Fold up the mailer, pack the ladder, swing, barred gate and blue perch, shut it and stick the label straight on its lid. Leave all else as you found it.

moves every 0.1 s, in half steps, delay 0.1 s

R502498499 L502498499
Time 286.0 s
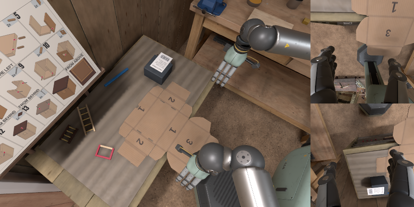C565 R588671370500600500438500421126t500425645i523574647m500574647r477574647e657607338 L544682266501600499561500579126t500576645i523426647m500426647r477426647e564606192

R502496499 L502496499
R502488499e496492501 L502488499e498490504
R503478498e497480502 L502476499e498478504
R503468498e497468502 L503466500e498468504
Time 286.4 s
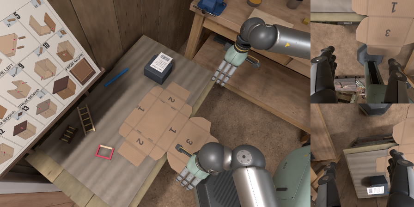C565 R588670370500600500438500421126t500425645i523574647m500574647r477574647e656607338 L544680266501600499561500579126t500576645i523426647m500426647r477426647e564605192

R503458500e494462499 L504458499e500460503
R502448499e491458494 L502450499e502456503
R502444499e489456491 L502446499e505454506
R502452499e492458496 L502452499e501456504
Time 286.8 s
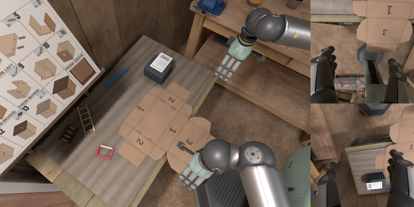C565 R588660370500600500438500421126t500425645i523574647m500574647r477574647e656598337 L544671266501600499561500579126t500576645i523426647m500426647r477426647e564597192

R502460499e496460501 L502458499e498460504
R502460499e496460501 L502458499e498460504
R502456499e494460499 L502458499e498458504
R503456498e494460499 L503456498e498458504
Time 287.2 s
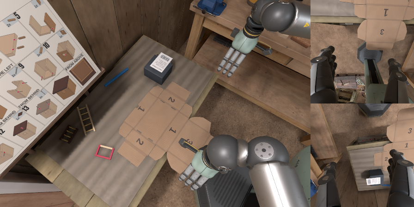C565 R588651370500600500438500421126t500425645i523574647m500574647r477574647e656589336 L544661266501600499561500579126t500576645i523426647m500426647r477426647e565588192

R503454498e494460499 L503454498e500458503
R504458499e496462501 L502458499e498460504
R502460499e496462501 L503460500e499460506
R502458499e494462499 L503458500e499460506
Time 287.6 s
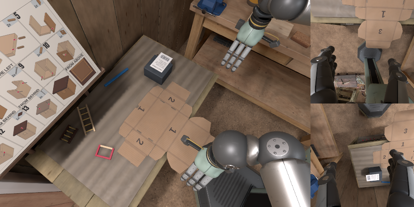C565 R588641370500600500438500421126t500425645i523574647m500574647r477574647e656579336 L544652266501600499561500579126t500576645i523426647m500426647r477426647e565578192

R502460499e496462501 L502460499e498460504
R502458499e494462499 L502458499e498460504
R502458499e496460501 L502458499e498460504
R503458498e496460501 L502458499e498458504
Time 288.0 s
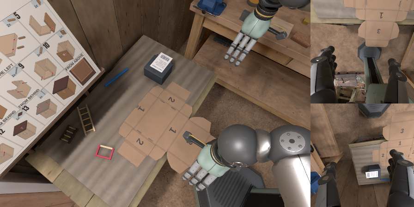C565 R588632370500600500438500421126t500425645i523574647m500574647r477574647e656571336 L544643266501600499561500579126t500576645i523426647m500426647r477426647e565569192

R504458499e496462501 L503458498e498460504
R503458500e496462501 L503458498e498460504
R502458499e496460501 L502458499e498460504
R503464498e497462507 L502464499e495462504
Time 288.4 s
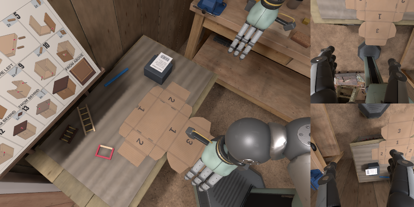C565 R588623370500600500438500421126t500425645i523574647m500574647r477574647e656561336 L544634266501600499561500579126t500576645i523426647m500426647r477426647e565560192

R503474498e501468512 L502474499e492466503
R502484499e497482507 L503484500e495480504
L503492500
hold
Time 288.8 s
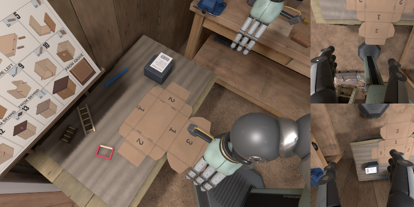C565 R588618370500600500438500421126t500425645i523574647m500574647r477574647e657554338 L544629266501600499561500579126t500576645i523426647m500426647r477426647e564553192

hold
hold
B501501500
B507505500
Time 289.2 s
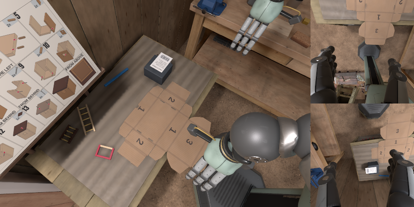C565 R588618370500600500438500421126t500425645i523574647m500574647r477574647e656554338 L544629266501600499561500579126t500576645i523426647m500426647r477426647e564553192

B517511500
B528518500
B536524500
B543528500
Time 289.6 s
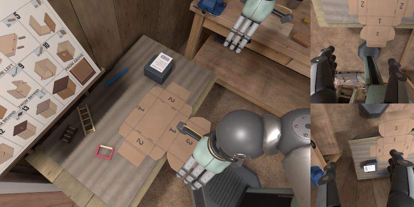C565 R579618371499600500438499421126t500425645i523574647m500574647r477574647e648555338 L535629267500600499561501579126t500576645i523426647m500426647r477426647e556553193

B548531500
B551533500
B549533500
B546531500
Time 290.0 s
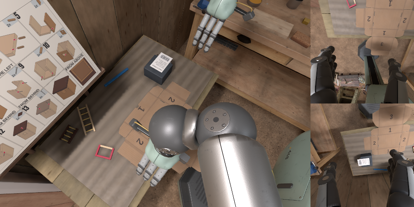C565 R552619373500600500438500421126t500425645i523574647m500574647r477574647e624555340 L508629269501600499561500579126t500576645i523426647m500426647r477426647e532553195

B542528501
B536523501
B527517500
B518511500
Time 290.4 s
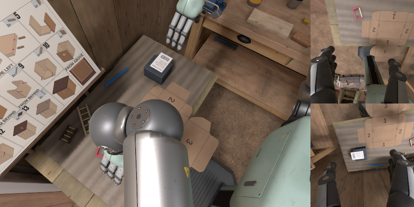C565 R530618374500600500439500421126t500425645i523574647m500574647r477574647e602554342 L487629270501600499561500579126t500576645i523426647m500426647r477426647e510553195

hold
hold
hold
hold
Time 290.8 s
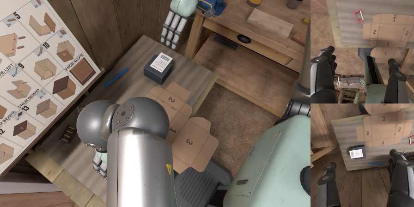C565 R528618374500600500439500421126t500425645i523574647m500574647r477574647e597554342 L485629271501600499561500579126t500576645i523426647m500426647r477426647e505553196

hold
hold
hold
hold
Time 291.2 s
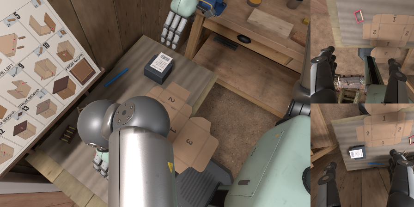C565 R528619375500600500439500421126t500425645i523574647m500574647r477574647e596555342 L484629271501600499561500579126t500576645i523426647m500426647r477426647e504553196

hold
hold
R495516494e496504505 L510518497498500497500
R486538488e499508513 L519540496495498494500
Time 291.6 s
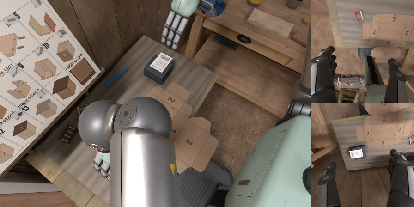C565 R528619374500600500438500421126t500425645i523574647m500574647r477574647e597554342 L485629271501600499561500579126t500576645i523426647m500426647r477426647e504553196

R478556479e498516524 L531558492494498492500
R473566470500498500500 L541570488493498490500
R470576465 L551580485491498487500
R465580461 L557586483489498485500
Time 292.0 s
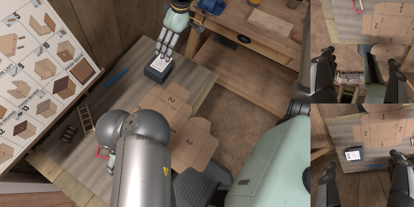C565 R522632369500600500439500421126t500425645i523574647m500574647r477574647e596557347 L492643269508599494560501580126t500576645i523426647m500426647r477426647e498557197

R462582461498498501500 L558588485489498485500
R459584461 L560590484489496485500e460538524
R459582461 L557590483489496485500e461538528
R462584458500498503500 L557590483489498485500e459544535
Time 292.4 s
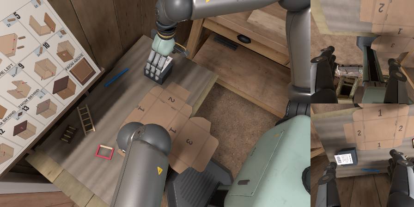C565 R513650361501600500440500420126t500425645i523574647m500574647r477574647e589566353 L505663265519597485558501581126t500576645i523426647m500426647r477426647e489565201

R462582461 L555590484491498487500e459548542
R463584463 L555594484491496487500e460554547
R463584463498498501500 L549590486491496487500e464556549
R465586461 L543586488493498487500e468556548
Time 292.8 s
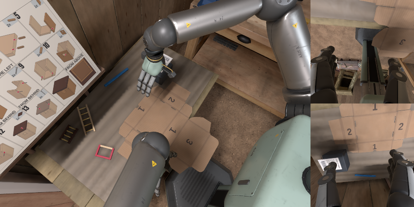C565 R504669353500600499441499420126t500425645i523574647m500574647r477574647e579575355 L517683261529593478556502583126t500576645i523426647m500426647r477426647e481576210

R464586464501498502500 L533576491e473556537
R468586466501498502500 L524562492e473560524
R472584468 L518546494500500500500e477552516
R476578473 L512532496
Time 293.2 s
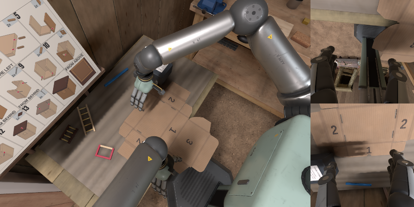C565 R496689346500600499442500419126t500425645i523574647m500574647r477574647e568586353 L523699259533591476556502583126t500576645i523426647m500426647r477426647e474588218

R480572480 L506518498
R487560485
R493544490
R498532494
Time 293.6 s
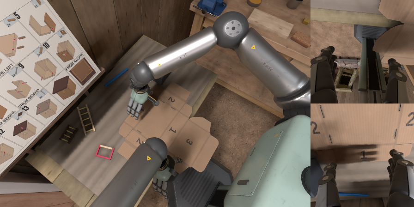C565 R491703342500600499442499419126t500425645i523574647m500574647r477574647e560597351 L524703259533591476556502583126t500576645i523426647m500426647r477426647e473593220

R500516497
hold
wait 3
R503496500 L503498500
R506496501
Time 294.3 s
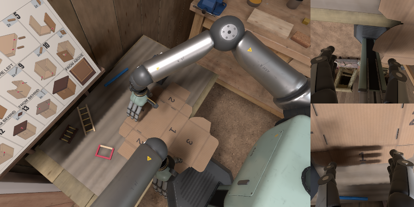C565 R491707341500600499442499419126t500425645i523574647m500574647r477574647e558600351 L524702259533591476556502583126t500576645i523426647m500426647r477426647e473593220

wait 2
R502498499
hold
Rt500498499i500502499m500502499r500502499
Rt500491495i500509496m500509496r500509496
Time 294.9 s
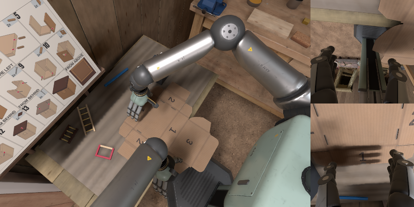C565 R491706341500600499442499419126t500425645i523574647m500574647r477574647e559600351 L524702259533591476556502583126t500576645i523426647m500426647r477426647e473593220

Rt500481488i500519489m500519489r500519489
Rt500476482i500524484m500524484r500524484
Rt500480483i500521485m500521485r500521485
hold
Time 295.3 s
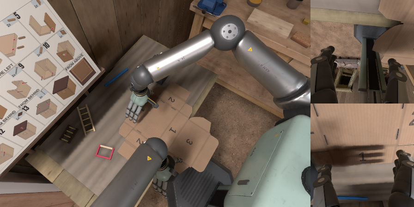C565 R491706341500600499442499419126t500411637i523590638m500590638r477590638e559600351 L524702259533591476556502583126t500576645i523426647m500426647r477426647e473593220

hold
Rt500496497
Ri500501499m500501499r500501499
R503510500
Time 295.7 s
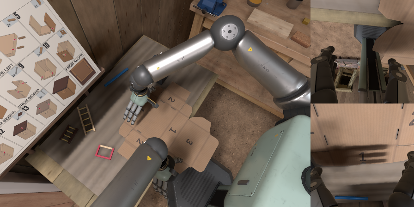C565 R491706341500600499442499419126t500399625i523601629m500601629r477601629e559600351 L524702259533591476556502583126t500576645i523426647m500426647r477426647e473593220

R501530502e492536506
R501546502e490546507
R501548502e490542503 L503498500
R500542500
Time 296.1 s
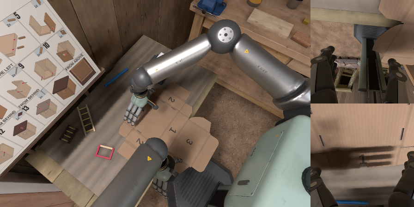C565 R491712342500600499442499419126t500397625i523601629m500601629r477601629e557605352 L524702259533591476556502583126t500576645i523426647m500426647r477426647e473593220

R500536500
R501528502
R503518500
R503512500
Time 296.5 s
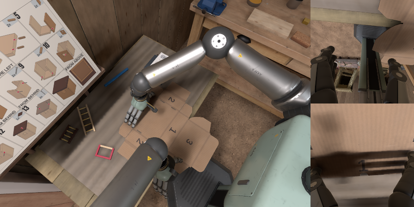C565 R490721342500600499442499419126t500397625i523601629m500601629r477601629e556611352 L524702259533591476556502583126t500576645i523426647m500426647r477426647e473593220

hold
Rr500501499
Ri500502499m500502499
R503510500502500499500t500501501r500502499
R506508495
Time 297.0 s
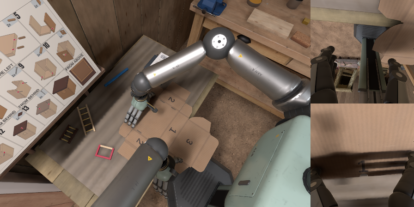C565 R490721342499600499442498419126t500397624i523602628m500602628r477602629e556612353 L525702259533591476556502583126t500576645i523426647m500426647r477426647e473593220

R513504488502502499500t500502501
R517502475499506498500i500498501m500498501r500499501
R515502462499508498500r500498501
R511504457500508500500t500501501i500497502
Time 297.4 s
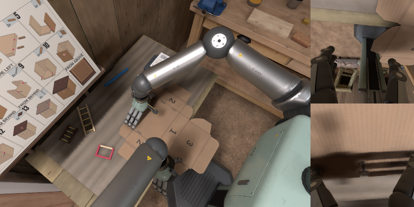C565 R492721340499600499440499420126t500398625i523604627m500604627r477605627e556612353 L524702259533591476556502583126t500576645i523426647m500426647r477426647e473593220

R505504459500506500500m500498501r500498501
R500504466499506498500
R498506474
R498506484502502499500m500501499
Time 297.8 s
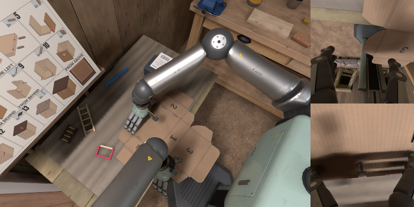C565 R492721332499600499436498423126t500397624i523601629m500601630r477601629e555612352 L525702259533591476556502583126t500576645i523426647m500426647r477426647e473593220

R500506490i500501499m500502498
hold
Rm500503498
hold
R502500496500494497500i500502499m500503498r500502499 L496516498500504500500
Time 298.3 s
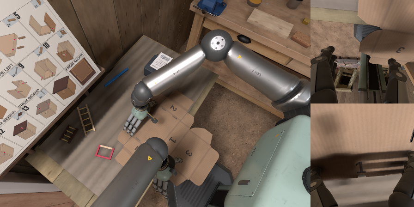C565 R491721330498600499435498424126t500397624i523601629m500601630r477601629e555613351 L525702259533591476556502583126t500576645i523426647m500426647r477426647e473593220

R503488498498484497500m500501499 L486548498500514500500
R500476500496472498500i500501499m500499501r500501499 L485554496500516500500e491540529
R496462505494460499500i500499500e500466490 L493528497e494528512
R496452508492452499500t500499500r500499500
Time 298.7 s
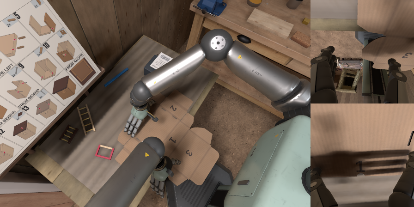C565 R491719330500600497444498417126t500398625i523603628m500604628r477603628e554611350 L522710258531591473562502578126t500576645i523426647m500426647r477426647e472598224

R491446509490448500500
R485448513490444500500
R479452518488442501500e488486477
R472464523488444501500e482506476
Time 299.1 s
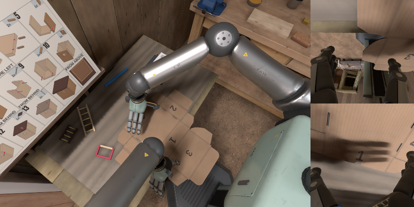C565 R488708332503600491480492402126t500397625i523600630m500603629r477600630e555602347 L522711258531591473563501578126t500576645i523426647m500426647r477426647e471599224

R468480528488446501500e473526470
R470500524490452503500e468540466
R479516518491458504500e473546473
R490522510492468503500e479540478
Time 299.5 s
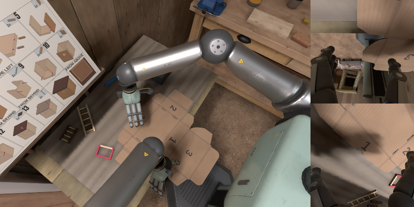C565 R482704337507598484520483403126t500397625i523600630m500603629r477600630e550606342 L522711258531591473563501578126t500576645i523426647m500426647r477426647e471598224

R496518505494476502500e483532480
R500512503497486502500
hold
hold
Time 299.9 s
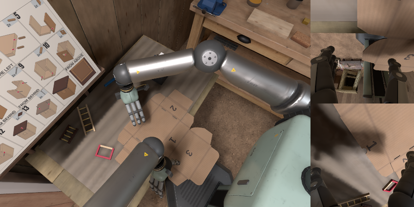C565 R479708339508598481538479410126t500397625i523600630m500603629r477600630e547612339 L522711258531591473563501578126t500576645i523426647m500426647r477426647e471599224

R504498499
hold
Rt500507506i500498502m500496504r500498502
Rt500533522i500481514m500480515r500481514
Rt500566530i500444527m500442527r500444527
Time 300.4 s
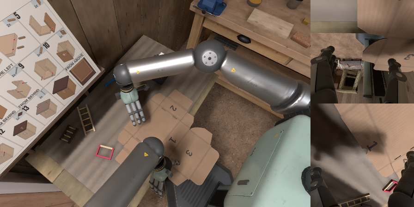C565 R480708339508598481538479410126t500400628i523600631m500601630r477600631e547612339 L522711258531591473563501578126t500576645i523426647m500426647r477426647e471599224

R504498499500498500500t500595521i500424524m500423524r500424524
Rt500611494i500430513m500430513r500430513
Rt500594476
Rt500561474
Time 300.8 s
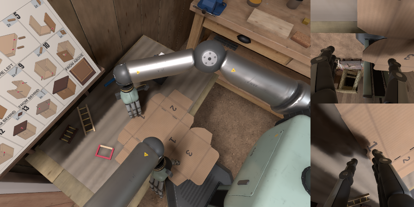C565 R480708339508598481539479410014t500495653i523526657m500526657r477526657e547612339 L522711258531591473563501578126t500576645i523426647m500426647r477426647e471599224

Rt500525486i500492498m500494499r500492498
Rt500511492i500486491m500480491r500486491
Rt500493500i500492475m500476475r500492475
Rt500482501i500496460m500477458r500496460
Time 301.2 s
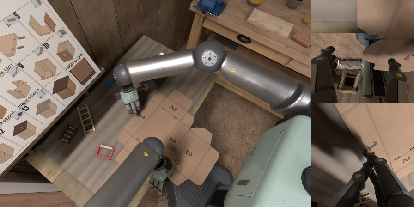C565 R480708339508598481539479410000t500520644i523506651m500528656r477506651e547612339 L522711258531591473563501578126t500576645i523426647m500426647r477426647e471599224

Rt500479501i500508462m500485456r500508462
Rt500481503i500509479m500482464r500509479
Rm500494483
Rt500495500i500504497m500501497r500504497
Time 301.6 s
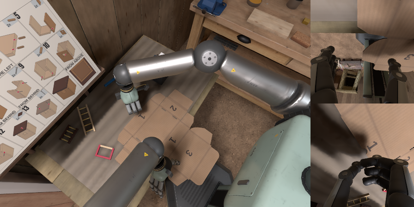C565 R480708339508598481539479410000t500502644i523508611m500511612r477508611e547612339 L522711258531591473563501578126t500576645i523426647m500426647r477426647e471599224

Rm500501497
R504508499 L503508500
R503522498t500500501i500501499r500501499 L503524500e495526511
R502528496 L503534500e490542510
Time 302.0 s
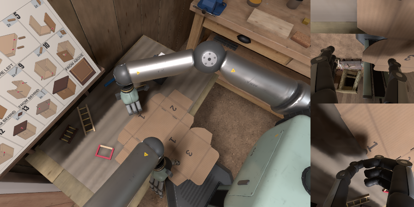C565 R480709339508598481539479410000t500499644i523511609m500512609r477511609e547612339 L522712258531591473563501578126t500576645i523426647m500426647r477426647e471599224

R500526497 L503532500e489542505
R500520497m500499499 L503524500e494530505
R503514498t500501500 L504516499e498520504
R506506498 L504508499
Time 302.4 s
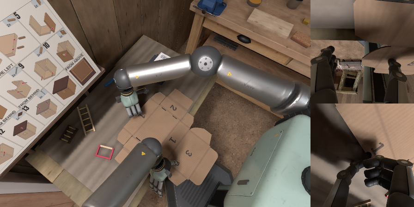C565 R479715338509598481539479410000t500499645i523511608m500512608r477511608e546616338 L522719258531591473563501578126t500576645i523426647m500426647r477426647e469607226

R506502498
hold
L503500500
hold
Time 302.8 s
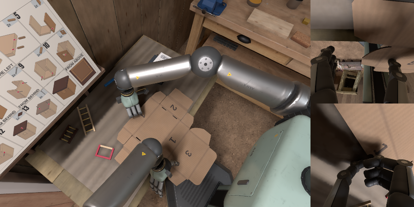C565 R479716338508598481539479410000t500500645i523511608m500511608r477511608e546617338 L522720258531591473563501578126t500576645i523426647m500426647r477426647e469608226

hold
hold
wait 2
R519500489
R532500479
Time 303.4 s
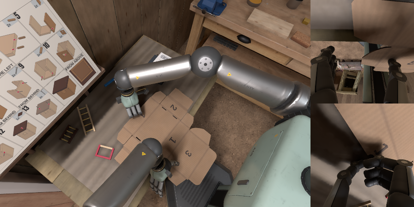C565 R480716338508598481539479410000t500500645i523511608m500511608r477511608e546617338 L522720258531591473563501578126t500576645i523426647m500426647r477426647e469608226

R537498476
R535498477 L500492503500498503500
R524498485 L480464517506498508500
L457440533511500515500
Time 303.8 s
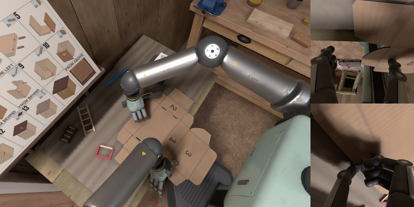C565 R486716333508598481539479410000t500500645i523511608m500511608r477511608e551614345 L521718259530592474562502578126t500576645i523426647m500426647r477426647e469608226

L436446549515502521500
L425468560519502526500
L419486566522500526500e509476506
L418500564520500528500e507486513
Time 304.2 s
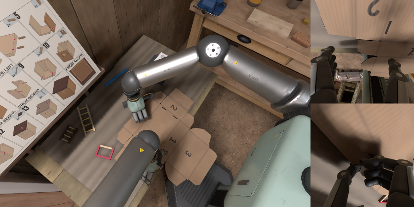C565 R487716332508598481539479410000t500500645i523511608m500511608r477511608e551613346 L506709271514598486562502578126t500576645i523426647m500426647r477426647e471598223

L418514564518500524500e502502520
L426522558513500518500
L454528536508500511500
L487530512
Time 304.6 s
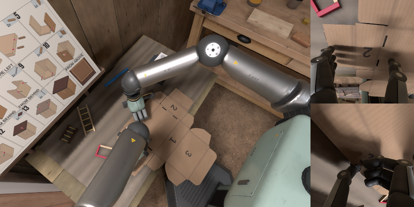C565 R487716333508598481539479410000t500500645i523511608m500511608r477511608e551613346 L489713284500600498562502578126t500576645i523426647m500426647r477426647e472598226

L501526502
L503522498
L503518498
L503518498
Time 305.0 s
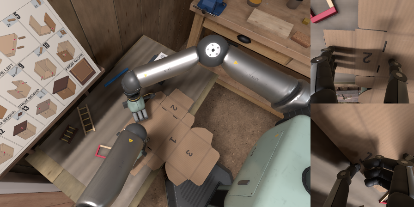C565 R487716332508598481539479410000t500498646i523511608m500511608r477511608e551613346 L488717285499600500562501578126t500577644i523426647m500426647r477426647e471601227

Rt500503499
Lt500498501
Rt500504499
hold
R502494499
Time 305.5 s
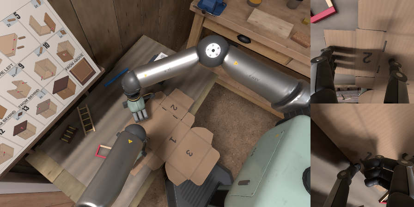C565 R487716333508598481539479410000t500499646i523511608m500511608r477511608e551614346 L488718285499600500562500578126t500577644i523426647m500426646r477426646e471602227

R505484496497500500500t500504498 Lt500497501
R508472494493500497500
R513464491t500505497
R519464486t500506497 Lt500497502r500501501
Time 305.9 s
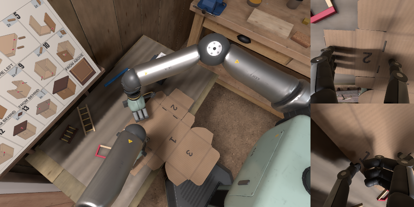C565 R488713332510597478538476411000t500498647i523511608m500511608r477511608e552612347 L488718285500600500562500578126t500577644i523426647m500426646r477425646e471602227

R524468482504500502500
R529472479507500503500t500508496 Lt500496502
R532478476511500505500t500509495 Lr500502500
R536486471515500507500
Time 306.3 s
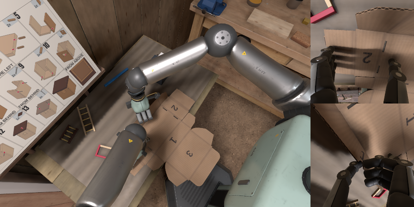C565 R492707328508598482539480410000t500496647i523511608m500511608r477511608e556607351 L488718286499600500563500578126t500576645i523426647m500426646r477425647e471602227

R536494471517500507500t500510494
R534502473519500509500t500510494 Lt500496502m500501501r500502501
R528506477517500507500 L502512496
R525510480514500505500t500509495 Lm500502501
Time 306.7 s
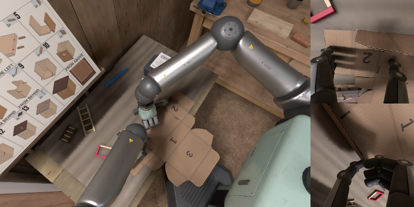C565 R499706323501600495539495408000t500499645i523511608m500511608r477511608e559602354 L489718286499600500563501578126t500576645i523426646m500425647r477425646e471602228

R523512484
R518512487502500499500 Lr500503501
Lt500495502
R508504497t500505498
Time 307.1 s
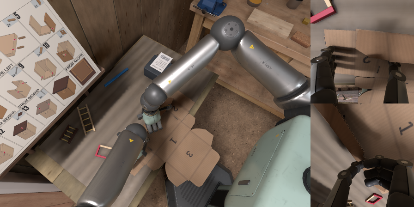C565 R502708320499600500539500408000t500502643i523511608m500511608r477511608e559602353 L489718286499600500563501578126t500576645i523426647m500426647r477426646e471602228

R510494500
R513480508t500504498 Lm500502500
R516468518t500503499 Lr500503502
R516460528498502501500t500501500e527472517
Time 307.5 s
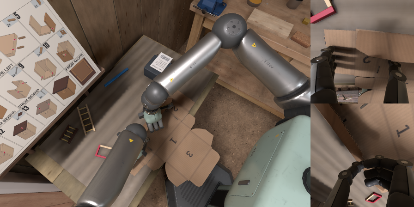C565 R503705321500600500540500408000t500505643i523511608m500511608r477511608e560600354 L489718285499600500563501578126t500576645i523426647m500426646r477426646e471602228

R517460544492518506500t500499501e551480542 Lt500494502
R521464556483534510500t500496502e575498569
R521474564475544513500t500495502e592516582
R521482569472548513500t500496502e599526579 Lm500502501
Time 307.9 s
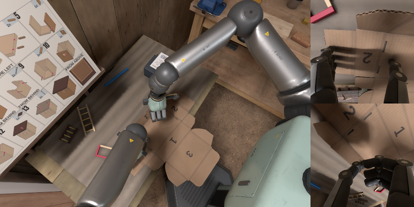C565 R507697331493599492524494403000t500504643i523511608m500511608r477511608e572597363 L489718286499600500563501578126t500576645i523426647m500426646r477425647e471602228

R521488569468550511500 Lr500504501
R519494568466550507500
R518500569465548506500
R516506570465546503500 Li500501500
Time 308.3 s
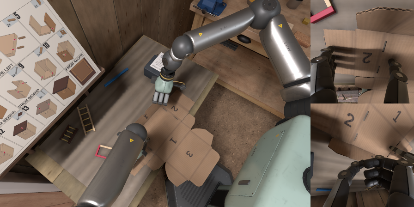C565 R511695346479594473488470405000t500501645i523511608m500511608r477511608e594604379 L489718286499600500563501578126t500576645i523426646m500426646r477425646e471602228

R517510567466544500500 Li500501501
R513510562466540500500
R512510553470534500500 Lt500494503r500505502
R509508543474526499500 Lm500502502
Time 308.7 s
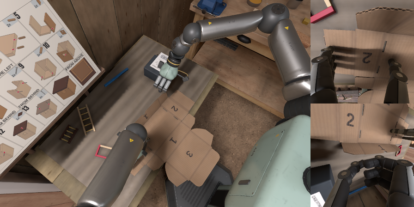C565 R514696360467585458461448424000t500501645i523511608m500511608r477511608e610614385 L489718286499600500563501578126t500576645i523425647m500426646r477425646e471602228

R507506530480520500500e520514503
R504504519486514498500e510508503 Li500502500
R503502510
R500502503497502500500
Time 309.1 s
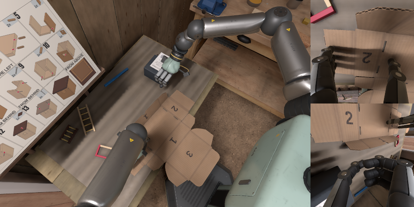C565 R516698366462579452451439438000t500501645i523511608m500511608r477511608e616618386 L489718286499600500563501578126t500576645i523426647m500426647r477426647e471602228

Lm500502500
R500498497
R502502496 Lt500494502
R506528495
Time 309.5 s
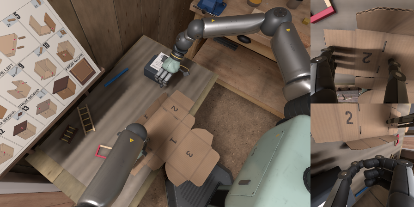C565 R516698366462579452451438439000t500501645i523511608m500511608r477511608e616619386 L489718286499600500563501578126t500576645i523426647m500426647r477426647e471602228

R511556492500502500500
R514564482500504500500
R518552467501504502500
R533518456501508502500
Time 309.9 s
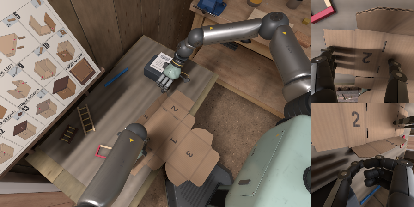C565 R519709364461579452450438439000t500501645i523511608m500511608r477511608e617624387 L489718286499600500563501578126t500576645i523426646m500426647r477426647e471602228

R546488452500514500500 Li500501501
R540480439500516500500e553492501
R520484426500516500500e528496502 Lm500503501
R492490424500514500500 Li500501500
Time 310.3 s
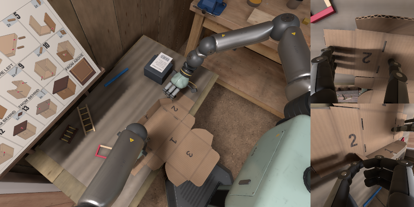C565 R526708352456579457444438444000t500500645i523511608m500511608r477511608e628625387 L489718286499600500563501578126t500576645i523426647m500426647r477426647e471602228

R471498430499514498500
R454504444499514498500
R447508462500516500500
R450512479500516500500
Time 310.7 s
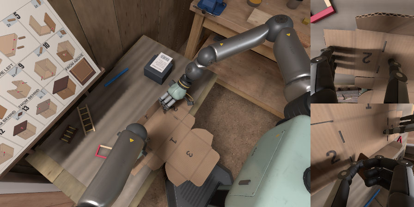C565 R519708339452579462438439451000t500500645i523511608m500511608r477511608e623627387 L489718286499600500563501578126t500576645i523426646m500426647r477426647e471602228

R457512492500516500500
R467512499501514502500
R477510502501514502500 Lt500494503i500500501
R488506501
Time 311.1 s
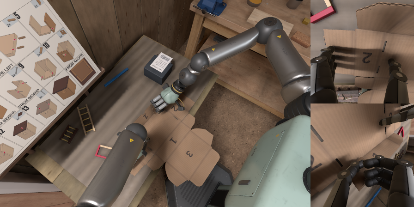C565 R511711338448579468433438458000t500500645i523511608m500511608r477511608e615629386 L489718286499600500563501578126t500576645i523426646m500426647r477426647e471602228

R497496500e494496499 Lm500502501
R502470496e498480501
R505444494e507472503
R508430494t500500499e514466502 Li500500499r500505501
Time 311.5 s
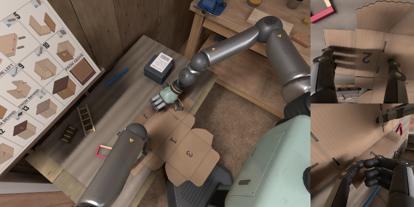C565 R510707338447579469432438460000t500500645i523511608m500511608r477511608e614628386 L489718286499600500563501578126t500576645i523426647m500426647r477426647e471602228

R506432495
R504460495 Lt500494502i500500499
R500486497t500500501
Lr500504502
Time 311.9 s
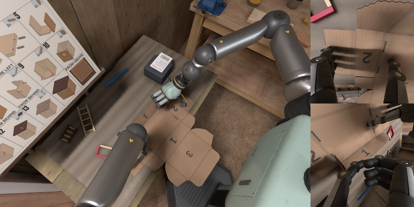C565 R511696337447579469432438460000t500500644i523511608m500511608r477511608e617622387 L489718286499600500563501578126t500576645i523426646m500426647r477427646e471602228

hold
Lr500504502
hold
R498500497 Li500501501r500504502
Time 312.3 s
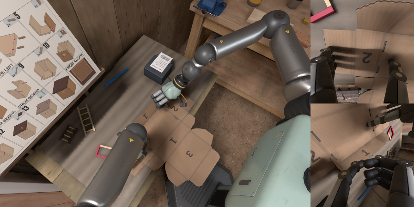C565 R511696337447579469432438460000t500500645i523511608m500511608r477511608e617622387 L489718286499600500563501578126t500576645i523426646m500426647r477427647e471602228

R496500498 Lr500503502
hold
hold
R539490519
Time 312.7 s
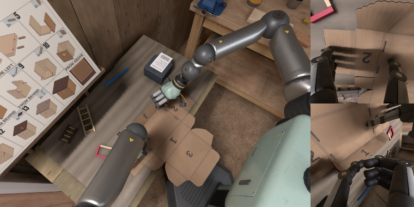C565 R511696337447579469432438460000t500500645i523511608m500511608r477511608e616622387 L489718286499600500563501578126t500575645i523426647m500426647r477426647e471602228

R580482538498500501500
R601484543489500513500
R603494534482498526500
R608502526478496531500 Lr500503500
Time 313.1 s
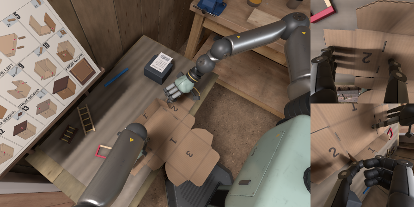C565 R527693344442573465437432463000t500500645i523511608m500511608r477511608e636623386 L489718286499600500563501578126t500576645i523426647m500426647r477426647e471602228

R608508516478494531500 Lm500502500
R605518508478496531500 Lt500495502
R603528502478496531500
R601538496479496532500e574504446 Lm500502501
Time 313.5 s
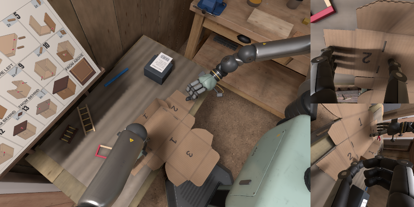C565 R550696346428551453456414474000t500500645i523511608m500511608r477511608e670628374 L489718286499600500563501578126t500575645i523426647m500426646r477426646e471602228

R596550489479498532500e549504459
R586560482479498532500e510506493 Li500501500
R573570474478496531500e469514525
R558576468478498528500e436538544 Lr500503502
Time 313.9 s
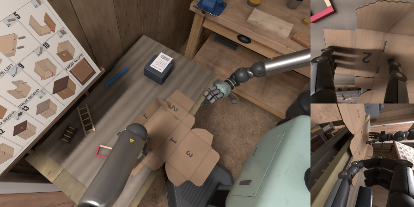C565 R571707344420524445479403487000t500500645i523511608m500511608r477511608e681629366 L489718286499600500563501578126t500576645i523426647m500426646r477426646e471602228

R540574466483498527500e418566547
R523576456486498525500e410600536 Lr500503502
R507584441486500522500e409628517
R487580431491502514500e431622493
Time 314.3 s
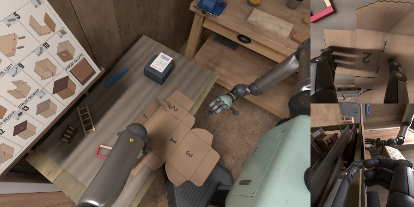C565 R578724335419502442498400499000t500500645i523511608m500511608r477511608e665642375 L489718286499600500563501578126t500576645i523426646m500426646r477426647e471602228

R466568426e453596482 Lm500502501
R450550420
R438532419
R431516419500500500500
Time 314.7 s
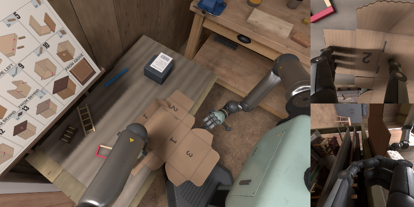C565 R570737319418496442503400502000t500500645i523511608m500511608r477511608e653664373 L489718286499600500563501578126t500576645i523426646m500426647r477426647e471602228

R433508418 Li500501501
R434502417e447536492 Lr500503501
R433498418
R439476430 Lm500502501
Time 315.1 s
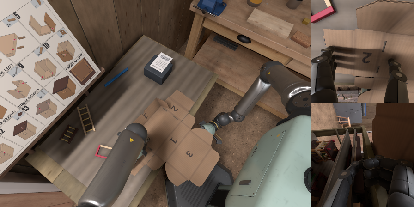C565 R555739302418496442503400503000t500500645i523511608m500511608r477511608e642673370 L489718286499600500563501578126t500576645i523426647m500426647r477426647e471602228

R454442454
R466426477
R475436493
R482456499e493474517 Li500501500r500502500
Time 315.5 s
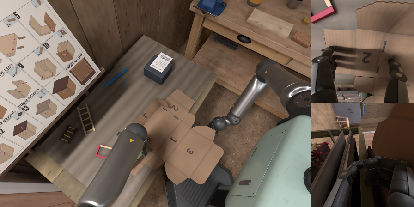C565 R546728293418496443503400503000t500500645i523511608m500511608r477511608e637673372 L489717286499600500563500578126t500576645i523426647m500426647r477427647e471602228

Lt500495503
R497494500
hold
Lr500501501
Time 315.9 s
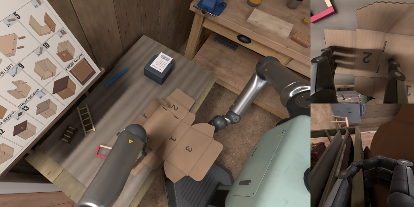C565 R544724293418496443503400503000t500500645i523511608m500511608r477511608e636670374 L489717286500600501562500578126t500576645i523426647m500427647r477427646e471602227

R493488500 Lm500501501
R486468501r500501500 Lt500495502
R477456502504500495500
R474454504507500490500 Lt500495501m500501500
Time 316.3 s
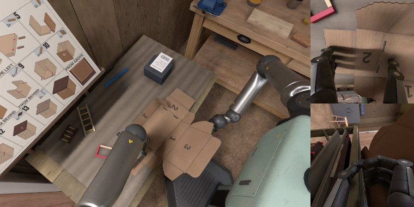C565 R542719294418496443503400503000t500500645i523511608m500511608r477511608e636668374 L489717286500600501562500578126t500575646i523426647m500426647r477426647e471602227

R473454507509498489500
R472456506509498489500
R464458509513500483500 Lm500501500
R449460515517500475500
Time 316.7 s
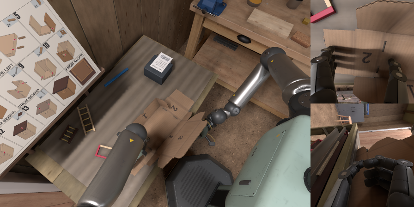C565 R536710295418506443495400497000t500500645i523511608m500511608r477511608e637660379 L489718286499600500562501578126t500575645i523426647m500426647r477426647e471602228

R438470520520498470500r500501500e464440526
R439484525522498469500e453440524
R452494525520498473500 Lt500495502
R467500519515500479500r500501501
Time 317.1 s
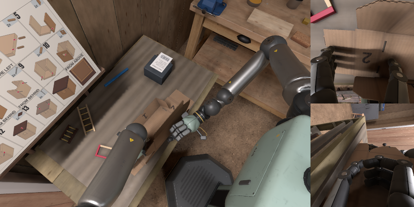C565 R524705300422530445475405483000t500500645i523511608m500511608r477511608e632649383 L489718286499600500562501578126t500576645i523426647m500426646r477426647e471602228

R483502510509500489500
R491502504
R517500493
R555498477r500501502
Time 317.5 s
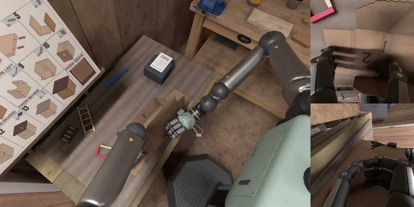C565 R522705302424539447469408477000t500500645i523511608m500511608r477511607e628644385 L488718286499600500562501579126t500576645i523426647m500426646r477426647e471602228

R585502478500498497500
R595510495499494496500r500499501
R595516515501484492500
R587518535502472486500r500499500
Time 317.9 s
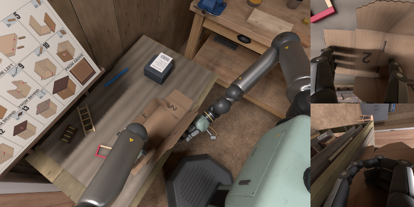C565 R540707300427541445467409476000t500500645i523511608m500511608r477512609e641643383 L488718286499600500562501579126t500576645i523426647m500426646r477426647e471602228

R576518551503464480500 Lm500502501
R565518566504462478500
R555514576502462479500r500500499e508464501 Lt500495503
R542510581502464479500
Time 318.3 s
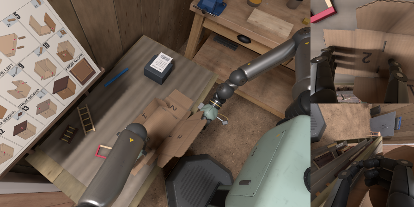C565 R557711311449551430463414465000t500500645i523511608m500511608r477511609e655634381 L488718286499600500562501579126t500576645i523426647m500426647r477426647e471602228

R529506578503468480500
R518502569503472483500r500500499
R508500556502478486500
R503498542502484489500
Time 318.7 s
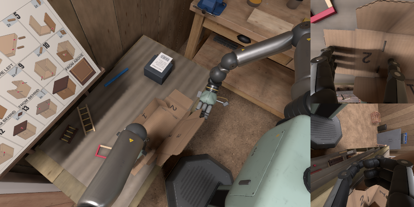C565 R563712327472557423461419455000t500500645i523511608m500511608r477511608e651630382 L488718286499600500562501579126t500575646i523426647m500426647r477426647e471602227

R502498523501490494500 Lt500496501
hold
hold
R499498498
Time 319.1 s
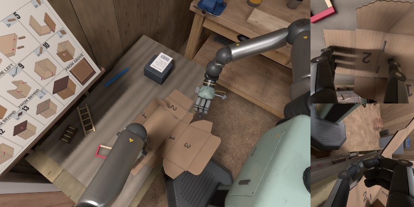C565 R564712331478558421461421453000t500500645i523511608m500511608r477511608e646628384 L488718286499600500562501579126t500576645i523426647m500426647r477426647e471602227

hold
R492506499
R480520500500498500500
R467526499
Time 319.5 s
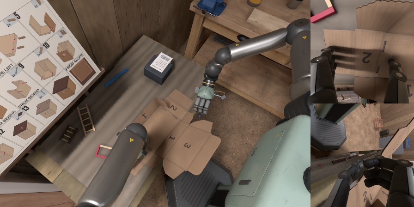C565 R563713332478558421461421453000t500500645i523511608m500511608r477511608e645628384 L488718286499600500562501579126t500576645i523426647m500426647r477426647e471602228

R460520497500498500500
R458498503502496499500
R459468515504496502500
R452452515505498504500
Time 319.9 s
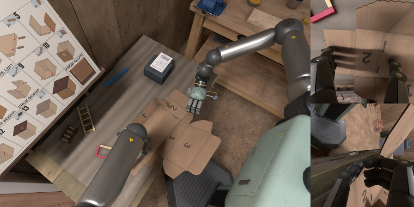C565 R554715333481558421462421451000t500500645i523511608m500511608r477511608e635630386 L488718286499600500562501579126t500576645i523426647m500426647r477426647e471602228

R440452502505498504500t500500499e458478503
R434464481504496505500e445482503
R439480460504496505500
R451496446505496504500
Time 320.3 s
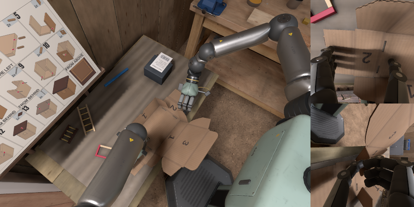C565 R542706332481560422466422448000t500499645i523511608m500511608r477511608e627626387 L488718286499600500562501579126t500576645i523426647m500426647r477426647e471602228

R468510442505498504500
R483520446504498505500 Li500501500
R494524455505496506500t500501500
R500524466505496506500
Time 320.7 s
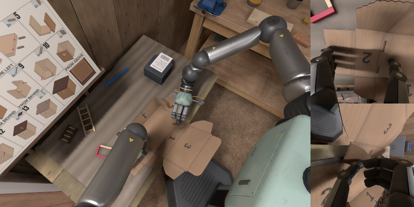C565 R535709321481562424470423445000t500500645i523511608m500511608r477511608e618628387 L488718286499600500562501579126t500576645i523426646m500426647r477426647e471602228

R502522476504498505500 Li500500501
R504514485502498503500
R501506492
R499486498t500499501 Lt500495502
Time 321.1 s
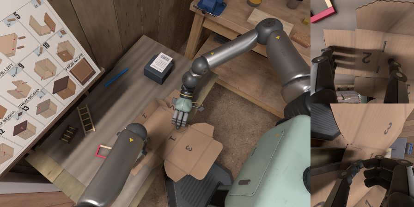C565 R536713317481563425473423442000t500502644i523511608m500511608r477511608e616630386 L488718286499600500562501579126t500576645i523426647m500426647r477426647e471602228

R496456501t500498501 Li500501500
R492434503e508468501
R492426506e509462499
R499434513
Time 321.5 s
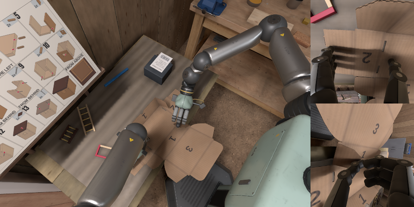C565 R534703317481563425473423442000t500500645i523511608m500511608r477511608e618627387 L488718286499600500562501579126t500576645i523426647m500426647r477426647e471602228

R511444522 Li500501500
R518452531507486517500
R519456536521462546500
R518458539530444565500
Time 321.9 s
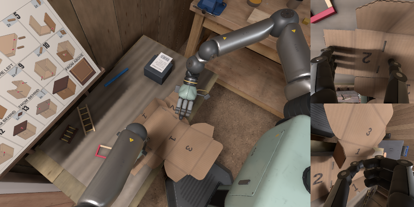C565 R537691323480565427485424437000t500500645i523511608m500511608r477511608e624620387 L488718286499600500562501579126t500576645i523426646m500426647r477426647e471602228

R518458541533438570500e534460495
R516462543535434569500e528462494 Lt500495503
R516466545535434566500e527468493
R515472548537432565500e527474493
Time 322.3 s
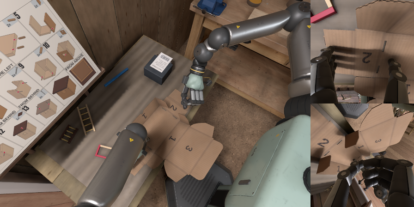C565 R541683333477572435552452429000t500500645i523511608m500511608r477511608e632613386 L488718286499600500562501579126t500576645i523426646m500426647r477426647e471602228

R513480552536430563500e523478494 Lt500495502
R510490555536430560500e515482494
R508500556538428559500e514486495
R506514552540426555500e506490498
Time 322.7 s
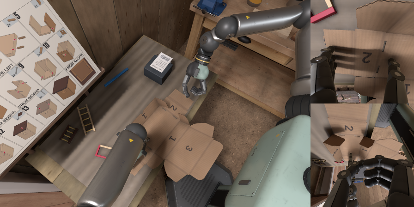C565 R544679345474578443593504462000t500500645i523511608m500511608r477511608e638608384 L488718286499600500562501579126t500575645i523426646m500426647r477426647e471602227

R504526546540426552500e503500500
R501538539542424551500e500512503 Lm500501500
R500548530542422551500e500514503 Lt500496501
R499552523541424547500e498520504
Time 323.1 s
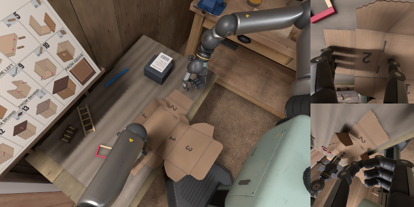C565 R545686355471584453587543523000t500500645i523511608m500511608r477511608e640608384 L488718286499600500562501579126t500576645i523426646m500426647r477426647e471602227

R501552514539430541500e495522504
R500548507528450529500
R500542503513476515500
R500532500
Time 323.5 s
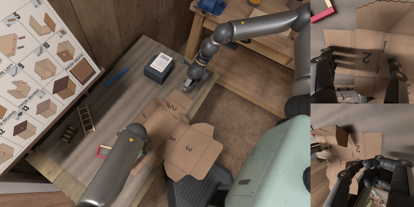C565 R545698359469586461555550567000t500500645i523511608m500511608r477511608e639612385 L488718286499600500562501579126t500576645i523426646m500426646r477426647e471602228

R499522498
R499512498 Lt500495502
R500504497
Lm500502501
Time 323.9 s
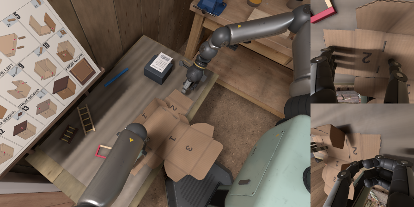C565 R545702359468586461554550567000t500500645i523511608m500511608r477511608e639614385 L488718286499600500562501579126t500576645i523426646m500426646r477426647e471602228

hold
hold
Rt500496501i500501504m500501504r500501504
Rt500478506i500509521m500509521r500510521
Rt500452507i500533537m500533537r500534537
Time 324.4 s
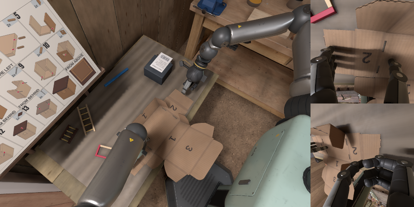C565 R545702359468586461554550567000t500498646i523512611m500512610r477511610e639614385 L488718286499600500562501579126t500576645i523426646m500426646r477426647e471602228

Rt500437501i500550533m500550534r500550534 Lt500495503
Rt500447497i500552517m500553517r500552517
Rt500461492i500534503m500534503r500534503
Lt500495502
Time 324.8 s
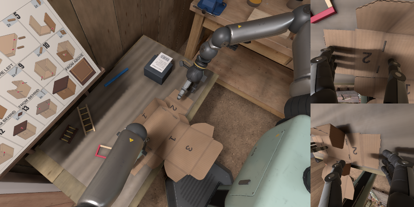C565 R545702359468586461554550567107t500440651i523564648m500565648r477564648e639614385 L488718286499600500562501579126t500576645i523426646m500426647r477426647e471602228

Ri500506499m500505499
hold
R498506497t500501499i500497500m500497500r500496500
R498516494t500506499i500492500m500493500r500492500
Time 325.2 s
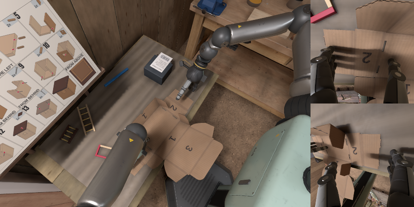C565 R545702359468586461554550567126t500426646i523574647m500574647r477574647e639614385 L488718286499600500562501579126t500576645i523426646m500426647r477426647e471602227

R498524494t500509500i500490500m500490500r500490500
R496524495t500510499i500490499m500490499r500490499
R496522495t500506501i500501500m500501500r500501500 Lm500501501
R499518496t500506502i500498501m500498501r500497501e494520502 Li500500501
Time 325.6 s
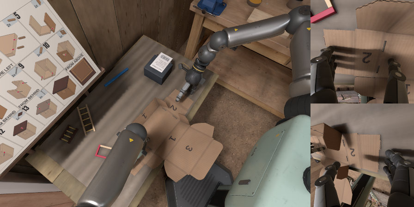C565 R544707358468586461554550567109t500436645i523562647m500562647r477561647e637616385 L488718286499600500562501579126t500576645i523426646m500426647r477426647e471602227

R499514496t500496500i500499500m500499500r500498500 Lt500495501
R499512496t500499499i500497500 Li500501501
R494512492t500502498i500497499m500497499r500497499
R488510484t500504499i500496500m500496500 Lm500502501
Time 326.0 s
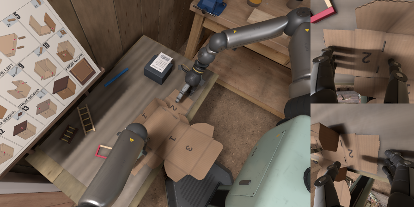C565 R544709358469587462555549568109t500435646i523562647m500562647r477560647e636618386 L489718286499600500562501579126t500575645i523425647m500425647r477426646e471602228

R485510476t500504499r500499500 Lt500496502
R485508476t500507501i500495501m500495501r500495501
R494500485483500510500t500517502i500490502m500489502r500490502
R506486501461500528500t500522501i500487501m500487501r500488501 Li500501500
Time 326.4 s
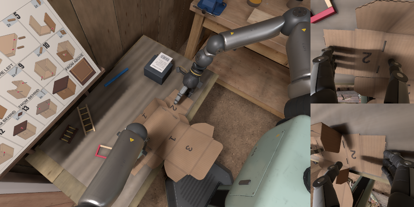C565 R541709355469587462555549568099t500441645i523559646m500558647r477558646e633618386 L488718286499600500562501579126t500576644i523426647m500426647r477426647e471602228

R515476514446500542500t500497499i500499500m500502500r500500501 Lm500502500
R517470517441500548500i500501500m500504499r500501500
R511468512451500541500m500505499 Lt500496502i500502500
R504470502470498524500t500493499 Lt500497502r500503501
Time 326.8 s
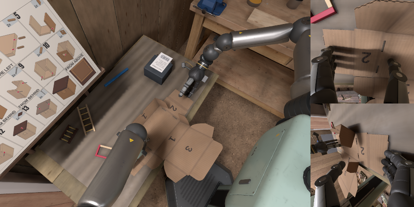C565 R545704359448557436536582544094t500445646i523561646m500557647r477561646e648626384 L488718286499600500562501578126t500575645i523426647m500426646r477425646e471602227

R496468491485498513500i500495501m500501500r500495500
R488468484490500510500i500493502r500493501
R488468479487500509500i500491502r500491501
R485470476484498512500i500490502r500490502 Lm500502501
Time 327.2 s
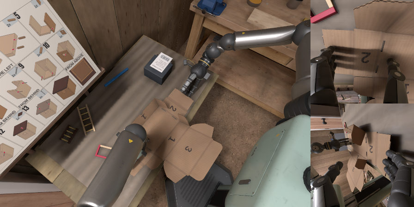C565 R544698358444546431529589536099t500441645i523564645m500558646r477564645e652627382 L488718286499600501562500579126t500573646i523427646m500426646r477426646e471602227

R483474473482498513500i500489502r500489502 Lt500501500m500502501
R482480471481498514500i500490502r500490502 Lt500501499
R482488471481500514500i500492502 Lt500502499
R483496473482500513500i500498501 Li500500501r500503502
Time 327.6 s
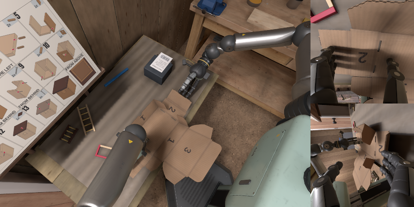C565 R541692355441535427522594527100t500441645i523552647m500558646r477551647e652629382 L488718286499600501562500579126t500573646i523427647m500426647r477426646e471602226

R499502491492498506500i500503501r500504500 Lt500502499
R522506524507498493500i500507500r500508500 Lt500503499
R535516541517500485500i500509500r500510500 Li500499500r500503501
R536526543523500484500i500508499r500508499e506476501 Lt500503498i500499499
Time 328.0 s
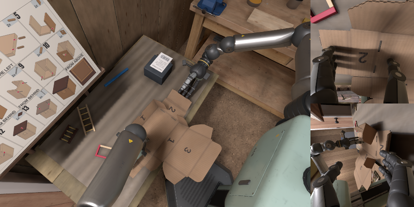C565 R543693357441535427522594527100t500440645i523552648m500558646r477553648e653629382 L488718285499600500562500579126t500574646i523427647m500427647r477426647e471602227

R528526532519500486500r500504499e500482500 Lt500503498
R511510515 Lt500504498
Li500499499m500501500
Lr500503500
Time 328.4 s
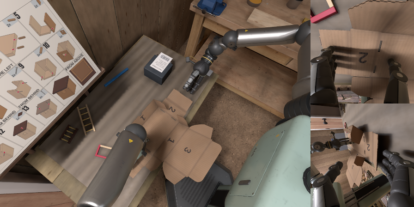C565 R548697362444547431529588536100t500441645i523558647m500558646r477558647e654626382 L488718285499600500562501579126t500575645i523426647m500427647r477426647e471602227

R500498497
R497510492502500499500
R488530484502500496500 Li500499500m500500501r500502501
R479538471502500496500
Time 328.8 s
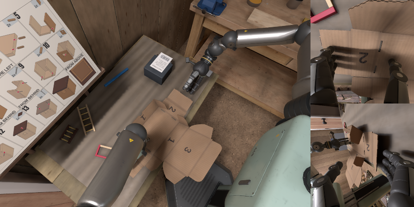C565 R547699362445548432530588537100t500441645i523558647m500558647r477558647e654627382 L488718286499600500562501578126t500577644i523426646m500427647r477427646e471602227

R472532461503500498500
R467516455504500499500 Lt500501500
R464504450 Li500501500r500501501
R469488458 Lm500499499
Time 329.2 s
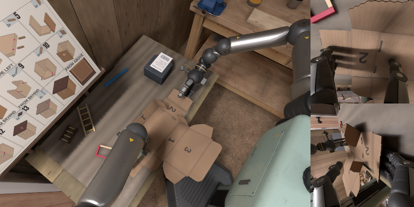C565 R541705354446550433531587539100t500441645i523558647m500558647r477558647e648628384 L488718286499600500562501578126t500576644i523425646m500427647r477427647e471602228

R480466472
R485448483498500501500
R484442482495500504500 Lt500501500
R480444472492500506500i500499500m500499500r500499500 Lt500501500
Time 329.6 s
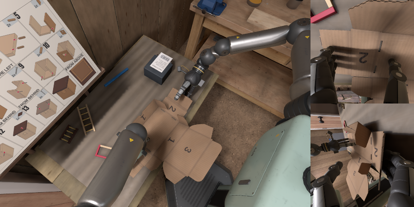C565 R536697348445549432531587538100t500441645i523559647m500559646r477559646e646627384 L488718286499600500562501578126t500576645i523426646m500427647r477427647e471602228

R474446464490500507500 Lt500501500m500499499
R471456460489500508500 Lt500500499
R467466455489500508500i500498500e477500506 Lt500500499m500498500r500500501
R464476454487500509500e470506507 Lr500501500
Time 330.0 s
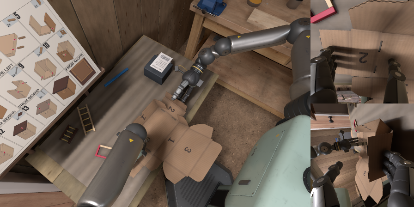C565 R530687341443541429526591532100t500441645i523559647m500559646r477559646e646627384 L488718286499600500562501578126t500576645i523426646m500426646r477426647e471602227

R465488456487500512500e467512506 Lr500501500
R472498461487500512500i500498500e469520505 Lt500500501
R476504468487500509500 Lm500501500
R486492478498500501500t500503500i500496500m500496500r500496500 Lt500499501i500500501
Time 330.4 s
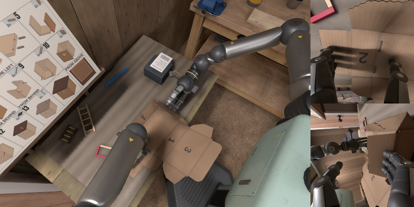C565 R523684332440530425519596523100t500441645i523558646m500558646r477558646e640629385 L488718286499600500562501578126t500577644i523426646m500425647r477426647e471602228

R493466490519500486500t500506500i500494500m500493500r500492500
R498446497531500475500t500509500i500491500m500490500r500490500
R500440497536500471500t500510500i500489500m500489500r500489500 Lm500501500
R493458487539500469500t500508500i500488500m500488500r500489500 Li500501500
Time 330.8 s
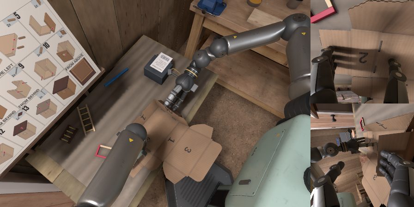C565 R522677331445546431529589536086t500447645i523551646m500550646r477550646e638624386 L488718286499600500562501578126t500576645i523426647m500425646r477426646e471602228

R481492474544500465500t500506500i500495500m500494500r500495500
R471516464547498463500t500506500i500495500m500495500r500495500e374420490 Lt500499501m500502501
R470526462547498463500t500507500i500496500m500496500r500496500e356414471
R473532466547500463500t500499500i500497500m500497500r500497500 Lt500498501
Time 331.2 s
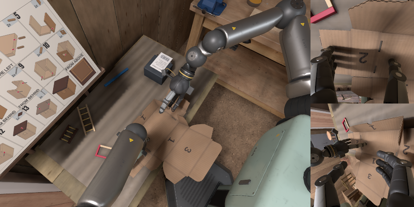C565 R518677326462578451549562561070t500454645i523542646m500542646r477542646e621609385 L488718286499600500562501578126t500576645i523426647m500425646r477426647e471602227

R478536469549500465500t500509500i500492500m500492500r500492500
R481540474549500465500t500501500i500499500m500499500r500499500
R484544475546500464500t500502500i500499500m500499500r500499500 Lm500502501r500500501
R486548478539500469500t500501499i500502500m500503500r500502500
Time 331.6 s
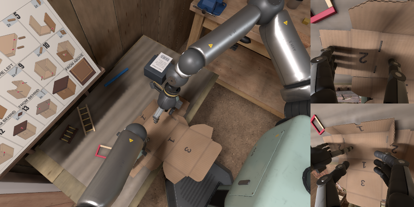C565 R514686321486597483561522576061t500458645i523537646m500537646r477537646e588594373 L488718286499600500562501578126t500576645i523426647m500425646r477426647e471602228

R490550483531500478500m500502500
R495550489518500487500t500501500 Lt500497500
R498550494
R499552496 Lr500499499
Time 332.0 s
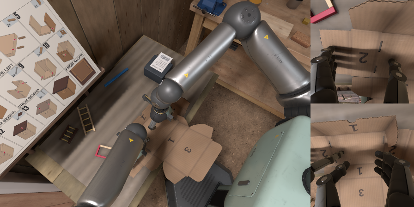C565 R512697318501600501563498578062t500459645i523539646m500539646r477538646e566593356 L488718286499600500562501578126t500576644i523426647m500426647r477426647e471602228

R499550496e481528494 Lt500497501r500500499
R499550496
R500550497 Lt500496502m500503501
R502548499
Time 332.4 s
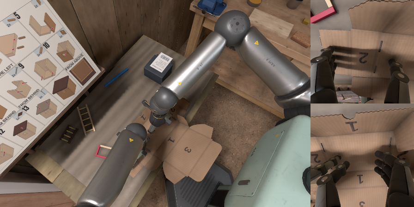C565 R511708317501600501563498578062t500459645i523539646m500539646r477538646e562599355 L488718286499600500562501578126t500577644i523426647m500426647r477426646e471602228

R500538500 Lt500495503
R502532499
R500524500 Lt500494503
R503520500
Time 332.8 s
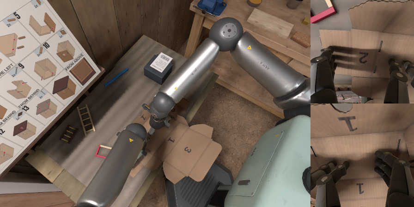C565 R511716317501600501563499578061t500460645i523539646m500539646r477538646e560605355 L488718286499600500562501578126t500576644i523426647m500426647r477426646e471602228

R504524502502500499500
R502526503
Rr500501501
Ri500500501m500500501 Lt500494503r500500501
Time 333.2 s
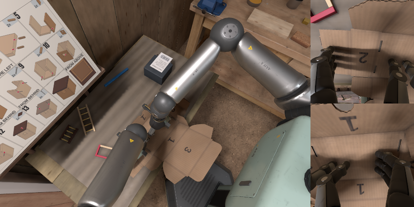C565 R511716317500600501563499578061t500460644i523539646m500539646r477539646e560605355 L488718286499600500562501578126t500576645i523426647m500426646r477426646e471602228

Rt500498501
hold
L504508495
L503500493
Rm500500501 L500488493t500495502
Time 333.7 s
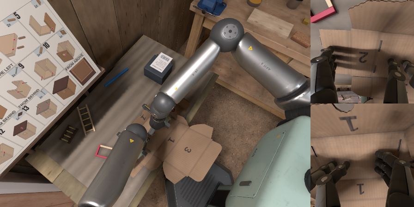C565 R511716317500600501563499578061t500460644i523539646m500539646r477539646e560605355 L489717286499600500562501579126t500575646i523426647m500427647r477426647e471602228

Rt500497501r500501501 L498474494m500501500
L496462495500484497500t500499500m500499500
Rt500497502 L492456496507456493500t500503498m500498499
R504526502 L489454495511430487500t500504498e493492439
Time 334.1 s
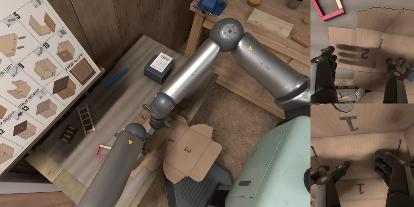C565 R511716317500600501563499578061t500460644i523539646m500539646r477539646e560605355 L488711284500600500554500584126t500571647i523426647m500427647r477426647e471599225

Rt500497502i500500501m500500501 L485454496511414485500t500504498e492498431
L482456496510406480500e492508427
Rt500496501 L479458495508406477500e493514429
Rr500502501 L475460496506406474500e496516434
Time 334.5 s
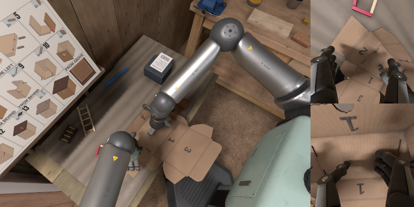C565 R511716317500600501563499578061t500460645i523539647m500539647r477539647e560605355 L484701283509599511491490599126t500575645i523426647m500426646r477426647e469599210

Ri500499501 L472464498503406470500e498520440
Rt500495501 L467468502501406467500e499522451
L462474505499406464500e498524457
L458482511497410462500e498528470
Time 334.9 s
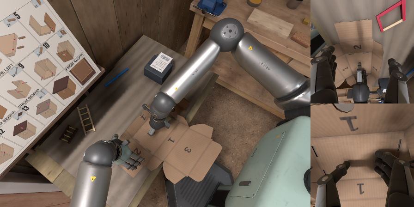C565 R511716317500600501563499578061t500460645i523539647m500539647r477539647e560605355 L478694283519595523427498568126t500575645i523426647m500426646r477426647e469603196

L456490515495410459500e498528480
L458498521493412456500
Rt500494501 L462506525492414454500
Ri500499500r500502500 L465512530489418454500
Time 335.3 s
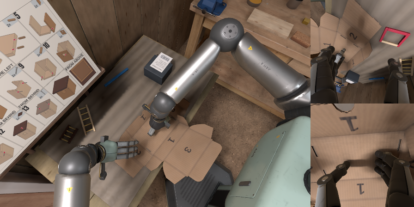C565 R511716317500600501563499578061t500460645i523539647m500539647r477539647e560605355 L469692287529589535404528507126t500575645i523426647m500426646r477426647e468609192

L471516531488422452500
L478516531488432457500
Rt500494501 L484516526487442462500
Rr500503500 L490514520489456468500e494520509
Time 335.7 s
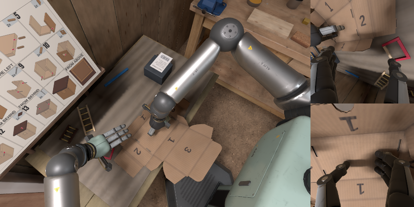C565 R511716317500600501563499578061t500460645i523539647m500539647r477538647e560605355 L463695294536582544430555455126t500575645i523426647m500426646r477426647e467618193

Rt500493501 L495510516492468476500
L495504511497480485500
L499502506
hold
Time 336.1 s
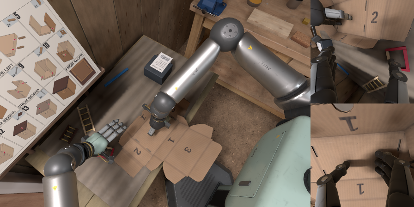C565 R511716317500600501563499578061t500460645i523539647m500539647r477540646e560605355 L462697297539579548451562439126t500575645i523426647m500426646r477426647e466622195

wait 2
Rm500501500
Rt500493501r500501501
L498502501
L497502502
Ri500500501
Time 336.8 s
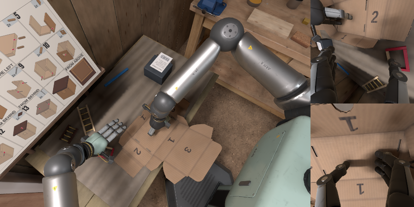C565 R511716317500600501563499578061t500460645i523539646m500539646r477540646e560605355 L462697297539579548450562439126t500575645i523426647m500426646r477426647e466622195

hold
Rr500500501
Lt500499501r500501500
Rt500492501 Lt500483507i500508504m500507503r500510504
Lt500449511i500527509m500530510r500525508
Rm500501501 Lt500417502i500550510m500551510r500546509
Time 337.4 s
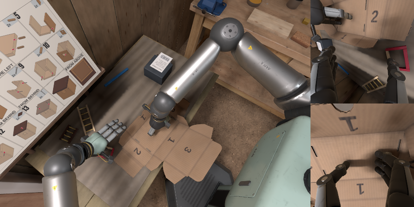C565 R511716317500600501563499578062t500460645i523539647m500539646r477540647e560605355 L461697297539579548450562439121t500569648i523429648m500429648r477430649e466622195

Lt500399479i500550506m500551506r500554505
Ri500501500 Lt500423475i500542501
Lm500517499r500523499
L501500502t500483489i500509499m500512499r500505500
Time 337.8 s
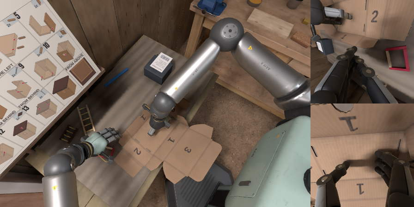C565 R511716317500600501563499578062t500459645i523538647m500539647r477539647e560605355 L461697297539579548450562439000t500482644i523482657m500472657r477483656e466622195

Lt500492494i500505497m500516497r500503497
Lt500503498i500506485m500529484r500506486
Ri500502500m500502500r500499500 Lt500512500i500504466m500524466r500506466
Lt500520501i500499458m500518457r500501458
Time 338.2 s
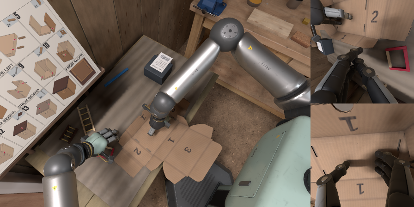C565 R511716317500600501563499578062t500459645i523539646m500539647r477539647e560605355 L462697297539579548450562439000t500482644i523496648m500474653r477494648e466622195

Lt500518501i500493468m500513460r500494467
Lt500517504i500492484m500513472r500494486
Ri500502501 Lm500500491r500495497
Lt500504500i500497498m500499496r500497498
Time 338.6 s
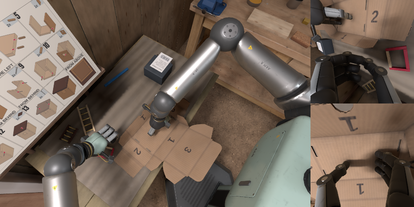C565 R511716317500600501563500578062t500460645i523539646m500539646r477540646e560605356 L462697297539579548450562439000t500500645i523491609m500487613r477491611e466622195

Rt500493501 L501506502t500501499m500500496
Rm500502501 L501536502t500499500m500501496
L505566504t500500501
L519578506m500501499
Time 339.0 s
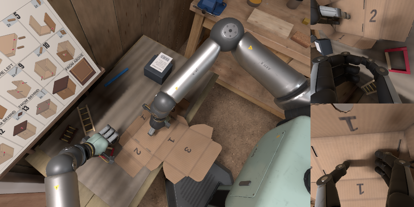C565 R511716317500600501563499578062t500460645i523539646m500539646r477540646e560605356 L462702297539579548450562439000t500501644i523489608m500487609r477489609e466623195

Rr500498501 L532564504500498500500t500500501
Ri500502501 L545524487500492500500
L554486473500486500500t500499500m500501500e508496440
L566472479500484500500t500499500
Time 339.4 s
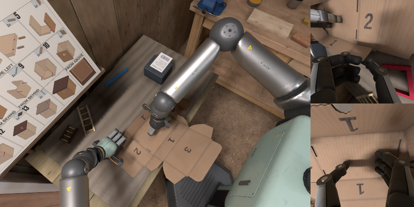C565 R511716317500600501563499578062t500460645i523539646m500539646r477540647e560605355 L470711295537579549453562437000t500501645i523489608m500488608r477489609e466630193

L573476499500486500500
L569486527500486500500t500498500
L560496545500484500500
L541506557500484500500t500498500
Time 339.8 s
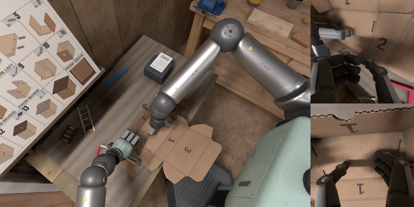C565 R511716317500600501563499578062t500460645i523539647m500539647r477540647e560605355 L484707297531579553460562432000t500501645i523489608m500489608r477489609e468629185

Rt500494502 L522512558500486500500t500498499
Ri500503501r500497501 L508516551500486500500
Rt500494501r500497500 L499518543500484500500
L495518531500484500500
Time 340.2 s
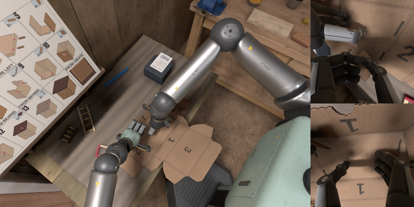C565 R511716317500600501563499578062t500460645i523539647m500539647r477540647e560605355 L489710308525579556468561428000t500499645i523489608m500489608r477489609e466633194

L494514522502486499500
L497508512502492499500
L498498504
L502470499e499480498
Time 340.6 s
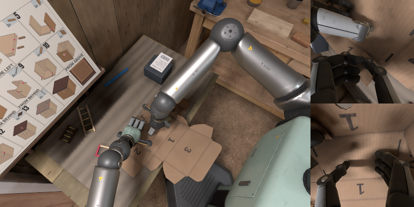C565 R511716317500600501563499578062t500460645i523539647m500539647r477540647e560605355 L488712312521579558475562426000t500499644i523489608m500489608r477489609e466635198

L505444496t500501501e498466494
Rr500496500 L509432496
Ri500503500 L507434490
L491452460501510494500
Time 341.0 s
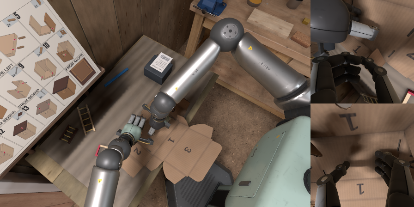C565 R511716317500600501563499578062t500460645i523539647m500539647r477539647e560605355 L489700311520578559475562426000t500500645i523489608m500489608r477489609e466630196

L477472428502518489500
Rt500495501 L477486408502522486500
L486492406503524488500
L497496408503524488500e522494432
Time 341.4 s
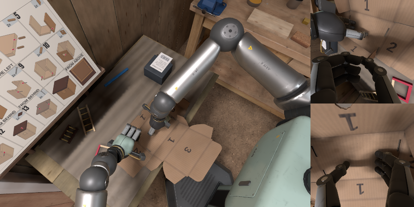C565 R511716317500600501563499578062t500460645i523539646m500539646r477539646e560605355 L485694295533575557470565431000t500500645i523489608m500489608r477489609e469627182

L507500408502524486500e525494440
L519508410502524486500e526498447
Rt500495501i500503501 L527516411502524486500
L534522418504524485500
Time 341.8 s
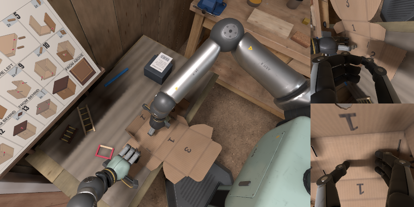C565 R511716317500600501563499578062t500460645i523539646m500539646r477539646e560605355 L488694274550570551465570438000t500500645i523489608m500489608r477489609e474626168

L545532425502524486500
L550544446503522488500
L552552462502520489500
Rr500495500 L544552483500518490500
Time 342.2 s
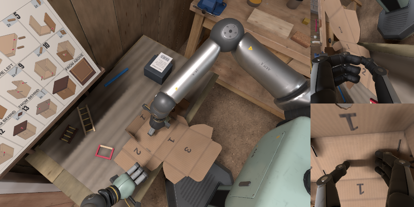C565 R511716317500600501563499578062t500460645i523539647m500539647r477540647e560605355 L498702259565563544463576447000t500500645i523489608m500489608r477489609e478629161

L536548499501516492500
L526538508503512493500
L517528510502508496500
L507514507
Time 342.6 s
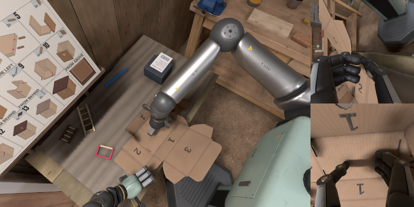C565 R511716317500600501563499578062t500460645i523539647m500539647r477539646e560605355 L505711258573558537462579452000t500500645i523489608m500489608r477489609e476633166

hold
hold
hold
L501516512
L502532523
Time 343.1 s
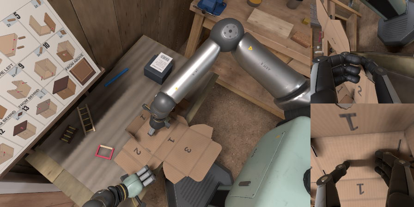C565 R511716317500600501563499578062t500460645i523539647m500539647r477539646e560605355 L505712259573558537461579452000t500500645i523489608m500489608r477489609e475634167

L502530533e481512539
L497514540e482502540
Rm500501501 L487482537500502503500e487494529
Rr500496501 L476456535502502506500t500503501e487486519
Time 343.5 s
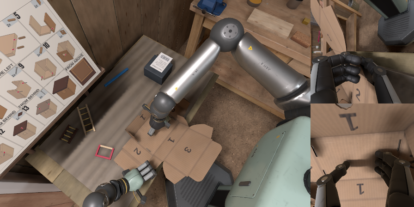C565 R511716317500600501563499578062t500460645i523539647m500539647r477539646e560605355 L506717265573558536462579452000t500497644i523489608m500489608r477489609e472635174

Rt500495502 L481444546504502505500t500502500
L496450560504504505500t500501500
L518468569504504505500
L533486570504504505500t500499499
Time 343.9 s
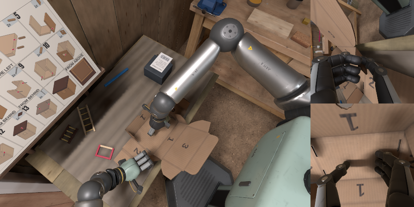C565 R511716317500600501563499578062t500460645i523540647m500539647r477539647e560605355 L502708274572560536458578455000t500502646i523489608m500489608r477489609e470633180

Rt500495501 L543504555504504505500
Rr500496500 L545518541504502505500t500498499
L539526526504502505500
Ri500502500m500501500 L532528516502504506500
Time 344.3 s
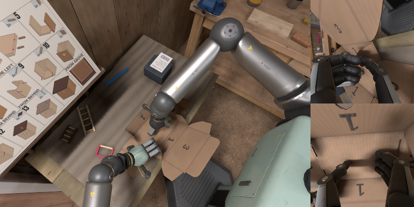C565 R511715317500600501563499578062t500460645i523539647m500539647r477539647e560605355 L511708286571561535453578458000t500501645i523489608m500489608r477489609e468635189

L524528510502504506500e499506516
L516522505504502505500
L508512501
L503500500
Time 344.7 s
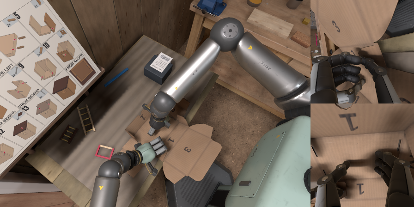C565 R511716317500600501563499578062t500460645i523539647m500539647r477539647e560605355 L516713289569563535449577461000t500499644i523489608m500489608r477489609e467637192

Rt500495500 L497472502
L495444506
Rr500497500 L493430507t500501501
L492434503497498500500
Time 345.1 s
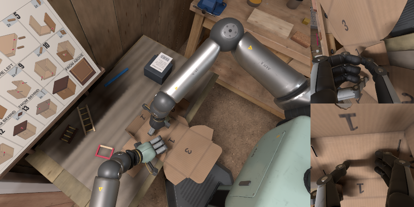C565 R511716317500600501563499578062t500459645i523539646m500539646r477539647e560605355 L516707289569563535449577461000t500499644i523489608m500489608r477489609e467635191

L484446492491480494500
Rt500496501 L475464479482460486500
L469474468480452480500e525492422
L466478467482450479500
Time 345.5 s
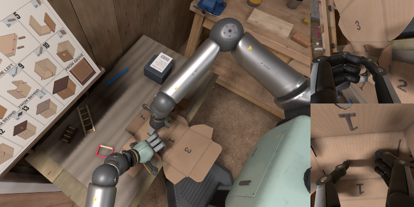C565 R511716317500600501563499578062t500459644i523539646m500539646r477538646e560605355 L512696287566563541460576448000t500500645i523489608m500489608r477489609e469631183

Rt500496502 L464482467484450477500
Ri500502501 L465488466484452475500
L465492466484454472500
Rr500497500 L464498467486454468500
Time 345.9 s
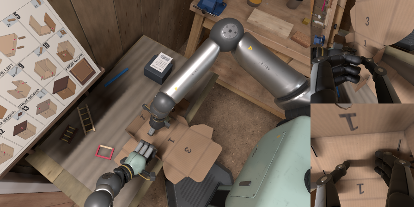C565 R511716317500600501563499578062t500460645i523539646m500539646r477539646e560605355 L504692280558559556495571430000t500500645i523489608m500489608r477489609e475631166

Rm500501501 L465508466488454467500
L465516466490456465500
L469526468490458463500
L474534472492460461500
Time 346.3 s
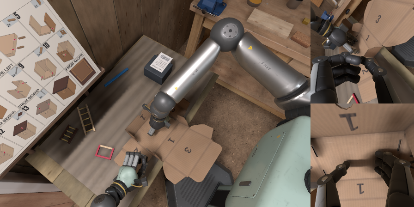C565 R511716317500600501563499578062t500460645i523539647m500539647r477539646e560605355 L496693273550552569537560428000t500500645i523489608m500489608r477489609e484631153

L484540477493460460500
L490548483495462459500
Ri500501501r500498501 L495548489497464458500
Rr500499501 L501548494498468460500
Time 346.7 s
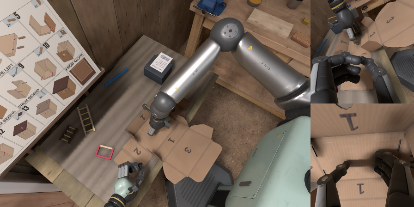C565 R511716317500600501563499578062t500460645i523540647m500540647r477538646e560605356 L492701268542543580571539442000t500500645i523489608m500489608r477489609e489632147

L503542498499474464500
Rt500495501 L506534501500480470500
L506526501499484478500
Rm500500501 L504518502498488484500
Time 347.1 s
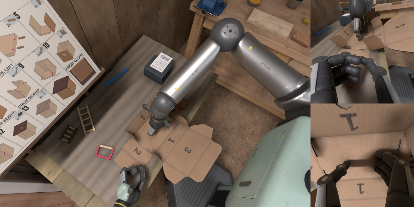C565 R511716317500600501563499578062t500460645i523540647m500539647r477538647e560605355 L492710267536533587589515458000t500500645i523489608m500489608r477489609e489635147

L504508502
Ri500500501r500500501 L503502500500498497500
Rr500501500
hold
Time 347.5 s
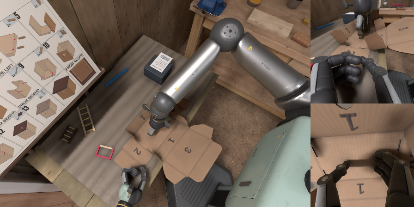C565 R511716317500600501563499578062t500460645i523539647m500539647r477538647e560605355 L493712267533531589592508463000t500500645i523489608m500489608r477489609e489637147

Rm500500501 L500500503t500501500i500499501
Rt500494501m500499500 Lt500516504i500493512m500494512r500493512
Ri500501500m500500499 Lt500550505i500466531m500467531r500467531
Ri500501500m500500499 Lt500580494i500435532m500432530r500432530
Ri500501500m500499500r500502500 Lt500582481i500418507m500421510r500422510
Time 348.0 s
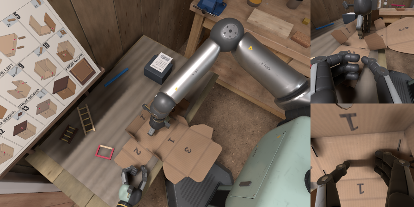C565 R511716317500600501563499578062t500460645i523539647m500539647r477538647e560605355 L493712267533531589592508463014t500514649i523481623m500481623r477481623e489637147

Ri500500501m500500501 Lt500560478m500442492r500438490
Lt500534482
Ri500500501 Lt500519485i500489492m500487491r500488491
Lt500508492
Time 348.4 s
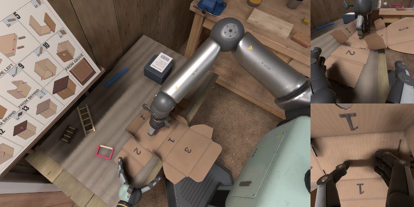C565 R511716317500600501563499578061t500460645i523539647m500539646r477538646e560605356 L493712267533531589592508463126t500593634i523402632m500405633r477401632e489637147

Rr500502500 Lt500506493
hold
Rt500494500 L514504522
Rr500502500 L534510554
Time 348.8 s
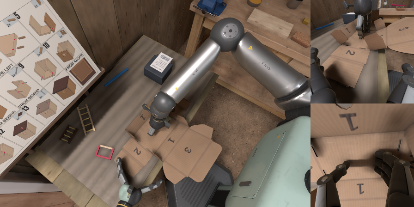C565 R511716317500600501563499578061t500460645i523539647m500539647r477539646e560605356 L493712267533531589592508463126t500601626i523400630m500398629r477401631e489637147

Rr500502501 L544512567e471530541
L539508561
L530502548
L523502535
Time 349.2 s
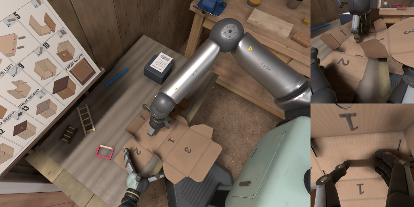C565 R511716317500600502563499578062t500459644i523539647m500539646r477539646e560605355 L500714279533531589592509463126t500601625i523400630m500398629r477401631e484642155

Rt500495502 L504500529499500498500
L483498527498502497500
L470498530498504497500t500502499
Ri500499500 L468496531498504494500
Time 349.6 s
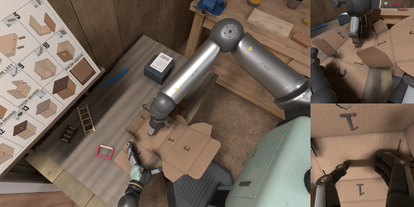C565 R511716317500600501563499578061t500460644i523539647m500539647r477539647e560605355 L502714285534531589592507462126t500601625i523400630m500398629r477401631e482645159

L470498530498502494500
L470496530499502496500
L468496528496502495500
L468496528496502495500
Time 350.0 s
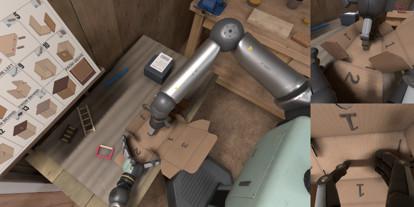C565 R511716317500600501563499578061t500460645i523539647m500539647r477539647e560605355 L495714292538530588591503460126t500603624i523400630m500398629r477401631e479647165

L477498526498508497500e481498536
L492500520499518498500
L502500516500524500500
L505502514498526501500
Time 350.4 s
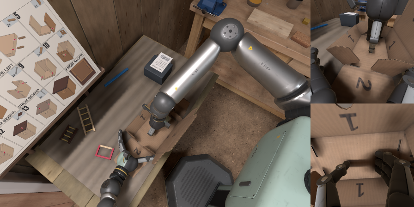C565 R511716317500600501563499578061t500460645i523539647m500539647r477539647e560605355 L491713296545530584588500453126t500603624i523400630m500398629r477401631e475647172

L506500515498522501500t500499501
L508500514500516500500i500501500m500501500r500499499
L507500510500510500500i500505503m500505503r500505503
Rr500501500 L505500504i500508505m500508505r500508505
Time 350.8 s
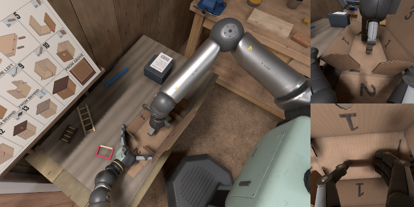C565 R511716317500600501563499578061t500460645i523539647m500539647r477539647e560605355 L493713299558531576579500439126t500603624i523401631m500399629r477401631e472647180

L504500499i500509506m500509506r500511507
Ri500498500 L504500495i500511507m500511507r500511508
L502498496i500499499m500511508r500510507
Rr500501501 L504500495m500497498r500507505
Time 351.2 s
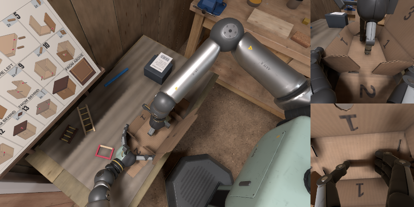C565 R511716317500600501563499578061t500460645i523539646m500539647r477539646e560605355 L493713299559531575578501438126t500603624i523409636m500408636r477412638e472647180

L505500496i500496497r500507504
Ri500498501 L505500496t500498501i500504502m500504502r500502500
L502498496t500495504i500509505m500510506r500503501
L502498496t500491507i500512507m500513507r500505502
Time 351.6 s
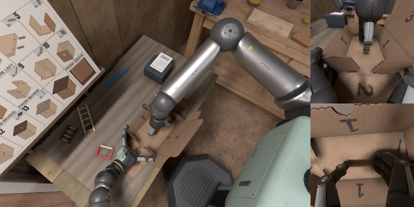C565 R511716317500600501563499578061t500460645i523539646m500539647r477539647e560605355 L494713297559531575578501438126t500603624i523407634m500408636r477420643e472646179

Rm500501500 L502500496t500489508i500511506m500510505r500506503
L502500496i500507504m500506502
L502500496t500491506i500506503m500504502r500505502
Ri500498500 L503500498t500492506i500507504m500504503r500505502
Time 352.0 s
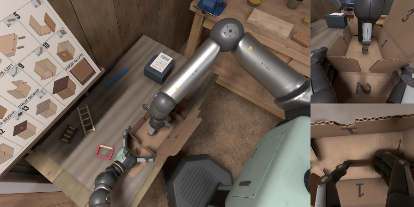C565 R511716317500600501563499578061t500460645i523539647m500539647r477539647e560605355 L494712296559531575578501438126t500596629i523416639m500419642r477425645e472646178

L503500498r500505502
Lm500504502r500506502
Lt500494504i500504502m500508503r500507503
Lt500494504m500507503r500509504
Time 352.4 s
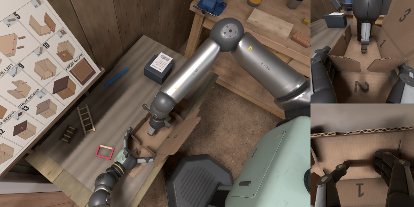C565 R511716317500600501563499578061t500460645i523539647m500539646r477539647e560605355 L494712295559531575578501438126t500592633i523421642m500422644r477427646e473645177

Lt500493505i500503502m500507503r500510504
Lt500491506i500507504m500507504r500513504
L502502503
Li500506503r500512503
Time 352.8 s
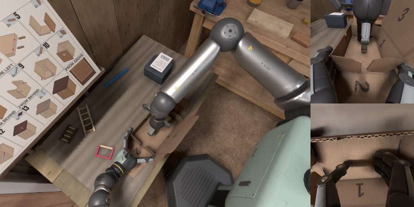C565 R511716317500600501563499578061t500460645i523539647m500539646r477539647e560605355 L494712295559531575578501438126t500591634i523424644m500428646r477429647e473645177

Lm500505502r500512503
Lt500494504
Lt500494504i500503502m500505502r500512503
Rt500495501 Lt500493504i500504502r500513503
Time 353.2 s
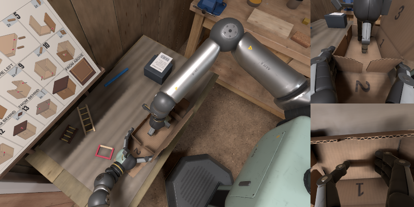C565 R511716317500600501563499578061t500460645i523539647m500539646r477539647e560605355 L494712295559531575578501438126t500588636i523429647m500430648r477431648e473645177

R504526502t500494501m500502501 Lt500486508i500511502m500510500r500518501
R504516502t500490500i500503500m500506500r500505500 Lm500511499r500518500
R505500504t500485500i500507500m500511500r500510500 Lt500488507m500509499r500516500
R506476505t500481500i500513501m500516500r500515500 Lt500491505i500503500m500504500r500511501
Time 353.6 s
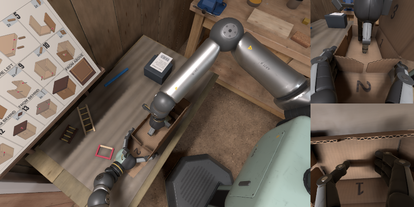C565 R511716317501600501562499578063t500459645i523539646m500539647r477539647e560605355 L493712296559531574578501437126t500585639i523435648m500435648r477435647e472645178

R508448504t500480499i500514500m500513500r500514500 Lt500493504i500499499m500502500r500508501
R509428506t500490500i500512500m500510500r500510500 Lt500493504i500498499m500501500r500506501
R511422509t500496500i500508500r500506500 Lm500501500r500505501
R511418512t500501500i500505500 Lt500494503i500498500
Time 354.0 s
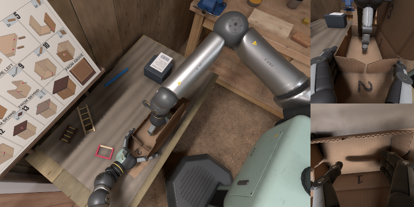C565 R512706318501600501563498578098t500439645i523553647m500555647r477555647e563599356 L494712296560531574578500437126t500586639i523435647m500435647r477436646e473645177

R512418516e531448502 Lr500505501
R520422525489500508500e566458536 Lt500495503
R531428536474500519500
R541434549464500526500 Lr500505501
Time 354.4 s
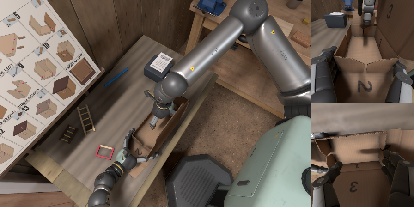C565 R514689321498600498563502578099t500441645i523558647m500558647r477558647e574588361 L494712295560530574578500438126t500585639i523433647m500435646r477435646e473645177

R544436554461500528500
R546444556462500530500
R549454561462500530500
R553470566461500528500
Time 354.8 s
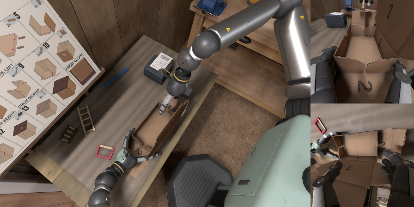C565 R523675332477593472558536573099t500441645i523558647m500558647r477558647e608593379 L494712296559531574578500438126t500585640i523433647m500434646r477435646e473645177

R556488570461500528500
R556512573464500529500 Lt500496502m500502500
R552530568464500529500
R549544561468500524500 Lr500505501
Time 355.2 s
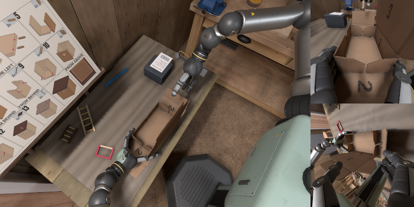C565 R535672346459575448547566559100t500441645i523558647m500558647r477558647e641610384 L494712296559531574578500438126t500585640i523433647m500434646r477434646e473645177

R542552551477500516500 Li500499500
R533560538482500513500 Lm500502501
R523568528484500512500
R511574512482500513500e491522504
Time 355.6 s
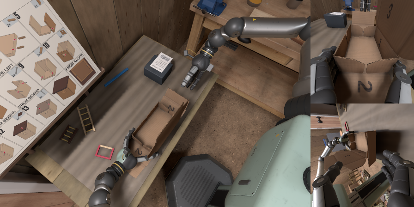C565 R543682357449557435535582544100t500441645i523558647m500558647r477558647e654621382 L494712296559531574578500438126t500585639i523432647m500434646r477434646e473645177

R497574492483500515500e475520506
R480562470487502512500
R465548451489502508500
R462528448492502506500
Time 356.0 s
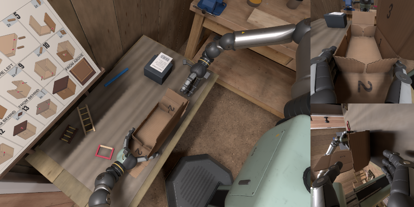C565 R543698357444543429527590534100t500441645i523558647m500558647r477558647e650626383 L494712296559531574578500438126t500585639i523431647m500434646r477435646e473645177

R469510458494502505500
R484500475
R495498489
hold
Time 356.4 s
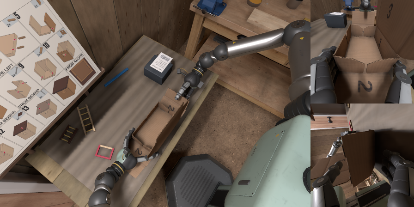C565 R536701348442537428524593529100t500441645i523558647m500558647r477558647e645630384 L494712296559531574578500438126t500585639i523431647m500434646r477435646e473645177

hold
R480500482497496502500
R462500468494492505500
R470492472489494508500
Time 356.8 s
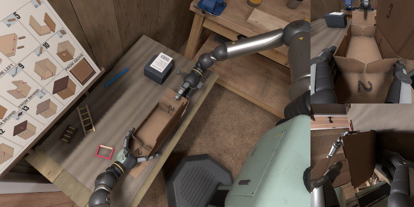C565 R534701347443536427523593528100t500441645i523558647m500558647r477558647e642631385 L494712296559531574578500438126t500585639i523431647m500434646r477434646e473645177

R488484487485498513500
R498482494482500516500
R501486494481500514500
R497488492479500515500
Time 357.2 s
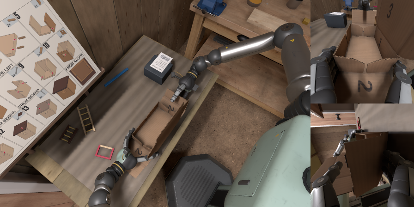C565 R530699343442523422514597519100t500441645i523558647m500558647r477558647e638635385 L494712296559531574578500438126t500585639i523431647m500434646r477435646e473645177

R496492491479502515500t500503500i500501500m500499500r500501500
R496496491482500513500t500505500i500499500r500499500
R497500492485500511500t500508500i500497500m500497500r500497500
R497502492487500509500t500507501m500496501
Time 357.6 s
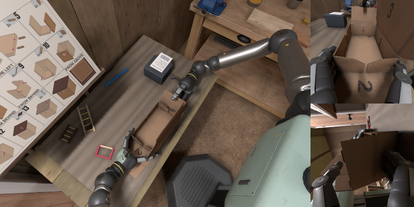C565 R529697342441506420504600505098t500443645i523559647m500559647r477559647e637642384 L494712296559531574578500438126t500586639i523431647m500434646r477435646e473645177

R499504491487500509500t500506501i500497501r500497501
R499504491490500507500t500506501i500497501m500496501r500496501
R501506494494500505500t500505500i500497500
R500504497495500504500t500505500i500497500m500496500r500496500
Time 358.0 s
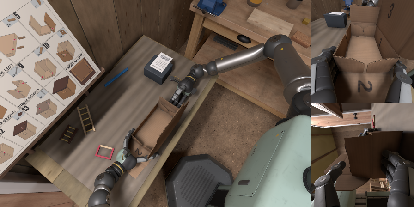C565 R529698341441497420498600497089t500450646i523556647m500556647r477556647e636648383 L494712295559531574578500438126t500586639i523431647m500434646r477434646e473645177

R500506497t500506500i500496500m500496500r500496500
R500506497497500502500t500506500i500496500m500495500r500495500
R500504497497500502500t500507499i500495500m500495500r500495500
R499506496497500502500t500508499i500494500m500494500r500494500
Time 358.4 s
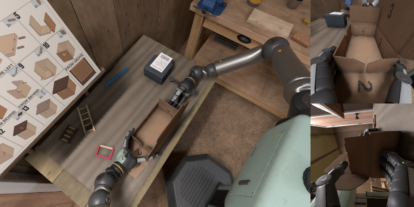C565 R529699341441494420496600495079t500455646i523552647m500552647r477552647e635650383 L494712295559531574578500438126t500586639i523431647m500434646r477434646e473645177

R499506496495500504500t500508499i500494500m500494500r500494500
R499504496t500508499i500493500m500493500r500493500
R499504496t500513497i500488499m500488499r500488499
R497500492506500495500t500514497i500487499m500487499r500487499
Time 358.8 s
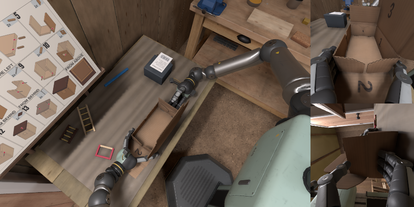C565 R529701341441491420495600493064t500463645i523546647m500545647r477545647e634653382 L494712295559531574578500438126t500586639i523431647m500434646r477434646e473645177

R495496489516500488500t500493501i500496500m500496500r500496500
R495494489521500485500
R495496489523500484500t500492502i500499501m500499501r500498501e495448514
R495496489523500484500t500494500i500501500m500501500r500501500e494448512
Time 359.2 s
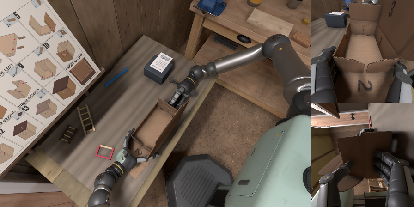C565 R528701340441503420502600503053t500466645i523537647m500537646r477537646e635646384 L494712295559531574578500438126t500586639i523431647m500434646r477434646e473645177

R495496489523500484500m500501500
R493498487523500484500r500501500
R495498489521500485500t500499500
R499498491513500491500m500501500
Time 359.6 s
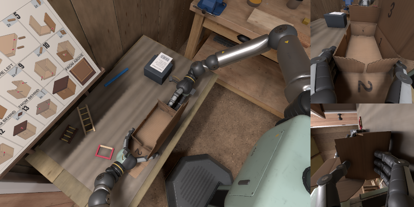C565 R526701339442524422515597519059t500461645i523538647m500538647r477538646e634636386 L494712295559531574578500438126t500586639i523431647m500434646r477434646e473645177

hold
hold
hold
R496498495510500493500t500501500i500499500m500499500
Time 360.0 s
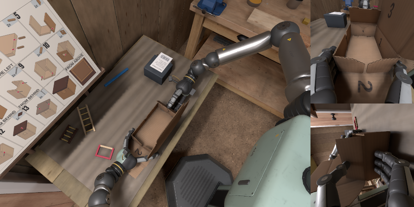C565 R526701338443531424519595525060t500461645i523538647m500538647r477539647e634633386 L494712295559531574578500438126t500586639i523431647m500434646r477434646e473645177

R494498492519500486500t500505500i500497500m500497500r500497500
R495498489523498484500t500508500i500496500m500496500r500496500
R495502489523498484500t500511498i500494499m500494499r500494499
R495504489526500481500t500512498i500493499m500493499r500493499
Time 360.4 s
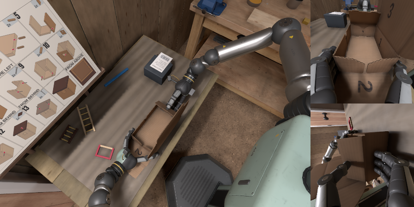C565 R525701337447544428526590535057t500463645i523537647m500537647r477538647e632629386 L494712296559531574578500438126t500586639i523431647m500434646r477434646e473645177

R495504486529500479500t500507499
R495504486531500478500t500502500i500497500m500497500r500497500
R495506489529500479500
R496508491526500481500t500502500i500496500m500497500r500497500
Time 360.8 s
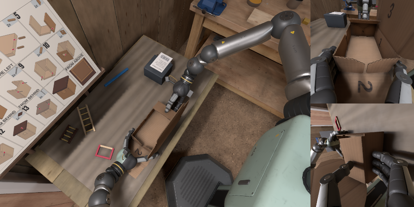C565 R524703335455565439539576552045t500470644i523532646m500533646r477533646e626621387 L494712295559531574578500438126t500586639i523431647m500434646r477434646e473645177

R498510494524500482500t500502500m500497500r500497500
R499512496523500484500t500502500r500497500e448468493
R499514496521500485500t500503500m500497500r500497500
R499514496521500485500t500503500i500498500
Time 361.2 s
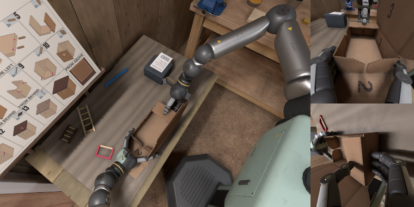C565 R524705335464580452548560564041t500472644i523529646m500530646r477530646e617615386 L494712295559531574578500438126t500586639i523431647m500434646r477434646e473645177

R501514494521500485500m500498500r500498500
R501514494524500482500t500502500i500497500m500498500r500498500
R500516497529500479500t500502500m500498500r500498500
R502516499531500478500m500498500r500498500
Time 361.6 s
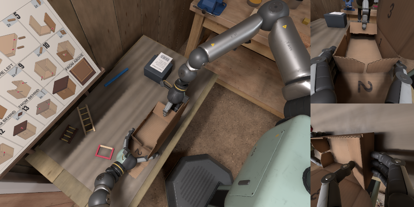C565 R523708334474590465554543572037t500474643i523528646m500528646r477528646e605609383 L494712295559531574578500438126t500586639i523431647m500434646r477434646e473645177

R502514499531500478500t500503500i500498500m500498500r500498500
R503512500529500479500
R503508500528500480500e419472450
R504506502529500482500t500503500i500498500m500498500r500498500
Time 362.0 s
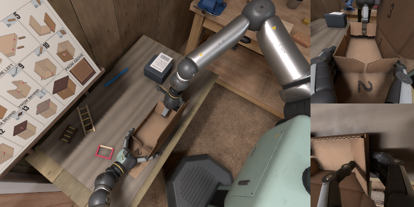C565 R523711334490598486559517579033t500475643i523525646m500526646r477526646e588603376 L494712295559531574578500438126t500586639i523431647m500434646r477434646e473645177

R504506502527500483500
R504504502518500487500
R505502504511500492500t500502500i500499500m500498500r500498500
R506500505508500494500t500502500i500499500
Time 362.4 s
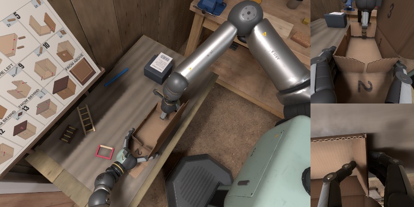C565 R524712335503600503560496580029t500477643i523524646m500524646r477524646e574599366 L494712295559531574578500438126t500586639i523431647m500434646r477434646e473645177

R506500505508498494500i500499500
R506502505508500494500
R506502505506500495500
R504502502505500496500t500503500i500499500m500499500
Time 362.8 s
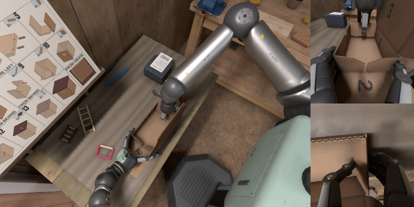C565 R524712336507599509559488580029t500476644i523523646m500523646r477523646e570598363 L494712296559531574578500438126t500585639i523431647m500434646r477435646e473646177

hold
Rt500503500
hold
hold
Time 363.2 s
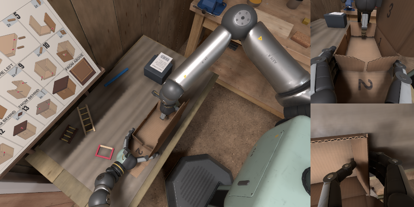C565 R524712336508599512559486579027t500477644i523522646m500522646r477523646e568598361 L494713296559531574578500438126t500585640i523431647m500434646r477435646e473646177

hold
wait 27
Lt500498501m500501500r500502500
Lt500501500m500500499r500500499
Li500499500m500499500r500499500
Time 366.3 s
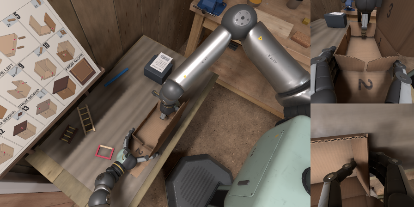C565 R524712336508599512559486579027t500477644i523522646m500522646r477523646e568598361 L494713296559531574578500438126t500585640i523431647m500434646r477435646e473646177

Rt500503499i500499500m500499500r500498500 Lt500501500
Lt500500499i500498500m500498501r500498501
Ri500498500 Lt500501499i500498500m500499500
Rt500503500m500498500r500498500 Lt500504497i500495499m500495500r500495500
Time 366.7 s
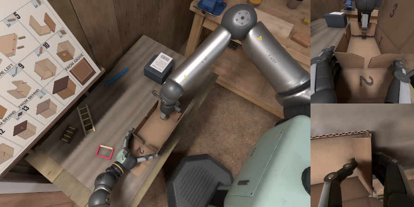C565 R525712336509599512559486579025t500479644i523521646m500522646r477522646e569598361 L494713296559531574578500438126t500587639i523430647m500433646r477433646e473646177

R503500500t500504500i500498500m500497500 Lt500503498i500492497m500489498r500490499
Rt500505499i500497500r500497500 Lt500503497i500489495m500486495r500485495
Rt500506498i500496499m500496499r500496499 Lt500500499
Rt500507498i500495499m500495499r500495499 Lt500498501
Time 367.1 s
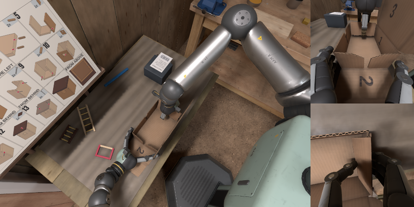C565 R525712336509599512559486579023t500480644i523521646m500521646r477522646e569598361 L494713296559531575578500438126t500589637i523422645m500423645r477423645e473645177

Rt500508498r500495499 Lt500497502
Rt500509498i500495499m500495499r500494499 Lt500496503i500499499
Rt500510497i500495499m500494499
Rt500510496i500494498m500493498r500493498
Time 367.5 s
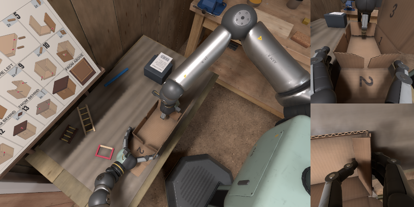C565 R525712336509599512559486579021t500481644i523519646m500520646r477520646e569598361 L494713296559531575578500438126t500587638i523417642m500417641r477417641e473646177

Rt500511496i500493498
Rt500512495m500492498r500492498 Lt500498501
Rt500512495i500493498
Rt500513495i500492498m500492498r500492498
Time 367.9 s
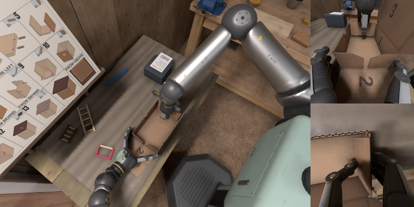C565 R525712336509599512559486579019t500482644i523519646m500519646r477519646e569598361 L494713295559531574578500438126t500586639i523417641m500417641r477417641e473645177

Rt500514495m500492498r500492498 Lt500498501
Rt500515494i500492498m500491497r500491497 L497494482500496500500
L484490450500490500500
Rt500516493i500491497m500490497r500490497 L465478451500490500500t500501500i500504502m500503502r500504502
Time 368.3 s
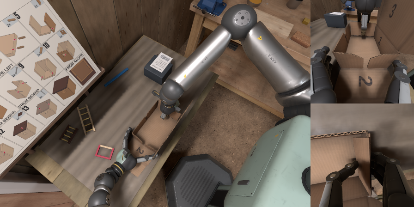C565 R525712336509599511559486579017t500483644i523518646m500518646r477519646e569598361 L494712294559531575579500438126t500585639i523417641m500417641r477417641e473645175

L444464491503498498500i500507504m500506504r500508504
Rt500518492i500490497m500490497r500490497 L436454534503504498500t500501499i500510505m500509505r500511505e481490539
L442452560503504498500i500511504m500511504r500511504e473492559
Rt500519491i500490497m500490497r500490497 L459452569503504498500i500509502m500506502r500509502
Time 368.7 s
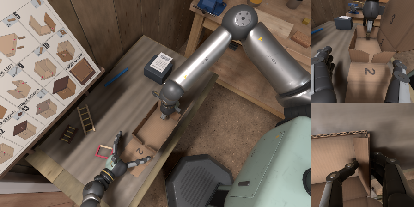C565 R525712336509599512559486579016t500483644i523517645m500517645r477517646e569598361 L482706291557529577581500441126t500585639i523423645m500422645r477423644e474642173

Rt500520491m500490497r500490497 L474454576503504498500m500503501
Rt500521490i500490497m500489497r500489497 L492462580503504498500t500501499m500504500
L509472587504504499500t500494503i500503501m500505501r500504501
Rt500522489i500489496m500488496r500488496 L526486587504504499500t500496503i500501500m500501500r500500501
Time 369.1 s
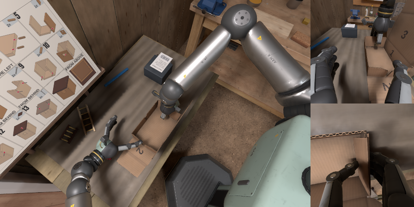C565 R525712336509599512559486579015t500484643i523516645m500516646r477517646e568598361 L476696308560526576578499438126t500585639i523432647m500429647r477432646e469642187

L541496587503504498500t500493505i500500499m500501500r500499500
Rt500524488i500488496m500487495r500487495 L551504584503502498500t500492505i500499500e499522570
L558510579t500489504i500499500e501520569
L558512577t500490504i500502501m500502500r500502500
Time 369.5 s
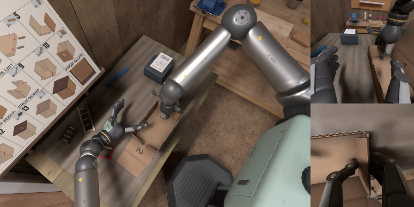C565 R525712336509599512559486579014t500484643i523515645m500516646r477516646e568598361 L483695327563523574576500435126t500580643i523433646m500432647r477432647e468646203

L557512572500500500500t500482506i500509502m500507502r500508502
L553512566t500499500i500499500m500499500r500500499
L543510555t500499500i500499500m500499500r500499500
L533506543t500494501i500502501m500502501r500502501
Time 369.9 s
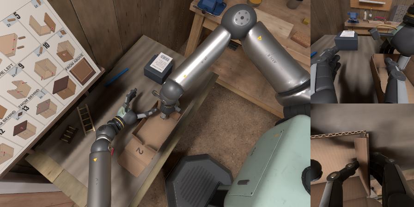C565 R525712336509599512559486579013t500485643i523515645m500515645r477516645e568598361 L495698342563522574576500435112t500566648i523437648m500436648r477436648e470651216

L527504530t500502498i500498499m500498499r500498500
L517502517t500499500i500501500m500501500r500501500
L507500507t500505498i500496499m500497499r500497499
Lt500503498
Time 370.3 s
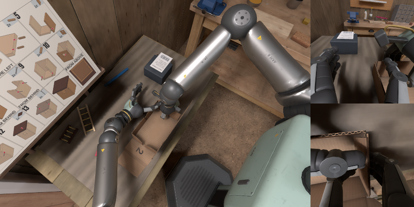C565 R525712336509599512559486579013t500485643i523515645m500515645r477516645e568598361 L501700350563522574576500435114t500567647i523434647m500434648r477434647e471654222

L502498499
hold
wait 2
L503496498
hold
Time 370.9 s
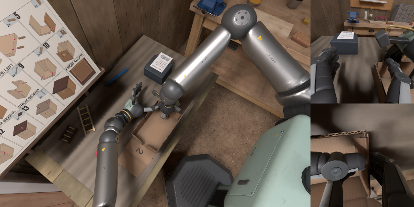C565 R525712336509599512559486579013t500485643i523515645m500515645r477516645e568598361 L501700350563522574576500435119t500570645i523432647m500433647r477433647e471654223

L503496498
L503498498
Ri500488495m500487495
Rt500522489i500489496m500488496r500489496
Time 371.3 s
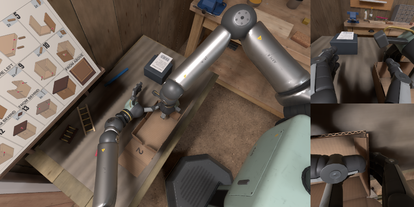C565 R525712336509599512559486579012t500485643i523515645m500515645r477516645e568598361 L501699350563522574576500435119t500570645i523432647m500433647r477433647e471653222

Rt500516493i500492497m500492497r500492497 L505500504
Rt500511496i500495499m500494499r500495499 L508500511e502496516
Rt500508497i500497499m500496499r500496499 L511500515
Rt500506498i500498500m500497500r500497500 L509502513
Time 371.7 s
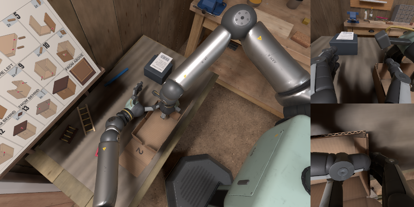C565 R525712336509599512559486579013t500484644i523515646m500516646r477516646e569598361 L502700351563522574576500435119t500570645i523432647m500433647r477433647e471653223

Rt500505498m500498499r500498499 L506514505
Rt500504499i500499500 L502524499
Rt500504499r500499500 L500530497
Rt500503499m500498500 L500534497
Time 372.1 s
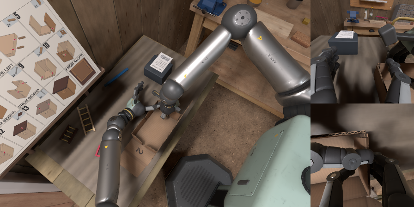C565 R525712336508599512559486579015t500483644i523516646m500516646r477517646e569598361 L503702352563522574576500435119t500570645i523432647m500433647r477433647e472655225

Ri500499500m500499500 L502546496
Rm500498500 L502556496
Ri500498499r500498499 L504554495t500498501
hold
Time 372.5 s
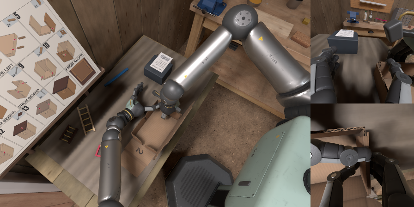C565 R525712336509599512559485579013t500485643i523516646m500517646r477517646e568599361 L503704353565519574576494435121t500572644i523432647m500433647r477433647e474657227

Ri500498500 Lt500496502
Rr500498500 Lt500495502
Rt500503499i500497499m500497499r500497499
Rt500512495i500492497m500492497r500493498 L505532494t500493503
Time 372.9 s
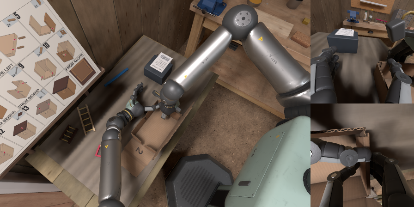C565 R525712336509599512559485579013t500486643i523516647m500516646r477516646e568599361 L503705353565519573576492435122t500573644i523432647m500433647r477433647e474657228

Rt500521490i500487495m500487495r500487496 L505520494
Rt500523488i500485495m500486495r500486495 L505510496t500493503
Rt500522488i500485494m500486495r500486495 L503502498
Rt500520489i500485494m500486495r500487495 L504502499t500493502
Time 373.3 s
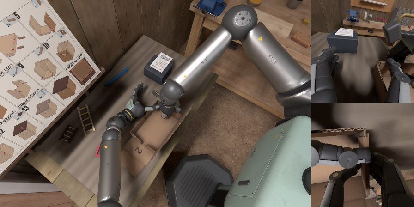C565 R525713336509599512559485579004t500491642i523513646m500513645r477512645e569599361 L503704352565521573576494435120t500571645i523432647m500433647r477433647e473657227

Ri500485494
hold
L502510499
L502520499
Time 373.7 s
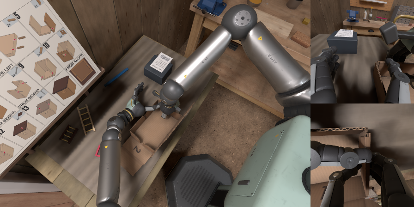C565 R525712336509599512559485579003t500491642i523513646m500512645r477512645e569599361 L503703352564522574576497435118t500569645i523432647m500433647r477433647e473656226

L502530499
L502542499t500495501
L502550499
L503550498
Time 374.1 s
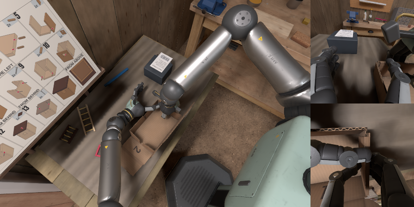C565 R525712336509599512559485579004t500491642i523513646m500512645r477512645e568599361 L503704352565520573575495435120t500570645i523432647m500433647r477433647e474657227

hold
hold
hold
Rt500515492i500489496m500490497r500492497 Lt500492503
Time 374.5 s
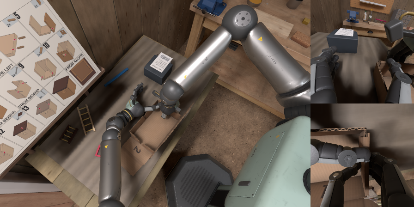C565 R525713336509599512559485579004t500491642i523513646m500512645r477512645e568599361 L502705352566519573575492435121t500571644i523432647m500433647r477433647e474658228

Rt500505498i500496499m500497499r500497499 L505544496
Rt500499500i500501500m500501500r500501500 Lt500491503
hold
Ri500501500m500501500r500501500 Lt500490503
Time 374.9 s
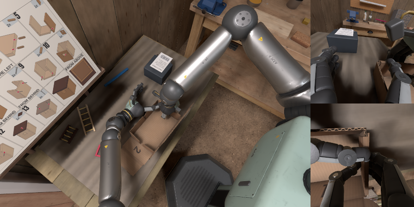C565 R525712336509599512559485579007t500489643i523515646m500514646r477513645e568599361 L502705352566519573575492435121t500572644i523432647m500433647r477433647e474658228

Rt500499500 L506540498
Rt500497499i500502499m500502499r500502499 L506524498t500490503e497494492
Rt500491501i500506500m500507500r500507500 L505506496t500490503e492484489
Rt500490501i500508500m500508500r500509500 L502488496t500490503
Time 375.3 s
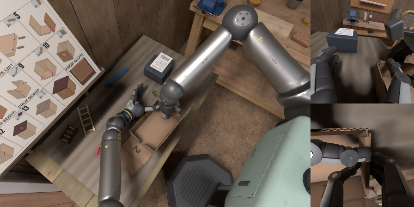C565 R525712336509599512559486579010t500488643i523517646m500516646r477515645e568599361 L503705352565520573575492435119t500570645i523432647m500433647r477433647e474657228

Rt500491502i500506501m500506501r500506501 L500474497
Ri500502500m500502500 L502476499
Rt500496501 Lt500502500
Ri500499500 L503496498t500506498
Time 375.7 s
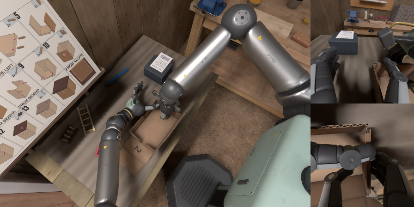C565 R525712336509599511559486579026t500478644i523523646m500522646r477522646e569598361 L503701352563522574576498435111t500562647i523432647m500433647r477433647e472654225

Lt500507498
hold
Lt500503499
R504500499
hold
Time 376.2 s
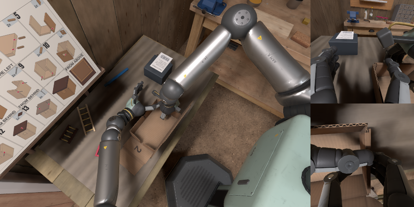C565 R525712336509599511559486579027t500477645i523522646m500522646r477522646e569598361 L503701352563522574576500435118t500568646i523432647m500433647r477433647e472654225

hold
R503500500
hold
hold
R502500499 L501508509500504500500
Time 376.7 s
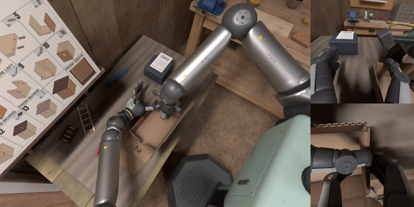C565 R525712336509599512559486579027t500477645i523522646m500522646r477522646e569598362 L503701352563522574576500435118t500569645i523432647m500433647r477433647e472654225

L501518519500506500500
L502522516
L501524504
L500530497500500503500
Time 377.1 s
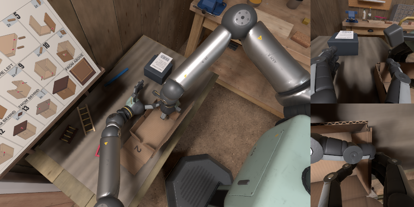C565 R525712336509599511559486579027t500477645i523522646m500522646r477522646e569598362 L503703355566521572574499433120t500571645i523432647m500433647r477433647e474655229

L502538496
L502546496
L502552496t500497501
L502552496
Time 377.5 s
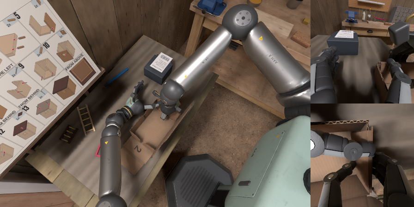C565 R525712336508599512559486579028t500476645i523522646m500522646r477522646e569599362 L502704355567520572574496433121t500572644i523432647m500433647r477433647e475656231

Rt500500501m500500501 Lt500495502
hold
L504542495t500494502
L504522492
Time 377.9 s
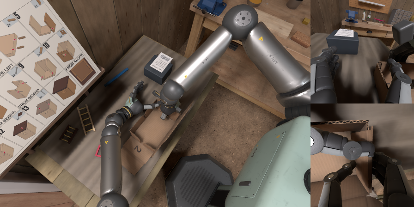C565 R525712336508599512559486579028t500476645i523522646m500522647r477522646e568599362 L502705355568519571573492433122t500573644i523432647m500433647r477433647e475657232

L503498493t500493503
L501478494t500493503
L502462496
Rt500501499 L502466496t500497501
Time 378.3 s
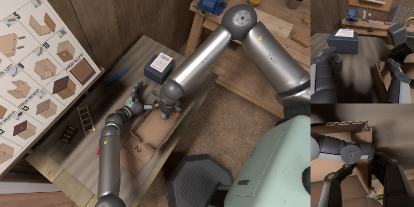C565 R525713336509599511559486579028t500476646i523522646m500522647r477522646e569599361 L502703354566522572574495433118t500569645i523432647m500433647r477433647e474655230

Lt500502499
hold
Lt500503499
Lt500502499
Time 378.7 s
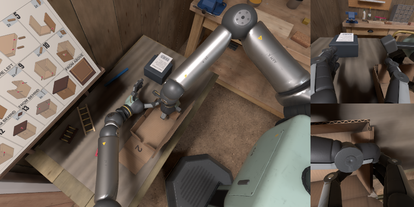C565 R525712336508599512559486579028t500476645i523522647m500522647r477522646e569598362 L502699354565522572574500433117t500567646i523432647m500433647r477433647e472653228

hold
Rt500497499i500504500m500504499r500504500 L499496491t500497500i500502500m500502500r500503500e497492500
R499500496498500501500t500492499i500507500m500507499r500507500 L486490478t500495500i500506500m500506500r500504500
R496500495t500487500i500510500m500510500r500510501 L473484463i500509500m500509500r500504500
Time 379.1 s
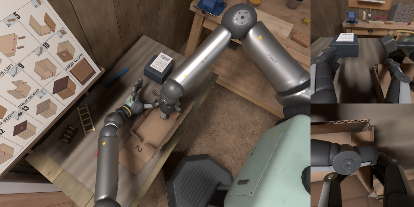C565 R525712336509599511559486579029t500476645i523523647m500523647r477523646e569598362 L502699353565522572574500433117t500569645i523432647m500433647r477433647e472652227

R498500497498500501500t500484499i500511500m500511500r500511500 L464482450i500503500m500503500r500504500
R498502497t500481499i500512500m500512500r500512500 L453478438t500498499i500503499m500503499r500504499
R498502497t500487500i500512500m500512500r500512500 L447478430i500503499m500502499r500504499
R496500495498500501500t500494501 L443480425t500497500r500503500
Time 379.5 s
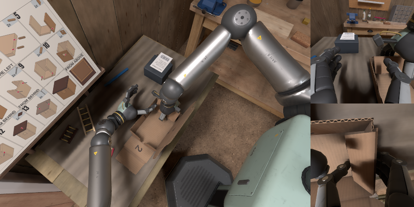C565 R524713336508599510559487580056t500461644i523535647m500534646r477535647e569599362 L493695343565523573574500433106t500564645i523439647m500440647r477439647e469649218

Rt500499501 L445482424i500499500m500499500r500501500e493476446
R498500497 L443486425t500495501i500502501m500502501r500503501e495474452
R498500497498500501500t500501500 L442488423t500499500i500500501m500500501r500501500e497478455
R498500497 L443488425t500499500i500501500m500501500e499482461
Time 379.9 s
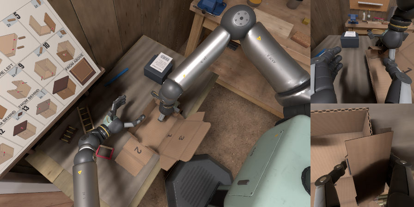C565 R523713335507599509559488580070t500455645i523543647m500543647r477543647e568599362 L480692327565523573575500433102t500561645i523441647m500441647r477442647e467644204

R498502497498502501500 L442490423t500495500i500503500m500503500r500502500e502482462
L451490429501506519500t500499500i500500499m500500499r500499500
R499500496498500501500 L472490444506516555500
R499500498 L484488455508526579500i500498500
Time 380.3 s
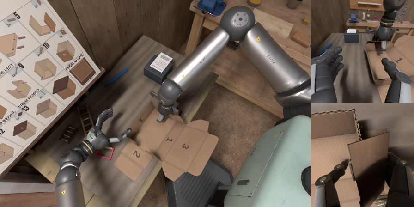C565 R522714334507599508560489579070t500455645i523543647m500543647r477543647e568600362 L467690311565525572573504432096t500558645i523444647m500444647r477443647e467638195

R499500498500500503500 L490492455507532584500m500499500
R500500497 L490492453504540584500
R499500496498500501500 L492494451502546580500
R498508497 L493492453498550576500e509428513
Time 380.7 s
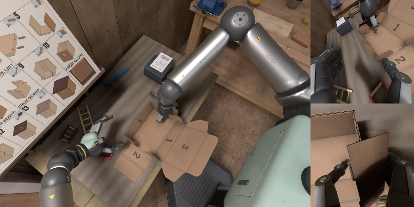C565 R521714334506600508560490579070t500455645i523543647m500543647r477543647e568600362 L464689300555558560540545420099t500559645i523442647m500442646r477442647e467616192

R500522500502500499500 L499494454496556572500e508450511
R503526500 L503494453491562569500e507458517
L507496455487566564500e508458524
Rr500499500 L512498459481568559500e508456531
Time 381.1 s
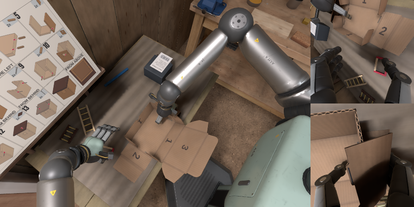C565 R520715332505600507560492580068t500457644i523543647m500543647r477544647e567601361 L462689288536584540478550416099t500559645i523442647m500442646r477442647e469603192

Rt500497502 L518500460477572554500e507464537
L527500463474574549500e508462546
Rt500496502 L535502467469574542500e515452561
Rt500496502 L536496474479582532500e516456543
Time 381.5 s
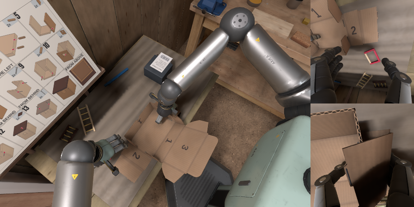C565 R520715333504600505560493580068t500457644i523543647m500543647r477543647e568602362 L465689278513598514423518439099t500559645i523442647m500442646r477442647e471595198

L529484482499592513500e511476495
Rt500495502 L522488489513598498500e498512457
Rt500496502 L519506491521602495500
L518522494522602496500
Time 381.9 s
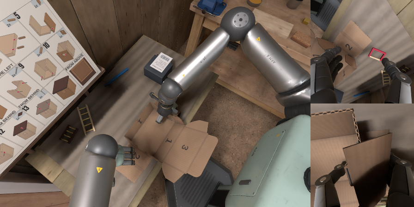C565 R520715333503600505560494580069t500456644i523543647m500543647r477543647e568602363 L471687274504600507400504501099t500559645i523442647m500442646r477442647e473590198

Rt500495502 L517526503526602501500e491540460
L515530504526600506500e490544463
Rt500494502 L512530503529600509500e493544466
L510532503533600511500e495546462
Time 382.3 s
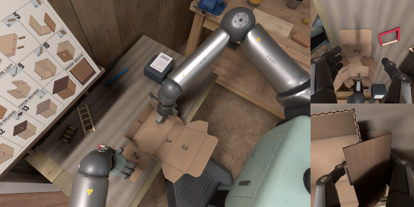C565 R520715333504600505560494580068t500457645i523543647m500543647r477543647e569602363 L474692273514597518428497570099t500559645i523442647m500442646r477442647e471598189

Rt500494501 L507532503535596514500e498538467
Rt500493501 L507532503537594517500
L508528504537588520500e501536474
L508526504534580520500e500540476
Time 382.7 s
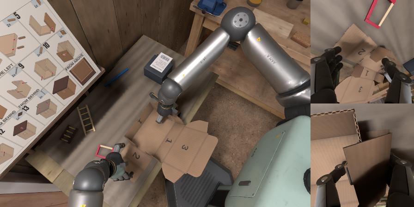C565 R520715333504600505560494580068t500457645i523543647m500543647r477543647e569602363 L476699274523593530493471595099t500559645i523442647m500442646r477442647e471606182

L505522504530566518500e501526484
Rt500492501 L502518503525552514500
Rt500492500 L502512503518538511500
L501508502511522509500
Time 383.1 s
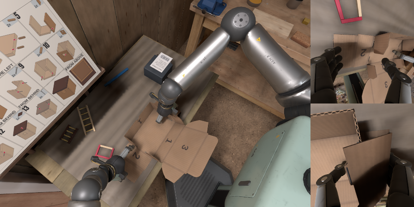C565 R520715333503600505560494580068t500457645i523543647m500543647r477543647e569602363 L478705275529588538543452577099t500559645i523442647m500442646r477442647e471612178

Rt500492500 L501502502505508504500
hold
Rt500492501
hold
hold
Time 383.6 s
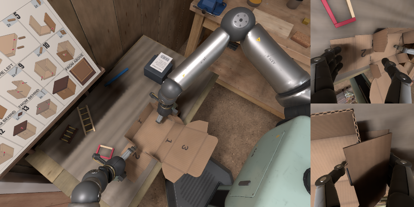C565 R520715333504600505560494580069t500456645i523543647m500543647r477543647e569602363 L478705275530587540552450569099t500559645i523442647m500442646r477442647e471613177

Rt500492501
L501500502
hold
Rt500491501
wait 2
R504514502t500488501i500503500m500503500r500503500 L498496497491484494500t500504500i500497500m500497500r500497500
R502506503505498496500t500487501 L497492492483466490500t500507500i500493500m500493500r500493500
R502496503503496498500t500487500m500503500 L495486489477450485500t500510500i500490500m500490500r500490500
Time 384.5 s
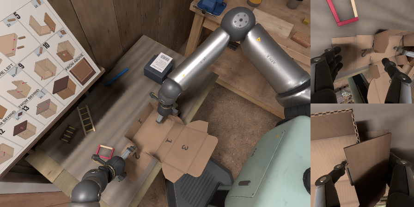C565 R521715333504600505560493580072t500454645i523544647m500544647r477544647e569602363 L477705274529588538545452576102t500561645i523440647m500441647r477441647e471613178

R502482503502496499500 L494482482470436482500t500510500i500490500m500491500r500489500
R504468505500494500500t500498500 L495478479466422480500t500509500i500489499m500491500r500489499e500482510
R505460506498494501500t500505500i500498500m500498500r500498500 L496476478464414481500t500510498i500489497m500489497r500489497e499480516
R505452506497496502500t500510500m500497500r500497500 L495476479465410483500t500513495i500489495m500488495r500489495e499480516
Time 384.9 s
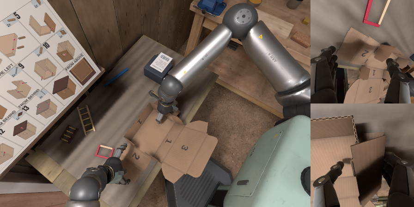C565 R520710334504600505556494583084t500444645i523545647m500546647r477546647e570599363 L475702270523592531494470595126t500572645i523427646m500428646r477427646e471611177

R505444506495498504500 L492476479467408485500t500515492i500489493m500488493r500489493
R506438508t500507500 L492478479468406486500t500515490i500489492m500488492r500488492
R505438504497500502500i500497500m500498500r500498500 L492478479470404490500t500514490i500488492m500488492r500488492
R492440486t500503500i500495500m500496500r500496500 L492476479473404493500t500513490i500487492m500487492r500487492
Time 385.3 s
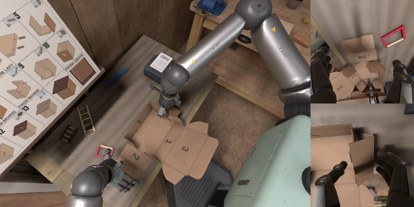C565 R521698336501600502555497583072t500453645i523544647m500543647r477543647e577592365 L473697266515597520431496572126t500587638i523414639m500415639r477414639e471607179

R480446465t500503500 L492476479475404496500t500513490i500487492m500486492r500487492e498482521
R468466446t500504500 L492478479476404498500t500510491i500489493m500489493r500489493e499476526
R463492438t500504500e449496453 L492478479478404501500e503464528
R462518441t500502500i500499500m500499500r500499500 L490478480481402504500e502470526
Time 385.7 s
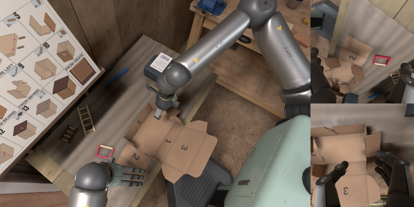C565 R515689327501600502555498583066t500456645i523539647m500540647r477540647e575587361 L470692261506599509400506508126t500600628i523399630m500399630r477399630e471604182

R468540446t500507499i500496499m500495499r500495499 L492476479485402503500
R477558458t500500499i500499500m500499500r500499500 L504484475505408494500
R484568472t500501500i500501500 L516492474528416484500
R493574480 L522506476537418476500
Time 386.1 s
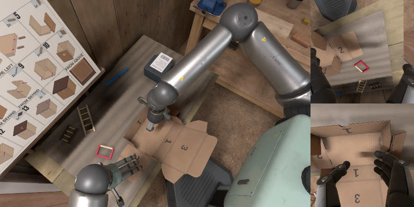C565 R508699317501600501555498583060t500460645i523538646m500537646r477537646e564592353 L469688256503600509420508440126t500602625i523397628m500398629r477398629e473601180

R500572490i500501500m500501500r500501500 L527516486538420470500
R503558500 L528524497537422463500
R502542503 L525526504535424457500
R502528503 L522526506534426451500
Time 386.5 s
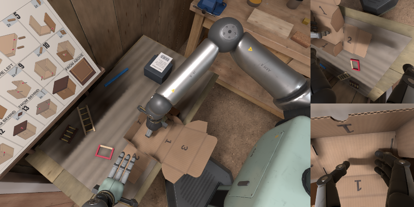C565 R507713315501600502555498583062t500459645i523539646m500539647r477539647e558601351 L474692254512591541473542413126t500602625i523397628m500398629r477397629e482617155

R503522500 L520528508532432445500
R503516500 L520530508531436438500
R504518502 L519530509531440433500
R504518502 L517530513528446430500
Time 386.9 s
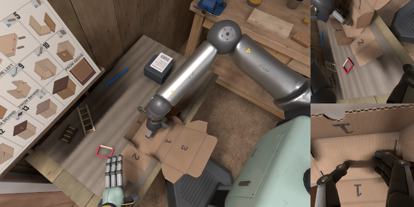C565 R507716315500600501555499583061t500460645i523539646m500539646r477539646e557604352 L479698256520571567539557428126t500602625i523397628m500398629r477397629e494627141

L516532515526450424500
Rt500498501 L516532515526456420500
L516530515524464424500
Rt500497501m500500501 L516528515518474440500
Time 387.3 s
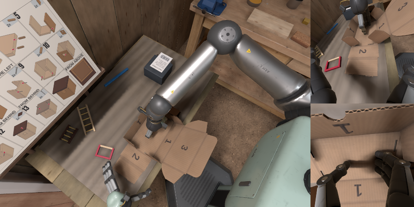C565 R507716315500600501555499583061t500461644i523539646m500539646r477539646e557604352 L482704259525544586587529460126t500602625i523397628m500398629r477397629e498630139

Ri500500501r500500501 L517526520512484459500
L515524521506494481500
L514522519
Rt500496501 L513518518
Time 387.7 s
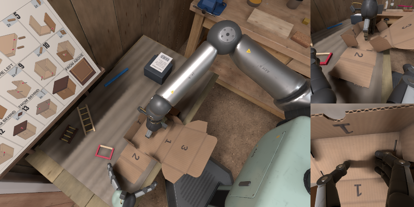C565 R507716315500600501555499583061t500460645i523539647m500539647r477539647e557604352 L485709263526531591595508470126t500602625i523397628m500398629r477397629e491631144

L511514515
L508510511
Rm500501500 L506506508
L504504505
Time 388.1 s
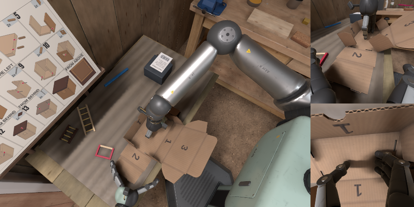C565 R507716315500600501555499583061t500460645i523539647m500539647r477539647e557604352 L487712266526531592595508470126t500602625i523397628m500398629r477397629e488633148

Rt500495501
hold
Ri500501500
Rr500501500
hold
Rt500494501
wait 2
Rm500502501
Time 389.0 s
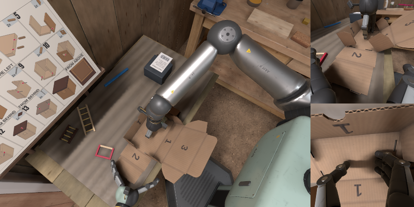C565 R507716315500600501555499583061t500460645i523539646m500539646r477539646e557604352 L488713266526531592595508470126t500602625i523397628m500398629r477397629e487633149

Rt500494502
Rr500501501
Rt500493502
Rt500493501 L505500506e500504500
L516504533500498500500e491518514
L527508562e476530535
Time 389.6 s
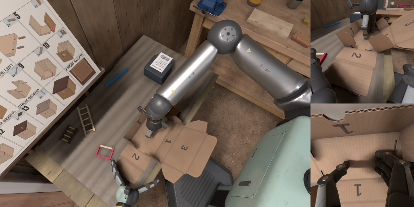C565 R507715315500600501555500583061t500460645i523539647m500539647r477539647e558604352 L488713267525531592595509471126t500602625i523397628m500398629r477397629e487633149

Rr500502500 L531508569e470530544
R506520501t500492500 L526504560500498500500
L519502543
Ri500499500m500503500 L512500531
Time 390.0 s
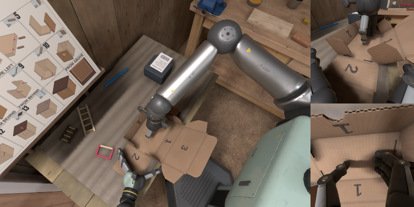C565 R507716315500600501555499583061t500460645i523539647m500538647r477538647e558604352 L494714280525531592596508472126t500602625i523397628m500398629r477397629e482639157

Ri500500501 L491494529499502498500
Ri500500501 L474490532498506497500
Ri500500501 L464488531499508496500
Ri500501500 L466488532499508496500
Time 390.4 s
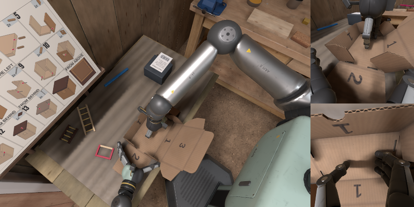C565 R507716315500600501555499583062t500460645i523539647m500539646r477538646e557604352 L492713287528531591595506469126t500603625i523397628m500398629r477397629e479640162

Ri500501500r500503501 L479492525498514497500
L494498519499522498500
Rt500492501 L503502515499526498500
Rm500502501 L505502514499524498500
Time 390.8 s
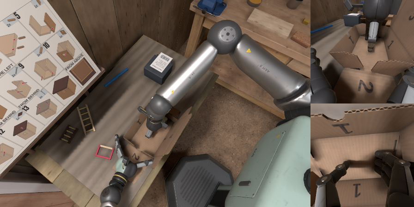C565 R507716315500600501555499583062t500460645i523539646m500540646r477538646e557604352 L489712291540531586590504457126t500603625i523397628m500398629r477397629e475640168

L505502514499518498500e483496537
L507502513499514498500i500502501m500502501r500502501
L505500506i500507504m500506504r500506504
Rr500504500 L503500500i500510506m500509506r500510506
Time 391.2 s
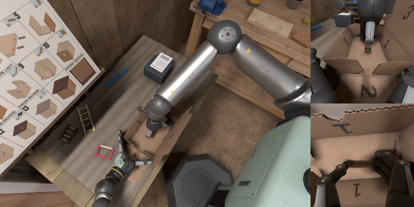C565 R507716315500600501555499583062t500460645i523539646m500540647r477538647e557604352 L490713293552530580584502445126t500603624i523399629m500400630r477399629e472640176

Rm500501500 L503498498i500511507m500511507r500511507
L504498495i500511507m500512508r500512508
Rr500503501 L504498495499500498500i500511508m500510506r500511507
Rm500501501 L504500495i500511507m500510506r500510507
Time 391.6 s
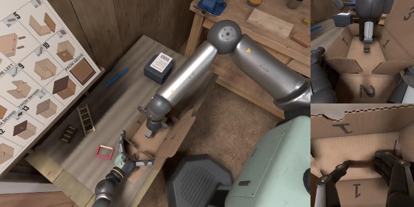C565 R507716315500600501555499583062t500459645i523539646m500540646r477540646e557604352 L491713293551531580584502445126t500603625i523412637m500412638r477411638e472640175

L504500495i500500499m500506504r500506504
L504500495i500498498m500501501r500505503
L505500496t500498502i500503502r500501501
L505500496498500497500t500494505i500508505m500503501r500503501
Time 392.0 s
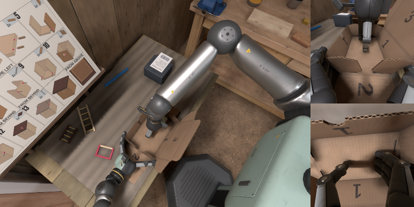C565 R507716315500600501555499583062t500459645i523539646m500539647r477539647e557604352 L491713291551531580584502445126t500603625i523413638m500417641r477419643e472639174

Rt500493502m500501501 L504500495t500490508i500513507m500507503r500506502
L504500495t500489508m500508503r500507503
L506502495t500490507i500511505m500507503r500506503
Rt500493501 L505502496498498497500t500490507i500510504m500507503r500507503
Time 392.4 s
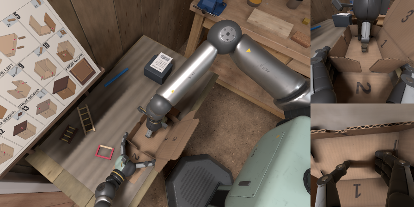C565 R507715315500600501555499583062t500460645i523539647m500540647r477540647e557604352 L491712290552530580584502445126t500596630i523420643m500423644r477425645e473639173

Rm500500501r500502500 Lt500490507i500510505m500508504r500507503
Rm500499500 L503502500t500490507i500509504m500508504r500509503
Li500506503m500507503r500509503
Lt500492505r500509503
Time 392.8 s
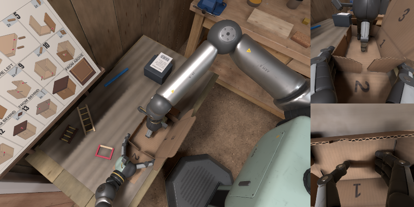C565 R507715315500600501555499583062t500460645i523539647m500540647r477540647e558604352 L492712290551530580584501446126t500591634i523428646m500429647r477429647e473639172

Rt500493500 L504502502i500504502m500506503r500509503
Ri500499500 Li500504502r500509503
Rr500501500 Li500504502m500506503r500510503
Rt500494500 Lt500496503m500507502
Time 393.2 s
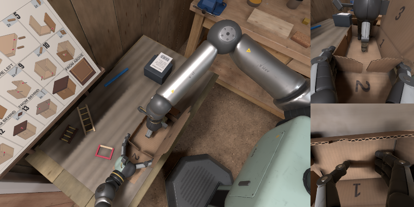C565 R507716315500600501555499583062t500459645i523539647m500539647r477540647e558604352 L491712290551530580584501446126t500589636i523429647m500430648r477431648e473639172

hold
Lt500486509i500513500m500515500r500518500
R504516499t500492501i500502500m500502500r500504500 Lt500488508i500510499m500512500r500516500
R502504499t500488500i500507500m500506500r500508500 Li500506499
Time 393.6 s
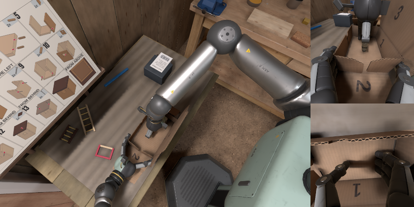C565 R507716315500600501555499583063t500458644i523539646m500539646r477540646e557604352 L491712290551530580584501446126t500588637i523435648m500435648r477435648e473639172

R503486500t500485500i500512500m500511500r500512500 Lt500492504i500501499m500505500r500508500
R503460500t500481500i500513500m500513500r500511500 Lt500493504i500500499m500503501r500505501
R503438500t500492500 Lt500494504m500502500r500504501
R504426505t500499500i500504500m500505500e516450495 Lt500494503m500502500r500504500
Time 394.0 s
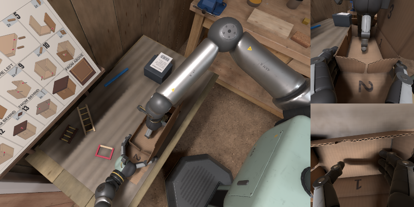C565 R507710315501600501555498583090t500443645i523551647m500550647r477551647e558602352 L491712290552530580584500446126t500587639i523436646m500436647r477437647e473639172

R507422510500498500500t500503500r500501500 Lt500495503i500500501m500502500r500504501
R509420513t500503500 Lm500502500r500503500
R514422519497498500500t500501500i500501500 Lm500502500
R520426530486500508500m500501500r500501500 Li500502500m500501500
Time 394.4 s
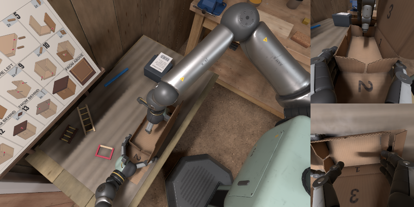C565 R508693317500600501554499584091t500445645i523553647m500553647r477553647e564591352 L492712290552530580584500446126t500586639i523435646m500436647r477436646e473639172

R528430542475500516500 Lt500496502i500502500
R537440555467500519500
R542454561467500519500 Lr500503501
R544476567467500519500
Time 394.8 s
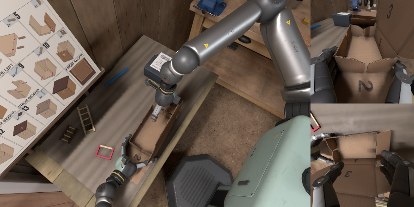C565 R514679326489598482553521582091t500445645i523553647m500554647r477554647e584587367 L492712290552530580584500446126t500586639i523435646m500435646r477436646e473639172

R545500569467500519500
R545526569467500519500
R540546562468500521500e599570537
R527568540468500521500
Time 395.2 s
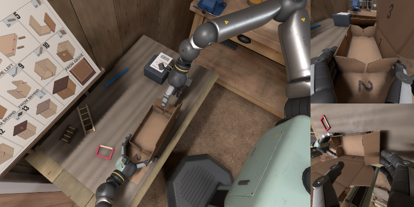C565 R523681341474588460548548574091t500445645i523553647m500554647r477554647e612599382 L492712290551530580584500446126t500586639i523435646m500435646r477435646e473639172

R512582516470500520500
R499578496475502516500
R491560481478502514500
R489540478483500510500
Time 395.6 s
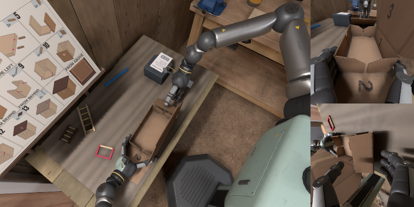C565 R525697343463573443540568562091t500445645i523553647m500554647r477554647e624614386 L492712290551531580584500446126t500586639i523435646m500435646r477435646e473639172

R490526480489500508500
R493512487
hold
hold
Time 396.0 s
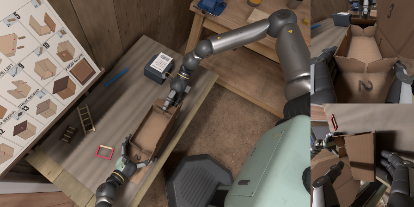C565 R523702340460567437536574556091t500445645i523553647m500554647r477554647e623621387 L492712290551530580584500446126t500586639i523435646m500435646r477435646e473639172

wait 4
R502498499
hold
hold
R498498497t500502500i500498500m500499500r500498500
R494498495500498500500t500505500i500495500m500495500r500495500
R494500495500496500500m500492500
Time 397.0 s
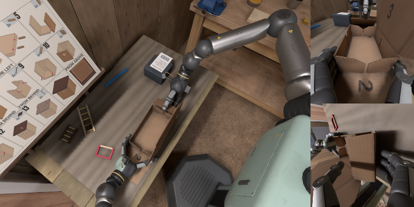C565 R522702339460567438536574556091t500445645i523553647m500554647r477553647e623621387 L492712290551530580584500446126t500586639i523435646m500435646r477435646e473639172

R494500495502496499500t500504500i500495500m500495500r500495500
R493498493502496499500i500495500m500495500r500495500
R493498493t500502500i500495500m500496500r500495500
R493500493500498500500t500503500
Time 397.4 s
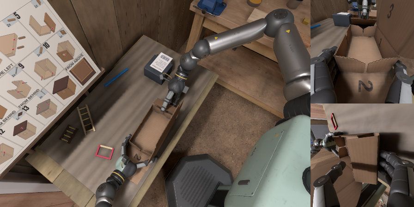C565 R521702338462568437535573558081t500449645i523547647m500548647r477548646e619620387 L492712290551530580584500446126t500586639i523435646m500435646r477435646e473639172

R495500494502496499500t500505500i500496500m500496500r500496500
R494498492t500508500i500495500m500495500r500495500
R495500489504500499500t500510500i500495500m500495500r500495500
R495500486504500499500t500510500i500495500m500495500r500495500
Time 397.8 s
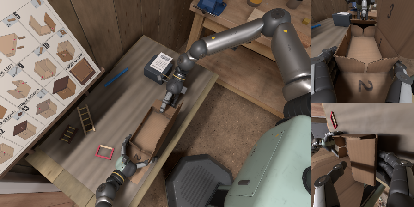C565 R519702337464569437534573559072t500453645i523543647m500543647r477543646e616620386 L492712290551530580584500446126t500586639i523435646m500435646r477435646e473639172

R495500486503500498500t500505500i500495500m500495500r500495500
R496500488503500498500t500504500i500501500m500495500r500495500
R496502488506500498500t500504500i500498500m500498500r500498500
R497504490513500493500
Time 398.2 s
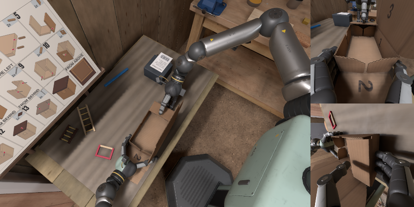C565 R518702335465571439536570561060t500461645i523539647m500538647r477538646e614619386 L492712290551530580584500446126t500586639i523435646m500435646r477435646e473639172

R498508494517500490500t500506500i500495500m500497500r500497500
R499510496521500488500m500496500r500496500e457472489
R500510497522500489500t500505500i500495500r500496500e459470488
R500510497522500489500t500505500i500495500m500496500r500496500
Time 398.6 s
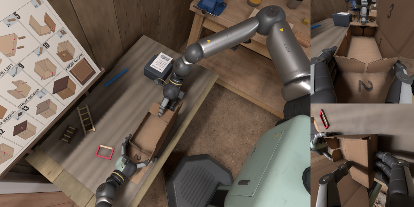C565 R517704334470580448540560569053t500466645i523536647m500536647r477536647e607615385 L492712290551530580584500446126t500586639i523435646m500435646r477435646e473639172

R501510494522500486500t500505499m500496500r500496500
R499510496527500486500t500504499i500496500m500495500r500495500
R499512496530500483500t500504499i500495499m500495499r500495499
R500514497531500482500
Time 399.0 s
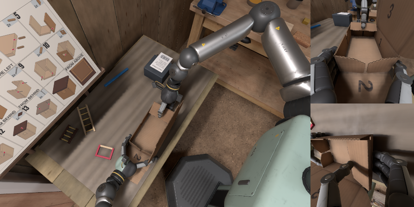C565 R517707333479590463545543578044t500470644i523532647m500532647r477532647e598609381 L492712290551530580584500446126t500586639i523435646m500435646r477435646e473639172

R503518500533500481500r500498500
R505520504533500481500t500503500r500498500
R506526505531500482500i500499500m500499500
R507530507533500481500
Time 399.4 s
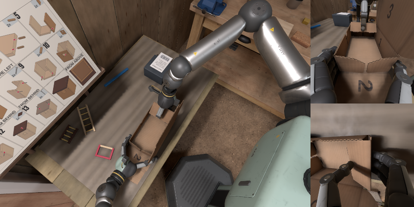C565 R516707333490598483549520585041t500471643i523529646m500529646r477529646e584602374 L492712290551530580584500446126t500586639i523435646m500435646r477435646e473639173

R510534510532502479500
R511538512527502483500
R512540516522502486500i500499500m500499500
R514542519518502487500t500505502i500498500m500498500r500499500
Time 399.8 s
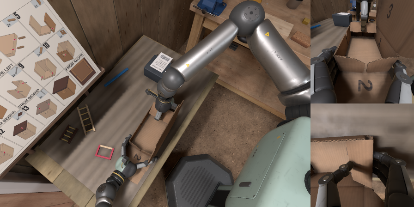C565 R516706332499600499549501587041t500471642i523529646m500529646r477529646e573598365 L492712289551530580584500446126t500585639i523435646m500435646r477435646e473639173

R514542519518504487500t500506502i500497500r500498500
R515544521521504488500t500508502m500498500
R516546523521502488500t500509501m500497499r500497499
R516546523i500497499
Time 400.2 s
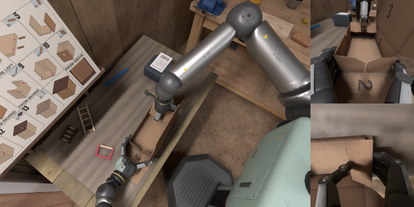C565 R516705332502600505549495587041t500469642i523528646m500528646r477528646e570597362 L492712289551530580584500446126t500585639i523435646m500435646r477435646e473639173

Rt500511500i500496499m500497499r500497499
Rt500512500m500496499
Rt500513500i500496499r500497499
R515546521513504491500i500496499
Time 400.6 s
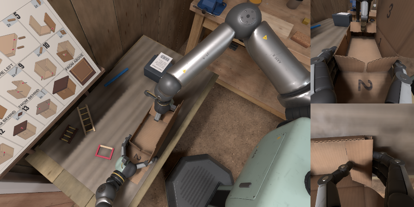C565 R516705332502600506549494587041t500469642i523528646m500527646r477527646e569597362 L492712289551530580584500446126t500585639i523435646m500434646r477435646e473639173

R514538519504504495500t500510501i500498500m500498500r500499500
R515528517494504502500t500503502i500502500m500502500r500502500
R512518513487504507500t500498503i500504501m500505501r500505501
R509506506484502509500i500505501e534510530
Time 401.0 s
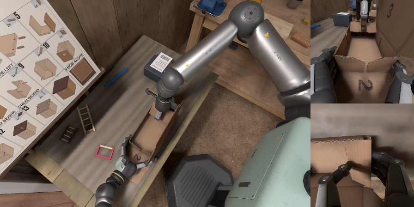C565 R517705333499600498550503587043t500467643i523528646m500527646r477527646e574598365 L492713290552530580584500446126t500586639i523435646m500435646r477435646e473639173

R506494498481502511500t500499502e537508527
R503484493478502511500
R502478489475500513500
R501478492478500514500
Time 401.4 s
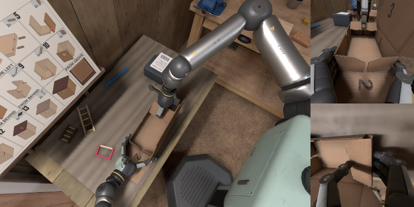C565 R517704333490598482550521584049t500466645i523532647m500532647r477532647e584600373 L492713290552531580584500446126t500586639i523435646m500435646r477435646e473639172

R500486493484500509500
R500496493491500504500
R497500492i500499499
R498500494498500501500
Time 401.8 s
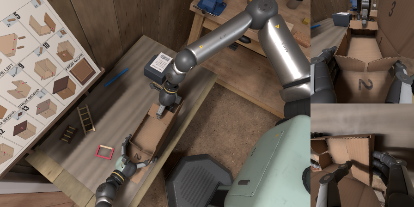C565 R516701331484595472548532582049t500466645i523533647m500533647r477532647e591603377 L492712290552530580584500446126t500586639i523435646m500435646r477435646e473639172

R500498493497500502500
R500498493
hold
Ri500497499m500498499
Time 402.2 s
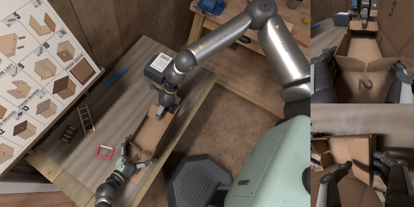C565 R515701330483594471548534581050t500466645i523534646m500534647r477534647e591604378 L492712290552530580584500446126t500586639i523435646m500435646r477435646e473639172

Rm500497499r500497499
hold
Rt500503500i500500501m500499500r500499500
R502504499508500497500t500506499m500500501
R503508500516500491500t500503499
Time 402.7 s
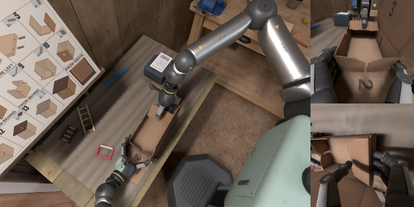C565 R515701330483594471548533581050t500466645i523533646m500533646r477533646e591604378 L491712289552530580584500446126t500586639i523435646m500435646r477435646e473639172

R504510502519500489500t500507498i500496499m500496499r500496499
R504512502522500489500t500514496i500491498m500491498r500491498
R504514499527500486500t500522493i500487497m500487497r500487497
R503514498530500483500t500524491i500486497m500486497r500486497
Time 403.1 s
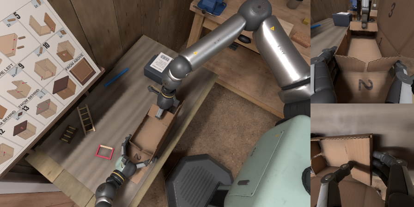C565 R516704330491598484550519585040t500473644i523531646m500531646r477531646e583601373 L492713290552530580584500446126t500586639i523435646m500435646r477435646e473639172

R502514499527500486500t500516493i500488497m500488497r500488497
R500512497522500489500t500514495i500483496m500483496r500483496
R503514500514500492500t500509498i500485497m500484497r500484497
R503518500508500497500i500486497
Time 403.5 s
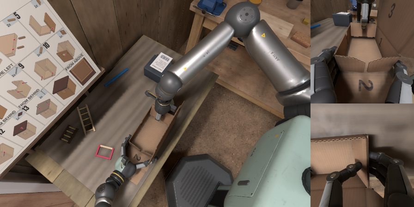C565 R516707331502600503551496586011t500492637i523521644m500521644r477521644e570598362 L491713289552531580584500446126t500587638i523435646m500435646r477435646e473639172

R503520500505500496500t500509498i500488498m500488498r500488498
R504520502505500496500m500488497r500488497
R504520502503500498500t500512495i500490498m500490497r500489497
R505520504502500499500t500513494i500490497m500489497
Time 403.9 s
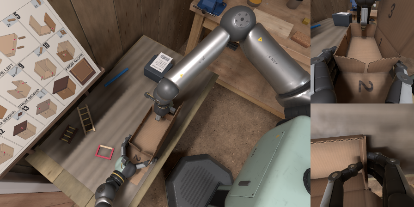C565 R517708332505599509551490585003t500494638i523515644m500515644r477515644e566598359 L491712289552531580584500446126t500587638i523435646m500435646r477435646e473639172

R506520505502500499500
R507520507502500499500
R509520509500500497500
R510520510500500497500
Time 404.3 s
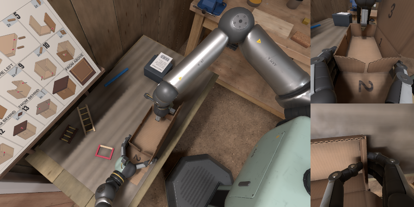C565 R517708332506599511551487585002t500495638i523515644m500515644r477515644e565598358 L491712289552530580584500446126t500587638i523435646m500435646r477435646e473639172

hold
hold
Lt500498501i500501500m500501500r500501500
R510520510 Lt500499500i500500501m500500501r500500501
Lt500501500i500499500m500499500r500499500
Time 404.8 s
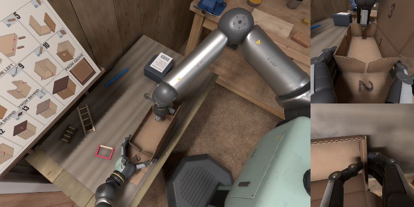C565 R517708332507599512550486585002t500495638i523515644m500515645r477515644e564598357 L492712289552530580584500446126t500588638i523435646m500435646r477435646e473639172

Lt500501500i500499500m500499500
Lt500501500i500499500m500499500r500499500
Li500498500m500498500r500498500
Lt500503497i500495500m500495500r500494500
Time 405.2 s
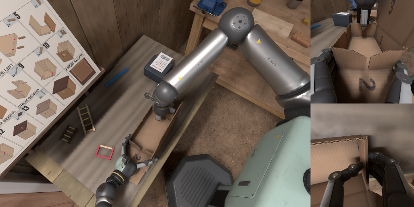C565 R517709333507599512551486585002t500496637i523515644m500515645r477515644e565598358 L492712290551530580584500446126t500590637i523434646m500433646r477434646e473639173

Lt500501498i500489498m500489498r500490499
Li500486496m500487496r500483494
Li500489495m500489495r500483492
Lt500498501r500486493
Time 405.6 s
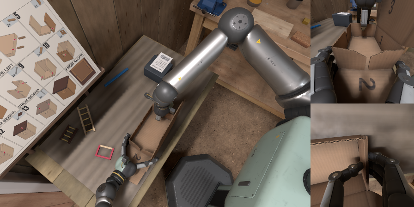C565 R517709333507599512551486585002t500496637i523515644m500515645r477515644e565598358 L492712290551530580584500446126t500590636i523421644m500422644r477420643e473639173

Lt500497502i500497498r500491495
Lt500496503r500496498
Lt500496503r500500499
Lt500501500r500489491
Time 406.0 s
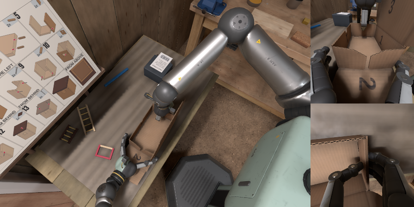C565 R517709333507599512551486585002t500496637i523515644m500515645r477515644e565598358 L492712290551530580584500446126t500588637i523417641m500417641r477409637e473639173

Lr500495495
Lr500501499
Lr500509505
Lr500511507
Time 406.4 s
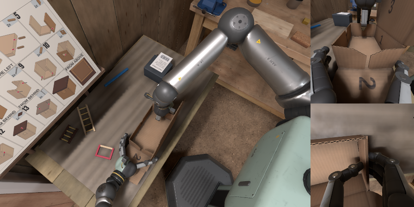C565 R517709333507599512551486585002t500496637i523515644m500515645r477515644e565598358 L492712290551530580584500446126t500589637i523417641m500417641r477406634e473639172

Lt500490505i500503501m500502501r500501500
Lt500480510i500509504m500508504r500503502
Lt500474511i500512505m500511505r500505502
Lt500479509i500509504r500505503
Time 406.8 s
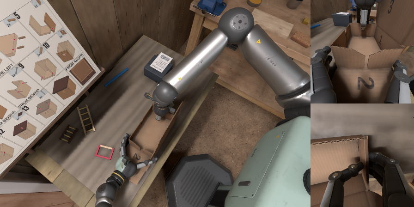C565 R517709333507599512551486585002t500496637i523516645m500515645r477515644e565598358 L492712289552530580584500446126t500582641i523422643m500421643r477412637e473639172

Li500506503m500507503r500506503
Lt500490504m500504502r500503502
Lt500494503i500503502m500502502r500501501
Lt500496502i500501501m500501501r500498499
Lt500497502i500500501m500500501r500497499
L499494488500496500500t500498501m500499500
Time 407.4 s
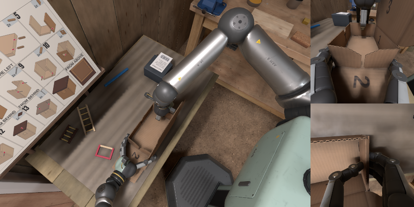C565 R517709333507599513551486585002t500496637i523516645m500516645r477515644e565598358 L492712289552531580584500445126t500577644i523424645m500424645r477415639e473639172

L491488457500492500500t500498501r500498499
L473476456500492500500t500492503i500505502m500504501r500504502
L447462489502498499500t500481505i500511503m500510503r500510504
L434454528503504498500t500468507i500517505m500517505r500516507
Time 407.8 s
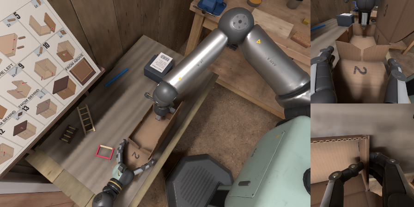C565 R517709333507599513551486585002t500496637i523516645m500516645r477515644e565598358 L487709282548530582586500449126t500573646i523426646m500425646r477415639e476637165

L439452552503506498500t500470505i500515504m500516504r500514506
L449452566503504498500t500514496i500497498m500499498r500495498e472492557
L465458575503504498500t500521494i500494497m500494497r500493499
L483466582505504496500t500519494r500497501
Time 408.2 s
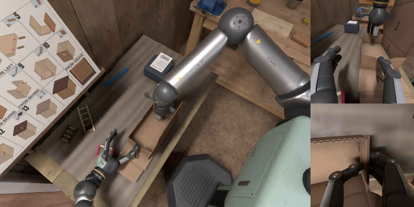C565 R517709333507599512551486585001t500497636i523517645m500516645r477515644e565598358 L474699294552527581584500446102t500557651i523437649m500437649r477423643e472635173

L500476589505504496500r500506504
L517488591503504498500i500499499r500511504
L532498588504504499500t500501499r500506502
L542506585r500504501e492520570
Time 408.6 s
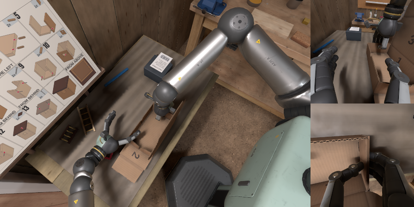C565 R517709333507599513551486585001t500497636i523517645m500516645r477515644e565598358 L475695313556523580582499443119t500569646i523433647m500432647r477427646e468638189

L549512585t500499500i500501500m500501500e495520571
L551514584t500488503i500507502m500507502r500507502e499524570
Rt500510497i500488496 L550514580t500501500i500499500m500499500r500503500e502522568
L545512571m500498500
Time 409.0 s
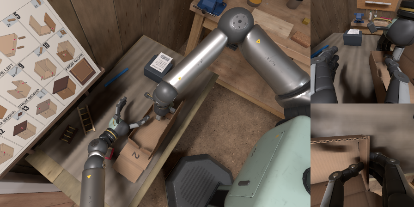C565 R517709333507599513551486585001t500497636i523517645m500516645r477515644e565598358 L486697331556522579582500442112t500565647i523435647m500435648r477432648e467642204

L538510559500500500500m500497499
L530506548
L522506534t500501499
L514502519
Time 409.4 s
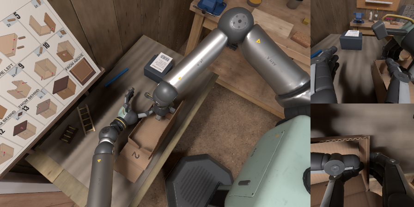C565 R517709333507599512551486585001t500497637i523517645m500516645r477516645e565598358 L494699343557522579581500442119t500570646i523432647m500433647r477432647e468646215

L507500510
hold
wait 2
R506516501 L501500502
R506512501
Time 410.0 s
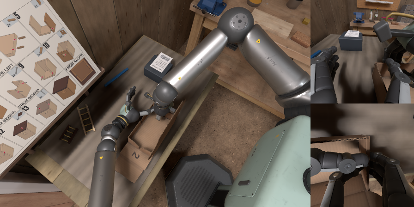C565 R517709333507599512551486585002t500497637i523517645m500516645r477516645e565598358 L495700345556522579582500442119t500570645i523432647m500432647r477432647e469647217

R506510501 L502500503
R506508501 L504500505500498500500
R506506501 L504502505
R506504501
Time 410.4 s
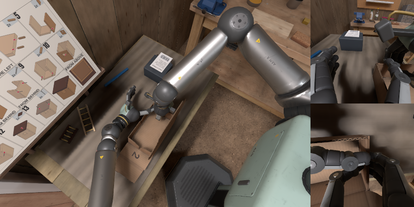C565 R517708333507599512551486585002t500497637i523517645m500516646r477516645e565598358 L495700346556522580582500443119t500570645i523432647m500432647r477432647e469647218

hold
L503498500
hold
hold
hold
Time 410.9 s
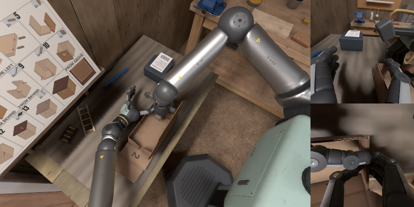C565 R517708333507599512551486585002t500496638i523517645m500516646r477516645e565598358 L495700346556522580582500443119t500570645i523432647m500432647r477432647e469647218

hold
hold
L504500499
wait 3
R504506499503500498500
R503506498506500495500 L500500497
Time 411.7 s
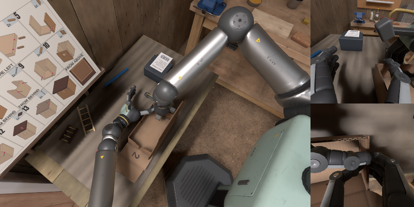C565 R517708333507599512551486585002t500496638i523517645m500516646r477516645e565598358 L495700346556522580582500443119t500570645i523432647m500432647r477432647e469647218

R502506496509498496500
R503506498509500496500 L500498497
R503506498508500494500 L500498497
R503506498506500495500 L500502497
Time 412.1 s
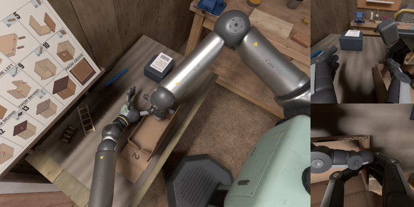C565 R517708332510598518550479584002t500496638i523517645m500516646r477516645e561598353 L495700346556522580582500443119t500570645i523432647m500432647r477432647e469648217

L502512499
R506504501502500499500 L503522500
L504528502
Rt500511494 L503532500
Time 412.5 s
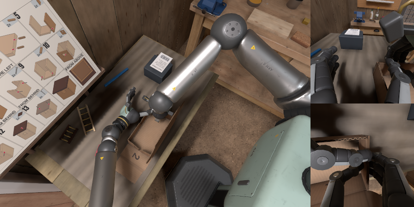C565 R517709332512597521549475583002t500497638i523517645m500516646r477516645e559598350 L495703345556522580582500443119t500570645i523432647m500432647r477432647e469649218

L503542498
L503550498
L505550496t500498501
Rt500514493i500486496m500487496r500487496 Lt500497501
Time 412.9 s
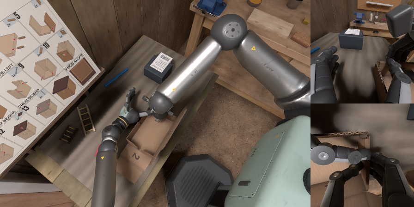C565 R517709332513597522549475583003t500496638i523517645m500516646r477516645e558598350 L494704346557519580582496442121t500572644i523432647m500432647r477432647e470652219

Lt500496502
hold
Rt500511494i500490496m500490496r500490497 Lt500495502
R504502499496500501500t500504498i500497499m500497499r500497499
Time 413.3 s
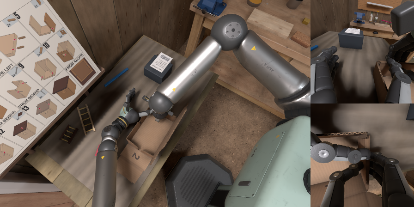C565 R517709332513597522550475583003t500496639i523517646m500516646r477515646e558598350 L494705346558519579581493442122t500572644i523432647m500432647r477432647e471653220

R504500499494500502500t500500499i500501500m500501500r500500499 Lt500494502
R504498499492502503500t500499500r500501500
R504496499492502503500t500499500e514492512 Lt500493502
R504494499492502503500t500499500i500500499m500500499r500500499
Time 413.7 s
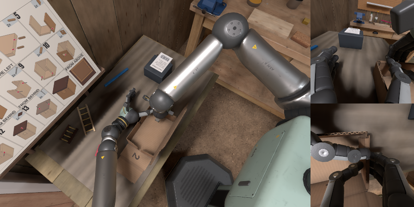C565 R517708332511597519550478583006t500494639i523519646m500518647r477518646e560598352 L494705346558519579581492442121t500572644i523432647m500432647r477432647e471653220

R504490499492502503500t500497500i500503499m500502499r500502499
R506474498490502507500t500489503i500506500m500505500r500506500 Lt500493502
R509458499485500511500t500486504i500506500m500506500r500507500
R511450495483500510500t500487505i500503501r500505501 Lt500492503
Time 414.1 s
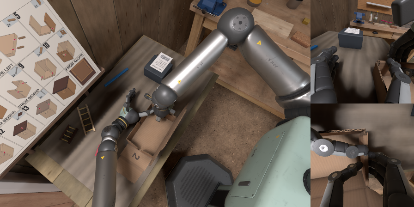C565 R518706331508599513552484584012t500491640i523521646m500520646r477520645e564596356 L494705346558519579581492442121t500571644i523432647m500432647r477432647e471653220

R510454490483500507500t500490503i500500501m500501500r500501500
R503474488489500505500t500494502r500499501
R496496488494500502500t500496501 Lt500492502
R492504489494500502500 Lt500492502
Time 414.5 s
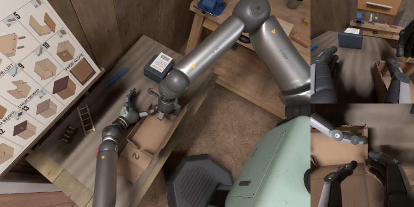C565 R519697329502600503552497585028t500478644i523524647m500524646r477524646e573592362 L495705346558519579581492442120t500570645i523432647m500432647r477432647e471653220

R492506489r500499500
R496514495
R500520500
R502522503498500501500
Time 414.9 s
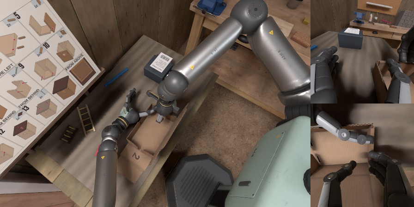C565 R518698326501600500552499585029t500476644i523523647m500523646r477523647e572594362 L495705346558519579581492442120t500570645i523432647m500432647r477432647e471653220

R501520502
R502518503i500501500 Lt500491503
Rm500500501
Lt500492502
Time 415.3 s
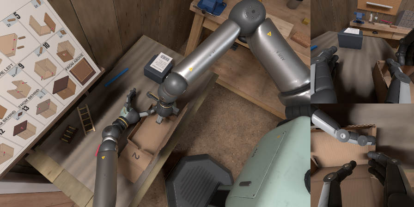C565 R517701326500600500552500585028t500476644i523521646m500522645r477521646e572595363 L495705346558519579581493442119t500569645i523432647m500432647r477432647e471653220

Ri500503501m500503502r500503502
Rr500504501
Ri500504502m500504502r500504502
R502506503i500504501r500505501 Lt500493502
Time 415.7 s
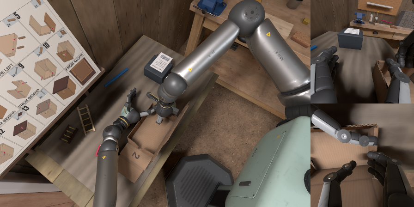C565 R517701326500600500552500585027t500476645i523521646m500521646r477521646e571596363 L495705346558519580582493443119t500569645i523432647m500432647r477432647e471653220

R504498505i500504501m500504501
R505490506i500504501m500504501r500505501
R505484511
R507484513
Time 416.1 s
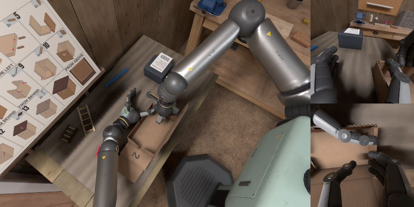C565 R518700326500600500552500585029t500476645i523523647m500523647r477523647e572595363 L495705346558519580582492443119t500570645i523432647m500432647r477432647e471653220

R506498508i500499499m500500499r500501500
R502514503500500500500i500498499m500498499r500498499
R501522502r500497499
R500522503i500499500 Lt500492502
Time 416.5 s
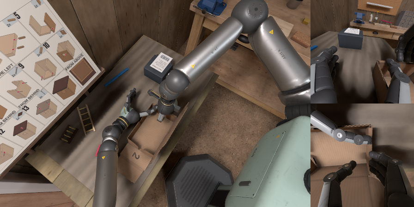C565 R519700327500600500553500585030t500476645i523524646m500524647r477525647e574595364 L495705346558519579581493442119t500570645i523432647m500432647r477432647e471653220

R500524503
hold
Ri500501502
Ri500502502m500502502
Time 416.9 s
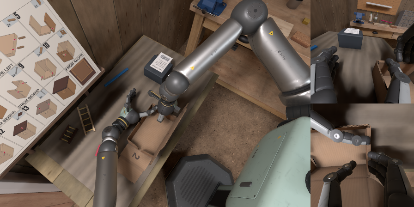C565 R519700328500600502553499585028t500476645i523522645m500522645r477523646e573595363 L495705345558519579581493442119t500569645i523432647m500432647r477432647e471653220

Ri500502503m500502503
Ri500503503
R498520501m500503503 Lt500493502
R498512501i500503503m500503503
R498504501i500503503m500503503
R497498500
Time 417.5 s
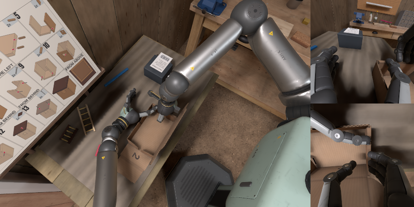C565 R519700327500600502553498585028t500476645i523522646m500522646r477523646e573595363 L495705346558519579581493442119t500569645i523432647m500432647r477432647e471653220

R496494498i500502502m500502502
R498502497i500501501 Lt500493502
R500512500i500499499m500499499
R503520500i500498498m500498498
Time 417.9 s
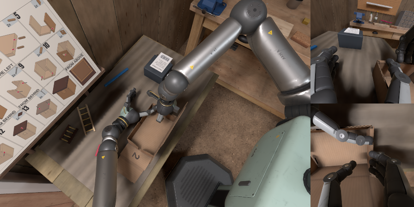C565 R518699327500600500553500585031t500476645i523525649m500525649r477523646e573594363 L495705346558519579581492442120t500570645i523432647m500432647r477432647e471653220

R503526500m500498498 Lt500492502
Ri500499499
R500522500
hold
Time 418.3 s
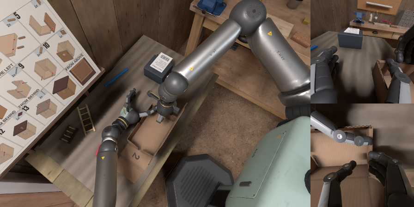C565 R518700327500600502553499585029t500476645i523523646m500523646r477523646e572595363 L495705345558519579581493442120t500570645i523432647m500432647r477432647e471653220

Ri500500501r500501502
hold
hold
R500510497t500495501i500505502m500505502r500506502
R499498496498500501500t500494501i500507502m500506502r500508502
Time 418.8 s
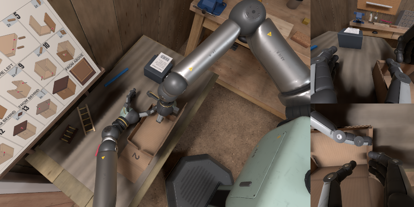C565 R518700327501600502553498585029t500476645i523523646m500523646r477523646e572595363 L495705345558519579581493442120t500570645i523432647m500432647r477432647e471653220

R499488498t500495500m500506501r500508501e500488493
R500482503500500500500t500499500i500502500m500502500r500503500
R502492513502500499500t500497499i500502499m500502499r500502499
R504510522503500498500t500494500i500504499m500505499r500503499
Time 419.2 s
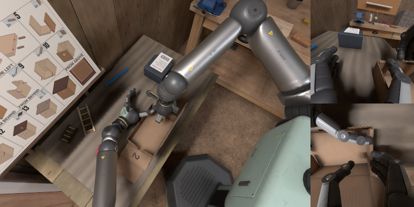C565 R517698327501600502553498585039t500472645i523529647m500529647r477530647e572593361 L495705346558519579581492442120t500570644i523432647m500432647r477432647e471653220

R501526522505500496500t500491500i500507500m500507500r500506500 Lt500491503
R497534512505500496500t500498500i500501500m500501500r500499500 L502538496
R495536506505500496500t500497500i500502500m500502500r500502500 L503526498503500518500
R494536502t500495500i500504500m500504500r500504500 L503514500
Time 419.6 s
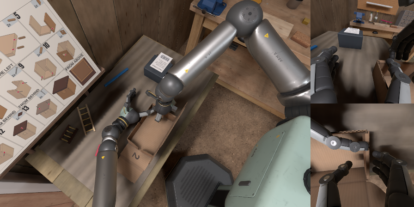C565 R517703330504600505553493585049t500466645i523533647m500533647r477532647e570595361 L495705346558519579581493442120t500570645i523432647m500432647r477432647e471653220

R496536501503500500500t500493500i500506500m500506500r500507500 L504502505506502518500
R498532501 L504490505505502516500
R500518500 L502474503t500492502
R502506499 L502462499
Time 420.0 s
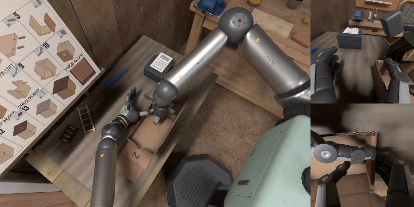C565 R516710331505600507553492585060t500460645i523538647m500538647r477538647e566599359 L495703346559522578580497440115t500565646i523432647m500432647r477432647e470651220

L503470498t500503499e494480499
L503488498t500506498
Lt500507498
hold
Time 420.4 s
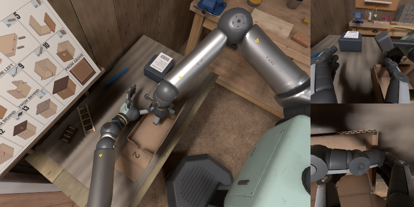C565 R516711330504600507553492585061t500459645i523538647m500538647r477539647e566600359 L495698346558523578580500441116t500566646i523432647m500432647r477432647e469647219

hold
hold
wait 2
R503502500
hold
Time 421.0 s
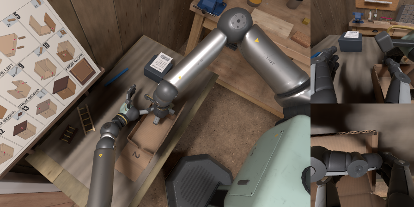C565 R516711330504600507553492585061t500459645i523538647m500538647r477539647e566600359 L495698346558523578580500441119t500569645i523432647m500432647r477432647e469647219

hold
hold
R502500499t500497500i500504500m500504500r500503500 L492494486t500496500i500503500m500503500r500503500
Rt500496500i500505500m500505500r500504500 L482488469t500494500i500507500m500507500r500506500
R500500497i500504500m500504500 L470482452t500495500i500505500m500504500r500509500
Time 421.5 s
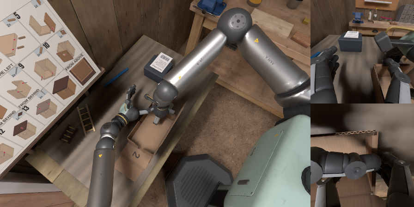C565 R516711331504600507553492585062t500459645i523539647m500539647r477539647e566600359 L494698345558523578580500441117t500568645i523433647m500433647r477433647e468646217

R500502497 L463480443i500504500m500504500r500504500
R499502498 L455478431t500498500i500504500m500504500r500504500
L453480425i500504500e496476446
R500502500 L448482422t500498500e499476444
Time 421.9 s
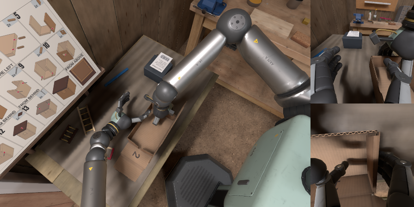C565 R515712330504600507553492585069t500456645i523543647m500543647r477542647e565600359 L486694333558523579581500441106t500564645i523439647m500439647r477440647e467643206

L451486422t500498500i500499500m500499500r500499500e501482450
R500502500 L451488422t500495500i500503500m500503500r500503500
R500502500 L451488422t500500499i500501500m500501500r500501500
R502514499502500499500 L450490420500502500500t500499500i500501500r500500499
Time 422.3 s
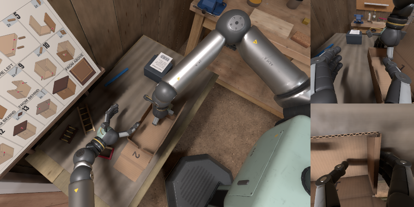C565 R515712330504600507553492585069t500456645i523543647m500543647r477542647e565601359 L474691316558523578581500441102t500561645i523441647m500441647r477441647e467638193

R503524498503500498500 L455492424501504504500t500492501i500504501m500504501r500503501
R502526499 L467492435501510536500t500499500i500499500m500499500r500499500
R503522500 L482492449502520570500i500499500e499406488
Rt500497501 L490492455499530584500t500503499m500498499r500499499e499392496
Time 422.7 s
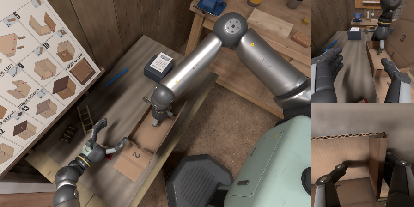C565 R514715329505600508552491585067t500458644i523543647m500543647r477542647e563603358 L464690300557528577578509438095t500557646i523444647m500444647r477443647e468632184

Rt500495501 L491494457495536585500e505416494
L492496454493542582500e508440497
Rt500495502 L496494451492548577500e508454497
Rt500494502 L500494453490554574500e506458508
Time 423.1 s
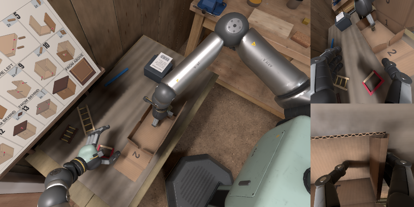C565 R515715329504600506552493585067t500458644i523543647m500543647r477542647e564603359 L461689289547562563541548422099t500559645i523442647m500442646r477442646e470614181

L504494455486560569500e505454516
Rt500493502 L508496457483564565500e504454522
Rt500492502 L514498458479566560500e503458528
Rt500492502 L519498459474570556500e500464534
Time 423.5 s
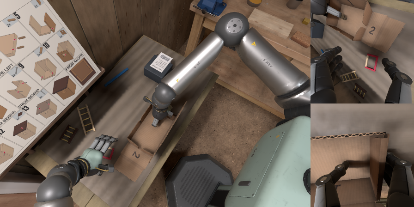C565 R514715329503600506552493585067t500458644i523543647m500543647r477542647e564603359 L461689278530586540478548415100t500559645i523442647m500442646r477442646e471605182

R504520502t500492502 L526498461471572548500
Rt500491502 L535502467466574542500
L539500472467578536500
Rt500490501 L533492481486586522500e510464525
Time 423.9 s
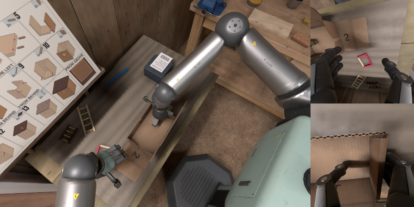C565 R514715329503600506552493585067t500458645i523543647m500543647r477542647e564603359 L466689268509599511423514437100t500559645i523442647m500442646r477442646e472596190

Rt500490501 L525484490508596504500e511484475
Rt500490501 L520496490518600497500e502518449
L519514496522600499500e495540449
L517526500524602502500e493552453
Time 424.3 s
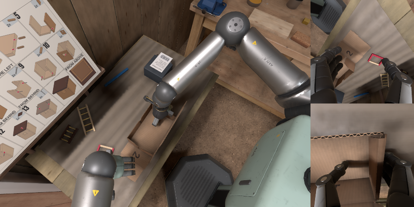C565 R515715330503600506552494585069t500456645i523543647m500543647r477542647e564603359 L471687265505600508400504501100t500559645i523442647m500442646r477442646e474592188

L514530505526602506500e496550461
Rt500489501 L511532505527600510500
Rt500489500 L510532503529600513500
Rt500488500 L510532503532598516500e503544463
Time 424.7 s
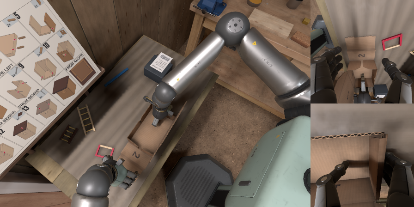C565 R515715330503600505552494585068t500457645i523543647m500543647r477542647e564603359 L475694265513597521429494570100t500559645i523442647m500442646r477442646e473603179

L508532504533596518500
L508530504534592520500
L505528504535586521500
L505526504531572522500e505534476
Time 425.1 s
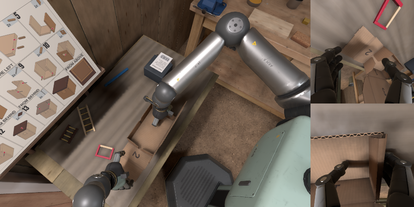C565 R515715330503600506552493585069t500456645i523543647m500543647r477542647e564603359 L477700266521592533493468594100t500559645i523442647m500442646r477442646e474611172

Rt500488501 L504522502527558520500
L504514502521544515500
L501510502515530511500
L501506502507516507500
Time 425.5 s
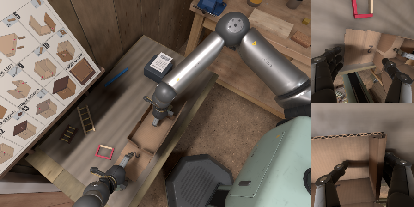C565 R515715330503600506552493585069t500456645i523543647m500543647r477542647e564603359 L478705267526587541539452578100t500559645i523442647m500442646r477442646e475616168

Rt500488500
hold
hold
Rt500489501
Rt500489501
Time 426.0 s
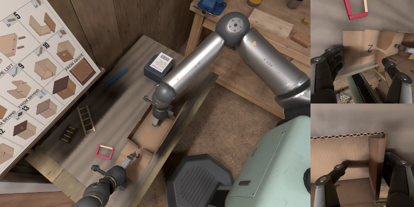C565 R515715330503600506552493585069t500456644i523543647m500543647r477542647e564603359 L478706267526587542546450574100t500559645i523442647m500442646r477442646e475617167

L498500501
hold
Rt500489501
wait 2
L501506502
Rt500490501 L501512502
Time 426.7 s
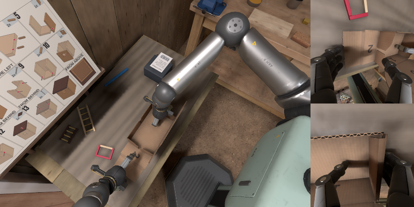C565 R515715330503600506552493585069t500456644i523543647m500543647r477542647e564603359 L478706267526587542546450574100t500559645i523442647m500442646r477442646e475617167

L501516502
L500514500
L500512500
R503520500 L500510503
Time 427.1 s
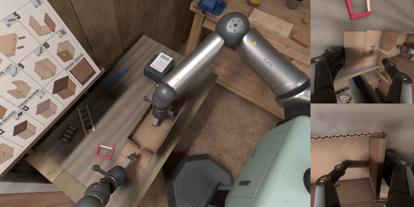C565 R515715330503600506552493585069t500456645i523543647m500543647r477542647e564603359 L478709267526587542546450574100t500559645i523442647m500442646r477442646e474618168

L500508503
L502506503
L507502510
L512502516
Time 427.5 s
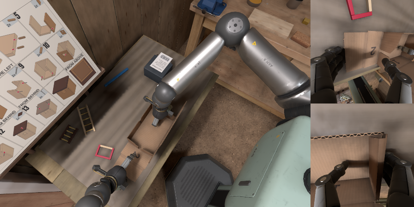C565 R515715330503600506552493585069t500456645i523543647m500543647r477542647e564603359 L478711268526587542546450574100t500559645i523442647m500442646r477442646e474618169

L512502521
L512498516505500496500
L503488500525502484500i500501500
L494478485549502469500r500503501
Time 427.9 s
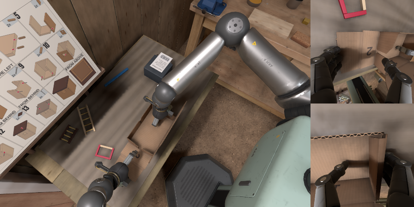C565 R515715330503600506552493585069t500456645i523543647m500543647r477542647e564603359 L480710271527585545545448572101t500559645i523438646m500441646r477438645e473618171

L487472475562500463500i500505501r500505502
L488470477560500464500i500507501r500507502
L495470489541500475500i500509501r500508502
L504470505522502486500i500510501r500510502
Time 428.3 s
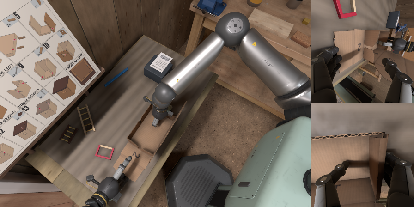C565 R515715330503600506552493585068t500457645i523543647m500543647r477542647e564603359 L477704266544553572528415546100t500559645i523437645m500441646r477436645e482626155

L511468515514502492500i500511502r500511502
L515468521513500493500i500512502r500513502
L518470524517500493500i500513503r500514503
L520474528522502489500i500513502r500515503
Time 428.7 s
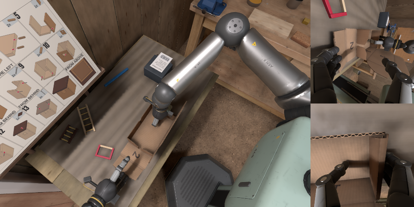C565 R515715330503600506552493585068t500457645i523543647m500543647r477542647e564603359 L477697266546547575524412540100t500560645i523438645m500442646r477437645e483627153

L522482534525500487500i500512502r500513503
Rt500488501 L521490532524500485500i500505501r500506502
L516496525521500488500i500498500r500498501
L509498513514500492500i500494500r500494500
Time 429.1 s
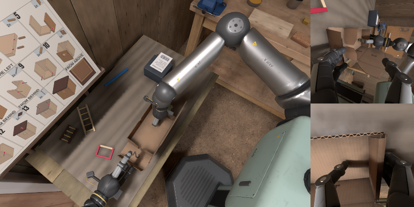C565 R515715330503600506552493585069t500456645i523543647m500543647r477542647e564603359 L480692272550533580517405528100t500560645i523453647m500442646r477454648e483628154

L493504483500498500500i500492500r500491500
Rt500490501 L477510458484498509500i500490500r500489499
L471522450476500515500i500488499r500487499
Rt500490501 L475530456478500514500i500489498r500488498
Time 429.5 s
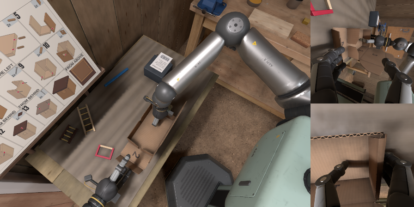C565 R515715330503600506552493585069t500456645i523543647m500543647r477542647e564603359 L478694267549538579520407532100t500560645i523447648m500442646r477447648e484628152

Rt500490501 L483520473486500508500i500496499r500496499
Li500500499
L500500500498500501500i500502500r500502500
L501500502i500501500
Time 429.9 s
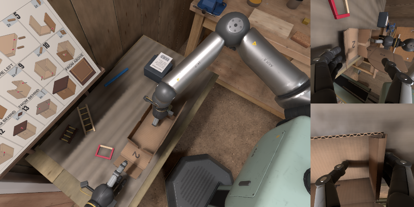C565 R515715330503600506552493585069t500456645i523543647m500543647r477542647e564603359 L475698262547547575525412540099t500559645i523442646m500442646r477441647e485627151

Rt500490501 Lr500501500
L500502503e496492505
L502522506498500501500
L505538514497500502500
Rt500490501 L515538524494500502500
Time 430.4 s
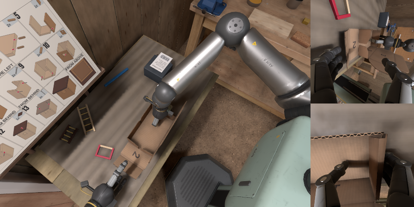C565 R515715330503600506552493585069t500456645i523543647m500543647r477542647e564603359 L474699263546547575525412540100t500559645i523442646m500442646r477442647e484627152

L521524536
L528510546498500501500
L530498548
L520478535
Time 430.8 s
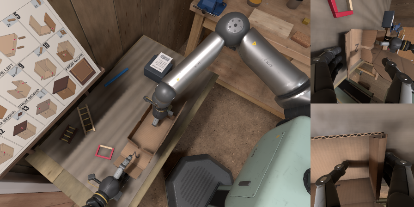C565 R515715330503600506552493585068t500457645i523543647m500543647r477542647e564603359 L479705270546550573526413542100t500559645i523442646m500442646r477442647e480627157

L512456521
L511446519503500498500
L516444525508500497500
Rt500490501 L521446532509500496500
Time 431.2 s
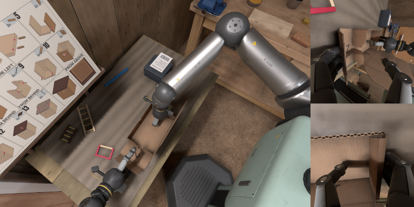C565 R515715330503600506552493585068t500457645i523543647m500543647r477542647e564603359 L482698275546549574526413542100t500559645i523441646m500441646r477441647e480626158

L524450540511500495500i500501500
L528460546511500492500
L528472549513500491500m500501501
L530484548516500491500r500502500e483504527
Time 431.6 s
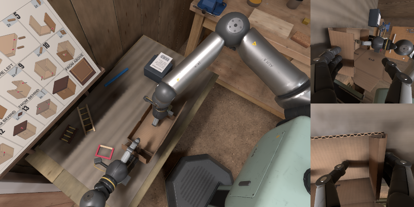C565 R515715330503600506552493585068t500457645i523543647m500543647r477542647e564603359 L487687283548541577522409535100t500559645i523441646m500441646r477441646e479626159

L527494544516500491500
L524502537514500492500
L515506524511500492500r500500501
L490500483500500500500r500499500
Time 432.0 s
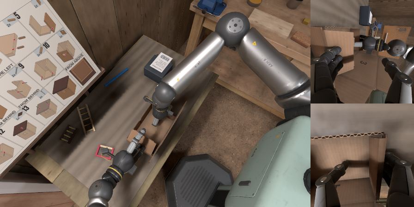C565 R515715330503600506552493585068t500457645i523543647m500543647r477542647e564603359 L493685293551530581516405525099t500559645i523442646m500442647r477443646e476628165

L465500441489498508500m500499499
L455520424486498508500
L458546432489500505500
L473570460
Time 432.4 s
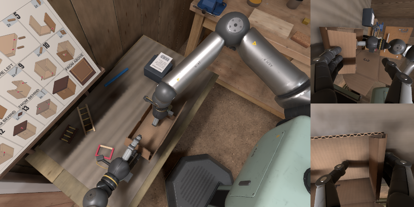C565 R515715330503600506552493585068t500457645i523543647m500543647r477542647e564603359 L488687283549535580519406530099t500560645i523442646m500442647r477442647e480627158

L491582487
L500554500
Rt500490500 L501518502
hold
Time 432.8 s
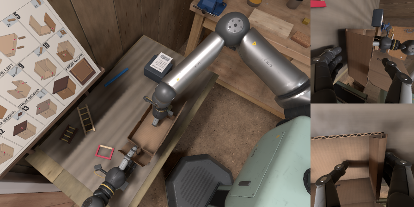C565 R515715330503600506552493585068t500457645i523543647m500543647r477542647e564603359 L484701278549537579520407532100t500560645i523442646m500442646r477442647e479630160

hold
L509504516503500498500
L518506529506500495500e484508526
L516496525513500493500
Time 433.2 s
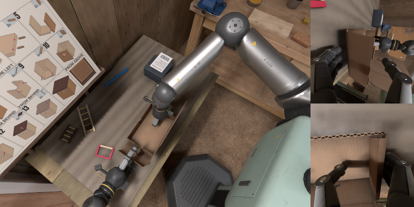C565 R515715330503600506552493585069t500456644i523543647m500543647r477542647e564603359 L485701279549536579519407531100t500560645i523442646m500442646r477442647e478631161

L508484514517500490500
Rt500491502 L505484506519500489500
L504488505521500488500
L505490506522500486500
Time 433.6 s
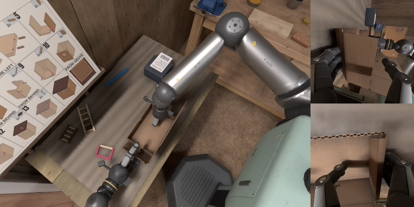C565 R515715330503600506552493585069t500456644i523543647m500543647r477542647e564603359 L487699283551524582512403520100t500560645i523442646m500442646r477442646e477633163

L506494508522500486500t500498500m500503500r500502500
L506498508519500489500t500495500i500501500m500506500r500506500
L504502505514500492500t500493501i500505501m500505501r500504501
Rt500490501 L504502505513500493500t500493501i500506501m500505501r500504501
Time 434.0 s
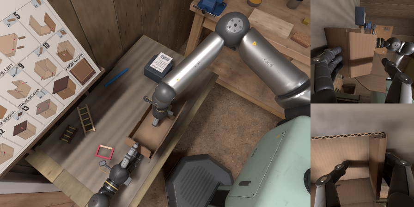C565 R515715330503600506552493585068t500457645i523543647m500543647r477542647e564603359 L488697284553506585503400505097t500558645i523442646m500443646r477443646e477640166

L504502505511500492500t500493501i500506501m500504501r500504501
L502506503508500494500t500494501m500504501
L502506503506500495500t500494500i500505500m500504500r500504500
L502506503t500494500i500505500m500504500r500504500
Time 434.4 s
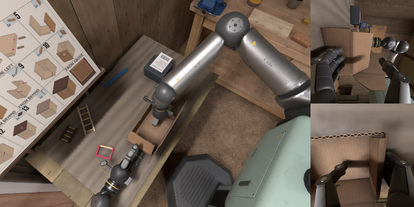C565 R515715330503600506552493585068t500457645i523543647m500543647r477542647e564603359 L488698284553497585498400497085t500551646i523446647m500448647r477446647e476644168

L502506503503500498500t500493499i500506500m500505500r500505500
L502506503504500499500t500492499i500507500m500506500r500506500
L502508503504500499500t500492499i500507500m500506500r500507500
L502506503503500498500t500491499i500507500m500507500r500507500
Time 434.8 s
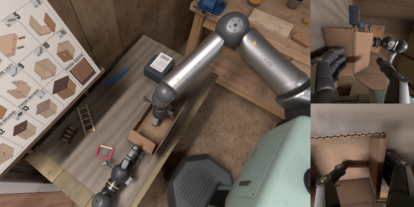C565 R515715330503600506552493585068t500457645i523543647m500543647r477542647e564603359 L488700284553494585497400495074t500544645i523451647m500452647r477451647e477647169

L502506503503500498500t500491499i500508500m500507500r500508500
L502506503503500498500t500487498i500512499m500511499r500512499
Rt500489500 L502504503t500486498i500513499m500512499r500513499
L505502506492500503500t500507501i500501500m500501500r500503500
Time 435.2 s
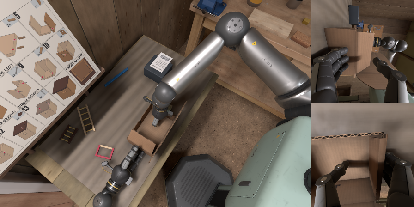C565 R515715330503600506552493585068t500457645i523543647m500543647r477542647e564603359 L488701284553491584496400492056t500534644i523460647m500461647r477459647e477649170

L504498509483500510500m500496501
L505494511478500514500i500494501m500493501r500495501
Rt500490501 L508496511476500515500t500502500i500499501m500498501r500500501
L508498511476500515500t500502500i500497501m500496501r500498501
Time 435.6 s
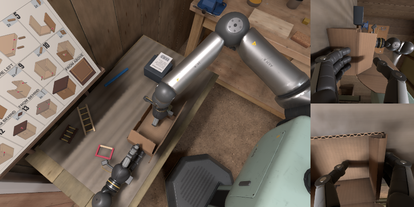C565 R515715330503600506552493585069t500456644i523543647m500543647r477542647e564603359 L489701286553503585502400503056t500538645i523463646m500464646r477463646e476643169

L507500513476500515500m500496500r500498500e493460500
L509500513476500515500t500501500
L508500511478500514500r500497500
L506500508486500508500i500498500m500501500
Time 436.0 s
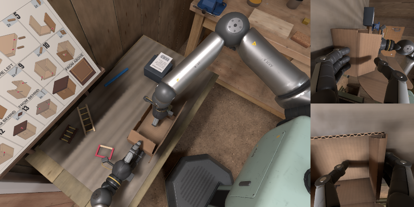C565 R515715330503600506552493585068t500456644i523543647m500543647r477542647e564603359 L490701287551524582513403520061t500539645i523462647m500461647r477463647e475634168

Lr500499500
Lm500502500r500501500
hold
L502500503498500501500t500499500i500501500m500502500r500502500
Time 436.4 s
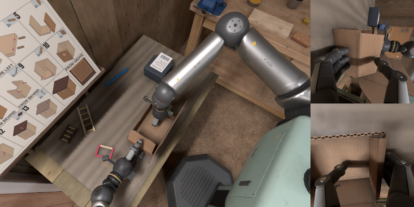C565 R515715330503600506552493585069t500456644i523543647m500543647r477542647e564603359 L490701288550531581516405526061t500539645i523461647m500461647r477461647e475632168

Rt500490502 L505500506489500505500t500497500r500501500
L507500510481500511500t500493499i500503500m500503500r500503500
L507500510478500514500t500500499i500502500m500501500r500501500
L508502511476500515500t500501500m500502500r500502500
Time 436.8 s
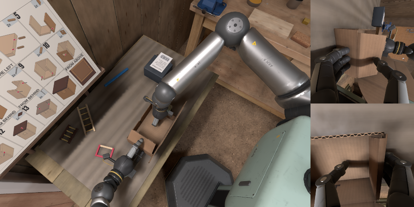C565 R515715330503600506552493585068t500457645i523543647m500543647r477542647e564603359 L491702289548541577522409535056t500536645i523462647m500462647r477463647e474630168

L507504513473500517500t500499500m500501500r500501500
L507504513469500518500t500495500i500502500m500503500r500502500
L507504513467500519500t500493500i500503500r500502500e481460546
L507506513470500520500r500503500e482458553
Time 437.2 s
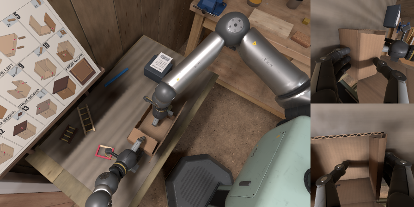C565 R515715330503600506552493585068t500457645i523543647m500543647r477542647e564603359 L492703291542562566533422553053t500535645i523463647m500464647r477464646e472624173

L504508509473500517500t500494500i500503500m500503500r500503500
Rt500490500 L504512505476500515500i500504500m500504500r500504500
L502514503478498514500t500495499
L501512504478498514500t500494499i500503500m500503500r500503500
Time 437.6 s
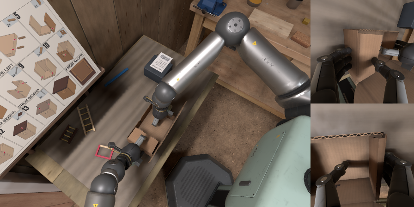C565 R515715330503600506552493585069t500456645i523543647m500543647r477542647e564603359 L493705292533578553542438566047t500531645i523466647m500467647r477467646e469616183

L502512503478500514500i500503500r500503500
L502514503478500514500t500494499i500503499m500503499
L502514503473500514500i500503499m500503499r500503499
L502514503469500518500m500503500r500503500
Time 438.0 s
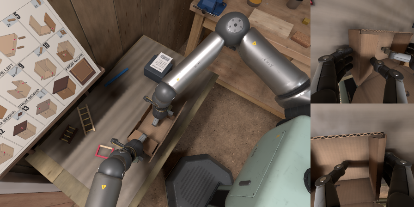C565 R515715330503600506552493585069t500456645i523543647m500543647r477542647e564603359 L493708292524589539547454575040t500528644i523469646m500469646r477470646e467611194

Rt500491501 L500514503467500519500t500496500i500502500
L500514503467500519500i500502500m500502500r500502500e511464603
L500512500471500518500t500497500i500502500m500502500r500502500
L500510500471500518500t500497500i500502500m500503500r500502500
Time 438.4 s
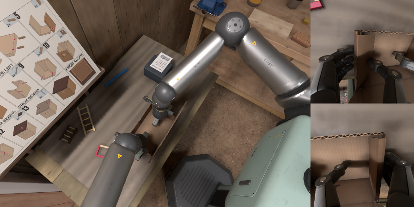C565 R515715330503600506552494585069t500456644i523543647m500543647r477542647e564603359 L493711292511598517552480583035t500524644i523472646m500472646r477472646e468604214

L500508497471500518500t500497500i500502500r500503500
L499506498475500516500i500502500m500502500
L499504498481498511500t500497500i500502500m500502500r500502500
Rt500492501 L498502497487498507500t500497500i500502500m500502500r500502500
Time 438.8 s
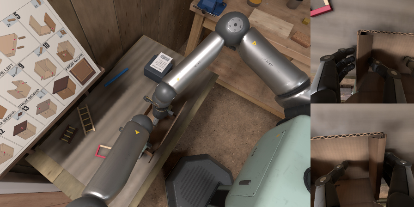C565 R515715330503600506552494585069t500456645i523543647m500543647r477542647e564603359 L492712291499600498553503585030t500522644i523474646m500474646r477475646e473600232

L496502495492500506500i500502500m500502500
L495502494492500506500t500497500i500502500m500502500r500502500
L495502494492500506500t500496499
L495504494491500504500
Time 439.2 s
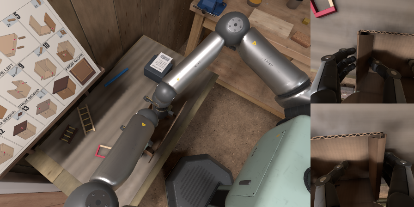C565 R515715330503600506552494585069t500456644i523543647m500543647r477542647e564603359 L492712291494599491553510584028t500523644i523476646m500477646r477477646e476599238

Rt500493502
hold
hold
hold
Rt500493501
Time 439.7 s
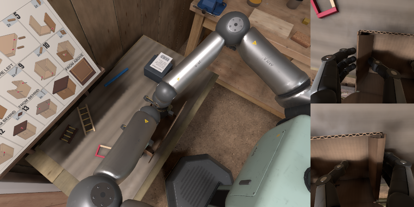C565 R515715330503600505552494585069t500456645i523543647m500543647r477542647e564603359 L492712291493599488553514584028t500523644i523476646m500477646r477477646e477599241

Rt500493501
hold
hold
Rt500494500
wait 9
Rt500494502
hold
hold
hold
hold
hold
hold
hold
hold
Rt500494501
hold
hold
hold
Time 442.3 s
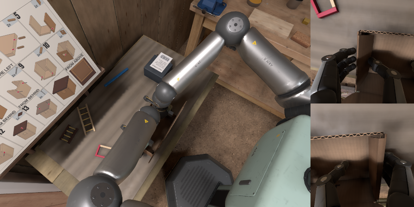C565 R515715330503600505552494585069t500456645i523543647m500543647r477542647e564603359 L492712291493599488553514584028t500523644i523476646m500477646r477477646e477599241

R502506499
R502488499
R500464497505500496500t500495500 L498502494
R500440497t500501500 Lt500497500i500502500m500501500r500501500
R503426498498498501500t500503499
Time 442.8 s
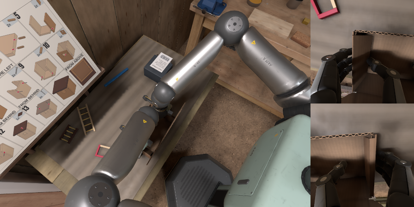C565 R514712330505600507552492585074t500451646i523543647m500543647r477542647e564601358 L491713290493599488552514584025t500520643i523476646m500477646r477477646e477599241

R504424502t500501499i500504500m500504500r500504500 Lt500497500m500502500r500503500
R507444517t500496499i500508500m500508500r500508500e525464504 Lt500496499i500503500m500504499r500504499
R511466532500508500500t500492500i500511500m500511500r500511500e525478511 Lt500494498i500504499
R513476538500540503500t500489500i500512500m500512500r500512500e529494523 Lt500493498i500504499m500505499r500504499
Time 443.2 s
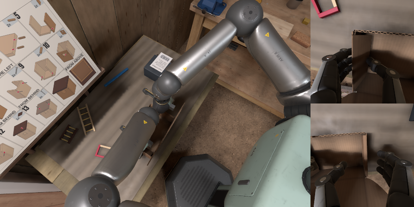C565 R515697331504600506552493585076t500452645i523546647m500546647r477546647e570592359 L491713290493599488552514584024t500519644i523477646m500477646r477478646e477599240

R512478541501576504500t500488500i500512500m500511500r500512500 Li500504499r500505499
R511478542502594506500t500486500i500511500m500511500r500512500 Lt500492498i500504499m500505499
R509480543500600507500t500488500i500511500m500511500r500511500 Lt500491497i500505499m500505499r500506499
R506482542500600507500t500491500e526500518 Lt500490497i500506499m500506499
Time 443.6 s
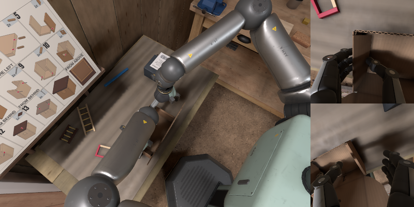C565 R517692340503600505586495552102t500439645i523560647m500560647r477560647e577592365 L491713290493599488552514584021t500518644i523478646m500479646r477479646e477599240

R502482543501602504500t500494499e520490508 Lt500489496r500506498
R497482544500602503500m500502500e514500509 Lt500488496i500506499m500507498r500507498
R496486545500602503500t500499500r500501500e514508512 Lt500488495i500507498m500507498r500508498
R493488545500600503500e508500504 Lt500487495i500507498m500508498
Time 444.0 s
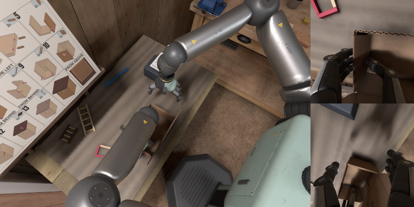C565 R518688350502600502597499477119t500431645i523568647m500568647r477567647e583591369 L491713290493599488552514584019t500517644i523480646m500480646r477480646e477599240

R490490544500602503500e505504504 Lt500486495i500508498r500508498
R486490542500598503500e499512506
R483494542497598502500e497508502 Lt500485494i500508498m500509498r500509498
R474496536479596505500e508520514 Lt500484493i500509497m500509497r500510497
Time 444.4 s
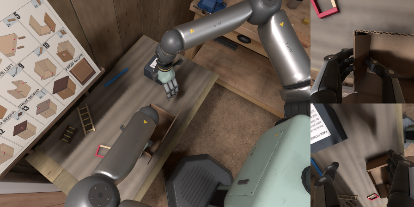C565 R515686360501600500556500417120t500430645i523568647m500568647r477568647e585592370 L491713290493599488552514584018t500516644i523480646m500481646r477481646e477599240

R465498530460592509500e522546531 Lt500483492i500510497m500510497
R464500529450588506500e519562533 Lt500482492m500510497r500510497
R462502525446586500500e509566526 Lt500481491i500510497m500510497r500510497
R457502519442582495500
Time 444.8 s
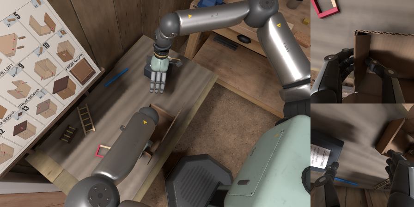C565 R508686367490597477489476403120t500430645i523568647m500568647r477568647e589600375 L491713290493599488552514584016t500516644i523481646m500482646r477482646e477599240

R455504513439578487500 Lt500480490m500511496r500511496
R457504502438574479500 Lt500479490i500511497
R459506488434570474500
R466508473430566469500 Lt500478489i500512496m500512496r500512496
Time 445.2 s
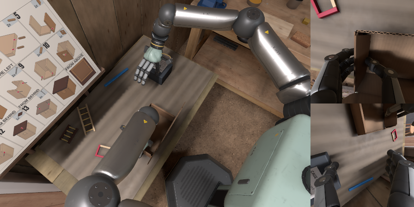C565 R498686370475580446437444446120t500430645i523568647m500568647r477568647e586615377 L491713290493599488552514584015t500515644i523482646m500482646r477482646e477599240

R476508463427560461500e476570488
R485508456424552456500e485568489 Lt500477488i500513496m500513496r500513496
R494508450423546455500e498574494 Lt500476487
R500508448422538450500e501576492
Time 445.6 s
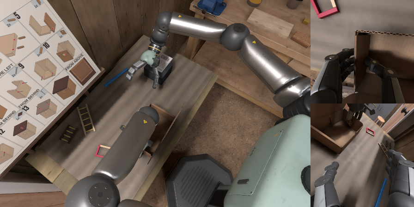C565 R491688363463552423411455512120t500430645i523568647m500568647r477568647e582630376 L491713290493599488552514584014t500515644i523482646m500483646r477483646e477599240

R501508447426528450500e502572486 Lt500475486i500513495m500513495r500513495
R487508435453516470500e506566491
R471504422483506490500e503552488
R466504419e495542486
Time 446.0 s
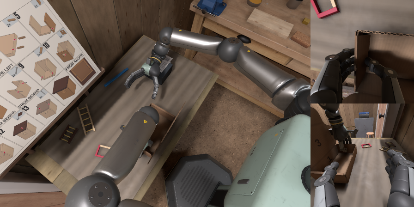C565 R489689352457523413410499544120t500430645i523568647m500568647r477568647e584646375 L491713290493599488552514584013t500514643i523483646m500483646r477483646e477599241

R464506420
R464508420
R464508420
R466510423
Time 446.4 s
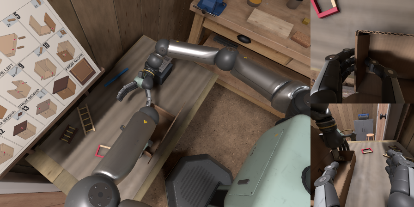C565 R481691335457523413410500544120t500430645i523568647m500568647r477568647e583655371 L491713290493599488552514584013t500514643i523483646m500483646r477484646e477599241

R466512423
R469516426
R469516431
R477516440
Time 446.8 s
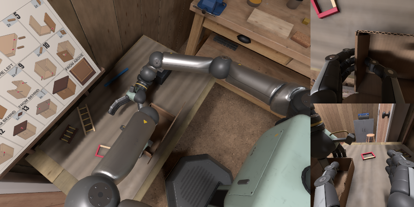C565 R473694318457523413410500544120t500430645i523568647m500568647r477568647e578662364 L491713290493599488552514584013t500514643i523483645m500483646r477484646e477599241

R482516451
R489512464
R491508474
R498504487
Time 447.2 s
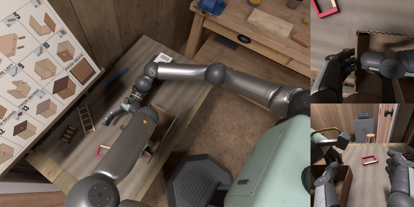C565 R468698308457523413410500544120t500430645i523568647m500568647r477568647e574665359 L491713290493599488552514584013t500514643i523483645m500483646r477484646e477599241

hold
hold
R502498499
hold
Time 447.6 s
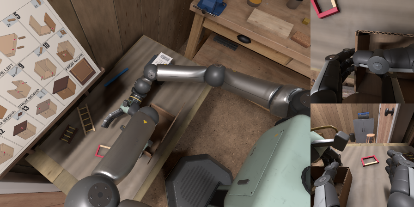C565 R467699306457523413410500544120t500430645i523568647m500568647r477568647e573666358 L491713290493599488552514584012t500514643i523483645m500483646r477484646e477599241

Lt500478488i500511496m500511496r500511496
R502498496 Lt500483493i500508498m500508498r500508498
R503500493 Lt500488495i500505499m500505499r500505499
R503500493 Lt500491496i500503499m500503499r500504499
R501502494 Lt500493497i500503499m500503499r500503499
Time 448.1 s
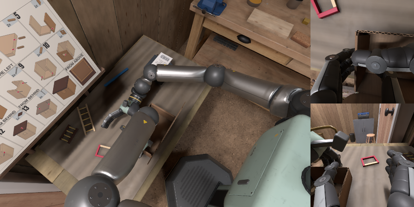C565 R467699306457523413410500544120t500430645i523568647m500568647r477568647e573666358 L491713290493599488552514584013t500514643i523483646m500483646r477483646e477599241

R502512496 Lt500494498i500502499m500502499r500503499
R503524498 Lt500495498r500502499
R503528498 Lt500496499m500502500
R504536499 Lt500497499i500502500m500502500
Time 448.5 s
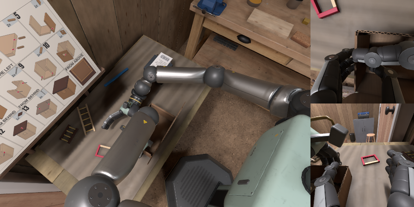C565 R467701305457522413410500544121t500430645i523568647m500568647r477568647e573666357 L491713290493599488552514584015t500515644i523482646m500482646r477482646e477599241

R504546499
R504554499t500501500 Lr500502500
R503548498 Lt500499500
R505546496
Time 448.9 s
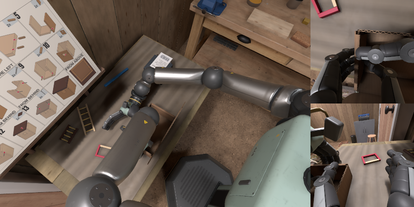C565 R467703306458519411410505543122t500429645i523568647m500568647r477568647e569665355 L492713290493599488552514584013t500513643i523482646m500482647r477482646e477599241

hold
Rt500503501 Lm500502499r500502499
hold
Rt500504502
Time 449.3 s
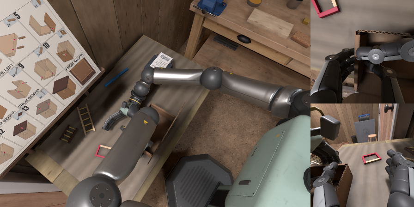C565 R467704306459519411410509543122t500428644i523568647m500568647r477568647e568665354 L491713290493599488552514584012t500512643i523482646m500482646r477482646e477599241

Lr500502500
R505538496t500505502 Lt500498499i500503499m500503499r500503499
R505530496 Lt500490496i500507498m500508498r500508498
R505518496 Lt500481491i500513496m500513496r500513496
R505508496t500506502 Lt500479488i500515495m500515495r500515495
R505500496 Lt500479488
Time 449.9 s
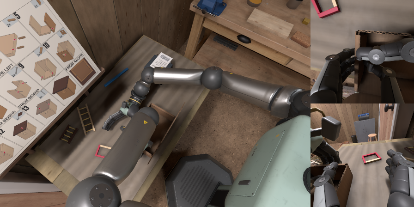C565 R467704306459520411410508544122t500429645i523568647m500568647r477568647e569665355 L491713290493599488552514584007t500509642i523484646m500484646r477484646e477599241

R502500496 Li500515495m500515495r500515495
hold
Rt500505501 Lt500482490
R502508499 Li500515494m500514494
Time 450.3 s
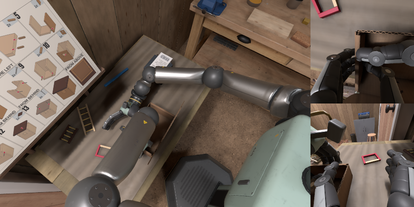C565 R467703306458522412410503544121t500430645i523568647m500568647r477568647e571666356 L491713290493599488552514584003t500507641i523485646m500486646r477486646e477599240

R502518499
R502528499
R500538497
R502546496
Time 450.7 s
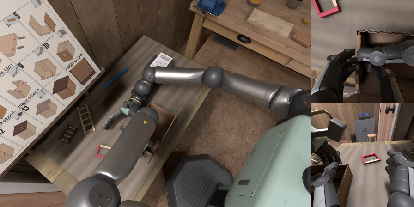C565 R467703306458521412410503543121t500430645i523568647m500568647r477568647e571666356 L491713290493599488552514584003t500507642i523486646m500486646r477487646e477599241

R502544496
Rt500506502
Lt500480488i500513495m500513495r500512495
hold
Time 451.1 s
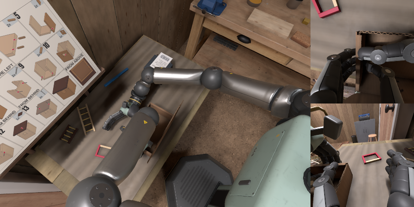C565 R467704306459519411410507543122t500429644i523568647m500568647r477568647e569665354 L491713289493599487552515584004t500508642i523486646m500487646r477487646e477599241

Rt500507503
R504524495
R503510493t500508503e518508514
R500498493512500513500e515502514
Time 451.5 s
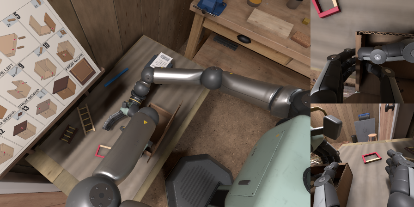C565 R467704306459520411410507543121t500430645i523568647m500568647r477568647e569665354 L491713289493599487552515584003t500508642i523486646m500487646r477487646e477599241

R498488494
R499498496
R500516497
R502532496t500504501
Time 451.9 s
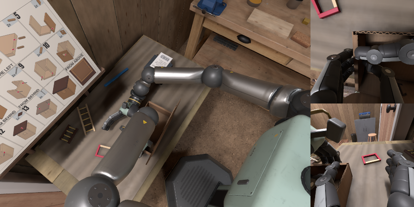C565 R467703305459522411410503542119t500432646i523568647m500568647r477568647e570665356 L491713290493599488552514584003t500508642i523485646m500486646r477487646e477599240

R502544496 Lt500484491i500512495m500511496r500509496
R503546498 L506496501502500499500t500494497i500505499m500504499r500504499
Rt500504501 L506494501t500501500i500500499m500500499r500499500
R503540498t500504501 L506492501503500498500i500499500m500499500
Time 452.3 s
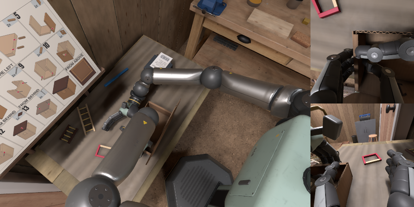C565 R467704305460519411410507542119t500431646i523568647m500568647r477568647e568664354 L491713290493599488552514584005t500508643i523485647m500486646r477487646e476599240

R503538498514502512500t500504501 L506492501503498498500t500501500
L504494499503498498500i500500499m500500499r500500499
Rt500504501 L504492499503498498500t500503500i500499499m500499499r500499499
L506472498505498496500t500509501i500494500m500494500r500494500
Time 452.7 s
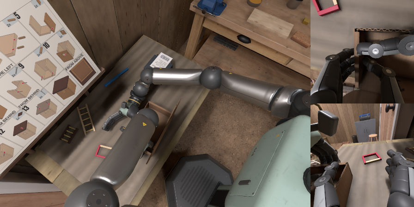C565 R467704305460519410410508542120t500431645i523568647m500568647r477568647e568664354 L492712290494599490551511585008t500509643i523482647m500483646r477484646e476599238

Rt500504501 L508450497508500497500t500512502i500492500m500491500r500491500
R504536495 L512440496509500496500t500512502i500492500m500491500r500491500e503460463
Rt500504501 L515444497508500494500i500497500m500496500r500495500e504466468
L514468505506500495500t500505501i500501500m500500501r500500501
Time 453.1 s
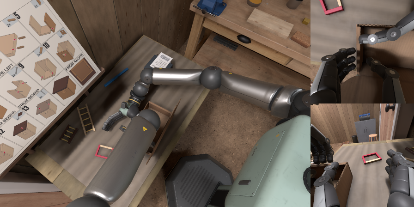C565 R467704305460519411410508542120t500431645i523568647m500568647r477568647e567664354 L495701289497600496551505586028t500520644i523474646m500474646r477475646e476593232

L507494510i500503500m500503500r500502500
L504506512503500498500t500502500m500503500
L505506511503500498500
L505512506503500498500r500501500
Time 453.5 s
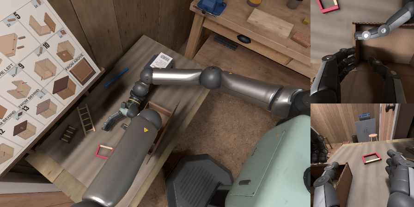C565 R466704305460519410410508542120t500430645i523568647m500568647r477568647e567663354 L497699292499600499551501586029t500524645i523476646m500476646r477476646e476592230

L501518502
L499522498
L499522498
L499522498
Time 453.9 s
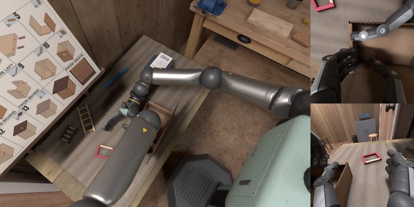C565 R467704305460520411410508542120t500431645i523568647m500568647r477568647e567664354 L497702292500600500551500586028t500524645i523478646m500478646r477479645e475594231

Rt500503501 Lm500498501r500497502
L495512494m500496502r500495502
Li500497501r500494502
Rt500502501 Lm500495502r500493502
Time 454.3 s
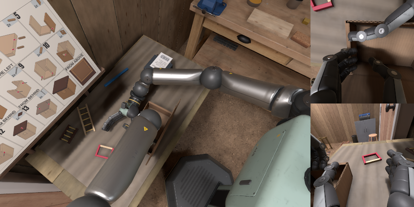C565 R467704305460520411410508542120t500431645i523568647m500568647r477568647e567664354 L498703293500600500551500586026t500524645i523479646m500480646r477481645e475595232

R504538499 Li500496502m500494502r500492503
L495510494
L495504494i500496502m500493502r500491503
L496498495i500496501r500491502
L496490495i500496501m500493501r500491502
Rt500502501 L495486494m500494501r500491501
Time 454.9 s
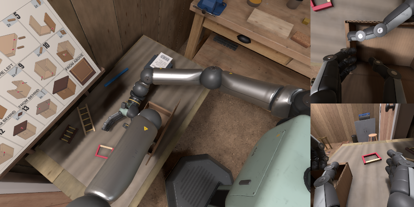C565 R466704305460520411410508543120t500430645i523568647m500568647r477568647e567664354 L498703293500600500551500586029t500524645i523477647m500477647r477478647e475595232

L496486491i500499500r500492501
L496488491i500502499m500499500r500495501
L497492492m500503499r500501500
Lm500504499r500505499
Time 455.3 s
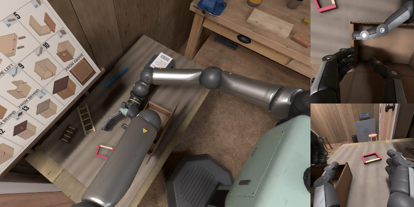C565 R466704305460520411410508543121t500430645i523568647m500568647r477568647e568664354 L497700292500600500551500586034t500524645i523476647m500473648r477471648e475593230

Lr500506498
Lr500504499
hold
Lm500501500r500501500
hold
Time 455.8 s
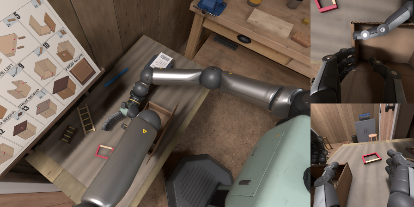C565 R466704305460520411410508542120t500430645i523568647m500568647r477568647e567664354 L497700292500600500551500586030t500524645i523476647m500477647r477477647e475593229

L496502498
hold
L499500498
hold
Rt500503501
hold
R506536498 L498500501500498500500
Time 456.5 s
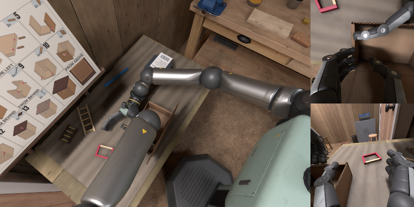C565 R466704305460520411410508542120t500430645i523568647m500568647r477568647e567664354 L497700292500600500551500586029t500524645i523476647m500477647r477477647e475593229

R507536500 L500502503500496500500
R507536503 L502502503500494500500
R507538503 L502502503
R507536503 L500500503500496500500
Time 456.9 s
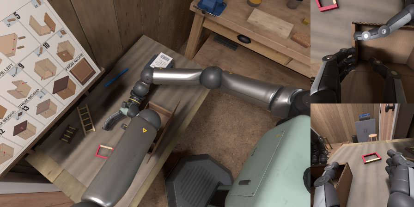C565 R467704306460519411410508542120t500430645i523568647m500568647r477568647e568664354 L497700292500600500548500588029t500524645i523476647m500477647r477477647e475593230

R507536500 L500504503
R506536498 L500514500
L499522498
L499522498
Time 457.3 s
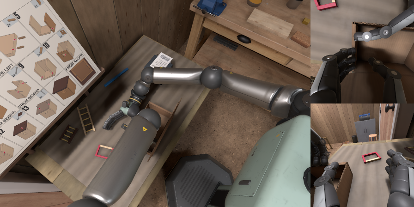C565 R467704307460519411410508542120t500430645i523568647m500568647r477568647e568664355 L497701293500600500547500588029t500524645i523477647m500477646r477477646e475594231

L499526498
Rt500502501
Lm500498501
Rt500501501 Lr500498502
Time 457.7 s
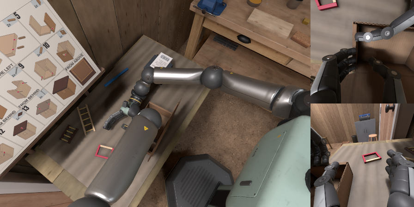C565 R468704307460519411410507542119t500431645i523568647m500568647r477568647e568663354 L497702293499600499547502588028t500524645i523478646m500479645r477478645e475594232

Li500498502m500497502r500498503
hold
Lr500497503
R502530496514500512500t500501500 Lm500497502
R501514494514496512500 Li500498502m500496502r500497503
R500498493514494512500 Lm500496503
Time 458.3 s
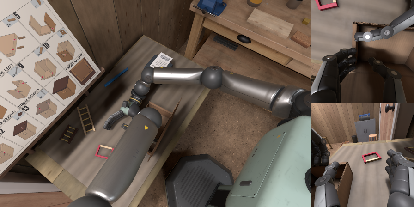C565 R468704307460519411410508542119t500431646i523568647m500568647r477568647e568663354 L497702293499600498547502588028t500524645i523478646m500478646r477478646e475594232

R497484492511494512500t500499500
R498468504 L497512500i500497502r500496503
R500450524t500498500 L496486501i500497502r500496503
R507450547 L493466500504500499500m500495502
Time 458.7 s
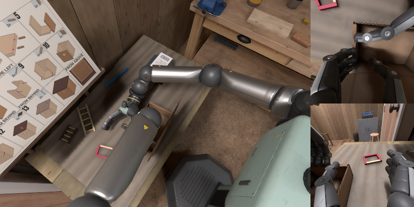C565 R467701306463522410408502539119t500432646i523568647m500568647r477568647e567660356 L497701293499600498547502588028t500524645i523478647m500478647r477478647e475594232

R511460559 L497456500i500500499m500499500r500499500e504476482
R510470552 L500466497i500501498m500502498r500502498e506478488
R508486524 L503484498i500502499
hold
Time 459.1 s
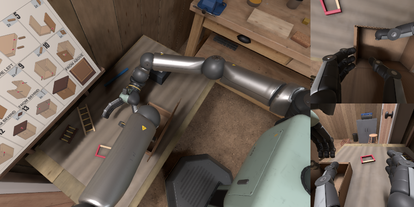C565 R468692318462523410408501539121t500430645i523568647m500568647r477568647e568654361 L495694293500600500547500588031t500524645i523476647m500475648r477475648e476589229

hold
hold
L502500499
hold
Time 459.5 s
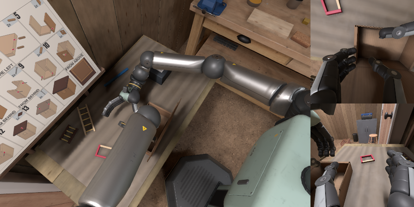C565 R468692318462523410408501539121t500430646i523568647m500568647r477568647e568654361 L495694293500600500547500588030t500524645i523477647m500477647r477477647e476589228

R505500496 L504500499
L504500499
hold
hold
R511492509516500505500t500503500i500498500m500498500r500498500 L484502502502502506500t500504500i500496500m500497500r500497500
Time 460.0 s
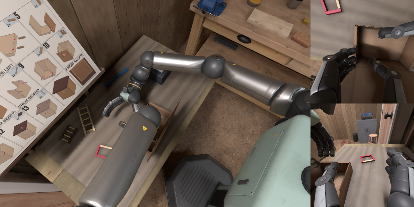C565 R469692318462523410408501539121t500430646i523568647m500568647r477568647e568654361 L496694293500600500547500588030t500524645i523477647m500477647r477477647e476589228

R518486521533500511500t500506500i500494500m500494500r500494500 L464506504505504514500m500496500r500496500
R519486540548502515500t500509500i500491500m500491500r500491500 L446508507505506521500r500497500
R514494554562500517500t500510499i500490499m500489499r500490499 L431510508507506527500
R507498567573498519500t500508499i500490499m500489499r500489499 L418512510508508531500
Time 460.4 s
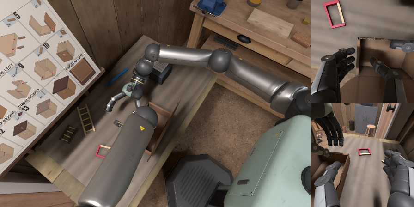C565 R471690325459543420409482537106t500437646i523560647m500561647r477561647e575651367 L486695295489599503550503587036t500528645i523474647m500473647r477473647e476589228

R500504572580496518500t500506500i500489500m500489500r500489500 L410514509507510534500
R496510572585492518500t500505500i500489500m500490500r500489500e505428516 L405512509507510537500
R493512572587490514500t500506499i500489500m500489500r500489500 L404512511508510539500e487530502
R489514570584490511500t500508499i500488500m500488500r500489500 L407512511507508537500e483540500
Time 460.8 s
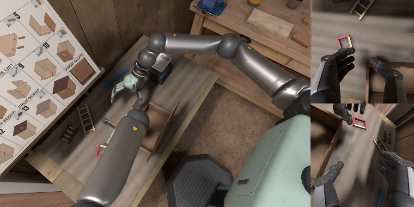C565 R471693342454576455412454513086t500444645i523547647m500548647r477548647e579637374 L466698298465593511554511583037t500528645i523473647m500473647r477473647e476590229

R486518569587488508500t500509500i500488500m500488500r500488500 L405514509507508537500e480552500
R484520566587486504500t500509500i500495500m500495500r500494500 L407514511507508537500e482550499
R481520566586486499500t500510500i500495500m500495500r500495500 L405514512505508538500e481556494
R480522564584488496500t500510500i500496500m500496500r500496500 L405514512505508538500e481564494
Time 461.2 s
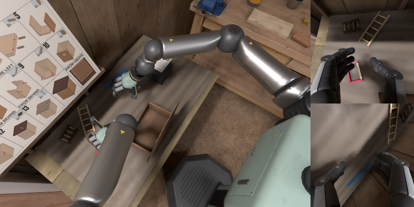C565 R468697358452588505415455474066t500453645i523537647m500537646r477537647e575626372 L444701301442580518555521581037t500528645i523473647m500473647r477473647e472599229

R477524566580488494500t500510500 L405514512504506536500e484562492
R475522568554492496500t500501500i500499500m500499500r500498500 L405512512503504525500e485558486
R473520569525498497500t500504500i500496500m500496500r500496500 L405512515e488550487
R473522569t500502500i500499500m500499500r500499500 L409512517
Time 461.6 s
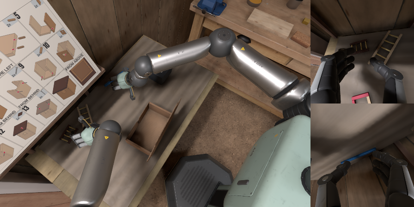C565 R462701375454578542416477451055t500461645i523534647m500534647r477534647e565622364 L423704304428566522553531579037t500528645i523473647m500473647r477473647e469611226

R471520563t500501500 L416510517
R474514553t500505500i500499500m500498500r500498500 L429508517
R475512540t500502500i500501500m500501500r500501500 L440506516
R480506527i500500499m500499500r500499500 L457504512
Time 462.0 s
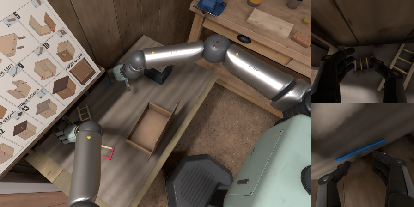C565 R456706388455578543415479451051t500464645i523532647m500532647r477532647e561626360 L405707308428565522552531579037t500528645i523473647m500473647r477473647e468617228

R486504518t500501500i500501500m500501500r500501500 L471502508
R494500509 L488500504
R501500502501500502500 L498498501
R504498499
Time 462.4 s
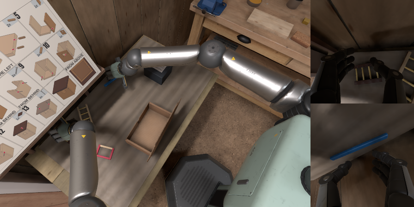C565 R453707391455578543416478451050t500465645i523533647m500532647r477532647e557629356 L399708310428565523553531579037t500528645i523473647m500473647r477473647e469619230

hold
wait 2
R503496500
hold
L504496499
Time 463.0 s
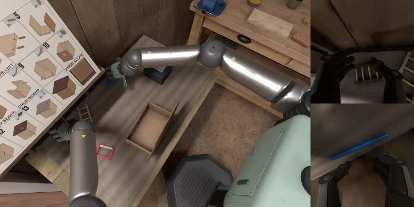C565 R453707391455578543416478451050t500465645i523533647m500533647r477532647e558629356 L399708310428565523553531579037t500528645i523473647m500473647r477473647e469619230

hold
hold
hold
R497506507 L489504505500502500500
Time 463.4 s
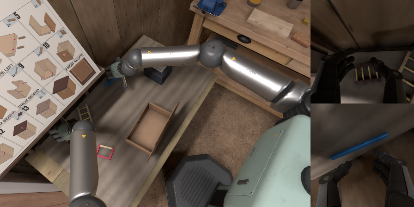C565 R453707391455578543416478451050t500465645i523533647m500533647r477532647e558629356 L400708310428565523553531579037t500528645i523473647m500473647r477473647e469619230

R492514516 L477512509500504500500
R491522514500502500500 L477518509500504503500
R494524509 L481520509500504503500
R498520504 L489520505500504500500
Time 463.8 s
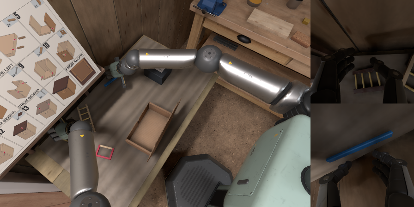C565 R450711394455578544415478452050t500465645i523533647m500533647r477533647e555632353 L395711312428565524554531578037t500528645i523473647m500473647r477473647e469622233

R502514503 L496516501500504500500
R504512499 L500512500
R506508498500502500500 L503510498500502500500
R513504491499502498500 L509506491500502497500
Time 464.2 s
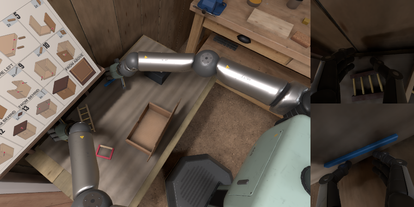C565 R450714395455578544415478452050t500465645i523533647m500533647r477533647e553635350 L394715313429565526556531577037t500528645i523473647m500473647r477473647e470625234

R521500482496500498500 L514500482498500494500
R530500473494500495500 L523496474497500492500
R535500467493500493500 L528496467496500491500
R541500461490500493500e515488521 L529498459495500486500
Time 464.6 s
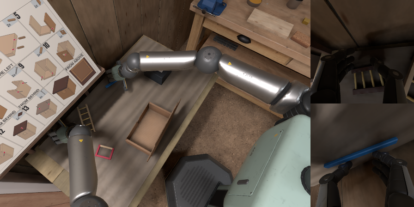C565 R454714391458580542414480453049t500466645i523533647m500533647r477533647e556634353 L397716308432569525558530576037t500528645i523473647m500473647r477473647e469623231

R544500458489500491500e513486518 L533498456494500485500
R544500458490500490500e509486513 L535498457494500485500
R544500458490500490500e513494515 L535498457494500485500
R545500457490500490500t500499500e512496513 L534498455494500485500
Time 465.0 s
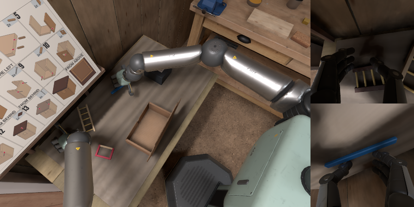C565 R462714382463586536413482454049t500466645i523533647m500533647r477533647e560630358 L404716299440577522561526575037t500528645i523473647m500473647r477473647e467619223

R544500458489502491500 L533496456495500486500
R543500461490502493500 L534500458495500486500
R540500463491500491500t500498500 L531498460493500487500
R534500468493500493500 L525498467495500489500
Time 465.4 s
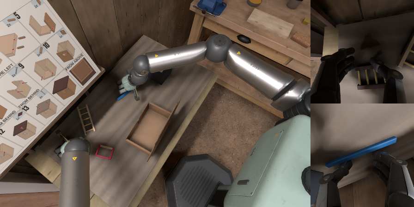C565 R471715372469590530412484456049t500466645i523533647m500533647r477533647e564629362 L411716289448583519564523574037t500528645i523473647m500473647r477473647e466616214

R527500473494500495500 L520498473496500491500
R520500480494500495500 L518498480497500492500
R515500487 L512498486498500494500
R510500493 L509498491
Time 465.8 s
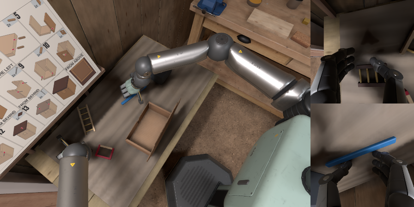C565 R476715367472593526411486456050t500465645i523533647m500533647r477533647e565628364 L415716284453587517565521573037t500528645i523473647m500473647r477473647e466614210

R506500498499500498500
L503498500
hold
R503492500 L503492500
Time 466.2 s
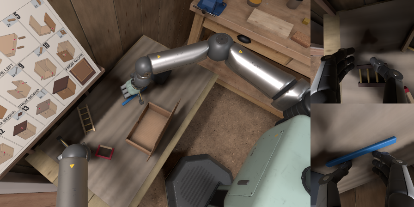C565 R477715366473593525411487456050t500465645i523533647m500533647r477533647e565628364 L415716283454587516565520573037t500528645i523473647m500473647r477473647e466614209

R500458503 L500456503
R500420510 L497426507500498503500t500502500i500498500m500499500r500498500
R518404524t500501500e518448514 L504440522501486509500t500505500i500495500m500495500r500495500
R539410543e537444527 L513478542501474514500t500506500i500494500m500494500r500494500
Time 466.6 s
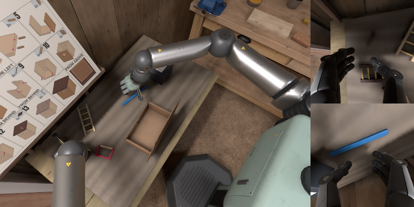C565 R477704368473593525411486456050t500465645i523533647m500533647r477533647e566624365 L414707284453587516564521574038t500529645i523473647m500473647r477472647e467610208

R552422558e552442534 L521498566502462523500
R558436567e556450533 L526500583504454529500
R557448565e560460531 L529498590505450534500
R554462557e551464522 L527496589506450535500e561568669
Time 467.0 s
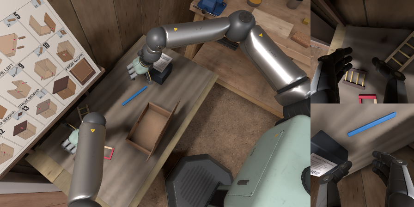C565 R488688380473593525411486456050t500465645i523533647m500533647r477533647e577612372 L418706299436577501535528589049t500534645i523467647m500467647r477467647e469612229

R546476546e539474516 L522500578505456531500
R534488533 L513502559504468519500
R524498522 L506500550503478515500
R520500520 L501502546502482513500
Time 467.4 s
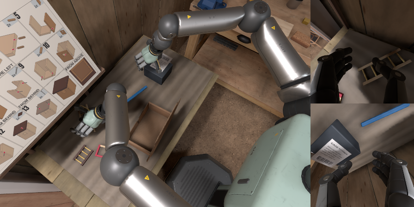C565 R497684390473593525411486456050t500465645i523533647m500533647r477533647e588606377 L421706315425564483503528596049t500534645i523467647m500467647r477467647e484624260

R517502517 L498502538501486509500
R513506511 L489500525
R509508506 L482500516
R507508503 L478498521502504503500e552544531
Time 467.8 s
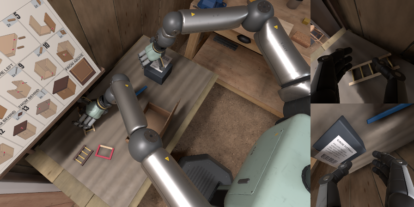C565 R500685394473593525411486456050t500465645i523533647m500533647r477533647e591607378 L420707323423560477493528596049t500534645i523467647m500467647r477467647e499634275

R506506501 L478500511502502503500e544538520
R504504502 L476506490498498501500e519522509
L474506482e499510496
L484500485e489502495
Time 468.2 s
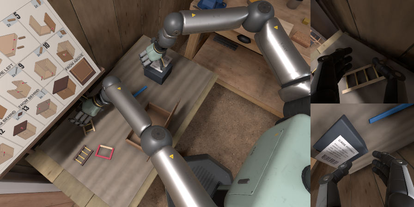C565 R501687395473593525411486456050t500465645i523533647m500533647r477533647e592608379 L415708325423560477493528596049t500534645i523467647m500467647r477467647e508641280

hold
R502498496 L502496496
hold
hold
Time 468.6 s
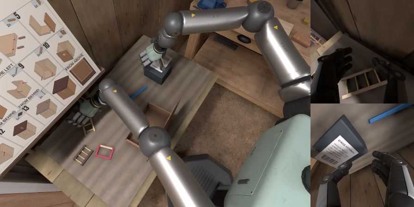C565 R501687394473593525411486456050t500465645i523533647m500533647r477533647e592608379 L413708325423559477493528596049t500534645i523467647m500467647r477467647e507641279

hold
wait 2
R499496496
R498496494
hold
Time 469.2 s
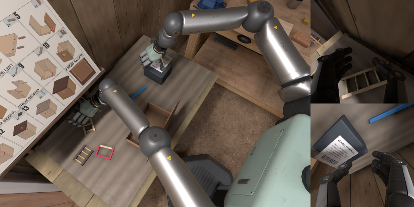C565 R501687394473593525411486456050t500465645i523533647m500533647r477533647e592608379 L413708325423559478493528596049t500534645i523467647m500467647r477467647e507641279

R500498497
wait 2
L493504490
L481510487e477508482
L478518486e468512476
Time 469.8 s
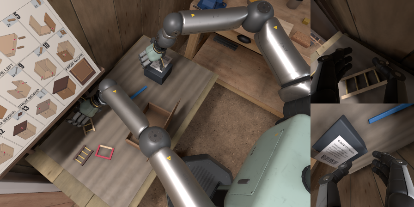C565 R501687394473593525411486456050t500465645i523533647m500533647r477533647e592608379 L412708325423559478494528596049t500534645i523467647m500467647r477467647e506641279

L482520489500502500500e472516476
L489520491e481518484
L495518494e489520485
L501514494503502500500
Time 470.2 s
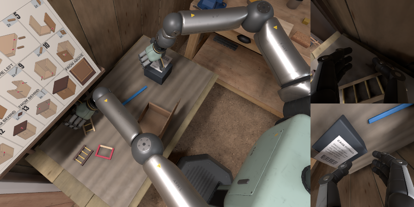C565 R500687394473593525411486456050t500465645i523533647m500533647r477533647e592608379 L408713324423559478494528596049t500534645i523467647m500467647r477467647e501644274

L503510493
L511506495500502497500
L520500493501502494500
L531496492503500493500e493492497
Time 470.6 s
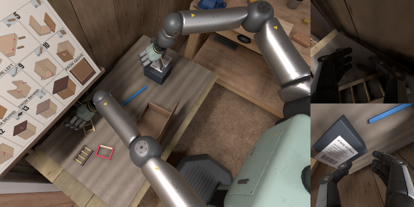C565 R501687394473593525411486456050t500465645i523533647m500533647r477533647e592608379 L408716324423560479495528596049t500534645i523467647m500467647r477467647e499646273

L538496487505500489500e488486494
L545496487505500486500e481486484
L549496486504498485500e475490479
L552498487503498483500
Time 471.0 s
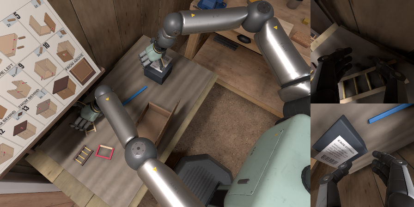C565 R501687394473593525411486456050t500465645i523533647m500533647r477533647e592608379 L415716323427566481497525597049t500534645i523467647m500467647r477467647e495643270

L551498488503500483500
L551498488504500485500
L550496491504500485500
L543496498503502488500e497478502
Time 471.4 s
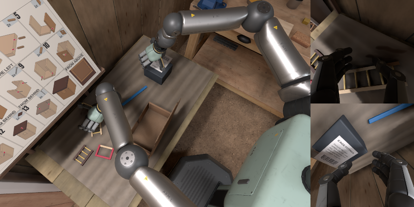C565 R501687394473593525411486456050t500465645i523533647m500533647r477533647e592608379 L426716321435574482500523597049t500534645i523467647m500467647r477467647e489642264

L534498495503500490500e502456513
L529498489501498492500e500462507
L526498488501498492500e497480500
L527498490503498490500e497480500
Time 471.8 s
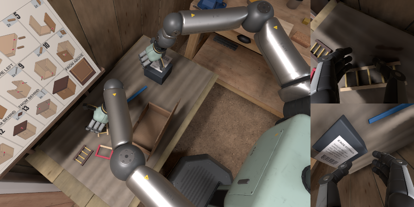C565 R501687394473593525411486456050t500465645i523533647m500533647r477533647e592608379 L434716320441579484502521598049t500534645i523467647m500467647r477467647e487635263

L526498491501500492500e498482501
L521496495500500493500e501486502
L515500497501500494500e501494502
L506498498
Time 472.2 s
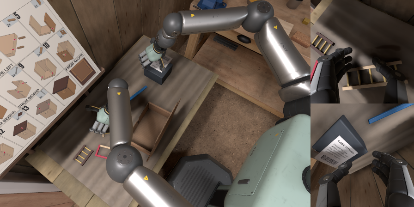C565 R501687394473593525411486456050t500465645i523533647m500533647r477533647e592608379 L439716319446583485503520598049t500534645i523467647m500467647r477467647e486631262

L502498496
hold
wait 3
L501498494
hold
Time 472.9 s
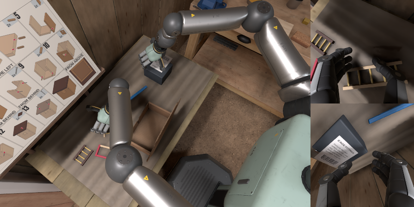C565 R501687394473593525411486456050t500465645i523533647m500533647r477533647e592608379 L440716319447583485503520598049t500534645i523467647m500467647r477467647e485630262

L499498496
hold
hold
L499458496e502462506
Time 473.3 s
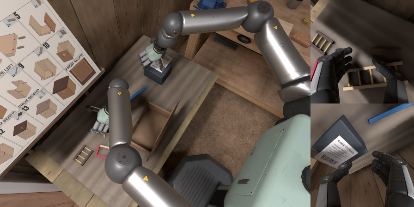C565 R501687394473593525411486456050t500465645i523533647m500533647r477533647e592608379 L440716318447583485503520598049t500534645i523467647m500467647r477467647e485630262

L496422495502498499500t500502500i500498500m500499500r500498500e504426505
L500436493510486497500t500506500i500495500m500495500r500495500e503434500
L509472489518472494500t500509500i500492500m500492500r500492500e501460494
L513490488527458493500t500508500i500492500m500492500r500492500e497470490
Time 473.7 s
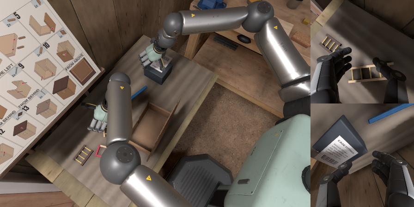C565 R501687394473593525411486456050t500465645i523533647m500533647r477533647e592608379 L440705318449585485496515599054t500537645i523465647m500465647r477465647e485618261

L518492487535446490500e491470481
L523492484538436485500e489468478
L526492481540428483500e488464474
L526494481537422483500e488472474
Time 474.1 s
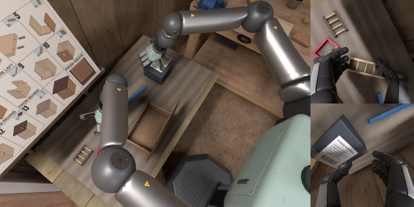C565 R500687394473593525411486456050t500465645i523533647m500533647r477533647e592608379 L444704315463592489455492589066t500543645i523458647m500459647r477458647e483611257

L526496481531422482500e484490467
L526498481529420479500e482496469
L526498481526420478500e479506468
L527498483521418478500e482510471
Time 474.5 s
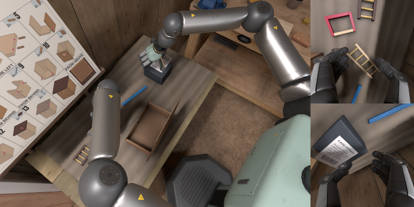C565 R501687394473593525411486456050t500465645i523533647m500533647r477533647e592608379 L450703312481598494412486545067t500543645i523458647m500458647r477458647e479606249

L526502481516420478500e483510470
L524504482512428479500e483516470
L524504482508438480500e488510477
L521504488503464488500e495504489
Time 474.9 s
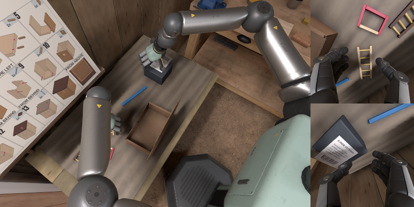C565 R501687394473593525411486456050t500465645i523533647m500533647r477533647e592608379 L456704308499600499401499489067t500543645i523458647m500458647r477458647e474608241

L517504490502488496500e496502491
L514506492
L510504493
hold
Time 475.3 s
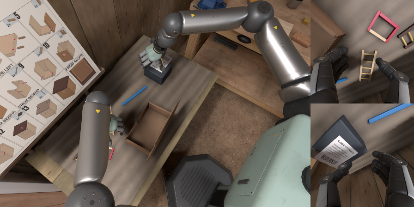C565 R501687394473593525411486456050t500465645i523533647m500533647r477533647e592608379 L459705307503600501402503478067t500543645i523458647m500458647r477458647e473608238

hold
hold
L486510508
L473522517
L471532518
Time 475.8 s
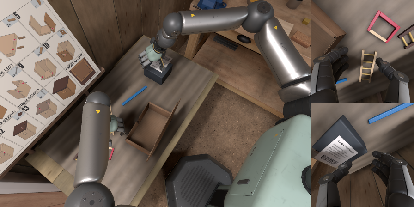C565 R501687394473593525411486456050t500465645i523533647m500533647r477533647e592608379 L458706307503600501402503478067t500543645i523458647m500458647r477458647e473609238

L479534512
L487532507
L494528502
L497522500
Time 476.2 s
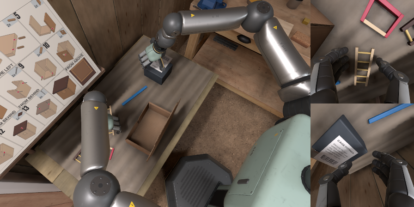C565 R500687394473593525411486456050t500465645i523533647m500533647r477533647e592608379 L453714311503600500402503478067t500543645i523458647m500458647r477458647e475614244

L500516497
L502508499
hold
hold
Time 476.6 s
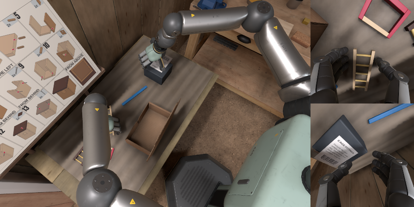C565 R500687394473593525411486456050t500465645i523533647m500533647r477533647e592608379 L452718311503600500402503478067t500543645i523458647m500458647r477458647e475617245

hold
L502500496
L502502496
hold
L502502499
hold
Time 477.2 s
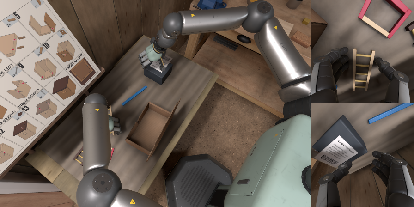C565 R501687394473593525411486456050t500465645i523533647m500533647r477533647e592608379 L452718311503600500402503478067t500543645i523458647m500458647r477458647e475617245

hold
Lt500501501
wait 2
L500500497
L500498497t500499500i500502500m500502500r500502500
Lt500495500i500505500m500505500r500505500
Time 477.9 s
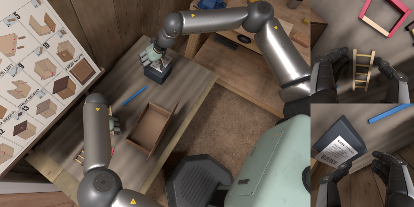C565 R501687394473593525411486456050t500465645i523533647m500533647r477533647e592608379 L452718311502600500402502478067t500543645i523458647m500458647r477458647e475617245

hold
L503498498i500505500m500505500r500505500
Lt500495500i500505500m500505500r500505500
Lt500495500i500505500m500505500r500505500
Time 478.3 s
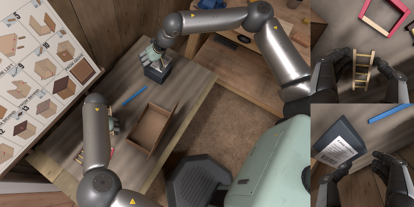C565 R500687394473593525411486456050t500465645i523533647m500533647r477533647e592608379 L452718311503600500402503479058t500540645i523463647m500463647r477463647e475617245

Lt500495500i500505500m500505500r500505500
Lt500495500i500505500m500505500r500505500
Lt500495500i500505500m500505500r500505500
Lt500499500i500506500m500505500r500506500
Lt500497499i500501499m500501499r500501499
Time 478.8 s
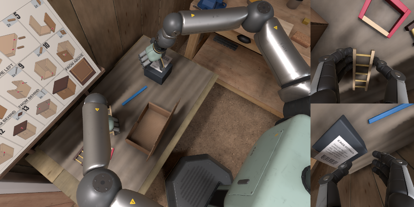C565 R501687394473593525411486456050t500465645i523533647m500533647r477533647e592608379 L452718311503600500402503479049t500536645i523469647m500469647r477469647e475617245

Lt500493498i500502499m500502499r500502499
Lt500488498i500503499m500503499r500503499
Li500505499m500504499r500504499
L503496498t500489498m500505499r500505499
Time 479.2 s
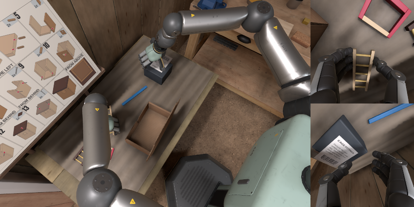C565 R500687394473593525411486456050t500465645i523533647m500533647r477533647e592608379 L452718311503600500402503479048t500535645i523469647m500469646r477469647e475617245

L505486496
L505476494
L513466488
L523460484
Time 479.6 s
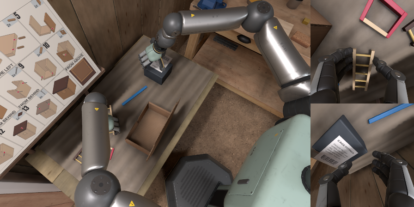C565 R500687394473593525411486456050t500465645i523533647m500533647r477533647e592608379 L453715310503600500402503479047t500535645i523469647m500469646r477469647e475615244

L532456479
L535458477
L524474482
hold
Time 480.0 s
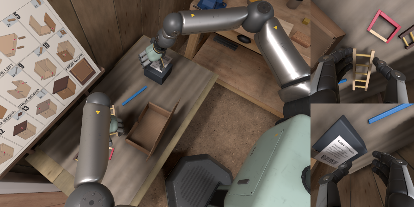C565 R501687394473593525411486456050t500465645i523533647m500533647r477533647e592608379 L459706307502600501402502479047t500535645i523469647m500469646r477469647e473609237

hold
hold
hold
hold
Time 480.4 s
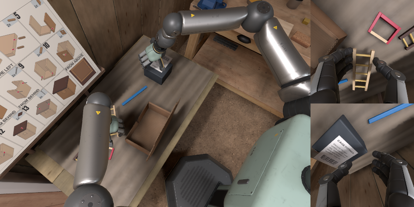C565 R500687394473593525411486456050t500465645i523533647m500533647r477533647e592608379 L460706306503600500402503479047t500535645i523469647m500469646r477469647e472609237

L509476496
L518454497e507468500
L532438496e513446498
L550434494500504500500e514444492
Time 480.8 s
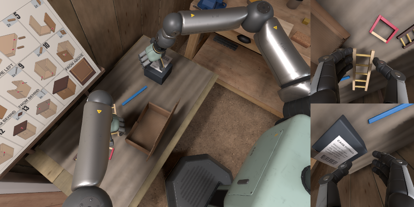C565 R500687394473593525411486456050t500465645i523533647m500533647r477533647e592608379 L462700306503600500402503478047t500535645i523469647m500469646r477469647e473605236

L572436490500524500500
L591450489500546500500
L602478488499562498500e506486501
L604510486497570500500e504500512
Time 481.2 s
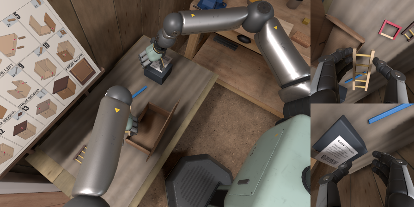C565 R501687394473593525411486456050t500465645i523533647m500533647r477533647e592608379 L478688304502600500400502502047t500535645i523469647m500469646r477469647e475594232

L586548489498568501500e502516523
L567574493500558500500e500530530
L540578493500534497500
L518570494
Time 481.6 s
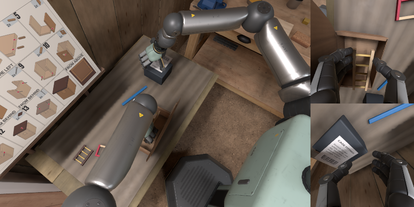C565 R501687394473593525411486456050t500465645i523533647m500533647r477533647e592608379 L496699302502600499412502547047t500535645i523469647m500469646r477469647e476597236

L506566495
L502562496
L500544497
L500524497
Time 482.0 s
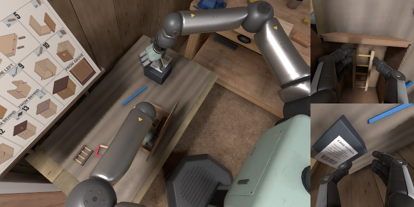C565 R500687394473593525411486456050t500465645i523533647m500533647r477533647e592608379 L497714301503600498412503548047t500535645i523469647m500469646r477469647e474606239

L502514496
L502508499
hold
L500500497
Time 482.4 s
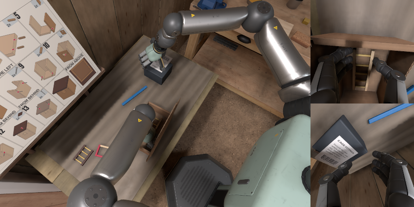C565 R501687394473593525411486456050t500465645i523533647m500533647r477533647e592608379 L497717301503600499412503548047t500535645i523469647m500469646r477469647e474609240

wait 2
Lt500492498i500504499m500504499r500504499
Lt500497500i500501500m500501500r500501500
Lt500501500i500499500m500499500r500499500
hold
Lt500501500i500499500m500499500r500499500
L502498499t500501500i500499500m500499500r500499500
Lt500503500i500497500m500497500r500497500
Lt500505500i500494500m500495500r500494500
Li500495500m500495500r500495500
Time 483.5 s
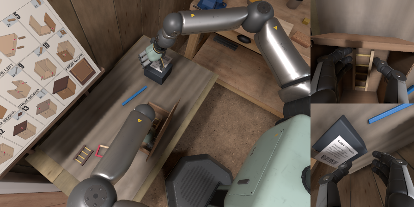C565 R501687394473593525411486456050t500465645i523533647m500533647r477533647e592608379 L497717301503600499412503548053t500537645i523467647m500467646r477467647e474609240

Lt500504500i500496500m500495500r500496500
Lt500504500i500497500m500496500r500497500
Lt500504500i500497500m500496500r500497500
Lt500505500m500496500r500497500
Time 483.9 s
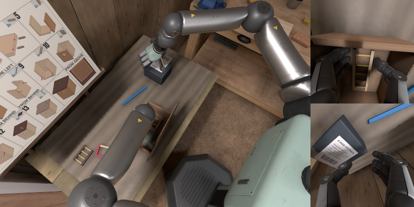C565 R501687394473593525411486456050t500465645i523533647m500533647r477533647e592608379 L497717301503600499412503548058t500539645i523463647m500463647r477463647e474609240

hold
Li500498500
Lt500504500
L500494497t500504500
L500482497
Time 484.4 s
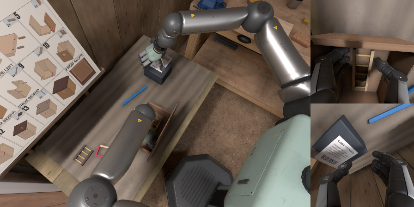C565 R501687394473593525411486456050t500465645i523533647m500533647r477533647e592608379 L497717301503600499412503548061t500540645i523462647m500461647r477461647e474609240

L502466499
L500448500t500501500i500499500m500499500r500500499e506466495
L499434498t500497500i500501500m500501500r500501500
L497424500t500493499i500503500m500503500r500503500
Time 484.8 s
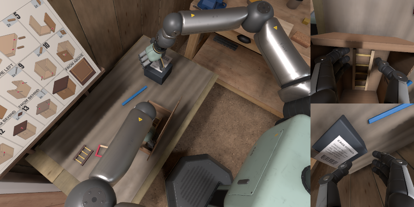C565 R500687394473593525411486456050t500465645i523533647m500533647r477533647e592608379 L497710301503600499412503548062t500541645i523461647m500461647r477461647e474604239

L494424499500502500500t500492499i500504500m500504500r500503500
L484442495498516501500t500496500i500501500m500501500r500501500
L471466487498530501500t500504500i500496500m500497500r500496500
L451480481500546500500t500509500i500493500m500493500r500493500
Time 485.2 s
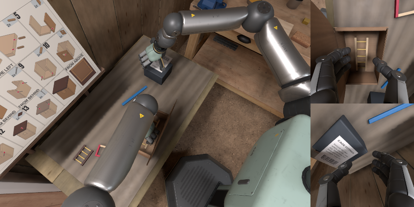C565 R501687394473593525411486456050t500465645i523533647m500533647r477533647e592608379 L495695301502600499415503553053t500535645i523464647m500464647r477464646e476595235

L437484474500560500500t500509500
L423492469501570502500e499480468
L415500465501576502500e500484473
L414510466500580500500e498492480
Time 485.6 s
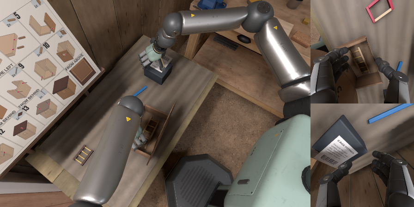C565 R500687394473593525411486456050t500465645i523533647m500533647r477533647e592608379 L481692297501600498444502583067t500543645i523458647m500458647r477458646e475591229

L417518467498580501500e491510484
L422524468498576501500e486526488
L429532470498570501500e482540489
L442534475500548503500e484538492
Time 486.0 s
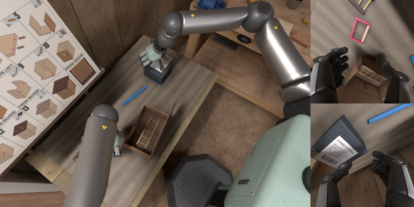C565 R501687394473593525411486456050t500465645i523533647m500533647r477533647e592608379 L463696290500600497499503600069t500544645i523457647m500457647r477457646e473592224

L457534482501524502500
L475530489
L485524493e493526507
L495512496e496518508
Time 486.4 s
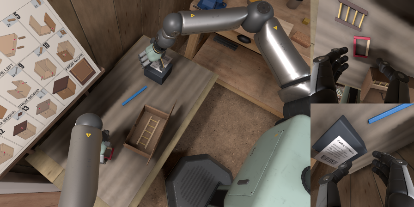C565 R500687394473593525411486456050t500465645i523533647m500533647r477533647e592608379 L452704286500600498523502597069t500544645i523457647m500457647r477457646e471599222

Le499508506
hold
hold
hold
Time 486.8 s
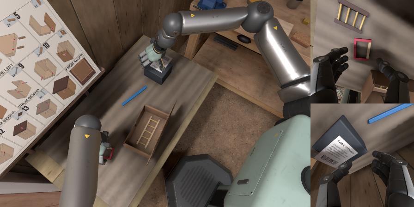C565 R500687394473593525411486456050t500465645i523533647m500533647r477533647e592608379 L451706286500600498522502597069t500544645i523457647m500457647r477457646e470601222

hold
hold
L503498500
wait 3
L498516497500498500500
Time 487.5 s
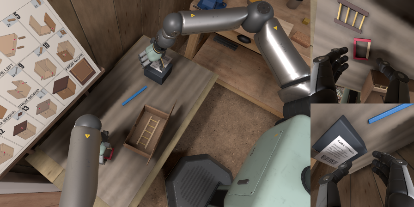C565 R500687394473593525411486456050t500465645i523533647m500533647r477533647e592608379 L452705286499600498522502597069t500544645i523457647m500457647r477457646e470601222

L494532495500496500500
L494540495500496500500e491536509
L498536497500496500500e490544507
L500530497
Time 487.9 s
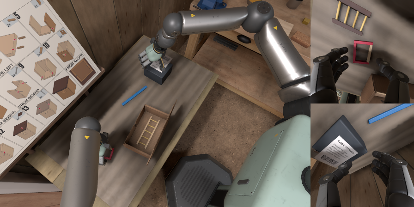C565 R500687394473593525411486456050t500465645i523533647m500533647r477533647e592608379 L450711286500600497520503598069t500544645i523457647m500457647r477457646e469605223

L500524497
L502516499
L502512499
L502506499
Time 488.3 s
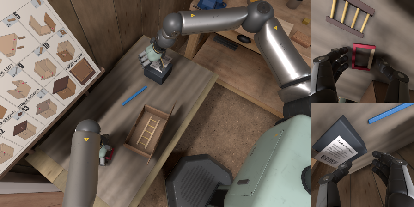C565 R500687394473593525411486456050t500465645i523533647m500533647r477533647e592608379 L450717286500600497519503598069t500544645i523457647m500457647r477457646e468610223

hold
hold
L502500499
L502502499
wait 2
L502500499t500501501
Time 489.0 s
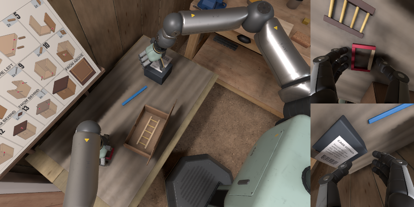C565 R500687394473593525411486456050t500465645i523533647m500533647r477533647e592608379 L450718286500600498519502598069t500544645i523457647m500457647r477457646e468611223

L502498499t500498500i500502500m500502500r500502500
L502496499t500495500i500505500m500505500r500505500
hold
Lt500495500i500505500m500505500r500505500
Lt500495500i500505500m500505500r500505500
Lt500495500i500505500m500505500r500505500
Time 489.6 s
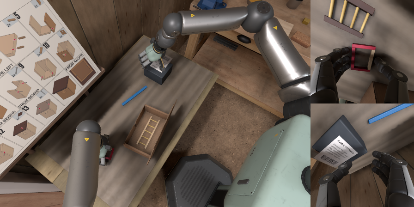C565 R500687394473593525411486456050t500465645i523533647m500533647r477533647e592608379 L450718286500600498519502598059t500539645i523462647m500462647r477462646e468610223

Lt500495500i500505500m500505500r500505500
Lt500495500i500505500m500505500r500505500
Lt500500501i500505500m500505500r500505500
Lt500499500i500501500m500501500r500501500
Lt500495499i500501499m500501499
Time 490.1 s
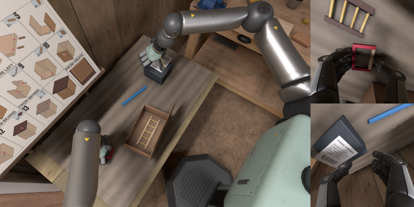C565 R500687394473593525411486456050t500465645i523533647m500533647r477533647e592608379 L450718286500600498519502598051t500536645i523468647m500467647r477467647e468610223

Lt500490498i500502499m500502499r500502499
L502496499t500488497i500504499m500504499r500504499
L502482499t500489498i500505499m500505499r500505499
L502464499i500506499m500506499r500506499
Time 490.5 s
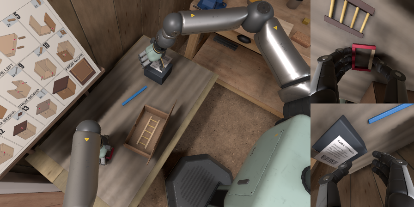C565 R500687394473593525411486456050t500465645i523533647m500533647r477533647e592608379 L450718286500600497519502598050t500535645i523468646m500467646r477467646e468610223

L503446498
L503438498
L503458498
L502486499
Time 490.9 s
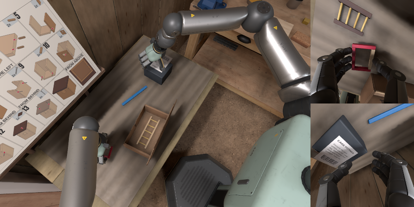C565 R500687394473593525411486456050t500465645i523533647m500533647r477533647e592608379 L450707286500600498519502598049t500535645i523468646m500467646r477467646e469605221

hold
L502498499
L504496499
L514484505
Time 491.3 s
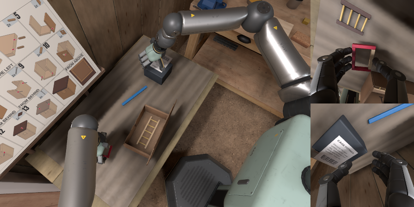C565 R500687394473593525411486456050t500465645i523533647m500533647r477533647e592608379 L450706286500600497519503598049t500535645i523468646m500467646r477467646e469604221

L527470510
L547462520
L564462530
L577466538500504500500
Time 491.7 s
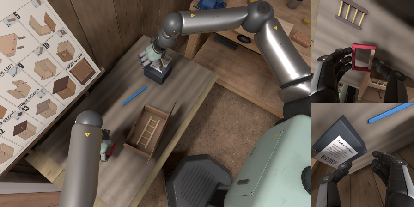C565 R500687394473593525411486456050t500465645i523533647m500533647r477533647e592608379 L455701288500600498519502598049t500535645i523468646m500467646r477467646e470601221

L586474544500508500500
L592484545500514500500
L592490545500518500500e526474556
L595496545500520500500e533470565
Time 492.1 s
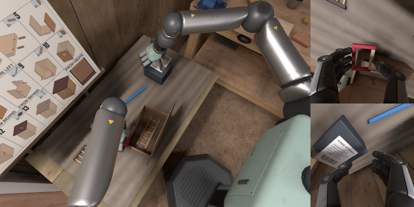C565 R501687394473593525411486456050t500465645i523533647m500533647r477533647e592608379 L473695297499600498525502597049t500535645i523468646m500467646r477467646e473598228

L595504545500520500500e530484565
L592518545499518498500
L580530538499514498500
L552544521502508499500
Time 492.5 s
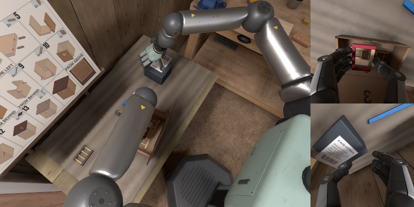C565 R501687394473593525411486456050t500465645i523533647m500533647r477533647e592608379 L494696307499600497539503592049t500535645i523468646m500467646r477467646e479594242

L521550502
L505554494
L501552494e491548511
L500538497e493538507
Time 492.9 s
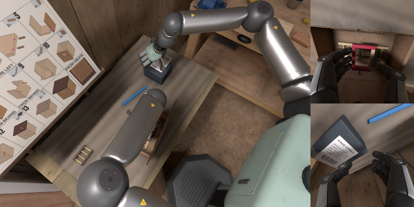C565 R501687394473593525411486456050t500465645i523533647m500533647r477533647e592608379 L501707310499600497542503591049t500535645i523468646m500467646r477467646e480601248

L500524497
L502512499
L502506499
L500504497
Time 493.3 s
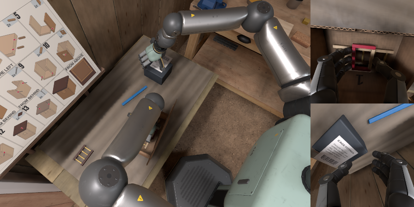C565 R501687394473593525411486456050t500465645i523533647m500533647r477533647e592608379 L501714310499600498542502591049t500535645i523468646m500467646r477467646e479606249

hold
hold
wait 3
L499498496
hold
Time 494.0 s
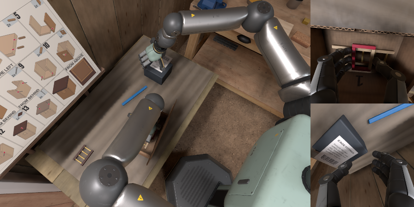C565 R501687394473593525411486456050t500465645i523533647m500533647r477533647e592608379 L501714310499600498542502591049t500535645i523468646m500467646r477467646e479607250

hold
hold
R498492487503486493500t500503500i500496500m500497500r500496500 Lt500495500i500503500m500503500r500503500
R495486476503468488500t500507500i500495500m500495500r500495500 Lt500499500i500501500m500501500r500501500
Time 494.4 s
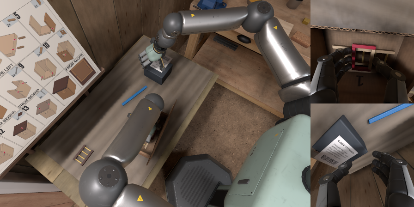C565 R501687394473593525412487455050t500465645i523533647m500533647r477532647e592608379 L501714309499600498542502591049t500535645i523468646m500467646r477467646e479607249

R489486464505454484500t500505500i500495500r500495500e469470478 Lt500501500i500499500m500499500r500499500
R486490453506442478500t500505500i500495500m500495500r500495500e456460467 Li500499500m500499500r500499500
R483496443506430474500t500505500i500495500m500495500r500495500e449470463 Lt500501500i500498500m500498500r500498500
R481502440506424474500t500505500i500495500m500495500r500496500e446484463 L500496497
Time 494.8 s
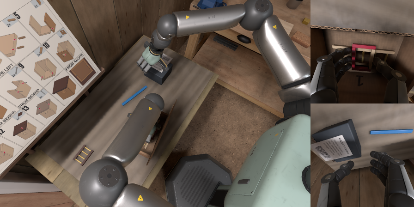C565 R498685386479596519434501425039t500471645i523527647m500527647r477527647e586602375 L501714309499600498542502591052t500536645i523467647m500466647r477466646e479607249

R482510441502422476500i500499500m500499500r500499500e446490463 L500484497t500504500i500496500m500496500r500496500
R484516440501420477500t500501500i500499500m500499500r500499500 L502468499i500496500m500496500
R485518442499420478500t500502500i500499500m500499500r500499500 L502454499i500496500
R484522445498420480500t500505498i500497499m500497499r500497499 L502444499
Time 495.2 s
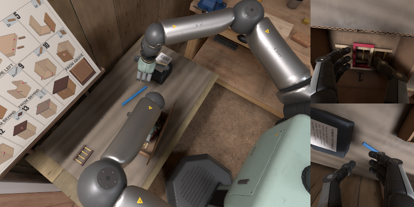C565 R494688373488599511488509401032t500475645i523524647m500524647r477524647e576599367 L501710309499600498542502591059t500539645i523463647m500463647r477462646e479604249

R484528445496418481500t500501500i500499500m500499500r500499500 L497434500r500499500
R485532449494420485500 L493432500t500502500i500498500m500498500r500498500
R487536455491428487500 L481450491500502500500t500505500i500495500m500495500r500495500
R489538461493438490500 L468470484t500508500i500492500m500492500r500492500
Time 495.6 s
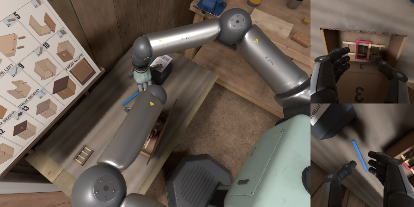C565 R490695362497600502547503412029t500476645i523523646m500523646r477523646e565600359 L499696310499600498542502591062t500541645i523461647m500461647r477461646e480597245

R492536469496464495500 L451480474500504500500t500511500i500489500m500489500r500490500
R495530476499488498500 L438484466500504500500t500512500i500488500m500488500r500489500
R498524484 L426488460500504500500t500511500i500489500m500489500r500489500
R501516492 L418494456500504500500i500493500m500493500e487494455
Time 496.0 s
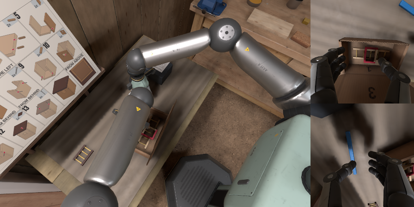C565 R488702356501600499566498425030t500476645i523523647m500523646r477523647e559604353 L487692304499600498545502589085t500552645i523449647m500449647r477450647e477594237

R504508495 L413498455500506500500r500496500
R503502498 L413502455500506500500
L414506453500504500500
L415510455500504503500
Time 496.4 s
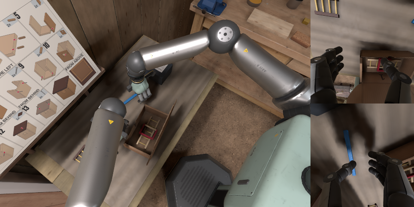C565 R488704355501600499566499425030t500476645i523523647m500523647r477523647e558606353 L468693294500600498548502588094t500557645i523444647m500444647r477444647e474593226

L414514456500506503500
L417518457500506500500
L422522458500504500500
L427526461
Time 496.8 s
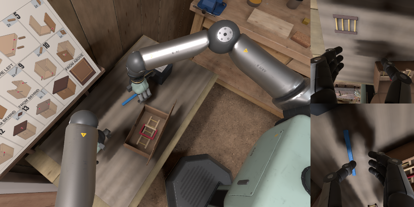C565 R488704355501600499566499425030t500476645i523523647m500523647r477523647e558606353 L448697285500600498552501586095t500557645i523444647m500444647r477444647e471596220

L440528469e490532500
L455528476e490534503
L470526482e492530506
L483520490
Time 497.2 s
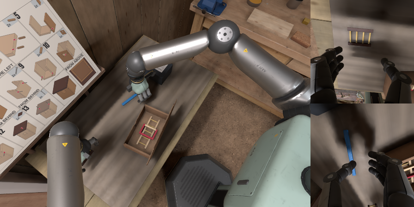C565 R488704355501600499566499425030t500476645i523523647m500523647r477523647e558606353 L436703279500600498552502585095t500557645i523444647m500444647r477444647e469602218

L495510496
L500502500
L503498500
L504498499500502500500
hold
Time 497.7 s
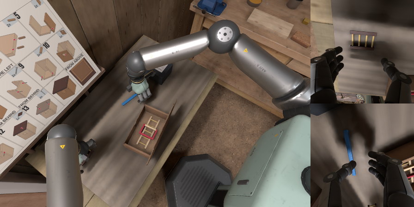C565 R488704355501600499566499425030t500476645i523523647m500523647r477523647e558606353 L434706278499600499552502585095t500557645i523444647m500444647r477444647e469604218

hold
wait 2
R506498501 L504496502
R507500503
hold
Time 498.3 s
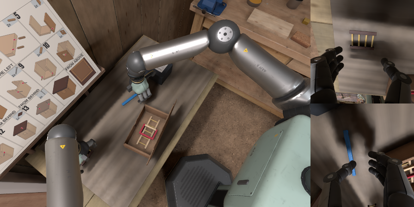C565 R488704355501600499566499425030t500476645i523523647m500523647r477523647e558606353 L434706278500600499553501585095t500557645i523444647m500444647r477444647e469604218

hold
hold
R487508512 L487508509
R470520524500498500500 L470520517498502501500
R468530524 L467530519
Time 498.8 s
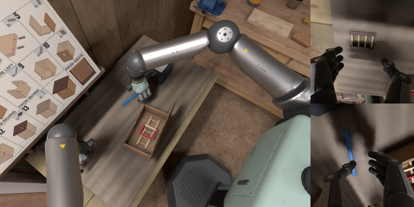C565 R487705356501600499566499425030t500476645i523523647m500523647r477523647e557607353 L433706279499600499553501585095t500557645i523444647m500444647r477444647e469605220

R474534519500498500500 L473534514501502502500e499542536
R487532509501498502500e479548478 L486532508e496542522
R495528504 L494528502
R502522503 L501520502
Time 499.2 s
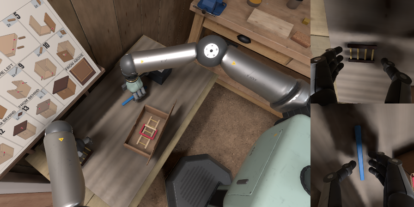C565 R481712360501600499567498426030t500476645i523523647m500523647r477523647e551615347 L427714282499600498554502584095t500557645i523444647m500444647r477444647e469612226

R504516502 L503518500
R503508500 L501508502500500500500
hold
hold
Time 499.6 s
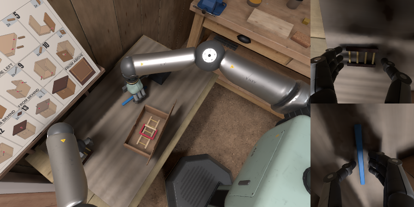C565 R481716361501600499567499426030t500476645i523523647m500523647r477523647e550619346 L426717282499600499554502584095t500557645i523444647m500444647r477444647e469615228

R500502500
hold
hold
R501498502 L502500499
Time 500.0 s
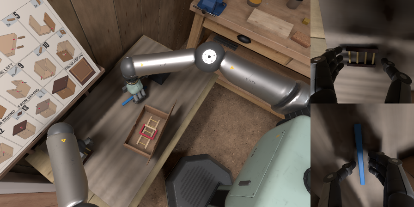C565 R481716361501600499567499426030t500476645i523523647m500523647r477523647e550619345 L426717282499600499554502584095t500557645i523444647m500444647r477444647e469615228

Rt500501500i500498500m500498500r500498500 L502496499t500496500i500501500m500501500r500502500
Rt500505500i500495500m500495500r500495500 Lt500492500i500504500m500505500r500505500
Lt500494500
Rt500505500i500495500m500495500r500495500 Lt500497500i500504500m500505500r500505500
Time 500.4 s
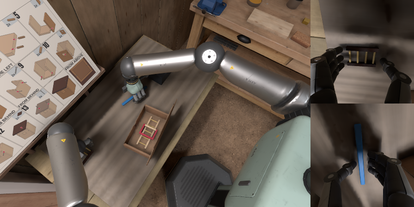C565 R481716361501600499567499426025t500478645i523521647m500521647r477520647e550619345 L427717282499600499554502584088t500553645i523446647m500447647r477447647e469615228

Rt500505500i500495500m500495500r500495500 Li500505500m500505500r500505500
Rt500505500i500495500m500495500r500495500 Lm500505500r500505500
Rt500505500i500495500m500495500r500495500 Lt500499500i500505500m500505500r500505500
Rt500505500i500495500m500495500r500495500 Lt500497500i500505500m500505500r500505500
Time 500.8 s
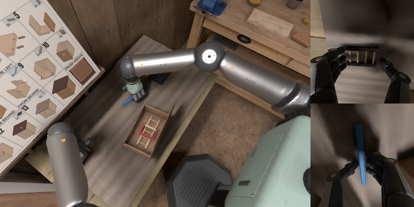C565 R481716361501600499567499426014t500483645i523515647m500515647r477515647e550619345 L427717282499600498554502584081t500551645i523451647m500452647r477453647e469615228

Rt500505500i500495500m500495500r500495500 Lt500496500i500505500m500505500r500505500
Rt500501500i500499500m500499500r500499500 Lt500496500i500505500m500505500r500505500
Rt500504498i500498499m500498499r500498499 Lt500496500i500505500m500505500r500505500
Rt500508496i500496498m500497498r500496498 Lt500496500i500505500m500505500r500505500
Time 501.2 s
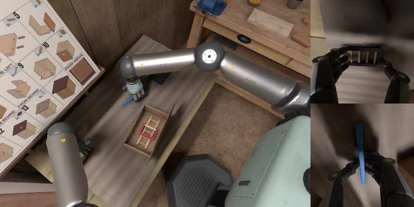C565 R481716361501600499567499426011t500484646i523513647m500513647r477513647e550619345 L427717282499600498554502584073t500548645i523457647m500458647r477458647e469615228

Rt500510496i500495498m500495498r500495498 Lt500496500i500505500m500505500r500505500
Lt500496500i500505500m500505500r500505500
Rt500510496i500495498m500495498r500494498 Lt500495500i500505500m500505500r500505500
Lt500501500i500501500m500505500r500501500
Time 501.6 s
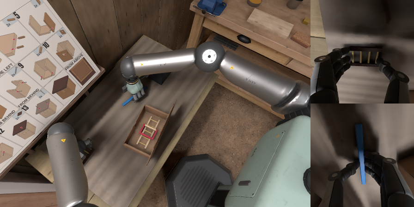C565 R481716361501600499567499426009t500486645i523513647m500513647r477512647e550619345 L427717282499600498554502584064t500545645i523461647m500463647r477463647e469615228

Lt500501500m500505500r500499500
Li500499500m500505500r500499500
Lm500505500
Lm500505500
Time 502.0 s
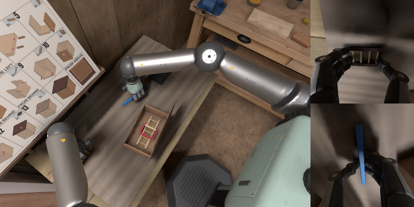C565 R481716361501600499567499426009t500486645i523512647m500512646r477512647e550619345 L427717282499600499554502584058t500545645i523462647m500469647r477463647e469615228

Lm500505500
Lm500505500
Lm500505500
Lt500499500i500501500m500501500r500501500
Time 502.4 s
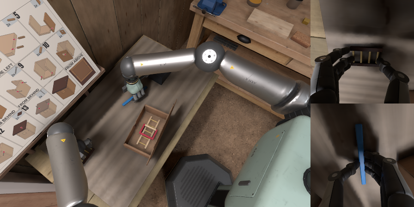C565 R481716361501600499567499426009t500486645i523512647m500512646r477512647e550619345 L427717282499600499554502584054t500545645i523462647m500474647r477463647e469615228

Lt500495500i500503500m500502499r500503500
Lt500493500m500502499
R503498500 L501496502
R504488499 L503486500
R508476497 L506476498
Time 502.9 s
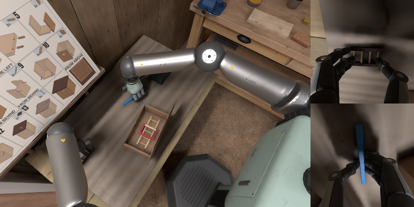C565 R481716361501600499567499426009t500486645i523512647m500512646r477512647e550619345 L427716282499600499554502584049t500542645i523464647m500475646r477465647e469614228

R517466490t500507498r500497499 L519464491t500494499i500505499m500505499r500505499
R527456486t500505498i500497499m500497499r500497499 L528454484t500494499
R530462483 L529462482t500498500i500503500m500501501r500502500
R519480491 L517480490t500496500i500504500m500503501r500504500
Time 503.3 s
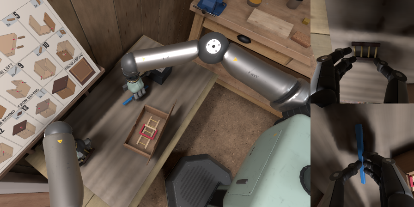C565 R483709359501600499567499426000t500491643i523509645m500509645r477509646e554613350 L429710281499600499554502584040t500536644i523467646m500479646r477469646e468609222

Rm500498500 L504496499t500496501i500504501r500504501
Lt500495500i500504500m500505500
R503500500 L503498500t500495500i500505500m500505500r500504500
R504496499 Lt500495500i500505500m500505500r500505500
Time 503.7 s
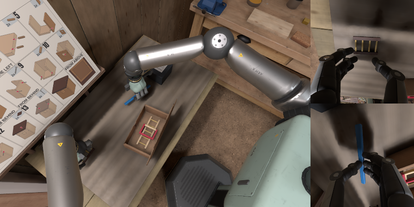C565 R485707358501600499567499426000t500491643i523509645m500509645r477509646e555611351 L430708280499600499554502584033t500533645i523471647m500482646r477472647e468608221

Lt500495500i500505500m500505500r500505500
Lt500495500i500505500m500505500r500505500
Lt500495500i500505500m500505500r500505500
Lt500495500i500505500m500505500r500505500
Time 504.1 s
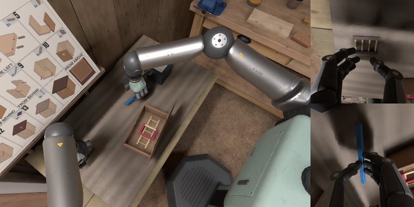C565 R485707358501600499567499426000t500491643i523509645m500509646r477509646e555610352 L431707279499600499554502584022t500527645i523477647m500487647r477477647e468608220

Lt500495500i500505500m500505500r500505500
Lt500495500i500505500m500505500r500505500
Lt500495500i500505500m500505500r500505500
Lt500495500i500505500m500503500r500505500
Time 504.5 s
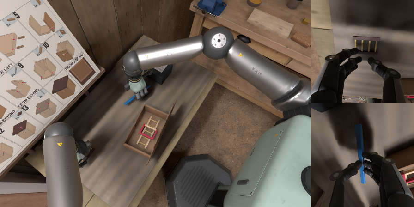C565 R485707358501600499567499426000t500491643i523509645m500509646r477509646e555610351 L431708280499600499554502584011t500522645i523482647m500493647r477483647e468608220

Lt500495500i500505500r500505500
Lt500495500i500505500r500505500
Lt500495500i500505500r500505500
Lt500495500i500505500r500505500
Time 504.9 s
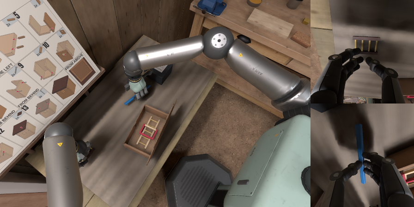C565 R485707358501600499567499426000t500491643i523509645m500509646r477509646e555610352 L431708279499600499554502584003t500517645i523488647m500496647r477489647e468608220

Lt500495500i500505500r500506500
R504500499 Lt500501500i500496500m500491500r500496500
R504506499 L503498500t500505500i500491500m500488500r500491500
R504514499 L503500500t500509500i500488500m500486500r500487500
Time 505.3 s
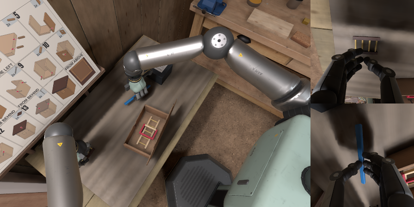C565 R485707358501600499567499426000t500491643i523509645m500509646r477509646e555610352 L431708279499600499554502584000t500512645i523492647m500494647r477493647e468608220

R503522500 Lt500511500i500487500m500486500r500487500
R503526500 L504500502t500512500i500488500m500487500r500487500
R504524499 L504500502500498500500t500513500i500488500m500487500r500487500
R504520499 L504500502t500513500i500488500m500488500r500487500
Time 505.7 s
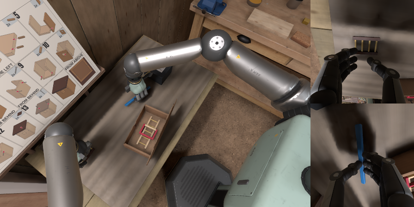C565 R485712358501600499567499426000t500491643i523509645m500509646r477509646e555613351 L431708280499600499554502584027t500523645i523478647m500478647r477479647e468608221

R504514499 L504500502t500513500i500488500m500488500r500488500
R504510499t500504499i500499500r500498500 L504502502t500513500i500488500m500488500r500488500
Rt500501500m500499500r500499500 L502502503500498500500t500513500i500488500m500488500r500488500
R503506500t500499500i500501500m500501500r500501500 L502502503t500513500i500488500m500488500r500488500
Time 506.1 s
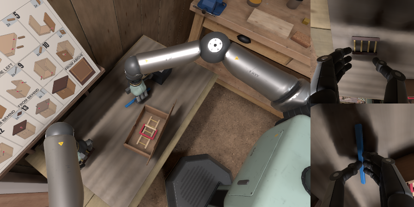C565 R485715358501600499567499426000t500491643i523509645m500509646r477509646e554615351 L431709280499600499553502585055t500537645i523464647m500464647r477464647e468609221

L504502505t500513500i500488500m500488500r500488500
R503506500t500498500i500501500m500501500r500501500 Lt500513500i500488500m500488500r500488500
Rt500497501i500501500m500501500r500501500 L502500503500498500500t500511500i500489500m500490500r500490500
Rt500494501i500504500m500504500r500504500 L502500503
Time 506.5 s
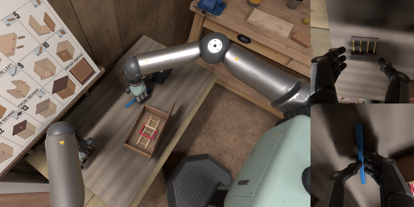C565 R485715358501600499567499426002t500491642i523510646m500510646r477510646e554616351 L431709281499600499552502585083t500551645i523450647m500450647r477450647e468609222

Rt500487502i500509500m500510500r500510500 L504502502
R504504499t500481502i500512500m500513500r500513500 L504502502
Rt500481502i500509501m500509501r500509501
Rt500484502 L504500502500498500500
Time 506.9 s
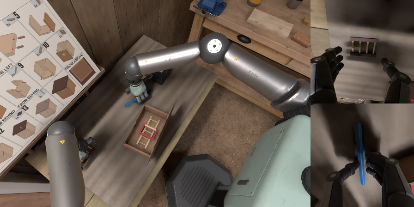C565 R485716358501600499567499426019t500482644i523518646m500518646r477518646e554616351 L431710281500600499552502586096t500557645i523443647m500444647r477444647e468610223

R504498499t500497501
Rt500503500 L503500500
Rt500506500
hold
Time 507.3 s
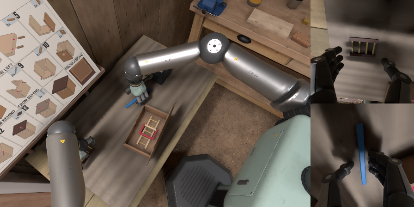C565 R485716358501600499567499426034t500471645i523522646m500523647r477523647e554616351 L431710282500600499551501586096t500558645i523443647m500444647r477444647e468610223

hold
hold
R502502499 L495506506
R500506500500502500500 L485516513
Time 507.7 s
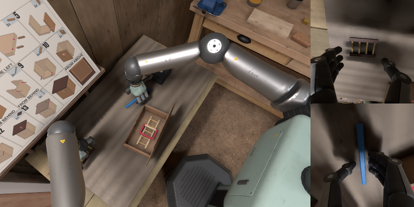C565 R485716358501600499567499426030t500475645i523523646m500523647r477523647e554616351 L431711282500600499551501586096t500558645i523443647m500444647r477444647e468610223

R500508500 L484524512
R502508499t500499500 L487526509
R502510499 L494524505
R502512499497502500500 L498522504
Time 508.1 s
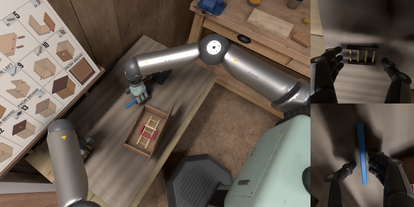C565 R484716358501600500567499425029t500476645i523523646m500523647r477523647e554617351 L428715284500600499551501586096t500558645i523443647m500444647r477444647e469614229

L498524501
R497512500499500498500t500499500 L499524498
hold
hold
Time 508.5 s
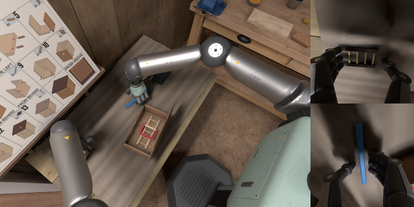C565 R485716358500600499566500425030t500475645i523522646m500522647r477522647e553618350 L428717285499600500551501586096t500558645i523443647m500444647r477444647e469616231

Rr500501500
Rt500501501m500501500
hold
R497508502i500501500 L499504498
R498506501 L500494497
R498504501 L502478499
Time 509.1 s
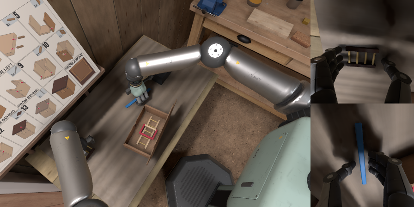C565 R485716358500600500566500425030t500475645i523523646m500523647r477523647e553618350 L428718284499600499551501586096t500558645i523443647m500444647r477444647e469617231

R500502500 L498464501501494502500t500498500i500501500m500501500
L501470502501470502500t500494500i500504500m500504500r500503500
L510486493500444500500t500491500i500507500m500508500r500507500
Rt500495501 L511492495500434500500t500490500i500510500m500510500r500510500
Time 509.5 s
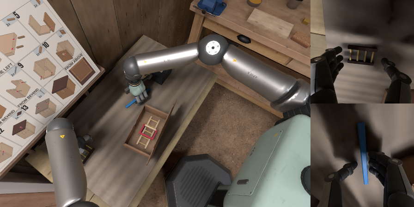C565 R484716359501600499566499425026t500479644i523523646m500523647r477524647e554617351 L427713285499600499542501591094t500556645i523444647m500445647r477444647e469613228

Rt500495501 L508496497500430500500t500499500i500499500m500499500r500499500
Rt500495501 L503500498502432499500t500499500i500501500m500499500r500499500
L504500499502432499500t500505500i500501500m500501500r500500499
Rt500496501 L506500498499430498500t500501499i500504499r500503499e501506509
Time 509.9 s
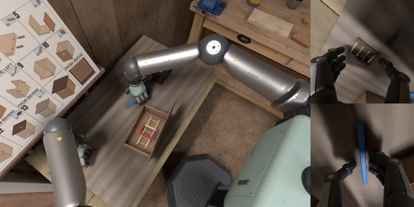C565 R484716358501600499566499425029t500477645i523523646m500523647r477523647e554617351 L428712284500600499492501600084t500551645i523449647m500449647r477448647e468616226

Rt500496501 L506498498499430498500t500497500i500504500m500504500r500504500
L504496499500432500500t500495500i500505500m500504500r500505500e501506509
Rt500496501 L505498496500432500500e502496506
L506496498500432500500t500497500
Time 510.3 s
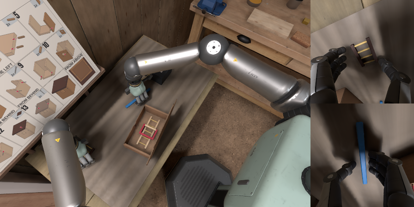C565 R484716358501600499566499425030t500476645i523523646m500523647r477523647e554617351 L429712283502600499443502582079t500550645i523453647m500453647r477452647e468617226

L504498499500434500500t500497500i500501500e501502509
R503502500 L498510504499460498500t500499500i500502500m500501500r500502500
L489518508500486500500t500501500i500500499r500501500
L491520509t500501500i500500499
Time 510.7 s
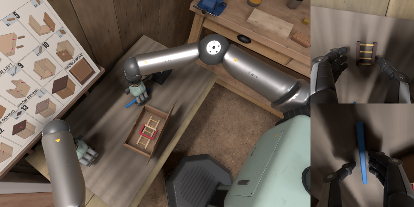C565 R484716358501600499566499425030t500475645i523523646m500523647r477523647e554617351 L429713283502600499414503551074t500547645i523456647m500455647r477455647e468616226

Rt500497501 L494520502t500496500i500502500m500502500r500502500
R498502501t500501500 L497526500t500498500i500499501m500501500r500499500
L499530498r500499500
Rt500503499 Li500499500r500499500
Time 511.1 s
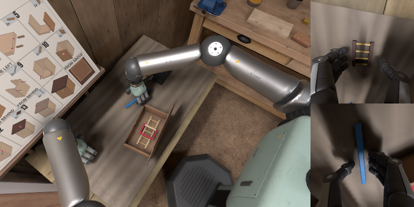C565 R485716357500600499566499425033t500473646i523523646m500523647r477523647e553617350 L427714285501600501413500550072t500546645i523457646m500456647r477456647e469618230

hold
hold
hold
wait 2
R489506505
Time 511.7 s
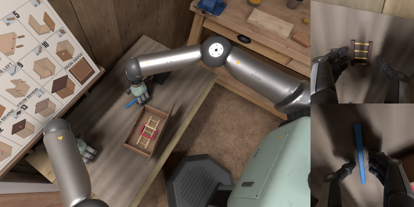C565 R485716357500600499566499425030t500475645i523523646m500523647r477523647e553618350 L427714286500600501413500550072t500546645i523456647m500456647r477456647e469619231

R486508505
R486508505
R489508505
hold
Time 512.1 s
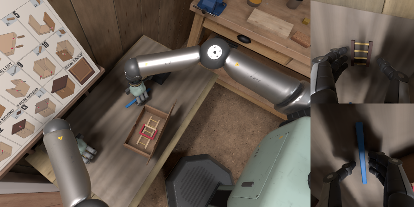C565 R484716358500600499566499425030t500475645i523523646m500523647r477523647e552619348 L427714286500600501414500550072t500546645i523456647m500456647r477456647e469619231

hold
R492504503 L510524490t500502500i500498500m500498500r500498500
R492502503 L515518487t500506500i500494500m500494500r500494500
R494500502 L517512485496500498500t500509500i500491500m500491500r500491500
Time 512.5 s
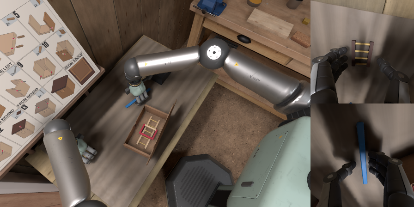C565 R484716358500600499566499425030t500476645i523523646m500523647r477523647e552619348 L428714285501600501414500550073t500546645i523455647m500455647r477455647e469619230

R497498502t500499501 L518506487497500500500t500511500i500489500m500489500r500489500
L515500489500500500500t500512500i500489500m500488500r500489500
L511490492501500502500t500510500i500491500r500491500
Rt500497501 L509486496r500495500
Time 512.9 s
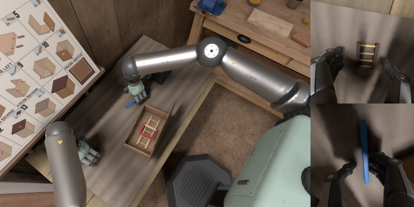C565 R482716359501600499566498425028t500477644i523523646m500523647r477523647e552618349 L430716283501600500414501550098t500558646i523443647m500442647r477442647e467618225

L510490497
R506498498t500497501 L507498500
Rt500499500 L504506499
R503502500 L503514500
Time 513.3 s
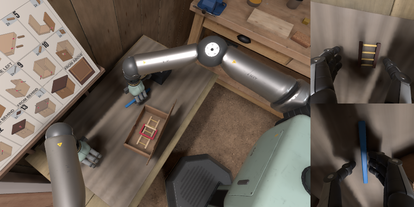C565 R483716358501600499566498425031t500475645i523523646m500523647r477523647e553617349 L431714283500600500414500550105t500562646i523439647m500440647r477439647e467617222

R503504500t500501499 L502518499
R504504499 L503516500
L503514500
R506506498 L503512500
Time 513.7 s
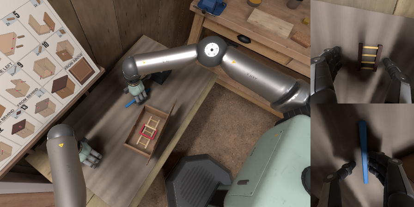C565 R483716359501600499566499425031t500475645i523523646m500523647r477523647e553618349 L431718283500600500414500550105t500563646i523439647m500440647r477439647e467619223

L504510499e501500509
Le501502509
hold
Rt500501501 L503510498m500499500
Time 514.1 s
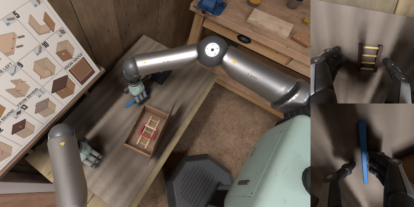C565 R483716359500600499566499425031t500475645i523523646m500523647r477523647e553618349 L431718283501600500414501550106t500563646i523439647m500439647r477439647e467618224

Rt500501501 Lt500500499
Rt500502500i500499500m500499500r500499500
Rt500501500m500499500 L503506498
Rt500502500m500498500r500498500 L504502499t500498500i500502500m500501500r500501500
Rt500505500i500496500m500495500r500495500 L504500499t500495500i500505500m500505500r500504500
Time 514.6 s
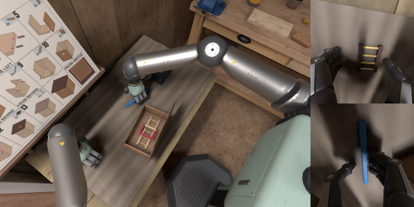C565 R483716359500600499566499425030t500475645i523523646m500523647r477523647e553618349 L431718283502600500414502550106t500563645i523439647m500439647r477439647e467619224

Ri500495500r500495500
Rm500495500r500495500 Lt500496500i500505500m500505500r500505500
Rt500505500i500495500m500495500r500495500 Lt500497500i500505500m500505500r500505500
Rt500505500i500495500m500495500r500495500 Li500506500m500505500r500505500
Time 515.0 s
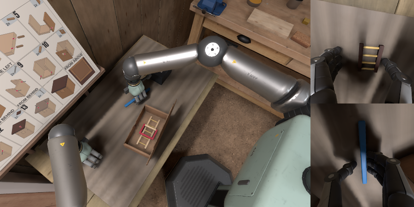C565 R483716359500600499566499425023t500478645i523519646m500518647r477518647e553618349 L431718282501600500414501550098t500559645i523442646m500443646r477442647e467618224

Rt500505500i500495500m500495500r500495500 Lt500497500i500506500m500506500r500505500
R505506496t500505500i500495500m500495500r500495500 Lt500497500i500506500m500506500r500506500
Rt500505500i500495500m500495500r500495500 Lt500497500i500506500m500506500r500506500
Rt500505500i500495500m500495500r500495500 Lt500497500i500506500m500506500r500506500
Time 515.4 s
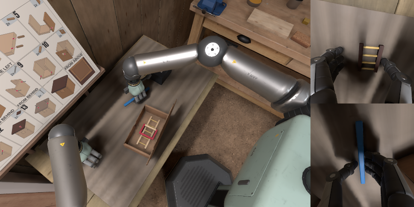C565 R483716359500600499566499425014t500481645i523513647m500513647r477513647e553618349 L431718282501600500414501550091t500556645i523447646m500447646r477446646e467618224

Rt500501500i500495500m500494500r500495500 Lt500497500i500506500m500506500r500506500
Rt500503499i500499499m500499499r500499499 Lt500496501i500506501m500506501r500506501
Rt500507498i500498499m500498499r500498499 Lt500496501i500506501m500506501r500506501
Rt500511496i500497498m500497498r500497498 Lt500496500i500506500m500506500r500506500
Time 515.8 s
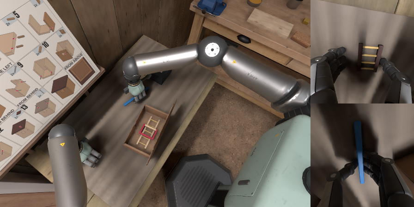C565 R483716359500600499566499425011t500481646i523510647m500509647r477509647e553617349 L431718282501600500414501550083t500554645i523452646m500452646r477452646e467618224

Rt500512495m500496498r500496498 L500502500t500496500i500505500m500505500r500505500
Ri500496498m500495498r500495498 Lt500496500i500505500m500505500r500505500
Rt500511496 Lt500496499i500505500m500505500r500505500
Ri500495498 Lt500495499i500505500m500505500r500505500
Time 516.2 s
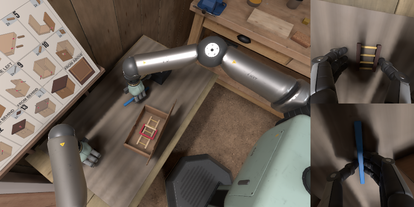C565 R482716359500600499566499425010t500483645i523510646m500510647r477509646e552618349 L431718282501600500414501550075t500550645i523456646m500457646r477456646e467618224

Lt500496500i500505500m500505500r500505500
Lt500496500i500505500m500505500r500505500
Lt500495500i500505500m500505500r500505500
Lt500495500i500505500m500505500r500505500
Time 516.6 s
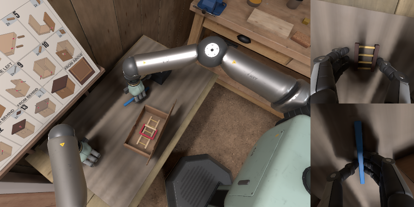C565 R483716359500600499566499425009t500483645i523510646m500510647r477509646e552618349 L431718282501600500414501550067t500545645i523461646m500461646r477460646e467618223

Lt500495500i500505500m500505500r500505500
Lt500495500i500505500m500505500r500505500
Lt500495500i500505500m500505500r500505500
Lt500495500i500505500m500505500r500505500
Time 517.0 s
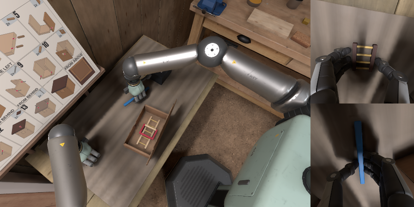C565 R483716359500600499566499425009t500483645i523510646m500510647r477509646e552618349 L431718282501600500414501550058t500540645i523465646m500465646r477464646e467618223

Lt500495500i500505500m500505500r500505500
Lt500501500i500501500m500500501r500505500
Lt500498500m500501500r500501500
Lt500493499i500502500m500503500r500502500
Lt500489498i500504499m500505499r500503499
Lt500489498
Li500506499m500506499r500505499
hold
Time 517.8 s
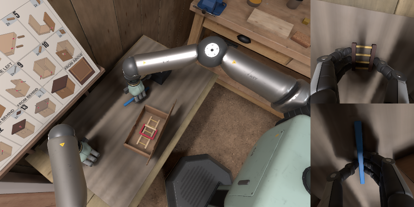C565 R483716359500600499566499425009t500483645i523510646m500510647r477509646e552618349 L431718282501600500414501550052t500536644i523467646m500467646r477467646e467618223

hold
R506490498 L506492498
R506476498 L511480495
R504460499 L517466490500500500500
R504452499 L525456484499500498500
R504460499 L532454479
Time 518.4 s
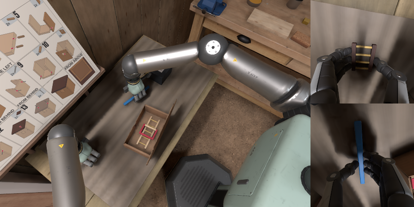C565 R483712359501600499566499425009t500483645i523510646m500510647r477510647e553615350 L432715281501600500414501550051t500537644i523467646m500467646r477467646e467616220

R504472499 L532456479499500498500e502470479
L522472489e503480493
L510490497499500498500e502492506
R504500502
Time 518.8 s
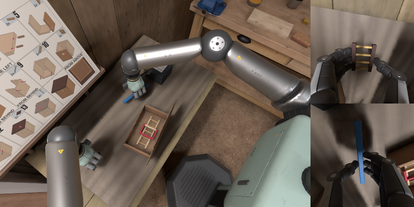C565 R483706358501600499566498425009t500483645i523510646m500510647r477510647e554611349 L438706278502600499414502550051t500537644i523467646m500467646r477467646e467610214

hold
R504498499
hold
L508488501500506500500
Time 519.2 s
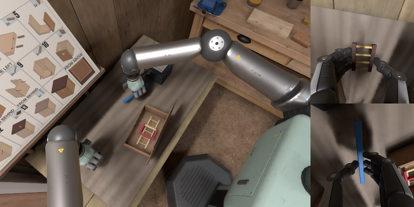C565 R483706358501600499566498425009t500483645i523510646m500510647r477510647e554611350 L438707278502600499414503550051t500537644i523467646m500467646r477467646e467610215

L515472507500518500500
L528458514500530500500e509462513
Rt500509497m500494497 L544448523500542500500e515450517
L558446529500552503500
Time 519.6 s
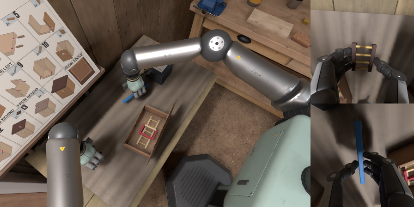C565 R483706358501600499566498425009t500483645i523510646m500510647r477510647e554611350 L441702279502600499421503561051t500537644i523467646m500467646r477467646e468605215

L571448537500558503500
L579456541500560500500
L585468545499562498500
L587476548499564498500
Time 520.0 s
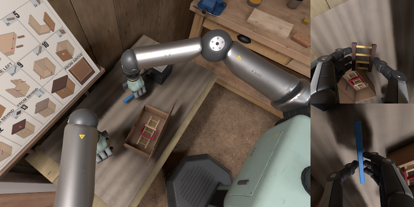C565 R483706358501600499566498425010t500482645i523510646m500510646r477509647e554611349 L455691286501600499453502588051t500536644i523467646m500467646r477467646e471596218

L590484549500564500500
L590494549500562500500e520480552
L591502547500562500500
L588512547498562501500
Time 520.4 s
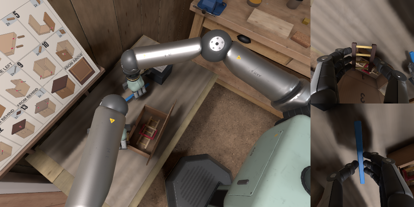C565 R483706358501600499566498425010t500482645i523510646m500510646r477509647e554611349 L474688297500600498499502600051t500536644i523467646m500467646r477467646e475591227

L586524547498560501500
L579538541499544498500
L569554537502520499500
L550558525502504499500
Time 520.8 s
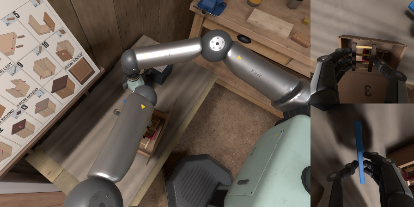C565 R483706359501600499566498425010t500482645i523510646m500510646r477509647e554611349 L493693306499600497540503591051t500536644i523467646m500467646r477467646e480591241

L529550509
L512544499
L505544496
L502538496
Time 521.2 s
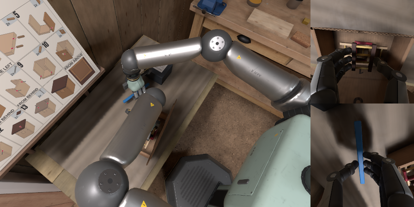C565 R483706359501600499566498425010t500482645i523510646m500510646r477509647e554611349 L500705310499600497542503591051t500537644i523467646m500467646r477467646e481599248

L502526496
L502514499
L502510499
L502506499
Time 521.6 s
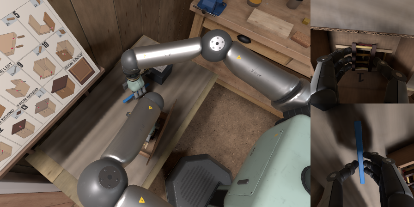C565 R483706359501600499566498425010t500482645i523510646m500510646r477509647e554611349 L500711309500600498542502591051t500537644i523467646m500467646r477467646e480603249

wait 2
Lt500495500i500503500m500503500r500503500
Lt500499500i500501500m500501500r500501500
Lt500501500i500499500m500499500r500499500
hold
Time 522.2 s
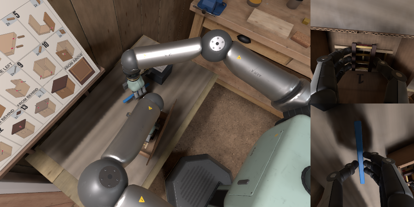C565 R483706359501600499566498425010t500482645i523510646m500510646r477509647e554611349 L500712309500600498542502591053t500538645i523467646m500466646r477466646e480603249

Lt500501500i500499500m500499500r500499500
Lt500501500i500499500m500498500r500498500
Lt500505500i500496500m500496500r500496500
hold
Lt500503500i500496500m500496500r500496500
Lt500501500i500497500
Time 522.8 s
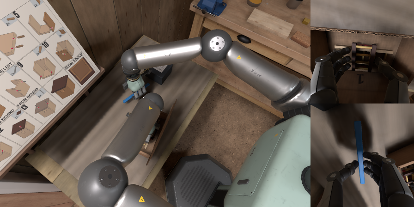C565 R483706359501600499566498425010t500482645i523510646m500510646r477509647e554611349 L500712309499600498542502591062t500542645i523463646m500462646r477462646e480603249

hold
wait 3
L502486499
L502464499
R506488491 L500440500
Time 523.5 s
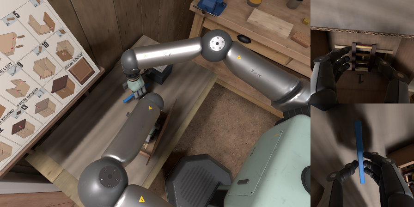C565 R483706359501600499566498425010t500482645i523510646m500510646r477509647e554611349 L500711309499600498542502591063t500542645i523461646m500461646r477461646e480603249

R509472479500502500500 L496422501
R513460461500504500500 L484428482
R521456440500506500500 L466454450
R524460418500508500500t500510497m500495499r500494498 L452476424
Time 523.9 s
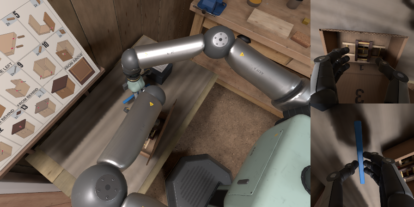C565 R484701354501600499565498424010t500482645i523510646m500510646r477509647e555608351 L498697309499600498542502591063t500542645i523461646m500461646r477461646e480594244

R528468403500508500500e508466497 L446484416
R531480393500508500500e503462488 L447484417
R533490389499508498500 L448484419
R534506394499506498500 L448484419
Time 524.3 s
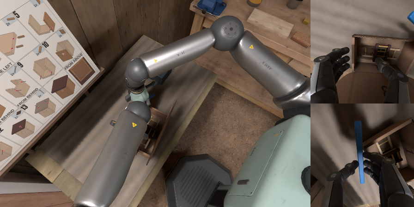C565 R489694334500600499561499420010t500482645i523510646m500510647r477509647e558600351 L487693292500600498542502591063t500542645i523461646m500461646r477461646e474592226

R533526399500504500500 L450486420
R528544423500504500500 L451486422
R519556461 L453486425
R512550489497500500500 L457488435
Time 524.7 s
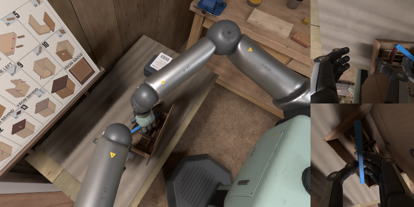C565 R495700313501600500557499418010t500482645i523510646m500510647r477509647e555602348 L475690274500600498542502591063t500542645i523461646m500461646r477461646e472592206

R507534500t500508497m500495498r500496499 L466490446e505500449
R505530504t500504499i500500501m500497500r500498500 L475492459
R505532504t500503499m500498500 L480496470
R502532503 L484500482
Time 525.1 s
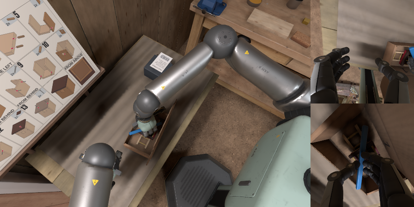C565 R497705312500600499557499418005t500486644i523506644m500508646r477508647e554606349 L467687262499600498542502591063t500542645i523461646m500461646r477461646e473592194

L491500494
hold
hold
hold
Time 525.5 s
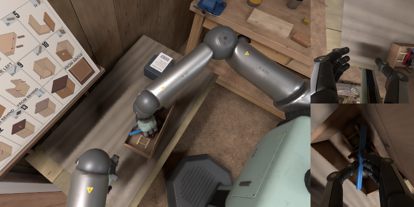C565 R497705312501600499557498418006t500484644i523505644m500508645r477508647e554606348 L465688259499600498542502591063t500542645i523461646m500461646r477461646e473593191

hold
hold
L498500504
hold
hold
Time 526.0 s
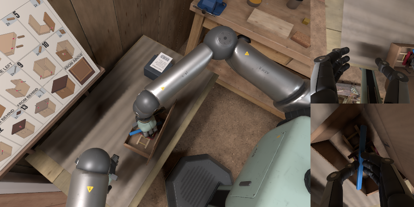C565 R497705312501600499557498418006t500484644i523505644m500508645r477508647e554606348 L464688260499600498542502591063t500542645i523461646m500461646r477461646e473593192

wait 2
R502522503
R502514503
R502504503 L498498501
R502498503500496500500
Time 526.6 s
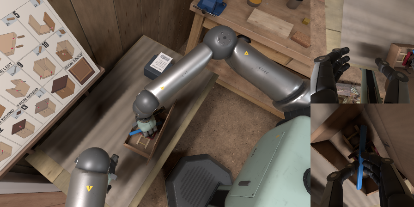C565 R496705312501600499557498418006t500485644i523506644m500508646r477508647e554606348 L464688260499600498542502591063t500542645i523461646m500461646r477461646e473593192

R501496502500486500500
R503496500500474503500m500497499r500497498
R506496501500468503500i500499499
R507494503500470500500i500500499
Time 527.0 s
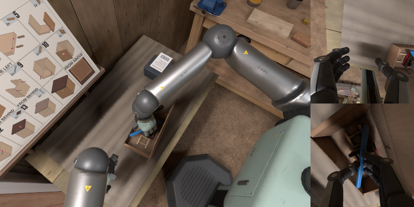C565 R496704312501600499568498426003t500487643i523507646m500507646r477507646e554605348 L464688260499600498542502591063t500542645i523461646m500461646r477461646e473593191

R504494502500474500500t500503500
R502496499500478500500t500498502i500502502m500501501r500501501
R502498499500484500500t500500502i500499502m500498501r500498501e498492494
R503498500501490502500t500502501m500498501
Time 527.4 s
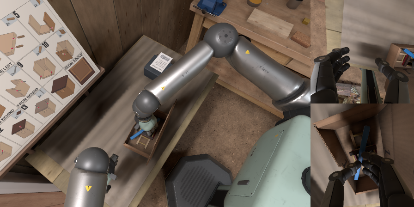C565 R497703312502600499580498440001t500488644i523508646m500506646r477507646e554603347 L464688260499600498542502591063t500542645i523461646m500461646r477461646e473593191

Rt500504500i500496500
R503498500500498500500t500505500
Rt500505500
R503500500t500501500
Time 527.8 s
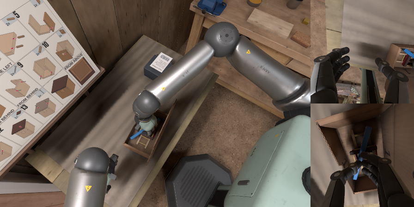C565 R497703312502600499582498443000t500490645i523504647m500506647r477504646e554602347 L464688260499600498542502591063t500542645i523461646m500461646r477461646e473593191

Rt500503499i500498500m500497499r500498500
R503498500i500499500r500499500
R504496499499506498500t500496499i500506500m500504499r500506500
R504496499499512498500t500485500i500516501m500511500r500517501
R504498499499514498500t500480500i500522500m500522500r500524500
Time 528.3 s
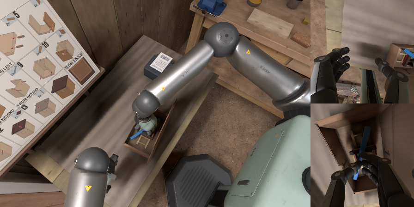C565 R497703312502600499580498441000t500490645i523505646m500507647r477506646e554602347 L464688260499600498542502591063t500542645i523461646m500461646r477461646e473593191

R504498499497512500500t500482500i500517500m500520500r500520500
R504500499497508500500i500514500
Ri500508500
R503506500t500497500
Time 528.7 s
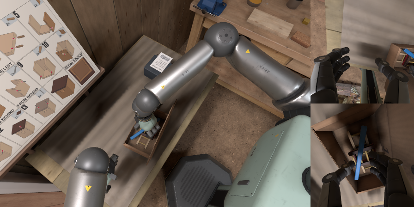C565 R497703312503600497576496435038t500471645i523526647m500528647r477527647e555603348 L464688260499600498542502591063t500542645i523461646m500461646r477461646e473593191

R502512499
R503516500
R503518500
R503514500
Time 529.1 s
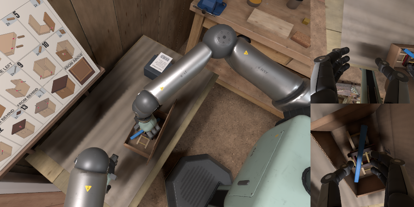C565 R497706311503600497576496435041t500470645i523529647m500529647r477529647e554605348 L464688260499600498542502591063t500542645i523461646m500461646r477461646e473593191

R504510499
hold
hold
hold
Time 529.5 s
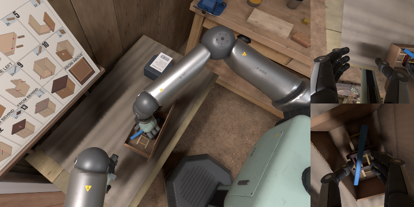C565 R497708311503600497576496435041t500470645i523529647m500529647r477529647e554606348 L464688260499600498542502591063t500542645i523461646m500461646r477461646e473593191

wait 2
R506496498
R509494499
R509494499
hold
R504498499
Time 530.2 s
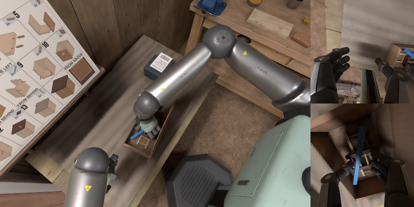C565 R498707311503600497576496435041t500470645i523529647m500529647r477529647e554606348 L464688260499600498542502591063t500542645i523461646m500461646r477461646e473593191

hold
hold
R503494500
R503492500t500502500i500498500m500498500r500498500
R504492499t500505500i500494500m500495500r500495500
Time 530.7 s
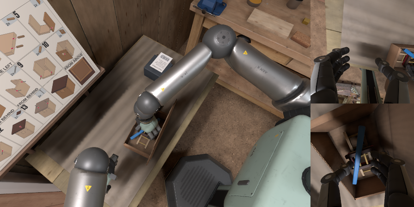C565 R498707311503600497576496435041t500470645i523529647m500529647r477529647e554606348 L464688260499600498542502591063t500542645i523461646m500461646r477461646e473593191

Rt500509500i500491500m500491500r500492500
R506498501t500511500i500489500m500489500r500490500
R507500500t500503500i500499500m500499500r500499500
Rt500506498i500497499m500497499r500497499
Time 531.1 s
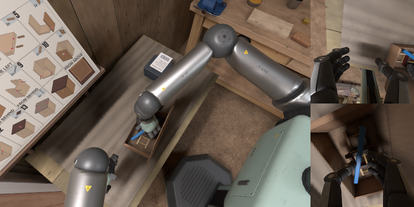C565 R499706311503600497576496435024t500478645i523520647m500520647r477520647e555605349 L464688260499600498542502591063t500542645i523461646m500461646r477461646e473593191

R506498498t500502500i500497500m500498500r500498500
Rt500501500i500499500m500499500r500499500
R504498499t500503500i500498500m500499500r500499500
R506498498t500501500m500499500
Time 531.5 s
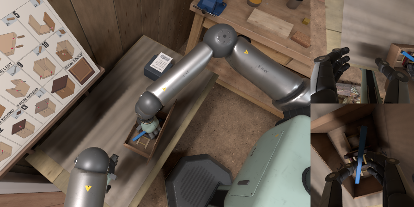C565 R499706310503600497576496435021t500480645i523518647m500519646r477519646e555605349 L464688260499600498542502591063t500542645i523461646m500461646r477461646e473593191

Rt500500501i500499500m500500501
Rt500503499i500498499m500498500r500498500
Rt500501500i500499500m500499500r500499500
Rr500501500
Rt500503499i500498500m500498499r500499500
R504498502t500497500i500502500m500502500r500501500
R503492500t500495500i500504500m500503500r500502500
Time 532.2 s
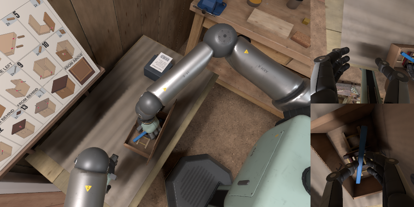C565 R500706310503600497576496435017t500483644i523516646m500517646r477518646e555605349 L464688260499600498542502591063t500542645i523461646m500461646r477461646e473593191

R501486502
R501482502
R500476503m500501500
R493452507i500501500
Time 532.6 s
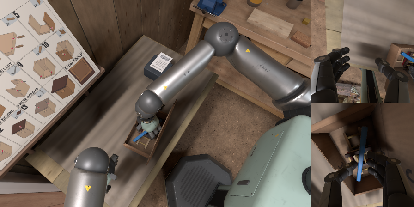C565 R499703310503600497576496435025t500478645i523520646m500520647r477520646e555604349 L464688260499600498542502591063t500542645i523461646m500461646r477461646e473593191

R488430514
R493446510
hold
hold
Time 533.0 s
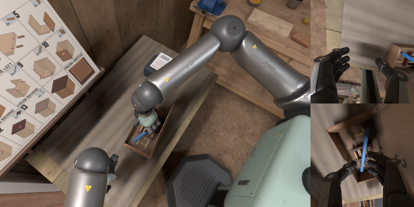C565 R497693312503600497576496435025t500478645i523521646m500521647r477520646e557598348 L464688260499600498542502591063t500542645i523461646m500461646r477461646e473593191

hold
hold
B500500501
B499501509
R503498500 B498503521
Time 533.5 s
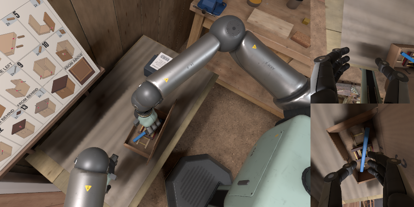C565 R497693312503600497576496435025t500478645i523521646m500521647r477520646e557598348 L464688260499600498542502591063t500542645i523461646m500461646r477461646e473593191

B498504526
B499503518
hold
hold
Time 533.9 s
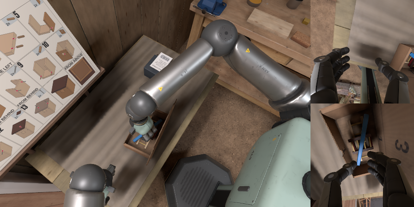C565 R493693304503600498580496440025t500478645i523521646m500521647r477520646e550598344 L463688249500600498536502593063t500542645i523461646m500461646r477461646e476593182

hold
R504498502500500500500
hold
R502498496
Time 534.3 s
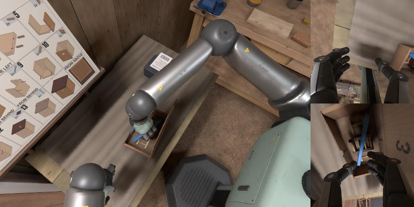C565 R493693305503600497579496439025t500478645i523521646m500521647r477520646e551598344 L463688251499600498536502593063t500542645i523461646m500461646r477461646e476593182

hold
hold
hold
R504498505498502501500t500499500i500501500m500501500r500501500 L506496501500498500500t500499500
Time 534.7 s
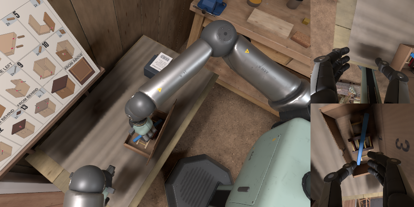C565 R493693304503600498580496440025t500478645i523521646m500521647r477520646e550598344 L463688250500600498536502593063t500542645i523461646m500461646r477461646e476593182

R503494518492518503500t500497500i500503500m500503500r500504500 L518486504500488500500t500496500i500504500m500504500r500504500
R505490534486536505500 L534472510501478502500t500493500i500507500m500507500r500507500
R508486556479552505500 L551458522501466502500t500490500i500510500m500510500r500510500e509470513
R512482571471566504500r500501500 L563450533501458502500t500488500i500512500m500512500r500512500e515454524
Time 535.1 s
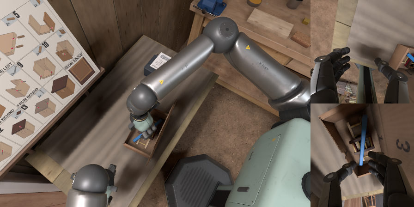C565 R493692308501600492571494429029t500476645i523523647m500523647r477523646e554599350 L466685251499600498528502596058t500539645i523464646m500464646r477463646e476592182

R516480583463578500500 L572444542500450500500t500488500i500512500m500512500r500512500e517450534
R522480588456584495500 L577442548502444499500t500488500i500511500m500511500r500511500e523446542
R527480589453586490500 L577442555503440500500t500497500i500501500m500501500r500501500e524448550
R532480585451582484500 L575446559503442500500t500488497i500506499m500506499r500506499e518458556
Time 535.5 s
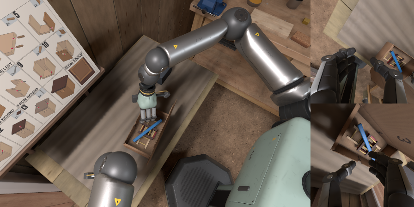C565 R496688325489594469523472407031t500475645i523524647m500523647r477524646e573608371 L481674259499600499492501600032t500527645i523477646m500477646r477477646e481580188

R537482585446580477500 L575448562502442499500t500499500i500502500m500502500r500502500e524454564
R543484583444576471500 L571450564502440499500t500499500i500501500m500501500r500501500e533452565
R551484577443572465500 L569452568502440499500t500490497i500505499m500505499r500505499e531462566
R558484569440566462500 L568454569503442500500t500501501i500500501m500501501r500500501e526474570
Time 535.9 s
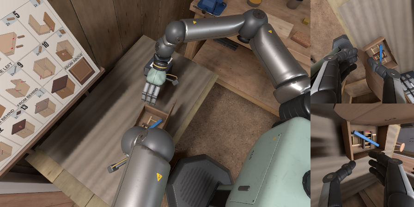C565 R504684343476580444463440430031t500475645i523524647m500524647r477524646e596619383 L496662273498600499450500587024t500522644i523480646m500480646r477480646e487570201

R566488561437562457500 L566458573503442500500t500498500i500501500m500501500r500501500e525480576
R575490552434556454500 L564462575503442498500t500492498i500505499m500505499r500505499e526486577
R580494536434550449500 L558468577503452498500t500502501i500500501m500499500r500501500
R586500517431544446500 L548476576503462500500i500499500m500499500r500499500
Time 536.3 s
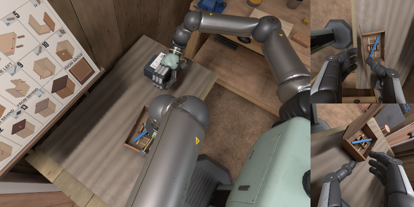C565 R518681356466557425422438489031t500475645i523524647m500524647r477524646e615629387 L511653289499600500418499557018t500518644i523482646m500482646r477482646e494564217

R587506491430538442500 L535488569502478499500
R582510470432530443500 L522496558t500503501
R568514451449520458500 L506504542
R555516440470510475500 L497510527
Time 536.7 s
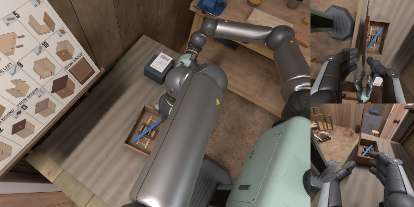C565 R536682356460529413409482536031t500475645i523524647m500524647r477524646e635639384 L520650305499600500409499542021t500520645i523481646m500481646r477481646e500564232

R540512439485504489500e551498488 L497508512
R530510446 L498502501501500502500
R519508459
R513506471
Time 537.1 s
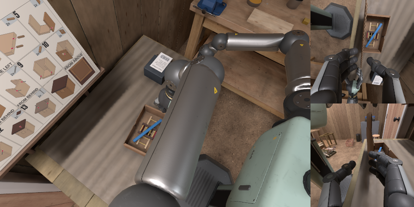C565 R545685344459521411409498542031t500475645i523524647m500524647r477524646e648639381 L519652309499600500409499542021t500520645i523481646m500481646r477481646e501565236

R505502484
R501500494 L500500497
hold
hold
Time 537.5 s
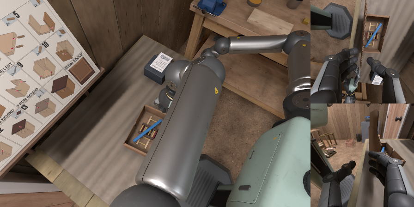C565 R547686340458521411409498542031t500475645i523524647m500524647r477524646e650639380 L519652309498600500409499542021t500520645i523481646m500481646r477481646e501565236

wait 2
L501498494
R498500494 L501498492
hold
L503498493
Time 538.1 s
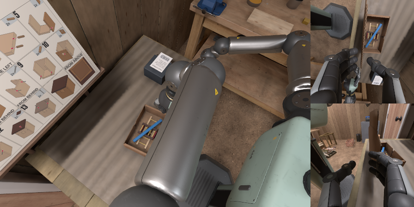C565 R547686340459521411409498542031t500475645i523524647m500524647r477524646e650639381 L519652308498600500409499542021t500520645i523481646m500481646r477481646e501565236

L502498496
hold
L500500497
L505514496
R501498494 L506530495501500502500
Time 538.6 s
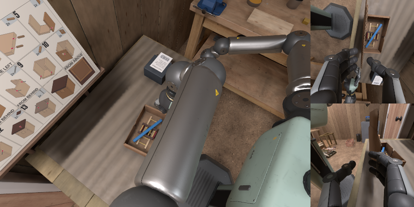C565 R547686340459521411409498542031t500475645i523524647m500524647r477524646e649639381 L519652308498600500409499542021t500520645i523481646m500481646r477481646e501565235

R496498488 L503554498e487520517
R491498477 L500574497
R487498472 L499574498
R486500473501500502500 L499562498
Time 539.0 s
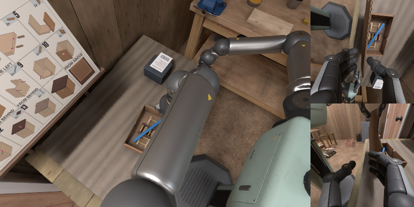C565 R546686338459521411409498542031t500475645i523524647m500524647r477524646e649639381 L520663308498600500409498542021t500520645i523481646m500481646r477481646e498570238

R487498472 L499544498
R490498473 L500530497
R493498480 L502516496
hold
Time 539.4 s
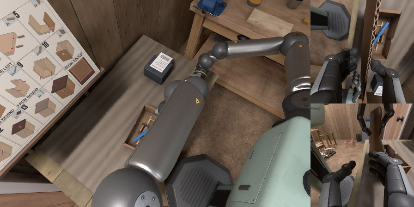C565 R542686333459521411409498542031t500475645i523524647m500524647r477524646e648641381 L520674309498600501409498542021t500520645i523481646m500481646r477481646e495575242

hold
Lt500499500
Lt500495500i500504500m500504500r500504500
hold
Lt500495500
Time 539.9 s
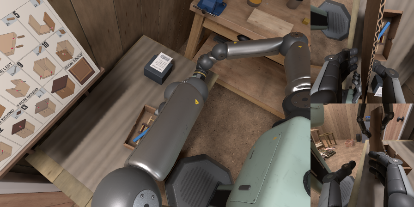C565 R542686332459521411409497542031t500475645i523524647m500524647r477524646e647642381 L520675308498600501409498542018t500518645i523483646m500483646r477482646e495576242

Lt500495500i500504500m500504500r500504500
Lt500495500i500504500m500504500r500504500
Lt500495500i500504500m500504500r500504500
Lt500495500i500504500m500504500r500504500
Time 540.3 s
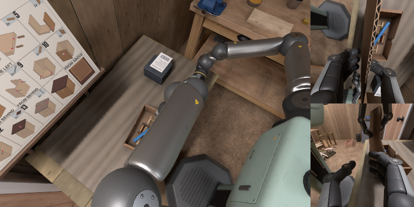C565 R542686332458521411409497542031t500475645i523524647m500524647r477524646e647642381 L520675308498600501409498542008t500513645i523487646m500487646r477487646e495576242

Lt500499500i500504500m500504500r500504500
Lt500501500i500504500m500504500r500504500
Li500504500m500504500r500504500
Li500504500m500504500r500504500
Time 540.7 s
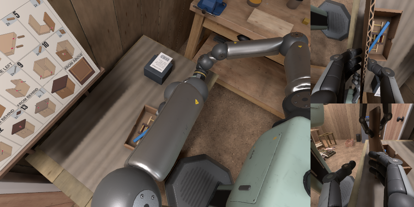C565 R542686332458521411409497542031t500475645i523524647m500524647r477524646e647642381 L520675308498600501409498542002t500512645i523491646m500492646r477491646e495576242

L500500497t500499499i500502500m500501500r500502500
L500506497t500489495i500503498m500503498r500503498
L500512497t500479490i500508496m500508496r500508496
Lt500472484i500513493m500513493r500513493
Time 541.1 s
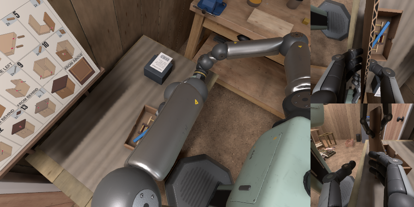C565 R542686332458521411409497542031t500475645i523524647m500524647r477524646e647641381 L520675308498600501409498542000t500510644i523494646m500494646r477494646e494576242

R500498497 L499506496t500475486
Lm500514494
Li500514494
R499498498
R487498502
R472498506
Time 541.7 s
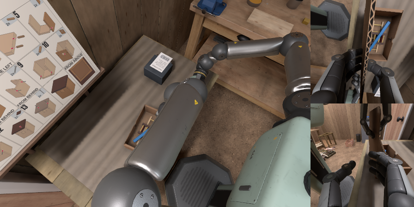C565 R542686332458521411409497542031t500475645i523524647m500524647r477524646e647642381 L520676308498600501409498542000t500509644i523494646m500494646r477494645e494576242

R461498508
R456498507
R455498503
R456496497i500504501
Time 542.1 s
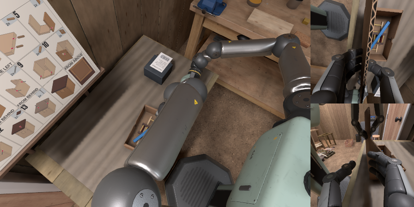C565 R535686334459521411409497542031t500475645i523521646m500524647r477524646e641645382 L520676309498600501409498542000t500509644i523494646m500494646r477494645e494576242

R459496485
R462496475t500501500i500503501m500499500r500499500
R469498468
R477498465i500503502
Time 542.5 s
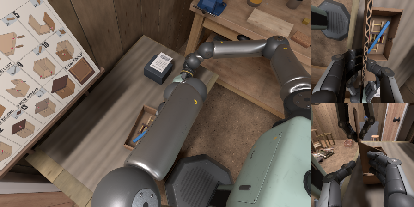C565 R526686332459521411409497542031t500475645i523519645m500523647r477524646e633649383 L520676309498600501409498542000t500509644i523494646m500494646r477495645e494576242

R486498461t500503500i500501501m500497500r500496500
R495498462t500504499i500499500m500497499r500498499 L502506496
R499498468t500510497i500495499m500495499r500495499
R502500476t500504499i500498500m500498500r500499500
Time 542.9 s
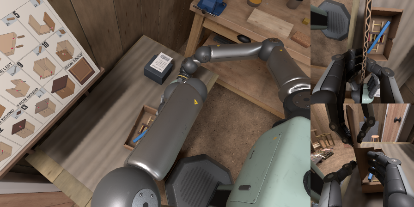C565 R522685325458521411409497542026t500477644i523521646m500521646r477521646e630651382 L520676308498600501409498542000t500509644i523494646m500494646r477495645e494576242

R506500481t500501500
R507500483t500501500i500498500m500499500r500499500
R504498485t500501500i500497500
R502498489m500498500
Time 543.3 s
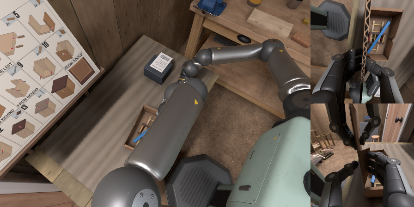C565 R523686322458521411409498542020t500481643i523519646m500519646r477520646e631652382 L520676308498600501409498542000t500509644i523494646m500494646r477494645e494576242

R501498492t500502500i500497500r500498500
R501500492t500503500i500497500m500497500r500498500
Rt500504499i500496499m500497499r500498500 Lt500477487i500515493m500514493
Rt500504499i500495499m500496499r500497500
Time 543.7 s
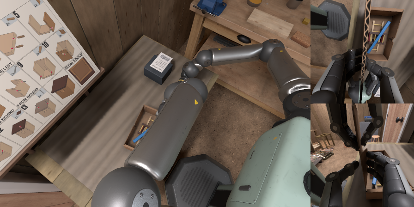C565 R523686320458521412409498542017t500483643i523518646m500518646r477518646e631652382 L520676308498600501409498542000t500509644i523494646m500494646r477494645e494576242

Rt500505499i500495499m500496499r500496500
Rt500505499i500495499m500496499r500496499
Rt500505499i500495499m500495499r500496499
Rt500505499i500494499m500495499r500496499
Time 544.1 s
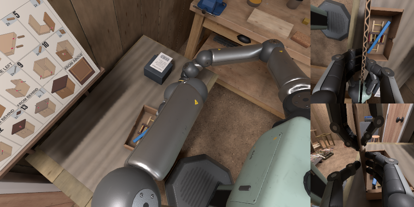C565 R523686320458521411409497542009t500488642i523514646m500515646r477515646e631652382 L520676308498600501409498542000t500509644i523494646m500494646r477495645e494576242

Rt500505498i500494499m500495499r500495499
Rt500505498i500494499m500494499r500495499
Rt500506498i500493498m500493498r500494498
Rt500507497i500492497r500494498
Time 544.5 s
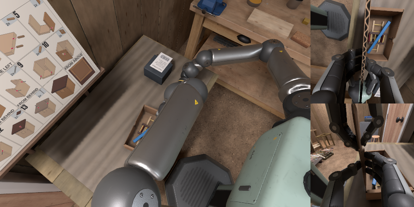C565 R523686320458521411409497542004t500491641i523512646m500513646r477513646e631652382 L520676308498600501409498542000t500509644i523494646m500494646r477494645e494576242

Rt500508497m500493498r500494498
Rt500509496i500492497m500492497r500493498
Rt500510496i500491497
Rt500508496i500493497m500493497r500494498 Lt500481490i500512494m500512494r500510496
R503498498t500503499i500497499m500497499r500498499 Lt500493497i500505498m500505498r500504499
R502498499t500499500i500501500m500501500r500501500 L498504497t500501500i500500501m500499500r500499500
Li500499500
R501498502t500500499i500499500m500499500r500499500 Lt500501500
R502498503i500499500m500499500r500499500 L500500497i500499499m500499500r500499500
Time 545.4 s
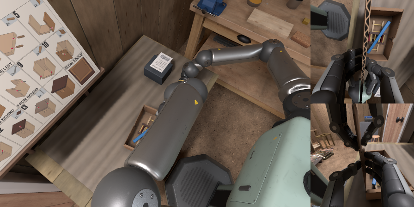C565 R523686320458521411409497542005t500491642i523513646m500514646r477514646e631652382 L520676308498600501409498542000t500510644i523492647m500493646r477493646e494577242

R501500504t500499500i500501500m500501500r500501500 Lt500502500i500498500m500498500r500497500
R501500504t500494500i500505499m500505499r500505499 Lt500507500i500492500m500492500r500492500
R500502507t500496501i500502499m500502499r500502499 L502494496t500513500i500489500m500489500r500489500
R502502520t500493501i500504499m500504499r500504500 L502470496t500510501r500490501
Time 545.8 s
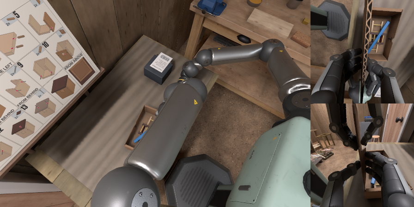C565 R523686321459521411409497542009t500488642i523516647m500515646r477515646e631652382 L520676308498600501409498542005t500513644i523489646m500490646r477490645e494577242

R506502535t500488502i500506500m500506501r500507501 L502440496t500505501
R512500543t500485502i500508500m500507501r500507501 L504426495e522460479
R520500545t500490502 L504424495
R523500545t500496500i500502500 L505426496
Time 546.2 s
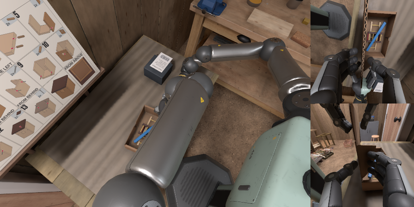C565 R524686329458521411409497542026t500478644i523523646m500521646r477521646e632650382 L520666308498600501409498542023t500521645i523481646m500481646r477481646e497571239

R521498542501498502500t500501500i500499500m500499500r500499500 L502430496502498499500t500502500i500498500m500498500r500498500
R516488535513496511500t500505500i500496500m500496500r500496500e503472508 L492450486508484497500t500504500i500496500m500495500r500496500
R510476525526492523500i500496500e503460510 L482474471513468493500r500496500
R510462520540486535500t500504500i500496500e503456510 L472486454518452487500t500503500
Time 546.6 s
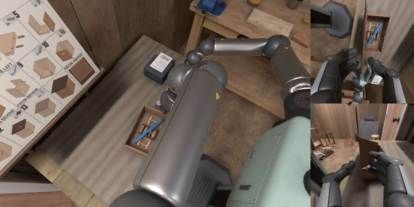C565 R529686339459522412409493541030t500475645i523524646m500522647r477522646e634646383 L520651308498600503407497537026t500523645i523479646m500479646r477479646e499565233

R512452523552480544500t500502500i500499500r500499500 L466486443525438480500
R515440524559472551500t500507498i500497499m500496499r500496499 L462486434527426473500
R516430523564464555500t500501500i500498500m500499500r500500501 L459486426527420466500e441566350
R513424515566458553500t500503499m500498500r500499500 L459490423524418458500e458576340
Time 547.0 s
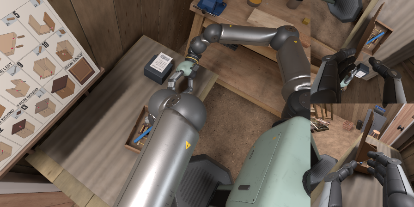C565 R532676344461542418413453517022t500479644i523521646m500519646r477519646e636635385 L512648297507598521401509493031t500525645i523476646m500476646r477476646e485574209

R508422504566452551500t500499501m500501501r500501501 L461494422523420454500e475588340
R500422490564446547500t500499501m500501500 L462500421520422449500e494600341
R494424475562440544500m500501500 L464504420518424443500e516606345
R489432461560436538500 L467510420515430439500e537606354
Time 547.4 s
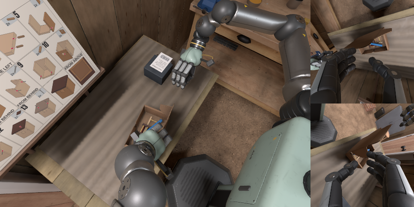C565 R534660346467566432441430460021t500480645i523519646m500518647r477519647e632624386 L504647281519587545430544444032t500525645i523476646m500476646r477476646e479592174

R485440452557434535500e425428495 L471514422514434438500e557602364
R480450442554432530500e431400483 L475522422512438432500e575598379
R479458436554428527500e435376468 L479530424510442426500
R477468430554422523500e435358448 L486542426508446423500
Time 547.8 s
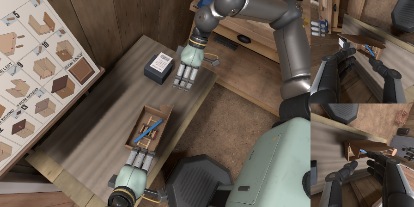C565 R530648337476584452490448415022t500479645i523519646m500519647r477519647e618607385 L497650265529570565493569428032t500525645i523476646m500476646r477476646e490615144

R475478429549420516500e434354427 L492552431506450419500
R473488428547418510500e423372415 L502562444505456415500
R473496428545418507500e418390401 L512570459504460413500
R473504428542416499500e415406389 L524574478501466413500e548524478
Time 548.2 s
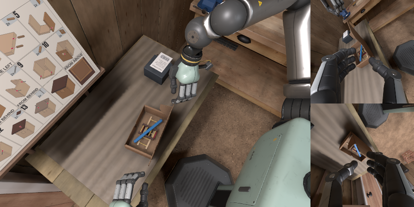C565 R524643322487596476549485414022t500479645i523519646m500519647r477519647e602577370 L495660251537546581560555441032t500525645i523476646m500476646r477476646e512629126

R474508430539416496500e411426381 L531576492501472413500e523516491
R475516434526440496500e423460405 L536572506501484437500
R477520438513468498500 L539566516500492466500e475490510
R482520449504488499500 L536552523499496488500e460484517
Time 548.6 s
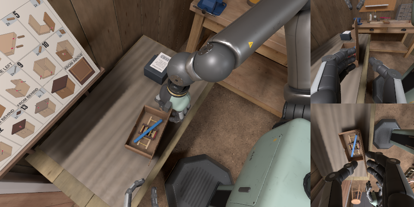C565 R518645307497600499588503453022t500479645i523519646m500519647r477519647e584561347 L501676248540522589590508457032t500525645i523476646m500476646r477476646e518632123

R485518459 L533542525e461486518
R490514470 L524528520e467490516
R495512476 L517520513e479498512
R498506487 L510510507e486500508
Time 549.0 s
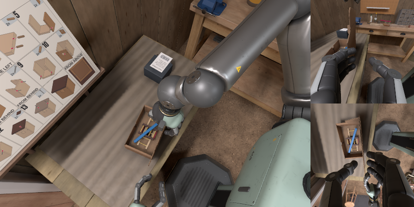C565 R514649298497600501591503458022t500479645i523519646m500519647r477519647e576562340 L507686253540520589591503458032t500525645i523476646m500476646r477476646e510629127

L507502503
R503498500
hold
hold
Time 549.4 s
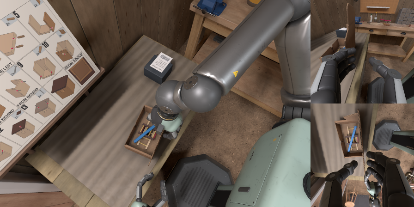C565 R513650296497600501591503458022t500479645i523519646m500519647r477519647e575562340 L508688253540521589591503459032t500525645i523476646m500476646r477476646e509629128

hold
R504498502 L502498503
R505498504 L504498505
hold
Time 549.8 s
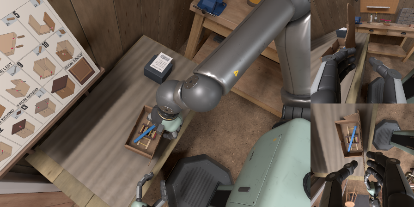C565 R513650296497600501591503458022t500479645i523519646m500519647r477519647e575562340 L508687254540521589591503459032t500525645i523476646m500476646r477476646e509629128

hold
hold
R504514499500496500500
R506532501499494498500 L502500503
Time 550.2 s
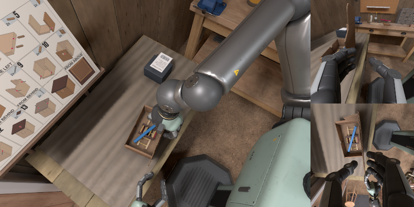C565 R513651296497600501591503458022t500479645i523519646m500519647r477519647e575562340 L509687254540521589591503459032t500525645i523476646m500476646r477476646e509629128

R504558502 L507500513
R502574503 L514498522
R503574500 L518498529499498498500
R503560500 L518498529
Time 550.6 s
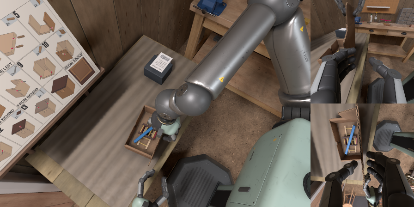C565 R513664297498600501592502460022t500479645i523519646m500519647r477519647e570568342 L510688257540521589591503459032t500525645i523476646m500476646r477476646e506629129

R503544500 L519498526500498500500
R503530500 L518498524
R503514500 L513498515500498500500
hold
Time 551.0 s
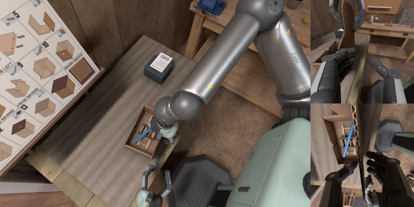C565 R513673297498600501592502460022t500479645i523519646m500519647r477519647e566574344 L513688263539521590592502460032t500525645i523476646m500476646r477476646e502630133

R504498499 L503498500
Rt500502500i500499500m500498500r500497499
Rt500505500i500496501m500495500r500494500
Rt500505500i500496500
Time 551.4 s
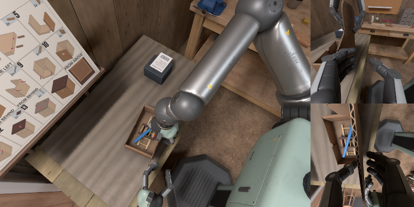C565 R513673296498600501592502460020t500480645i523519646m500518647r477518647e566574344 L514687263538521590592502461032t500525645i523476646m500476646r477476646e501630133

Rt500505500i500495500m500495500r500495500
Rt500505500i500494500m500495500r500494500
Rt500505500m500495500r500494500
Rt500505500i500495500m500495500r500494500
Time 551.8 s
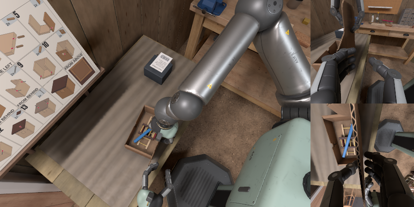C565 R513673296498600501592502460009t500486645i523513647m500512647r477511647e566574344 L513687263538521590592502461032t500525645i523476646m500476646r477476646e501630133

Rt500505500i500494500m500495500r500494500
Rt500505500i500494500m500495500
Rt500500499i500494500m500495500r500499499
Rt500510495i500496498m500495498r500493497
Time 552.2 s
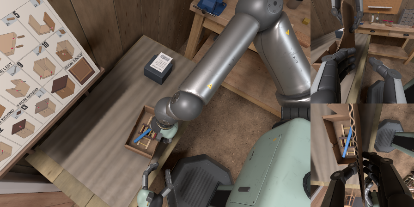C565 R513673296498600501592502460000t500489646i523507647m500507647r477507648e566574344 L513687263538521590592502461032t500525645i523476646m500476646r477476646e501630133

Rt500521489i500491495m500491495r500488494
R503500500t500529482i500488492m500487492r500484492
R503506500t500527483i500488493
R503510500t500527483i500486493m500486493r500484492e496500495
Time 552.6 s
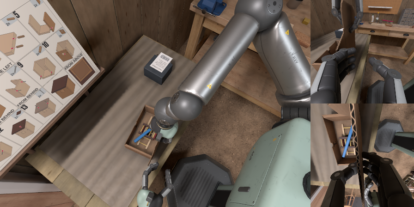C565 R513673296498600501592502460000t500491644i523506646m500506646r477506647e566574344 L513687263538521590592502461032t500525645i523476646m500476646r477476646e501630133

R503510500
Rt500526485
hold
hold
L489498508
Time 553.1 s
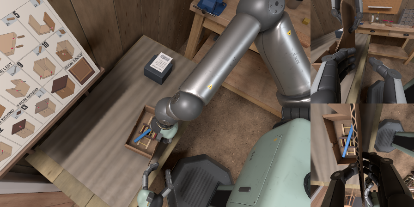C565 R513674296498600500592502460000t500492644i523506646m500506646r477506646e566573344 L514687263538521590592502461032t500525645i523476646m500476646r477476646e501630133

L475498516
L466496522
L464496526i500499501
L467496529
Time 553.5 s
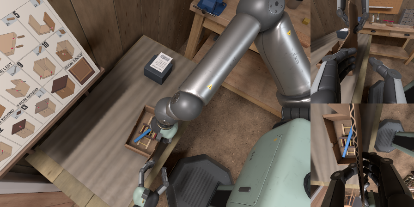C565 R513674296498600500592502460000t500492644i523506646m500506646r477506646e566573344 L509687266538521590592502460031t500525645i523478646m500476646r477476646e498630136

L472498533i500496501m500500501
L482498540
L493498545t500499500i500497501r500501500
L502498543m500501500
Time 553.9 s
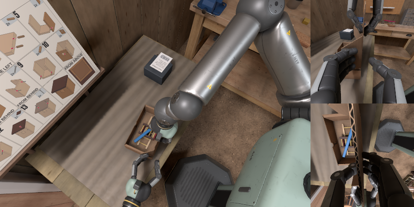C565 R513674297498600501592502460000t500492644i523506646m500506646r477505646e566573344 L503687273538521590592502460032t500525645i523481645m500476647r477476646e491631142

L511498539t500498500i500497502m500502500
L520498535t500499500i500497502m500501500
L524498530t500494498i500501500m500504499r500503499
L521498519i500502500
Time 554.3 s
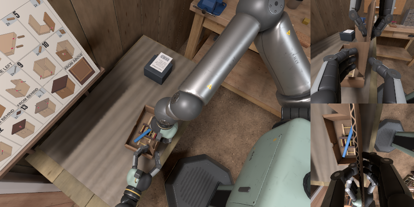C565 R513674296498600500592502460000t500492644i523506646m500506646r477506646e566573344 L504687281538521590592502461029t500524645i523479646m500477647r477477646e486632149

L520500510
L519500509t500497499i500503499
L516500508t500498500i500503500m500501500
L512498506m500501500r500501500
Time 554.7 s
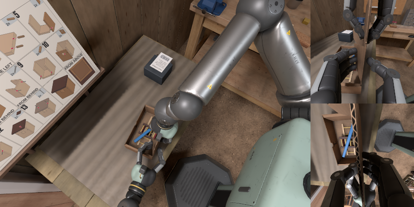C565 R513674296498600500592502460000t500492644i523506646m500506646r477506646e566573344 L508687284538521590592502461021t500519643i523480646m500480646r477480646e484633151

L510498503t500498500i500503500m500502500
L508498504t500497499i500504499r500502500
Lt500496499i500504499m500503499r500503500
L504500502t500496499i500505499m500503499r500503500
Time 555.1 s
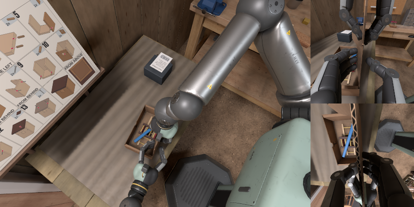C565 R513674296498600500592502460000t500492644i523506646m500506646r477506646e566573344 L509687285538521590592502461018t500517643i523481646m500481646r477480645e483633152

L504500502t500496499m500503499r500503500
Lt500495499i500505499m500504500r500503500
Lt500495499i500505499m500504500r500503500
Lt500495499i500506499m500505499r500504499
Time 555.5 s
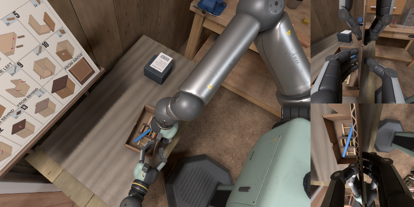C565 R513674296498600500592502460000t500492644i523506646m500506646r477506646e566573344 L510687285538521590592502461012t500513642i523484646m500484645r477484646e483633152

Lt500495499i500507499m500505499r500505499
Lt500495498i500507498m500506498
Lt500494498i500508498m500506498r500505499
Ri500487494r500483492 Lt500494498i500508498m500507499r500506499
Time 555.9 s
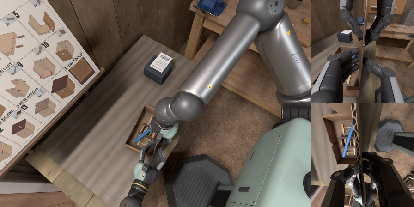C565 R513674296498600500592502460000t500492644i523506646m500506646r477506646e566573344 L509687285538521590592502461003t500508641i523486646m500487645r477487645e483633152

Lt500493497m500507498r500506498
Lt500492497i500509497m500508498r500507498
Lt500491496i500510497m500508497
Lt500490496m500509497r500508498
Lt500489495i500511496r500508497
Rt500520489i500490496m500489495r500487494 Lm500510497
Rt500507497i500497499m500496499r500496499 Lt500488494i500512496r500509497
R501508502t500499500i500501500m500501500r500501500 Lt500487493m500510496r500509496
Lm500511495r500510496
Rt500499500 Lt500485492i500513495
Rt500499500i500500499m500500499r500500499
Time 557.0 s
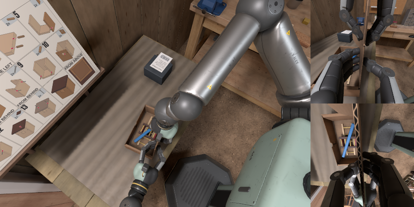C565 R513674296498600501592502460000t500490644i523509646m500508646r477508647e565574344 L509687285538521590592502461002t500508642i523487646m500488646r477488646e483634152

Rt500497500i500502500m500502500r500502500 Lt500484491r500510496
Rt500492500i500507500m500507500r500509500
Rt500488500i500512500m500513500r500514499 Lt500482490i500514494m500512495r500511495
Rt500491500i500510500m500511500r500512499 Lt500481489i500515494m500513495r500512495
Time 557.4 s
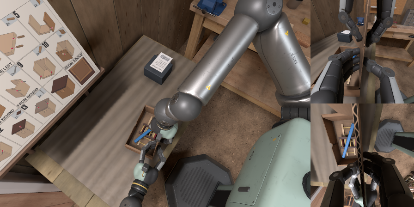C565 R513675296498600501592502460006t500488644i523511646m500511646r477511647e565574344 L509687285538521590592502461002t500508642i523488646m500488646r477489646e483634152

Rt500494501i500506501m500506501r500506500
Rr500501501 Lt500480488m500514494r500513494
hold
R503498500r500499500
R503496500
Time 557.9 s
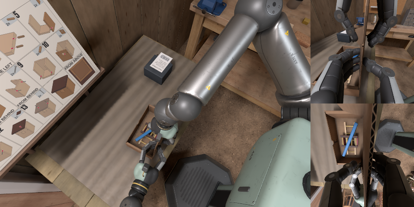C565 R513675296498600501592502460025t500478645i523521647m500521647r477521647e565574344 L510687285538521590592502461001t500507642i523488646m500488646r477489646e483633152

hold
R503496500
hold
R504492502t500499500i500501500m500501500r500501500
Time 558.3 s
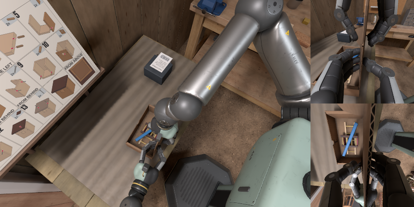C565 R513674296498600501592502460025t500478645i523521647m500520647r477520646e565574344 L510687285538521590592502461001t500507642i523488646m500488646r477489646e483633152

R506468501t500495500i500504500m500505500r500505500
R504440499t500493500i500506500m500507500r500507500
R504428499
R504428499
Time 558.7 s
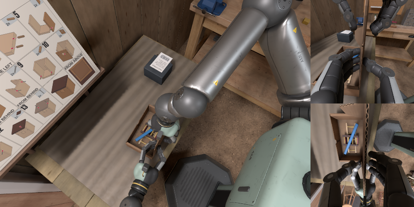C565 R513666296498600501592502460034t500474645i523525647m500525647r477525647e568570343 L509687285538521590592502461001t500507642i523488646m500488646r477489646e483633152

R504430502
R501434502
R493462510 L495498504498500494500
R485492516500500497500 L487498507494500485500
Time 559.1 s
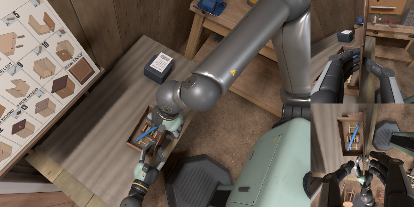C565 R513651297498600500592502460038t500471645i523527647m500527647r477527647e574564341 L509687285538520590592501461001t500507642i523488646m500488646r477489646e483634152

R479508522499500496500 L484500509489500478500
R479510522498500497500e487504492 L483502510488502474500
R481508521498500497500 L481504509486502468500
R482506520 L481506509485500466500
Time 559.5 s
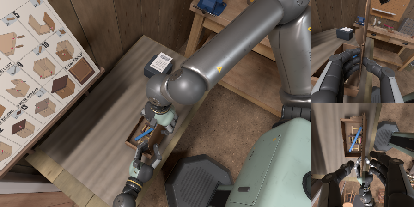C565 R508653301501600499592499460038t500471645i523527647m500527647r477527647e572564340 L505687287542520588590482461001t500507642i523489646m500489646r477489646e482633155

R486504515499500498500 L485506506488498474500
R491502509 L491506504493500483500
R496502508 L496506505495500486500e501524504
R497502507500500500500 L495506504493500487500e511542492
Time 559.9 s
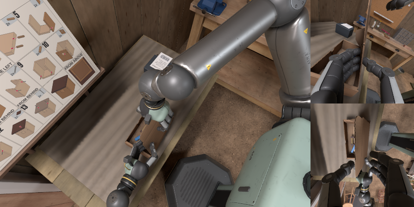C565 R505654304502600499592498460038t500471645i523527647m500527647r477527647e570565339 L503688288546519587586464463001t500507642i523489646m500489646r477488646e480634157

R497502507 L497506502493500487500e519558489
R497502507499500498500 L495506504496500488500e522562489
R504518502 L496506501496498491500e517544493
R515536497 L499504498
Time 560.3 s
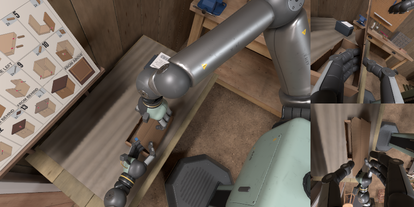C565 R504655305503600498592496460038t500471645i523527647m500527647r477527647e570566339 L501689289548518586582456464001t500507642i523489646m500489646r477488645e483645155

R516530495
L502502499500500500500
hold
hold
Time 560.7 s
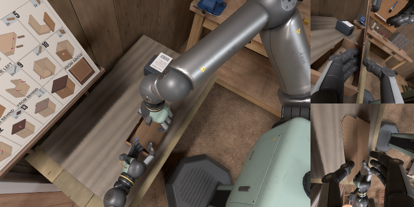C565 R506660305503600498592496460038t500471645i523527647m500527647r477527647e569568341 L501689289547519586582455465001t500507642i523489646m500489646r477488645e484647155

R496510505502512503500
R488522511504524505500
R479530515502518503500
R471532518
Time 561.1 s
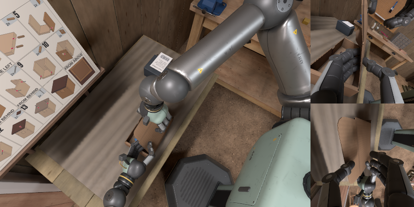C565 R504663306501600499587499451037t500473645i523527647m500527647r477527647e568570342 L500689289547519586582455465001t500507642i523488647m500489646r477489645e484647155

R475536516 Li500517492r500512495
R482542513t500496501 L506496498r500510496
R491544509t500495501 Li500521490r500507497
R501544504t500494501
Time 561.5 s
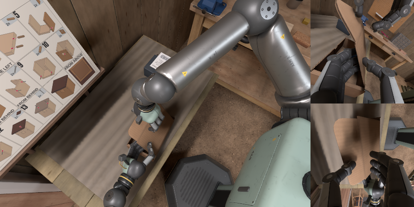C565 R498670309500600500587500450035t500475644i523527647m500527647r477527647e563574342 L500690289547519586582453466001t500507642i523484648m500488646r477493644e484647155

R512538499t500493502 Li500524490r500505498
R516532495
R512520496
Rt500496501
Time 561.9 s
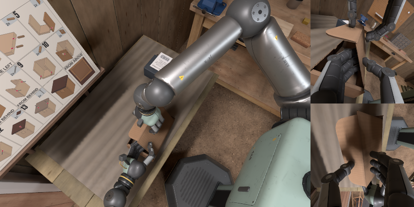C565 R499677308500600500587500450039t500471645i523527647m500527647r477527647e561578343 L501690289547519586582453466001t500507642i523485647m500488646r477492645e485647155

hold
hold
R504522492494498492500
R503538488493494487500t500499501
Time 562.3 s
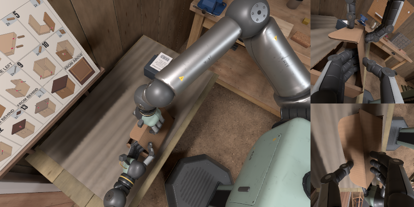C565 R499677308500600500587500450041t500469645i523527647m500527647r477527647e561579344 L501690288547519586582454465001t500507642i523485647m500488646r477491645e485647155

R508536487501494502500t500500501e485514493
R515522489510498520500t500501500i500498500m500498500e507496507
R520516490515500531500t500506498i500495499m500496499r500497499
R519516491515500531500t500508498 L507494503503502500500t500485492i500517493m500511496r500505498
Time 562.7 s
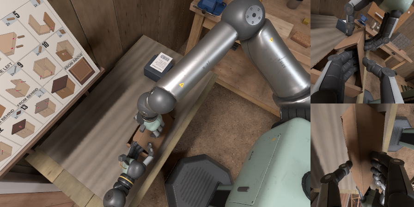C565 R500683306495600503587506452044t500466646i523528647m500528647r477528646e560580343 L500690288547519586582454466001t500507642i523486647m500488646r477491645e485647155

R512514496510498520500t500509498r500497500 L504496502498506494500t500495498i500506498m500504499r500502499e507536507
Rr500499501 L504498502495510486500t500501500i500499500m500500499r500501500e514558509
Rt500509498 L503502500493512483500m500500499r500501499e515562517
L504502499493512483500m500502499r500503499e509554523
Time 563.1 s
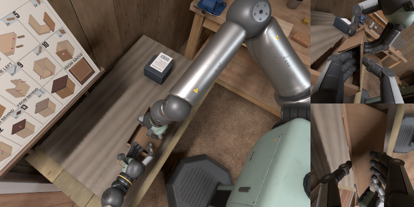C565 R502684305484598509586519453043t500466645i523527646m500527646r477527646e562579344 L500690288552518584577448463004t500508642i523485647m500486647r477487646e486653155

Rr500498500 L505504496493508487500m500502500r500503499
L504504495t500502500i500498500m500500499r500502499
L501504492499502498500t500507501i500494500m500496500r500498499
L500506490t500505501i500498499m500500499r500501498
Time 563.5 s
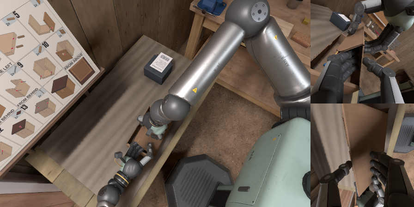C565 R502684305484598509586519453042t500467645i523527646m500527646r477527646e561579344 L500690288557517581572442462006t500509642i523483647m500485647r477486646e488659158

L489510481t500506501i500497499m500497499r500498498
L480510470t500509502i500496500m500494500r500494500
L473506456t500511502i500494500m500491500r500491501
R504506499 L471502447t500510502m500494501
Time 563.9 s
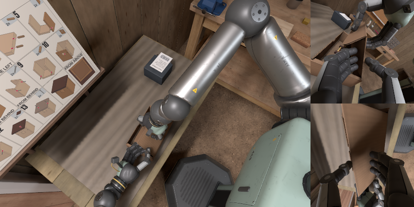C565 R502684305484598509586519453042t500467645i523526646m500526646r477527646e561579344 L497692283557517580571441461019t500517643i523478647m500480646r477482645e488658156

L476500450i500498500r500496501
L483498463
L491498481t500502500
Ri500498500m500499500 Lm500501500
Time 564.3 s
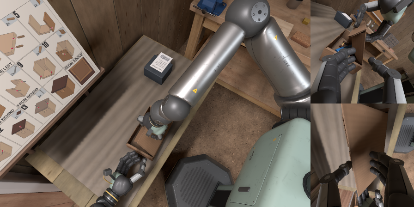C565 R502684305483598509586519453041t500467645i523526646m500526646r477526646e561579344 L491692273557517580571441462031t500524645i523476647m500475647r477476646e490653150

L503500500
hold
L502498499
R501508502498500497500 L496494488
R498512504494500492500 L490488475
R492516506492498486500 L486486471
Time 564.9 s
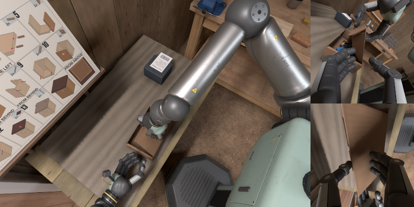C565 R501684305485598508586517452042t500467645i523526646m500526646r477527646e561579344 L491692272557517580571441462031t500525645i523476647m500476647r477476646e490652149

R490520507490498480500 L487486472
R489524508488500477500 L490490475
R489526508487500475500 L490492480
R489528508486500473500 L494492485
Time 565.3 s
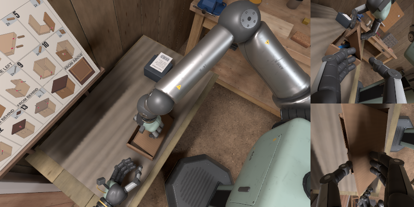C565 R499687307499600501588501452042t500467645i523526646m500526646r477527646e557584343 L487690266557517580571441462031t500525645i523476647m500476647r477476646e492648146

R490530507486500473500 L497492490
R492528506486498473500 L501496494
R496528505487498475500
R496524505489500481500
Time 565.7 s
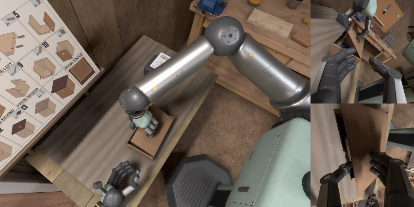C565 R496692308520597489585477453042t500467645i523526646m500527646r477527646e549591337 L486689263557517580571441462031t500525645i523476647m500476647r477476646e492646144

R498520504491500484500
R500516503493500487500
R501512502494500492500t500506499m500498500r500497499
R498508504499500498500t500502500i500499500m500499500r500499500
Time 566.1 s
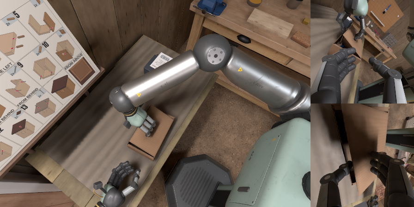C565 R495696309533593482581462455042t500468645i523527646m500527646r477528647e543598330 L486689263557517580571441462031t500525645i523476647m500476647r477476646e492646144

R492504506502498503500t500499500i500501500m500501500r500501500
R490502507507498513500
R492498506510500520500
R495498506511500522500m500499500r500499500
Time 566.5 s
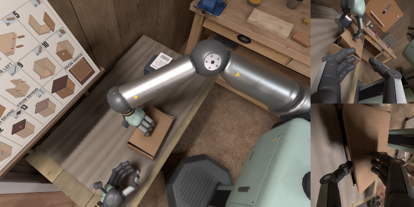C565 R493697310532593483582464455046t500466645i523530647m500530647r477530647e543599329 L486689263557517580571441462031t500525645i523476647m500476647r477476646e492646144

R496498505511500522500t500499500i500500499m500501500r500501500
R498500504512500523500t500494500i500506500m500506500r500506500
R497500502512500526500t500498500i500504500m500503500r500503500
R497500502513500525500t500496500i500506500m500506500r500506500e518484521
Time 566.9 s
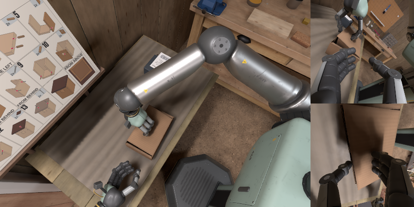C565 R491697311516598492586482453050t500465645i523531646m500532647r477533647e547595337 L486689263557517580571441462031t500525645i523476647m500476647r477476646e492646144

R497504502512500523500t500494500i500508500m500508499r500508499
R500504503511500522500t500491500i500510500m500512499r500511499
R503506500509500519500t500493500i500507500m500511499r500510499
R504506499508500514500t500497500i500506500m500504500r500504500
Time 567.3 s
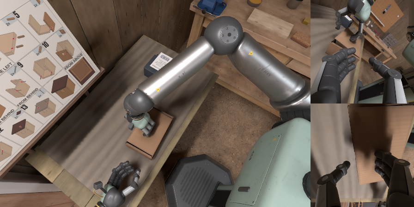C565 R489697312499600501588501452064t500459645i523539646m500541646r477541646e551592341 L486689263557517580571441462031t500525645i523476647m500476647r477476646e492646144

R504506499505500511500m500499501r500499501
R503508500i500505501m500497501r500497501
R503510500i500502501r500496501
R501510502i500499500m500497500
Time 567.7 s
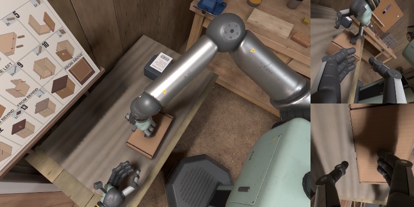C565 R489699312491599505587510452072t500456645i523544646m500545646r477546647e552591343 L486689263557517580571441462031t500525645i523476647m500476647r477476646e492646144

R501510502r500497500
R501510502501500502500i500498500r500497500
Rr500497500
Ri500498500r500497500
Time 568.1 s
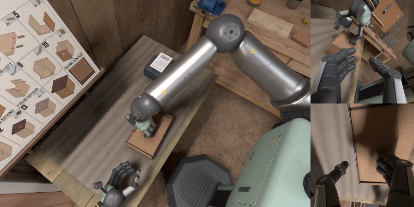C565 R490699312492600504587509452070t500456645i523544646m500543646r477544646e552592343 L486689263557517580571441462031t500525645i523476647m500476647r477476646e492646145

hold
L501498502501500502500t500499500i500502500m500502500r500501500
R500494503i500497501 L502498503505504514500t500496500i500506500m500506500r500505500
R500478503m500498501r500496501 L504498505514506529500t500492500i500509500m500509500r500508500
R503454500i500499501m500499501r500499501e514468495 L503496508521510546500t500489500i500511500m500511500r500510500
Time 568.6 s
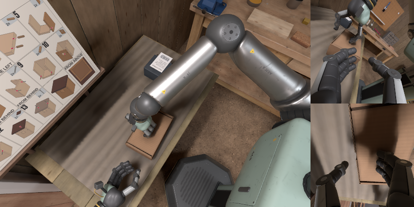C565 R489699312492600505587510452069t500456645i523542647m500543646r477542646e552592343 L486689263557518580575448458026t500524645i523479647m500479647r477479646e492646145

R506438501500502503500t500501500i500499500m500498500r500498500 L506496508528514559500t500490500i500506500m500506500r500505500
R511446515497512507500t500504500i500496500m500495500r500496500 L507496510533518570500t500495500i500506499m500505499r500505500
R519464533495524514500t500508500i500492500m500492500r500492500 L507498510535522576500t500499500i500502500r500501500
R524470554488536521500t500511500i500489500m500490500r500490500 L505496514536524580500t500495498i500505499m500505499r500504499
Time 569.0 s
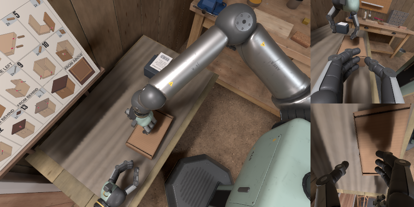C565 R490688314488599504584513447065t500457645i523540647m500540647r477539647e557585344 L486689265556526579582497443009t500514645i523487647m500487647r477486647e491644145

R532466571482548526500t500512500i500488500m500489500r500489500 L506496515536528580500t500498500i500501500m500501500r500502500
R538464583477556529500t500512500i500488500m500488500r500488500e610510601 L505496514536530580500t500496499i500502499m500501500
R541466591472560530500t500512500i500488500m500488500r500488500e626522599 L507496513535532579500t500501501i500499500m500499500
R542470595466562532500t500511500i500494500m500494500r500494500e640540594 L505498511534536577500r500501500
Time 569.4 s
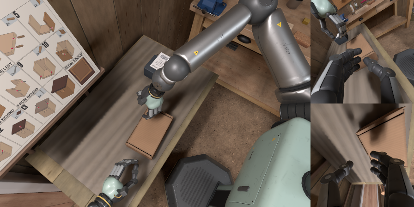C565 R497681330468595499555517418039t500470645i523527647m500527647r477526647e576585363 L487689268554537576552556436004t500512644i523490646m500490646r477488646e489643147

R542474598462562530500t500506500i500494500m500494500r500495500e647554583 L504496512534538577500t500501501
R543480600458558528500t500502499i500498499m500498499r500498499e649566565 L504496512534540577500
R541482601456556527500t500506498i500495499m500495499r500495499e651576548 L505498511532542575500
R540488599453554527500t500502500i500499500m500498500r500499500e644580529 L507498513531544574500
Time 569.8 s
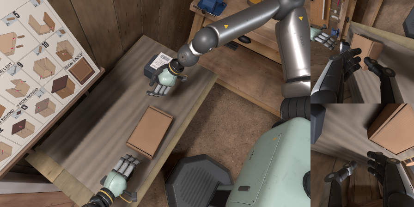C565 R505675351446584492511497401025t500477645i523520647m500520647r477520647e609596381 L487688270551548572492586449006t500513645i523489646m500489646r477489646e487641149

R540492602448552528500e637580512 L504496512531546574500
R541496604444550526500 L504496512530550572500
R540500602443544524500 L505498511529550570500
R536506600440540523500 L504500512528552569500
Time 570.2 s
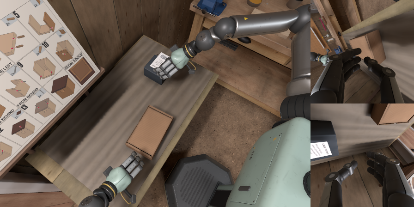C565 R514674373426566487477457413022t500479645i523519647m500519647r477519647e639613384 L488688273547557567435574483006t500513645i523489646m500489646r477489646e484640153

R536510600438538523500 L503498510527554567500e480490527
R537516602434534521500 L503496510527558567500e482486526
R536522600431532521500 L504496509525560568500
R532532595429528522500 L505498511523560565500
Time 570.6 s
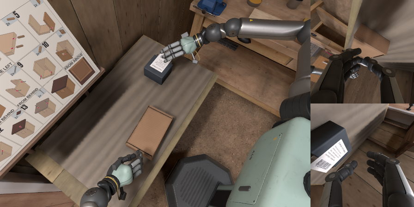C565 R521676396412544482469418451022t500479645i523519647m500519647r477519647e654624380 L488688276542566562409531529006t500513645i523489646m500489646r477489646e480638158

R531542594431522521500 L505498511523562562500
R526554583452514515500 L504498512522566561500
R518560566479506508500 L503498510519566560500
R509562543492502503500 L503498510521566559500
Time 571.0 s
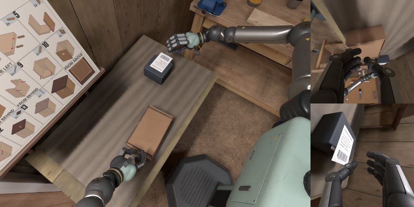C565 R528686415405525480476403494022t500479645i523519647m500519647r477519647e650629381 L489688279537575555431483570006t500513645i523489646m500489646r477489646e477636164

R502558520e449528512 L504498509520570558500
R499548506 L506498508517572557500
R497532500 L504496509514572554500e482478540
R498516497 L504496509513574552500
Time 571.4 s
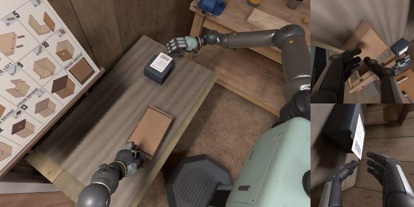C565 R528698420405524480477403495022t500479645i523519647m500519647r477519647e640635384 L490688281531582548488453587006t500513645i523489646m500489646r477489646e473634171

L503498510512572548500
L505498511509550533500
R500498497 L504498509503522515500
L503498508501506504500
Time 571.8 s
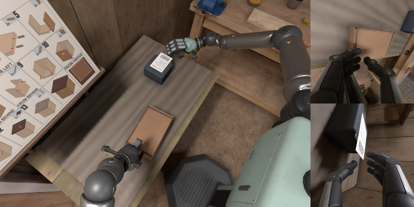C565 R528700420405524480477403495022t500479645i523519647m500519647r477519647e639636384 L490688284526587543539450577006t500513645i523489646m500489646r477489646e471630178

L501500509
L502500506
L502500503
L502498503
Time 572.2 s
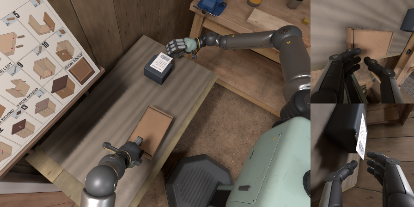C565 R528700420405524480477403495022t500479645i523519647m500519647r477519647e639636384 L491688286526587542540451577006t500513645i523489646m500489646r477489646e470630181

hold
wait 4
R499496496 L499500496
R498496494
hold
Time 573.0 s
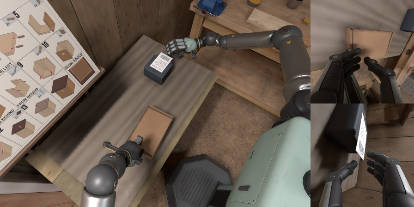C565 R528700420405524480477403495022t500479645i523519647m500519647r477519647e639636384 L491688286526587542540450577006t500513645i523489646m500489646r477489646e470630182

L502498496
hold
hold
R499500486
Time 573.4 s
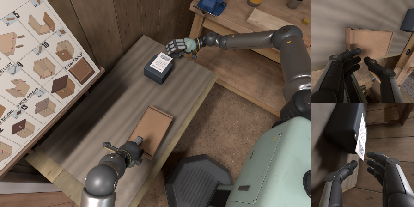C565 R528700420405524480477403495022t500479645i523519647m500519647r477519647e639636384 L491688286526587542540450577006t500513645i523489646m500489646r477489646e470630182

R496504474
R493504470
R492502476
R491500481
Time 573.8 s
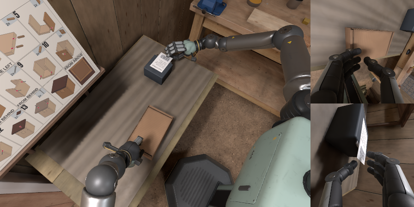C565 R527701416405524480477403495022t500479645i523519647m500519647r477519647e640636384 L491688286526587542540450577006t500513645i523489646m500489646r477489646e470630182

R494498485
hold
hold
Rt500502500i500498500m500498500r500498500
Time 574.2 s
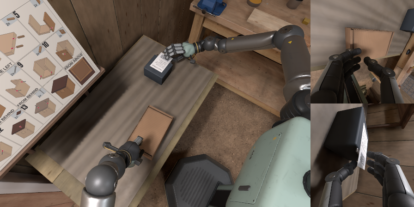C565 R525701413405524480477403495022t500479645i523519647m500519647r477519647e640635384 L491688286526587542540450577006t500513645i523489646m500489646r477489646e470630182

Rt500506500i500494500m500495500r500495500
Rm500494500r500495500
Rt500506500i500494500m500494500r500495500
Rt500506500i500494500m500494500r500495500
Rt500506500i500494500m500494500r500495500
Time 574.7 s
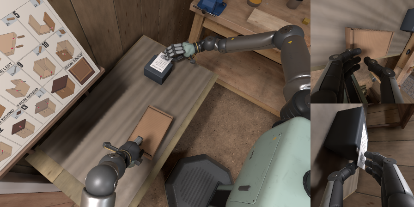C565 R525701413405524480477403495010t500485645i523513647m500513647r477514647e640635384 L491688286526587542540450577006t500513645i523489646m500489646r477489646e470630182

Rt500506500i500494500m500494500r500494500
Rt500506500i500494500m500494500r500494500
R500496497t500505500r500494500
R500488497t500503498i500498499m500498499r500499499
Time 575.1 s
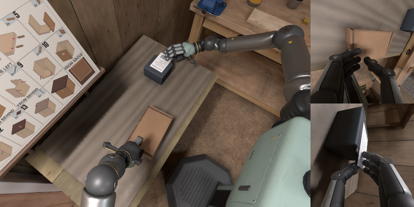C565 R525701413405524480477403495000t500491646i523507648m500507648r477508647e640635384 L491688286526587542540450577006t500513645i523489646m500489646r477489646e470630182

R500476497t500509495i500495497m500495497r500497498
R502462499t500514492i500493496m500492496r500494496
R504452502t500515492m500491495r500493496
R506444505i500495498m500490496
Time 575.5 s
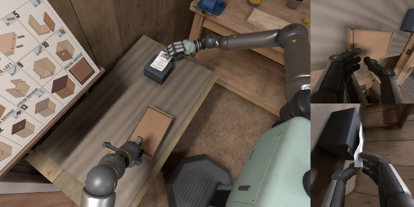C565 R525695413405524480477403495000t500494644i523502645m500507647r477504645e642633384 L491688286526587542540450577006t500513645i523489646m500489646r477489646e470630182

R507440507t500512494m500488494r500497499
R506440508r500499501
R506442508m500487494r500500501
R506460505
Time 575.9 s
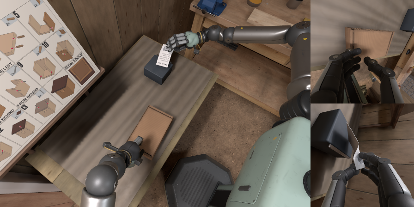C565 R527683416405524480477403495000t500495643i523501644m500507647r477503644e648629382 L491688286526587542540450577006t500513645i523489646m500489646r477489646e470630182

hold
hold
hold
hold
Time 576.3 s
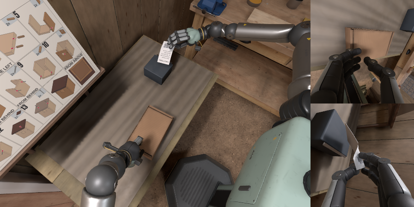C565 R527680416405524480477403495000t500495643i523501644m500507647r477503645e650628381 L491688286526587542540450577006t500513645i523489646m500489646r477489646e470630182

R492498451
R483498406
R481494388
R481496388
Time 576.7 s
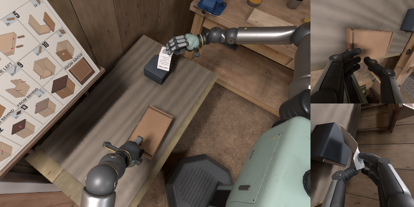C565 R525680404405524480477403495000t500495643i523501644m500507647r477503645e653628380 L491688286526587542540450577006t500513645i523489646m500489646r477489646e470630182

R480498391i500497498m500486493
R480498391
R480498391504498502500
R480498391505496504500
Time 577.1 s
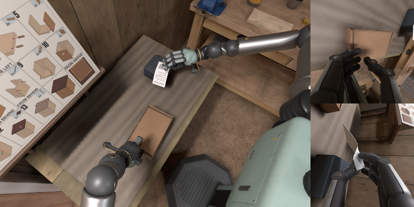C565 R520680380405524480477403495000t500495643i523500644m500507647r477503645e656629379 L491688286526587542540450577006t500513645i523489646m500489646r477489646e470630182

R481498392505494504500
R480498391508494504500
R480498391508494504500e457504516
R480498391508494504500e449504518
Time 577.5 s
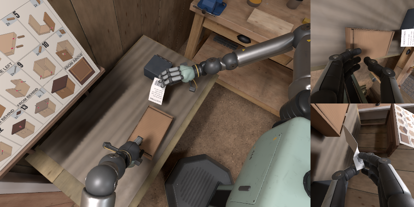C565 R515680357405522478480403489000t500495643i523500644m500507647r477503645e652630380 L491688286526587542540450577006t500513645i523489646m500489646r477489646e470630182

R481498392508496504500e441508518
R483500391507496503500t500511495i500497499m500485493r500500501e435516515
R482498397508494504500e425520512
R483498401506494505500e421522510
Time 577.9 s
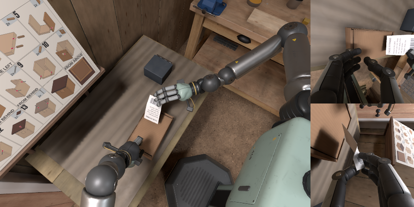C565 R510680333405521476483403483000t500495643i523500644m500507647r477503645e640632384 L491688286526587542540450577006t500513645i523489646m500489646r477489646e470630182

R486498416505496504500e429520507
R489498431
R492498449
R495500462m500484492
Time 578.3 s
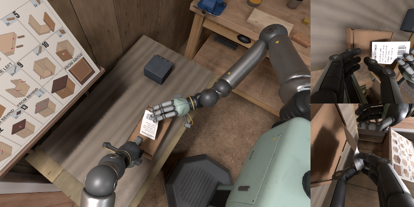C565 R506680317406520474485403479000t500495644i523500644m500508647r477504646e625637386 L490688286526587542540450577006t500513645i523489646m500489646r477489646e470630182

R498498480
hold
hold
hold
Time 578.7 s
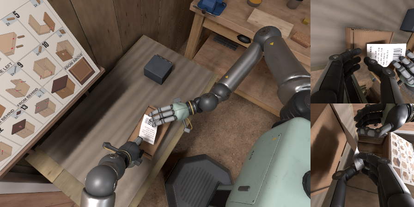C565 R505680313406520474485403479000t500495644i523500644m500508647r477504646e620639386 L491688286526587542540450577006t500513645i523489646m500489646r477489646e470630182

hold
hold
R503502500
hold
hold
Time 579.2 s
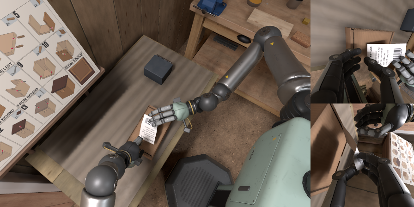C565 R506680313406520474485403479000t500495644i523500644m500508647r477504646e621639386 L491688286526587542540450577006t500513645i523489646m500489646r477489646e470630182

hold
R504514499t500510495i500498499m500483491 L505504506506500498500
R506532501 L508510511511500495500
R507536503 L509514513513500493500
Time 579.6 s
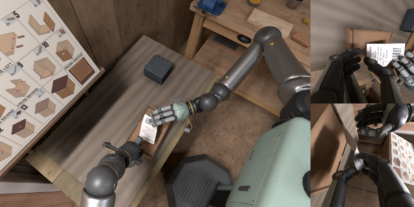C565 R506682313406520474485403479000t500495644i523500644m500507647r477503646e621640386 L491689286526586544540449576006t500513645i523489646m500489646r477489646e470631181

R507534503 L509514513513500493500
R506528505e494506499 L511512515513500493500
R506522505e497504500 L511512515513500493500
R506516505 L509512513513500493500
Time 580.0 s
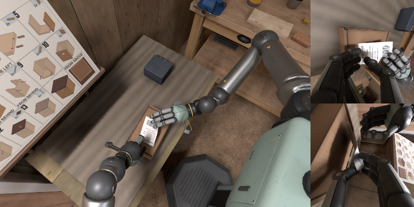C565 R507689314406520474485403479000t500495644i523500644m500507647r477503646e620643385 L493692290531580551537440571006t500513645i523489646m500489646r477489646e471635178

R505512504 L511512512513498493500
R502504503 L507506507
L503502500
hold
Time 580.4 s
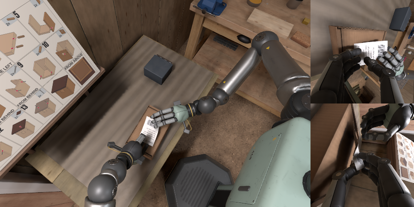C565 R508692315406520474485403479000t500495644i523500644m500507647r477503646e621644385 L495694292534575557533434567006t500513645i523489646m500489646r477489646e472639176

hold
hold
hold
Rm500482490
L503498500
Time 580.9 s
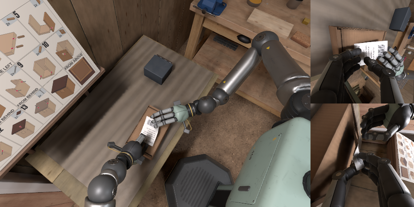C565 R507692316406520474485403479000t500495644i523500644m500507647r477503646e621644385 L495694292534575557533434567006t500513645i523489646m500489646r477489646e472639176

hold
hold
hold
R503498498502500503500
R503496498504502509500
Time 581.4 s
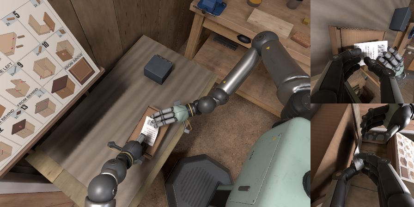C565 R507692316406520474485403479000t500495644i523500644m500507647r477503646e621644385 L495694293534575557534434567006t500513645i523489646m500489646r477489646e472639176

R502494496507502513500
R503492493507504517500
R501494492507504517500
R501498492506502515500
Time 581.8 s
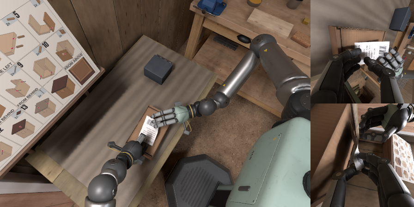C565 R508691315404513476493403475000t500495644i523500644m500507647r477503646e620648384 L495694293534575557534434567006t500513645i523489646m500489646r477489646e472639176

R503500493505502511500
R502502496503502508500
R503500498
hold
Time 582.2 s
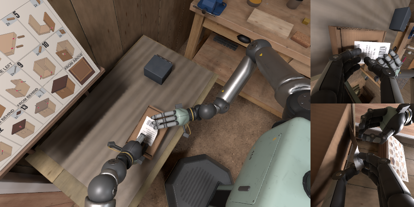C565 R508691314403506478501404471000t500495644i523500644m500507647r477503646e618653382 L495694293534575557534434567006t500513645i523489646m500489646r477489646e472639176

hold
hold
Rt500509496r500501501 L511502515
L518508529
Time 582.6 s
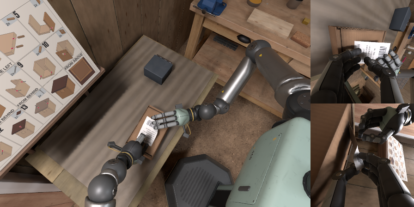C565 R508691314403505478501404471000t500495644i523500644m500507647r477503646e618654382 L495694293533575557533434567006t500513645i523489646m500489646r477489646e472639176

L520516535
L517520530
L514520519
L511520512
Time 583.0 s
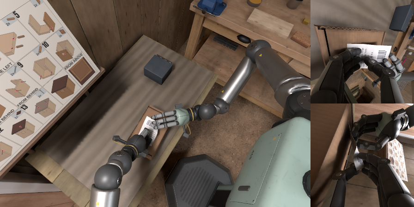C565 R508691314403505478501404471000t500495644i523500644m500507647r477504646e618654382 L499698300534575557534434567006t500513645i523489646m500489646r477489646e471642183

L505516504
Ri500499500 L503514500
L502510499i500499501m500499501r500498501
hold
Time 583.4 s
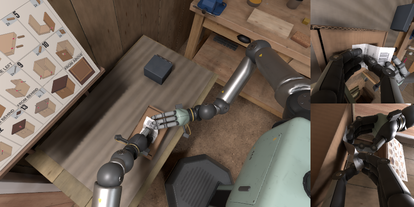C565 R508691314403505478501404471000t500494644i523499643m500507647r477504646e618654382 L499701301533575558534433567003t500513645i523491646m500491645r477492645e471644185

Lm500497502r500496502
Li500496502m500496502r500495502
Rt500507497i500500501m500486493 Lm500495502r500494502
R500496500t500502499i500500501m500495498 Lr500494502
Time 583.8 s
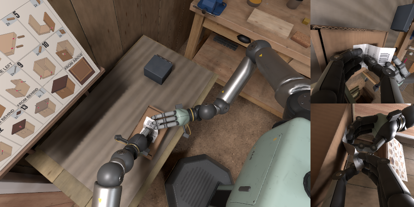C565 R508691314403505478501404471000t500494644i523499644m500507647r477504646e618654382 L499701301533575557534434567003t500513645i523491646m500492646r477492646e471644185

R500492500t500499500i500501500m500501500 Li500495501m500495502r500493502
R500490500r500501500 Lm500494502
R501492502t500499500m500501500r500501500 Li500495502r500493503
R501492502t500499500i500502500r500502500 Lm500494502r500493503
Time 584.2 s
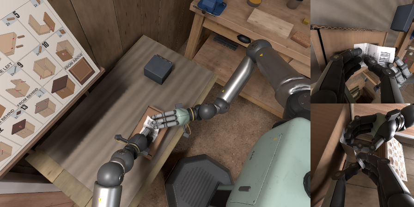C565 R508690314403505478501404471000t500493644i523500644m500509647r477505646e619653382 L499701301533575557534434567004t500513645i523490646m500491646r477491646e471644185

R502492499t500497499i500504500m500502499r500504499 Li500495502m500494502r500493503
Rt500493500i500510501m500506499r500508500 Lm500494502r500492502
Rt500488499i500514502m500510498r500511500 Lm500494502r500492502
R500498500t500484500i500516503m500512500r500513501
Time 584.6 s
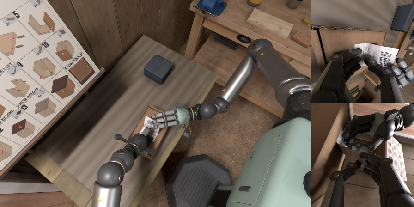C565 R508689314403505478501404471007t500488644i523506644m500513647r477510646e619652382 L499701301533575557534434567005t500513645i523489647m500490647r477490647e471644185

Rt500482500i500514502m500510500r500511500 Lm500494502
Rt500483500i500510501m500505500 Lr500492502
R500500503t500487500m500502500r500504500
R503498510t500490500e502490503 Lm500494502
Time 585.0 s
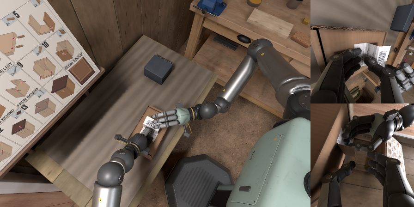C565 R508689314403505478501404471033t500473643i523521647m500523646r477522646e619652382 L499700301533575558533434567005t500513645i523489647m500490647r477490646e471644185

R509496519t500494501
R509496523t500497501
R510498525t500500502 Li500496501r500491503
R510496525t500501502e534494500 Lm500493502
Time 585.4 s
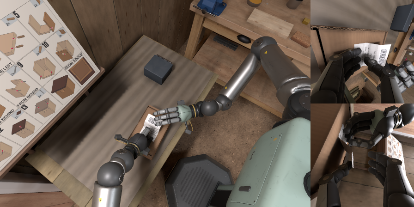C565 R510688318403505478501404471038t500468644i523523647m500523646r477522646e622650383 L499700301533575558533434567005t500513645i523489647m500489647r477490646e471644185

R512496526t500502502e539494499
R516494533t500506500 Lm500494501
R521490539t500507500 Lm500494501
R523488542 Lr500492502
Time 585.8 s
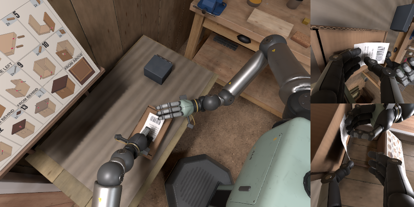C565 R513687324402505478501404471035t500471645i523523647m500523646r477522646e630647383 L499700301533575558533434567006t500513645i523488647m500489647r477489647e471644185

R526486546t500500499i500504500m500504500r500504500 Li500497500
R530478555t500495500i500508500m500507500r500508500
R533472563t500491500i500510500m500509500r500510500
R531472559
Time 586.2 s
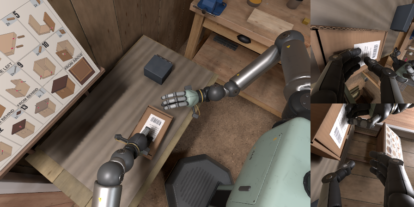C565 R519683336402505478501404471038t500471645i523527647m500527646r477527647e643640382 L499700301533575557534434567006t500513645i523489646m500489647r477489647e471644186

R526476550t500495500 Li500497501
R520482538
R513486525 Lm500495502r500492502
R505490511
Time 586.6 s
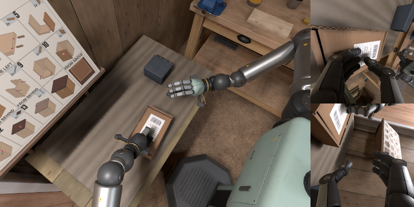C565 R525679346403505478501404471049t500466645i523533647m500532646r477533647e655634379 L499700301533575557534434567006t500513645i523488646m500489647r477489647e471644186

Li500498501
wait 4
Li500499501
R498500497 Lm500496501
hold
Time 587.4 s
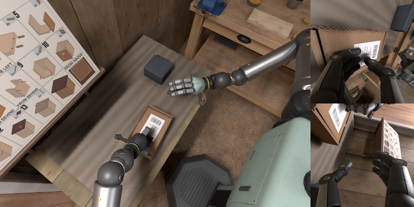C565 R525678347403505478501404471049t500465645i523533647m500532646r477533647e657633378 L499700301533575557534434567006t500513645i523488647m500489647r477489647e471644186

hold
R502498499
L503510498497502502500
L508504504477502512500
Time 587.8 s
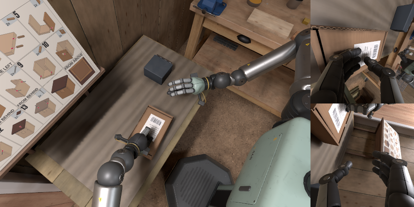C565 R525678347403505478501404471049t500465645i523533647m500532646r477533647e657633378 L499700301533575557534434567006t500513645i523489647m500489647r477489647e471644186

L513498515455502523500e477438628
L516492523442502530500e486398671
Re497498502 L516488523439502532500i500500499e509370686
L515488521442502532500i500501499m500502500e541362683
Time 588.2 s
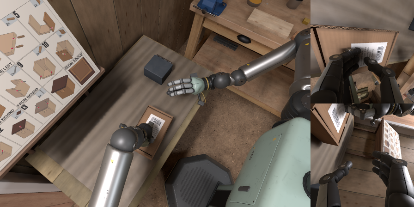C565 R525679347402505478501404471049t500465645i523533647m500532646r477533647e657633378 L501700304520594528544466583009t500513645i523488647m500486648r477484648e468631209

L511490519446502532500m500503499r500503499e570378674
L505498511465500520500r500506498e560428617
L501508502m500502499r500507498e528472546
L498516494498500501500e509492513
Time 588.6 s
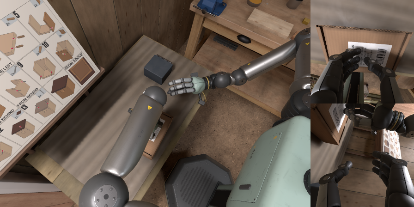C565 R526678347402505478501404472049t500465645i523533647m500533646r477533647e657633378 L503700308502600497548502588007t500513645i523489647m500488647r477486647e479608242

L499516496e507494510
L507498510e515480517
L512486521e522470524
L520486530e529470533
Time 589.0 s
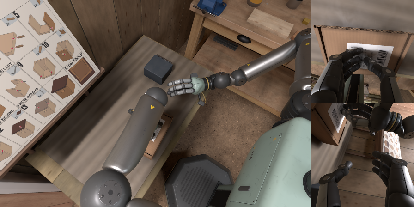C565 R525678347403505478501404471049t500465645i523533647m500533646r477533647e657633378 L504701309502600497548502588006t500512645i523489647m500488647r477489647e481604244

L519494533e531476536
L512504521e522490526
L505508506
L500512497
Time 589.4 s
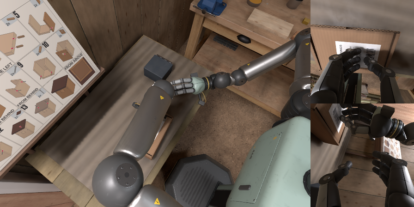C565 R525679347403505478501404471049t500465645i523533647m500533646r477533647e657633378 L507701315502600496548502588006t500512645i523489647m500488647r477489647e487599250

L500510497
L507496507
L511486519
L517484530
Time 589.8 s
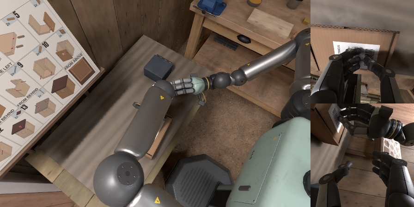C565 R525678347403505478501404471049t500465645i523533647m500533646r477533647e657633378 L508701316502600497548502588006t500512645i523489647m500488647r477489647e487600251

L521494532
L512504521
L504510505
L500512497
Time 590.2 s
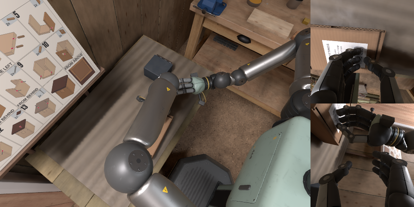C565 R525679347402505478501404471049t500465645i523533647m500533646r477533647e657633378 L511701322502600496548502588006t500512645i523489647m500488647r477489647e492600257

L499510496t500502500i500499500m500499500r500499500
L501492494t500506500i500495500m500496500r500495500
L499474491t500511500i500492500m500492500r500490500
L494454482t500512500i500490500m500490500r500488500
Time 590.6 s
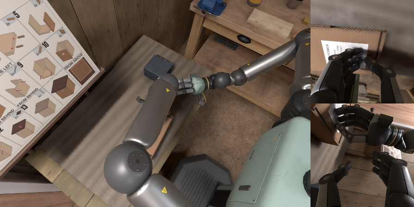C565 R525678347403505478501404471049t500465645i523533647m500533646r477533647e657633378 L511701322502600497548502588010t500515645i523486646m500487646r477487646e491601257

L489442468t500512500i500489500m500488500r500488500
L483438453t500512500i500488500m500488500r500489500e492442454
L475442439t500511500i500488500m500488500r500489500e490438443
L471448430
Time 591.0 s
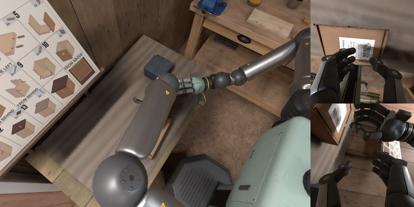C565 R525678347403505478501404471049t500465645i523533647m500533646r477533647e657633378 L507689314502600497548502588037t500528645i523474647m500473647r477473646e489592250

L469458426t500505500
L469466426
L471472430
L475478439
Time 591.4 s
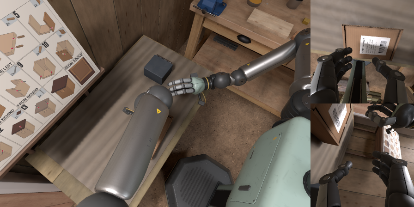C565 R525678347403505478501404471049t500465645i523533647m500533646r477533647e657633378 L500680299502600497548502588049t500534645i523467647m500467647r477467646e484584233

L478482446
L484488457e497486462
L488492469e504482475
L494496482
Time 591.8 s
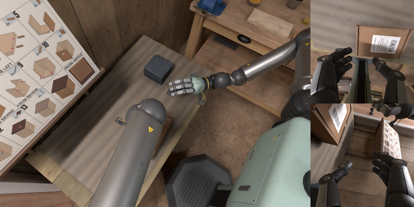C565 R525678347403505478501404471049t500465645i523533647m500533646r477533647e657633378 L496677289502600497548502588050t500534645i523467647m500467647r477467646e482581221

hold
hold
hold
hold
hold
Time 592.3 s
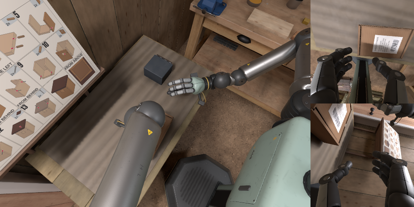C565 R525679347403505478501404471049t500465645i523533647m500533646r477533647e657633378 L495677288502600497548502588050t500534645i523467647m500467647r477467646e482580220

L499498496
hold
hold
hold
hold
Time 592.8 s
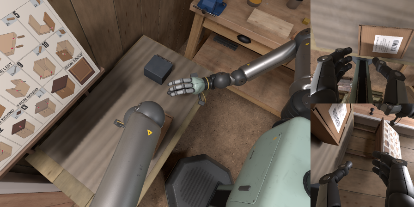C565 R525678347403505478501404471049t500465645i523533647m500533646r477533647e657633378 L495677288502600496548502588050t500534645i523467647m500467647r477467646e482580220

hold
hold
hold
hold
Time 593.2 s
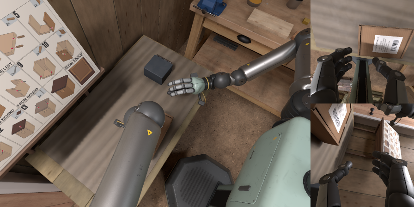C565 R525678347403505478501404471049t500465645i523533647m500533646r477533647e657633378 L495677288502600497548502588050t500534645i523467647m500467647r477467646e482580220

hold
hold
hold
hold
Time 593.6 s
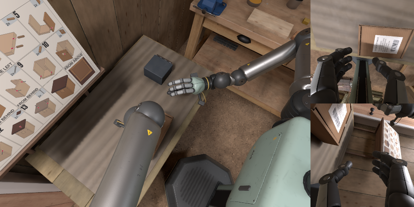C565 R525678347403505478501404471049t500465645i523533647m500533646r477533647e657633378 L495677288502600497548502588050t500534645i523467647m500467647r477467646e482580220

done
